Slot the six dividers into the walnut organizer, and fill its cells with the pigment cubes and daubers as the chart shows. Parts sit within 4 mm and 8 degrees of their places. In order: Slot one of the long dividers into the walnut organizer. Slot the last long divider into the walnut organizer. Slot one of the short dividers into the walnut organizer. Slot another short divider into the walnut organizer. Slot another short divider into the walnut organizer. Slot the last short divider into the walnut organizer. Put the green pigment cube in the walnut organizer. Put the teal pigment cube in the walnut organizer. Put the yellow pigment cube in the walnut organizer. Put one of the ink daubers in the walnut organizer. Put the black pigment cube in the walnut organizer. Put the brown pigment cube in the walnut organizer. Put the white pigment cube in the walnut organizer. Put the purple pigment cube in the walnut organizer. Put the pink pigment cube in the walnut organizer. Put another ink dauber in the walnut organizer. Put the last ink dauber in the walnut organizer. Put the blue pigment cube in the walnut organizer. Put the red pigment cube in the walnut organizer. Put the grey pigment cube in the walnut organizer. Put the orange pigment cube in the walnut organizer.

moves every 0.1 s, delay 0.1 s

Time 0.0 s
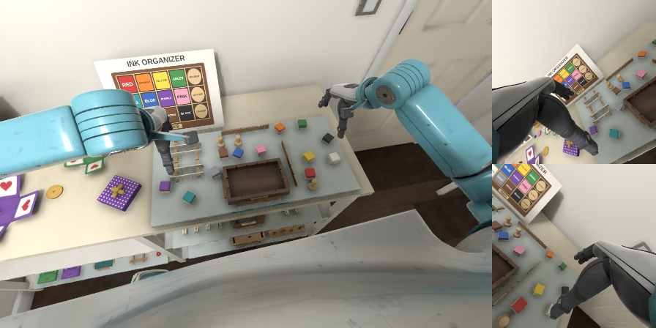C558 R558616359500600500473500596096t515488623i521606624m504606625e608585280 L456599320500600500527500404096t515512623i521394624m504394625e394558271 E486559

hold
B498495499
B493484495
B486470491
B481459488
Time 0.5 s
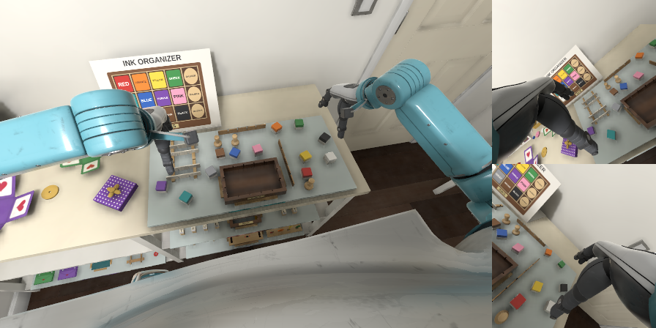C559 R559615359501600500473500596096t515488623i521606624m504606625e610585279 L457599320501600500527500404096t515512623i521394624m504394625e395558271 E486559

B479454487
B480456487
B484464489
B490477493
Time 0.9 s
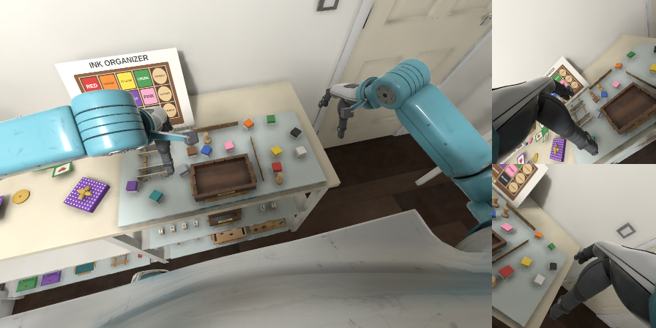C558 R558616359500600500473500596096t515488623i521606624m504606625e605585281 L456599320500600500527500404096t515512623i521394624m504394625e390558271 E486559

B496492498
hold
hold
hold
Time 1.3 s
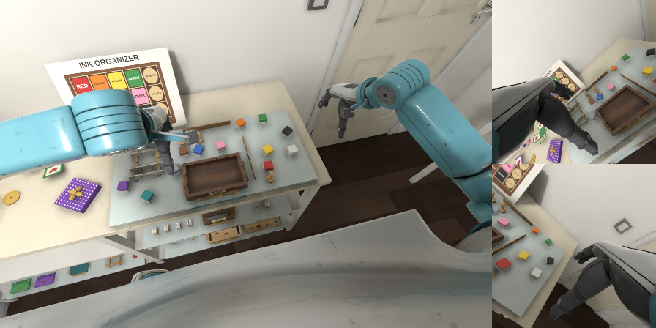C559 R559616359500600500473500596096t515488623i521606624m504606625e609585280 L457599320500600500527500404096t515512623i521394624m504394625e395558272 E486559

hold
hold
hold
R498499500500499500500 L498500501m500501500
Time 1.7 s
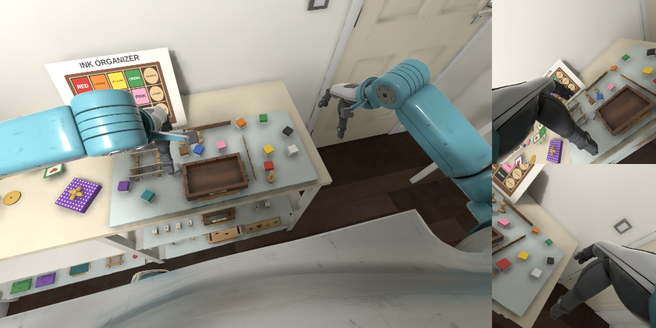C558 R558616359500600500473500596096t515488623i521606624m504606625e608585280 L456599320500600500527500404096t515512623i521394624m504394625e394558271 E486559

R494496502500495500500t500506501i500494501m500494500 L493497505t500494501i500506501m500506500
R488492504500490500500t500511501i500489501m500488500 L486494510t500489501i500511501m500512500
R477487506500483500500t500511501i500488501m500488500 L474491517t500488501i500512501m500512500
R468482507500477500500t500512500i500488500m500488500 L464488523t500487500i500512500m500512500
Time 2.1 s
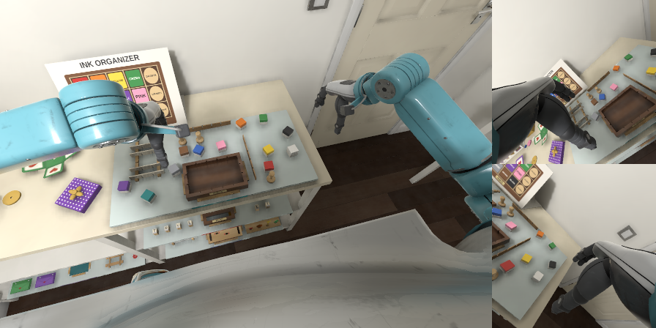C558 R553612360500600500459500591082t515498624i521595626m504596625e607583284 L450596324500600500527500404082t515502624i521405626m504405625e390556269 E486559

R465479509500474500500t500512500i500489500m500488500 L460486526t500488500i500511500m500512500
R465479509500474500500t500512500i500489500m500488500 L460485527t500488500i500511500m500512500
R465479509500474501500t500512500i500489500m500488500 L461486527t500488500i500511500m500512500
R465479509500473501500t500511500i500489500m500488500 L461486527t500489500i500511500m500512500e489486491
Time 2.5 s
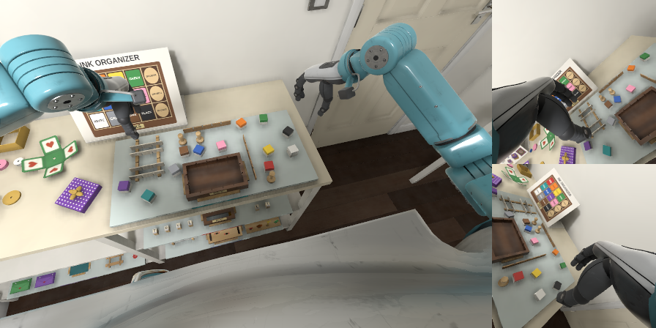C558 R538603364500600500427500569054t515512624i521581626m504581625e599580297 L433590335500600500527500404053t515487625i521419626m504419625e384551263 E486559

R465479509500473500500t500510500i500488500m500488500 L460485527t500490500i500512500m500512500
R465480509500473500500t500509500i500487500m500488500 L460486526t500491500i500513500m500512500
R465480509500474500500t500510500i500487500m500488500 L461486526t500491500i500513500m500512500
R465479509500474500500t500510500i500493500m500495500 L463486525t500490500i500507500m500505500
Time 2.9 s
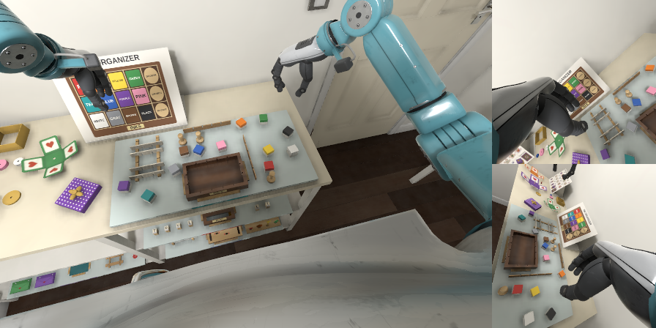C558 R524596367500600500408500539030t515522625i521567626m504568626e590576307 L417585344500600499527499404029t515477625i521433626m504433626e382547261 E486559

R465479509500474500500t500506500m500498500 L471489520t500494500m500502500
R465479509500473500500t501508498i500493498m500496499 L480493513t500492498i500507498m500504499
R465479509500473500500t500501500i500499500m500497500 L490496506t500499500i500501500m500503500
R466480508500475501500t500502499i500498499m500499499 L497499502t500497499i500503499m500501499
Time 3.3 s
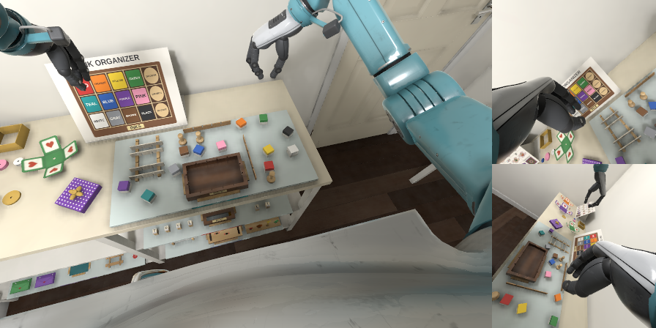C559 R507586371501600500400501495012t516532624i521559625m504561625e568563321 L406581352500600500527500404012t515467624i521441625m504439625e382544262 E486559

R474484506500481501500t500510497i500494498m500497499 Lt501489497i500506498m500503499
R483490504501487500500t499500500i500501500m500499500 L500501500500501500500t500499500i500500499m500501500
R492495502501493500500t500505499i500498499m500498499 Lt500496499i500502500m500502500
Rt501508498i499495499m500496499 Lt499506502i500495502m500498501
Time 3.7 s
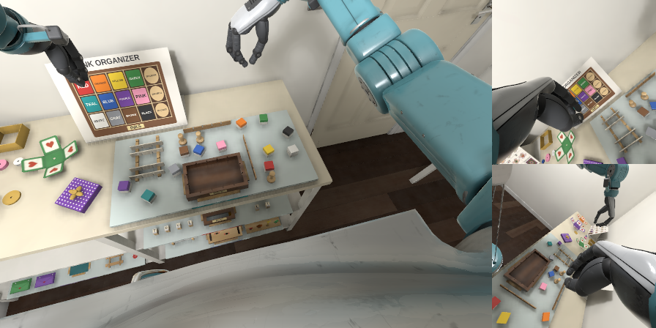C559 R499581372500600500403500474007t515536623i521557624m504560625e557554325 L406581352500600500526500403006t516463623i521443624m504441625e382544262 E486559

Rt500497501i500503501m500501501
hold
hold
hold
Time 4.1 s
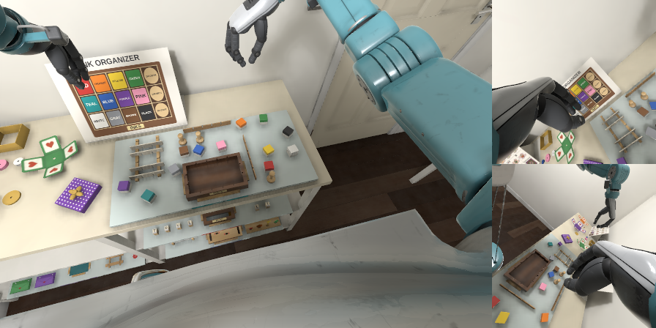C558 R499581372500600500404500473010t515535624i521559625m504560625e556553325 L406581352500600500526500403013t515467624i521440626m504439625e382544262 E486559

R500501500 L500501500
R500504500e498505500 L500504500e500506500
R500509501e497511500 L500509500e501515501
R499514501e497516501 L500513500e501522502
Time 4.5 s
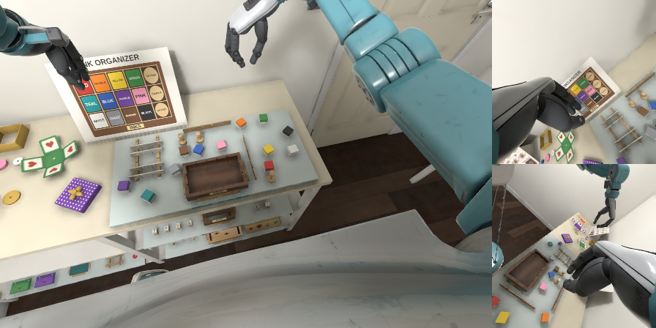C558 R499581372500600500404500473012t515533624i521560625m504560625e555553325 L406581352500600500526500403013t515467624i521440626m504439625e382544262 E486559

R500518500e499520501 L500517500e501525502
R500521500e499522501 L501521500e501527502
R500523500e499523501 L500524500e501527501
R500521500e499522501 L500521500e500525502
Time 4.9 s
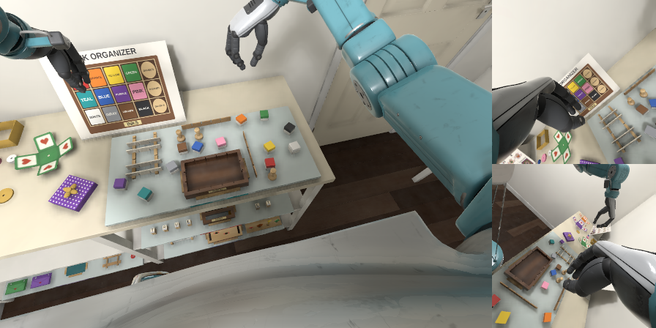C558 R499582372500600500404500474012t515533624i521560625m504560625e555554324 L406582351500600500526500403013t515467624i521440626m504439625e382548262 E486559

R500517500499500500500e500520502 L500518500e500522502
R500519500e500522502 L500519501e500523502
R500519500e500523502 L500519501e500524502
R500520500e501524502 L500520500e500524502
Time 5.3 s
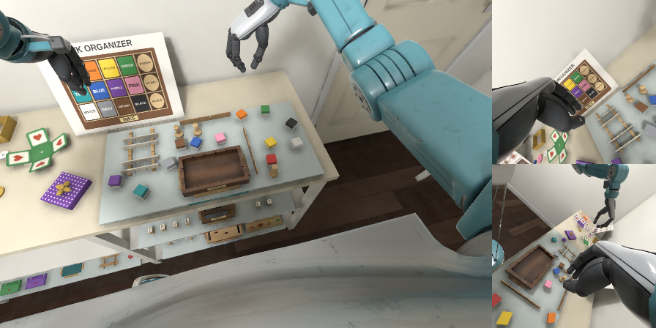C558 R499583370500600499404500474012t515533624i521560625m504560625e555556323 L406583350500600500526500403013t515467624i521440626m504439625e383550261 E486559

R500521500e501524502 L500521500e499524502
R500521500e501524502 L500520500e499524502
R500519501e501523503 L500518500e499523503
R500520501e501524503 L500520500e499525503
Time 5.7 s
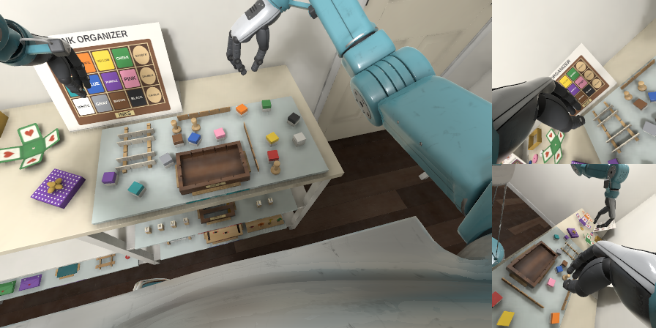C558 R500583368500600499404500473012t515533624i521560625m504560625e556559322 L407583347500600500526500403013t515467624i521440626m504439625e383553260 E486559

R500522500e501526503 L500523500e499526503
R500521500e501526503 L500522500e499526503
R500521500e501526503 L500522500e499526503
R500522500e501526503 L500522500e499526503
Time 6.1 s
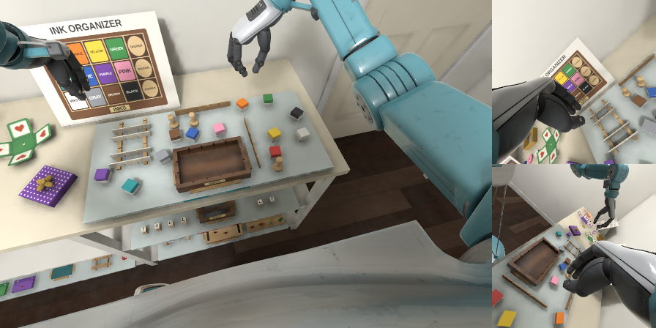C558 R500583366500600499404500473012t515533624i521560625m504560625e557561321 L408583345500600500526500403013t515467624i521440626m504439625e383555258 E486559

R500522500e501526503 L500521500e499525503
R500521500e501525503 L500521500e499525503
R500520500e501524503 L500519500e499524503
R500518500e501523504 L500518500e499522504
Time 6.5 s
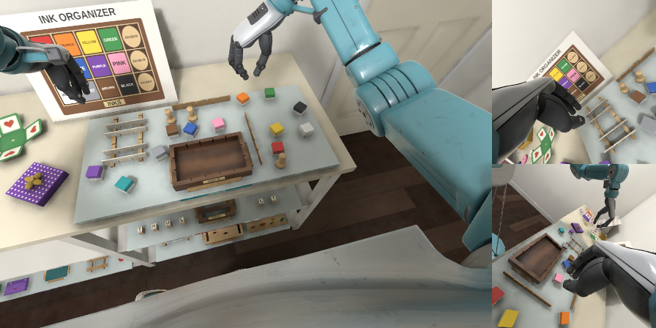C559 R501583363500600499404500474012t515533624i521560625m504560625e559563319 L408583342500600500526500403013t515467624i521440626m504439625e383557256 E486559

R500519500e501524504 L500519500e498523504
R500521500e501526504 L500521500e499525504
R500522500e502526504 L500522500e499526503
R500521500e502525504 L500521500e499525504
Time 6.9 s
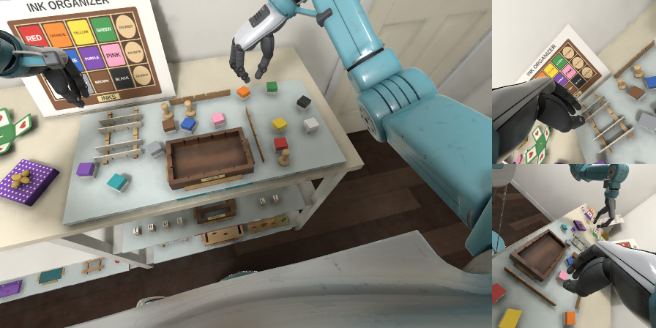C559 R502583360500600499404500473012t515533624i521560625m504560625e560565318 L409583339500600500526500403013t515467624i521440626m504439625e383559254 E486559

R500519500e501525504 L500519500e499524504
R500519500e501525504 L500519500e499525504
R500520500e502525505 L499520500e499526504
R500518500e502524505 L500518500e499526505
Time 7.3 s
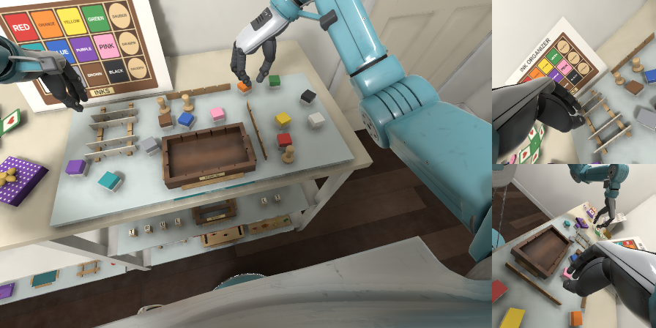C558 R503582356500600499404500474012t515533624i521560625m504560625e562567316 L410582336500600500526500403013t515467624i521440626m504439625e384561252 E486559

R500513499e501522506 L500514500e499523506
R500508499e501516505 L501509499e500518505
Le501511503
R500501500501500500500
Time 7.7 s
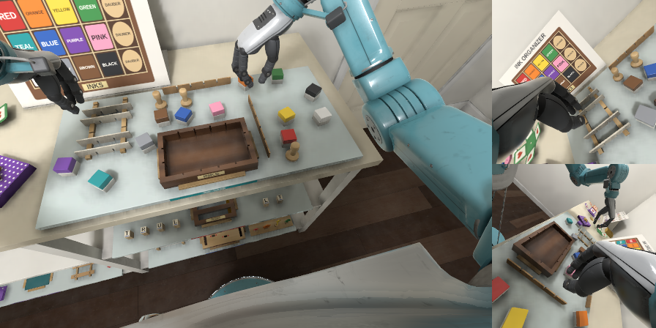C559 R504579353500600499404500474012t515533624i521560625m504560625e563567315 L411579333500600500526500403013t515467624i521440626m504439625e384562251 E486559

hold
hold
R500501500
L500501500
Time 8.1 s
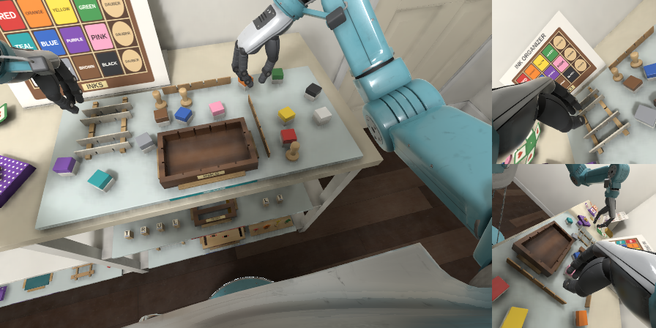C559 R504580353500600500404500474012t515533624i521560625m504560625e563567315 L411580333500600500526500403013t515467624i521440626m504439625e384562251 E486559

Le497495499
L500500500e492485497
Le488477496
Le488475495
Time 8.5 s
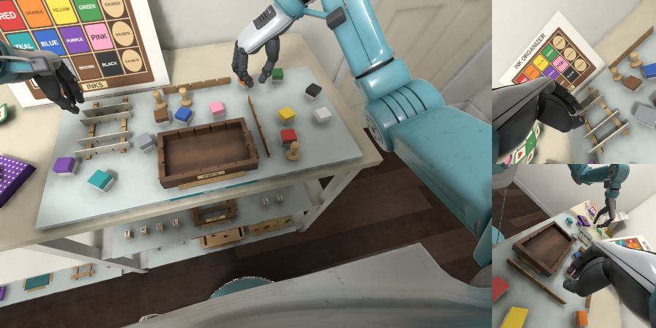C558 R504580353500600500404500474012t515533624i521560625m504560625e563567315 L411580333500600500526500403013t515467624i521440626m504439625e381557250 E486559

Le490476496
Le492476496
Le493476496
Le494476497
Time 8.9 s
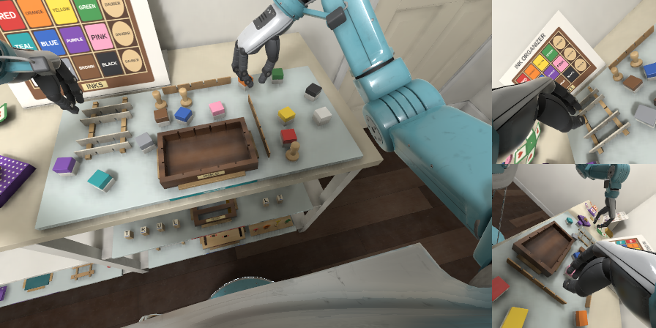C558 R504580353500600500404500474012t515533624i521560625m504560625e563567315 L411580333500600500526500403013t515467624i521440626m504439625e378546249 E486559

Le495478497
hold
hold
hold
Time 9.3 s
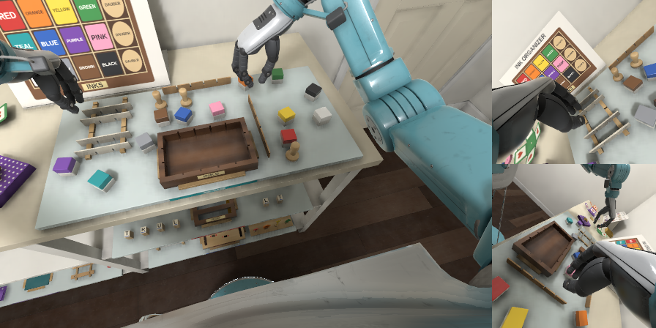C558 R504580353500600500404500474012t515533624i521560625m504560625e563567315 L411580333500600500526500403013t515467624i521440626m504439625e377541248 E486559

hold
hold
Re511492503
Re521484505
Re523480505
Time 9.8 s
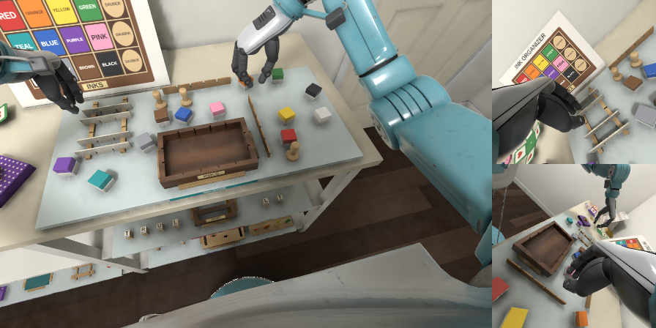C558 R504580353500600500404500474013t515533624i521560625m504560625e565566316 L411580333500600500526500403013t515467624i521440626m504439625e377541248 E486559

Re520480505
Re518479504
Re517478504
Re515476503
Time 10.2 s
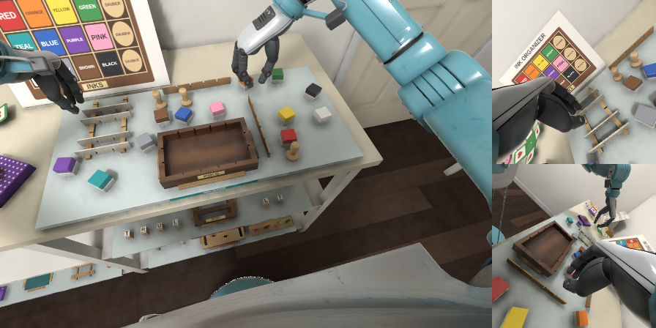C558 R504580353500600500404500474013t515533624i521560625m504560625e576555318 L411580333500600500526500403013t515467624i521440626m504439625e377541248 E486559

Re514476502
Re511476502
Re508477502
Re507476501
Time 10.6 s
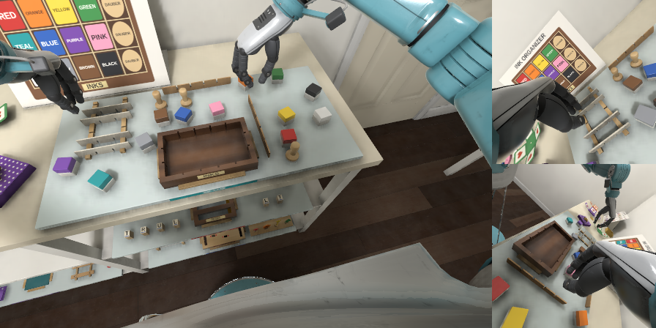C558 R504580353500600500404500474013t515533624i521560625m504560625e580547319 L411580333500600500526500403013t515467624i521440626m504439625e377541248 E486559

Re505477501
hold
hold
hold
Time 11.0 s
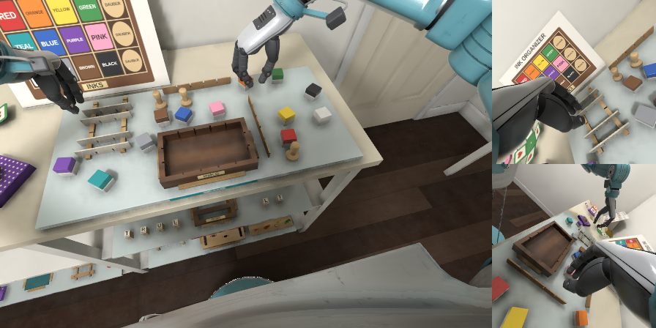C559 R504580353500600500404500474013t515533624i521560625m504560625e582538320 L411580333500600500526500403013t515467624i521440626m504439625e377541248 E486559

hold
E505499
E523495
E545490
E556487
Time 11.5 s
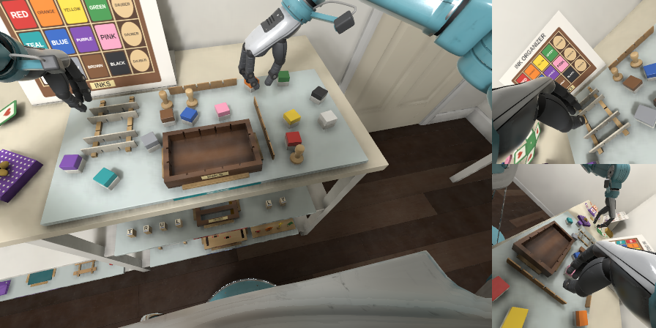C558 R510580353500600500402500479013t515533624i521560625m504560625e586539315 L416580337500600500521500402013t515467624i521440626m504439625e378541255 E489559

E546489
hold
hold
hold
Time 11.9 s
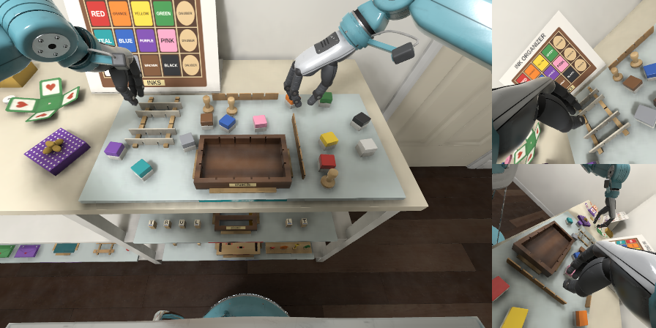C555 R532581348500600500400500497013t515533624i521560625m504560625e600539297 L437581351500600500502500400013t515467624i521440626m504439625e384542277 E500556

hold
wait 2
R500506501 L500506507
R501513501 L500513516
R501523502 L500523528
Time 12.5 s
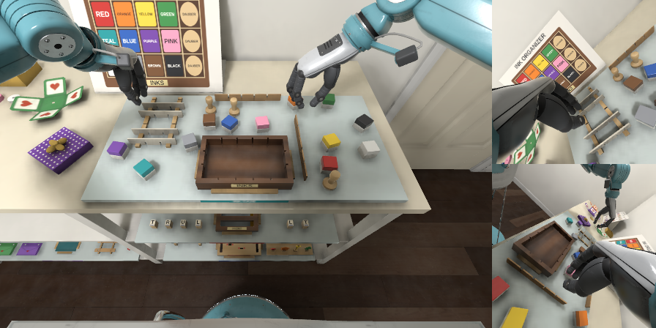C555 R533582349500600500400500498013t515533624i521560625m504560625e600541297 L438582353500600500502500400013t515467624i521440626m504439625e385543279 E500556

R502530503 L501530536e519510517
R502533503 L501533540e523511519
R502531503 L501531540501499500500e525512519
R501525502 L501525531e522511515
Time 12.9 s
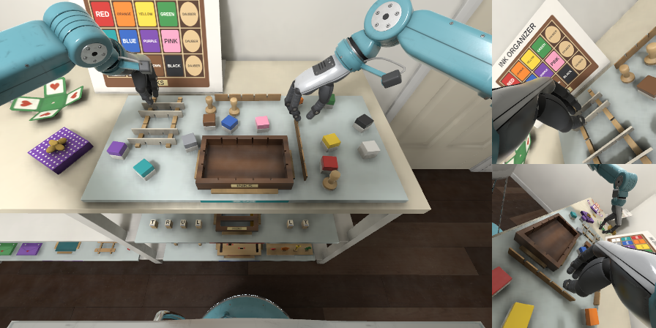C555 R533593349500600500400500498013t515533624i521560625m504560625e599546297 L438593366500600499502499400013t515467624i521440626m504439625e392546284 E500556

R500517501 L501518521e516507509
R500508500500500500500 L500508510
L500503503
hold
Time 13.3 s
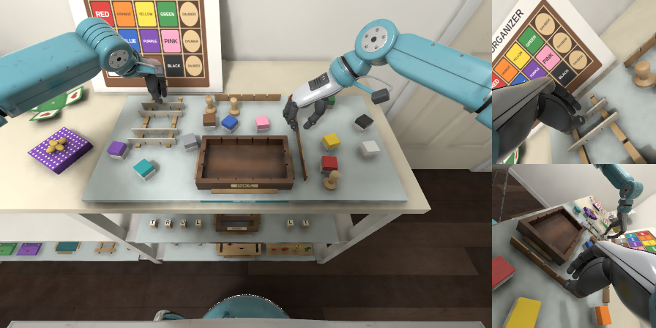C555 R534601350500600500400500498013t515533624i521560625m504560625e598549296 L437601376500600500503500400013t515467624i521440626m504439625e399550289 E500556

L500500500
hold
hold
R500503501
R500507501
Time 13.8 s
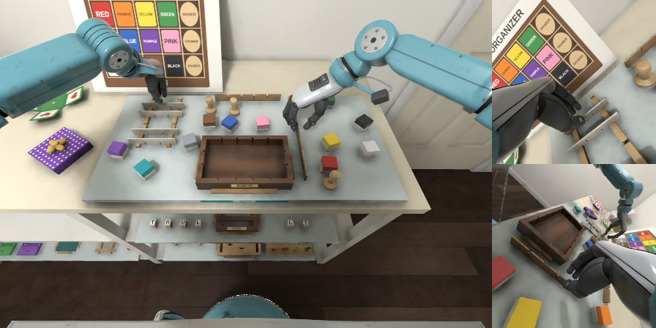C555 R534601350500600500400500498013t515533624i521560625m504560625e598549296 L437601376500600500503500400013t515467624i521440626m504439625e399550289 E500556

R499510500
R500510500
R500509500
R500506500
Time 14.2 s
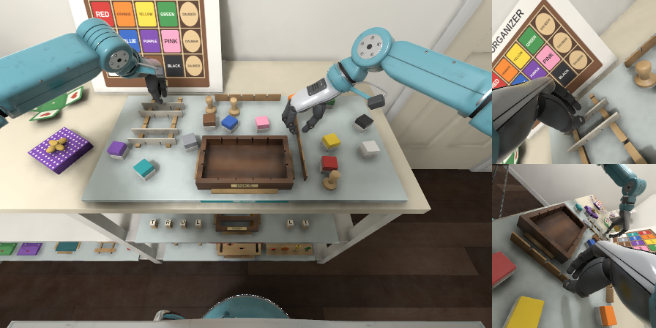C555 R534605350500600500400500498013t515533624i521560625m504560625e598552296 L437601376500600500503500400013t515467624i521440626m504439625e399550289 E500556

R500503500
hold
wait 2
Rt500504500i500495500m500495500
R500501500
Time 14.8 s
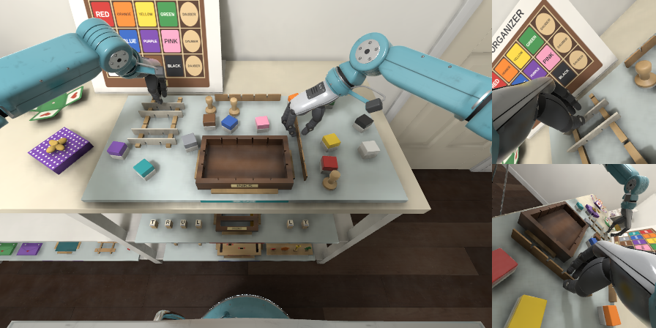C555 R533607350500600500400500498012t515533624i521560625m504560626e598552296 L437601376500600500503500400013t515467624i521440626m504439625e399550289 E500556

Ri500495500m500494500
Rt500503501i500495500m500494500
Rt500503501i500495500m500495500
Rt500504500m500499500
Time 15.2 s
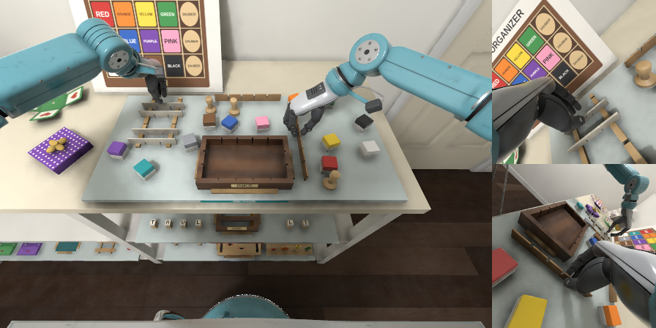C555 R533607350500600500400500498002t515537625i521554626m504553626e597552296 L437601376500600500503500400013t515467624i521440626m504439625e399550289 E500556

Rt500505498i500497499m500498499
Rt501511495i499494497m500496497
Rt502515493i499491495m500494496
R500499500
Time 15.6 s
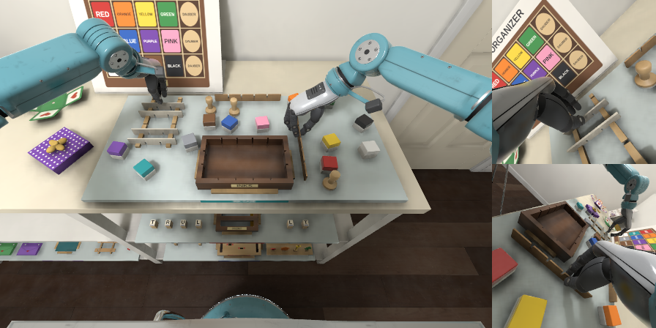C555 R533607350500600500400500498000t515539624i521552625m504552625e597552296 L437601376500600500503500400013t515467624i521440626m504439625e399550289 E500556

R500492500t501515495i499490496m501494498e502492501
R500482500t501514495
R500471499500502500500
R498465497500504500500
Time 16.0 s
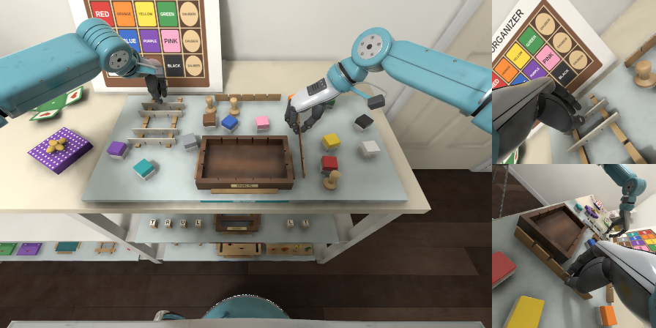C555 R533602350500600500400500498000t515539624i521552625m504552626e599548296 L438601376500600500503500400013t515467624i521440626m504439625e399550289 E500556

R494473493500511500500
R489486489501519500500
R486495485501525501500
R484498483501527502500
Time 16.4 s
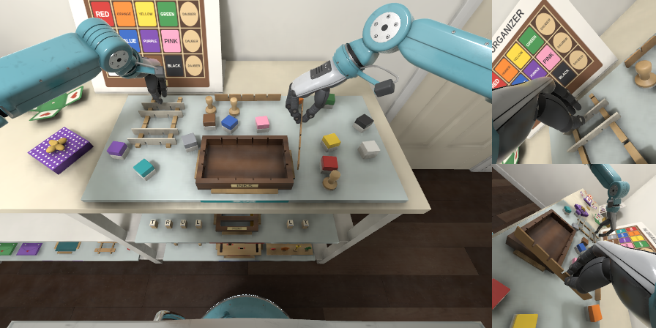C555 R531592347500600501401500514000t515539624i521552625m504552626e603544294 L437601376500600500503500400013t515467624i521440626m504439625e399550289 E500556

R483499482501528502500e511489493
R483500482501529502500
R483500482501529502500
R483500482501529502500
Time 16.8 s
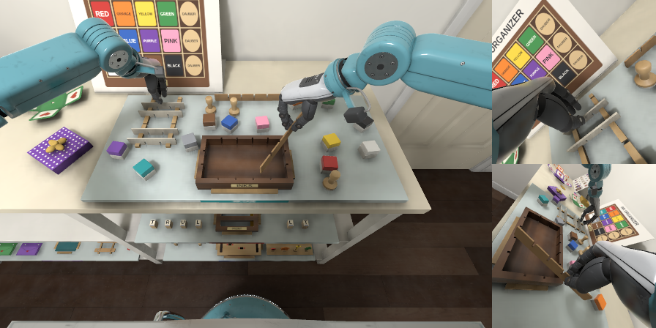C555 R523592339499600503418497557000t515539624i521552625m504552626e608540291 L438601376500600500503500400013t515467624i521440626m504439625e399549289 E500556

R482500483501529501500
R482500484501529501500
R483499484501529502500
R483500483501529502500
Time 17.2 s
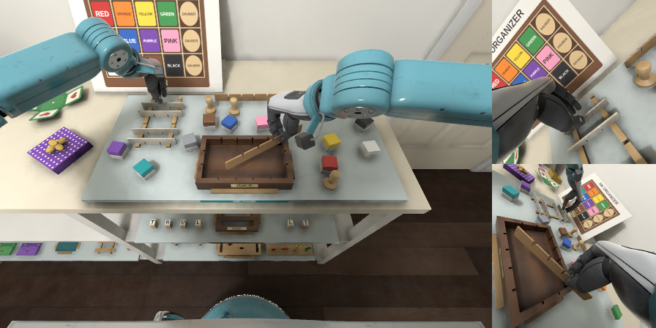C555 R516592331499600505449495586000t515539624i521552625m505552626e600543296 L437601376500600500503500400013t515467624i521440626m504439625e399549289 E500556

R483504483501529501500
R483508484501527501500e459510517
R487511487501521501500
R492512491500514500500
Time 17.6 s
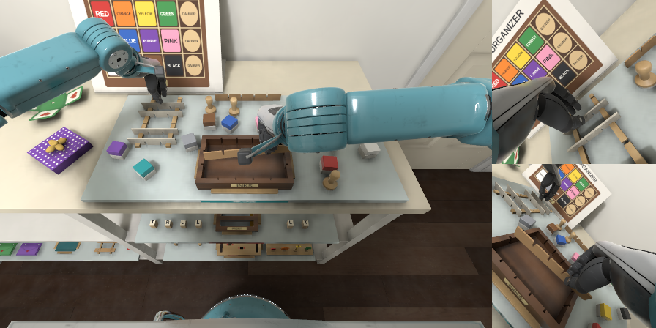C555 R510593325499600507484493598000t515539624i521552625m505552626e588547302 L437601376500600500503500400013t515467624i521440626m504439625e399549289 E500556

R496509496500507500500
R498505499500503500500
R500503499
R500502499
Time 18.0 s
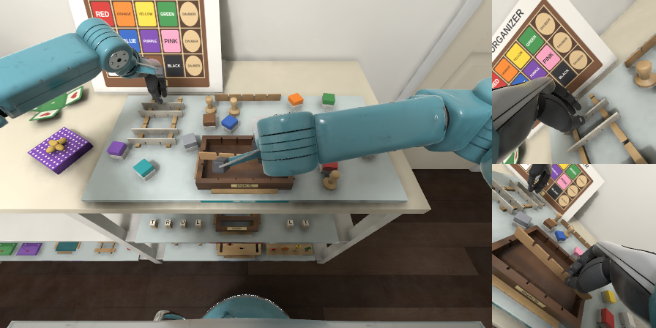C555 R508597322499600508498492600000t515539624i521552625m505552626e581550303 L437601376500600500503500400013t515467624i521440626m504439625e399550289 E500556

hold
R500501500
hold
hold
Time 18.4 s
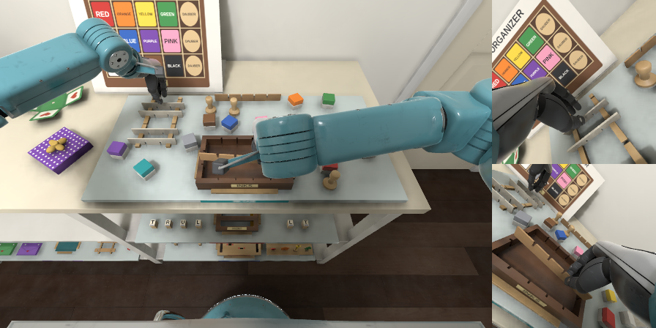C555 R508598322500600508498492600000t515539624i521552625m505552626e581551303 L437601376500600500503500400013t515467624i521440626m504439625e399550289 E500556

R500501500502497499500
R501502500504494498500
R501502501503495498500
hold
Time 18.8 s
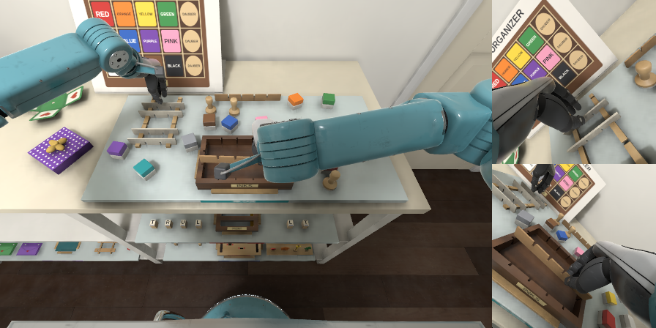C555 R508598322501599511492489599000t515539624i521552625m505552626e582550303 L437601376500600500503500400013t515467624i521440626m504439625e399550289 E500556

R500500500
hold
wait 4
R499501500t500514495i500491496m500494496
R499503500
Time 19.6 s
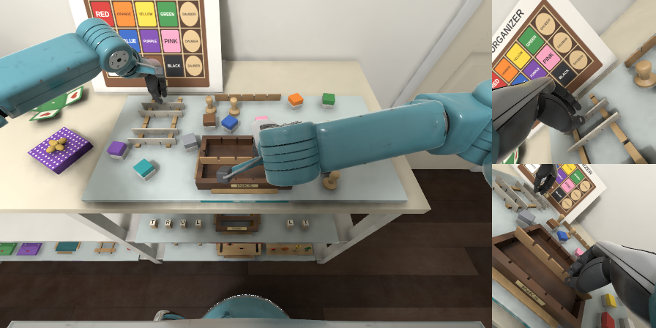C555 R508598322501599511491489599000t515539624i521552625m504552626e582550303 L437601376500600500503500400013t515467624i521440626m504439625e399550289 E500556

R500503500
R501502501
R501501502
R499501502
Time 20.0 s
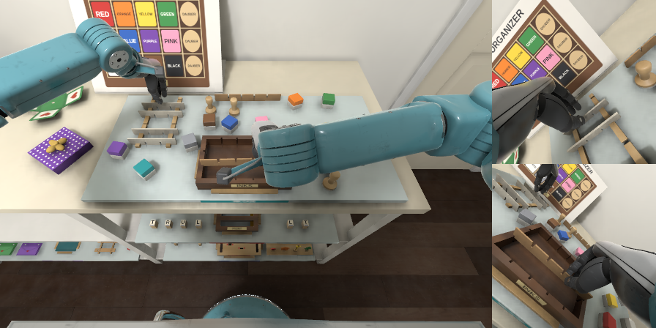C555 R508599323501599511491489599000t515539624i522552625m504551625e582551303 L437601376500600500503500400013t515467624i521440626m504439625e399550289 E500556

R498500500
R498500498
R500500497
R502500497
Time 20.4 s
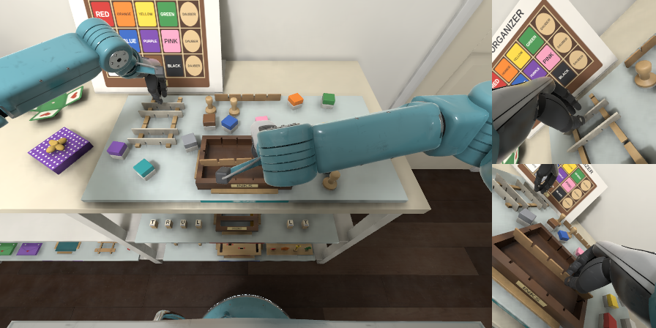C555 R508600323501599511491489599000t515539624i522552625m504551625e582551303 L437601376500600500503500400013t515467624i521440626m504439625e399550289 E500556

R502500498
R500501498
R499501499
R499501502
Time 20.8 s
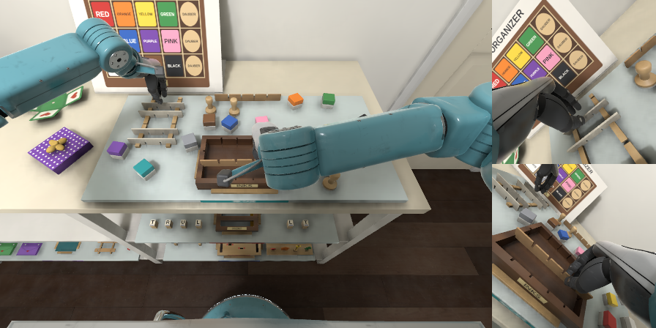C555 R508600322501599511491489599000t515539624i522552625m504551625e582551303 L437601376500600500503500400013t515467624i521440626m504439625e399550289 E500556

R500502503
R500503501
R500504500
R500505500500500501500
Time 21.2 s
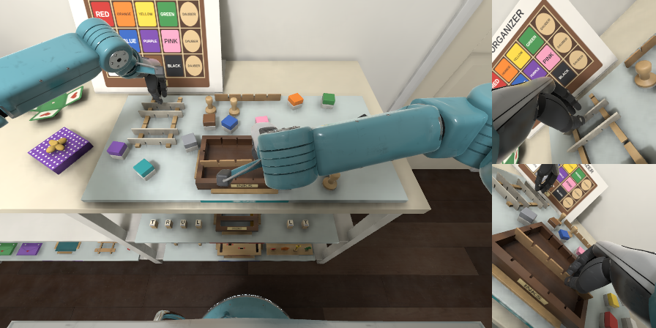C555 R508601322501599511491489599000t515539624i522552625m504551625e582552303 L437601376500600500503500400013t515467624i521440626m504439625e399550289 E500556

R501505500
R501505500
R500505500
R500506500e500499500
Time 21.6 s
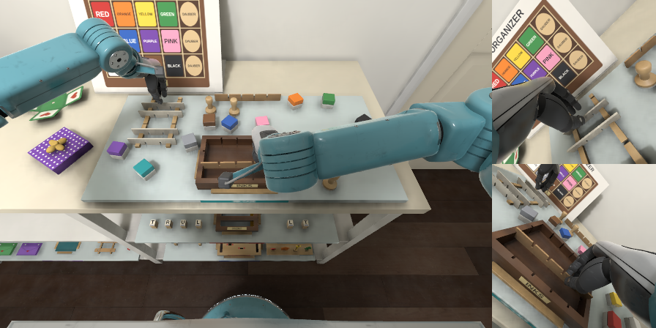C555 R508603322500599511491489599000t515539624i522552625m504551625e583553302 L437601376500600500503500400013t515467624i521440626m504439625e399550289 E500556

R500506500
R499505500
R500504500
hold
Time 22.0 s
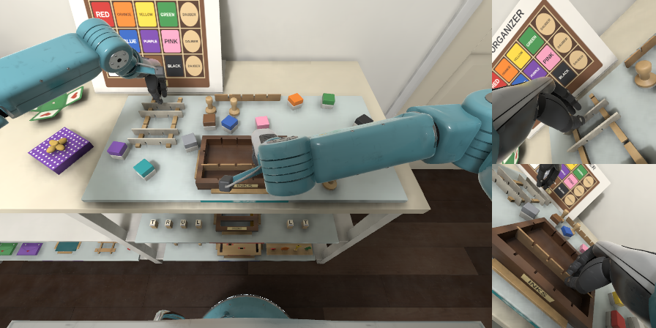C555 R508605322500599511491489599000t515539624i522552625m504551625e582554302 L437601376500600500503500400013t515467624i521440626m504439625e399550289 E500556

hold
R500501500t501511496i499493497m500496498
Rt500504499i500498499m500499499
R500500500t500499500i500501500m500501500
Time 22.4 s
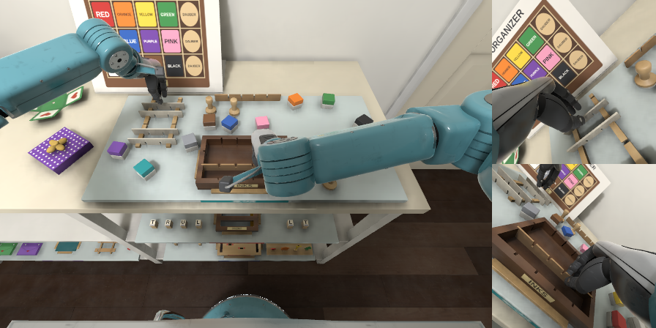C555 R508605322500599511491489599000t515539624i522552625m504551625e582554302 L437601376500600500503500400013t515467624i521440626m504439625e399550289 E500556

Ri500501500m500501500
Rt500498500i500502500m500502500
Rt500498500i500502500m500502500
Rt500495500i500506500m500506500
Rm500506500
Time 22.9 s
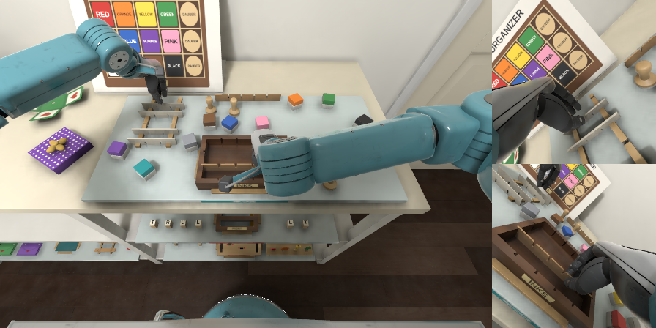C555 R508605322500599511491489599003t515536624i522555625m504554625e582554302 L437601376500600500503500400013t515467624i521440626m504439625e399550289 E500556

Rt500498500i499504500m500505500
R500499500
R500492500
R500485502i500501500
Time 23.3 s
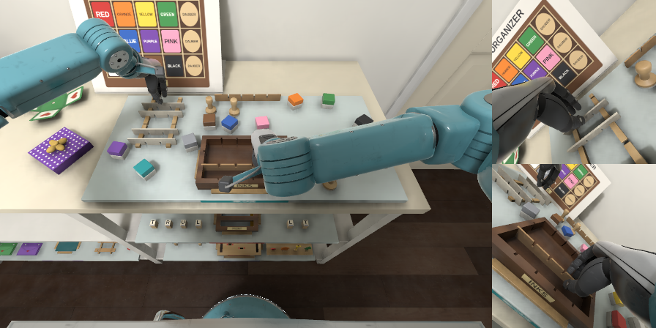C555 R508605322500599511491489599012t515533624i521560625m504560625e582553302 L437601376500600500503500400013t515467624i521440626m504439625e399550289 E500556

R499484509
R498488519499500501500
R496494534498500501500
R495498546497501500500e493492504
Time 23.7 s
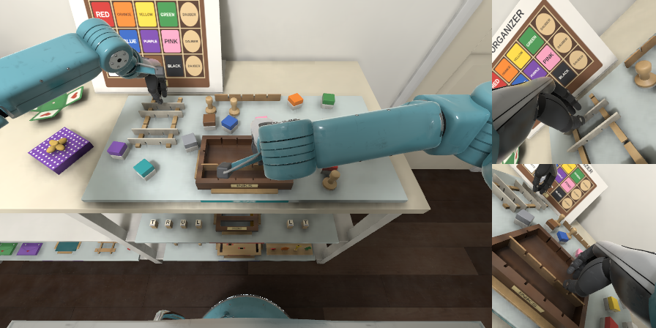C555 R507599328500599510491490599013t515533624i521561625m504561625e582550303 L437601376500600500503500400013t515467624i521440626m504439625e399550289 E500556

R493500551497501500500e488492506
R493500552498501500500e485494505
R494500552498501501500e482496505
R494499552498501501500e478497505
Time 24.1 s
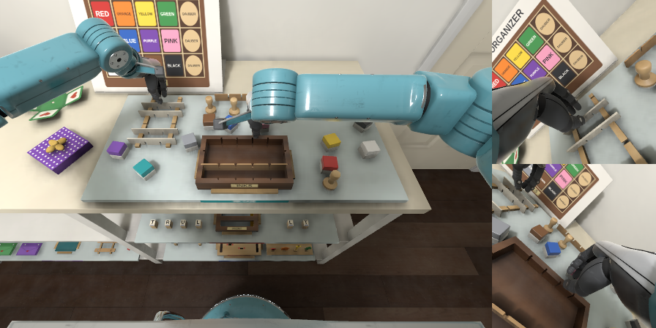C555 R504599350501600506493495600013t515533624i521561625m504561625e576547305 L437601376500600500503500400013t515467624i521440626m504439625e399550289 E500556

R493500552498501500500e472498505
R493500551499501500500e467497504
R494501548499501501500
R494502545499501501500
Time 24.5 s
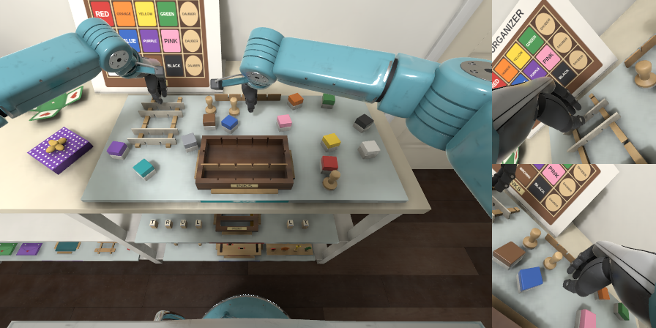C555 R500599371500600502495498600013t515533624i521561625m504561625e562546306 L437601376500600500503500400013t515467624i521440626m504439625e399550289 E500556

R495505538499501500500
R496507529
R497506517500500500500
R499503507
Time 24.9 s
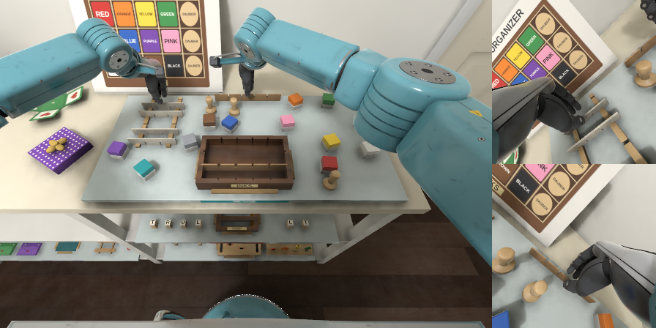C555 R498601386500600499496501600013t515533624i521561625m504561625e544546304 L437601376500600500503500400013t515467624i521440626m504439625e399550289 E500556

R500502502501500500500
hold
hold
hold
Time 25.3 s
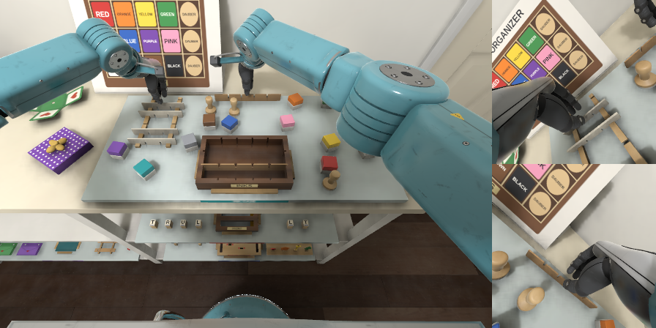C555 R498602387500600499496501600013t515533624i521561625m504561625e543546304 L437601376500600500503500400013t515467624i521440626m504439625e399550289 E500556

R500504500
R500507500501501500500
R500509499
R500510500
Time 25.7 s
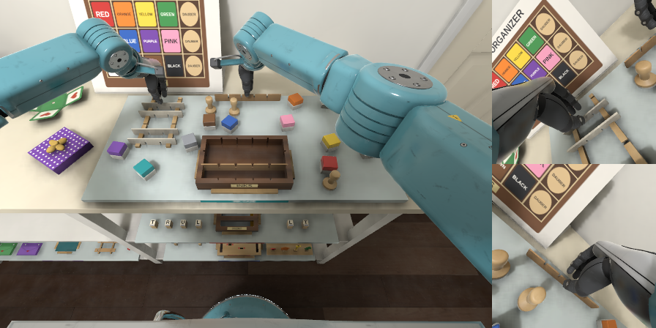C555 R498604387500600500497500600013t515533624i521561625m504561625e543548304 L437601376500600500503500400013t515467624i521440626m504439625e399550289 E500556

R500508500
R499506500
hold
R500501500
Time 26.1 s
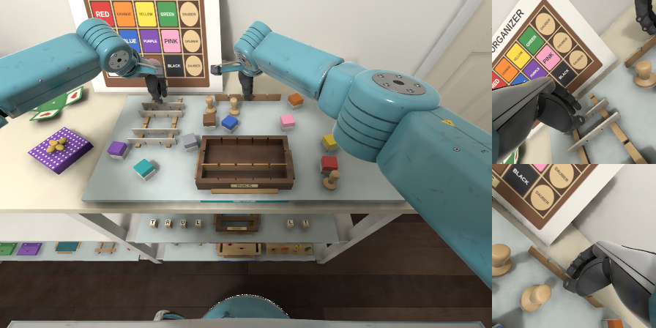C555 R498607387500600500497500600013t515533624i521561625m504561625e542549303 L437601376500600500503500400013t515467624i521440626m504439625e399550289 E500556

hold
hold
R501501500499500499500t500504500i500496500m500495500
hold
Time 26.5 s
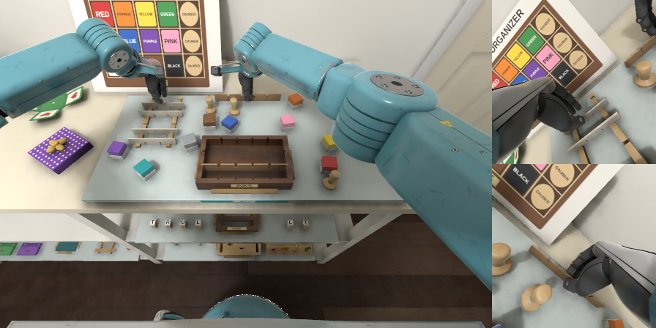C555 R498607387500600500497500600012t515533624i521561625m504560625e542549303 L437601376500600500503500400013t515467624i521440626m504439625e399550289 E500556

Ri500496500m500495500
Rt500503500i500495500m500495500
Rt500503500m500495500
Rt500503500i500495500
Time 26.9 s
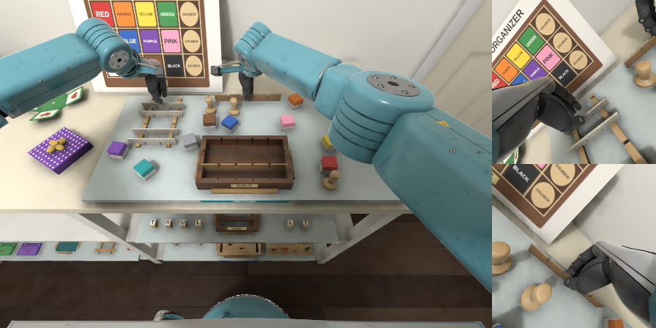C555 R498607387501600500497500600001t515537624i521554625m504553626e541549303 L437601376500600500503500400013t515467624i521440626m504439625e399550289 E500556

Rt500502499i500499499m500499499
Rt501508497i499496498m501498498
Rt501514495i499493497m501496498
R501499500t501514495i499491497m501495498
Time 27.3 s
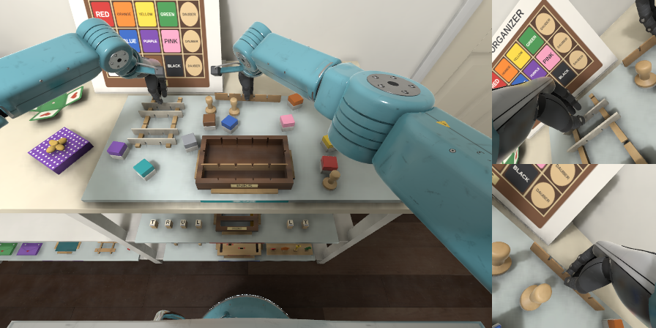C555 R498607387501600500497500600000t516539624i521553625m504553625e541549303 L437601376500600500503500400013t515467624i521440626m504439625e399550289 E500556

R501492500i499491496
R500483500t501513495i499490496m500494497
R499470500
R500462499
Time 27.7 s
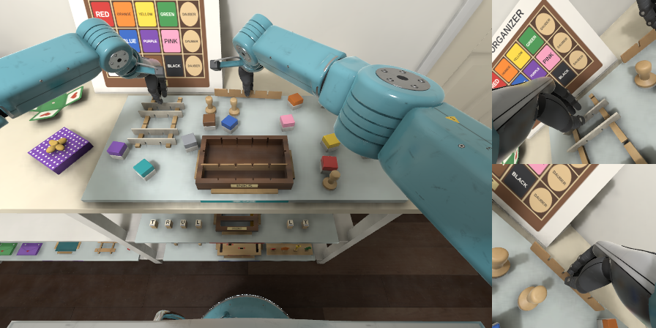C555 R498602387501600500497500600000t515540624i520553625m504552625e542547304 L437601376500600500503500400013t515467624i521440626m504439625e399550289 E500556

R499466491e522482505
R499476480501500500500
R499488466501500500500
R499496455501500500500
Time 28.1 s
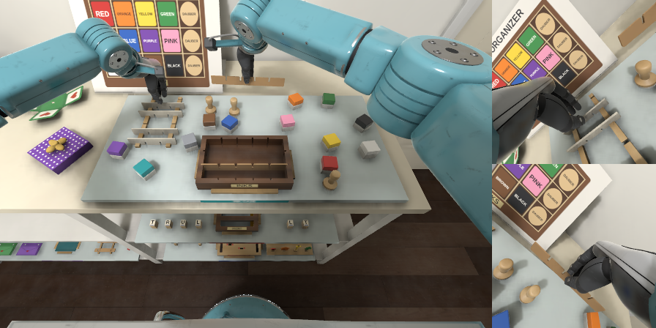C555 R498589379501600502497498600000t515540624i520553625m504552625e556540307 L437601376500600500503500400013t515467624i521440626m504439625e399550289 E500556

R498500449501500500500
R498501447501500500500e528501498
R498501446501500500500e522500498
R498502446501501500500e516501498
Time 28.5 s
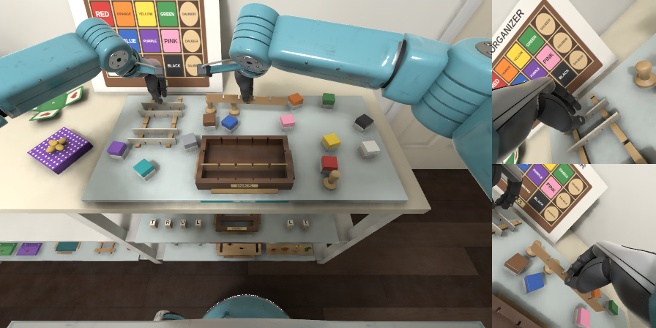C555 R498588356500600505497495600000t515540624i520553625m504552625e569541307 L437601376500600500503500400013t515467624i521440626m504439625e399550289 E500556

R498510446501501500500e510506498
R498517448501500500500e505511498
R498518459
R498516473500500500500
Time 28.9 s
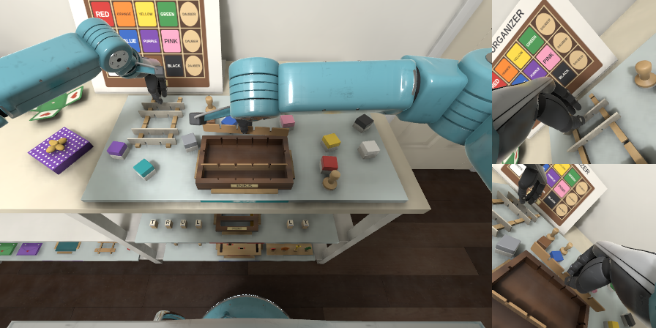C555 R498594336500600507497493600000t515540624i520553625m504552625e572545306 L437601376500600500503500400013t515467624i521440626m504439625e399550289 E500556

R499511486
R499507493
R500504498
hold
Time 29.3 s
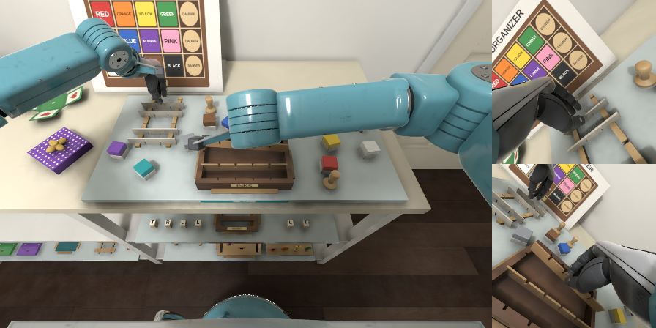C555 R498597331500600507497493600000t515540624i520553625m504552625e572547306 L437601376500600500503500400013t515467624i521440626m504439625e399550289 E500556

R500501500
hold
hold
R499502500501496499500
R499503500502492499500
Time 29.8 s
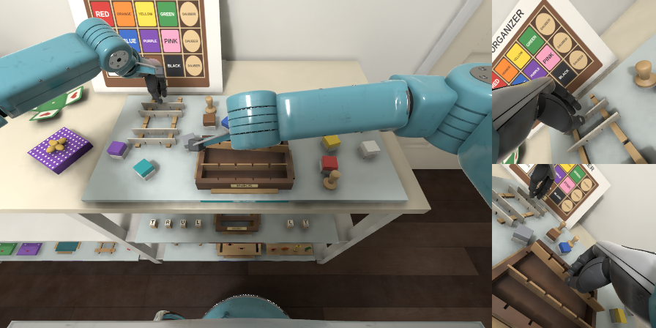C555 R498598331500600508495492600000t515540624i520553625m504552625e572547306 L437601376500600500503500400013t515467624i521440626m504439625e399550289 E500556

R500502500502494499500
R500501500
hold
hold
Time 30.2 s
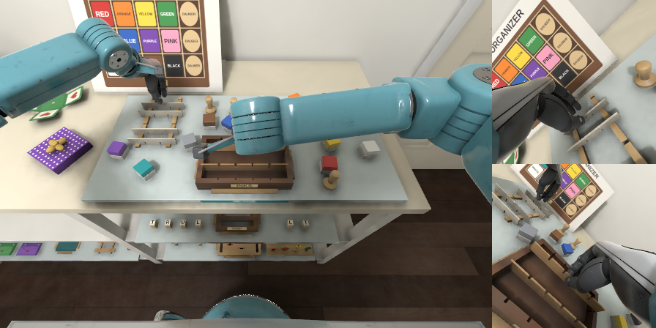C555 R498598332501600510490491599000t515540624i520553625m504552625e573547305 L437601376500600500503500400013t515467624i521440626m504439625e399550289 E500556

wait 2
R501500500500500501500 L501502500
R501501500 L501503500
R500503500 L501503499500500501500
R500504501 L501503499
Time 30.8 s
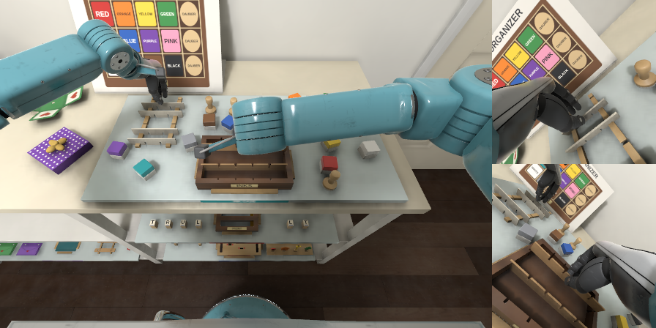C555 R498599332500600510490490599000t515540624i520553625m504552625e574548305 L438602376500600500503500400013t515467624i521440626m504439625e399550289 E500556

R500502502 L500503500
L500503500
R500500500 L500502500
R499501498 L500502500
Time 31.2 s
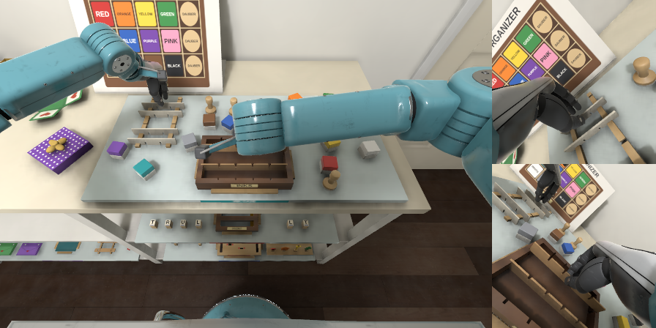C555 R498599332500600509490491599000t515540624i520553625m504552625e574548305 L438603376499600500503500400013t515467624i521440626m504439625e399550289 E500556

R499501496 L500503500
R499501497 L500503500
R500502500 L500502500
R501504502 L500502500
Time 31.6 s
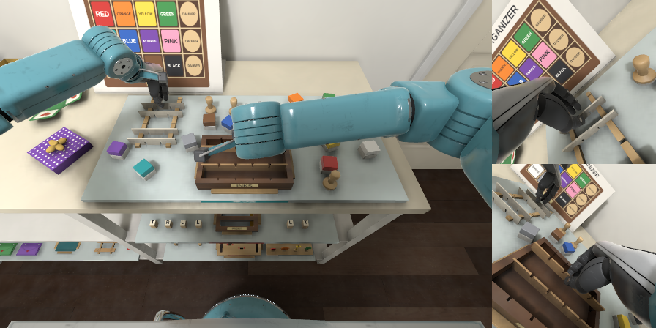C555 R497600331500600510490490599000t515540624i520553625m504552625e574549305 L438604376499600500503500400013t515467624i521440626m504439625e399551289 E500556

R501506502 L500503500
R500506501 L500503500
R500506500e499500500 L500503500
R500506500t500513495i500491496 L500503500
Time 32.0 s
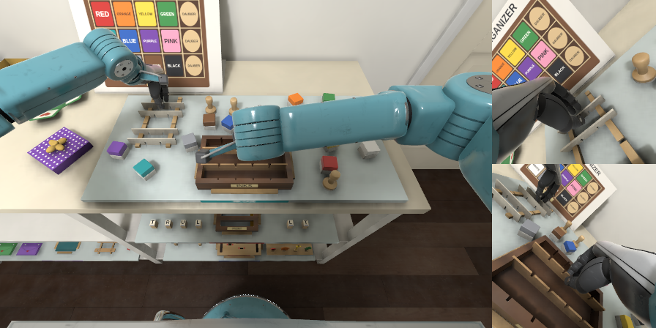C555 R498603332500600509490491599000t515540624i520553625m504552625e574550305 L438606376499600500503500400013t515467624i521440626m504439625e400552289 E500556

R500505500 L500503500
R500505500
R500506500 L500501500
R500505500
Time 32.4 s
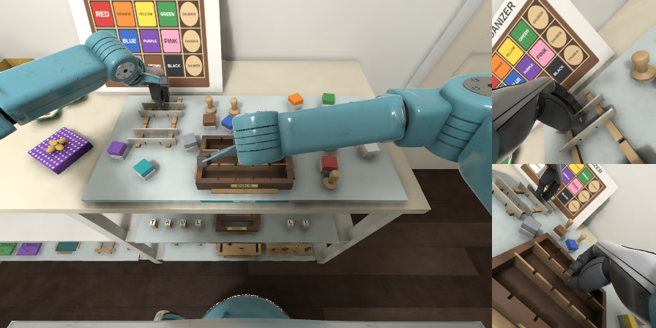C555 R498605332500600509490491599000t515539624i521553625m504552625e574551305 L438606376499600500503500400013t515467624i521440626m504439625e400552289 E500556

R500503500
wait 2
R500501500t500509497i500495498m500497499 L500501500t500496500i500505500m500504500
Rt500502500i500499500m500499500 L500502500500500499500t500495500i500506500m500505500
Rt500499500i500501500m500501500 Lt500495500i500506500m500505500
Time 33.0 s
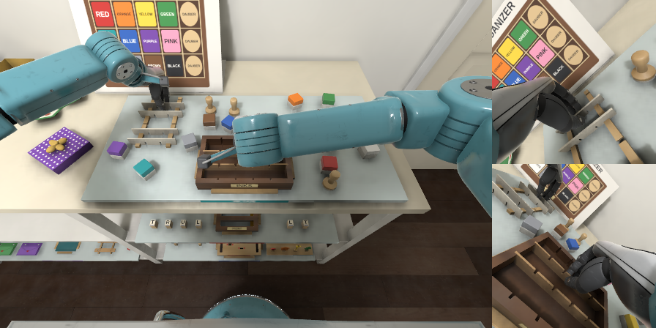C555 R498605332500600510490490599000t515539624i521553625m504552625e574551305 L438607376500600500503500400010t515466624i521442626m504441626e400552289 E500556

Rt500499500i500501500m500501500 Lt500495500i500506500m500505500
Rt500498500i500502500m500502500 Lt500495500m500505500
Rt500498500i500502500m500503500 Lt500498500i500503499m500503500
R500500500t500492500i500508500m500509500 Lt501494498i499506498m500501499
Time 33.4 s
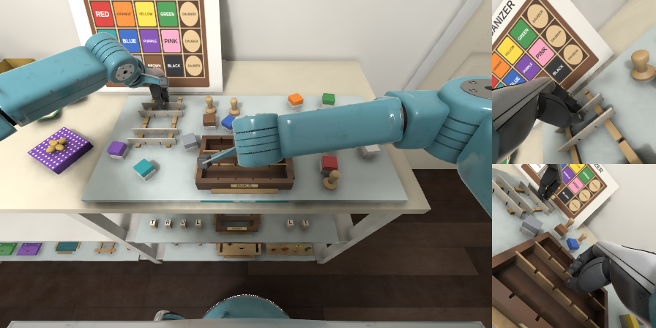C555 R498605332500600509490491599002t515537624i521555625m504554625e574551305 L438607376500600500503500400001t515462625i521446627m504446626e400552289 E500556

Rt500487500i500513500m500514500 Lt501488495i499509496m500502497
Rt500483500i500517500m500517500 Lt502484493i499512495m500504497
R500498500t500486500i500514500m500514500 L500499500
R500491501t500492500m500513500 L500492500t502485494i499512495m500505498
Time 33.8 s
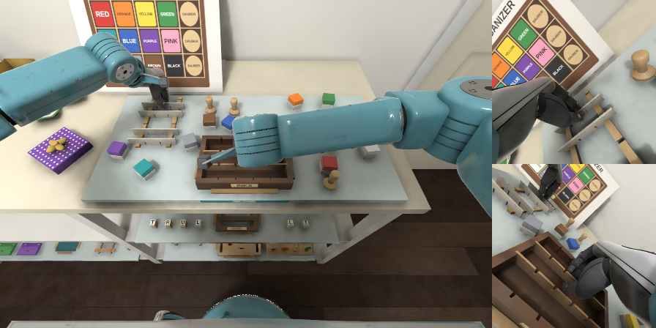C555 R498605331500600509490491599031t515523624i521570625m504567624e573551305 L438607376500600500503500400000t515460624i521448626m504447625e400552289 E500556

R501485501t500495500m500511500 L501483499
R507481505500501500500m500505500 L505473494500505500500
R516483512499502500500i500501500m500499500 L510469488501511500500
R528490523498503500500e524488496 L518478479501518499500
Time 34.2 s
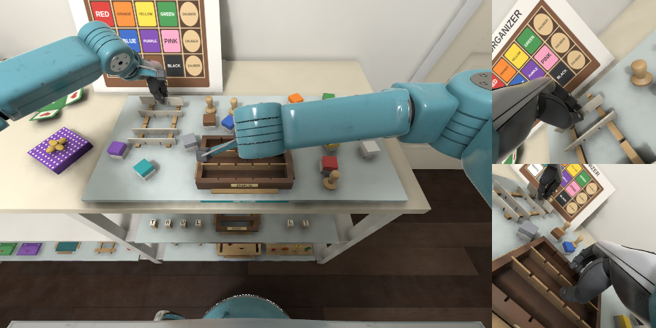C555 R500599333500600510491490599045t515517624i521576625m504579625e577547305 L439598374500600501498501400000t515460624i522448626m504447625e397548288 E500556

R537497530498504500500e529491493 L525491472500525499500
R541499533498505500500e530494491 L527498469500528499500
R542500534498505501500e528496490 L528500468501529499500
R542500534499505501500e525496490 L528501467501529499500
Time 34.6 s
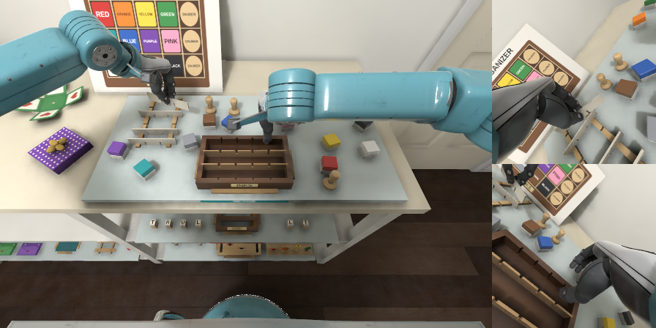C555 R515597346500600506497494600045t515517624i521576625m504577625e589544302 L450594362502600502462502407000t515460624i522448626m504447625e392548284 E500556

R542500534499504500500 L528501467500529498500
R542500534498504500500 L528501468500529498500
R542500534498505500500 L528501468501529499500
R542500534499505500500 L529501468501529499500e502501502
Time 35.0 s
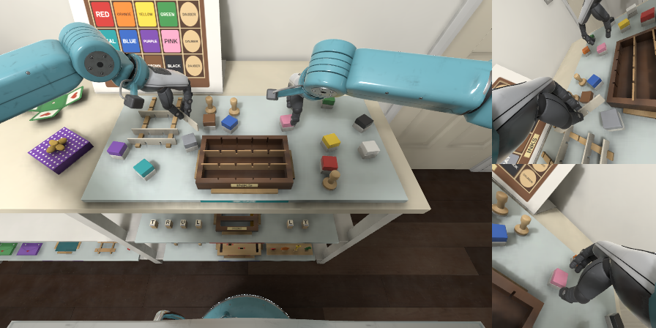C555 R533597362500600503504497600045t515517624i521576625m504577625e596543299 L463594349504600502427504432000t515460624i522448626m504447625e390550282 E500556

R542500534499505500500 L529500467500529498500
R542501533499505500500 L528500468500529498500
R540502532499504500500e499497501 L528501468500528499500
R531505525499503500500 L526502471500526499500
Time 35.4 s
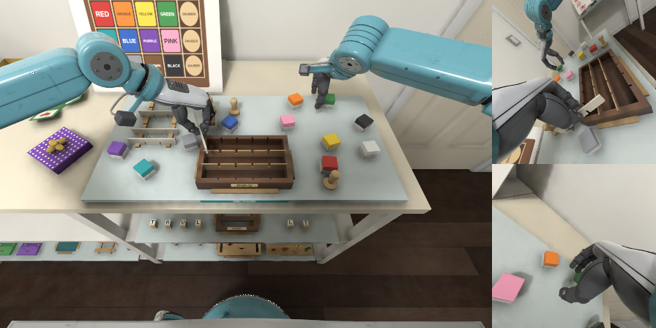C555 R551598376500600501511499599045t515517624i521576625m504577625e598543298 L475594335507600502405507469000t515460624i522448626m504447625e394551285 E500556

R521507517500503500500 L522502475501523499500
R511506508 L514505484500515499500
L507507492500506500500
L502506497500502500500
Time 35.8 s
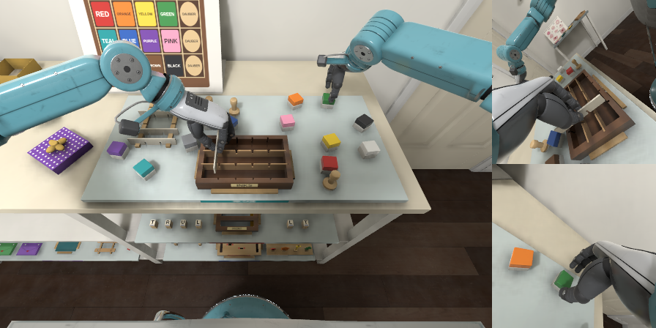C555 R558600383500600500514500599045t515517624i521576625m504577625e597543298 L484596326508600500400508496000t515460624i522448626m504447625e397554287 E500556

L500504500
L500503501
L500502500
hold
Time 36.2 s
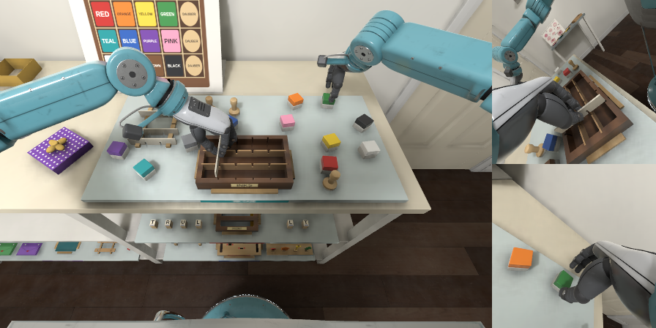C555 R558600383500600500514500599045t515517624i521576625m504577625e597543298 L484598326508600501400508498000t515460624i522448626m504447625e398554287 E500556

hold
hold
L500501501499499499500
L499503501499496497500
L498503501499496497500
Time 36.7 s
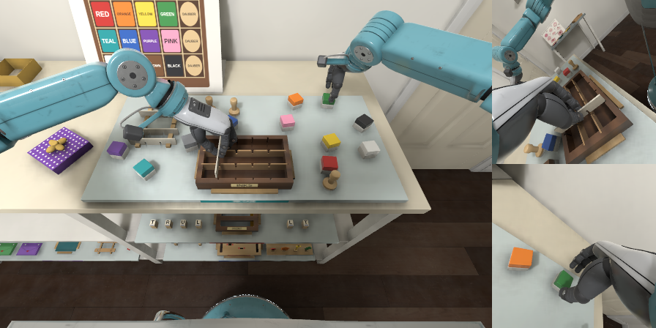C555 R558600383500600500514500599045t515517624i521576625m504577625e597543298 L484598326509600500400509496000t515460624i522448626m504447625e397555286 E500556

L499502500
L500501500500499499500
L500503500
L499503500500500500500
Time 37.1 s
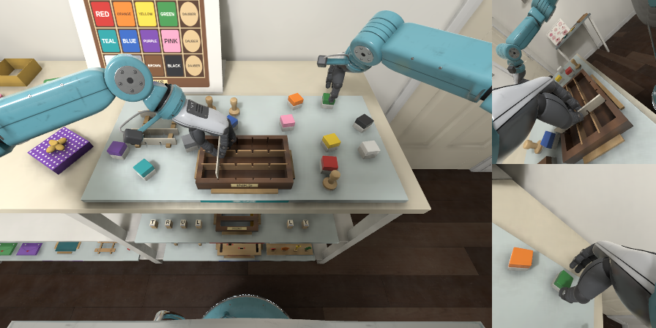C555 R558600383500600500514500599045t515517624i521576625m504577625e597543298 L484599326512599500401512493000t515460624i522448626m504447625e396556285 E500556

L498502501
hold
L500501500t501485495i498513495m501505498
L502501499
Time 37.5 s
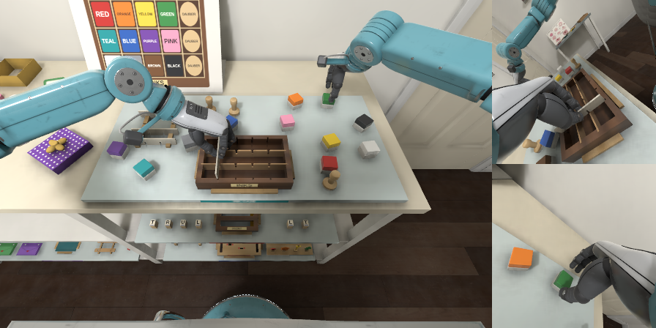C555 R558600383500600500514500599045t515517624i521576625m504577625e597543298 L483599326512599500401512493000t515460624i522448626m504447625e396556285 E500556

L504501499
L503502499
L499503500
L498504500
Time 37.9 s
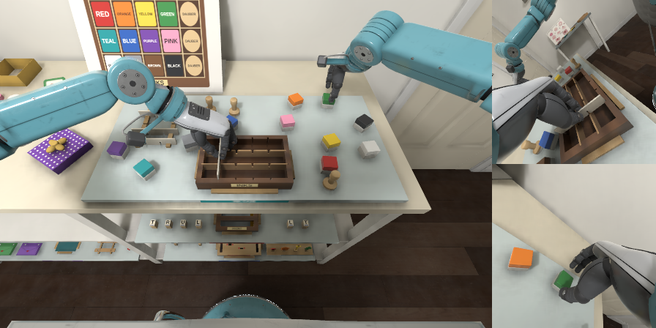C555 R558600383500600500514500599045t515517624i521576625m504577625e597543298 L484600326511599500401511493000t515461624i521449626m504447625e397557285 E500556

L499505500
L499506500
L499506501
L500506501
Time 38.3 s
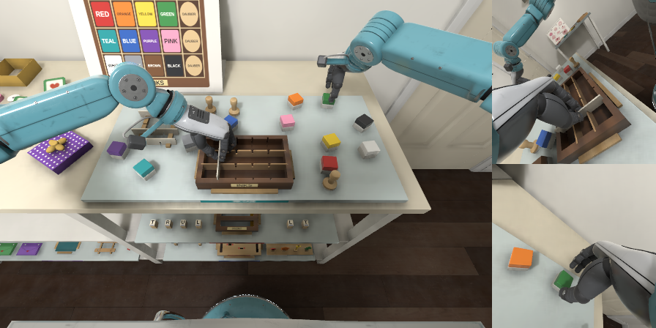C555 R558600383500600500514500599045t515517624i521576625m504577625e597543298 L484602326512599500401512493000t515461624i522448626m504447625e397558285 E500556

L500506500
L500506500
L500506500
L500504500
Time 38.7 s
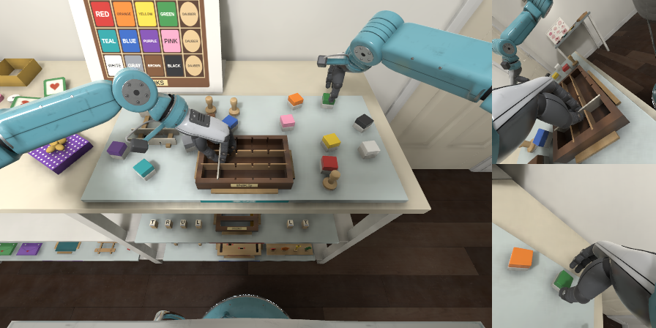C555 R558600383500600500514500599045t515517624i521576625m504577625e597543298 L484605326511599500401511493000t515461624i522449626m504447625e397559285 E500556

hold
L500503500
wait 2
L500502500t501491497i499507497m500502499
L500501500t500499500i500501500m500501500
Lt500501500i500499500m500499500
Lt500502500i500499500m500498500
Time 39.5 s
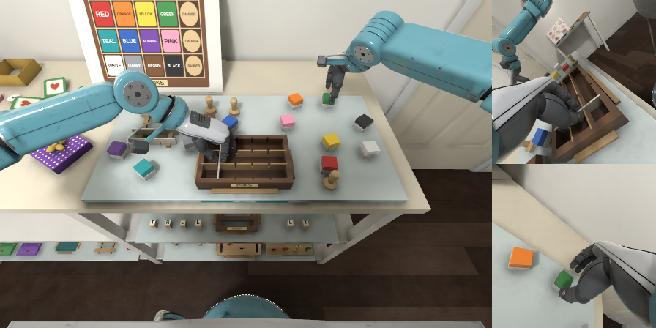C555 R558600383500600500514500599045t515517624i521576625m504577625e597544298 L484605326512599500401511493000t515462625i522447626m504446625e397559285 E500556

Lt500502500i500498500m500498500
Lt500502500i500494501m500497500
Lt500506500i500487500m500495500
Li500488499m500495500
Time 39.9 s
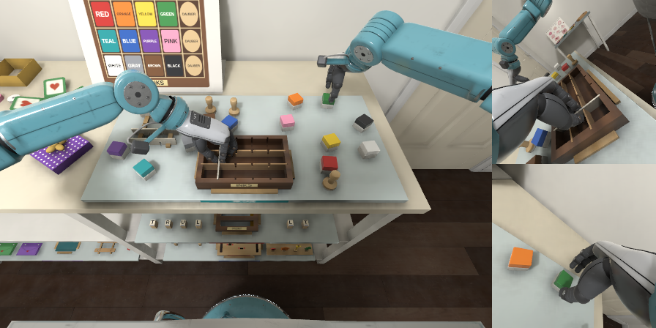C555 R558600383500600500514500599045t515517624i521576625m504577625e597543298 L484606326511599500401511493007t515465625i521444627m504443625e397559285 E500556

Lt500502500i500490499
L500498500i500499499
L499491500500499500500e497492501
L496483502500496500500
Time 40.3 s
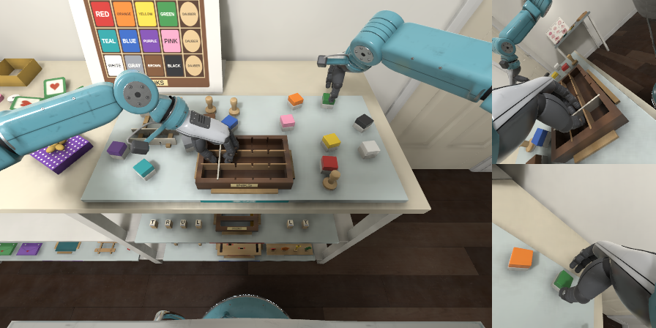C555 R558600383500600500514500599045t515517624i521576625m504577625e597543298 L484604326511599500401511492014t515468625i521438625m504439625e397558285 E500556

L489479506499489501500i500502500
L481480511499482501500i500501500
L476488514499476501500
L473496515498473502500
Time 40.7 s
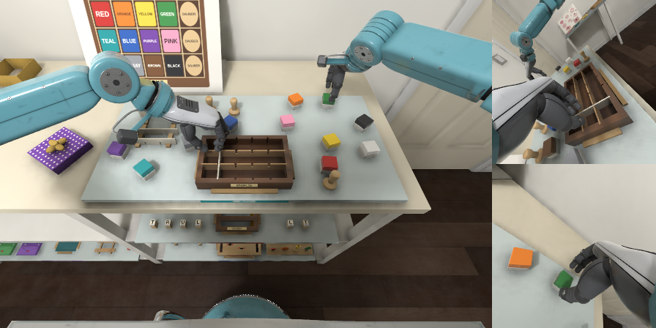C555 R558600383500600500514500599045t515517624i521576625m504577625e597543298 L476596330510600501406510468014t515467625i521439625m504439625e390553281 E500556

L472499515498473502500
L472500516499473502500
L472500516499472502500
L472500516499472502500
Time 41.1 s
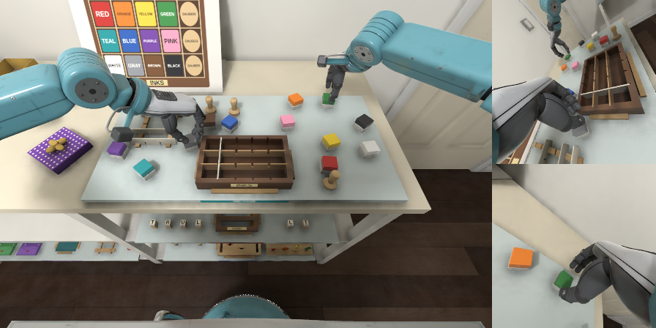C555 R558600383500600500514500599045t515517624i521576625m504577625e597543298 L464596337506600502426506433013t515467625i521439625m504439625e385550276 E500556

L472500516498472502500
L473500516498472502500e495495496
L473500516499472502500
L472501516499472502500
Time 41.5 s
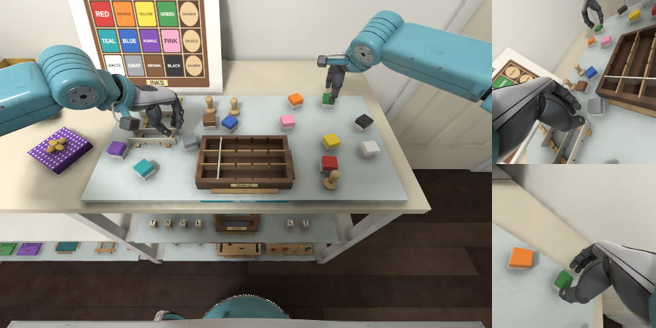C555 R558600383500600500514500599045t515517624i521576625m504577625e597543298 L451596343503600502460503408013t515467625i521439625m504439625e383549274 E500556

L472505515499473502500
L474508515499474502500
L480511512499479501500
L487512508499486501500
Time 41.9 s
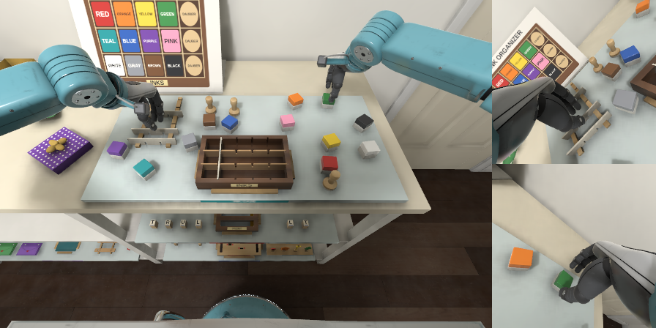C555 R558600383500600500514500599045t515517624i521576625m504577625e597543298 L440599349501600500496500400013t515467625i521439625m504439625e384551275 E500556

L493508504500493501500
hold
hold
hold
L500504500
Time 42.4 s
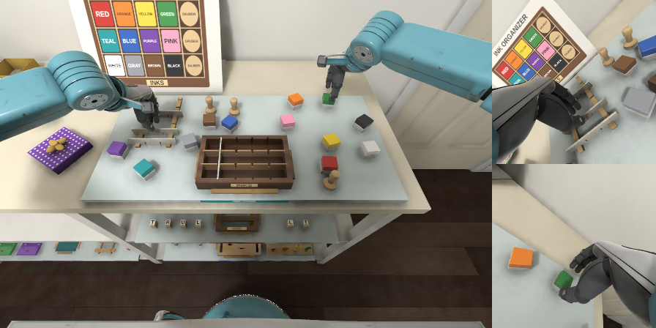C555 R558600383500600500514500599045t515517624i521576625m504577625e597543298 L438601350500600500502500400013t515467625i521439625m504439625e385552275 E500556

L500507500
L500510500
L500510500499500500500
L500508499
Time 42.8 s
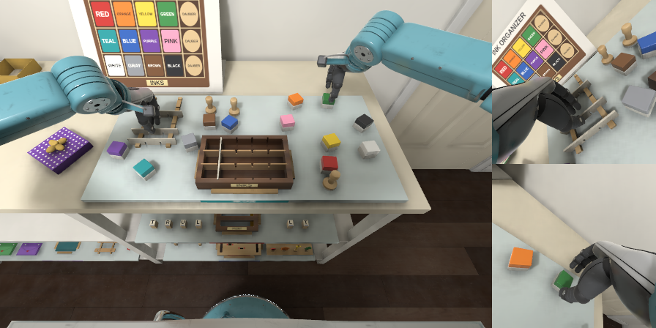C555 R558600383500600500514500599045t515517624i521576625m504577625e597543298 L438604350500600500502500400013t515467625i521439625m504439625e385553275 E500556

L500505500
L500503500
hold
hold
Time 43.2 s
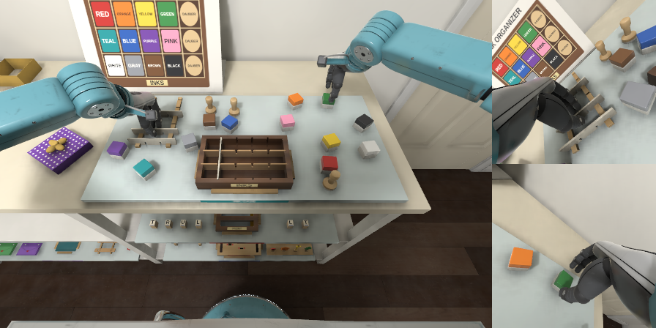C555 R558600383500600500514500599045t515517624i521576625m504577625e597543298 L438607350500600499502499400013t515467625i521439625m504439625e385554275 E500556

hold
L501500500501500500500t500494500i500505500m500505500
L501501500
Lt500494500i500505500m500505500
Lt500494500i500506500m500506500
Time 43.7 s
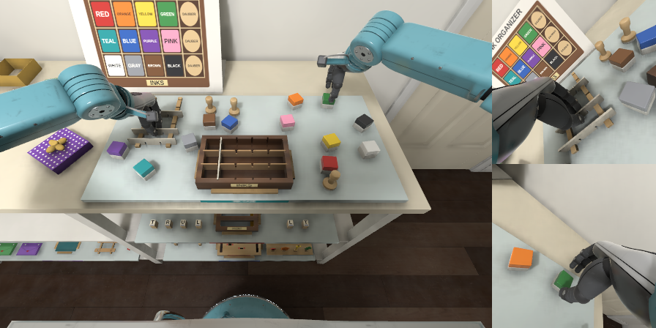C555 R558600383500600500514500599045t515517624i521576625m504577625e597543298 L439607350500600500502500400005t515463625i521443626m504443626e385554275 E500556

Lt500495500i500505500m500505500
Lt501496499i500502499m500501499
Lt501489496i499504497m500502498
Lt502484493i499508496m500503497
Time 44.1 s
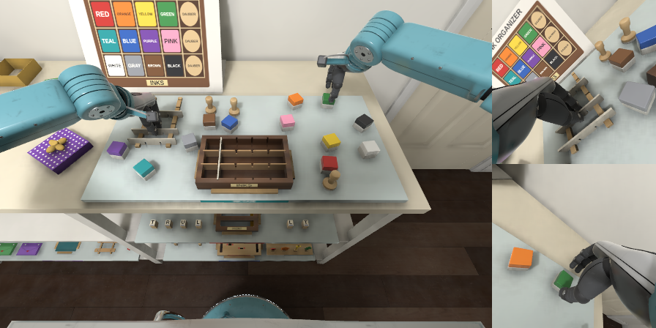C555 R558600383500600500514500599045t515517624i521576625m504577625e597543298 L439607350500600500502500400000t515461625i521446626m504446626e385554275 E500556

Lt502484493i499510496m500505497
L500499500i499511496m500506497
L500492500
L501482500
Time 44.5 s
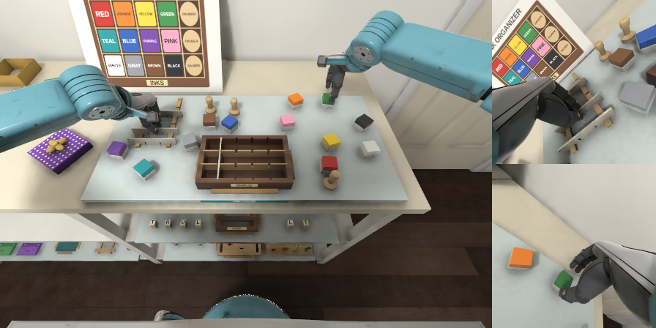C555 R558600383500600500514500599045t515517624i521576625m504577625e597543298 L439606350500600500502500400000t515459624i521446625m504446625e385554275 E500556

L505471498500504500500e498484503
L512465495501510500500
L521473490501517500500
L528485486500523499500
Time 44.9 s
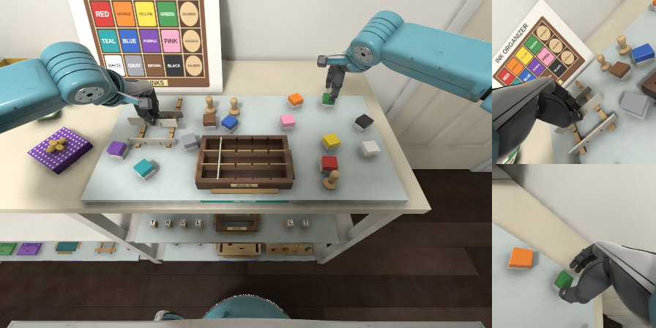C555 R558600383500600500514500599045t515517624i521576625m504577625e597543298 L441596349500600501495501400000t515459624i521446625m504446625e384549276 E500556

L531494486500526499500
L532498485501527499500
L532500485501527499500
L532501485501527498500
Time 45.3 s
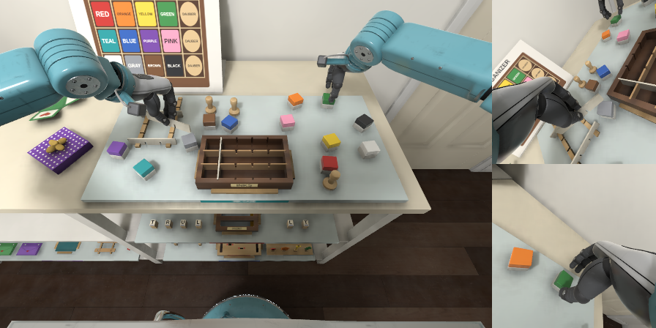C555 R558600383500600500514500599045t515517624i521576625m504577625e597543298 L454592343501600502460502409000t515459624i521446625m504446625e385548277 E500556

L532501485500527498500
L531500485500526499500
L532500486501526499500
L532500486501527499500e514500513
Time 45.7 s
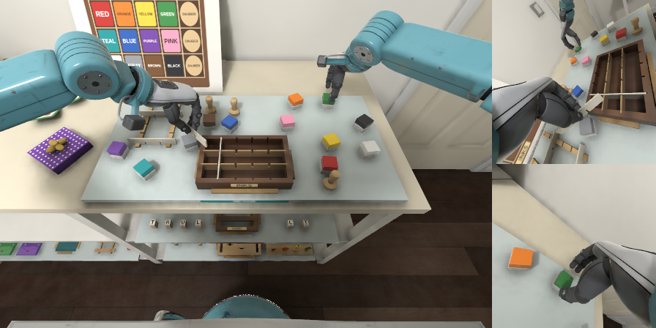C555 R558600383500600500514500599045t515517624i521576625m504577625e597543298 L470592336504600502424504435000t515459624i521446625m504446625e390550282 E500556

L532500485501527499500
L532501485501527499500
L531505485501526499500t501485495
L530508487500525499500
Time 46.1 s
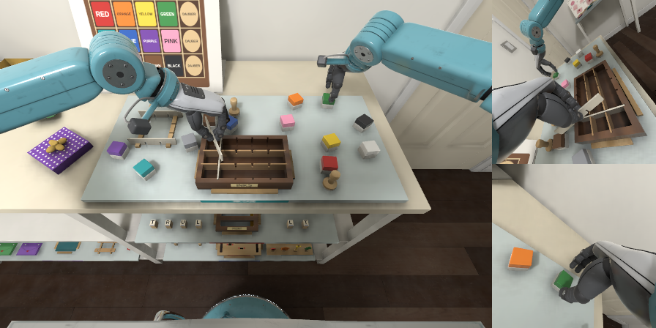C555 R558600383500600500514500599045t515517624i521576625m504577625e597543298 L484592330506600502405506471000t515459624i521446625m504446625e398551288 E500556

L523510490500520499500
L515511493500513499500
L507509496501506499500
L503505498
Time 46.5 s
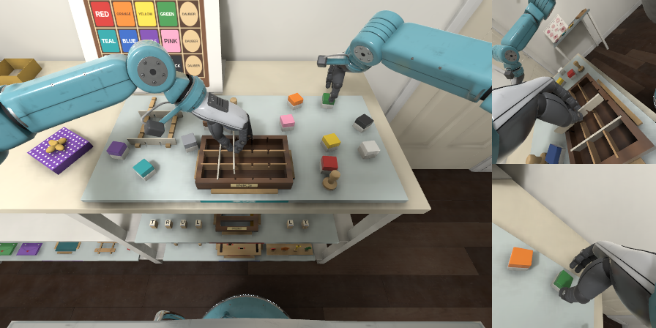C555 R558600383500600500514500599045t515517624i521576625m504577625e597543298 L493596326507600500400507496000t514459624i521446625m504446625e405555291 E500556

L501503500500501500500
L500502500
hold
hold
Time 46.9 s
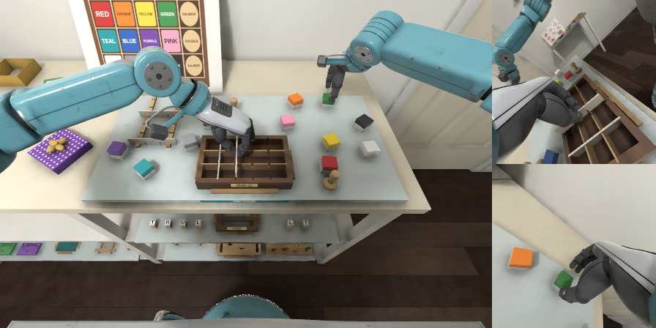C555 R558600383500600500514500599045t515517624i521576625m504577625e597543298 L494598326508600500400508497000t514459624i521446625m504446625e405555292 E500556

hold
L500501500
L498502500499499498500
L498503500
hold
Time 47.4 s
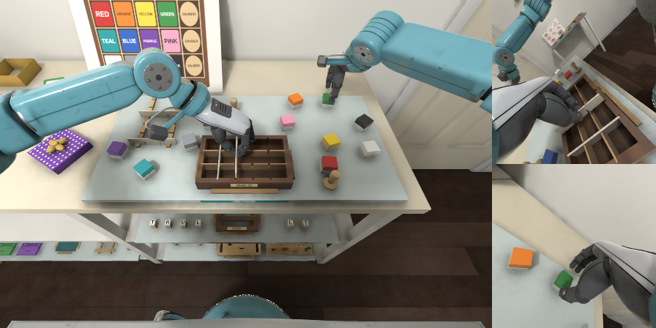C555 R558600383500600500514500599045t515517624i521576625m504577625e597543298 L493598326509600500400509497000t514459624i521446625m504446625e404556291 E500556

L500501500
L500503500
L499503500
L497502501
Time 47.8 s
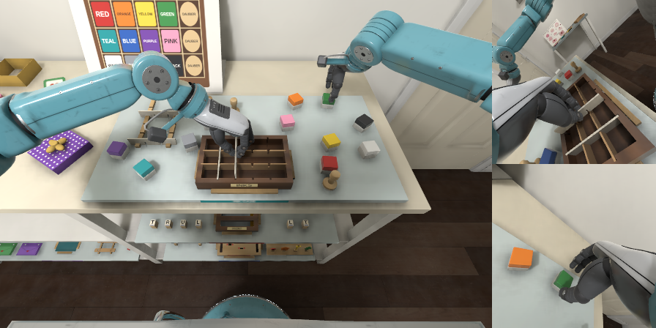C555 R558600383500600500514500599045t515517624i521576625m504577625e597543298 L493599326509600500401509497000t514459624i521446625m504446625e404557291 E500556

hold
L501501500
L503501499
L504501499
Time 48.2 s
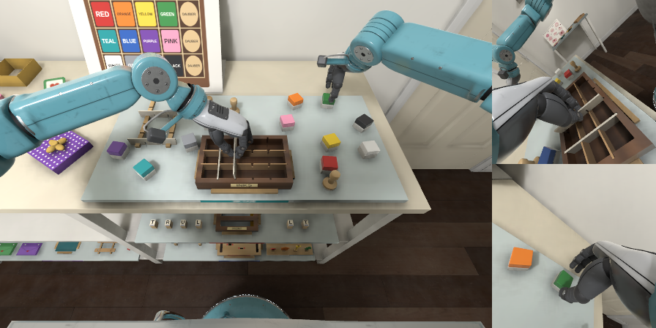C555 R558600383500600500514500599045t515517624i521576625m504577625e597543298 L493600326509600500401509496000t514459624i521446625m504446625e404557291 E500556

hold
L499502500
L498504500
L499506500
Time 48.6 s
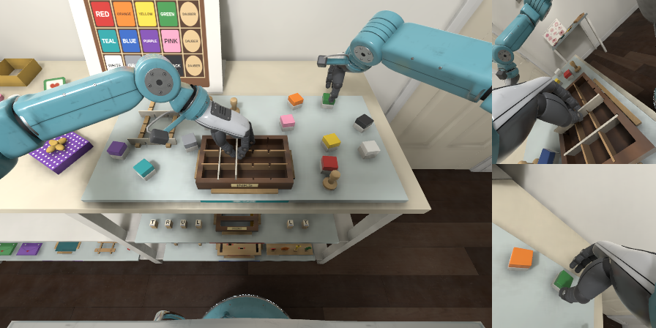C555 R558600383500600500514500599045t515517624i521576625m504577625e597543298 L493600326509600500400509497000t514459624i521446625m504446625e404557291 E500556

L499506501
L499506501
L499507501
L500507500
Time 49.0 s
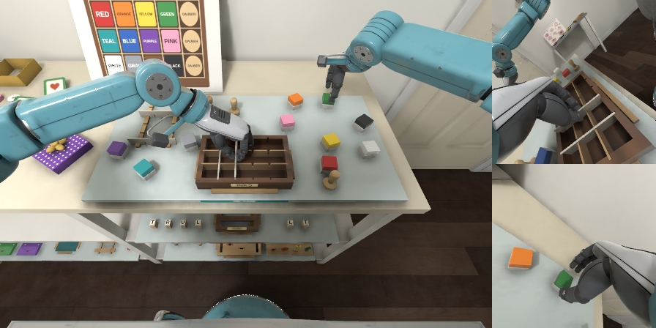C555 R558600383500600500514500599045t515517624i521576625m504577625e597543298 L493603326509600500401509497000t514459624i521446625m504446625e404559290 E500556

L500506500
L500506500
L500505500e500499501
hold
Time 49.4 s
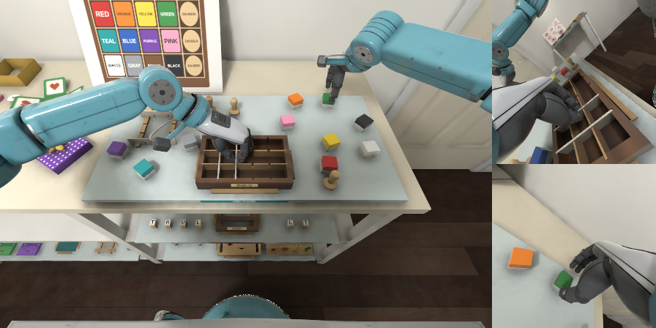C555 R558600383500600500514500599045t515517624i521576625m504577625e597544298 L493605326510600500401510497000t514459624i521446625m504446625e404559290 E500556

hold
hold
L499502500t500492497i500505498m500503499
Lt501500500i500501500m500501500
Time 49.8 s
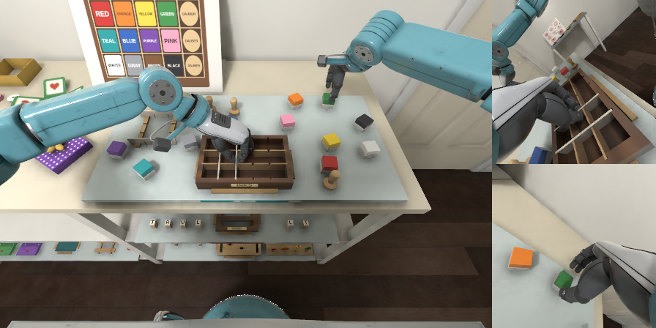C555 R558599383500600500514500599045t515517624i521576625m504577625e597543298 L493605326509600500401509497000t514459624i521446625m504446625e404558290 E500556

Lt500501500i500499500m500499500
Lt500502500i500498500m500498500
L500501500t500502500i500498500m500498500
Lt500503500i500497500m500497500
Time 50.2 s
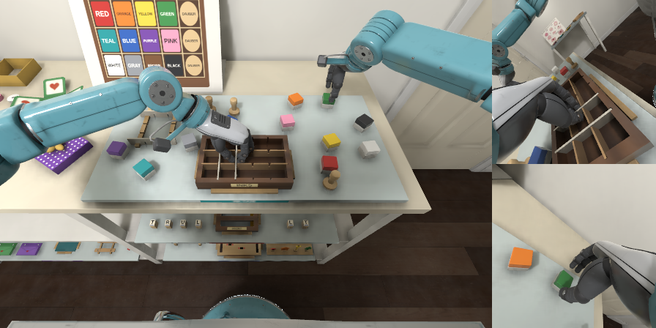C555 R558600383500600500514500599045t515517624i521576625m504577625e597543298 L493605326509600500400509497003t514461625i521444626m503443626e404559290 E500556

Lt500506500i500495500m500494500
L500500500i500496500m500496500
Lt501504500
L500499500
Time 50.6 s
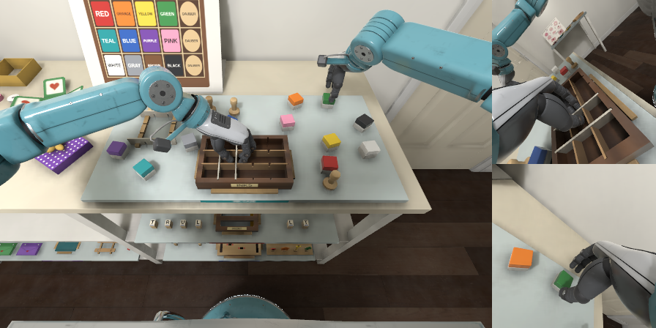C555 R558599383500600500514500599045t515517624i521576625m504577625e597543298 L493605326509600500400509497013t514466625i521439626m503439625e404559290 E500556

L498491501500499500500
L495483504500497500500
L487479511499489500500m501500500
L478480518499481501500
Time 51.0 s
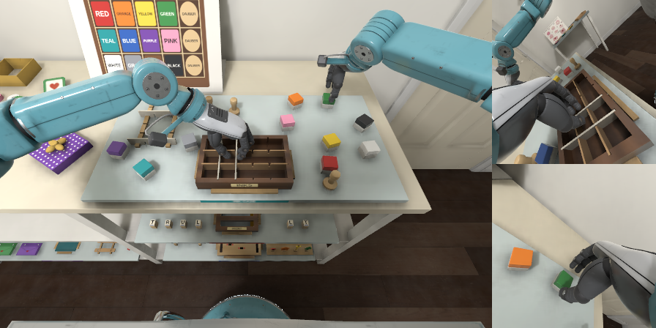C555 R558599383500600500514500599045t515517624i521576625m504577625e597543298 L490599328509600500401509489014t515468625i521439626m504439625e402556289 E500556

L470488523499476502500
L467496525499473502500
L466500527498471501500
L467501527499471501500e486492490
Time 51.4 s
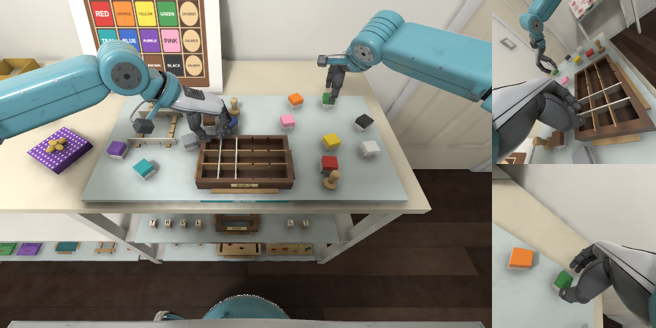C555 R558599383500600500514500599045t515517624i521576625m504577625e597543298 L478596337507600501410507456014t515468625i521439626m504439625e396552286 E500556

L466501527499472502500
L466500527499472502500
L466500527499472502500
L466500527499471502500
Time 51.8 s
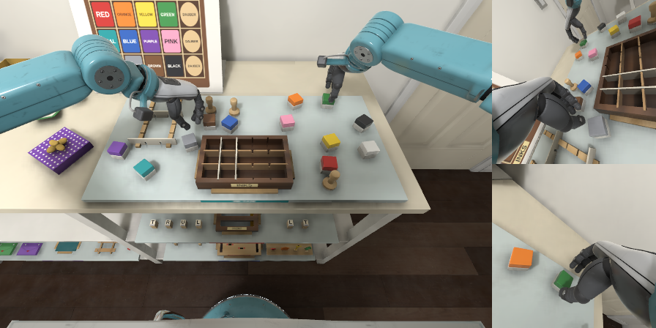C555 R558600383500600500514500599045t515517624i521576625m504577625e597544298 L461597350504600501440503420014t515468625i521439626m504439625e390550282 E500556

L467500527499471501500
L467501527499472502500
L467504526499472502500
L468508525499473502500
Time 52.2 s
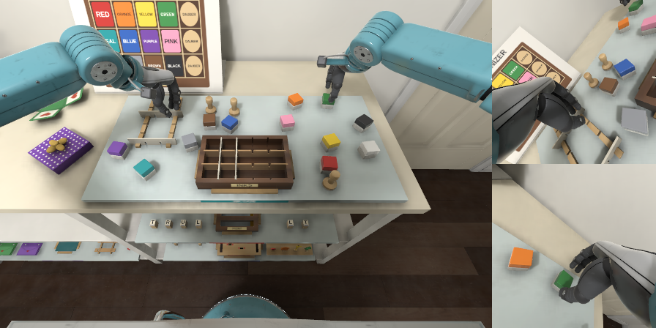C555 R558600383500600500514500599045t515517624i521576625m504577625e597544298 L446597361502600500479501402014t515468625i521439626m504439625e391550283 E500556

L475512520499479502500e507501506
L484512514500486501500
L492508507501493501500
hold
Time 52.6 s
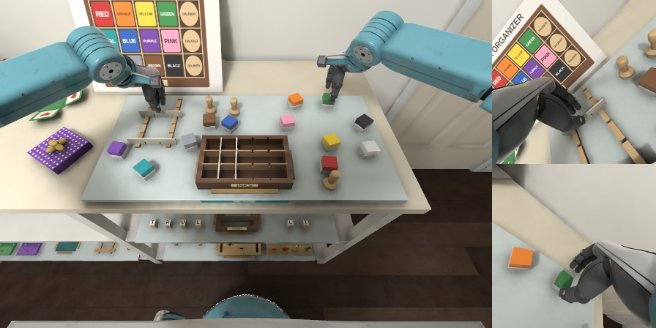C555 R558600383500600500514500599045t515517624i521576625m504577625e597543298 L438602367500600500502500400014t515468625i521439626m504439625e393551285 E500556

hold
L501500499500500500500
L500500500
L500501500
L500503499
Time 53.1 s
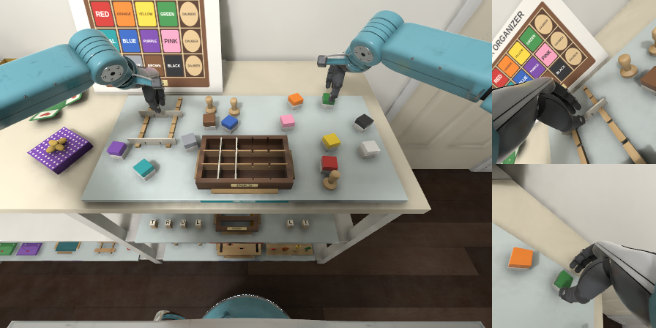C555 R558600383500600500514500599045t515517624i521576625m504577625e597543298 L438602367500600500502500400014t515468625i521439626m504439625e393551285 E500556

L500506499500499500500
L500509499
L500510500
L500508500
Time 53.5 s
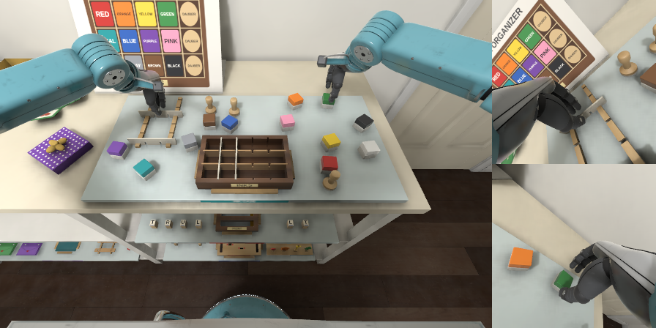C555 R558600383500600500514500599045t515517624i521576625m504577625e597543298 L438605367500600500503500400014t515468625i521439626m504439625e394552284 E500556

L500505500
hold
L500501500
hold
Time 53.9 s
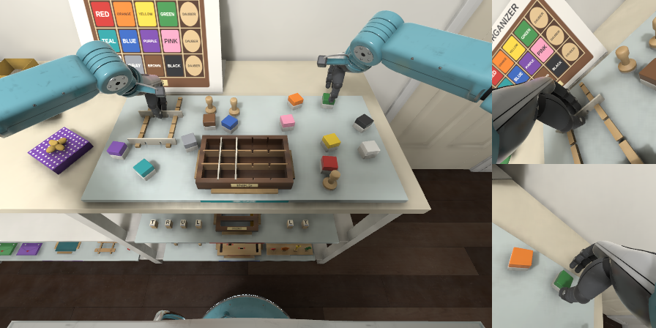C555 R558600383500600500514500599045t515517624i521576625m504577625e597543298 L438607367500600500503500400014t515468625i521439626m504439625e394553284 E500556

hold
Lt500497500i500504500m500503500
L500501500t500495500i500506500m500505500
L500501500500501500500t500495500i500506500m500505500
Lt500495500i500506500m500506500
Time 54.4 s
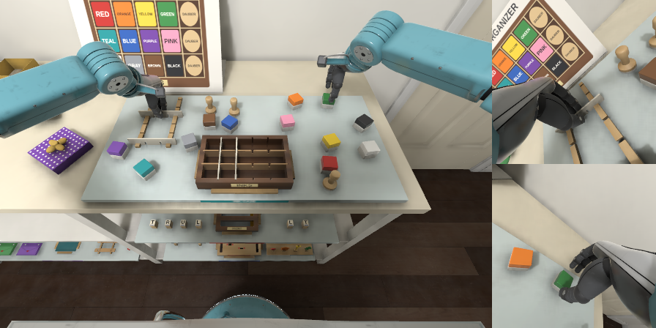C555 R558600383500600500514500599045t515517624i521576625m504577625e597543298 L438607367500600500503500400005t515464625i521444626m504443626e394553284 E500556

Lt500495500i500506500m500506500
Lt500495500m500505500
Lt500496498i500504498m500501499
Lt501490496i499507497m500502498
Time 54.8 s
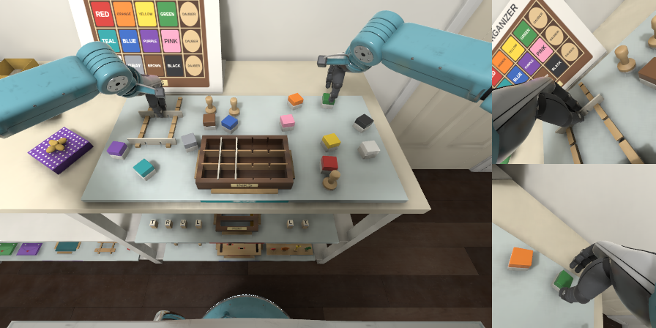C555 R558600383500600500514500599045t515517624i521576625m504577625e597543298 L438607367500600500502500400000t515462625i521447626m504447626e394553284 E500556

Lt501484493i499511495m500504497
L500498500
L500491500t501484494i499512495m500505497
L501483499
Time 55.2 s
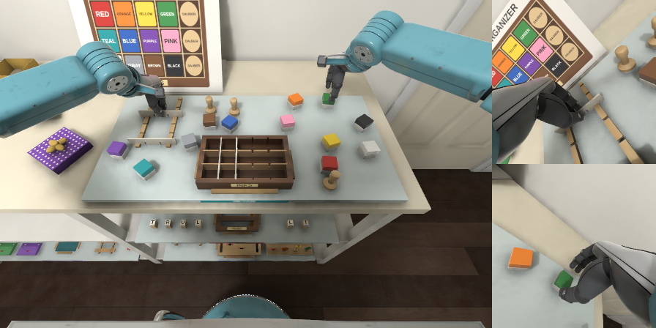C555 R558600383500600500514500599045t515517624i521576625m504577625e597543298 L438605367500600500502500400000t515460624i521448626m504447625e394553284 E500556

L507474495500505500500
L515470490500511500500
L526478483500518499500
L535490477501525499500e496495498
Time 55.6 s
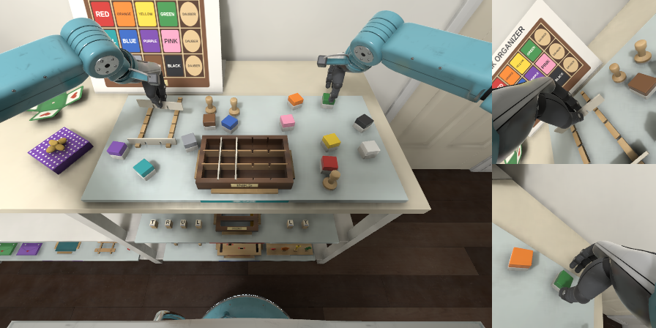C555 R558600383500600500514500599045t515517624i521576625m504577625e597543298 L445595363500600500487500401000t515460624i521448626m504447625e392549284 E500556

L540497474501528499500e498498499
L541500473501528498500e501500501
L541501473500529498500
L540500473500529498500
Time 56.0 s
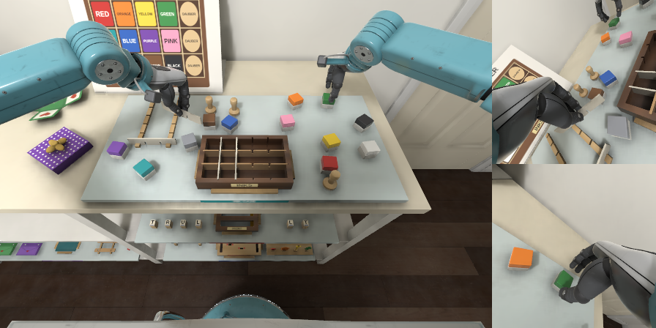C555 R558600383500600500514500599045t515517624i521576625m504577625e597543298 L462594352502600501447503415000t515460624i521448626m504447625e392548284 E500556

L541500473501529498500
L540500474501528499500
L540500474501528499500
L540500473501529498500
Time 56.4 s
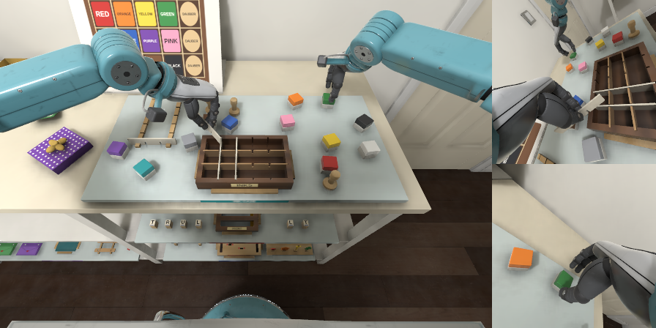C555 R558600383500600500514500599045t515517624i521576625m504577625e597543298 L480594341504600502417505445000t515460624i521448626m504447625e397550288 E500556

L541500473500529498500
L540500474500528499500
L537501476501526499500
L531502479501523499500e524503511
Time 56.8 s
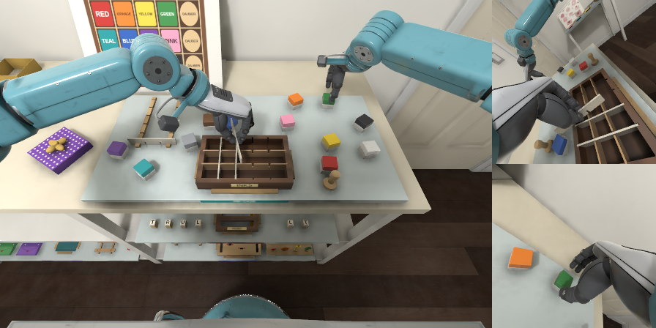C555 R558600383500600500514500599045t515517624i521576625m504577625e597543298 L498594330507600501402507483000t515460624i521448626m504447625e408553294 E500556

L520505487500514499500
L509507495500506499500
L503506498
L501504499500501500500
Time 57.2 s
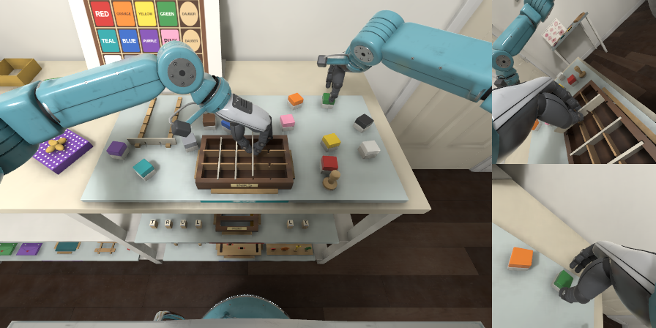C555 R558600383500600500514500599045t515517624i521576625m504577625e597543298 L503596326508600500400508497000t515460624i521448626m504447625e412554296 E500556

L500503500
hold
L499501500
hold
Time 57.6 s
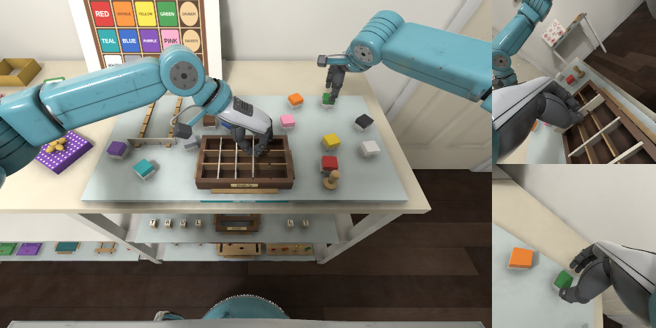C555 R558600383500600500514500599045t515517624i521576625m504577625e597543298 L503597326508600500400508498000t515460624i521448626m504447625e413555295 E500556

hold
hold
L500501501500499500500
L499503501500498499500
L499503501500498498500
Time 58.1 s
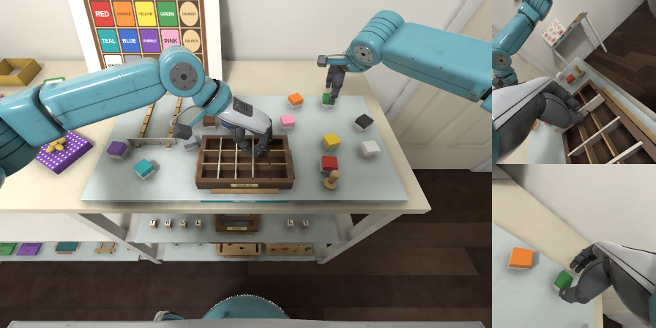C555 R558600383500600500514500599045t515517624i521576625m504577625e597543298 L503598326508600500400508496000t515460624i521448626m504447625e412555295 E500556

L500502500
L500502500
L500503500
L499503500
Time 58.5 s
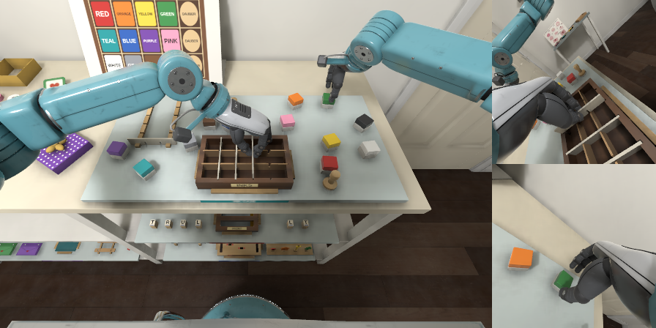C555 R558600383500600500514500599045t515517624i521576625m504577625e597543298 L503599327510600500401510495000t515460624i521448626m504447625e411556295 E500556

L498502500
hold
L501500500
L502500500t502485494i498512495m500505498
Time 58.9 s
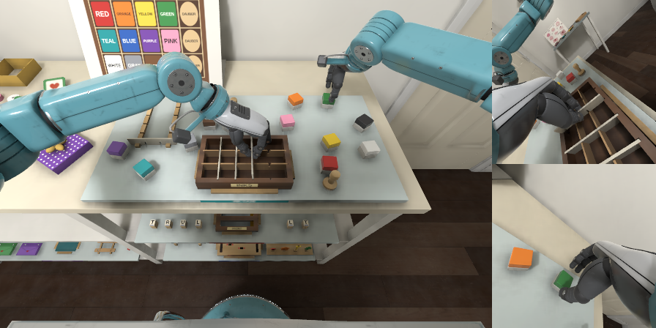C555 R558600383500600500514500599045t515517624i521576625m504577625e597543298 L503599327510600500401510495000t515460624i521448626m504447625e411556294 E500556

L503501500
hold
L500503500
L498504500
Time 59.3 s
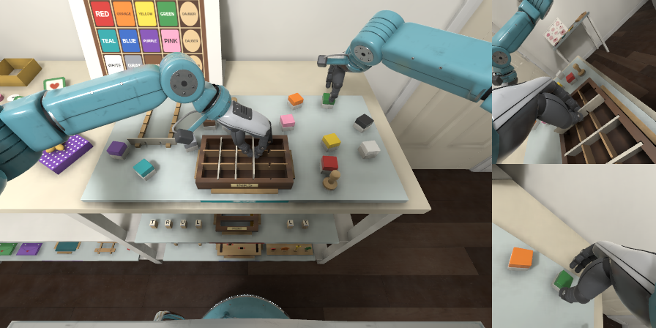C555 R558600383500600500514500599045t515517624i521576625m504577625e597543298 L504600327510600500401510496000t515460624i519448625m504447625e412557295 E500556

L498506500
L499506501
L500507501
L500507501
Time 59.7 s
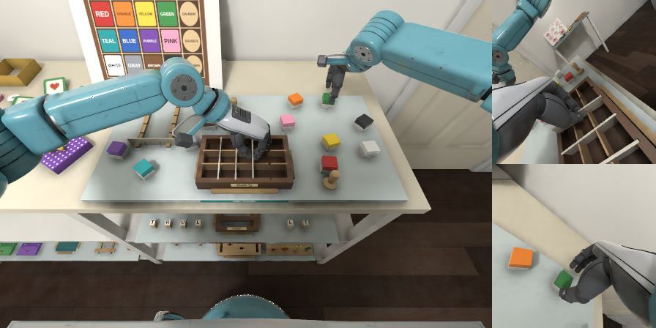C555 R558600383500600500514500599045t515517624i521576625m504577625e597543298 L503602326510600500401510496000t515460624i519448626m504447625e412558294 E500556

L499509501
L500507501
L500505501
L500505501
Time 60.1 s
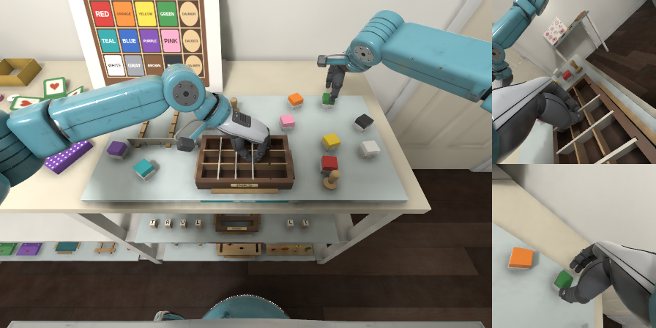C555 R558600383500600500514500599045t515517624i521576625m504577625e597543298 L503605327510600500401510496000t515460624i519448626m503447625e412559294 E500556

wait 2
L500501501t501489496i501509496m501504498
Lt500496499i500503499m500501499
Lt500501500i499499500m500499500
Lt500501500i499499500m500499500
Lt500502500i499498500m500498500
L500500500t500502500i500498500m500497500
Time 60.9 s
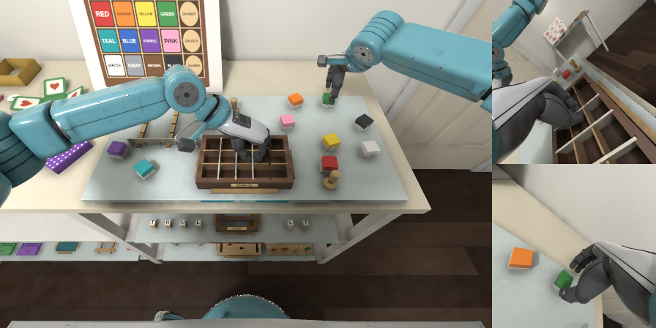C555 R558600383500600500514500599045t515517624i521576625m504577625e597543298 L503605327510600500401510495002t515462624i519446626m504445625e412560294 E500556

Lt500506500i500493500m500493500
Lt500505500i501494500m500493500
Lt500503500
L500498500i501499500m500499500
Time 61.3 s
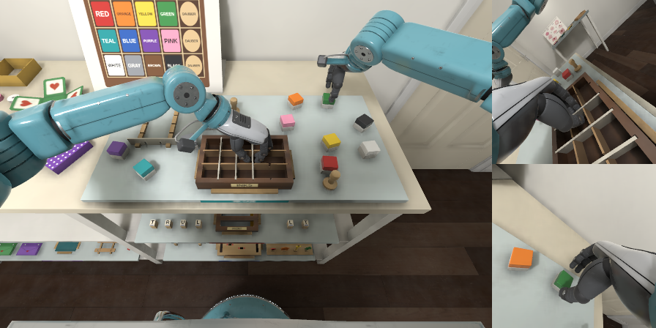C555 R558600383500600500514500599045t515517624i521576625m504577625e597543298 L503605327510600500401510495013t515467624i520440626m504439625e412560294 E500556

L500491500i501500500m500501500
L499483500500499500500
L494479501499495500500
L486480504499490501500e485485498
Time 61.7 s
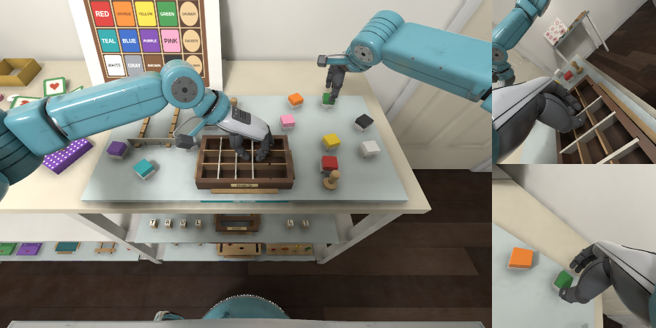C555 R558600383500600500514500599045t515517624i521576625m504577625e597543298 L503600327510600500401510494013t515467624i521439626m504439625e410557294 E500556

L475488507499483501500e476486492
L467496508499478501500
L463500509499475501500
L462500510499474502500
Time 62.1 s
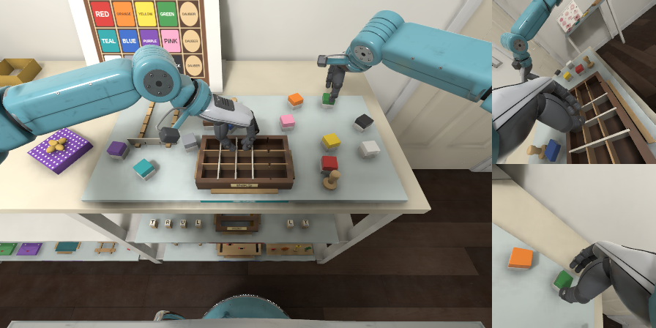C555 R558600383500600500514500599045t515517624i521576625m504577625e597543298 L491596329508600501406508467013t515467624i521439626m504439625e399552288 E500556

L463500510499474502500
L463500510499473501500
L462500510498473501500
L462500510498474502500
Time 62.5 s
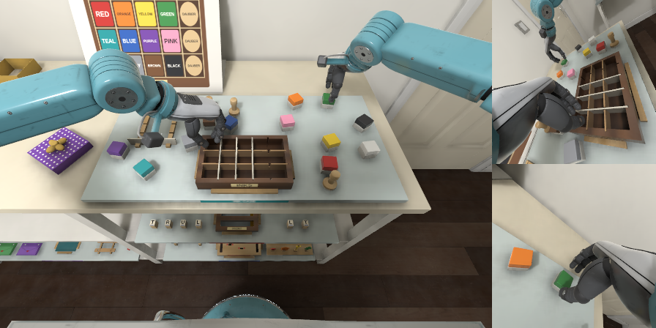C555 R558600383500600500514500599045t515517624i521576625m504577625e597543298 L474596333506600502426505433013t515467624i521439626m504439625e389551281 E500556

L463500509499474502500
L463500509499474502500
L462500510499474502500e489495489
L462501510499474502500e491495491
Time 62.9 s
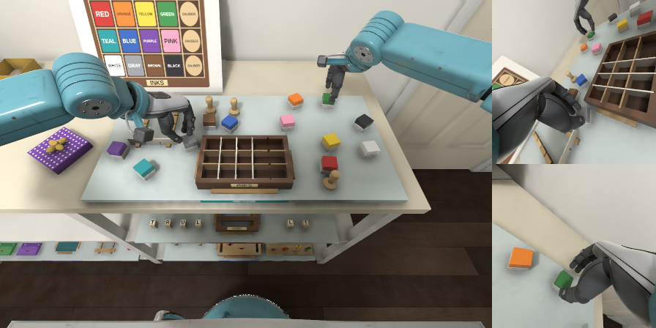C555 R558600383500600500514500599045t515517624i521576625m504577625e597543298 L458596337503600501457502410013t515467624i521439626m504439625e384550275 E500556

L463504510499474502500e493498492
L465508510499475501500
L472511508499480501500
L481512504499487501500
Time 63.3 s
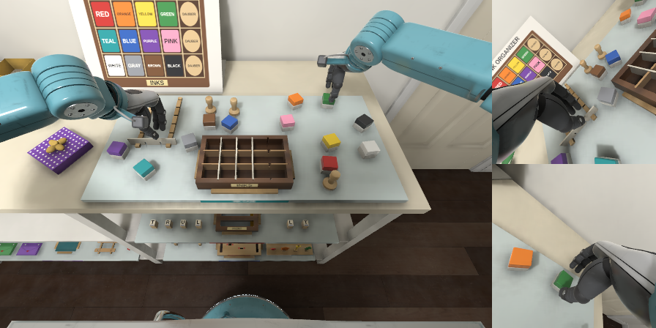C555 R558600383500600500514500599045t515517624i521576625m504577625e597544298 L442598341501600500493500400013t515467624i521439626m504439625e381550271 E500556

L491508502500494501500
L497503501500498501500
hold
hold
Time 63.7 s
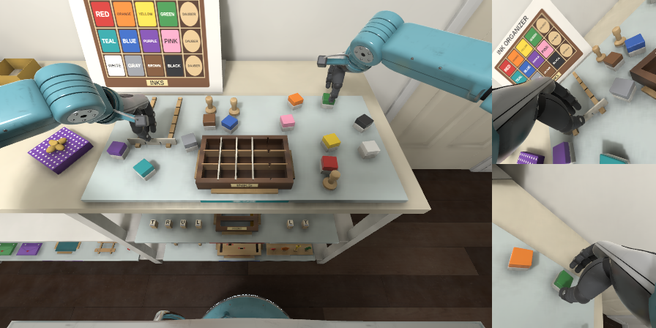C555 R558600383500600500514500599045t515517624i521576625m504577625e597543298 L438601342500600500502500400013t515467624i521439626m504439625e381551271 E500556

L501504499
L501508499
L500510500
L500510500
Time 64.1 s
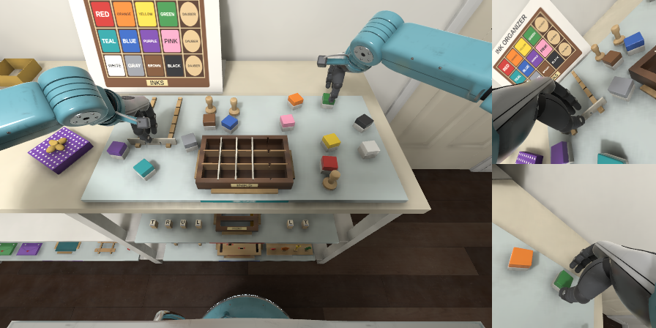C555 R558600383500600500514500599045t515517624i521576625m504577625e597543298 L439603341500600500502500400013t515467624i521439626m504439625e381552271 E500556

L501508499
L500506500
L500503500
L500501500
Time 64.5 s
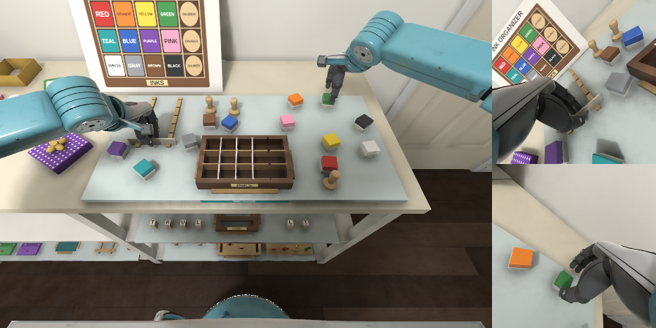C555 R558600383500600500514500599045t515517624i521576625m504577625e597543298 L439606341500600500502500400013t515467624i521439626m504439625e382553271 E500556

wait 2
Lt500496500i500506499m500505500
L500501501501499499500
Lt500496500i500506500m500505500
L499501500500500500500t500496500i500504500m500505500
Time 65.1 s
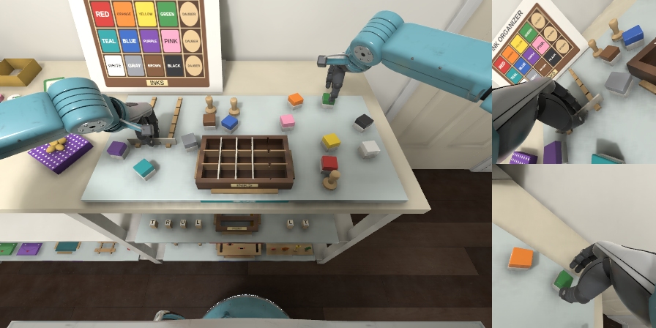C555 R558600383500600500514500599045t515517624i521576625m504577625e597543298 L439607342500600500503500400006t515464624i521444625m504443625e382554271 E500556

Lt500496500i500504500m500505500
L500500500t500496500i500504500m500505500
Lt500497499i500503499m501501499
Lt501491497i500506497m501502498
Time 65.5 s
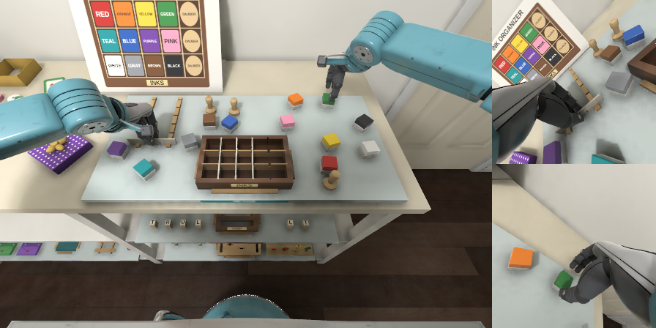C555 R558600383500600500514500599045t515517624i521576625m504577625e597543298 L439607342500600500502500400000t515462625i521447626m504447626e382554271 E500556

Lt502485494i499509495m501504497
L500499500
L500492500t501485494i499510496m500505497
L500482500i499511496
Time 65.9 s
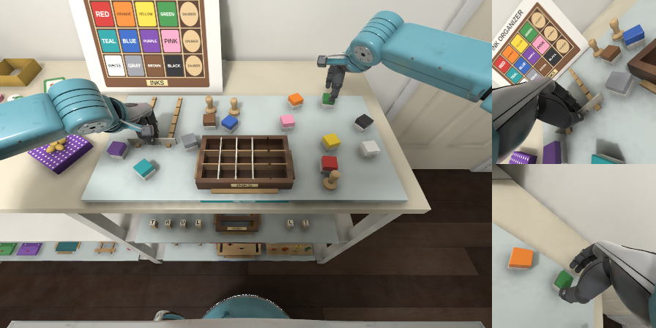C555 R558600383500600500514500599045t515517624i521576625m504577625e597543298 L439606341500600500502500400000t515460624i521447625m505447625e382553271 E500556

L502471499500501500500
L506465498500504500500t502486495m500505498
L518472496500511499500e501487506
L531485493501519499500e505492509
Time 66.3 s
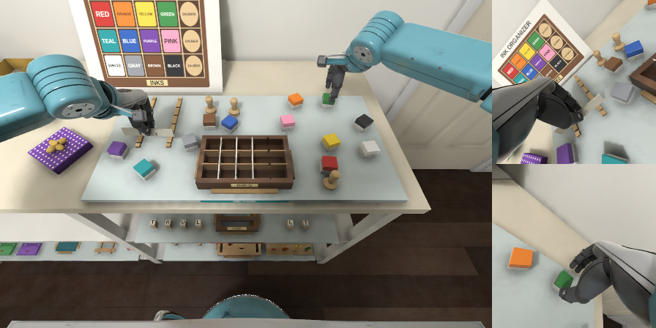C555 R558600383500600500514500599045t515517624i521576625m504577625e597543298 L440596341500600500500500400000t515460624i521448625m504447625e381550271 E500556

L541494492501525499500
L546498490501528499500
L547500489501528499500
L546501489501528499500
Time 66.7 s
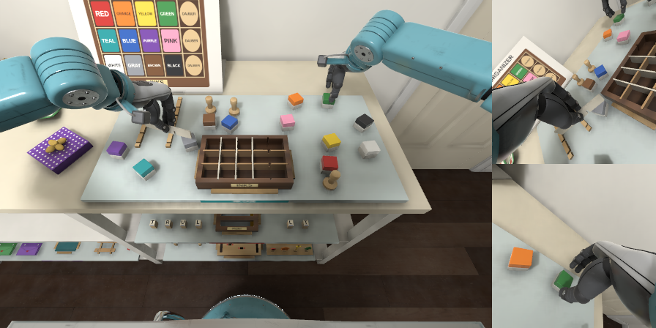C555 R558599383500600500514500599045t515517624i521576625m504577625e597543298 L456591338502600502466502406000t515461624i521448625m504447625e384548276 E500556

L546500490501528498500
L546499490501528498500
L546500490501529499500e525500520
L547500490501529499500e527499520
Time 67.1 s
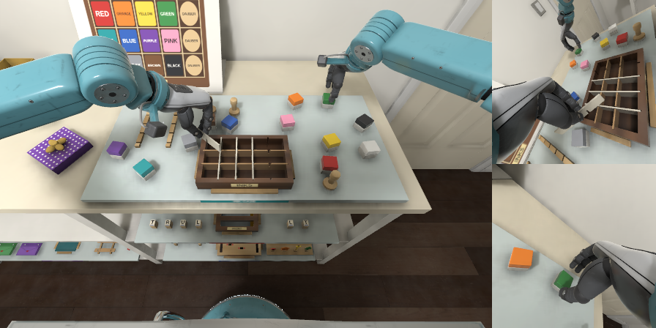C555 R558599383500600500514500599045t515517624i521576625m504577625e597543298 L477591334504600502431504428000t515461624i521448625m504447625e392550284 E500556

L547500489501528498500
L546501489501528498500
L546504490501528499500
L544507491501527499500
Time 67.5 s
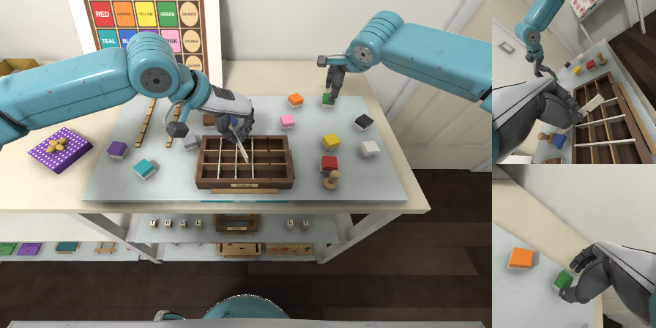C555 R558600383500600500514500599045t515517624i521576625m504577625e597544298 L497592330506600501407506464000t515461624i521448625m504447625e406551293 E500556

L534510492501521499500
L522511495501514499500
L510509498501507499500
L504505499
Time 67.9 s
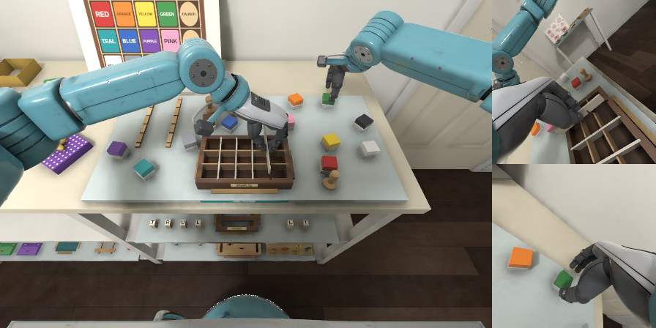C555 R558600383500600500514500599045t515517624i521576625m504577625e597543298 L513596327508600500400508496000t515461624i521448625m504447625e420555298 E500556

L501503500500501500500
L500502500
L500501500
hold
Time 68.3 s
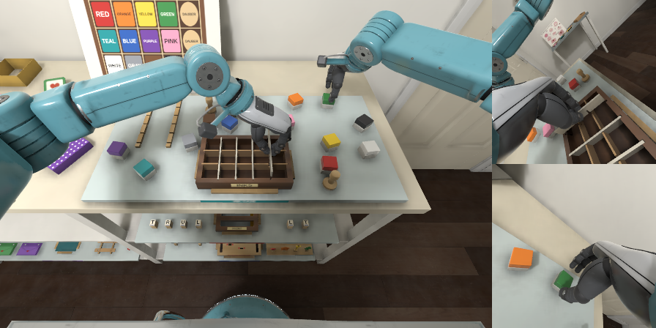C555 R558600383500600500514500599045t515517624i521576625m504577625e597543298 L513597327508600500400508497000t515461624i521448625m504447625e421556298 E500556

hold
L500501500
R500501501499499500500 L499503499499500500500
R499502501 L499504499
R499503501
L500502500
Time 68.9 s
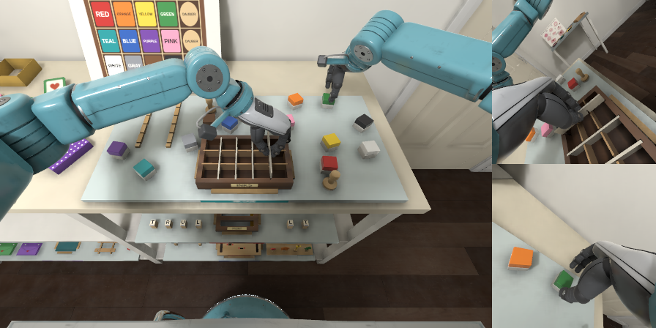C555 R558600383500600499513501599045t515517624i521576625m504577625e596544299 L513598327508600499400508497000t515461624i521448625m504447625e421556298 E500556

R500502500 L500503500
R500503500 L499503500
L498502501
R500502500
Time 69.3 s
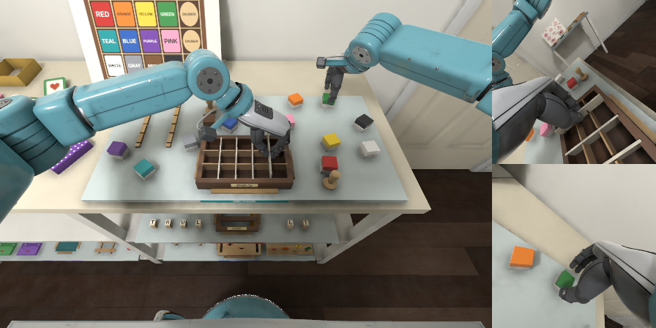C555 R558601383500600499513501599045t515517624i521576625m504577625e596544299 L513599327508600499400508497000t515461624i521448625m504447625e421557298 E500556

R500502500 L500501500
R500502500 L502501499
R500502500 L504501499
R500502500 L503501499
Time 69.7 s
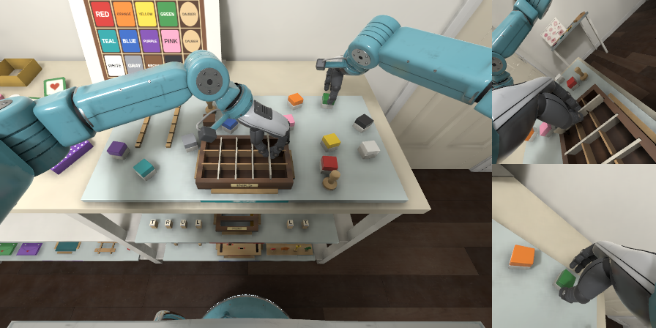C555 R558602383500600499513501599045t515517624i521576625m504577625e596545299 L513600327508600499400508497000t515461624i521448625m504447625e421557298 E500556

R500502500 L499502500
R500502500 L498504501
R500502500 L499505501
R500502500 L500506500
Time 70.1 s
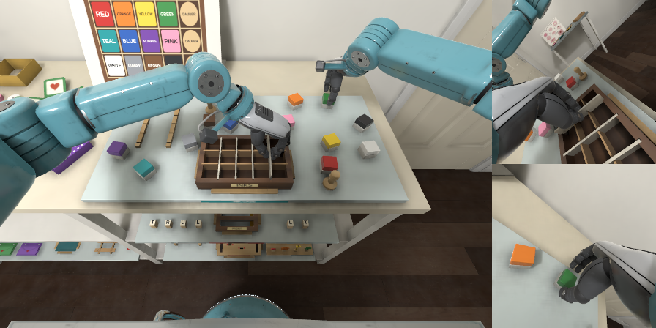C555 R558603383500600499513501599045t515517624i521576625m504577625e596545299 L513601327508600499400508497000t515460624i521448625m504447625e421558298 E500556

R500502500 L499506500
R500503500 L499506500
L500506500
R500502500 L500506500e500500500
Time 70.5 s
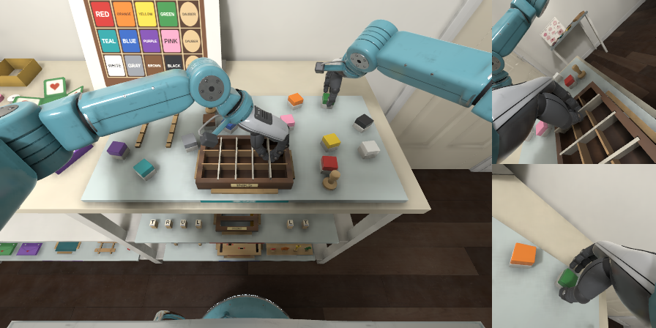C555 R558604383500600499513501599045t515517624i521576625m504577625e596546299 L513604327508600499400508497000t515460624i521448625m504447625e421559297 E500556

L500506500
L500504500
L500503500
hold
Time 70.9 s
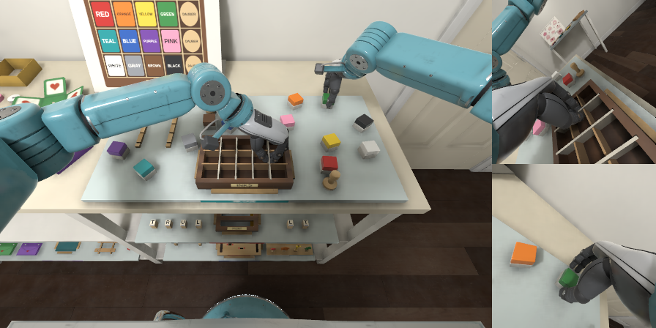C555 R558604383500600499513501599045t515517624i521576625m504577625e596546299 L513605327508600499400508497000t515460624i521448625m504447625e421559297 E500556

hold
R501501501500499500500t500505500i500496500m500496500 L499502500t501492497i500506498m500502499
Lt500499500i500501500m500501500
R501501500i500496500m500496500 L500501500t500501500i500499500m500499500
Rt500503500i500496500m500496500 Lt500502500i500499500m500498500
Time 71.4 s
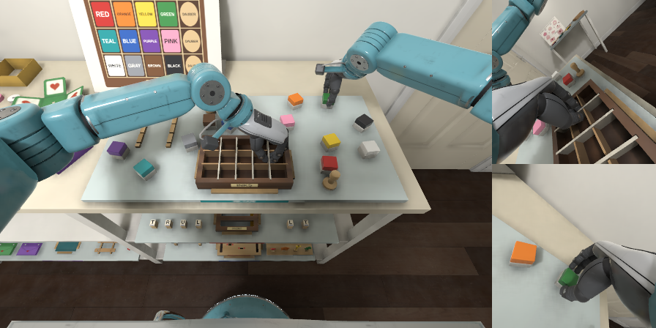C555 R558605383500600499512501599037t515521624i521573625m504573625e596546299 L513605327508600499400508497000t515462624i521447626m504446625e421559297 E500556

Rt500503500i500496500m500496500 Lt500502500i500498500m500498500
Rt500503500i500496500m500496500 Lt500502500i500497500m500497500
Rt500503500i500496500m500496500 Lt500508500i500490499m500492500
R500498500t500499500i500501500m500496500 Lt500513500i500486500m500487500
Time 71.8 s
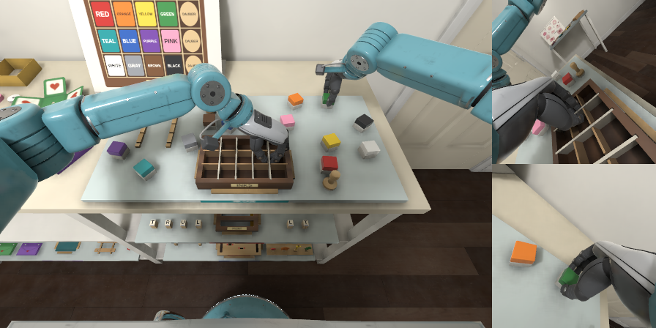C555 R558605383500600499512501599031t515523624i521569625m504569625e596546298 L513605327508600499400508497008t515465624i521442625m504442625e421559297 E500556

R498491499t500502500i500499500m500501500 Lt500517500i500483500m500483500
R494483496t500506499i499497499m500500499 L500499500t500513500i500487500m500486500
R484475486500498500500t501511498i499494499m500499499 L500491500i500492500m500489500
R473472476500497500500m500497499 L499484499t500507500m500489501
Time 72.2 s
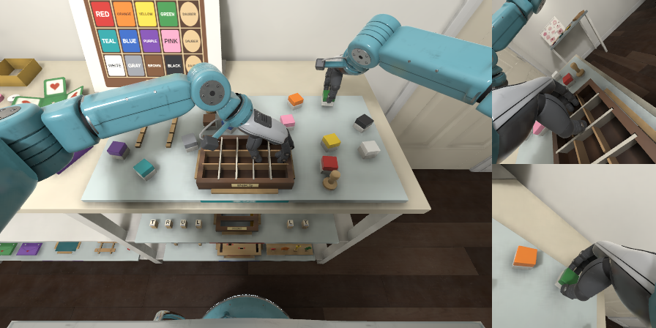C555 R555598380500600500511500599030t515524624i521568625m504569625e597543298 L513604327508600499400508497039t515479624i521425625m504426625e421559297 E500556

R464481469500497500500t501510498i500493498m500496499e504489499 L491482499499497500500m500496500
R459492466500497500500e499493501 L481484499499494500500t500502500m501500500
R458499464500496500500e495498503 L468490498500489501500m500502500
R458500464499496500500e491500505 L457496497500485502500t500499500
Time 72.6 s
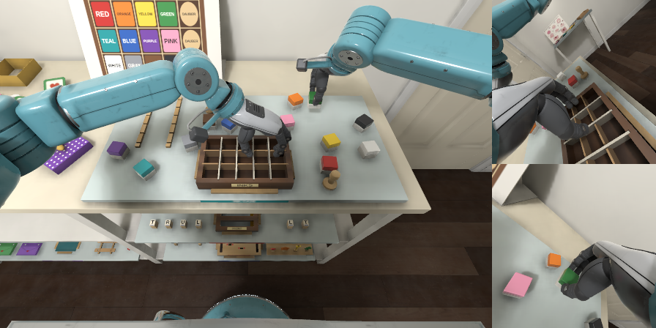C555 R541593368500600501507499600029t515524624i521568625m504568625e598540298 L507598326508600499401508491046t515484624i521424626m504422625e417556297 E500556

R458500464499497500500e488501507 L452500496499483502500
R458500464499497500500e484501508 L451501496499482502500
R459500464499496500500e481501509 L451500495499482502500
R459500465500496500500e479503509 L451500495499483501500
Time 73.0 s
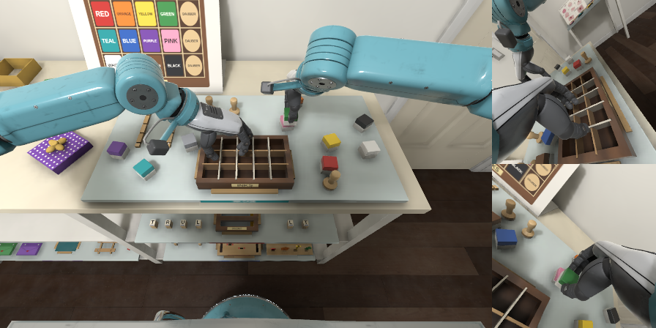C555 R522593350500600500501500600029t515524624i521568625m504568625e591541301 L484597324505600501407505462044t515483624i521424626m504423625e394553285 E500556

R462502467500497500500e477503509 L451501496499483501500
R467503472499497500500e477502508 L451500497499483502500
R479505482 L451500496499483503500
R491507492 L451500496499483502500
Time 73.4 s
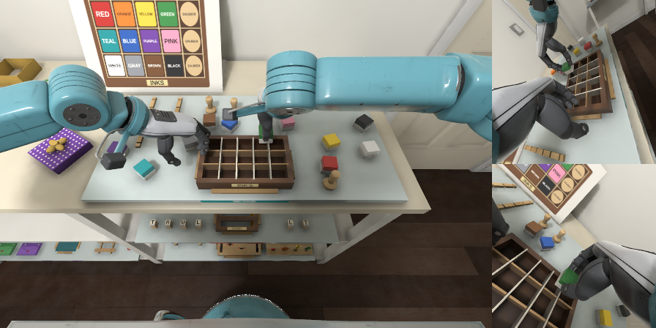C555 R508594338500600500497500600029t515524624i521568625m504568625e582542304 L463597321503600501420503440044t515483624i521424626m504423625e380550270 E500556

R498506497 L451501496499483502500
L454503496499484502500
R500500500 L464505497499487502500
L475507499500491501500
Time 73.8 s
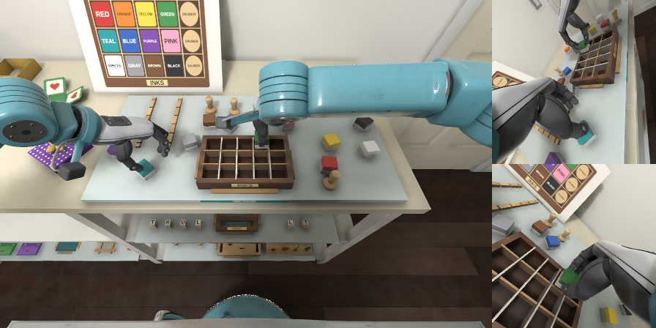C555 R508596337500600500497500600029t515524624i521568625m504568625e582543304 L444598319501600500436500423044t515483624i521424626m504423625e372546255 E500556

L488506499
L496502499
hold
hold
R500502501501500501500 L501503500500499501500
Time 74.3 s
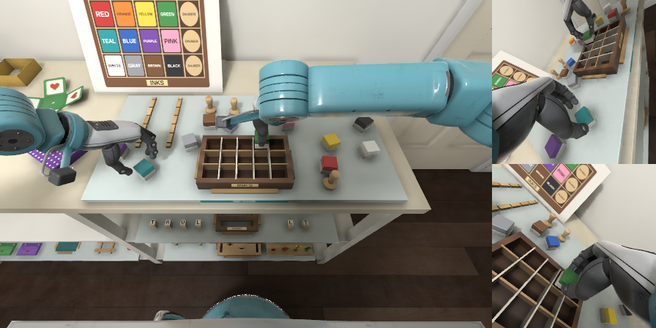C555 R508596337500600500497500600029t515524624i521568625m504568625e582543304 L440600319500600500439500421044t515483624i521424626m504423625e371545252 E500556

R501504501501501503500 L501506500
R501508501 L501509499
R500511501 L500509500
R500511500 L500507500
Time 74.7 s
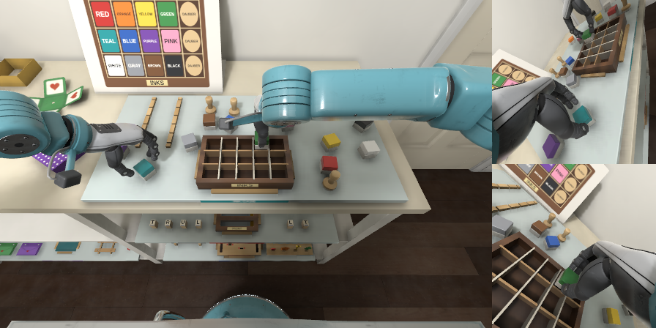C555 R508597337498600500498500600029t515524624i521568625m504568625e583545304 L440602319499600500440500420044t515483624i521424626m504423625e371546253 E500556

R500508500 L500505500
R500504500
hold
hold
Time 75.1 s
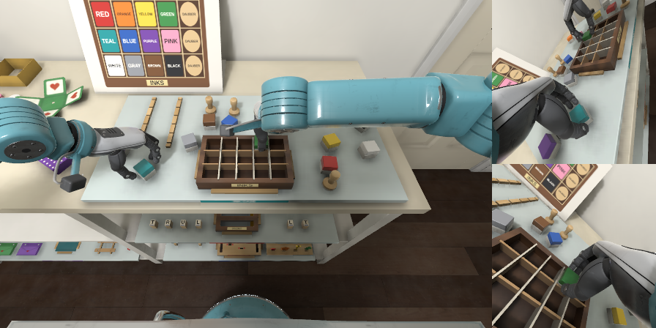C555 R508601337498600500498500600029t515524624i521568625m504568625e583547304 L441604319500600500440500420044t515483624i521424626m504423625e371547253 E500556

R500501500t500507499i500496500m500498500 L500501500t500498500i500503500m500503500
Rt500503500i500498500m500499500 L499502500500499499500t500496500i500505500m500505500
R500501500t500499500i500501500m500501500 Lt500496500i500505500
Rt500499500 L500500500500500500500t500496500i500506500m500505500
Rt500498500i500502500m500502500 Lt500497500i500506500m500505500
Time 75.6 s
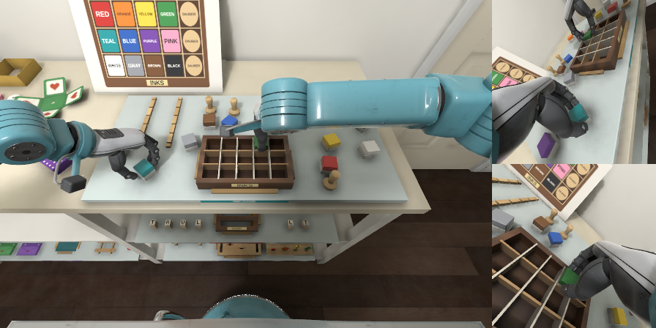C555 R508601337498600500498500600031t515523624i521569625m504569625e583547304 L440605318500600500440500420036t515479624i521429626m504428625e371547253 E500556

Rt500498500i500502500m500503500 Lt500497500i500506500m500505500
Rt500495500i500505500m500506500 Lt500501500i500506500m500505500
R502499500500499500500i500505500m500507500 L501499500500499500500t500499500i500502500m501500500
R510492501500498500500i500504500m500504500 L507491501500496500500t501495500i500503499m500500499
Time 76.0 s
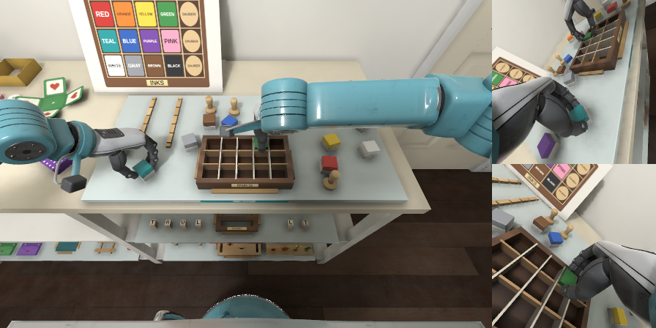C555 R508601337498600500498500600039t515519624i521573625m504574625e583547303 L440605319500600500440500420031t515480624i521434626m504433625e371547253 E500556

R520484502500496500500 L516482503500493500500t501489498i500504498m500500499e505498514
R535483503500493500500i500501500 L528475505500487500500t501488498i500506498m500503499e513500528
R548487505500490499500i500501500 L537473507500482500500i500507498
R554493505500489499500e551488471 L543481508500480500500i500508498m500504499
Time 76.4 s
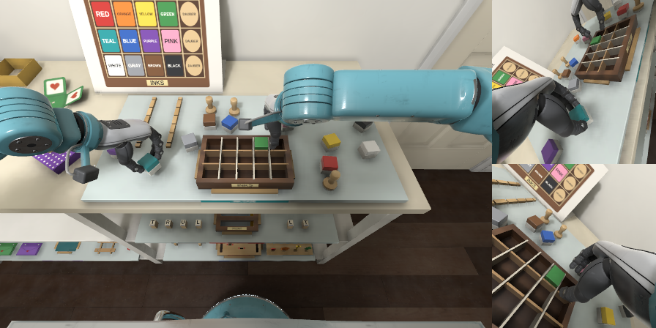C555 R519596339498600500489499599043t515517624i521576625m504576625e598542298 L449597320500600500453500412029t515477624i521434625m504432625e376548264 E500556

R554498505500489499500 L544492508500479500500
R554503505500489499500 L543498508500479500500
R552507505500489499500 L542500508500479500500
R541511503500491500500 L539501507500481501500e551508537
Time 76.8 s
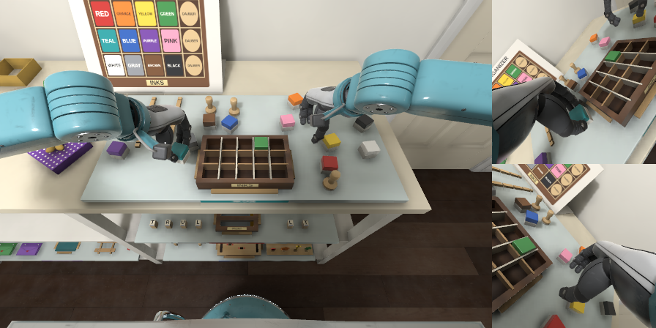C555 R540595341499600501475499597044t515517624i521576625m504576625e613540287 L465593324501600499478500402029t515477624i521434625m504433625e389552280 E500556

R528513502500494500500 L534502506500484501500e546505528
R514509501 L521505504501489500500e530505515
L509508502500495500500
L502506501500499500500
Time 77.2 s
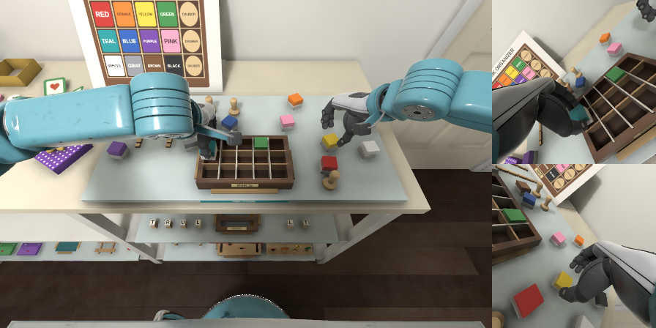C555 R553600343499600501466499594044t515517624i521576625m504576625e621541278 L479595327500600500503500400029t515477624i521434625m504433625e408556293 E500556

L501502500
hold
hold
R499503500499500499500 L499501500501496500500
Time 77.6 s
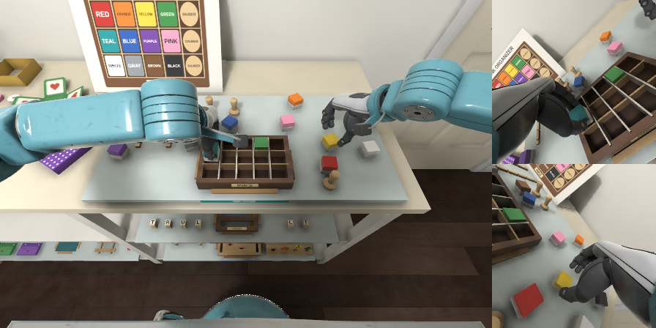C555 R553600343500600501466499594044t515517624i521576625m504576625e621541278 L480596327500600500503500400029t515477624i521434625m504433625e408556293 E500556

R499507500 L499502501501493501500
R500509500 L499503501501495501500
R500509500 L500504500500498501500
R500508500 L500507499
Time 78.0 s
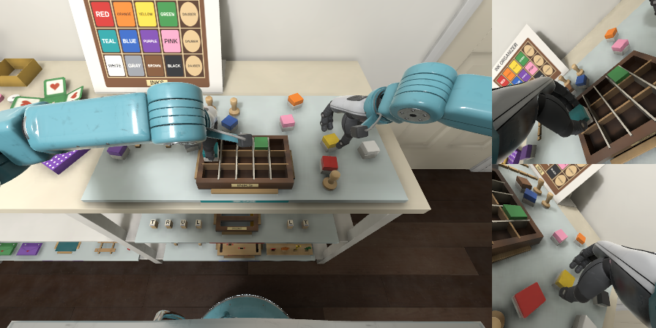C555 R552602343500600500466500594044t515517624i521576625m504576625e621542279 L480596327499600501509501400029t515477624i521434625m504433625e410557293 E500556

R500506500 L500510500
L500510500
L500508500
L500505500
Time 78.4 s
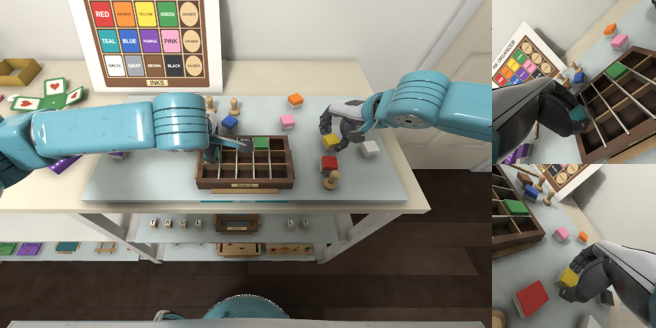C555 R553604343500600500466500594044t515517624i521576625m504576625e620543279 L480600327499600500510501400029t515477624i521434625m504433625e410559293 E500556

hold
hold
hold
R500501500t500505500i500495500m500496500 L500500500t500494499i500504499m500502500
R500502500500501501500 L500501500t500499500i500501500m500501500
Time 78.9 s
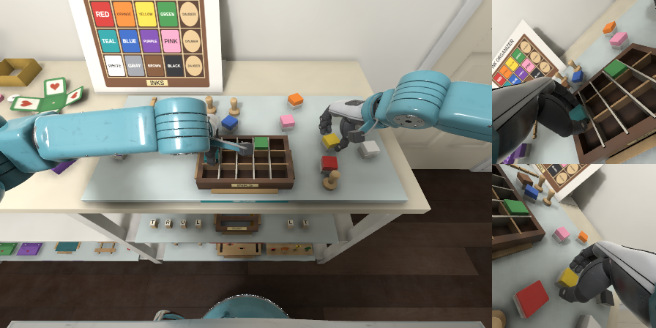C555 R553604343500600500466500594044t515517624i521576625m504576625e620543279 L480601327499600500510501400029t515477624i521434625m504433625e410560293 E500556

Rt500505500i500495500m500496500 Lt500501500i500499500m500499500
R500500500500500500500t500505500i500495500m500496500 Lt500502500i500498500m500498500
Rt500504500i500496500m500496500 Lt500502500i500497500m500497500
Rt500504500i500495500m500496500 Lt500502500i500497500m500496500
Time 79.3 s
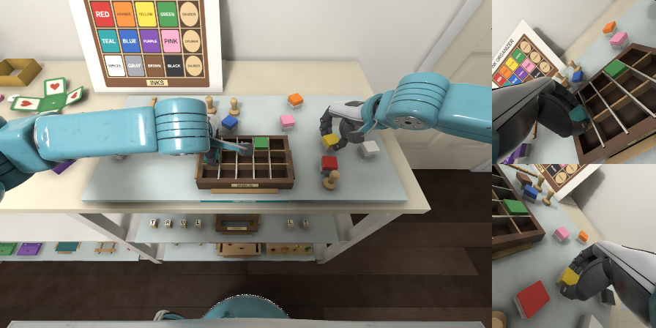C555 R552605343500600500466500594032t515523625i521570625m504571625e620543279 L480602327499600501510501400033t515480624i522432626m504432625e410560293 E500556

Rt500499500i500501500m500496500 Lt500505500i500492500m500491500
R499499500t501504499i500498499m501500500 L500498500t500503500m500494500
R492492499500501500500t501509498i500496499m500500499 L500491502500501500500
R483482499500503500500t501513497i499493498m500499499 L499483507500503500500
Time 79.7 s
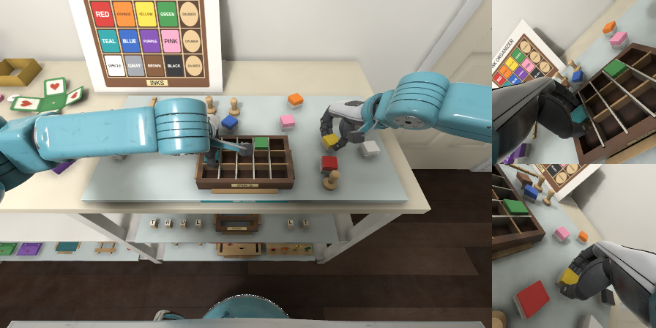C555 R552604342500600500467500594030t515523625i521569625m504569625e620543280 L480601327499600500510500400044t515483624i522425626m504424625e410559293 E500556

R472472498500505500500m500497499e485489519 L497478520500508500500
R462468498500506500500t501510498e478486526 L495477533500514499500
R457477497500507500500e470491530 L493485543500518499500
R456489497500507500500i500493499e467497529 L493495548500520499500
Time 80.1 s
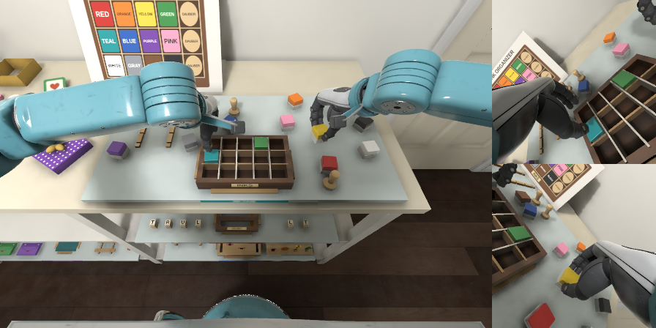C555 R539593341500600500474500597029t515525624i521569625m504569625e611538289 L478592337499600500494500400045t515483624i522424626m504424625e406553293 E500556

R457496497500507500500e463500528 L493500550500521499500
R457498497500507500500e460501526 L493500550500521499500
R456500497500507500500e457502524 L493501550500521499500
R456500497500507500500e455502521 L494502548501520499500
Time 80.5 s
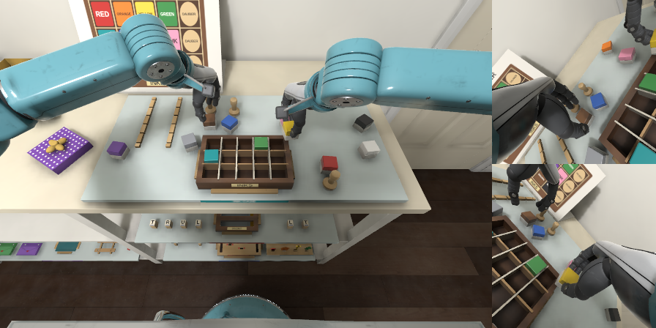C555 R520591339500600500484500599029t515525624i521569625m504569625e594539300 L475592359500600499464499407045t515483624i522424626m504424625e407550294 E500556

R457500497500507500500e454502518 L495506538501516499500
R459500497500507500500e456501514 L497507525501511500500
R468501497501505500500 L498506512501505500500
R478502498501503500500
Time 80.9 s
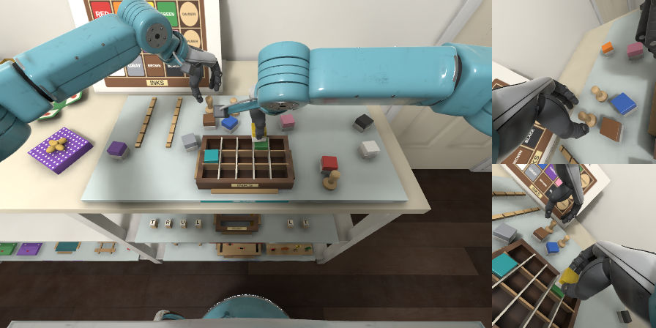C555 R504591338500600499494501600029t515525624i521569625m504569625e579539305 L472594372500600499446499416045t515483624i522424626m504424625e413550297 E500556

R489506499500502500500
R497508500
hold
hold
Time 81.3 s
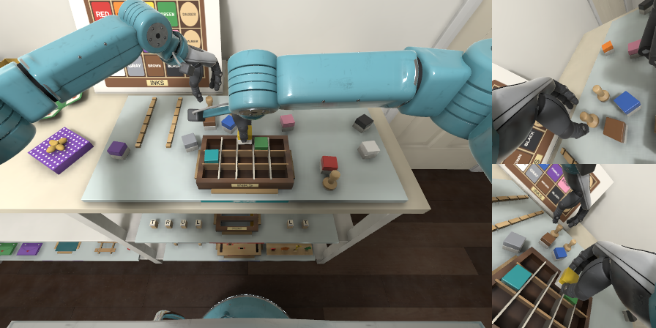C555 R498594337500600500497500600029t515525624i521569625m504569625e572541306 L472594373500600500445500416045t515483624i522424626m504424625e413550297 E500556

L500500500
hold
R500501500 Lt500496500i499503500m500502500
R500505499500501500500 L501504500500501500500t500494500i499505500m500505500
R500509498 L501509500i500505500
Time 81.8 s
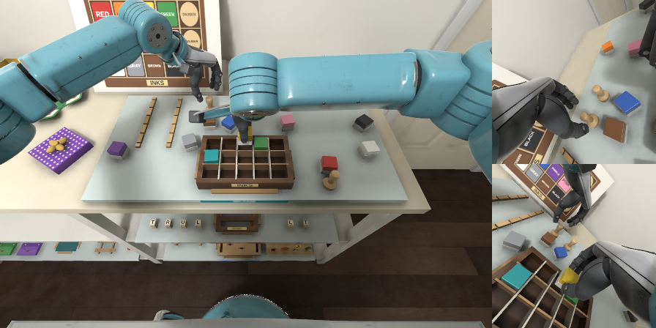C555 R498594337500600500497500600029t515525624i521569625m504569625e572542306 L472594373500600500445500416042t515481625i521425626m504425625e413550297 E500556

R500513499501501499500 L501512501t501496499m500501500
R499514500 L501513500t501493499i500505499m500501500
R500513500500500500500 L501511500t501500500i500500499
R500510500 L500507500t500502500i500499500
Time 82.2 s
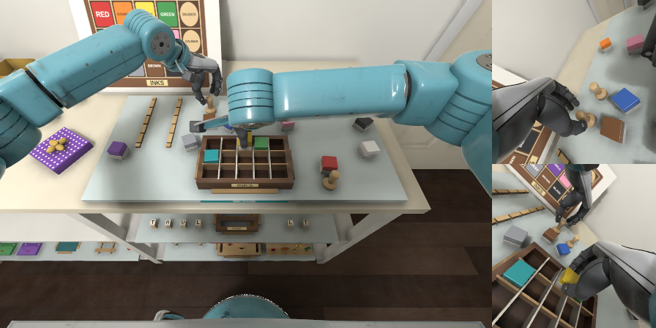C555 R498599337501600501499499600029t515525624i521569625m504569625e571545306 L473600373500600500445500417030t515475624i521431625m504428625e414553297 E500556

L500503500
R500502500t500509498
R500500500
hold
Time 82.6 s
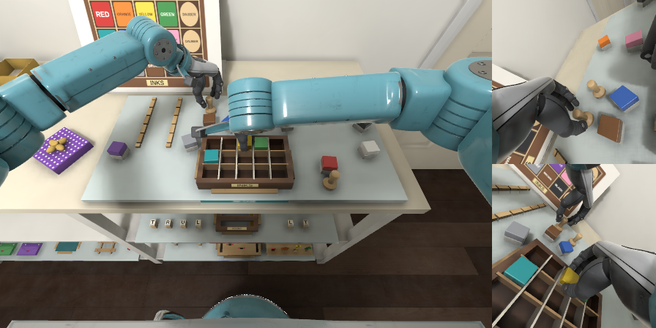C555 R498601337500600500498500600029t515525624i521569625m504569625e571546306 L473601373500600500445500417034t515478624i521429625m504429625e414553297 E500556

Rt500507499i500495499 Lt500498500i500503500m500502500
R500500500t500502500i500498500m500499500 L500501500t500496500i500505500m500504500
R500501500t500499500i500501500m500501500 L500501499500500501500i500505500m500504500
Ri500502500m500502500 Lt500497500i500505500m500504500
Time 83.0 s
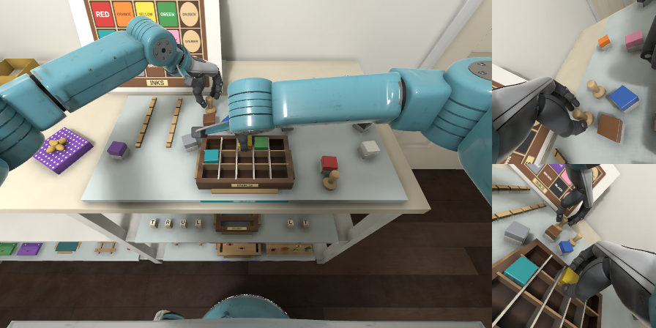C555 R498601337500600500498500600030t514524624i521569626m504570625e571546306 L473601373500600500445500417030t515476624i521432625m504431625e414553297 E500556

Rt500499500i500503500m500502500 L500500500t500497500i500505500m500504500
Rt501498500i500503500m500503500 Li500505500m500504500
Rt501494500i500507500m500506500 Lt500497500i500505500m500504500
Ri500508500m500504500 Lt500497500i500505500m500505500
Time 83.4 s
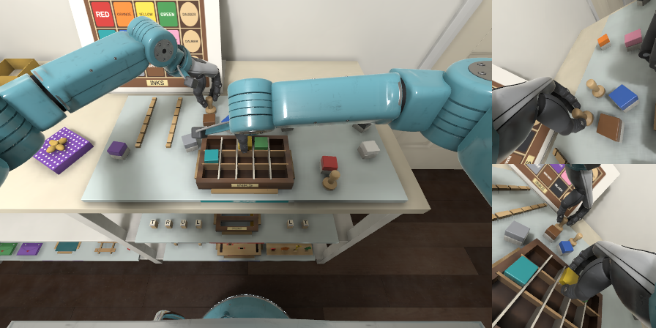C555 R498602337500600500498500600035t515522624i521571625m504573625e571546306 L472601373499600500445500417020t516472624i521438625m504436625e414553297 E500556

R501499501i500508500 L500499500t499497500i500505500m500505500
R502492501i500504500 L500492500t499497500i500506500m500505500
R506484502500499500500i500499500e508487501 L501482499t500501500i500500499m500505500
R520482505500495500500 L506472493m500505500
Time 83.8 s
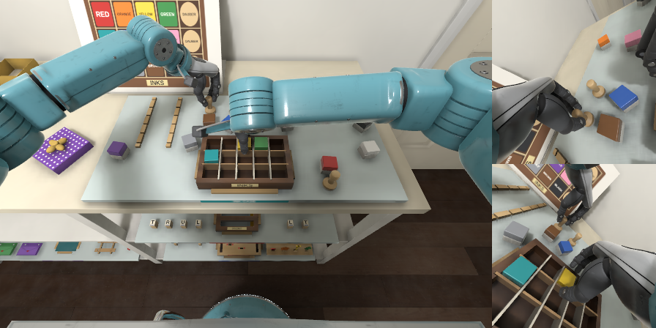C555 R498599337500600500498500600045t515517624i521579625m504576625e573544306 L473599373500600500445500417014t515471624i521442626m504442625e414552297 E500556

R535486509500492500500 L512467486m500505500e496483502
R545492512500491500500 L520475476t500496500i500503500m500500499e495487500
R550497512499490500500 L526488466499500500500t500491498i500506499m500500499e497495499
R551500513499489500500 L529497462t500492498i500505499
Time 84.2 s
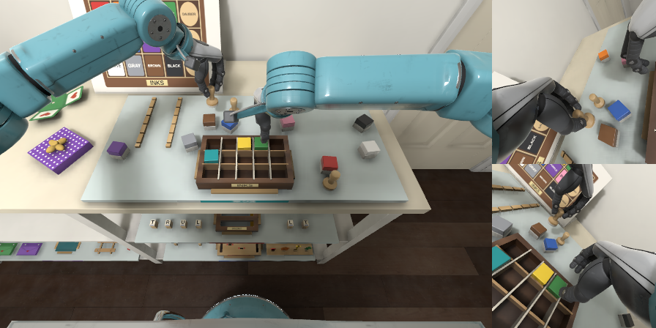C555 R514594342501600501487500599044t515517624i521577625m504576625e592540301 L479587365499600500445500417013t515472625i521442625m504445625e412547297 E500556

R551500514500489500500 L531500462m500502499
R551500513500489500500 L531501461t500493499i499505499
R552500513500489500500 L530500461
R552500514500489500500e531495473 L530500462
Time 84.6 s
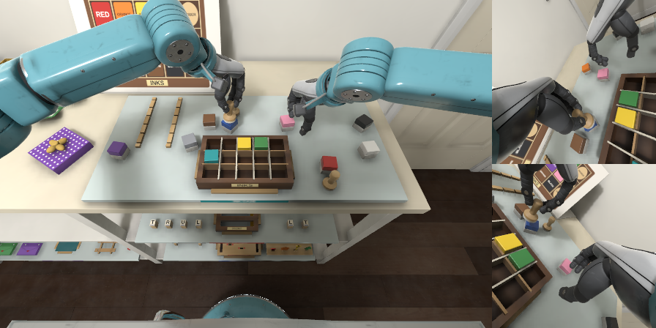C555 R533594347500600500472500596044t515517624i521577625m504576625e606540293 L491587351500600500445500417012t515470624i522443626m504444625e413548297 E500556

R551500514500489500500e526494475 L531500462e516500506
R551500514500489500500 L531500462e519499506
R551501513500489500500 L530500462e522501506
R551504513500489500500 L530504461e525504505
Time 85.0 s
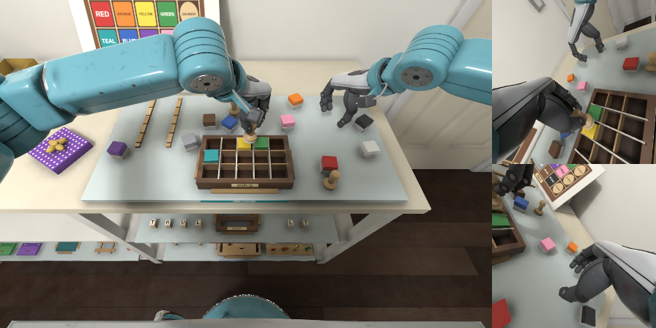C555 R555594354500600500457500590044t515517624i521577625m504576625e618538282 L505587335500600500445500417012t515470625i521443626m504444625e420549300 E500556

R549508513500490500500 L529508463
R539511511500492500500 L523511472
R526512507500494499500 L515512481
R512508503 L507508490
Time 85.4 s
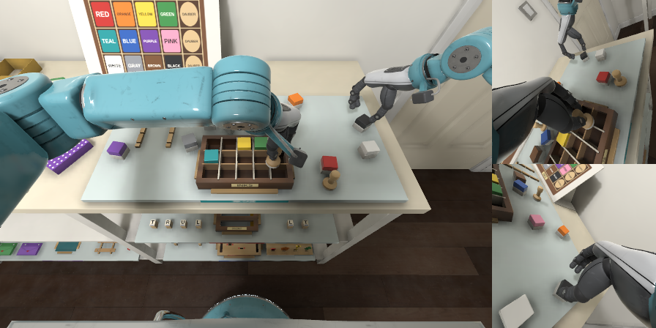C555 R576598360499600500444500583044t515517624i521577625m504576625e622540277 L518591319499600500445499417012t515470625i521443626m504444625e431552302 E500556

Lt500495499
R500500500500500500500
Lm500501500
R500500500
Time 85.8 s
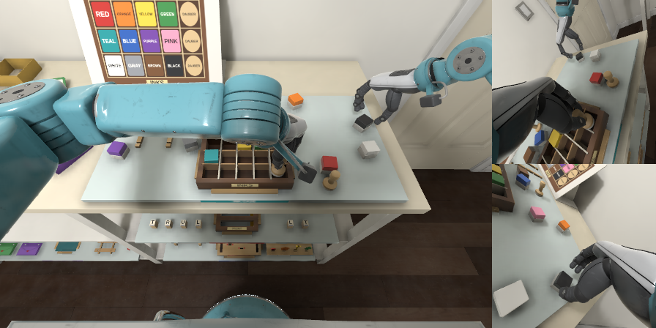C555 R578599360500600500442500582044t515517624i521577625m504576625e622540277 L519592317500600500445499417012t514470625i521443626m504444625e432553302 E500556

R500501500 L500500500500500499500
R500504500 L499500502499500495500
R499507500500499500500 L498500503498500491500
R499509500 L498501502
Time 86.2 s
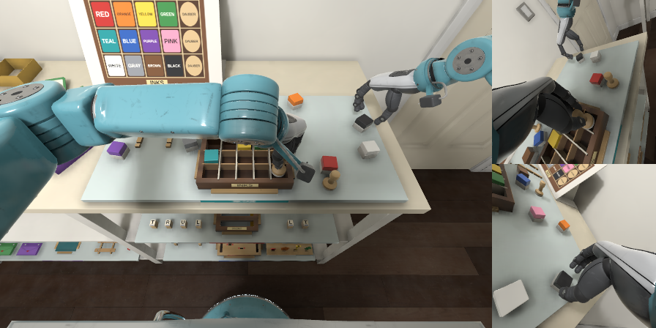C555 R578600360500600500442500582044t515517624i521577625m504576625e622541277 L519592318504600499445501417012t514470625i521443626m504444626e429555300 E500556

R500510499 L500502500
R501509499 L501508500500500499500
R500506500 L500514500
L499514500
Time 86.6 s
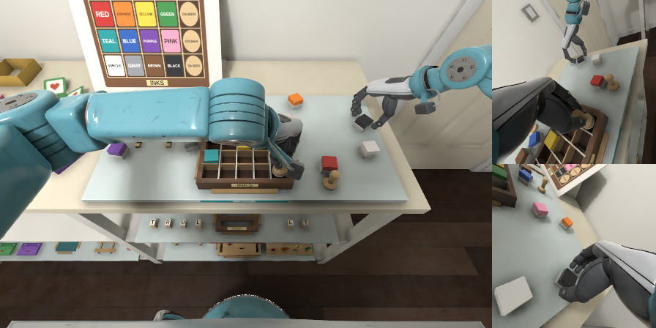C555 R578604360500600500442500581044t515517624i521577625m504576625e622542277 L519595318509600498445503417012t514470625i521443626m504444626e427558299 E500556

R500501500 L500511500
L500506500
L500502500
hold
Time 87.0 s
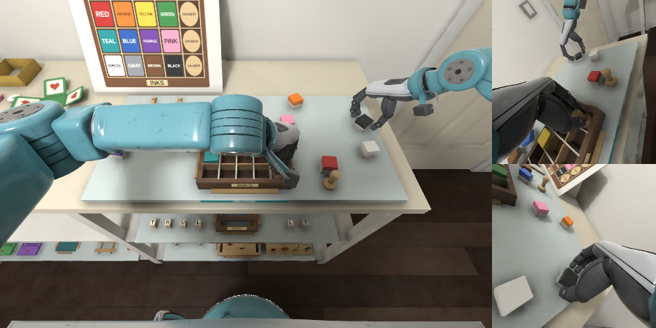C555 R578604360500600500442500581044t515517624i521577625m504576625e622543277 L519598318509600498445503417012t514470625i521443626m504444626e427559299 E500556

hold
R500501500t500505500i500495500m500495500 L500501500t501497499i500502499
Lt499500500i500501500m500501500
R499501500t500505500i500495500m500495500 Lt500501500i500499500m500499500
Rt500504500i500495500m500495500 Lt500502500i500498500m500498500
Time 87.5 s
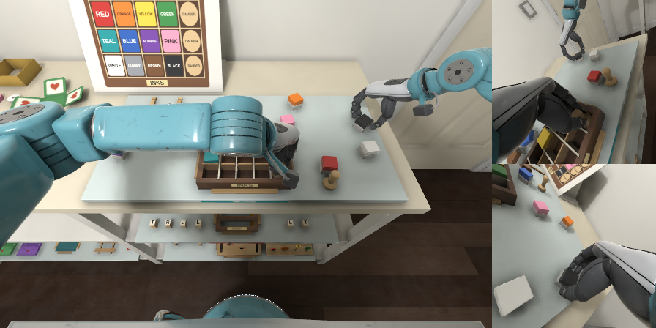C555 R578605360500600500442500581037t515520624i521573625m504572625e622543277 L519599318509600498445503417013t514471625i521443626m504444626e427559299 E500556

Rt500504500i500495500m500495500 Lt500502500i500497500m500497500
Rt500504500i500495500m500495500 Lt500503500i500497500m500496500
Rt500501500i500499500m500499500 Lt501507500i500489500m500489500
R499499499t500505499i500498499 L499499501500499500500t501511500i500485500m500485500
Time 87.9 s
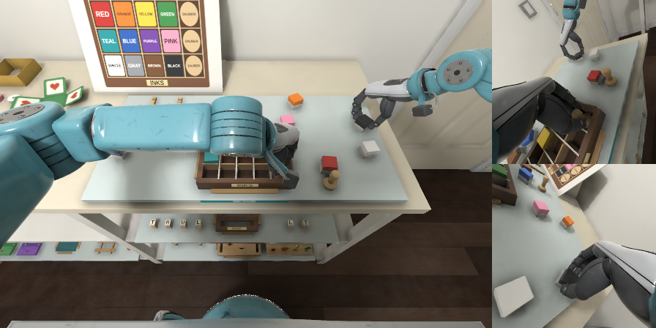C555 R578605360500600500442500581030t515523625i521568626m504568626e622543278 L519599318509600498445503417020t514474625i521439626m504440626e427559299 E500556

R495493497500502500500t500510498i500496499m500498499 L493492505500497501500t501510500i500486500m500485500
R489483493500503500500t501512497i500494498m500497498 L484484510500494501500t500505500e490487502
R479470488500505500500t501510498 L471482517500490501500t500501500e481486500
R472460484500507500500t501511498i500492499m500495499 L461486523500486502500e475488498
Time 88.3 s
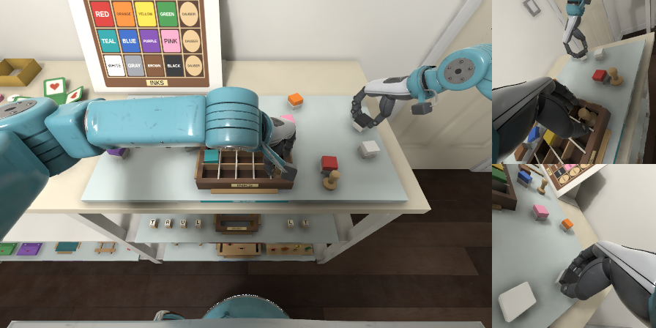C555 R574600358500600500444500583029t515525624i521568625m504568625e623540276 L514594321508600499450503413045t515484625i521424626m504424626e423556299 E500556

R469457483500508500500 L457492526500484502500e474491495
R468460483500508500500 L457497527499484502500
R468470482500507500500 L457499528500484503500
R468483482499507500500 L457501528500484503500
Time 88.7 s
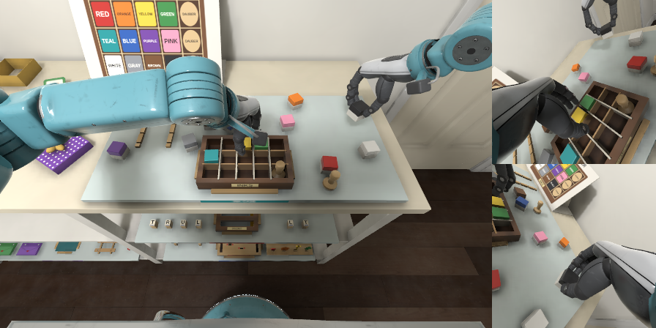C555 R561582350500600501454500589028t515524625i522567626m504568626e623533277 L495591332506600499472501404045t515484625i521424626m504423626e412553296 E500556

R468492482499508501500e491491511 L457501527500484502500
R468497482500508501500 L456500527500484502500
R468500482500507500500 L457499527500485503500
R467501482499507500500 L459500526500485503500
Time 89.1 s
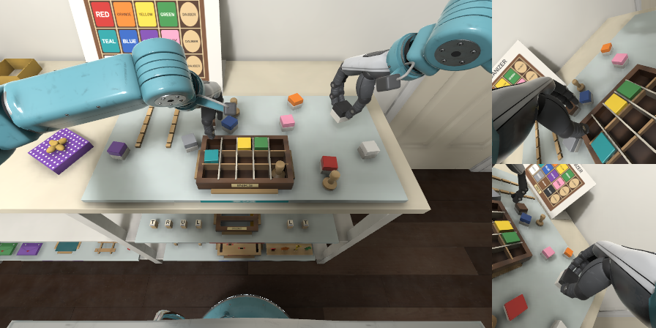C555 R550579343500600500463500593028t515524625i522567626m504568626e620531280 L478592342503600500493500400045t515484625i521424626m504423626e406552293 E500556

R468500482499508500500 L467500520500488502500e490494496
R468500482500508500500 L478500513500492501500
R468500482500507500500 L489499507
R468500482500507500500
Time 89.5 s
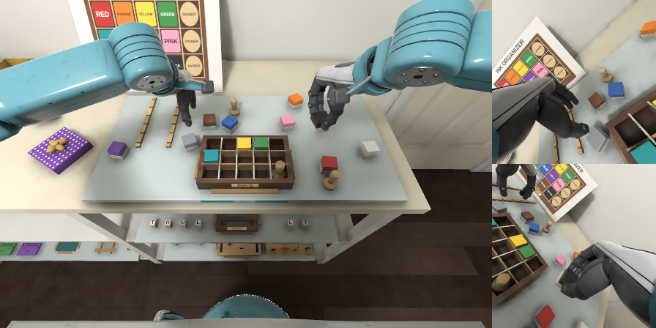C555 R536579335500600500474500597028t515524625i522567626m504568626e612530288 L464591350500600500510500401045t515484625i521424626m504423626e401550291 E500556

R468500482500508500500e471493522
R468500482500508500500
R468500482500507500500 L500500500500499500500
R468500482499507500500
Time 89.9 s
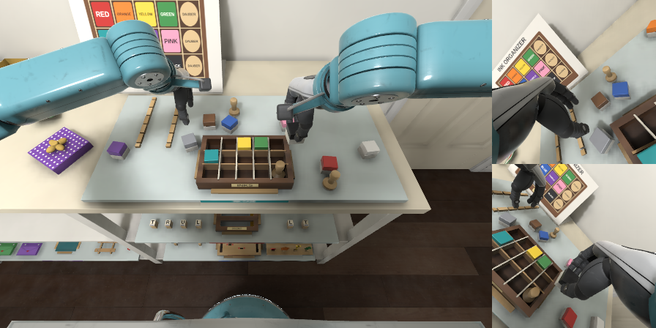C555 R521579325500600500487500599028t515524625i522567626m504568626e596528299 L463591351500600500511500401045t515484625i521424626m504423626e401550291 E500556

R471501483499507500500
R475502485500506500500
R484510491500504500500
R492519496
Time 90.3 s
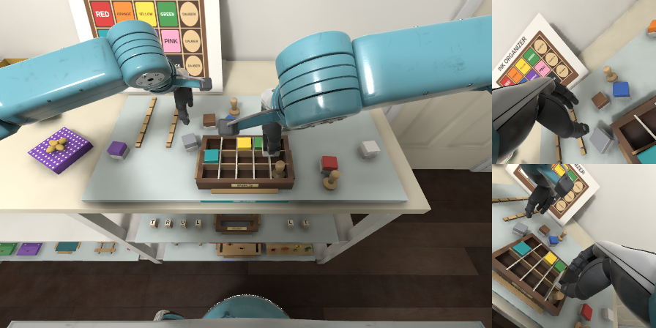C555 R509580318500600500496500600028t515524625i522567626m504568626e582529304 L463591351500600500512500401045t515484625i521424626m504423626e401550291 E500556

R498528499e495513502 L501501500
R499532500e498515501
R500527500
R500518500
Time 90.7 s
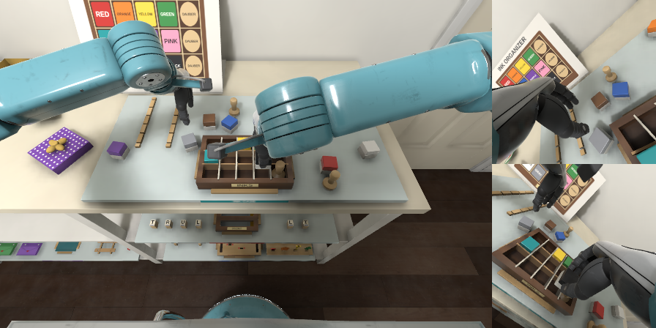C555 R508592318500600499497501600028t515524625i522567626m504568626e580535305 L463592351500600500512500401045t515484625i521424626m504423626e401550291 E500556

R501509500
hold
R500501500
hold
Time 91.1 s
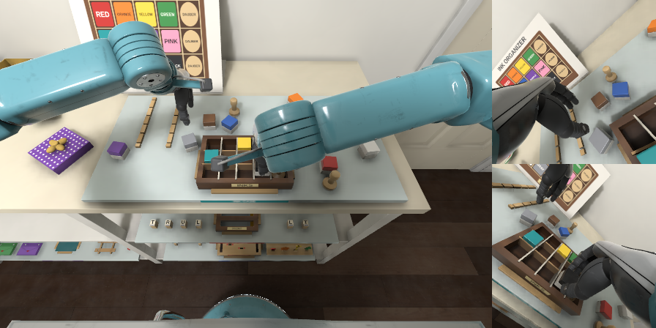C555 R508596318500600500497500600028t515524625i522567626m504568626e580537305 L463592351500600500512500401045t515484625i521424626m504423626e401550291 E500556

R500500500
hold
R501501500501501500500
R501505500
R500509499501501500500
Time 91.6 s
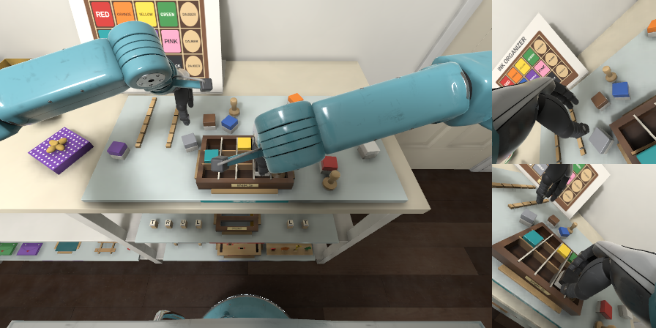C555 R508596318500600500498500600028t515524625i522567626m504568626e580538305 L463592351500600500512500401045t515484625i521424626m504423626e401550291 E500556

R500510500
R500509500
R500507500
R500505500
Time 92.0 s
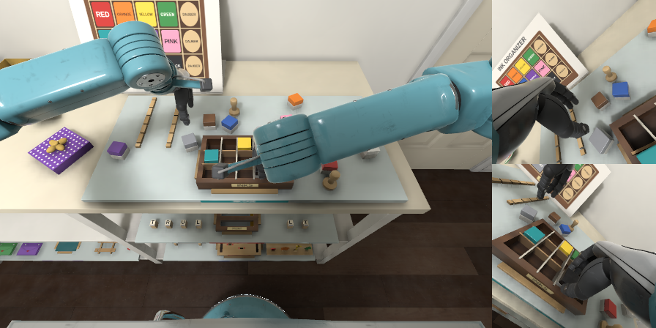C555 R508600318500600501498499600028t515524625i522567626m504568626e580540305 L463592351500600500512500401045t515484625i521424626m504423626e401550291 E500556

hold
hold
hold
R500500500t501506499i499496499m500498499 L505503503
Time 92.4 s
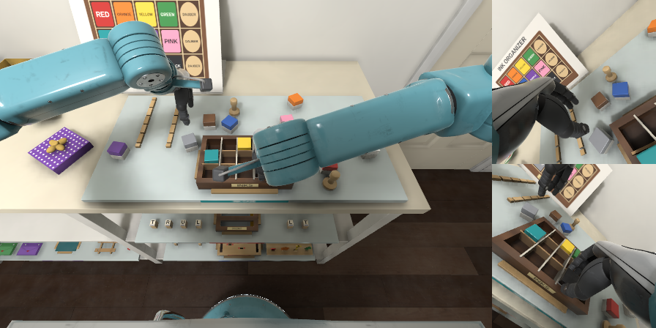C555 R508601318500600501498499600028t515524625i522567626m504568626e580541305 L463592351500600500512500401045t515484625i521424626m504423626e401550291 E500556

R500501500t500501500i500499500m500499500 L511508508500501500500
Rt500499500i500501500m500501500 L519513513
Rt500499500i500502500m500502500 L525516516501502500500
Rt500498500i500502500m500503500 L522515515
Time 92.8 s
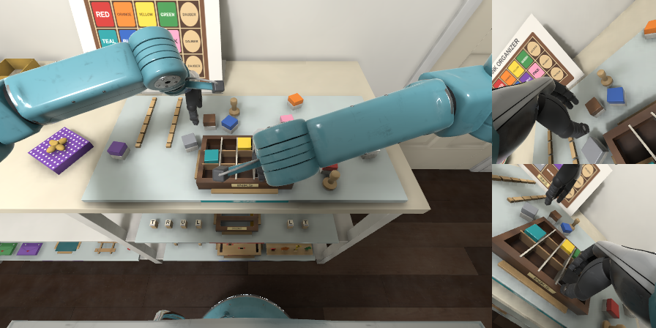C555 R508601318500600501498499600031t515523625i521569626m504569626e580541305 L470597356500600500510500400045t515484625i521424626m504423626e409553294 E500556

Rt500497500i500503500m500503500 L515510510
Rt500492500i500508500m500507500 L507505505
R501499500t500491499i500506499
R502492500t499492499
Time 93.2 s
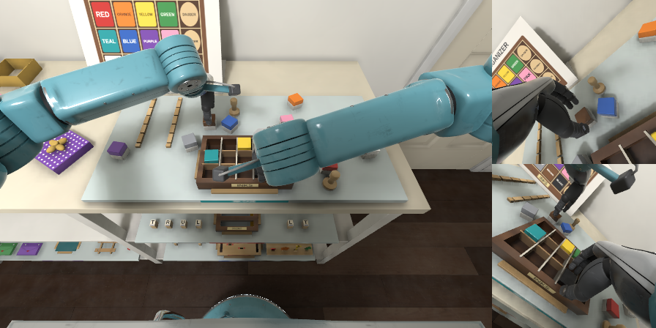C555 R508601318500600501498499600044t516517625i521576626m504576626e580541305 L474599359500600500509500400045t515484625i521424626m504423626e413554296 E500556

R506483502t500499500e507487499
R520477505500499500500t500502500e523481493
R534477509500498500500t500503500e539482486
R543485511500497500500t500502500e548488479
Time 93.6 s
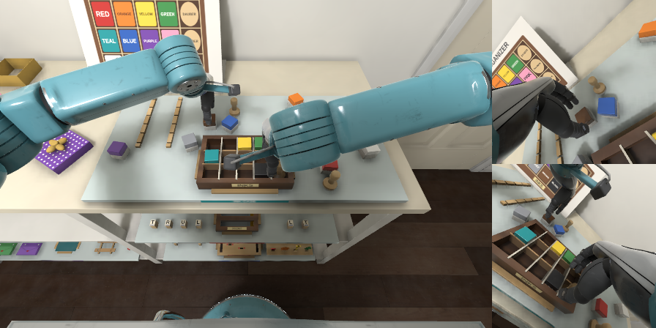C555 R516593320500600501497499600046t515516624i521577625m504577626e590534302 L474599359500600501509501400045t515484625i521424626m504423626e413554296 E500556

R548494512499497500500e551495472
R550498514500497500500e551498466
R550500513500497500500e547499463
R549501513500497500500e541500462
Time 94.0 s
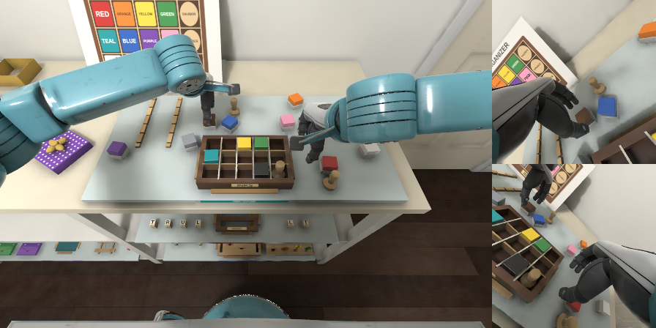C555 R535591326500600501493499600045t515517624i521577625m504577626e607533293 L474599359500600501509501400045t515484625i521424626m504423626e413554296 E500556

R549501513499497499500e537500461
R550500513500497499500e531501461
R550501513500497500500e526502462
R550509513500497500500e521504465
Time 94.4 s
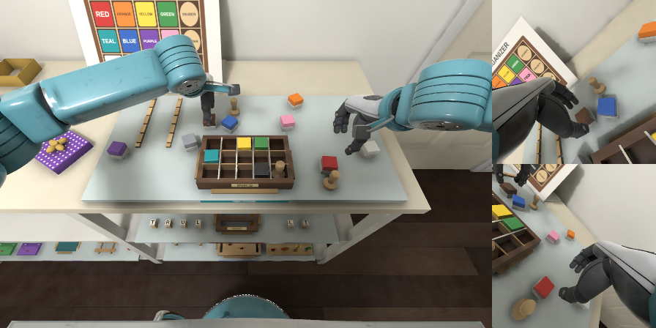C555 R559591332500600500487500599045t515517624i521577625m504577626e626533272 L474599359500600501509501400045t515484625i521424626m504423626e413554296 E500556

R547517513500497500500
R537519510
R525515506500499500500
R513508503
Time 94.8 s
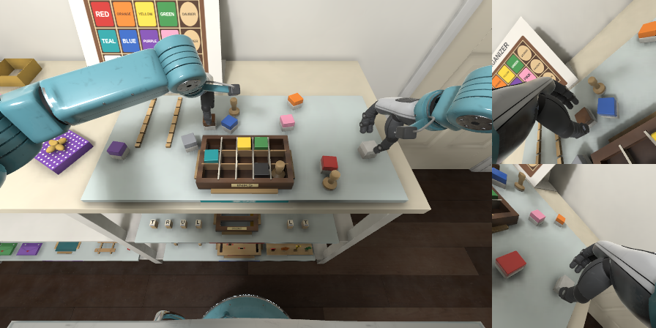C555 R575598337500600500484500599045t515517624i521577625m504577626e631536263 L474599359500600501509501400045t515484625i521424626m504423626e413554296 E500556

R504503501
hold
hold
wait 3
R499500500
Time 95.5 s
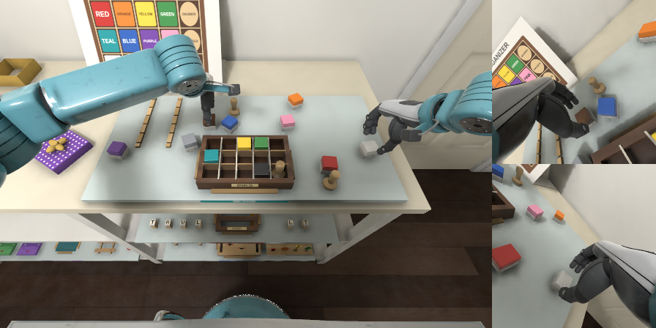C555 R576599337500600500484500599045t515517624i521577625m504577626e631536263 L474599359500600501509501400045t515484625i521424626m504423626e413554296 E500556

hold
hold
hold
L500504500
L500508500499500500500
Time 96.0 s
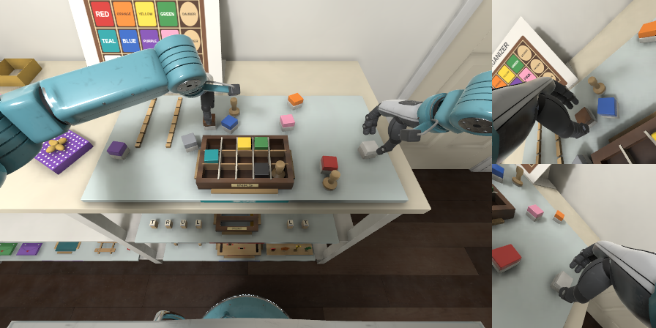C555 R575599337500600500484500599045t515517624i521577625m504577626e631536263 L474600359500600501509501400045t515484625i521424626m504423626e413554296 E500556

L500510500
L500510500
L500508500
L500506500
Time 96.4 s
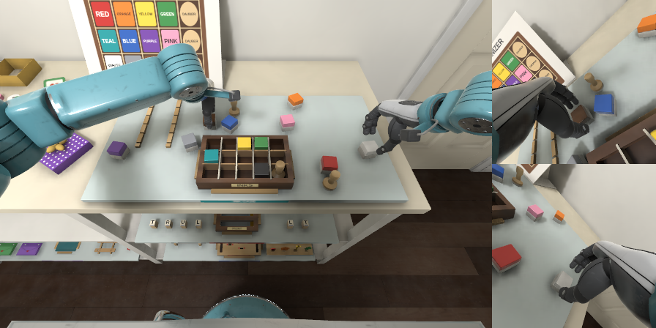C555 R575599337500600500484500599045t515517624i521577625m504577626e631536263 L474603359500600500509500400045t515484625i521424626m504423626e413556296 E500556

hold
L500501500
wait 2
Lt500493500i500507500m500506500
L500501500501499500500
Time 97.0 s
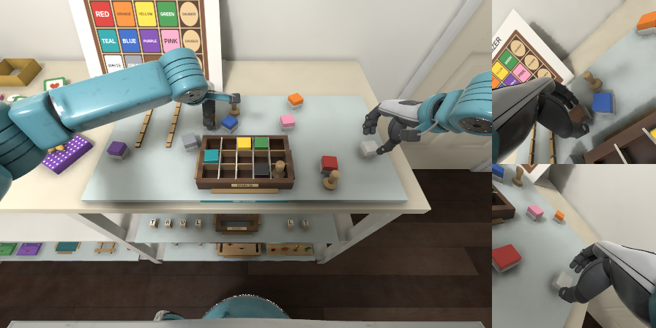C555 R575599337500600500484500599045t515517624i521577625m504577626e631536263 L474604359500600500509500400043t515482625i521425626m504424626e414557295 E500556

Lt500493499i500508499m500506499e500497501
L500501500500500500500t500494499i500508499m500506499
Lt500498500i500504500m500505500
L500500500t500501500i500501500m500501500
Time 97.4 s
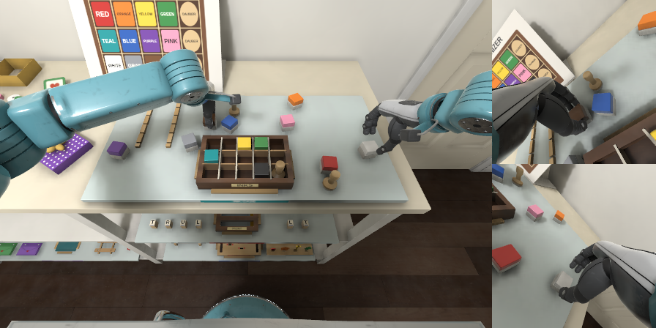C555 R575599337500600500484500599045t515517624i521577625m504577626e631536263 L474605359500600500510500400030t515477625i522433626m504431625e413556296 E500556

Lt501496499i499503499
L500499500t501490498i499505498
L500492500t501487497i500507498m501502499
L500482500t501489498
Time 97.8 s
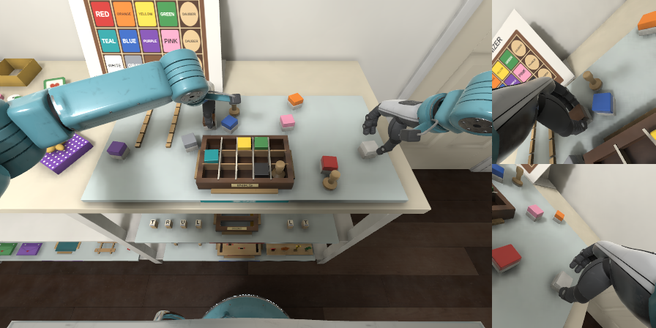C555 R575599337500600500484500599045t515517624i521577625m504577626e631536263 L474603359500600500510500400029t515476624i521433625m504431625e413555296 E500556

L501472498t501489498i500508498m500503499
L504468494
L511477482500501500500
L518488470
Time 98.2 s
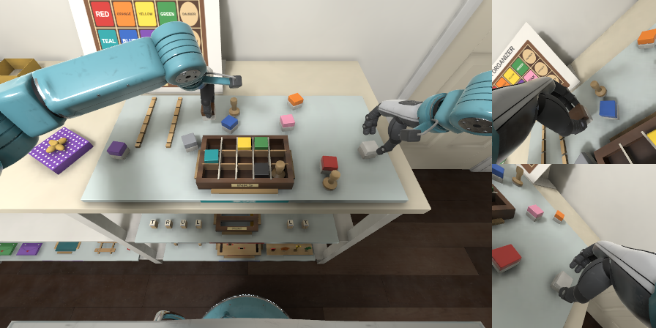C555 R575599337500600500484500599045t515517624i521577625m504577626e631536263 L476592355500600501509501400029t515476624i521433625m504431625e413551297 E500556

L522496461499502500500e506500502
L525500457499502500500e510501503
L527501455500502501500e514503504
L527501454500502501500e518505505
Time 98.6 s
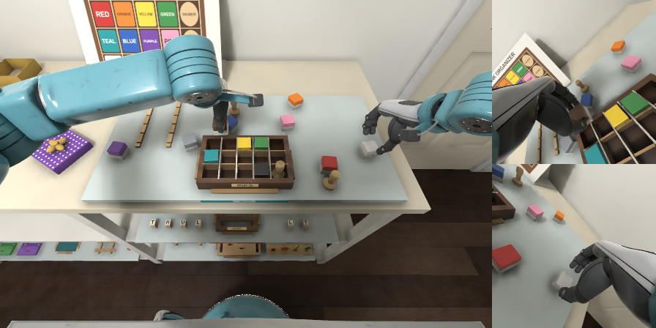C555 R575599337500600500484500599045t515517624i521577625m504577626e631536263 L487591338500600501507501400029t515476624i521433625m504431625e417552298 E500556

L526501455499502500500
L525502458499502500500e523500506
L520505467499502500500e519493506
L513507477e513491505
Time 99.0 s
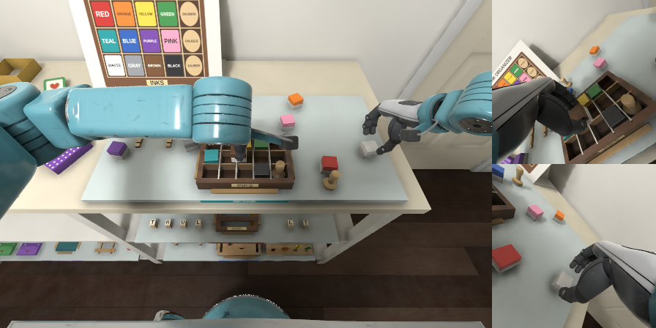C555 R575599337500600500484500599045t515517624i521577625m504577626e631536263 L497592322500600501504501400029t515476624i521433625m504431625e424553300 E500556

L506505488e507495502
L502502497
L501500500500501500500
hold
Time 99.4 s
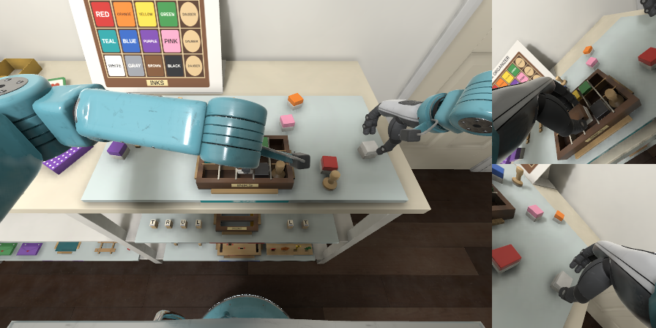C555 R575599337500600500484500599045t515517624i521577625m504577626e631536263 L500594318500600500503500400029t515476624i521433625m504431625e428551301 E500556

L500500500500500501500
R500503501 L500502500500497503500e508492503
R500507501500499500500 L501503500500494505500e513486505
R501511500 L500503501e510488503
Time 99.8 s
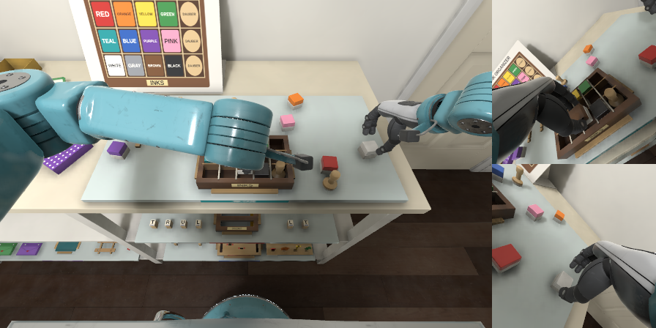C555 R575600338500600500483500599045t515517624i521577625m504577626e631536263 L500594318496600500507500400029t515476624i521433625m504431625e431548302 E500556

R501511500 L500503500e504490502
R499508500 L499509500500500501500e501492501
R499506500 L500514500e501499500
L500514500e500503500
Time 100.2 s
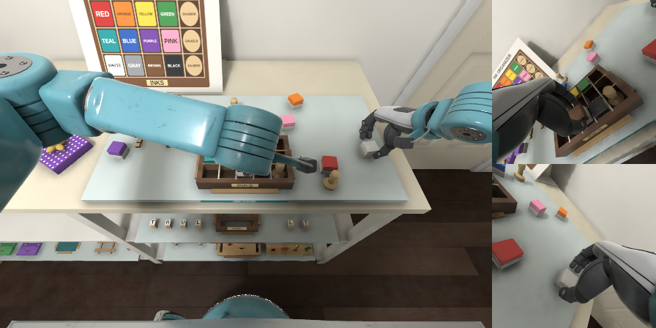C555 R575604338500600500483500599045t515517624i521577625m504577626e630537264 L500598318494600500508501400029t515476624i521433625m504431625e432545303 E500556

L500512500e500506500
L500506500
hold
hold
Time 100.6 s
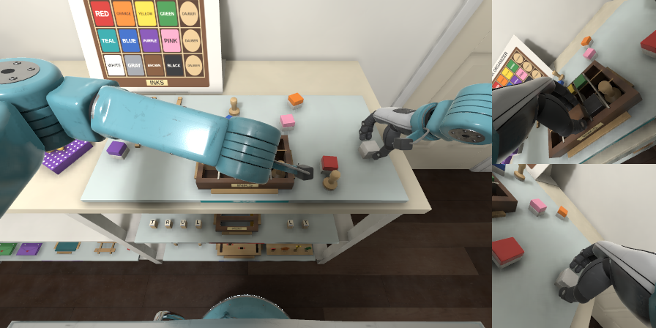C555 R575604338500600500483500599045t515517624i521577625m504577626e630537264 L500601317494600500508500400029t515476624i521433625m504431625e432546303 E500556

hold
R500501500499500500500t500502500i500498500m500496499 L500501500t501492499i500506499
Rt500504500i500496500m500494499 Lt500497500i500502500m500501500
R500501500t500504500i500496500 Lt500501500i500499500m500499500
Rt500504500i500496500m500495500 Lt500502500i500499500m500499500
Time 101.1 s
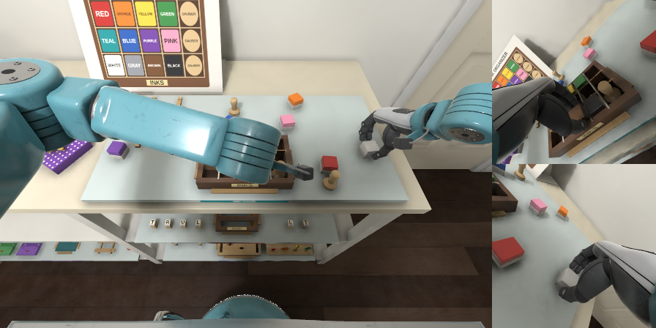C555 R575604337500600499483500599041t516518624i521575625m504574625e630537264 L500601318494600500508501400030t515476625i522432626m504431625e432546303 E500556

Rt500504500i500496500m500496500 Lt500502500i500498500m500498500
Ri500496500m500496500 Lt500503500i500498500m500497500
Rt499504500i500496500m500496500 Lt500507500i500493500m500494500
R500499500t499499500i500496500m500501500 L499500500t500508500
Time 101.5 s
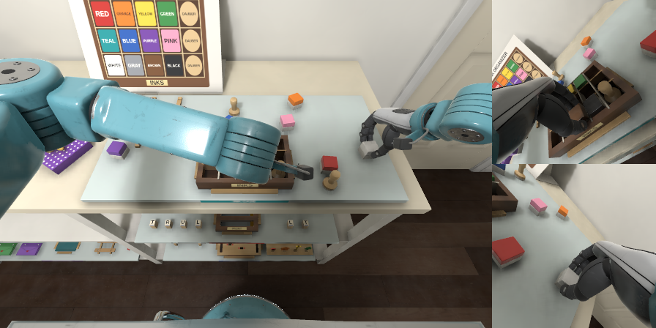C555 R575604337500600499483501599032t516522624i521570625m504569625e630537264 L500601318494600500508500400033t515477624i522429626m504428625e432546303 E500556

R500492500i500499500m500501500 L493493501500504500500t501508500m500497500
R499482500500499500500t500504499m500498499 L484485504500510499500t501504500
R491469498500496500500t501510498i500497499m500496499 L472482506499518499500t501500500
R481461497500492500500t501512498i499495499m500496499 L463486508499524499500t500498500
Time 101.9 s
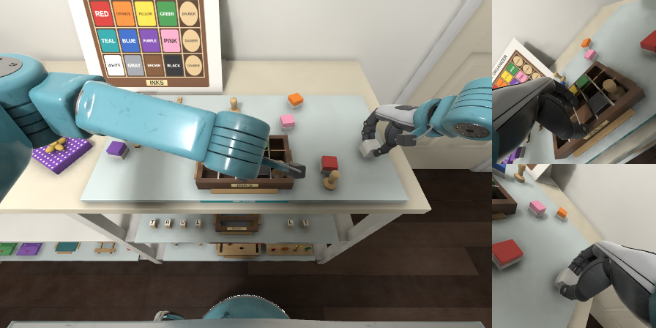C555 R575599337500600499482500598031t515522624i521568625m504568625e631535263 L495597318495600500498500400047t515485624i522423626m504424625e420543301 E500556

R467465494500486500500e495486511 L458492509499526499500e432486474
R455474491500481500500i499494499m500496499 L457497509499527499500e434488466
R450486490500479500500 L458500508499528500500
R449495491499479500500 L458501508499527500500
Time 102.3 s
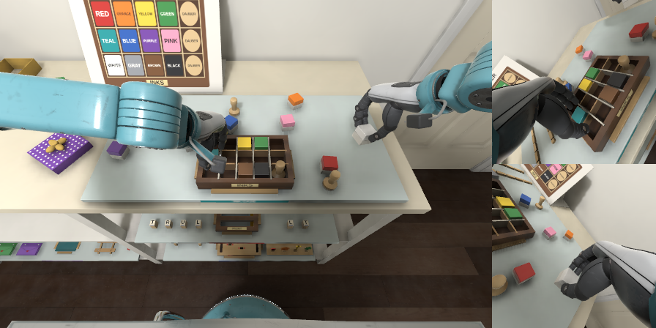C555 R560586334500600500460500592029t515524624i521568625m504568625e627531270 L477594322496600501459499409045t516483624i522423626m504424625e393538287 E500556

R449500490499479500500 L458501509499527499500
R449500490500478501500 L458500509499527499500
R450500490500478501500 L458499509499528499500
R450500490500478500500e475495529 L458500510499528499500
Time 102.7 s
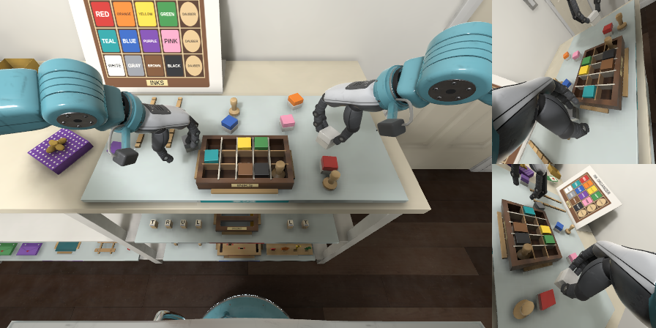C555 R538586329500600499433501574029t515524624i521568625m504568625e618530282 L459595325497600501427498432045t516483624i522423626m504424625e379536271 E500556

R449500491500479500500e470495530 L458501510500527499500
R449500491500479501500e469497528 L458500509500527500500
R450500490500479501500 L458500508499528500500
R450500490500478501500 L459501508499529499500
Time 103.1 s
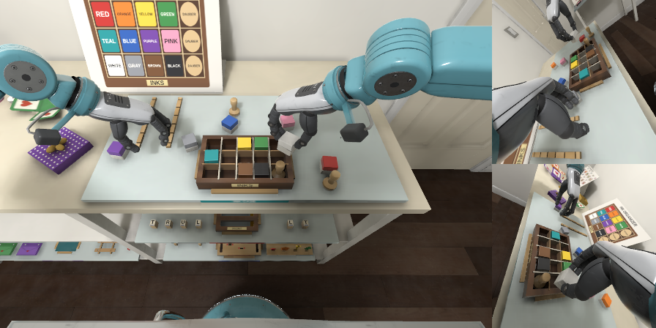C555 R516586324501600500413501549029t515524624i521568625m504568625e604528294 L440595328498600501406499466045t516483624i522423626m504424625e376537266 E500556

R450500490500478500500 L460504509499528499500
R450502490500479500500 L461508508499527500500
R450509490500479501500e455509520 L470511506499521500500e510503515
R452517490500480501500e455514516 L480512504499514500500
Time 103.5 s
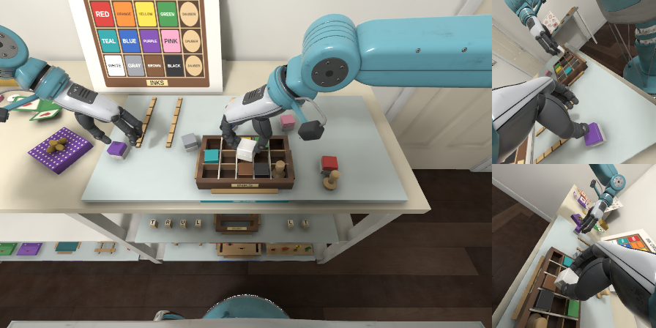C555 R497586320501600500403501522029t515524624i521568625m504568625e590530302 L425596331501600500400501501045t516483624i522423626m504424625e378540269 E500556

R462518493500484501500e463516511 L490508502500508501500
R475515495500489501500
R488509497
hold
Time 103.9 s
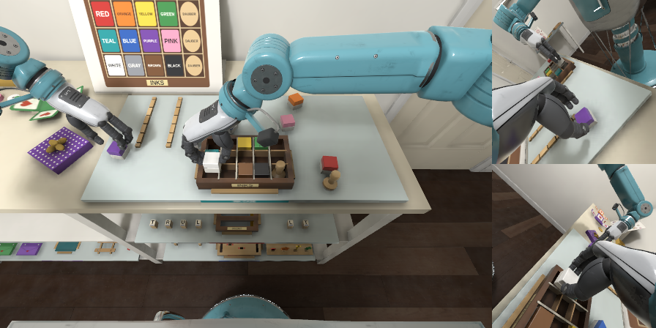C555 R480593316500600499400500498029t515524624i521568625m504568625e574536306 L419599332501600500401501515045t516483624i522423626m504424625e380540272 E500556

R500500500500500500500
hold
hold
hold
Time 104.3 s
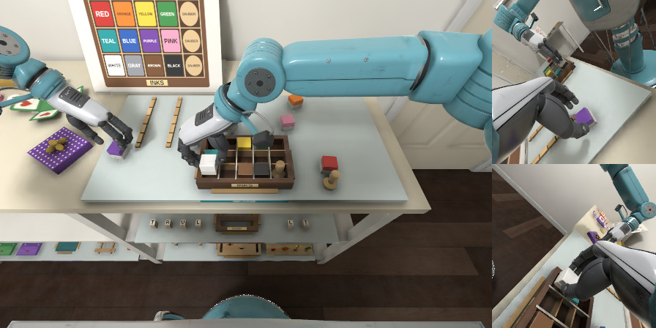C555 R479593316500600499400500497029t515524624i521568625m504568625e573536306 L419599332500600500401500515045t516483624i522423626m504424625e380540272 E500556

hold
R501500500
hold
R501501500
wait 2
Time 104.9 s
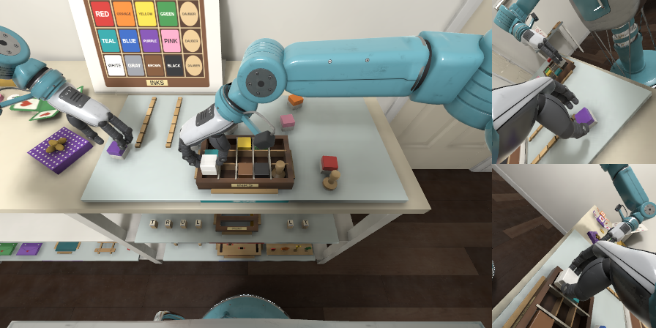C555 R480594316500600499400500497029t515524624i521568625m504568625e573537306 L419599332500600500401500515045t516483624i522423626m504424625e380540272 E500556

hold
R499500500505498501500 L500504500
R498501500508496501500 L499508500
R499502500506497501500 L499509500
R499503500 L500509501
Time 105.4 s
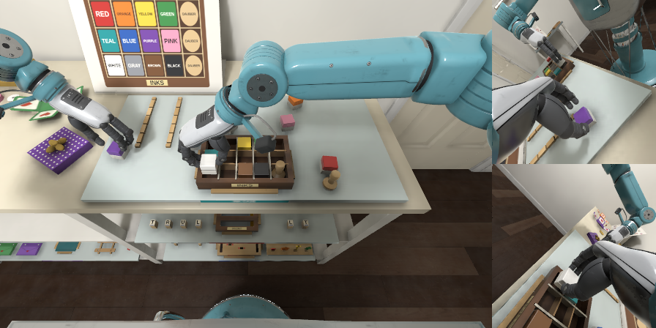C555 R479594316499600506400499494029t515524624i521568625m504568625e574536306 L419601332500600500401500515045t516483624i522423626m504424625e380541272 E500556

R500509500 L500508501
R500515500 L500506500
R500516500
R500512500
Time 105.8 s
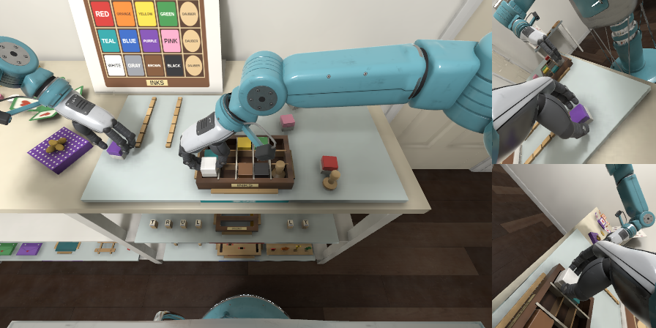C555 R479598316498600507400499493029t515524624i521568625m504568625e574538306 L419604332500600500401500515045t516483624i522423626m504424625e380542272 E500556

R500507499
R500502500
hold
hold
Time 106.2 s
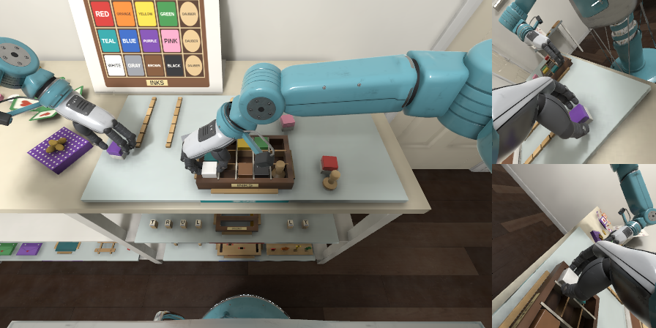C555 R479601316498600507400499493029t515524624i521568625m504568625e573540306 L419604332500600500401500515045t516483624i522423626m504424625e380542272 E500556

R500500500t500505499i500497499m500498499 Lt500495500i499506499m500505500
R500501500t501500500i500499500m500499500 L500501500500501501500
Rt500499500i500501500m500501500 Li500506500m500505500
Rt500499500i500502500m500502500 Lt500496500i500504500m500505500
Rt500498500i500503500m500503500 Lt499496500i500504500m500505500
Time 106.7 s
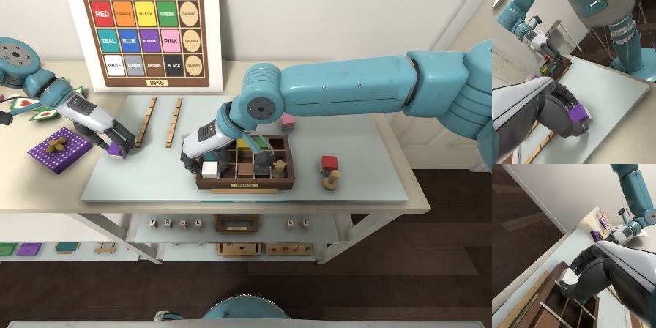C555 R479601316498600507400499493031t516522624i521568625m504568625e573540306 L419605332499600500401499516034t516478624i521430625m504429625e381542273 E500556

Rt500498500i500504500m500503500 Li500505500m500505500
Rt500494500i500509500m500507500 Lt499500500i500501500m500501500
R501499500t500496500i500509500 L500499500t500495499i500502499m500501499
R502492502i501508500 L500492500t501491498i500504499m500502499
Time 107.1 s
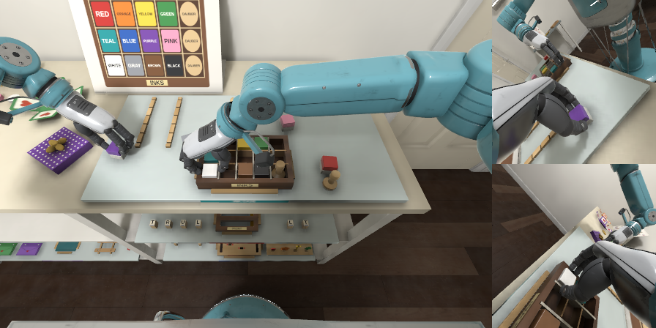C555 R479601316498600507400499493041t515518624i521575625m504574625e574540306 L419605332499600500401499516031t515478625i521432626m504432626e381542273 E500556

R505484505500499500500i500502500 L502483500t501488498i500505499m501503499
R516482514500498500500i500498500 L509473499500499500500t501490498
R528486525499498499500e518495496 L519468498500498500500t501490498i500507499m500505499
R538492532498497499500e522500494 L533476497500498500500i499507498
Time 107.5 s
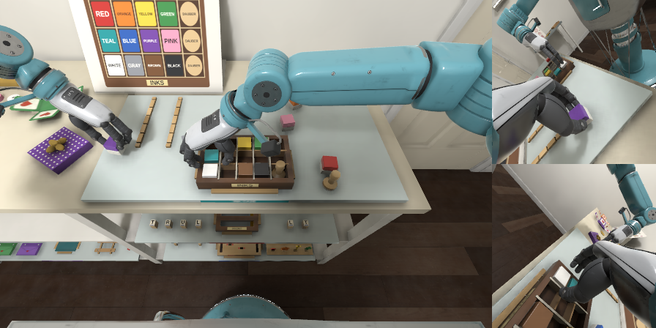C555 R484595321499600507400499492045t515517624i521578625m504577625e579538305 L422596332499600500401499515029t515476624i521432625m504431626e380539272 E500556

R541497535498497500500e520506494 L544489496500497500500
R542500536498497500500e517508494 L549497495500497500500t501490498
R542500537498496499500 L550499495500497499500
R543500537498496499500 L550500495500497499500e513497515
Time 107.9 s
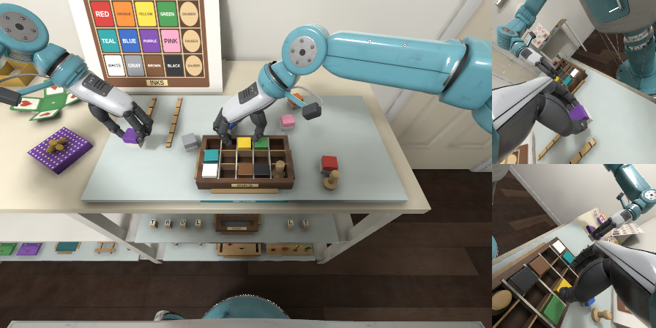C555 R501594336499600504401499487045t515517624i521577625m504577625e586541303 L441591331499600500401499511029t516476624i521433625m504432626e383537276 E500556

R542501536499496499500 L550500495500497499500e515496516
R542504536499497499500 L550500495500497500500e518497518
R540508534499497499500 L550500495500496500500e520498519
R531511527499497499500 L550500495500496499500e522497519
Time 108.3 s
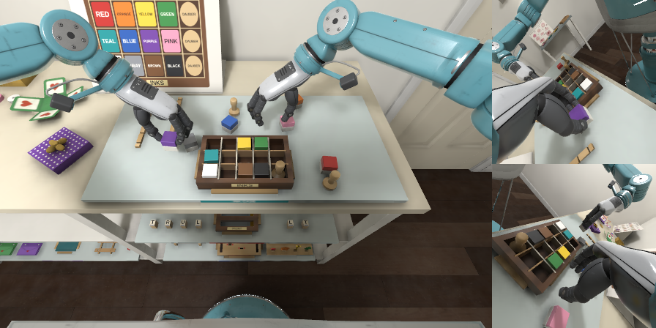C555 R519595352499600501402499482045t515517624i521577625m504577625e584543304 L463591329499600500400499506029t516476624i521433625m504432626e391536285 E500556

R521512519 L550500495500497499500e525496519
R510508510 L550499494500497499500e529496520
L550500494500497500500e531496519
R500500500500500499500 L546502495501497500500e531496517
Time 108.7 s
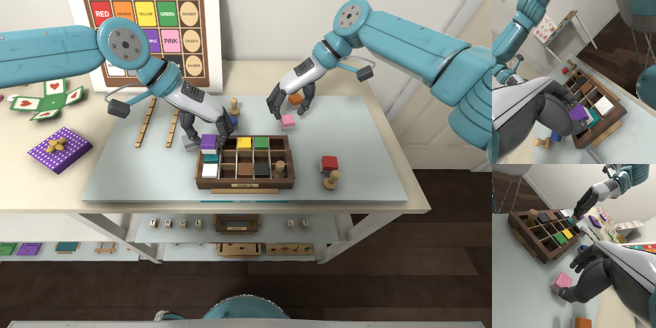C555 R527599359499600500402499479045t515517624i521577625m504577625e581545304 L482591328499600499400499501029t516476624i521433625m504432626e400534291 E500556

L539503496501498499500e527497513
L525505497500498499500
L511506499
L503505500
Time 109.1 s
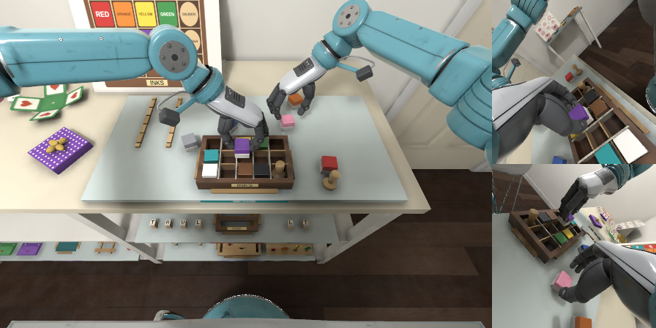C555 R527599359500600500402500479045t515517624i521577625m504577625e580545305 L499593326499600499400499497029t516476624i521433625m504433626e411534298 E500556

hold
hold
hold
R500504500 L500502500504501500500
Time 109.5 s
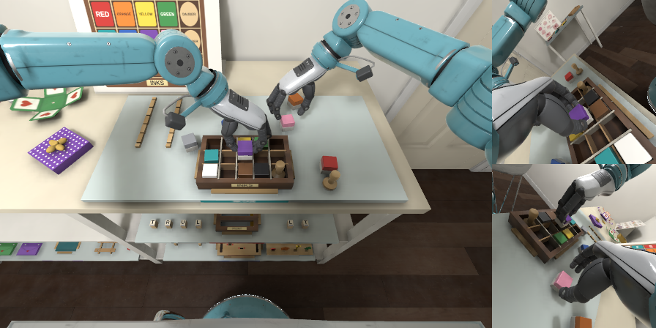C555 R527599359500600500402500479045t515517624i521577625m504577625e580545304 L499594326500600500400500497029t516476624i521433625m504433626e412534298 E500556

R500508500 L500504500506501501500t499489498i500506499
R500511500 L499510500505501501500
R500510500 L499515500502500500500
R499509500 L499515500
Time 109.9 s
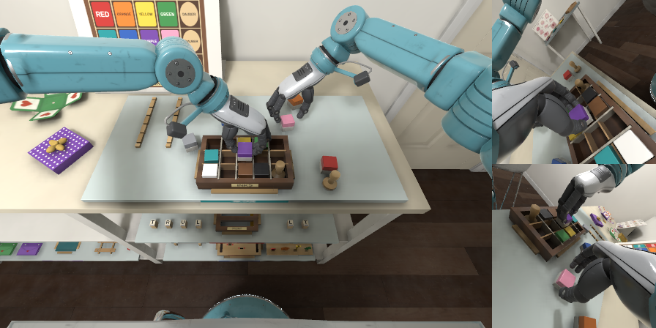C555 R527602359500600500402500479045t515517624i521577625m504577625e580546304 L499597326499600506400499498029t515476624i521433625m504432626e411534298 E500556

R499506500 L500512500
R500503500 L500507500
hold
hold
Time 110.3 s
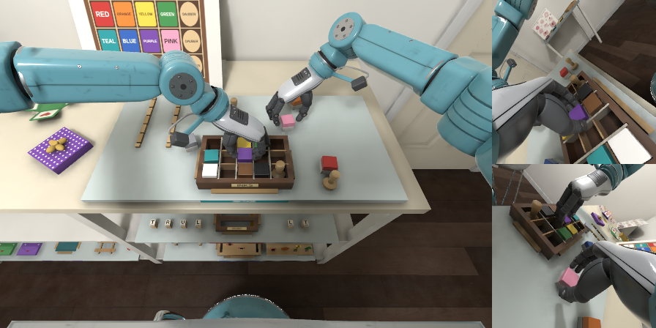C555 R527604359500600500402500479045t515517624i521577625m504577625e579548304 L499601326499600506400499498029t515476624i521432625m504432626e411537298 E500556

hold
Rt500505500i500495500m500495500 L500501500t500495499i500503499m500502499
R500501500500499501500 Lt500501500i500501500m500501500
Ri500495500m500495500 Li500499500m500499500
Rt500504500i500495500m500495500 Lt500501500i500498500m500498500
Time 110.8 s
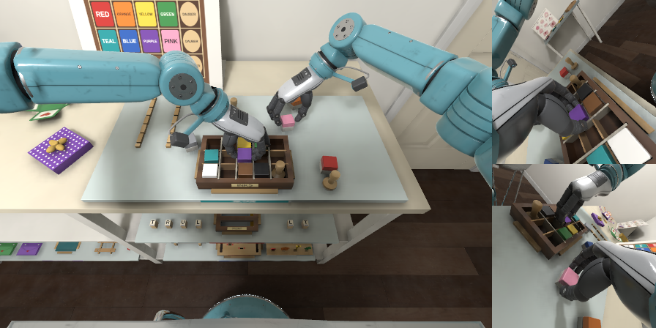C555 R527605359499600500402499479036t516521624i521572625m504572625e579548304 L499601326499600506400499498031t515478625i521432625m504432626e411537298 E500556

Rt500504500i500496500m500495500 L500501500t500501500i500497500m500497500
Ri500495500m500495500 Lt500502500i500497500m500496500
Rt499500500i501500500m501500500 Lt500506500i500493500m500490500
Rt500504499i500498499m500499499 L500499500t500504500m500489500
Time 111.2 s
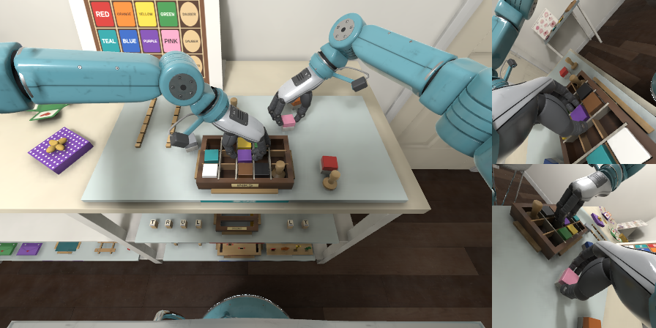C555 R527605359499600500402499478030t516523625i521568625m504568626e579548304 L499602326499600506400499498035t515479625i521429625m504430625e411537298 E500556

Rt500509498i500496499m500498499 L499492502m500494500
Rt501511498i500494499m500497499 L496483507500498500500m501500500
L488478520499494500500
Ri500493499m500496499 L481477534499490500500m500502500e494489497
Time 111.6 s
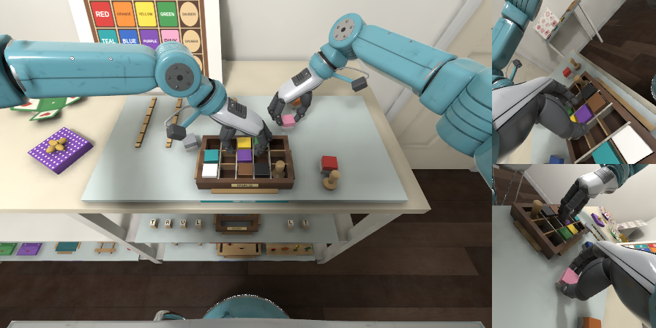C555 R527605359499600500402499478029t516525624i521568625m504569625e579548304 L496596330499600505400499494045t515483625i521423625m504422625e410535297 E500556

Rm500495499 L480485543498487500500e498493499
R500499500 L483495547498485499500e505500502
R499492499t501510498 L488500549498484499500e512504505
R497482495500501500500 L493500550499484500500e520504508
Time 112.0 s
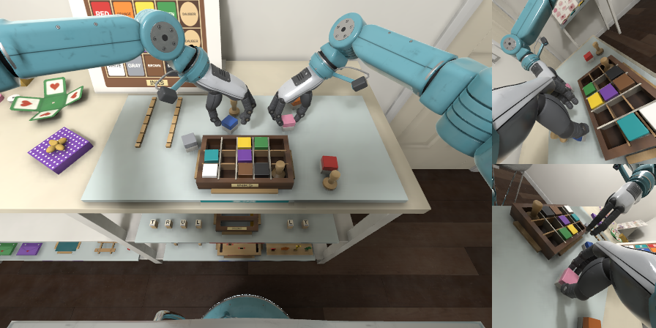C555 R526603359499600500402499478029t516524624i521568626m504568625e579547304 L488592350499600502404500473045t515483625i521423625m504423625e412534298 E500556

R492471485500503500500 L499502549499485500500e529505510
R486464474499505500500 L505503547499486499500
R480470466499506500500 L507505536500488500500
R478483463500506500500e523487491 L507508524501492500500
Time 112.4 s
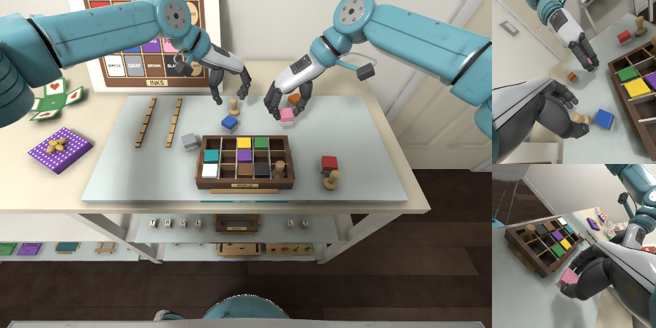C555 R521591349500600500401500485029t516524624i521568626m504568625e590541302 L489593369500600499411499454045t515483625i521423625m504423625e425537302 E500556

R477493462500506501500e519490492 L504506513501496500500
R477498462499506501500 L502502505
R479503464499506500500
R481507469500505500500
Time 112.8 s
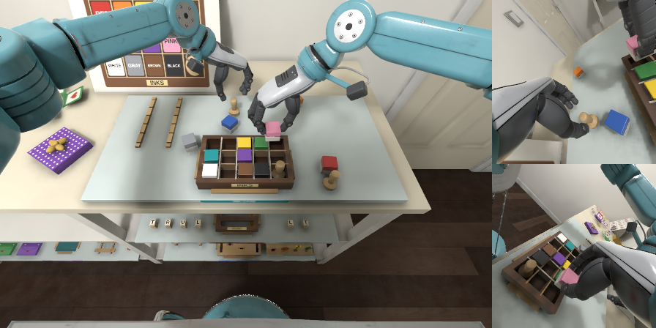C555 R512589332500600500400500494029t516524624i521568626m504568625e596538299 L490594372500600500413500451045t515483625i521423625m504423625e429538303 E500556

R488511480
R495512491499501501500
R499508497
R499503499
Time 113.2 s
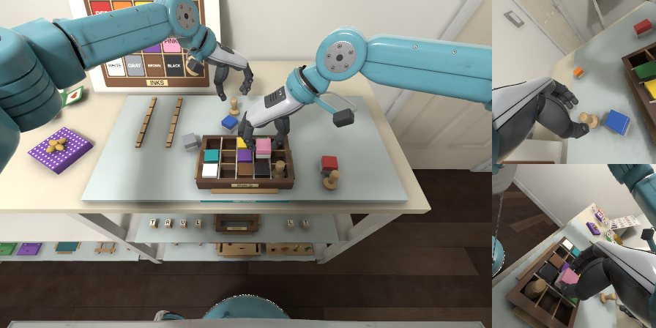C555 R509593327500600500400500497029t516524624i521568626m504568625e596539299 L490594372500600500413500451045t515483625i521423625m504423625e429538303 E500556

hold
hold
R500502501 L500505500t500497500i500503500m500503500
R499504501501501500500 L499509500t500494500i500505500m500505500
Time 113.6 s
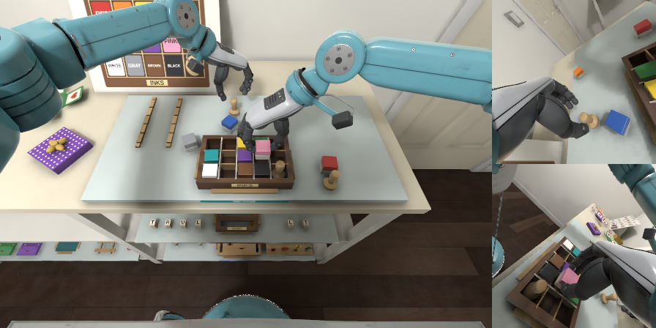C555 R508594327499600500400499497029t516524624i521568626m504568625e596540299 L490595372500600500413500451044t515482625i521424625m504424625e429538303 E500556

R499508501 L499512499t500495500i500505500m500505500
R500511500 L500511499t500496500i500502500m500501500
R500511500 L500509500t500499500i500501500m500501500
R500509500e500501500 L500507500
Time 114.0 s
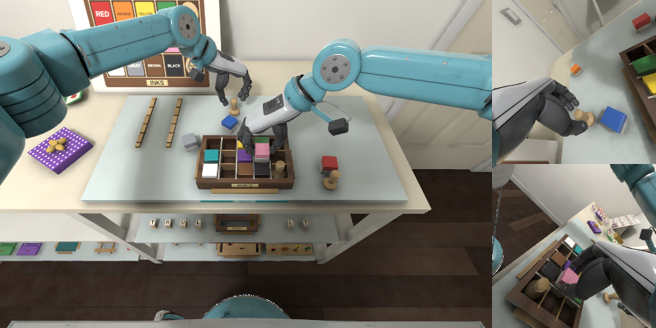C555 R508598327499600500400499498029t516524624i521568626m504568625e596542299 L490599372500600500413500451034t515477625i521428625m504428625e429541303 E500556

R500505500 L500504500
hold
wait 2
R500501500t501505499i500497499m500498499 L501501500500499500500t500495500i500505500m500505500
Rt500501500i500499500m500499500
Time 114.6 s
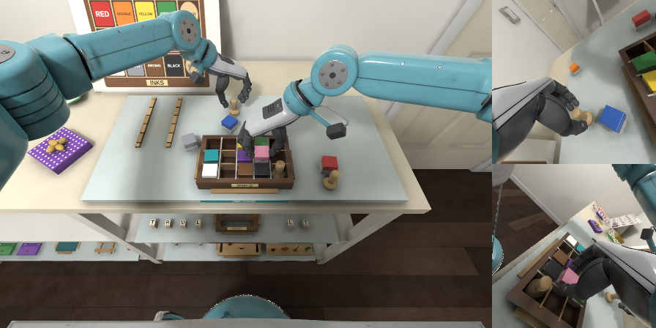C555 R508599327499600501400499498029t516524624i521568626m504568625e596541299 L490600372500600500413500451034t515477625i521429625m504429625e429542303 E500556

Rt500499500i500501500m500501500 Lt500494500i500505500m500505500
Rt500499500i500502500m500502500 L500500500500500499500t500495500i500505500m500505500
Rt500498500i500503500m500503500 Lt500495500i500505500m500505500
Rt500497500i500503500m500503500 L500500500500500500500t500495500i500505500m500505500
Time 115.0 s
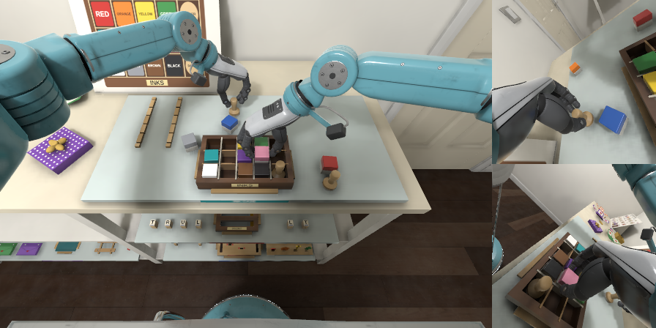C555 R508599327499600501400499498032t516522625i522569626m504569625e596541299 L490601372500600500413500450020t515470625i521436625m504436625e429542303 E500556

Rt500494500i500509500m500507500 L500500500t500495500i500505500m500505500
R502499500t499496500i500509500 L501499499t500495500i500506500m500505500
R509492497i499508500 L504492494t500500499i500501500m500505500
R518483494i500501500 L509482488t500496499i500503499m500501500
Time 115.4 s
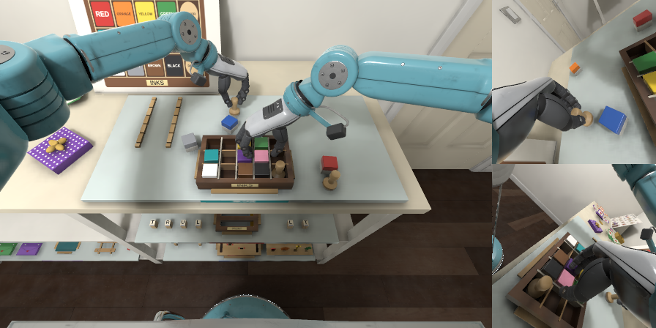C555 R509599327499600500400499498045t515517625i522578626m504576625e598541298 L490600371500600500413500450012t515468625i521440626m504441626e429541303 E500556

R531477488i500498500 L517472478t500491497i500505498m500501499e490475499
R542477484i500497500 L524468470t501490497e491469498
R547485483499500500500 L526477466m500502499e495474498
R548495483 L527490465t501492498i500505498e499481498
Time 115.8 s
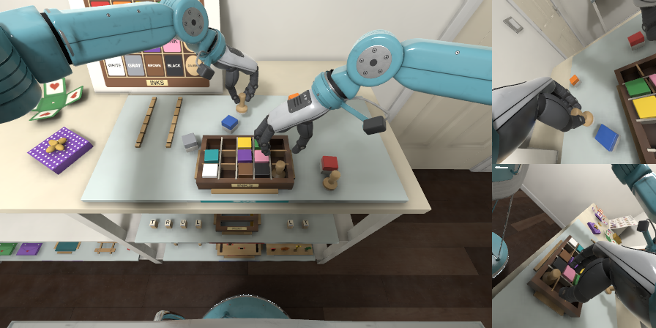C555 R523590322499600501400499498045t515517625i521577626m504577625e612537288 L499589361500600501413500450011t515466624i521440626m504441626e425530302 E500556

R548504483 L526497466i499506498e504484499
R546509483 L527499466
R536512486 L527499466
R524512491 L525501468
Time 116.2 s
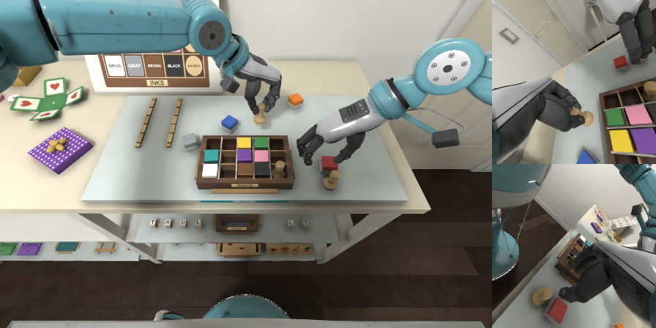C555 R542591316499600501400499498045t515517625i521577626m504577625e623538277 L509588349500600500413500450011t515466624i521440626m504441626e427525302 E500556

R512508496 L519501475
L513503483
L507505491
L502507497e502499500
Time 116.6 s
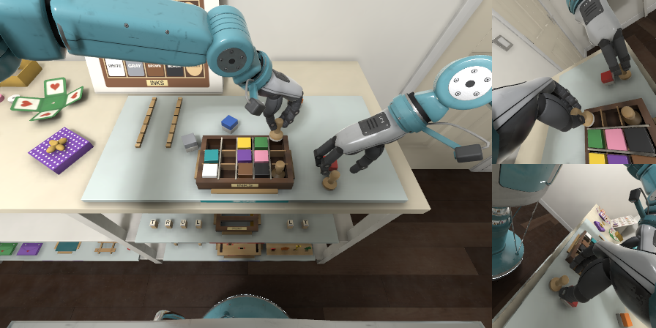C555 R548594314499600500400499498045t515517625i521577626m504577625e626539271 L518588338500600500413500450011t515466624i521440626m504441626e431521302 E500556

L500505500
hold
hold
hold
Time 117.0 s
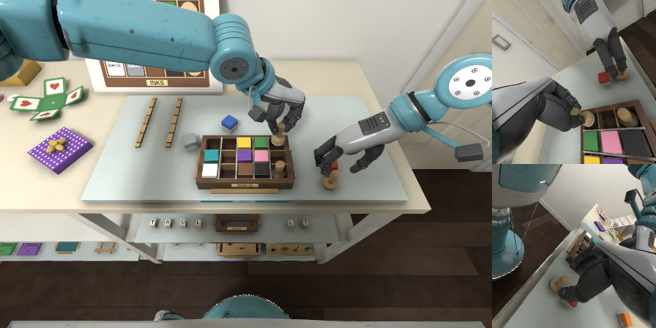C555 R548594313499600500400499498045t515517625i521577626m504577625e626539271 L518590337500600500413500450011t515466624i521440626m504441626e432521302 E500556

R500505500500499499500t500503500i500496500m500497500 L499503501502500498500
R500509500t500505500i500494500m500495500 L498507500503500497500
R499511500t500505500m500495500 L497511500502501498500m501503498
R499512500t500504499m500499499 L499514500
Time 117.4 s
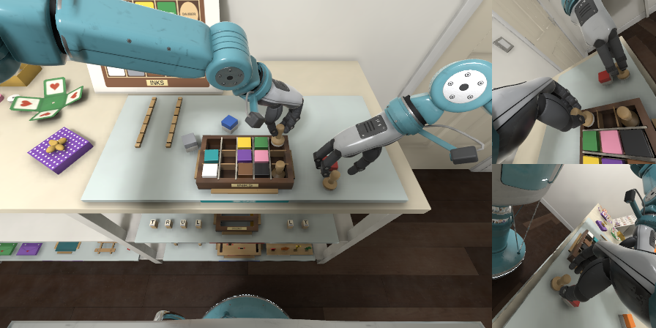C555 R548597313500600500400500497036t515521625i521571626m504572625e626540272 L518593337503600503413504451011t515466624i521440626m504441625e430522302 E500556

R500510500t500501500m500499500 L500514500501500500500
R501507500t500501500m500499500 L500513500
L500511500
R500501500 L500509500
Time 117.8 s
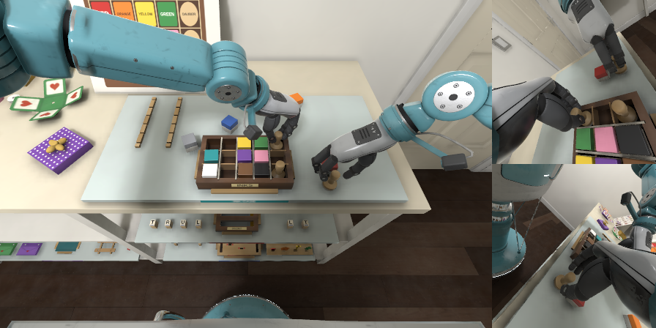C555 R548600313500600500400500497033t515522624i521571626m504571625e626541272 L518598337503600504413504451011t515466624i521440626m504441625e431526303 E500556

L500505500
hold
hold
R500501500t500505500i500494500m500495500 Lt500496499i500503499m500501499
R500501500500501500500 L500502500t500501500i500501500m500501500
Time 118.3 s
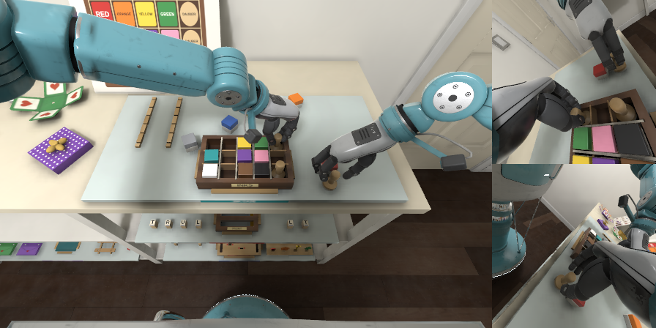C555 R548601313500600500400500497031t515524624i521569626m504570625e626542272 L518599337503600504413504451011t515467625i521440625m504441625e431526303 E500556

Rt500505500i500494500m500495500 Li500499500m500499500
Rt500504500i500494500m500495500 Lt500502500i500498500m500498500
Rt500504500i500494500m500495500 Lt500502500i500497500m500497500
Rt500504500i500494500m500495500 Lt500503500i500497500m500497500
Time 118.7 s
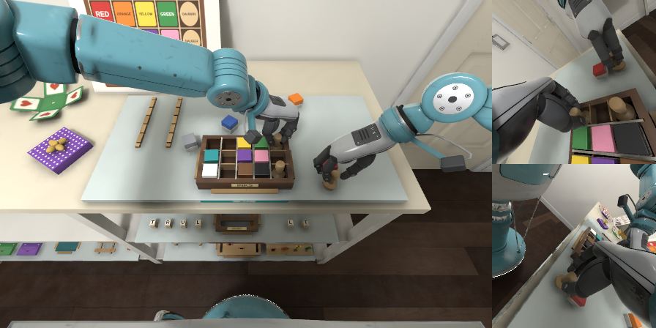C555 R548601313500600500400500498019t515529624i521562626m504564625e626542272 L518600337503600504413504451015t515469625i521439626m504440625e431527303 E500556

Rt500504500i500494500m500495500 Lt500507500i500492500m500492500
R500499500t499500500i500498500m500495500 L500498500t500512500i500487500m500487501
R500492500t500499500i500499499m500495500 L498491501500499500500t500511500i500488500m500488501
R500483500m500495500e501491500 L494484504499497500500t500509500m500492500e495487497
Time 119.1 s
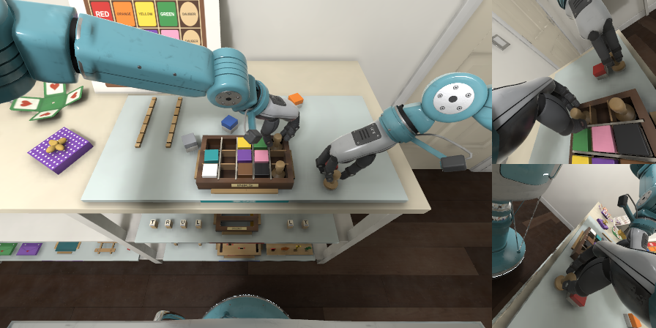C555 R548599313500600500400500498013t515530625i521559626m504557626e626541272 L518598337503600504413504450037t515479625i521426626m504427626e430526303 E500556

R498470501t500503499i500497499m500500499e500487501 L483481512499493501500
R493462503t500508498i500495499m500500499e497486506 L472482519499488501500t500501500
R480465510t500510498i500494499m500499499e489488518 L465489525499485501500
R467475516t501507499i499496499e479490530 L461499528498483501500
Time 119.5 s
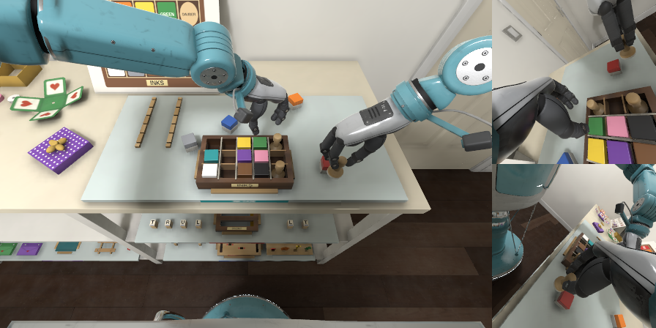C555 R544585315500600500400500498011t515531624i522557626m504557625e624536275 L507591344501600502422503437045t515483625i521423626m504424625e424520301 E500556

R458486521t501505499i499495498e471493537 L460509529498482501500
R454496523e466496538 L460517527498483501500
R456500522t501506498 L469519521499487501500
R462502518t501507498 L479516514500491501500
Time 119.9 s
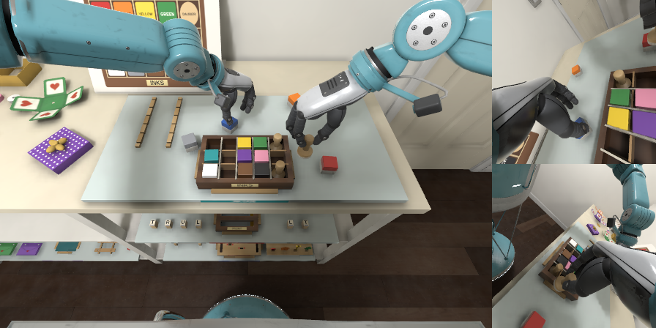C555 R525582324501600500400501498011t515530625i521557625m504557625e610533290 L491597355500600500439500420044t515483625i521423626m504424625e418523299 E500556

R476510511t501508498 L490509507
R489517506i500494498
R497518502t501507498i500495498 L501500500500500500500
R500515500t501506499i500496499
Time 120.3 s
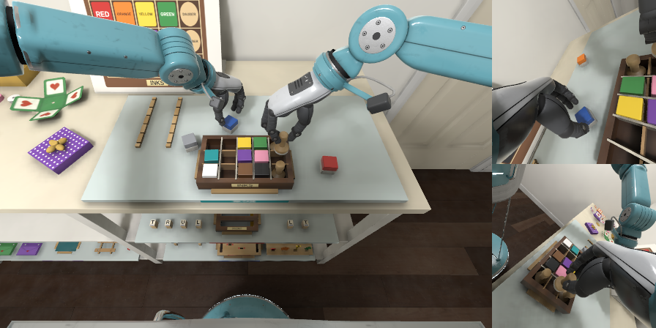C555 R518588327500600500400500498011t515531624i521557625m504557625e603537295 L488599357500600500442500418044t515483625i521423626m504424625e417524299 E500556

R500509500
hold
hold
hold
R499500500499500502500 L500503500
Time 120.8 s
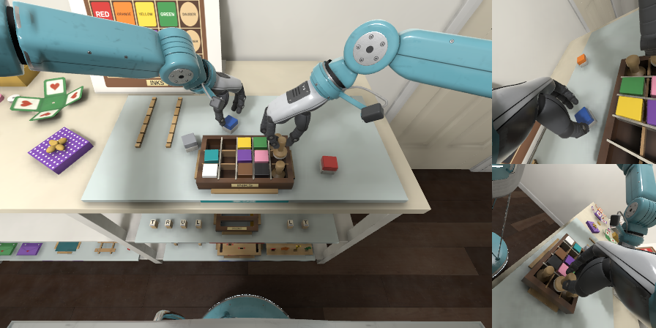C555 R518590327500600500400500498011t515531625i522557626m504557625e604538295 L488599357500600500442500418044t515483625i521423626m504424625e418525299 E500556

R499501500498500503500 L500507500
L500510500
R500502500500500501500 L500510500
R500508500 L500507500
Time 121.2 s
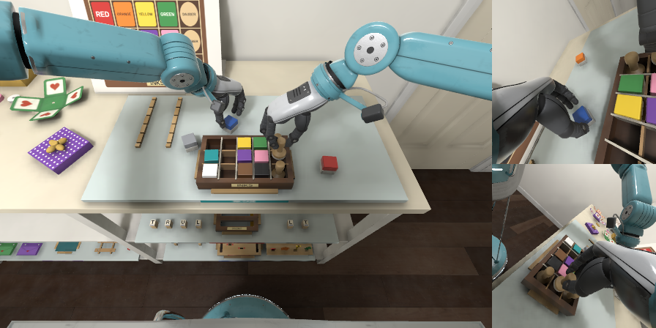C555 R518590327497600498400497498011t515531625i522557626m504557625e604539294 L488603357500600499442499418044t515483625i521423626m504424625e418527300 E500556

R500513500e500503500 L500505500
R500515500
R500514500
R500511500
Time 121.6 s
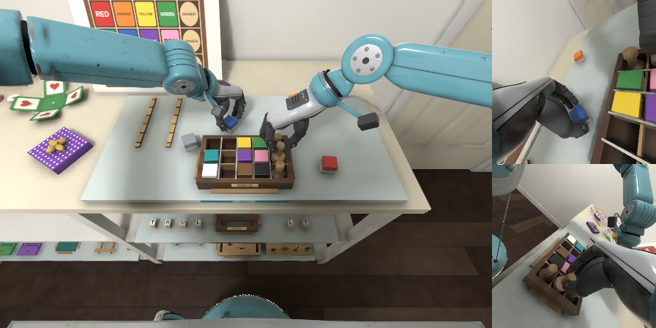C555 R518596327497600498400497498011t515531625i522557626m504557625e604541294 L488604357500600500442500418044t515483625i521423626m504424625e418527300 E500556

R500508500
hold
hold
R500500500
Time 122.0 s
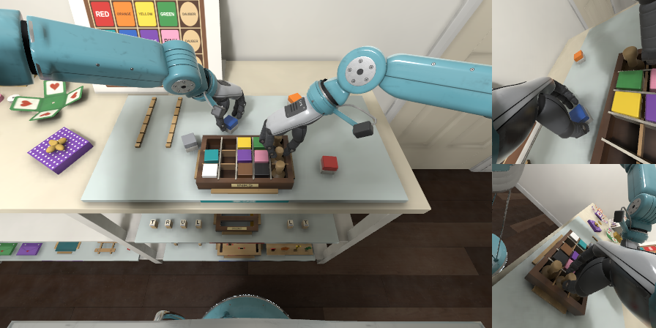C555 R518599327497600498400497498011t515531625i522557626m504557625e604542294 L488604357500600500442500418044t515483625i521423626m504424625e418527300 E500556

hold
Rt500504499m500499500 L500501500500499500500t500496500i500504500m500503500
Rt500501500i500499500 Lt500494500i500506500m500505500
R500501500t500499500i500501500m500501500 L500502500t500494500i500506500
Rt500499500i500501500 Lt500495500i500506500m500505500
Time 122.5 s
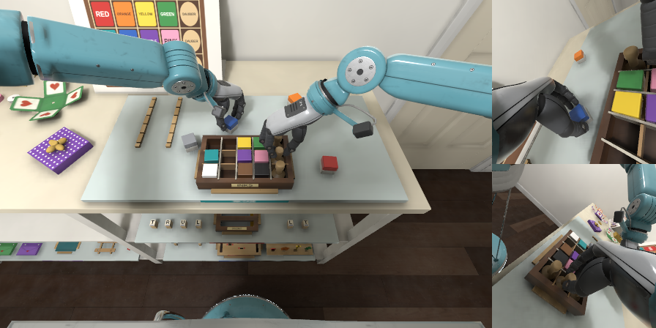C555 R518599327497600499400497498012t515530625i522558626m504557626e604542294 L488604357500600500443500418036t515479625i521428626m504427625e418528300 E500556

Rt500498500i500502500m500502500 Lt500495500i500506500m500505500
Rt500498500i500503500m500503500 L500500500501500500500t500500499i500501500m500505500
Rt500495500i500507500m500508500 Lt500498499i500502499m499500500
Rt500491500i500512500m500513500 Lt500493499i500504499m500500499
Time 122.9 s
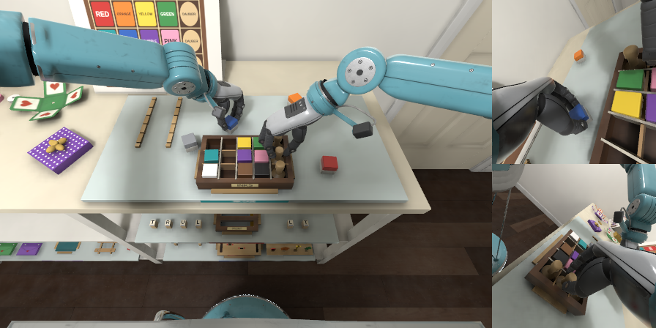C555 R518599327497600498400497498016t515528625i522560626m504559626e604543294 L488605357500600500443500418031t515477625i521431626m504431625e418528300 E500556

R500499500t500488500i500515500m500515500 L500498500t501488498i500507498m500501499
R502492500t501492500 L500492498500499500500t501488497i500508498m501503499
R506483499 L500483495500497500500
R517475498500501500500 L501470486500491500500t501489498e495478495
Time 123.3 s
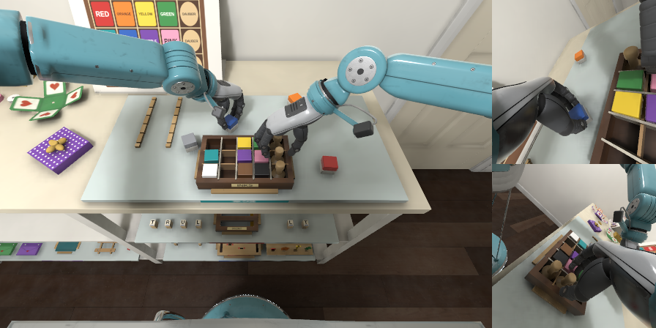C555 R518597327497600499400497498043t515517625i522576626m503575626e605541294 L488602356500600500444500417029t515475624i521432625m504431625e417526299 E500556

R528473497500502499500t500500499m501501500 L501461476500485500500e493470492
R537484496500503499500 L501464468500481500500e495472492
R541500495500504499500 L501473465499479500500e501477494
R543517496500504498500 L502486464499478500500e507485498
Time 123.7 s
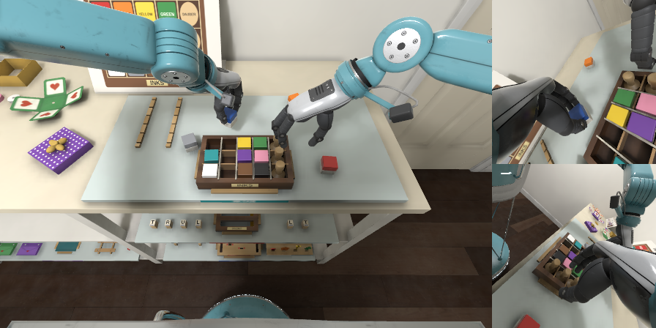C555 R529588326498600499400498500045t515517624i522577626m504577626e612538288 L488589347500600501461501408029t515475624i521432625m505431625e415517297 E500556

R541526496501503498500 L502497464499478500500e513491501
R532525497500502499500 L501510467499479500500e516497504
R521516498500502499500 L501516471500482500500
R511510498 L500520480500489501500
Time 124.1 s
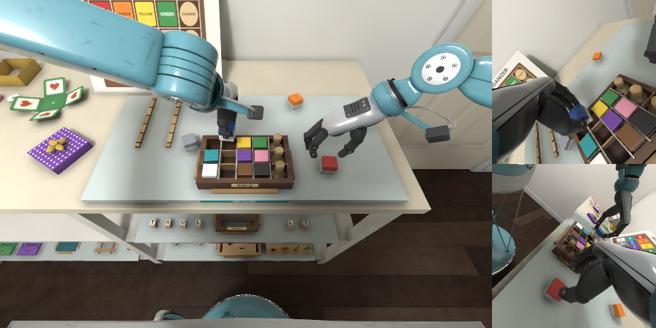C555 R546597325499600500400499505045t515517624i522577626m504577626e621541278 L489587332501600500492501400029t515475625i521432625m505431625e419512297 E500556

L500517491499495501500
R500500501500500500500 L500510498
hold
L500500500500500500500
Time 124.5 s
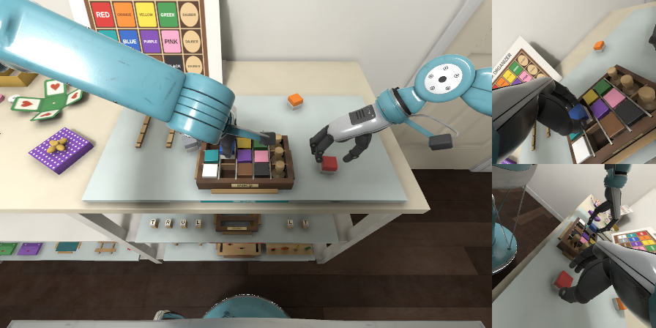C555 R549600325500600500400500506045t515517624i522577626m504577626e623541277 L490594327500600500503500400029t515475625i521432625m505431625e423516299 E500556

hold
R500501500 L500500500500499500500
R500504499 L500502500500497501500
R500507499 L500505500499495501500
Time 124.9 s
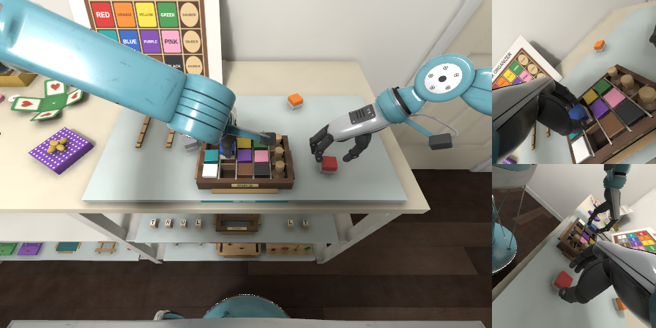C555 R549600325500600500400500506045t515517624i522577626m504577626e623541277 L489594327500600500504500400029t515475625i521432625m505431625e423516299 E500556

R500509500 L500510500
R500510500 L500515500
R500508500 L500515500
R500505500 L500512500
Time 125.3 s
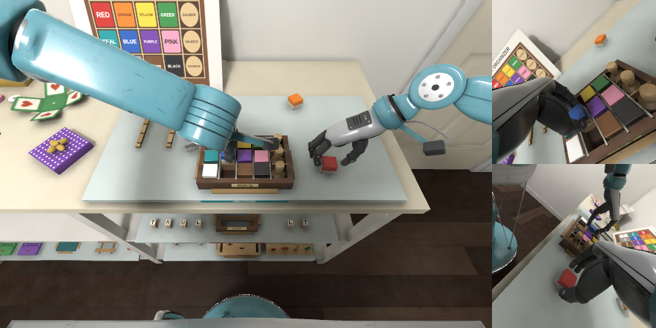C555 R549604325500600500400500506045t515517624i522577626m504577626e622543277 L490600327499600499508499400029t515475625i521432625m505431625e425520301 E500556

hold
R499501500 L499502500
hold
L500500500t502489497
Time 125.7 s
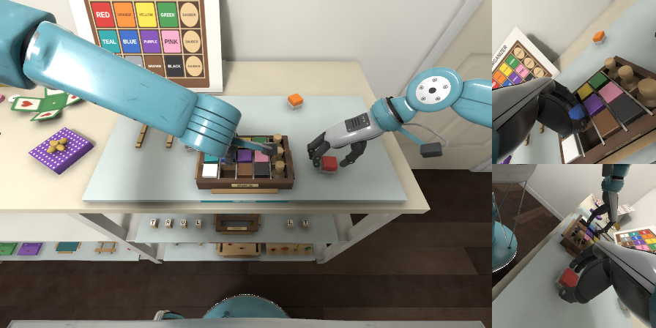C555 R549605325500600500400500506045t515517624i522577626m504577626e622544277 L489602327499600499508499400029t515475625i521432625m505431625e426521301 E500556

Rt500502501i499496500m500497500 Lt502492498i499506499
R501501500t500505501i499493500m500494500 Lt500497500i500502500m500501500
R501501500500501500500t500505500i500493499 L500501500t499500500i500499500m500499500
Rt500505500i500493500m500494500 Lt499501500i500499500m500498500
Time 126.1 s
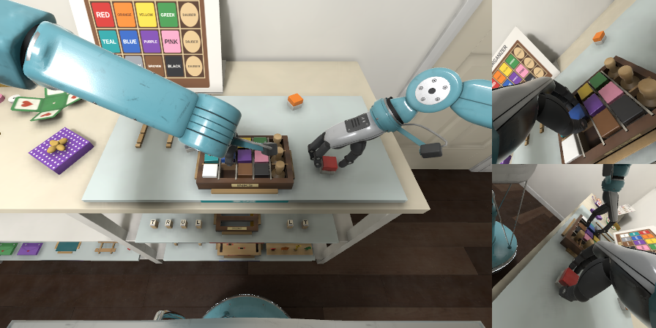C555 R549605325500600500400500506037t515520625i521572626m504573626e622544277 L489602327499600499508499400030t516476625i521431626m505431625e426521301 E500556

Rt500505500i500494500m500494500 Lt500502500i500498500m500498500
Ri500495500m500494500 Lt500502500i500498500m500497500
Rt500501499i500497499m500499499 Lt500506500i500495500m500494500
Rt500506499i500496499m500499499 Li500494500m500495500
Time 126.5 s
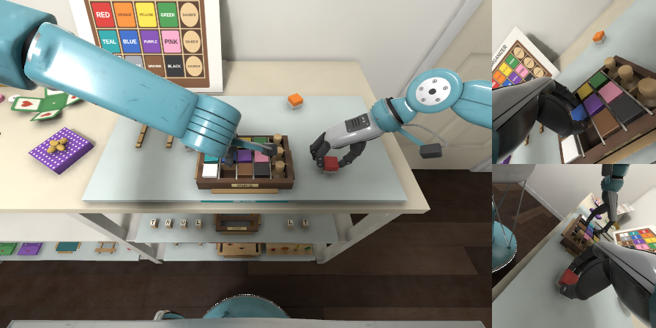C555 R549605325500600500400500507030t515522625i521566626m504567626e622544277 L489602327499600499508499400037t515479625i521428626m505426625e426521301 E500556

R499500500t500511498i500494499m500498499 L500499500m500497500
R492494501t501513497i500493498m500497499 L498491500500499500500e499490498
R483487503500499500500 L494483500
R471478506i499491498m500495499e487490519 L483477498500497500500
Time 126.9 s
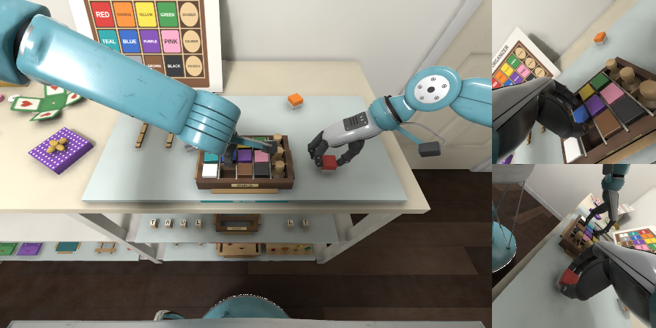C555 R545602325500600500400500507029t515523624i522566626m504568625e621543279 L488598327499600499509499400045t515483625i521423626m505423625e424518300 E500556

R462471507500498500500e481486525 L470477496500494500500
R457467508 L461485495500492500500
R456467508500498500500 L458495495500491500500
R456467508 L457500495500491500500e467498485
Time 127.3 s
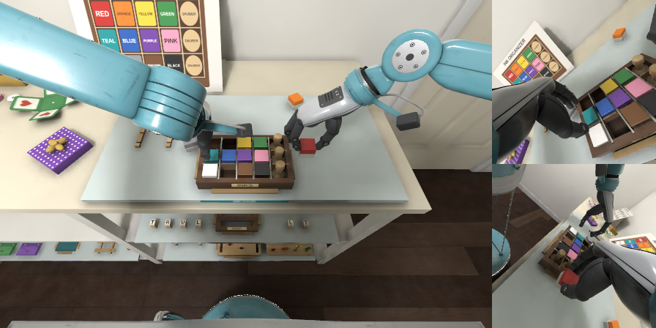C555 R528588328500600500400500504028t515523624i521566626m504567626e610537290 L473591324500600499520500402045t515483625i521423626m505423625e411513294 E500556

R456468508500499500500 L456500494500491500500e467499483
R456475508501498501500 L456500494500491500500e468500480
R456484508 L458500495500491501500
R456497509500498500500 L468500496500493501500
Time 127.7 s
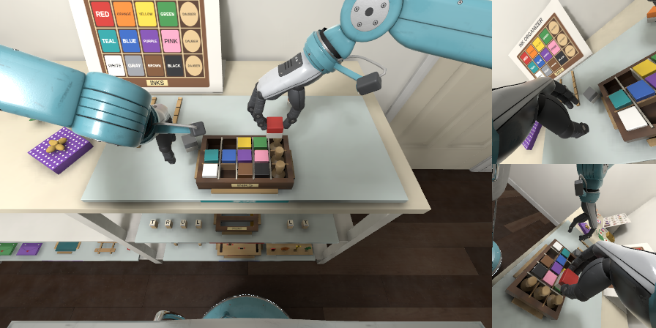C555 R508578331500600500400500502028t515523624i521566626m504567626e596531299 L455591322500600500533500405045t515483625i521423626m505423625e397513285 E500556

R456507509e459500518 L479500497500495500500
R456517508500499501500e460505515 L489500499
R457523508501498501500
R461527508
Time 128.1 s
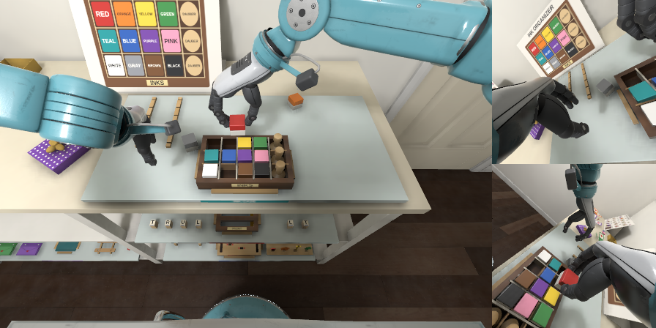C555 R492582334500600499400500500028t515523624i521566626m504567626e582532305 L449591321500600500537500407045t515483625i521423626m505423625e392514282 E500556

R466526506
R478521504501499500500
R490514502
R498507501
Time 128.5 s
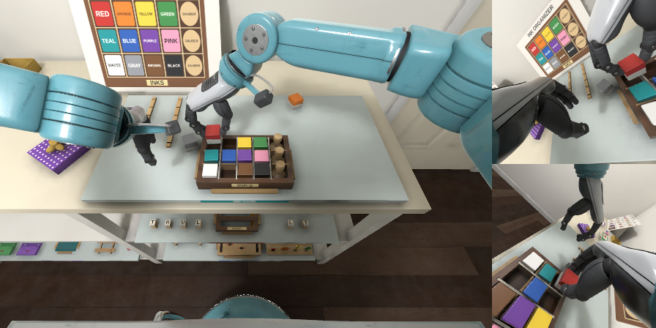C555 R479593335500600500400500497028t515523624i521566626m504567626e567539307 L449591321500600500537500407045t515483625i521423626m505423625e392514282 E500556

hold
hold
R500500500
R500501500500501500500
R499501500499503502500
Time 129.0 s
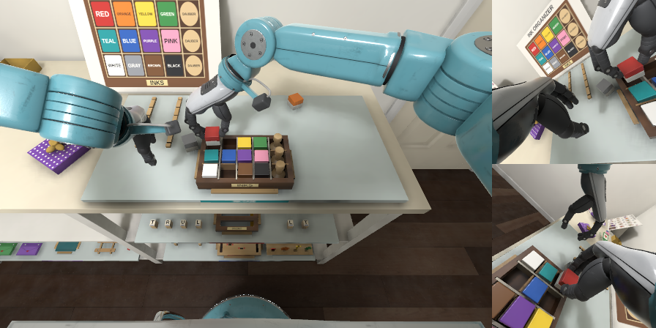C555 R479593336500600500400500498028t515523624i521566626m504567626e567540307 L449591321500600500537500407045t515483625i521423626m505423625e392514282 E500556

R499501500499505503500
R499502500
R500503500
R500507500
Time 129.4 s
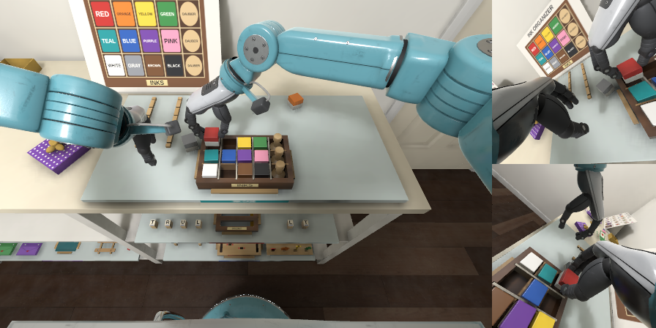C555 R478594336497600500400497502028t515523624i521566626m504567626e568541307 L449591321500600500537500407045t515483625i521423626m505423625e392514282 E500556

R500511500
R500513500e499503500
R500512500
R500509500
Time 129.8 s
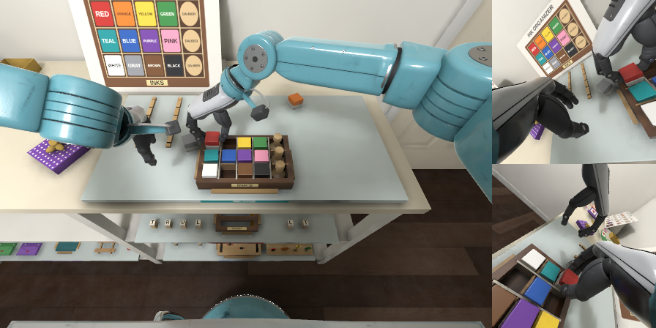C555 R478599336497600500400497502028t515523624i521566626m504567626e567542307 L449591321500600500537500407045t515483625i521423626m505423625e392514282 E500556

R500507500
R500504500
hold
hold
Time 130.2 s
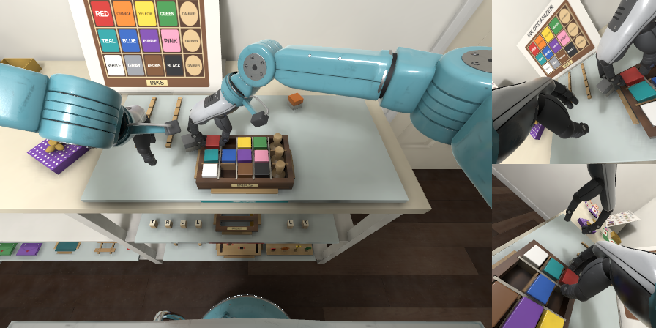C555 R478601336497600500400497502028t515523624i521566626m504567626e567543307 L449591321500600500537500407045t515483625i521423626m505423625e392514282 E500556

R500501500t501509499i500494498m500497499
Rt500503500i500498500m500499500
Rt500499500i500501500m500501500
Ri500502500m500502500
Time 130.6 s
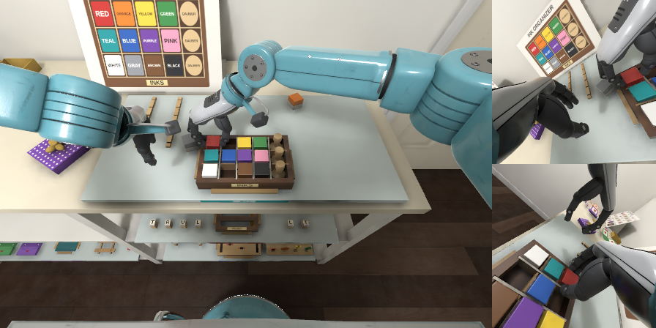C555 R478601336497600500400497502030t515521625i521566626m504567626e567543307 L449591321500600500537500407045t515483625i521423626m505423625e392514282 E500556

Rt500499500i500503500m500502500
Rt500498500i500503500m500503500
Rt500495500i500508500m500508500
R500499500t500494500i500512500m500510500 L501501501
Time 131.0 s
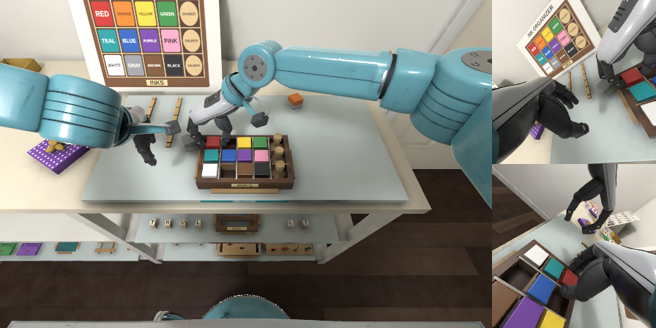C555 R478601336497600500400497502037t515519625i521570626m504571626e567544307 L449591321500600500537500407045t515483625i521423626m505423625e392514282 E500556

R502492501500501500500t500497500i500511499m500509499 L504503506
R505484504500503500500t500501500i500504500m500503500 L509505512500499500500
R516483513500509500500t500502500i500499500m500499500 L516508521
R528486522500515499500t500501500i500497500 L522511528500499500500
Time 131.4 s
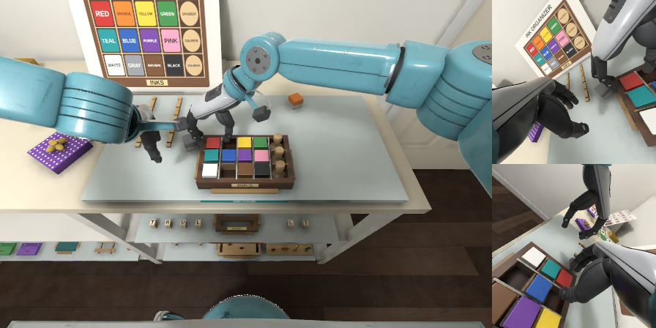C555 R482596338497600500400497509047t515517625i521579626m504578625e570540307 L453593326500600500538500407045t515483625i521423626m505423625e397515286 E500556

R537492528499519499500m500498500 L525512531500498500500e532507522
R540496531500521500500 L524512530e531505519
R541499533500522500500 L519510524501499500500
R542500533500522499500e519491495 L512507516501499500500
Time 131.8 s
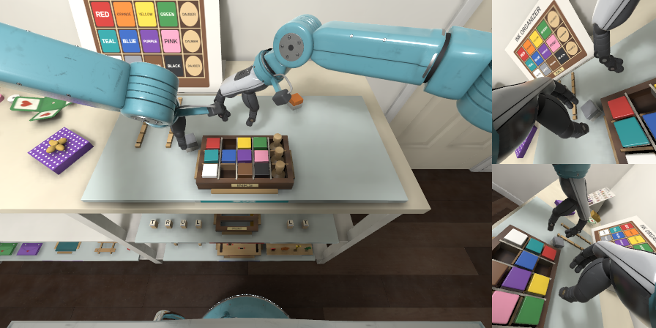C555 R498594352498600500408498538044t515517625i521577625m504577625e581537305 L462599339499600499540500408045t515483625i521423626m505423625e409519295 E500556

R542500533500522499500 L506503508
R541500532500522499500
R541500532500522499500 L500500500
R541501532500522499500
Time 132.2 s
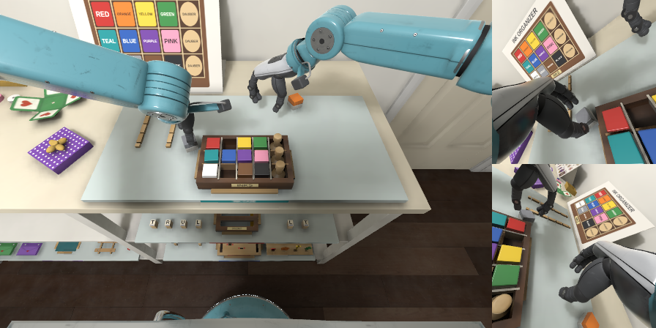C555 R515594366499600500425499566044t515517625i521577625m504577625e587535303 L463599341500600500540500408045t515483625i521423626m505423625e411519296 E500556

R541504532500522499500e505496497
R539508530500521499500 L500500500
R531510524501517499500
R521512516501511499500
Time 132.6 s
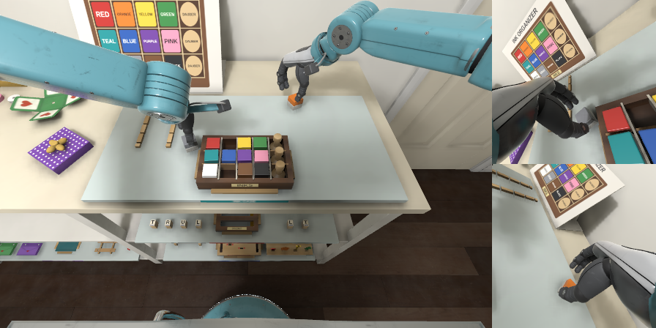C555 R530596378500600499446500584044t515517625i521577625m504577625e588534303 L463599341500600500540500408045t515483625i521423626m505423625e411520296 E500556

R510508508500505500500
R503503503500502500500
R500500500
hold
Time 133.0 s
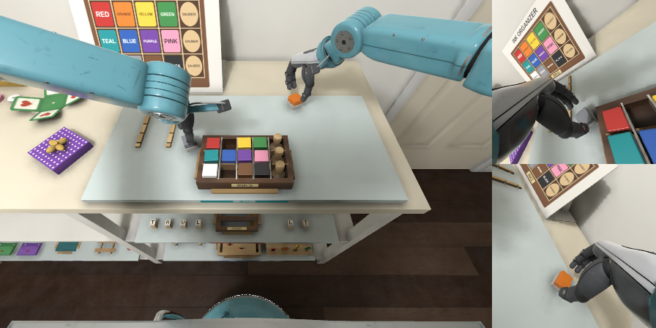C555 R534599381500600500453500588044t515517625i521577625m504577625e587536303 L463599341500600500540500408045t515483625i521423626m505423625e411520296 E500556

R500500500
hold
L500503500
L500507500500499499500
L501510500
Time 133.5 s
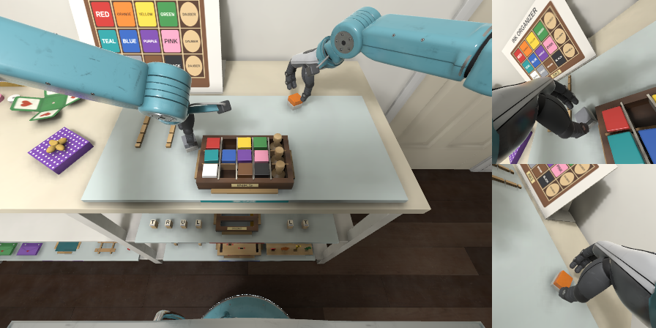C555 R534599381500600500453500588044t515517625i521577625m504577625e587536303 L463601341500600500541500409045t515483625i521423626m505423625e411521296 E500556

L500510500
L500508500
L500505500
L500502500
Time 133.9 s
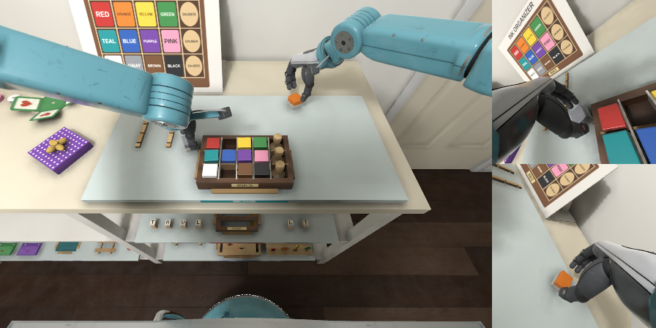C555 R534599381500600500453500588044t515517625i521577625m504577625e587536303 L464604341501600500541500409045t515483625i521423626m505423625e411523297 E500556

hold
hold
L499501500500499501500t500493500i500506500m500505500
L499502499
Lt500493500i500506500m500505500
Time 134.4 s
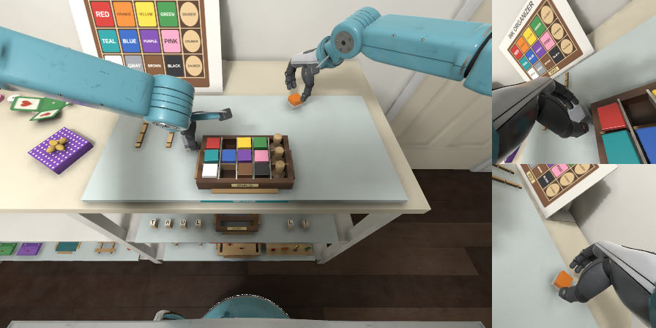C555 R534599381500600500453500588044t515517625i521577625m504577625e587536303 L463605341500600500542500409036t515478625i521428626m505427625e412523297 E500556

L500501500t500495500i500506500m500505500
Lt500495500i500507500m500505500
Lt500500499i500501500m500505500
Lt501495499i500503499m500500499
L500499500t501490498i499505498m500500499
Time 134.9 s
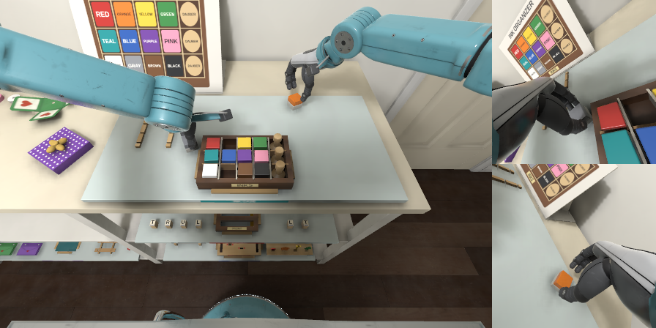C555 R534599381500600500453500588044t515517625i521577625m504577625e587536303 L463605341500600500542500409031t515477625i521431626m505432626e412523297 E500556

L500492500t501486497i499508498m500501499
L500483500t501488497m500503499
L500471500e498482495
L501461499i500509498e496474492
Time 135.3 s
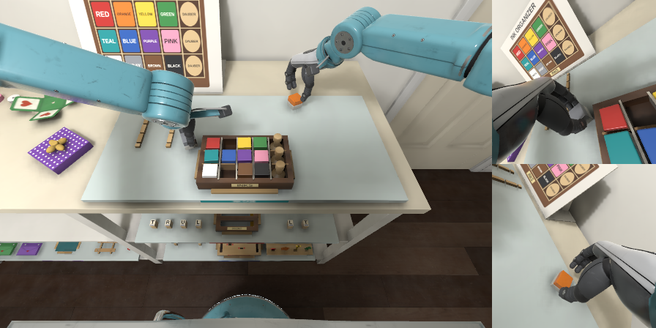C555 R534599381500600500453500588044t515517625i521577625m504577625e587536303 L463600340500600500542500409029t515474624i521431626m505430625e411519296 E500556

L507456494499503500500
L514458488499506500500
L523467478500510500500
L532479471500514500500
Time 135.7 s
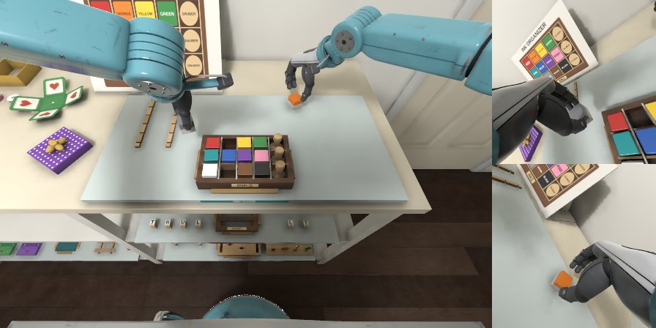C555 R534599381500600500453500588044t515517625i521577625m504577625e588536303 L466583338500600500538500407029t515475624i521431626m505430625e410511293 E500556

L536498467500516500500e517492504
L536515467500516500500e522501509
L533528469499515500500e524511513
L528533474499513500500e525517513
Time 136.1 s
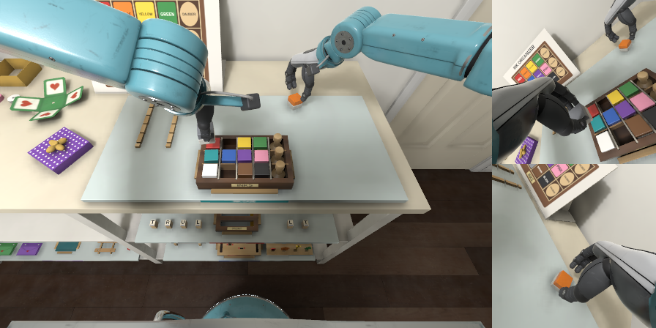C555 R534599381500600500453500588044t515517625i521577625m504577625e587536303 L483583323500600500513500401029t515475624i521431626m505430625e419509296 E500556

L518527483500508500500e518515510
L508519492500504500500e509511506
L503509498
hold
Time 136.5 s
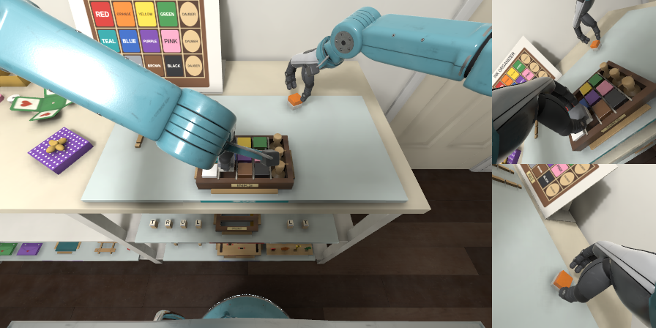C555 R534599381500600500453500588044t515517625i521577625m504577625e587536303 L490593317499600500503500400029t515475624i521431626m505430625e425514299 E500556

L500500500500500499500
hold
hold
R499504500 L500502500500498501500
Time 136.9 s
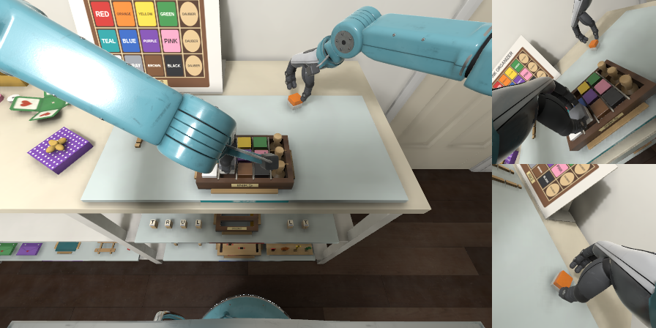C555 R534599381500600500453500588044t515517625i521577625m504577625e587536303 L490594317500600500503500400029t515475624i521431626m505430625e425514299 E500556

R499508501 L499504500500497502500
R500510501 L499508500
R500510500 L499511500500499501500
R500509500 L500510500
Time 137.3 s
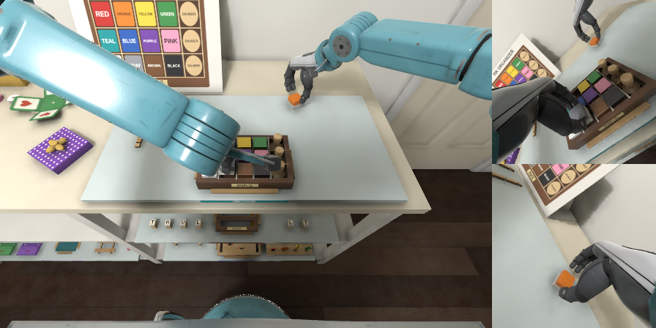C555 R534602381500600500453500588044t515517625i521577625m504577625e587538303 L489596317498600500505500400029t515475624i521431626m505430625e427516300 E500556

R500506500 L500508500
hold
hold
hold
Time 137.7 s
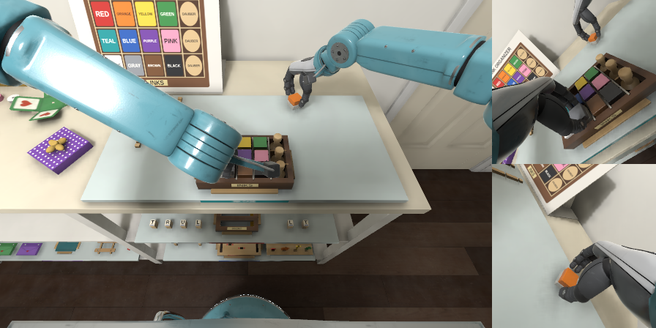C555 R534604381500600500453500588044t515517625i521577625m504577625e586539303 L489599317498600500506500400029t515475624i521431626m505430625e427518301 E500556

R500501500t500503500i500497500m500497500 L500501500t501492498i500506498
R500502500t500505500i500495500m500495500 Lt500497500i500502500m500501500
R500501500500499500500t500505500i500495500m500495500 L500501500t500501500i500499500m500499500
Rt500505500i500495500m500495500 Lt500501500i500498500m500498500
Rt500504500i500495500m500495500 Lt500501500i500498500m500498500
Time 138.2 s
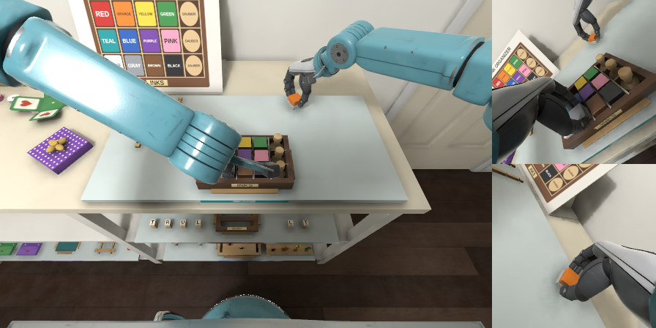C555 R534605381500600500452500588035t515522625i521572625m504572625e586539303 L489599317498600500506500400031t515476625i521431626m505430625e427518301 E500556

Rt500504500i500495500m500495500 Lt500502500i500497500m500497500
Rt500500499i500498500m500498500 Lt500506500i500492500m500494500
Rt500504499m500499499 L500499501i500491500m500495500
Rt501509498i500496499m500499499 L499492502i500490500m500498500
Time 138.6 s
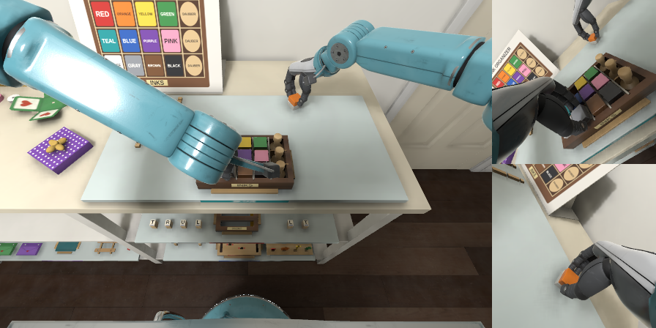C555 R534604381500600500452500588031t515522624i521568626m504568626e586539303 L489599317498600500506500400039t515480625i521429625m504425625e427518301 E500556

Rt501512498i500494499m500497499 L496483506i500496500
R500500500i500494498 L486473517i500501500e478481490
R499500499i500493498m500496499 L476469529500500499500e467480486
R493496494500502500500e500499499 L469478538e463489484
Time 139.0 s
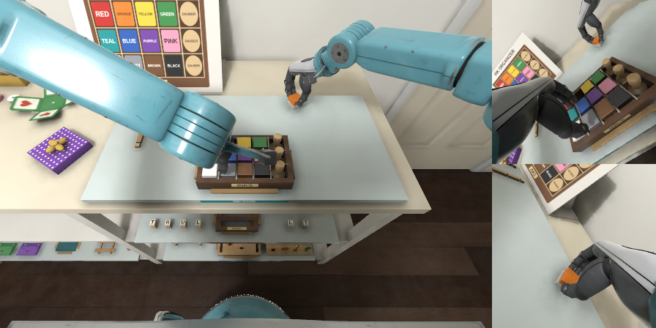C555 R534604381500600500452500588029t515525624i521568626m504569625e586539303 L487592320498600500506500400045t515483624i521421625m504424625e422513298 E500556

R486491487500504500500e503485499 L465490541e466499487
R476484478500507500500e502486502 L464497543e471505489
R468478470500510500500e500474500 L464499544501500499500e476507490
R464473466500511500500e492470502 L465499543e481506492
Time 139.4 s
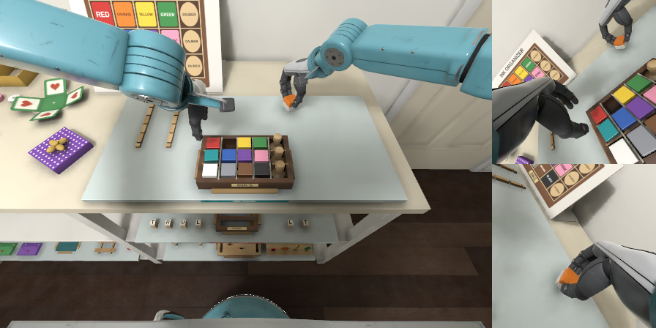C555 R526600374500600500459500591029t515524624i521568625m504568625e587532303 L470586340499600500506500400045t515483624i521423625m504424625e406512291 E500556

R463474465500511500500e488474502 L464500542
R462477466500511501500e483479503 L465500543
R462479466499511501500e478482504 L467500541
R462485465499511500500 L474500532
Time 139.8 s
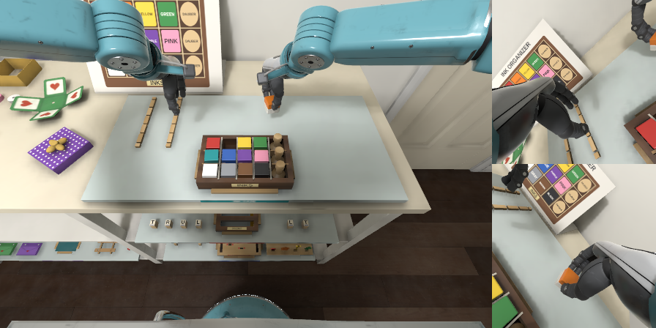C555 R510589359500600501474499597029t515524624i521568625m504568625e580522304 L454586358500600500506500400045t515483624i521423625m504424625e401515289 E500556

R463493465499511500500 L482500521
R463502465499511500500 L491500511
R465508467500510500500 L497500503500500499500
R472514474500508500500 L500500500
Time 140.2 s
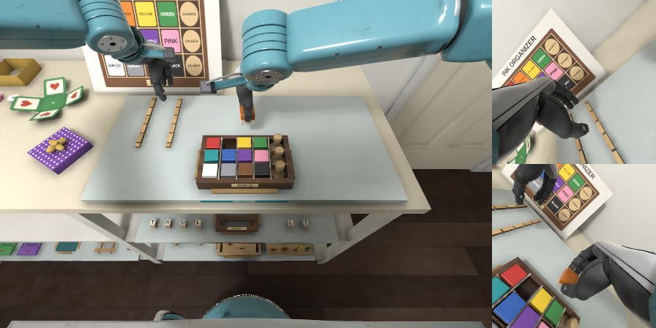C555 R495587343500600500490500600029t515524624i521568625m504568625e566521306 L447586366500600500506500400045t515483624i521423625m504424625e401517289 E500556

R481516482499505500500e476506502
R491513492
R497509497500501500500
hold
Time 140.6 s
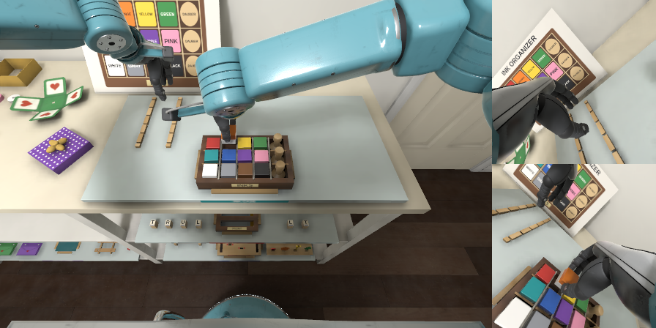C555 R488593337500600500497500600029t515524624i521568625m504568625e559524306 L448586366501600500506500400045t515483624i521423625m504424625e401517289 E500556

R500502500
hold
hold
R500504501500500498500
R500508501500500497500
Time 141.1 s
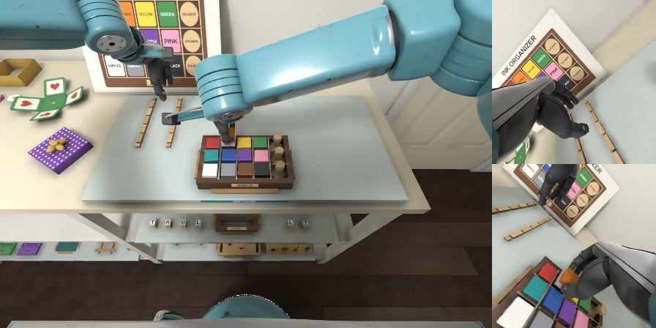C555 R488594337500600500497500600029t515524624i521568625m504568625e558524306 L448586366500600500506500400045t515483624i521423625m504424625e401517289 E500556

R500509501
R500509500500499499500
R500508500
R499506500500500500500
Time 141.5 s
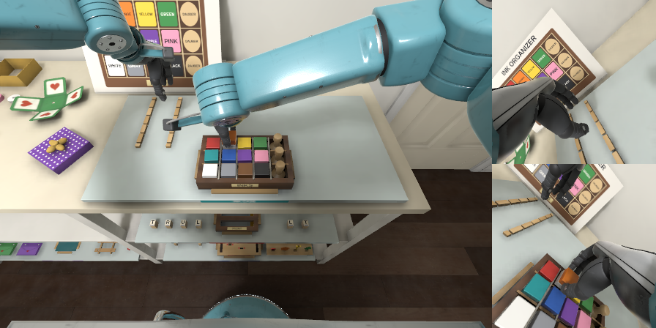C555 R488598337503600500497500600029t515524624i521568625m504568625e557526307 L448586366500600500506500400045t515483624i521423625m504424625e401517289 E500556

R500503500
R500501500
hold
hold
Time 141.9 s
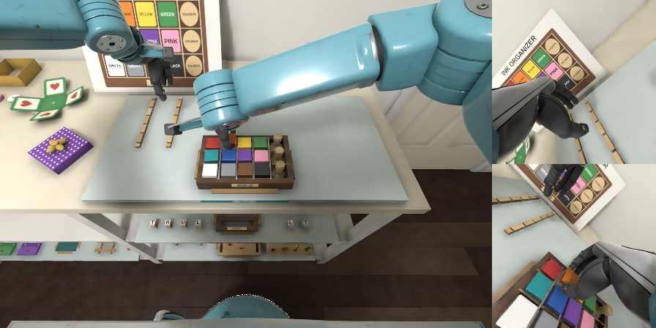C555 R488599337503600500497500600029t515524624i521568625m504568625e557527307 L448586366500600500506500400045t515483624i521423625m504424625e401517289 E500556

R500501500t500505499i500497499m500498499
Rt499500500i500499500m500499500
Rt500499500i500501500m500501500
Rt500498500i500502500m500502500
Rt500498500i500503500m500503500
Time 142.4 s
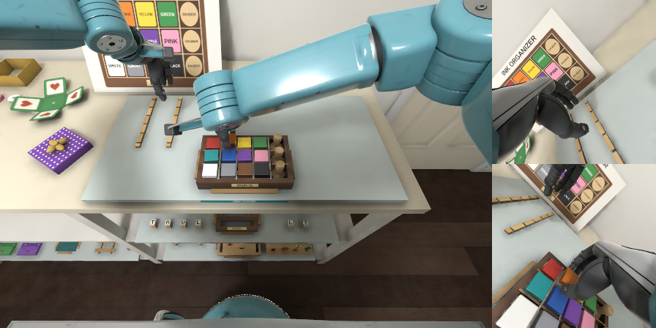C555 R488599337503600500497500600031t515523624i522569625m504569626e557527307 L448586366500600500506500400045t515483624i521423625m504424625e401517289 E500556

Rt500497500i500503500m500503500
Rt500494500i500506500m500506500
R501499500t500493500
R503492500t500494500
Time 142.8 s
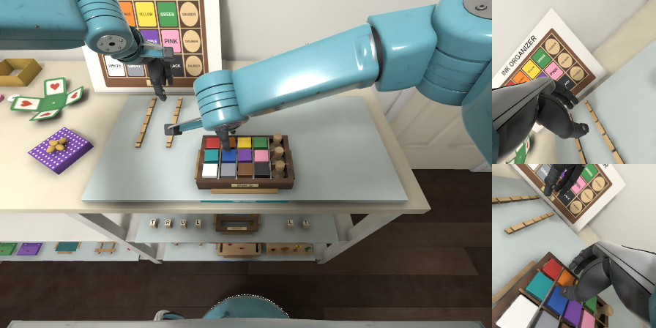C555 R488599337503600500497500600043t515517624i522575625m504575625e557527307 L448586366501600500506500400045t515483624i521423625m504424625e401517289 E500556

R507483500t500499500
R520473500t500501500e522480497
R535469500t500502500e537476494
R546478500500500501500e547481491
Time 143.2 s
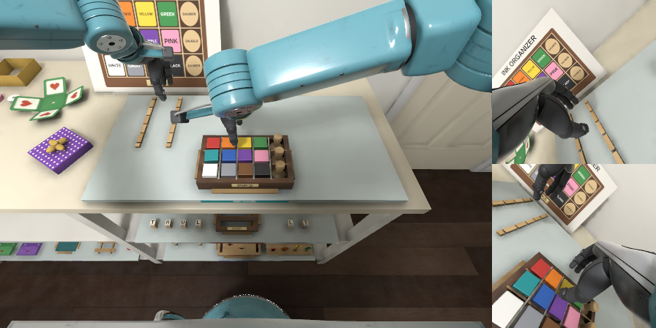C555 R495591337503600500497500600045t515516624i522576625m504576625e562522306 L448586366501600500506500400045t515483624i521423625m504424625e401517289 E500556

R551490500
R552498500
R552499500
R553500499499500500500e550499478
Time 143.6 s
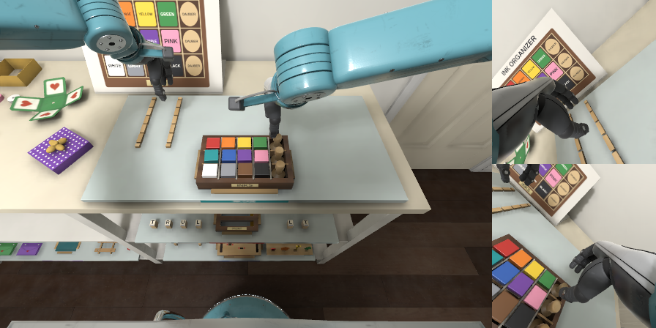C555 R519586338502600501497499600044t515517624i522576625m504576625e589518300 L448586366501600500506500400045t515483624i521423625m504424625e400517289 E500556

R553500499499500501500e549501474
R552500500e547503471
R550501500e542506470
R539500500500500500500e530504475
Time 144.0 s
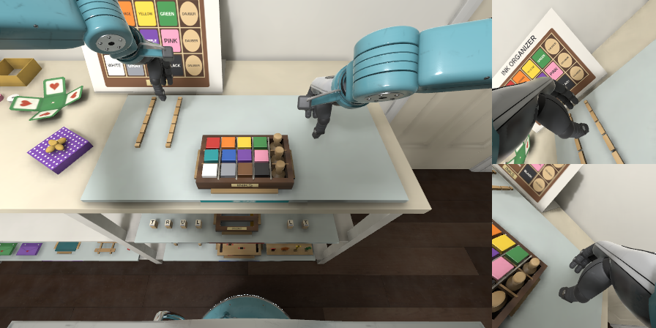C555 R541586338500600500497500600044t515517624i522576625m504576625e609519288 L448586365501600500506500400045t515483624i521423625m504424625e400517289 E500556

R526500500
R513500501
hold
hold
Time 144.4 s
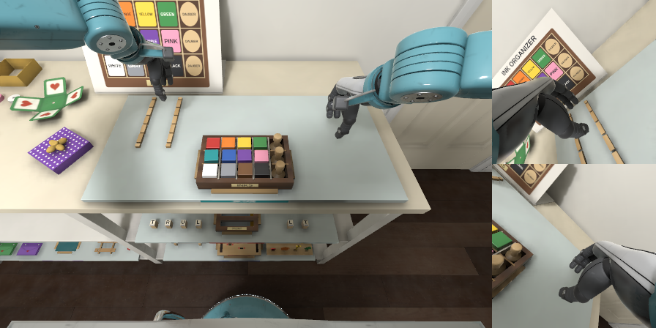C555 R549586338500600500496500600044t515517624i522576625m504576625e615520284 L448586366501600500506500400045t515483624i521423625m504424625e400517289 E500556

hold
hold
hold
hold
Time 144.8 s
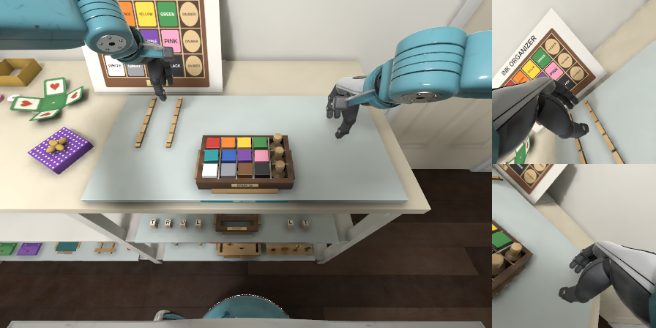C555 R548586338500600500497500600044t515517624i522576625m504576625e615520284 L448586366500600500506500400045t515483624i521423625m504424625e401517289 E500556

hold
hold
hold
hold
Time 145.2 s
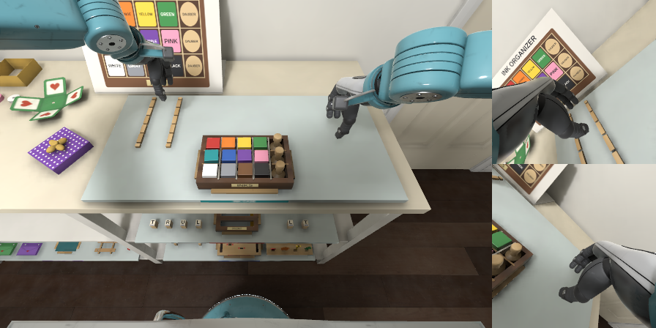C555 R548586338500600500497500600044t515517624i522576625m504576625e615520284 L448586366500600500506500400045t515483624i521423625m504424625e401517289 E500556

done
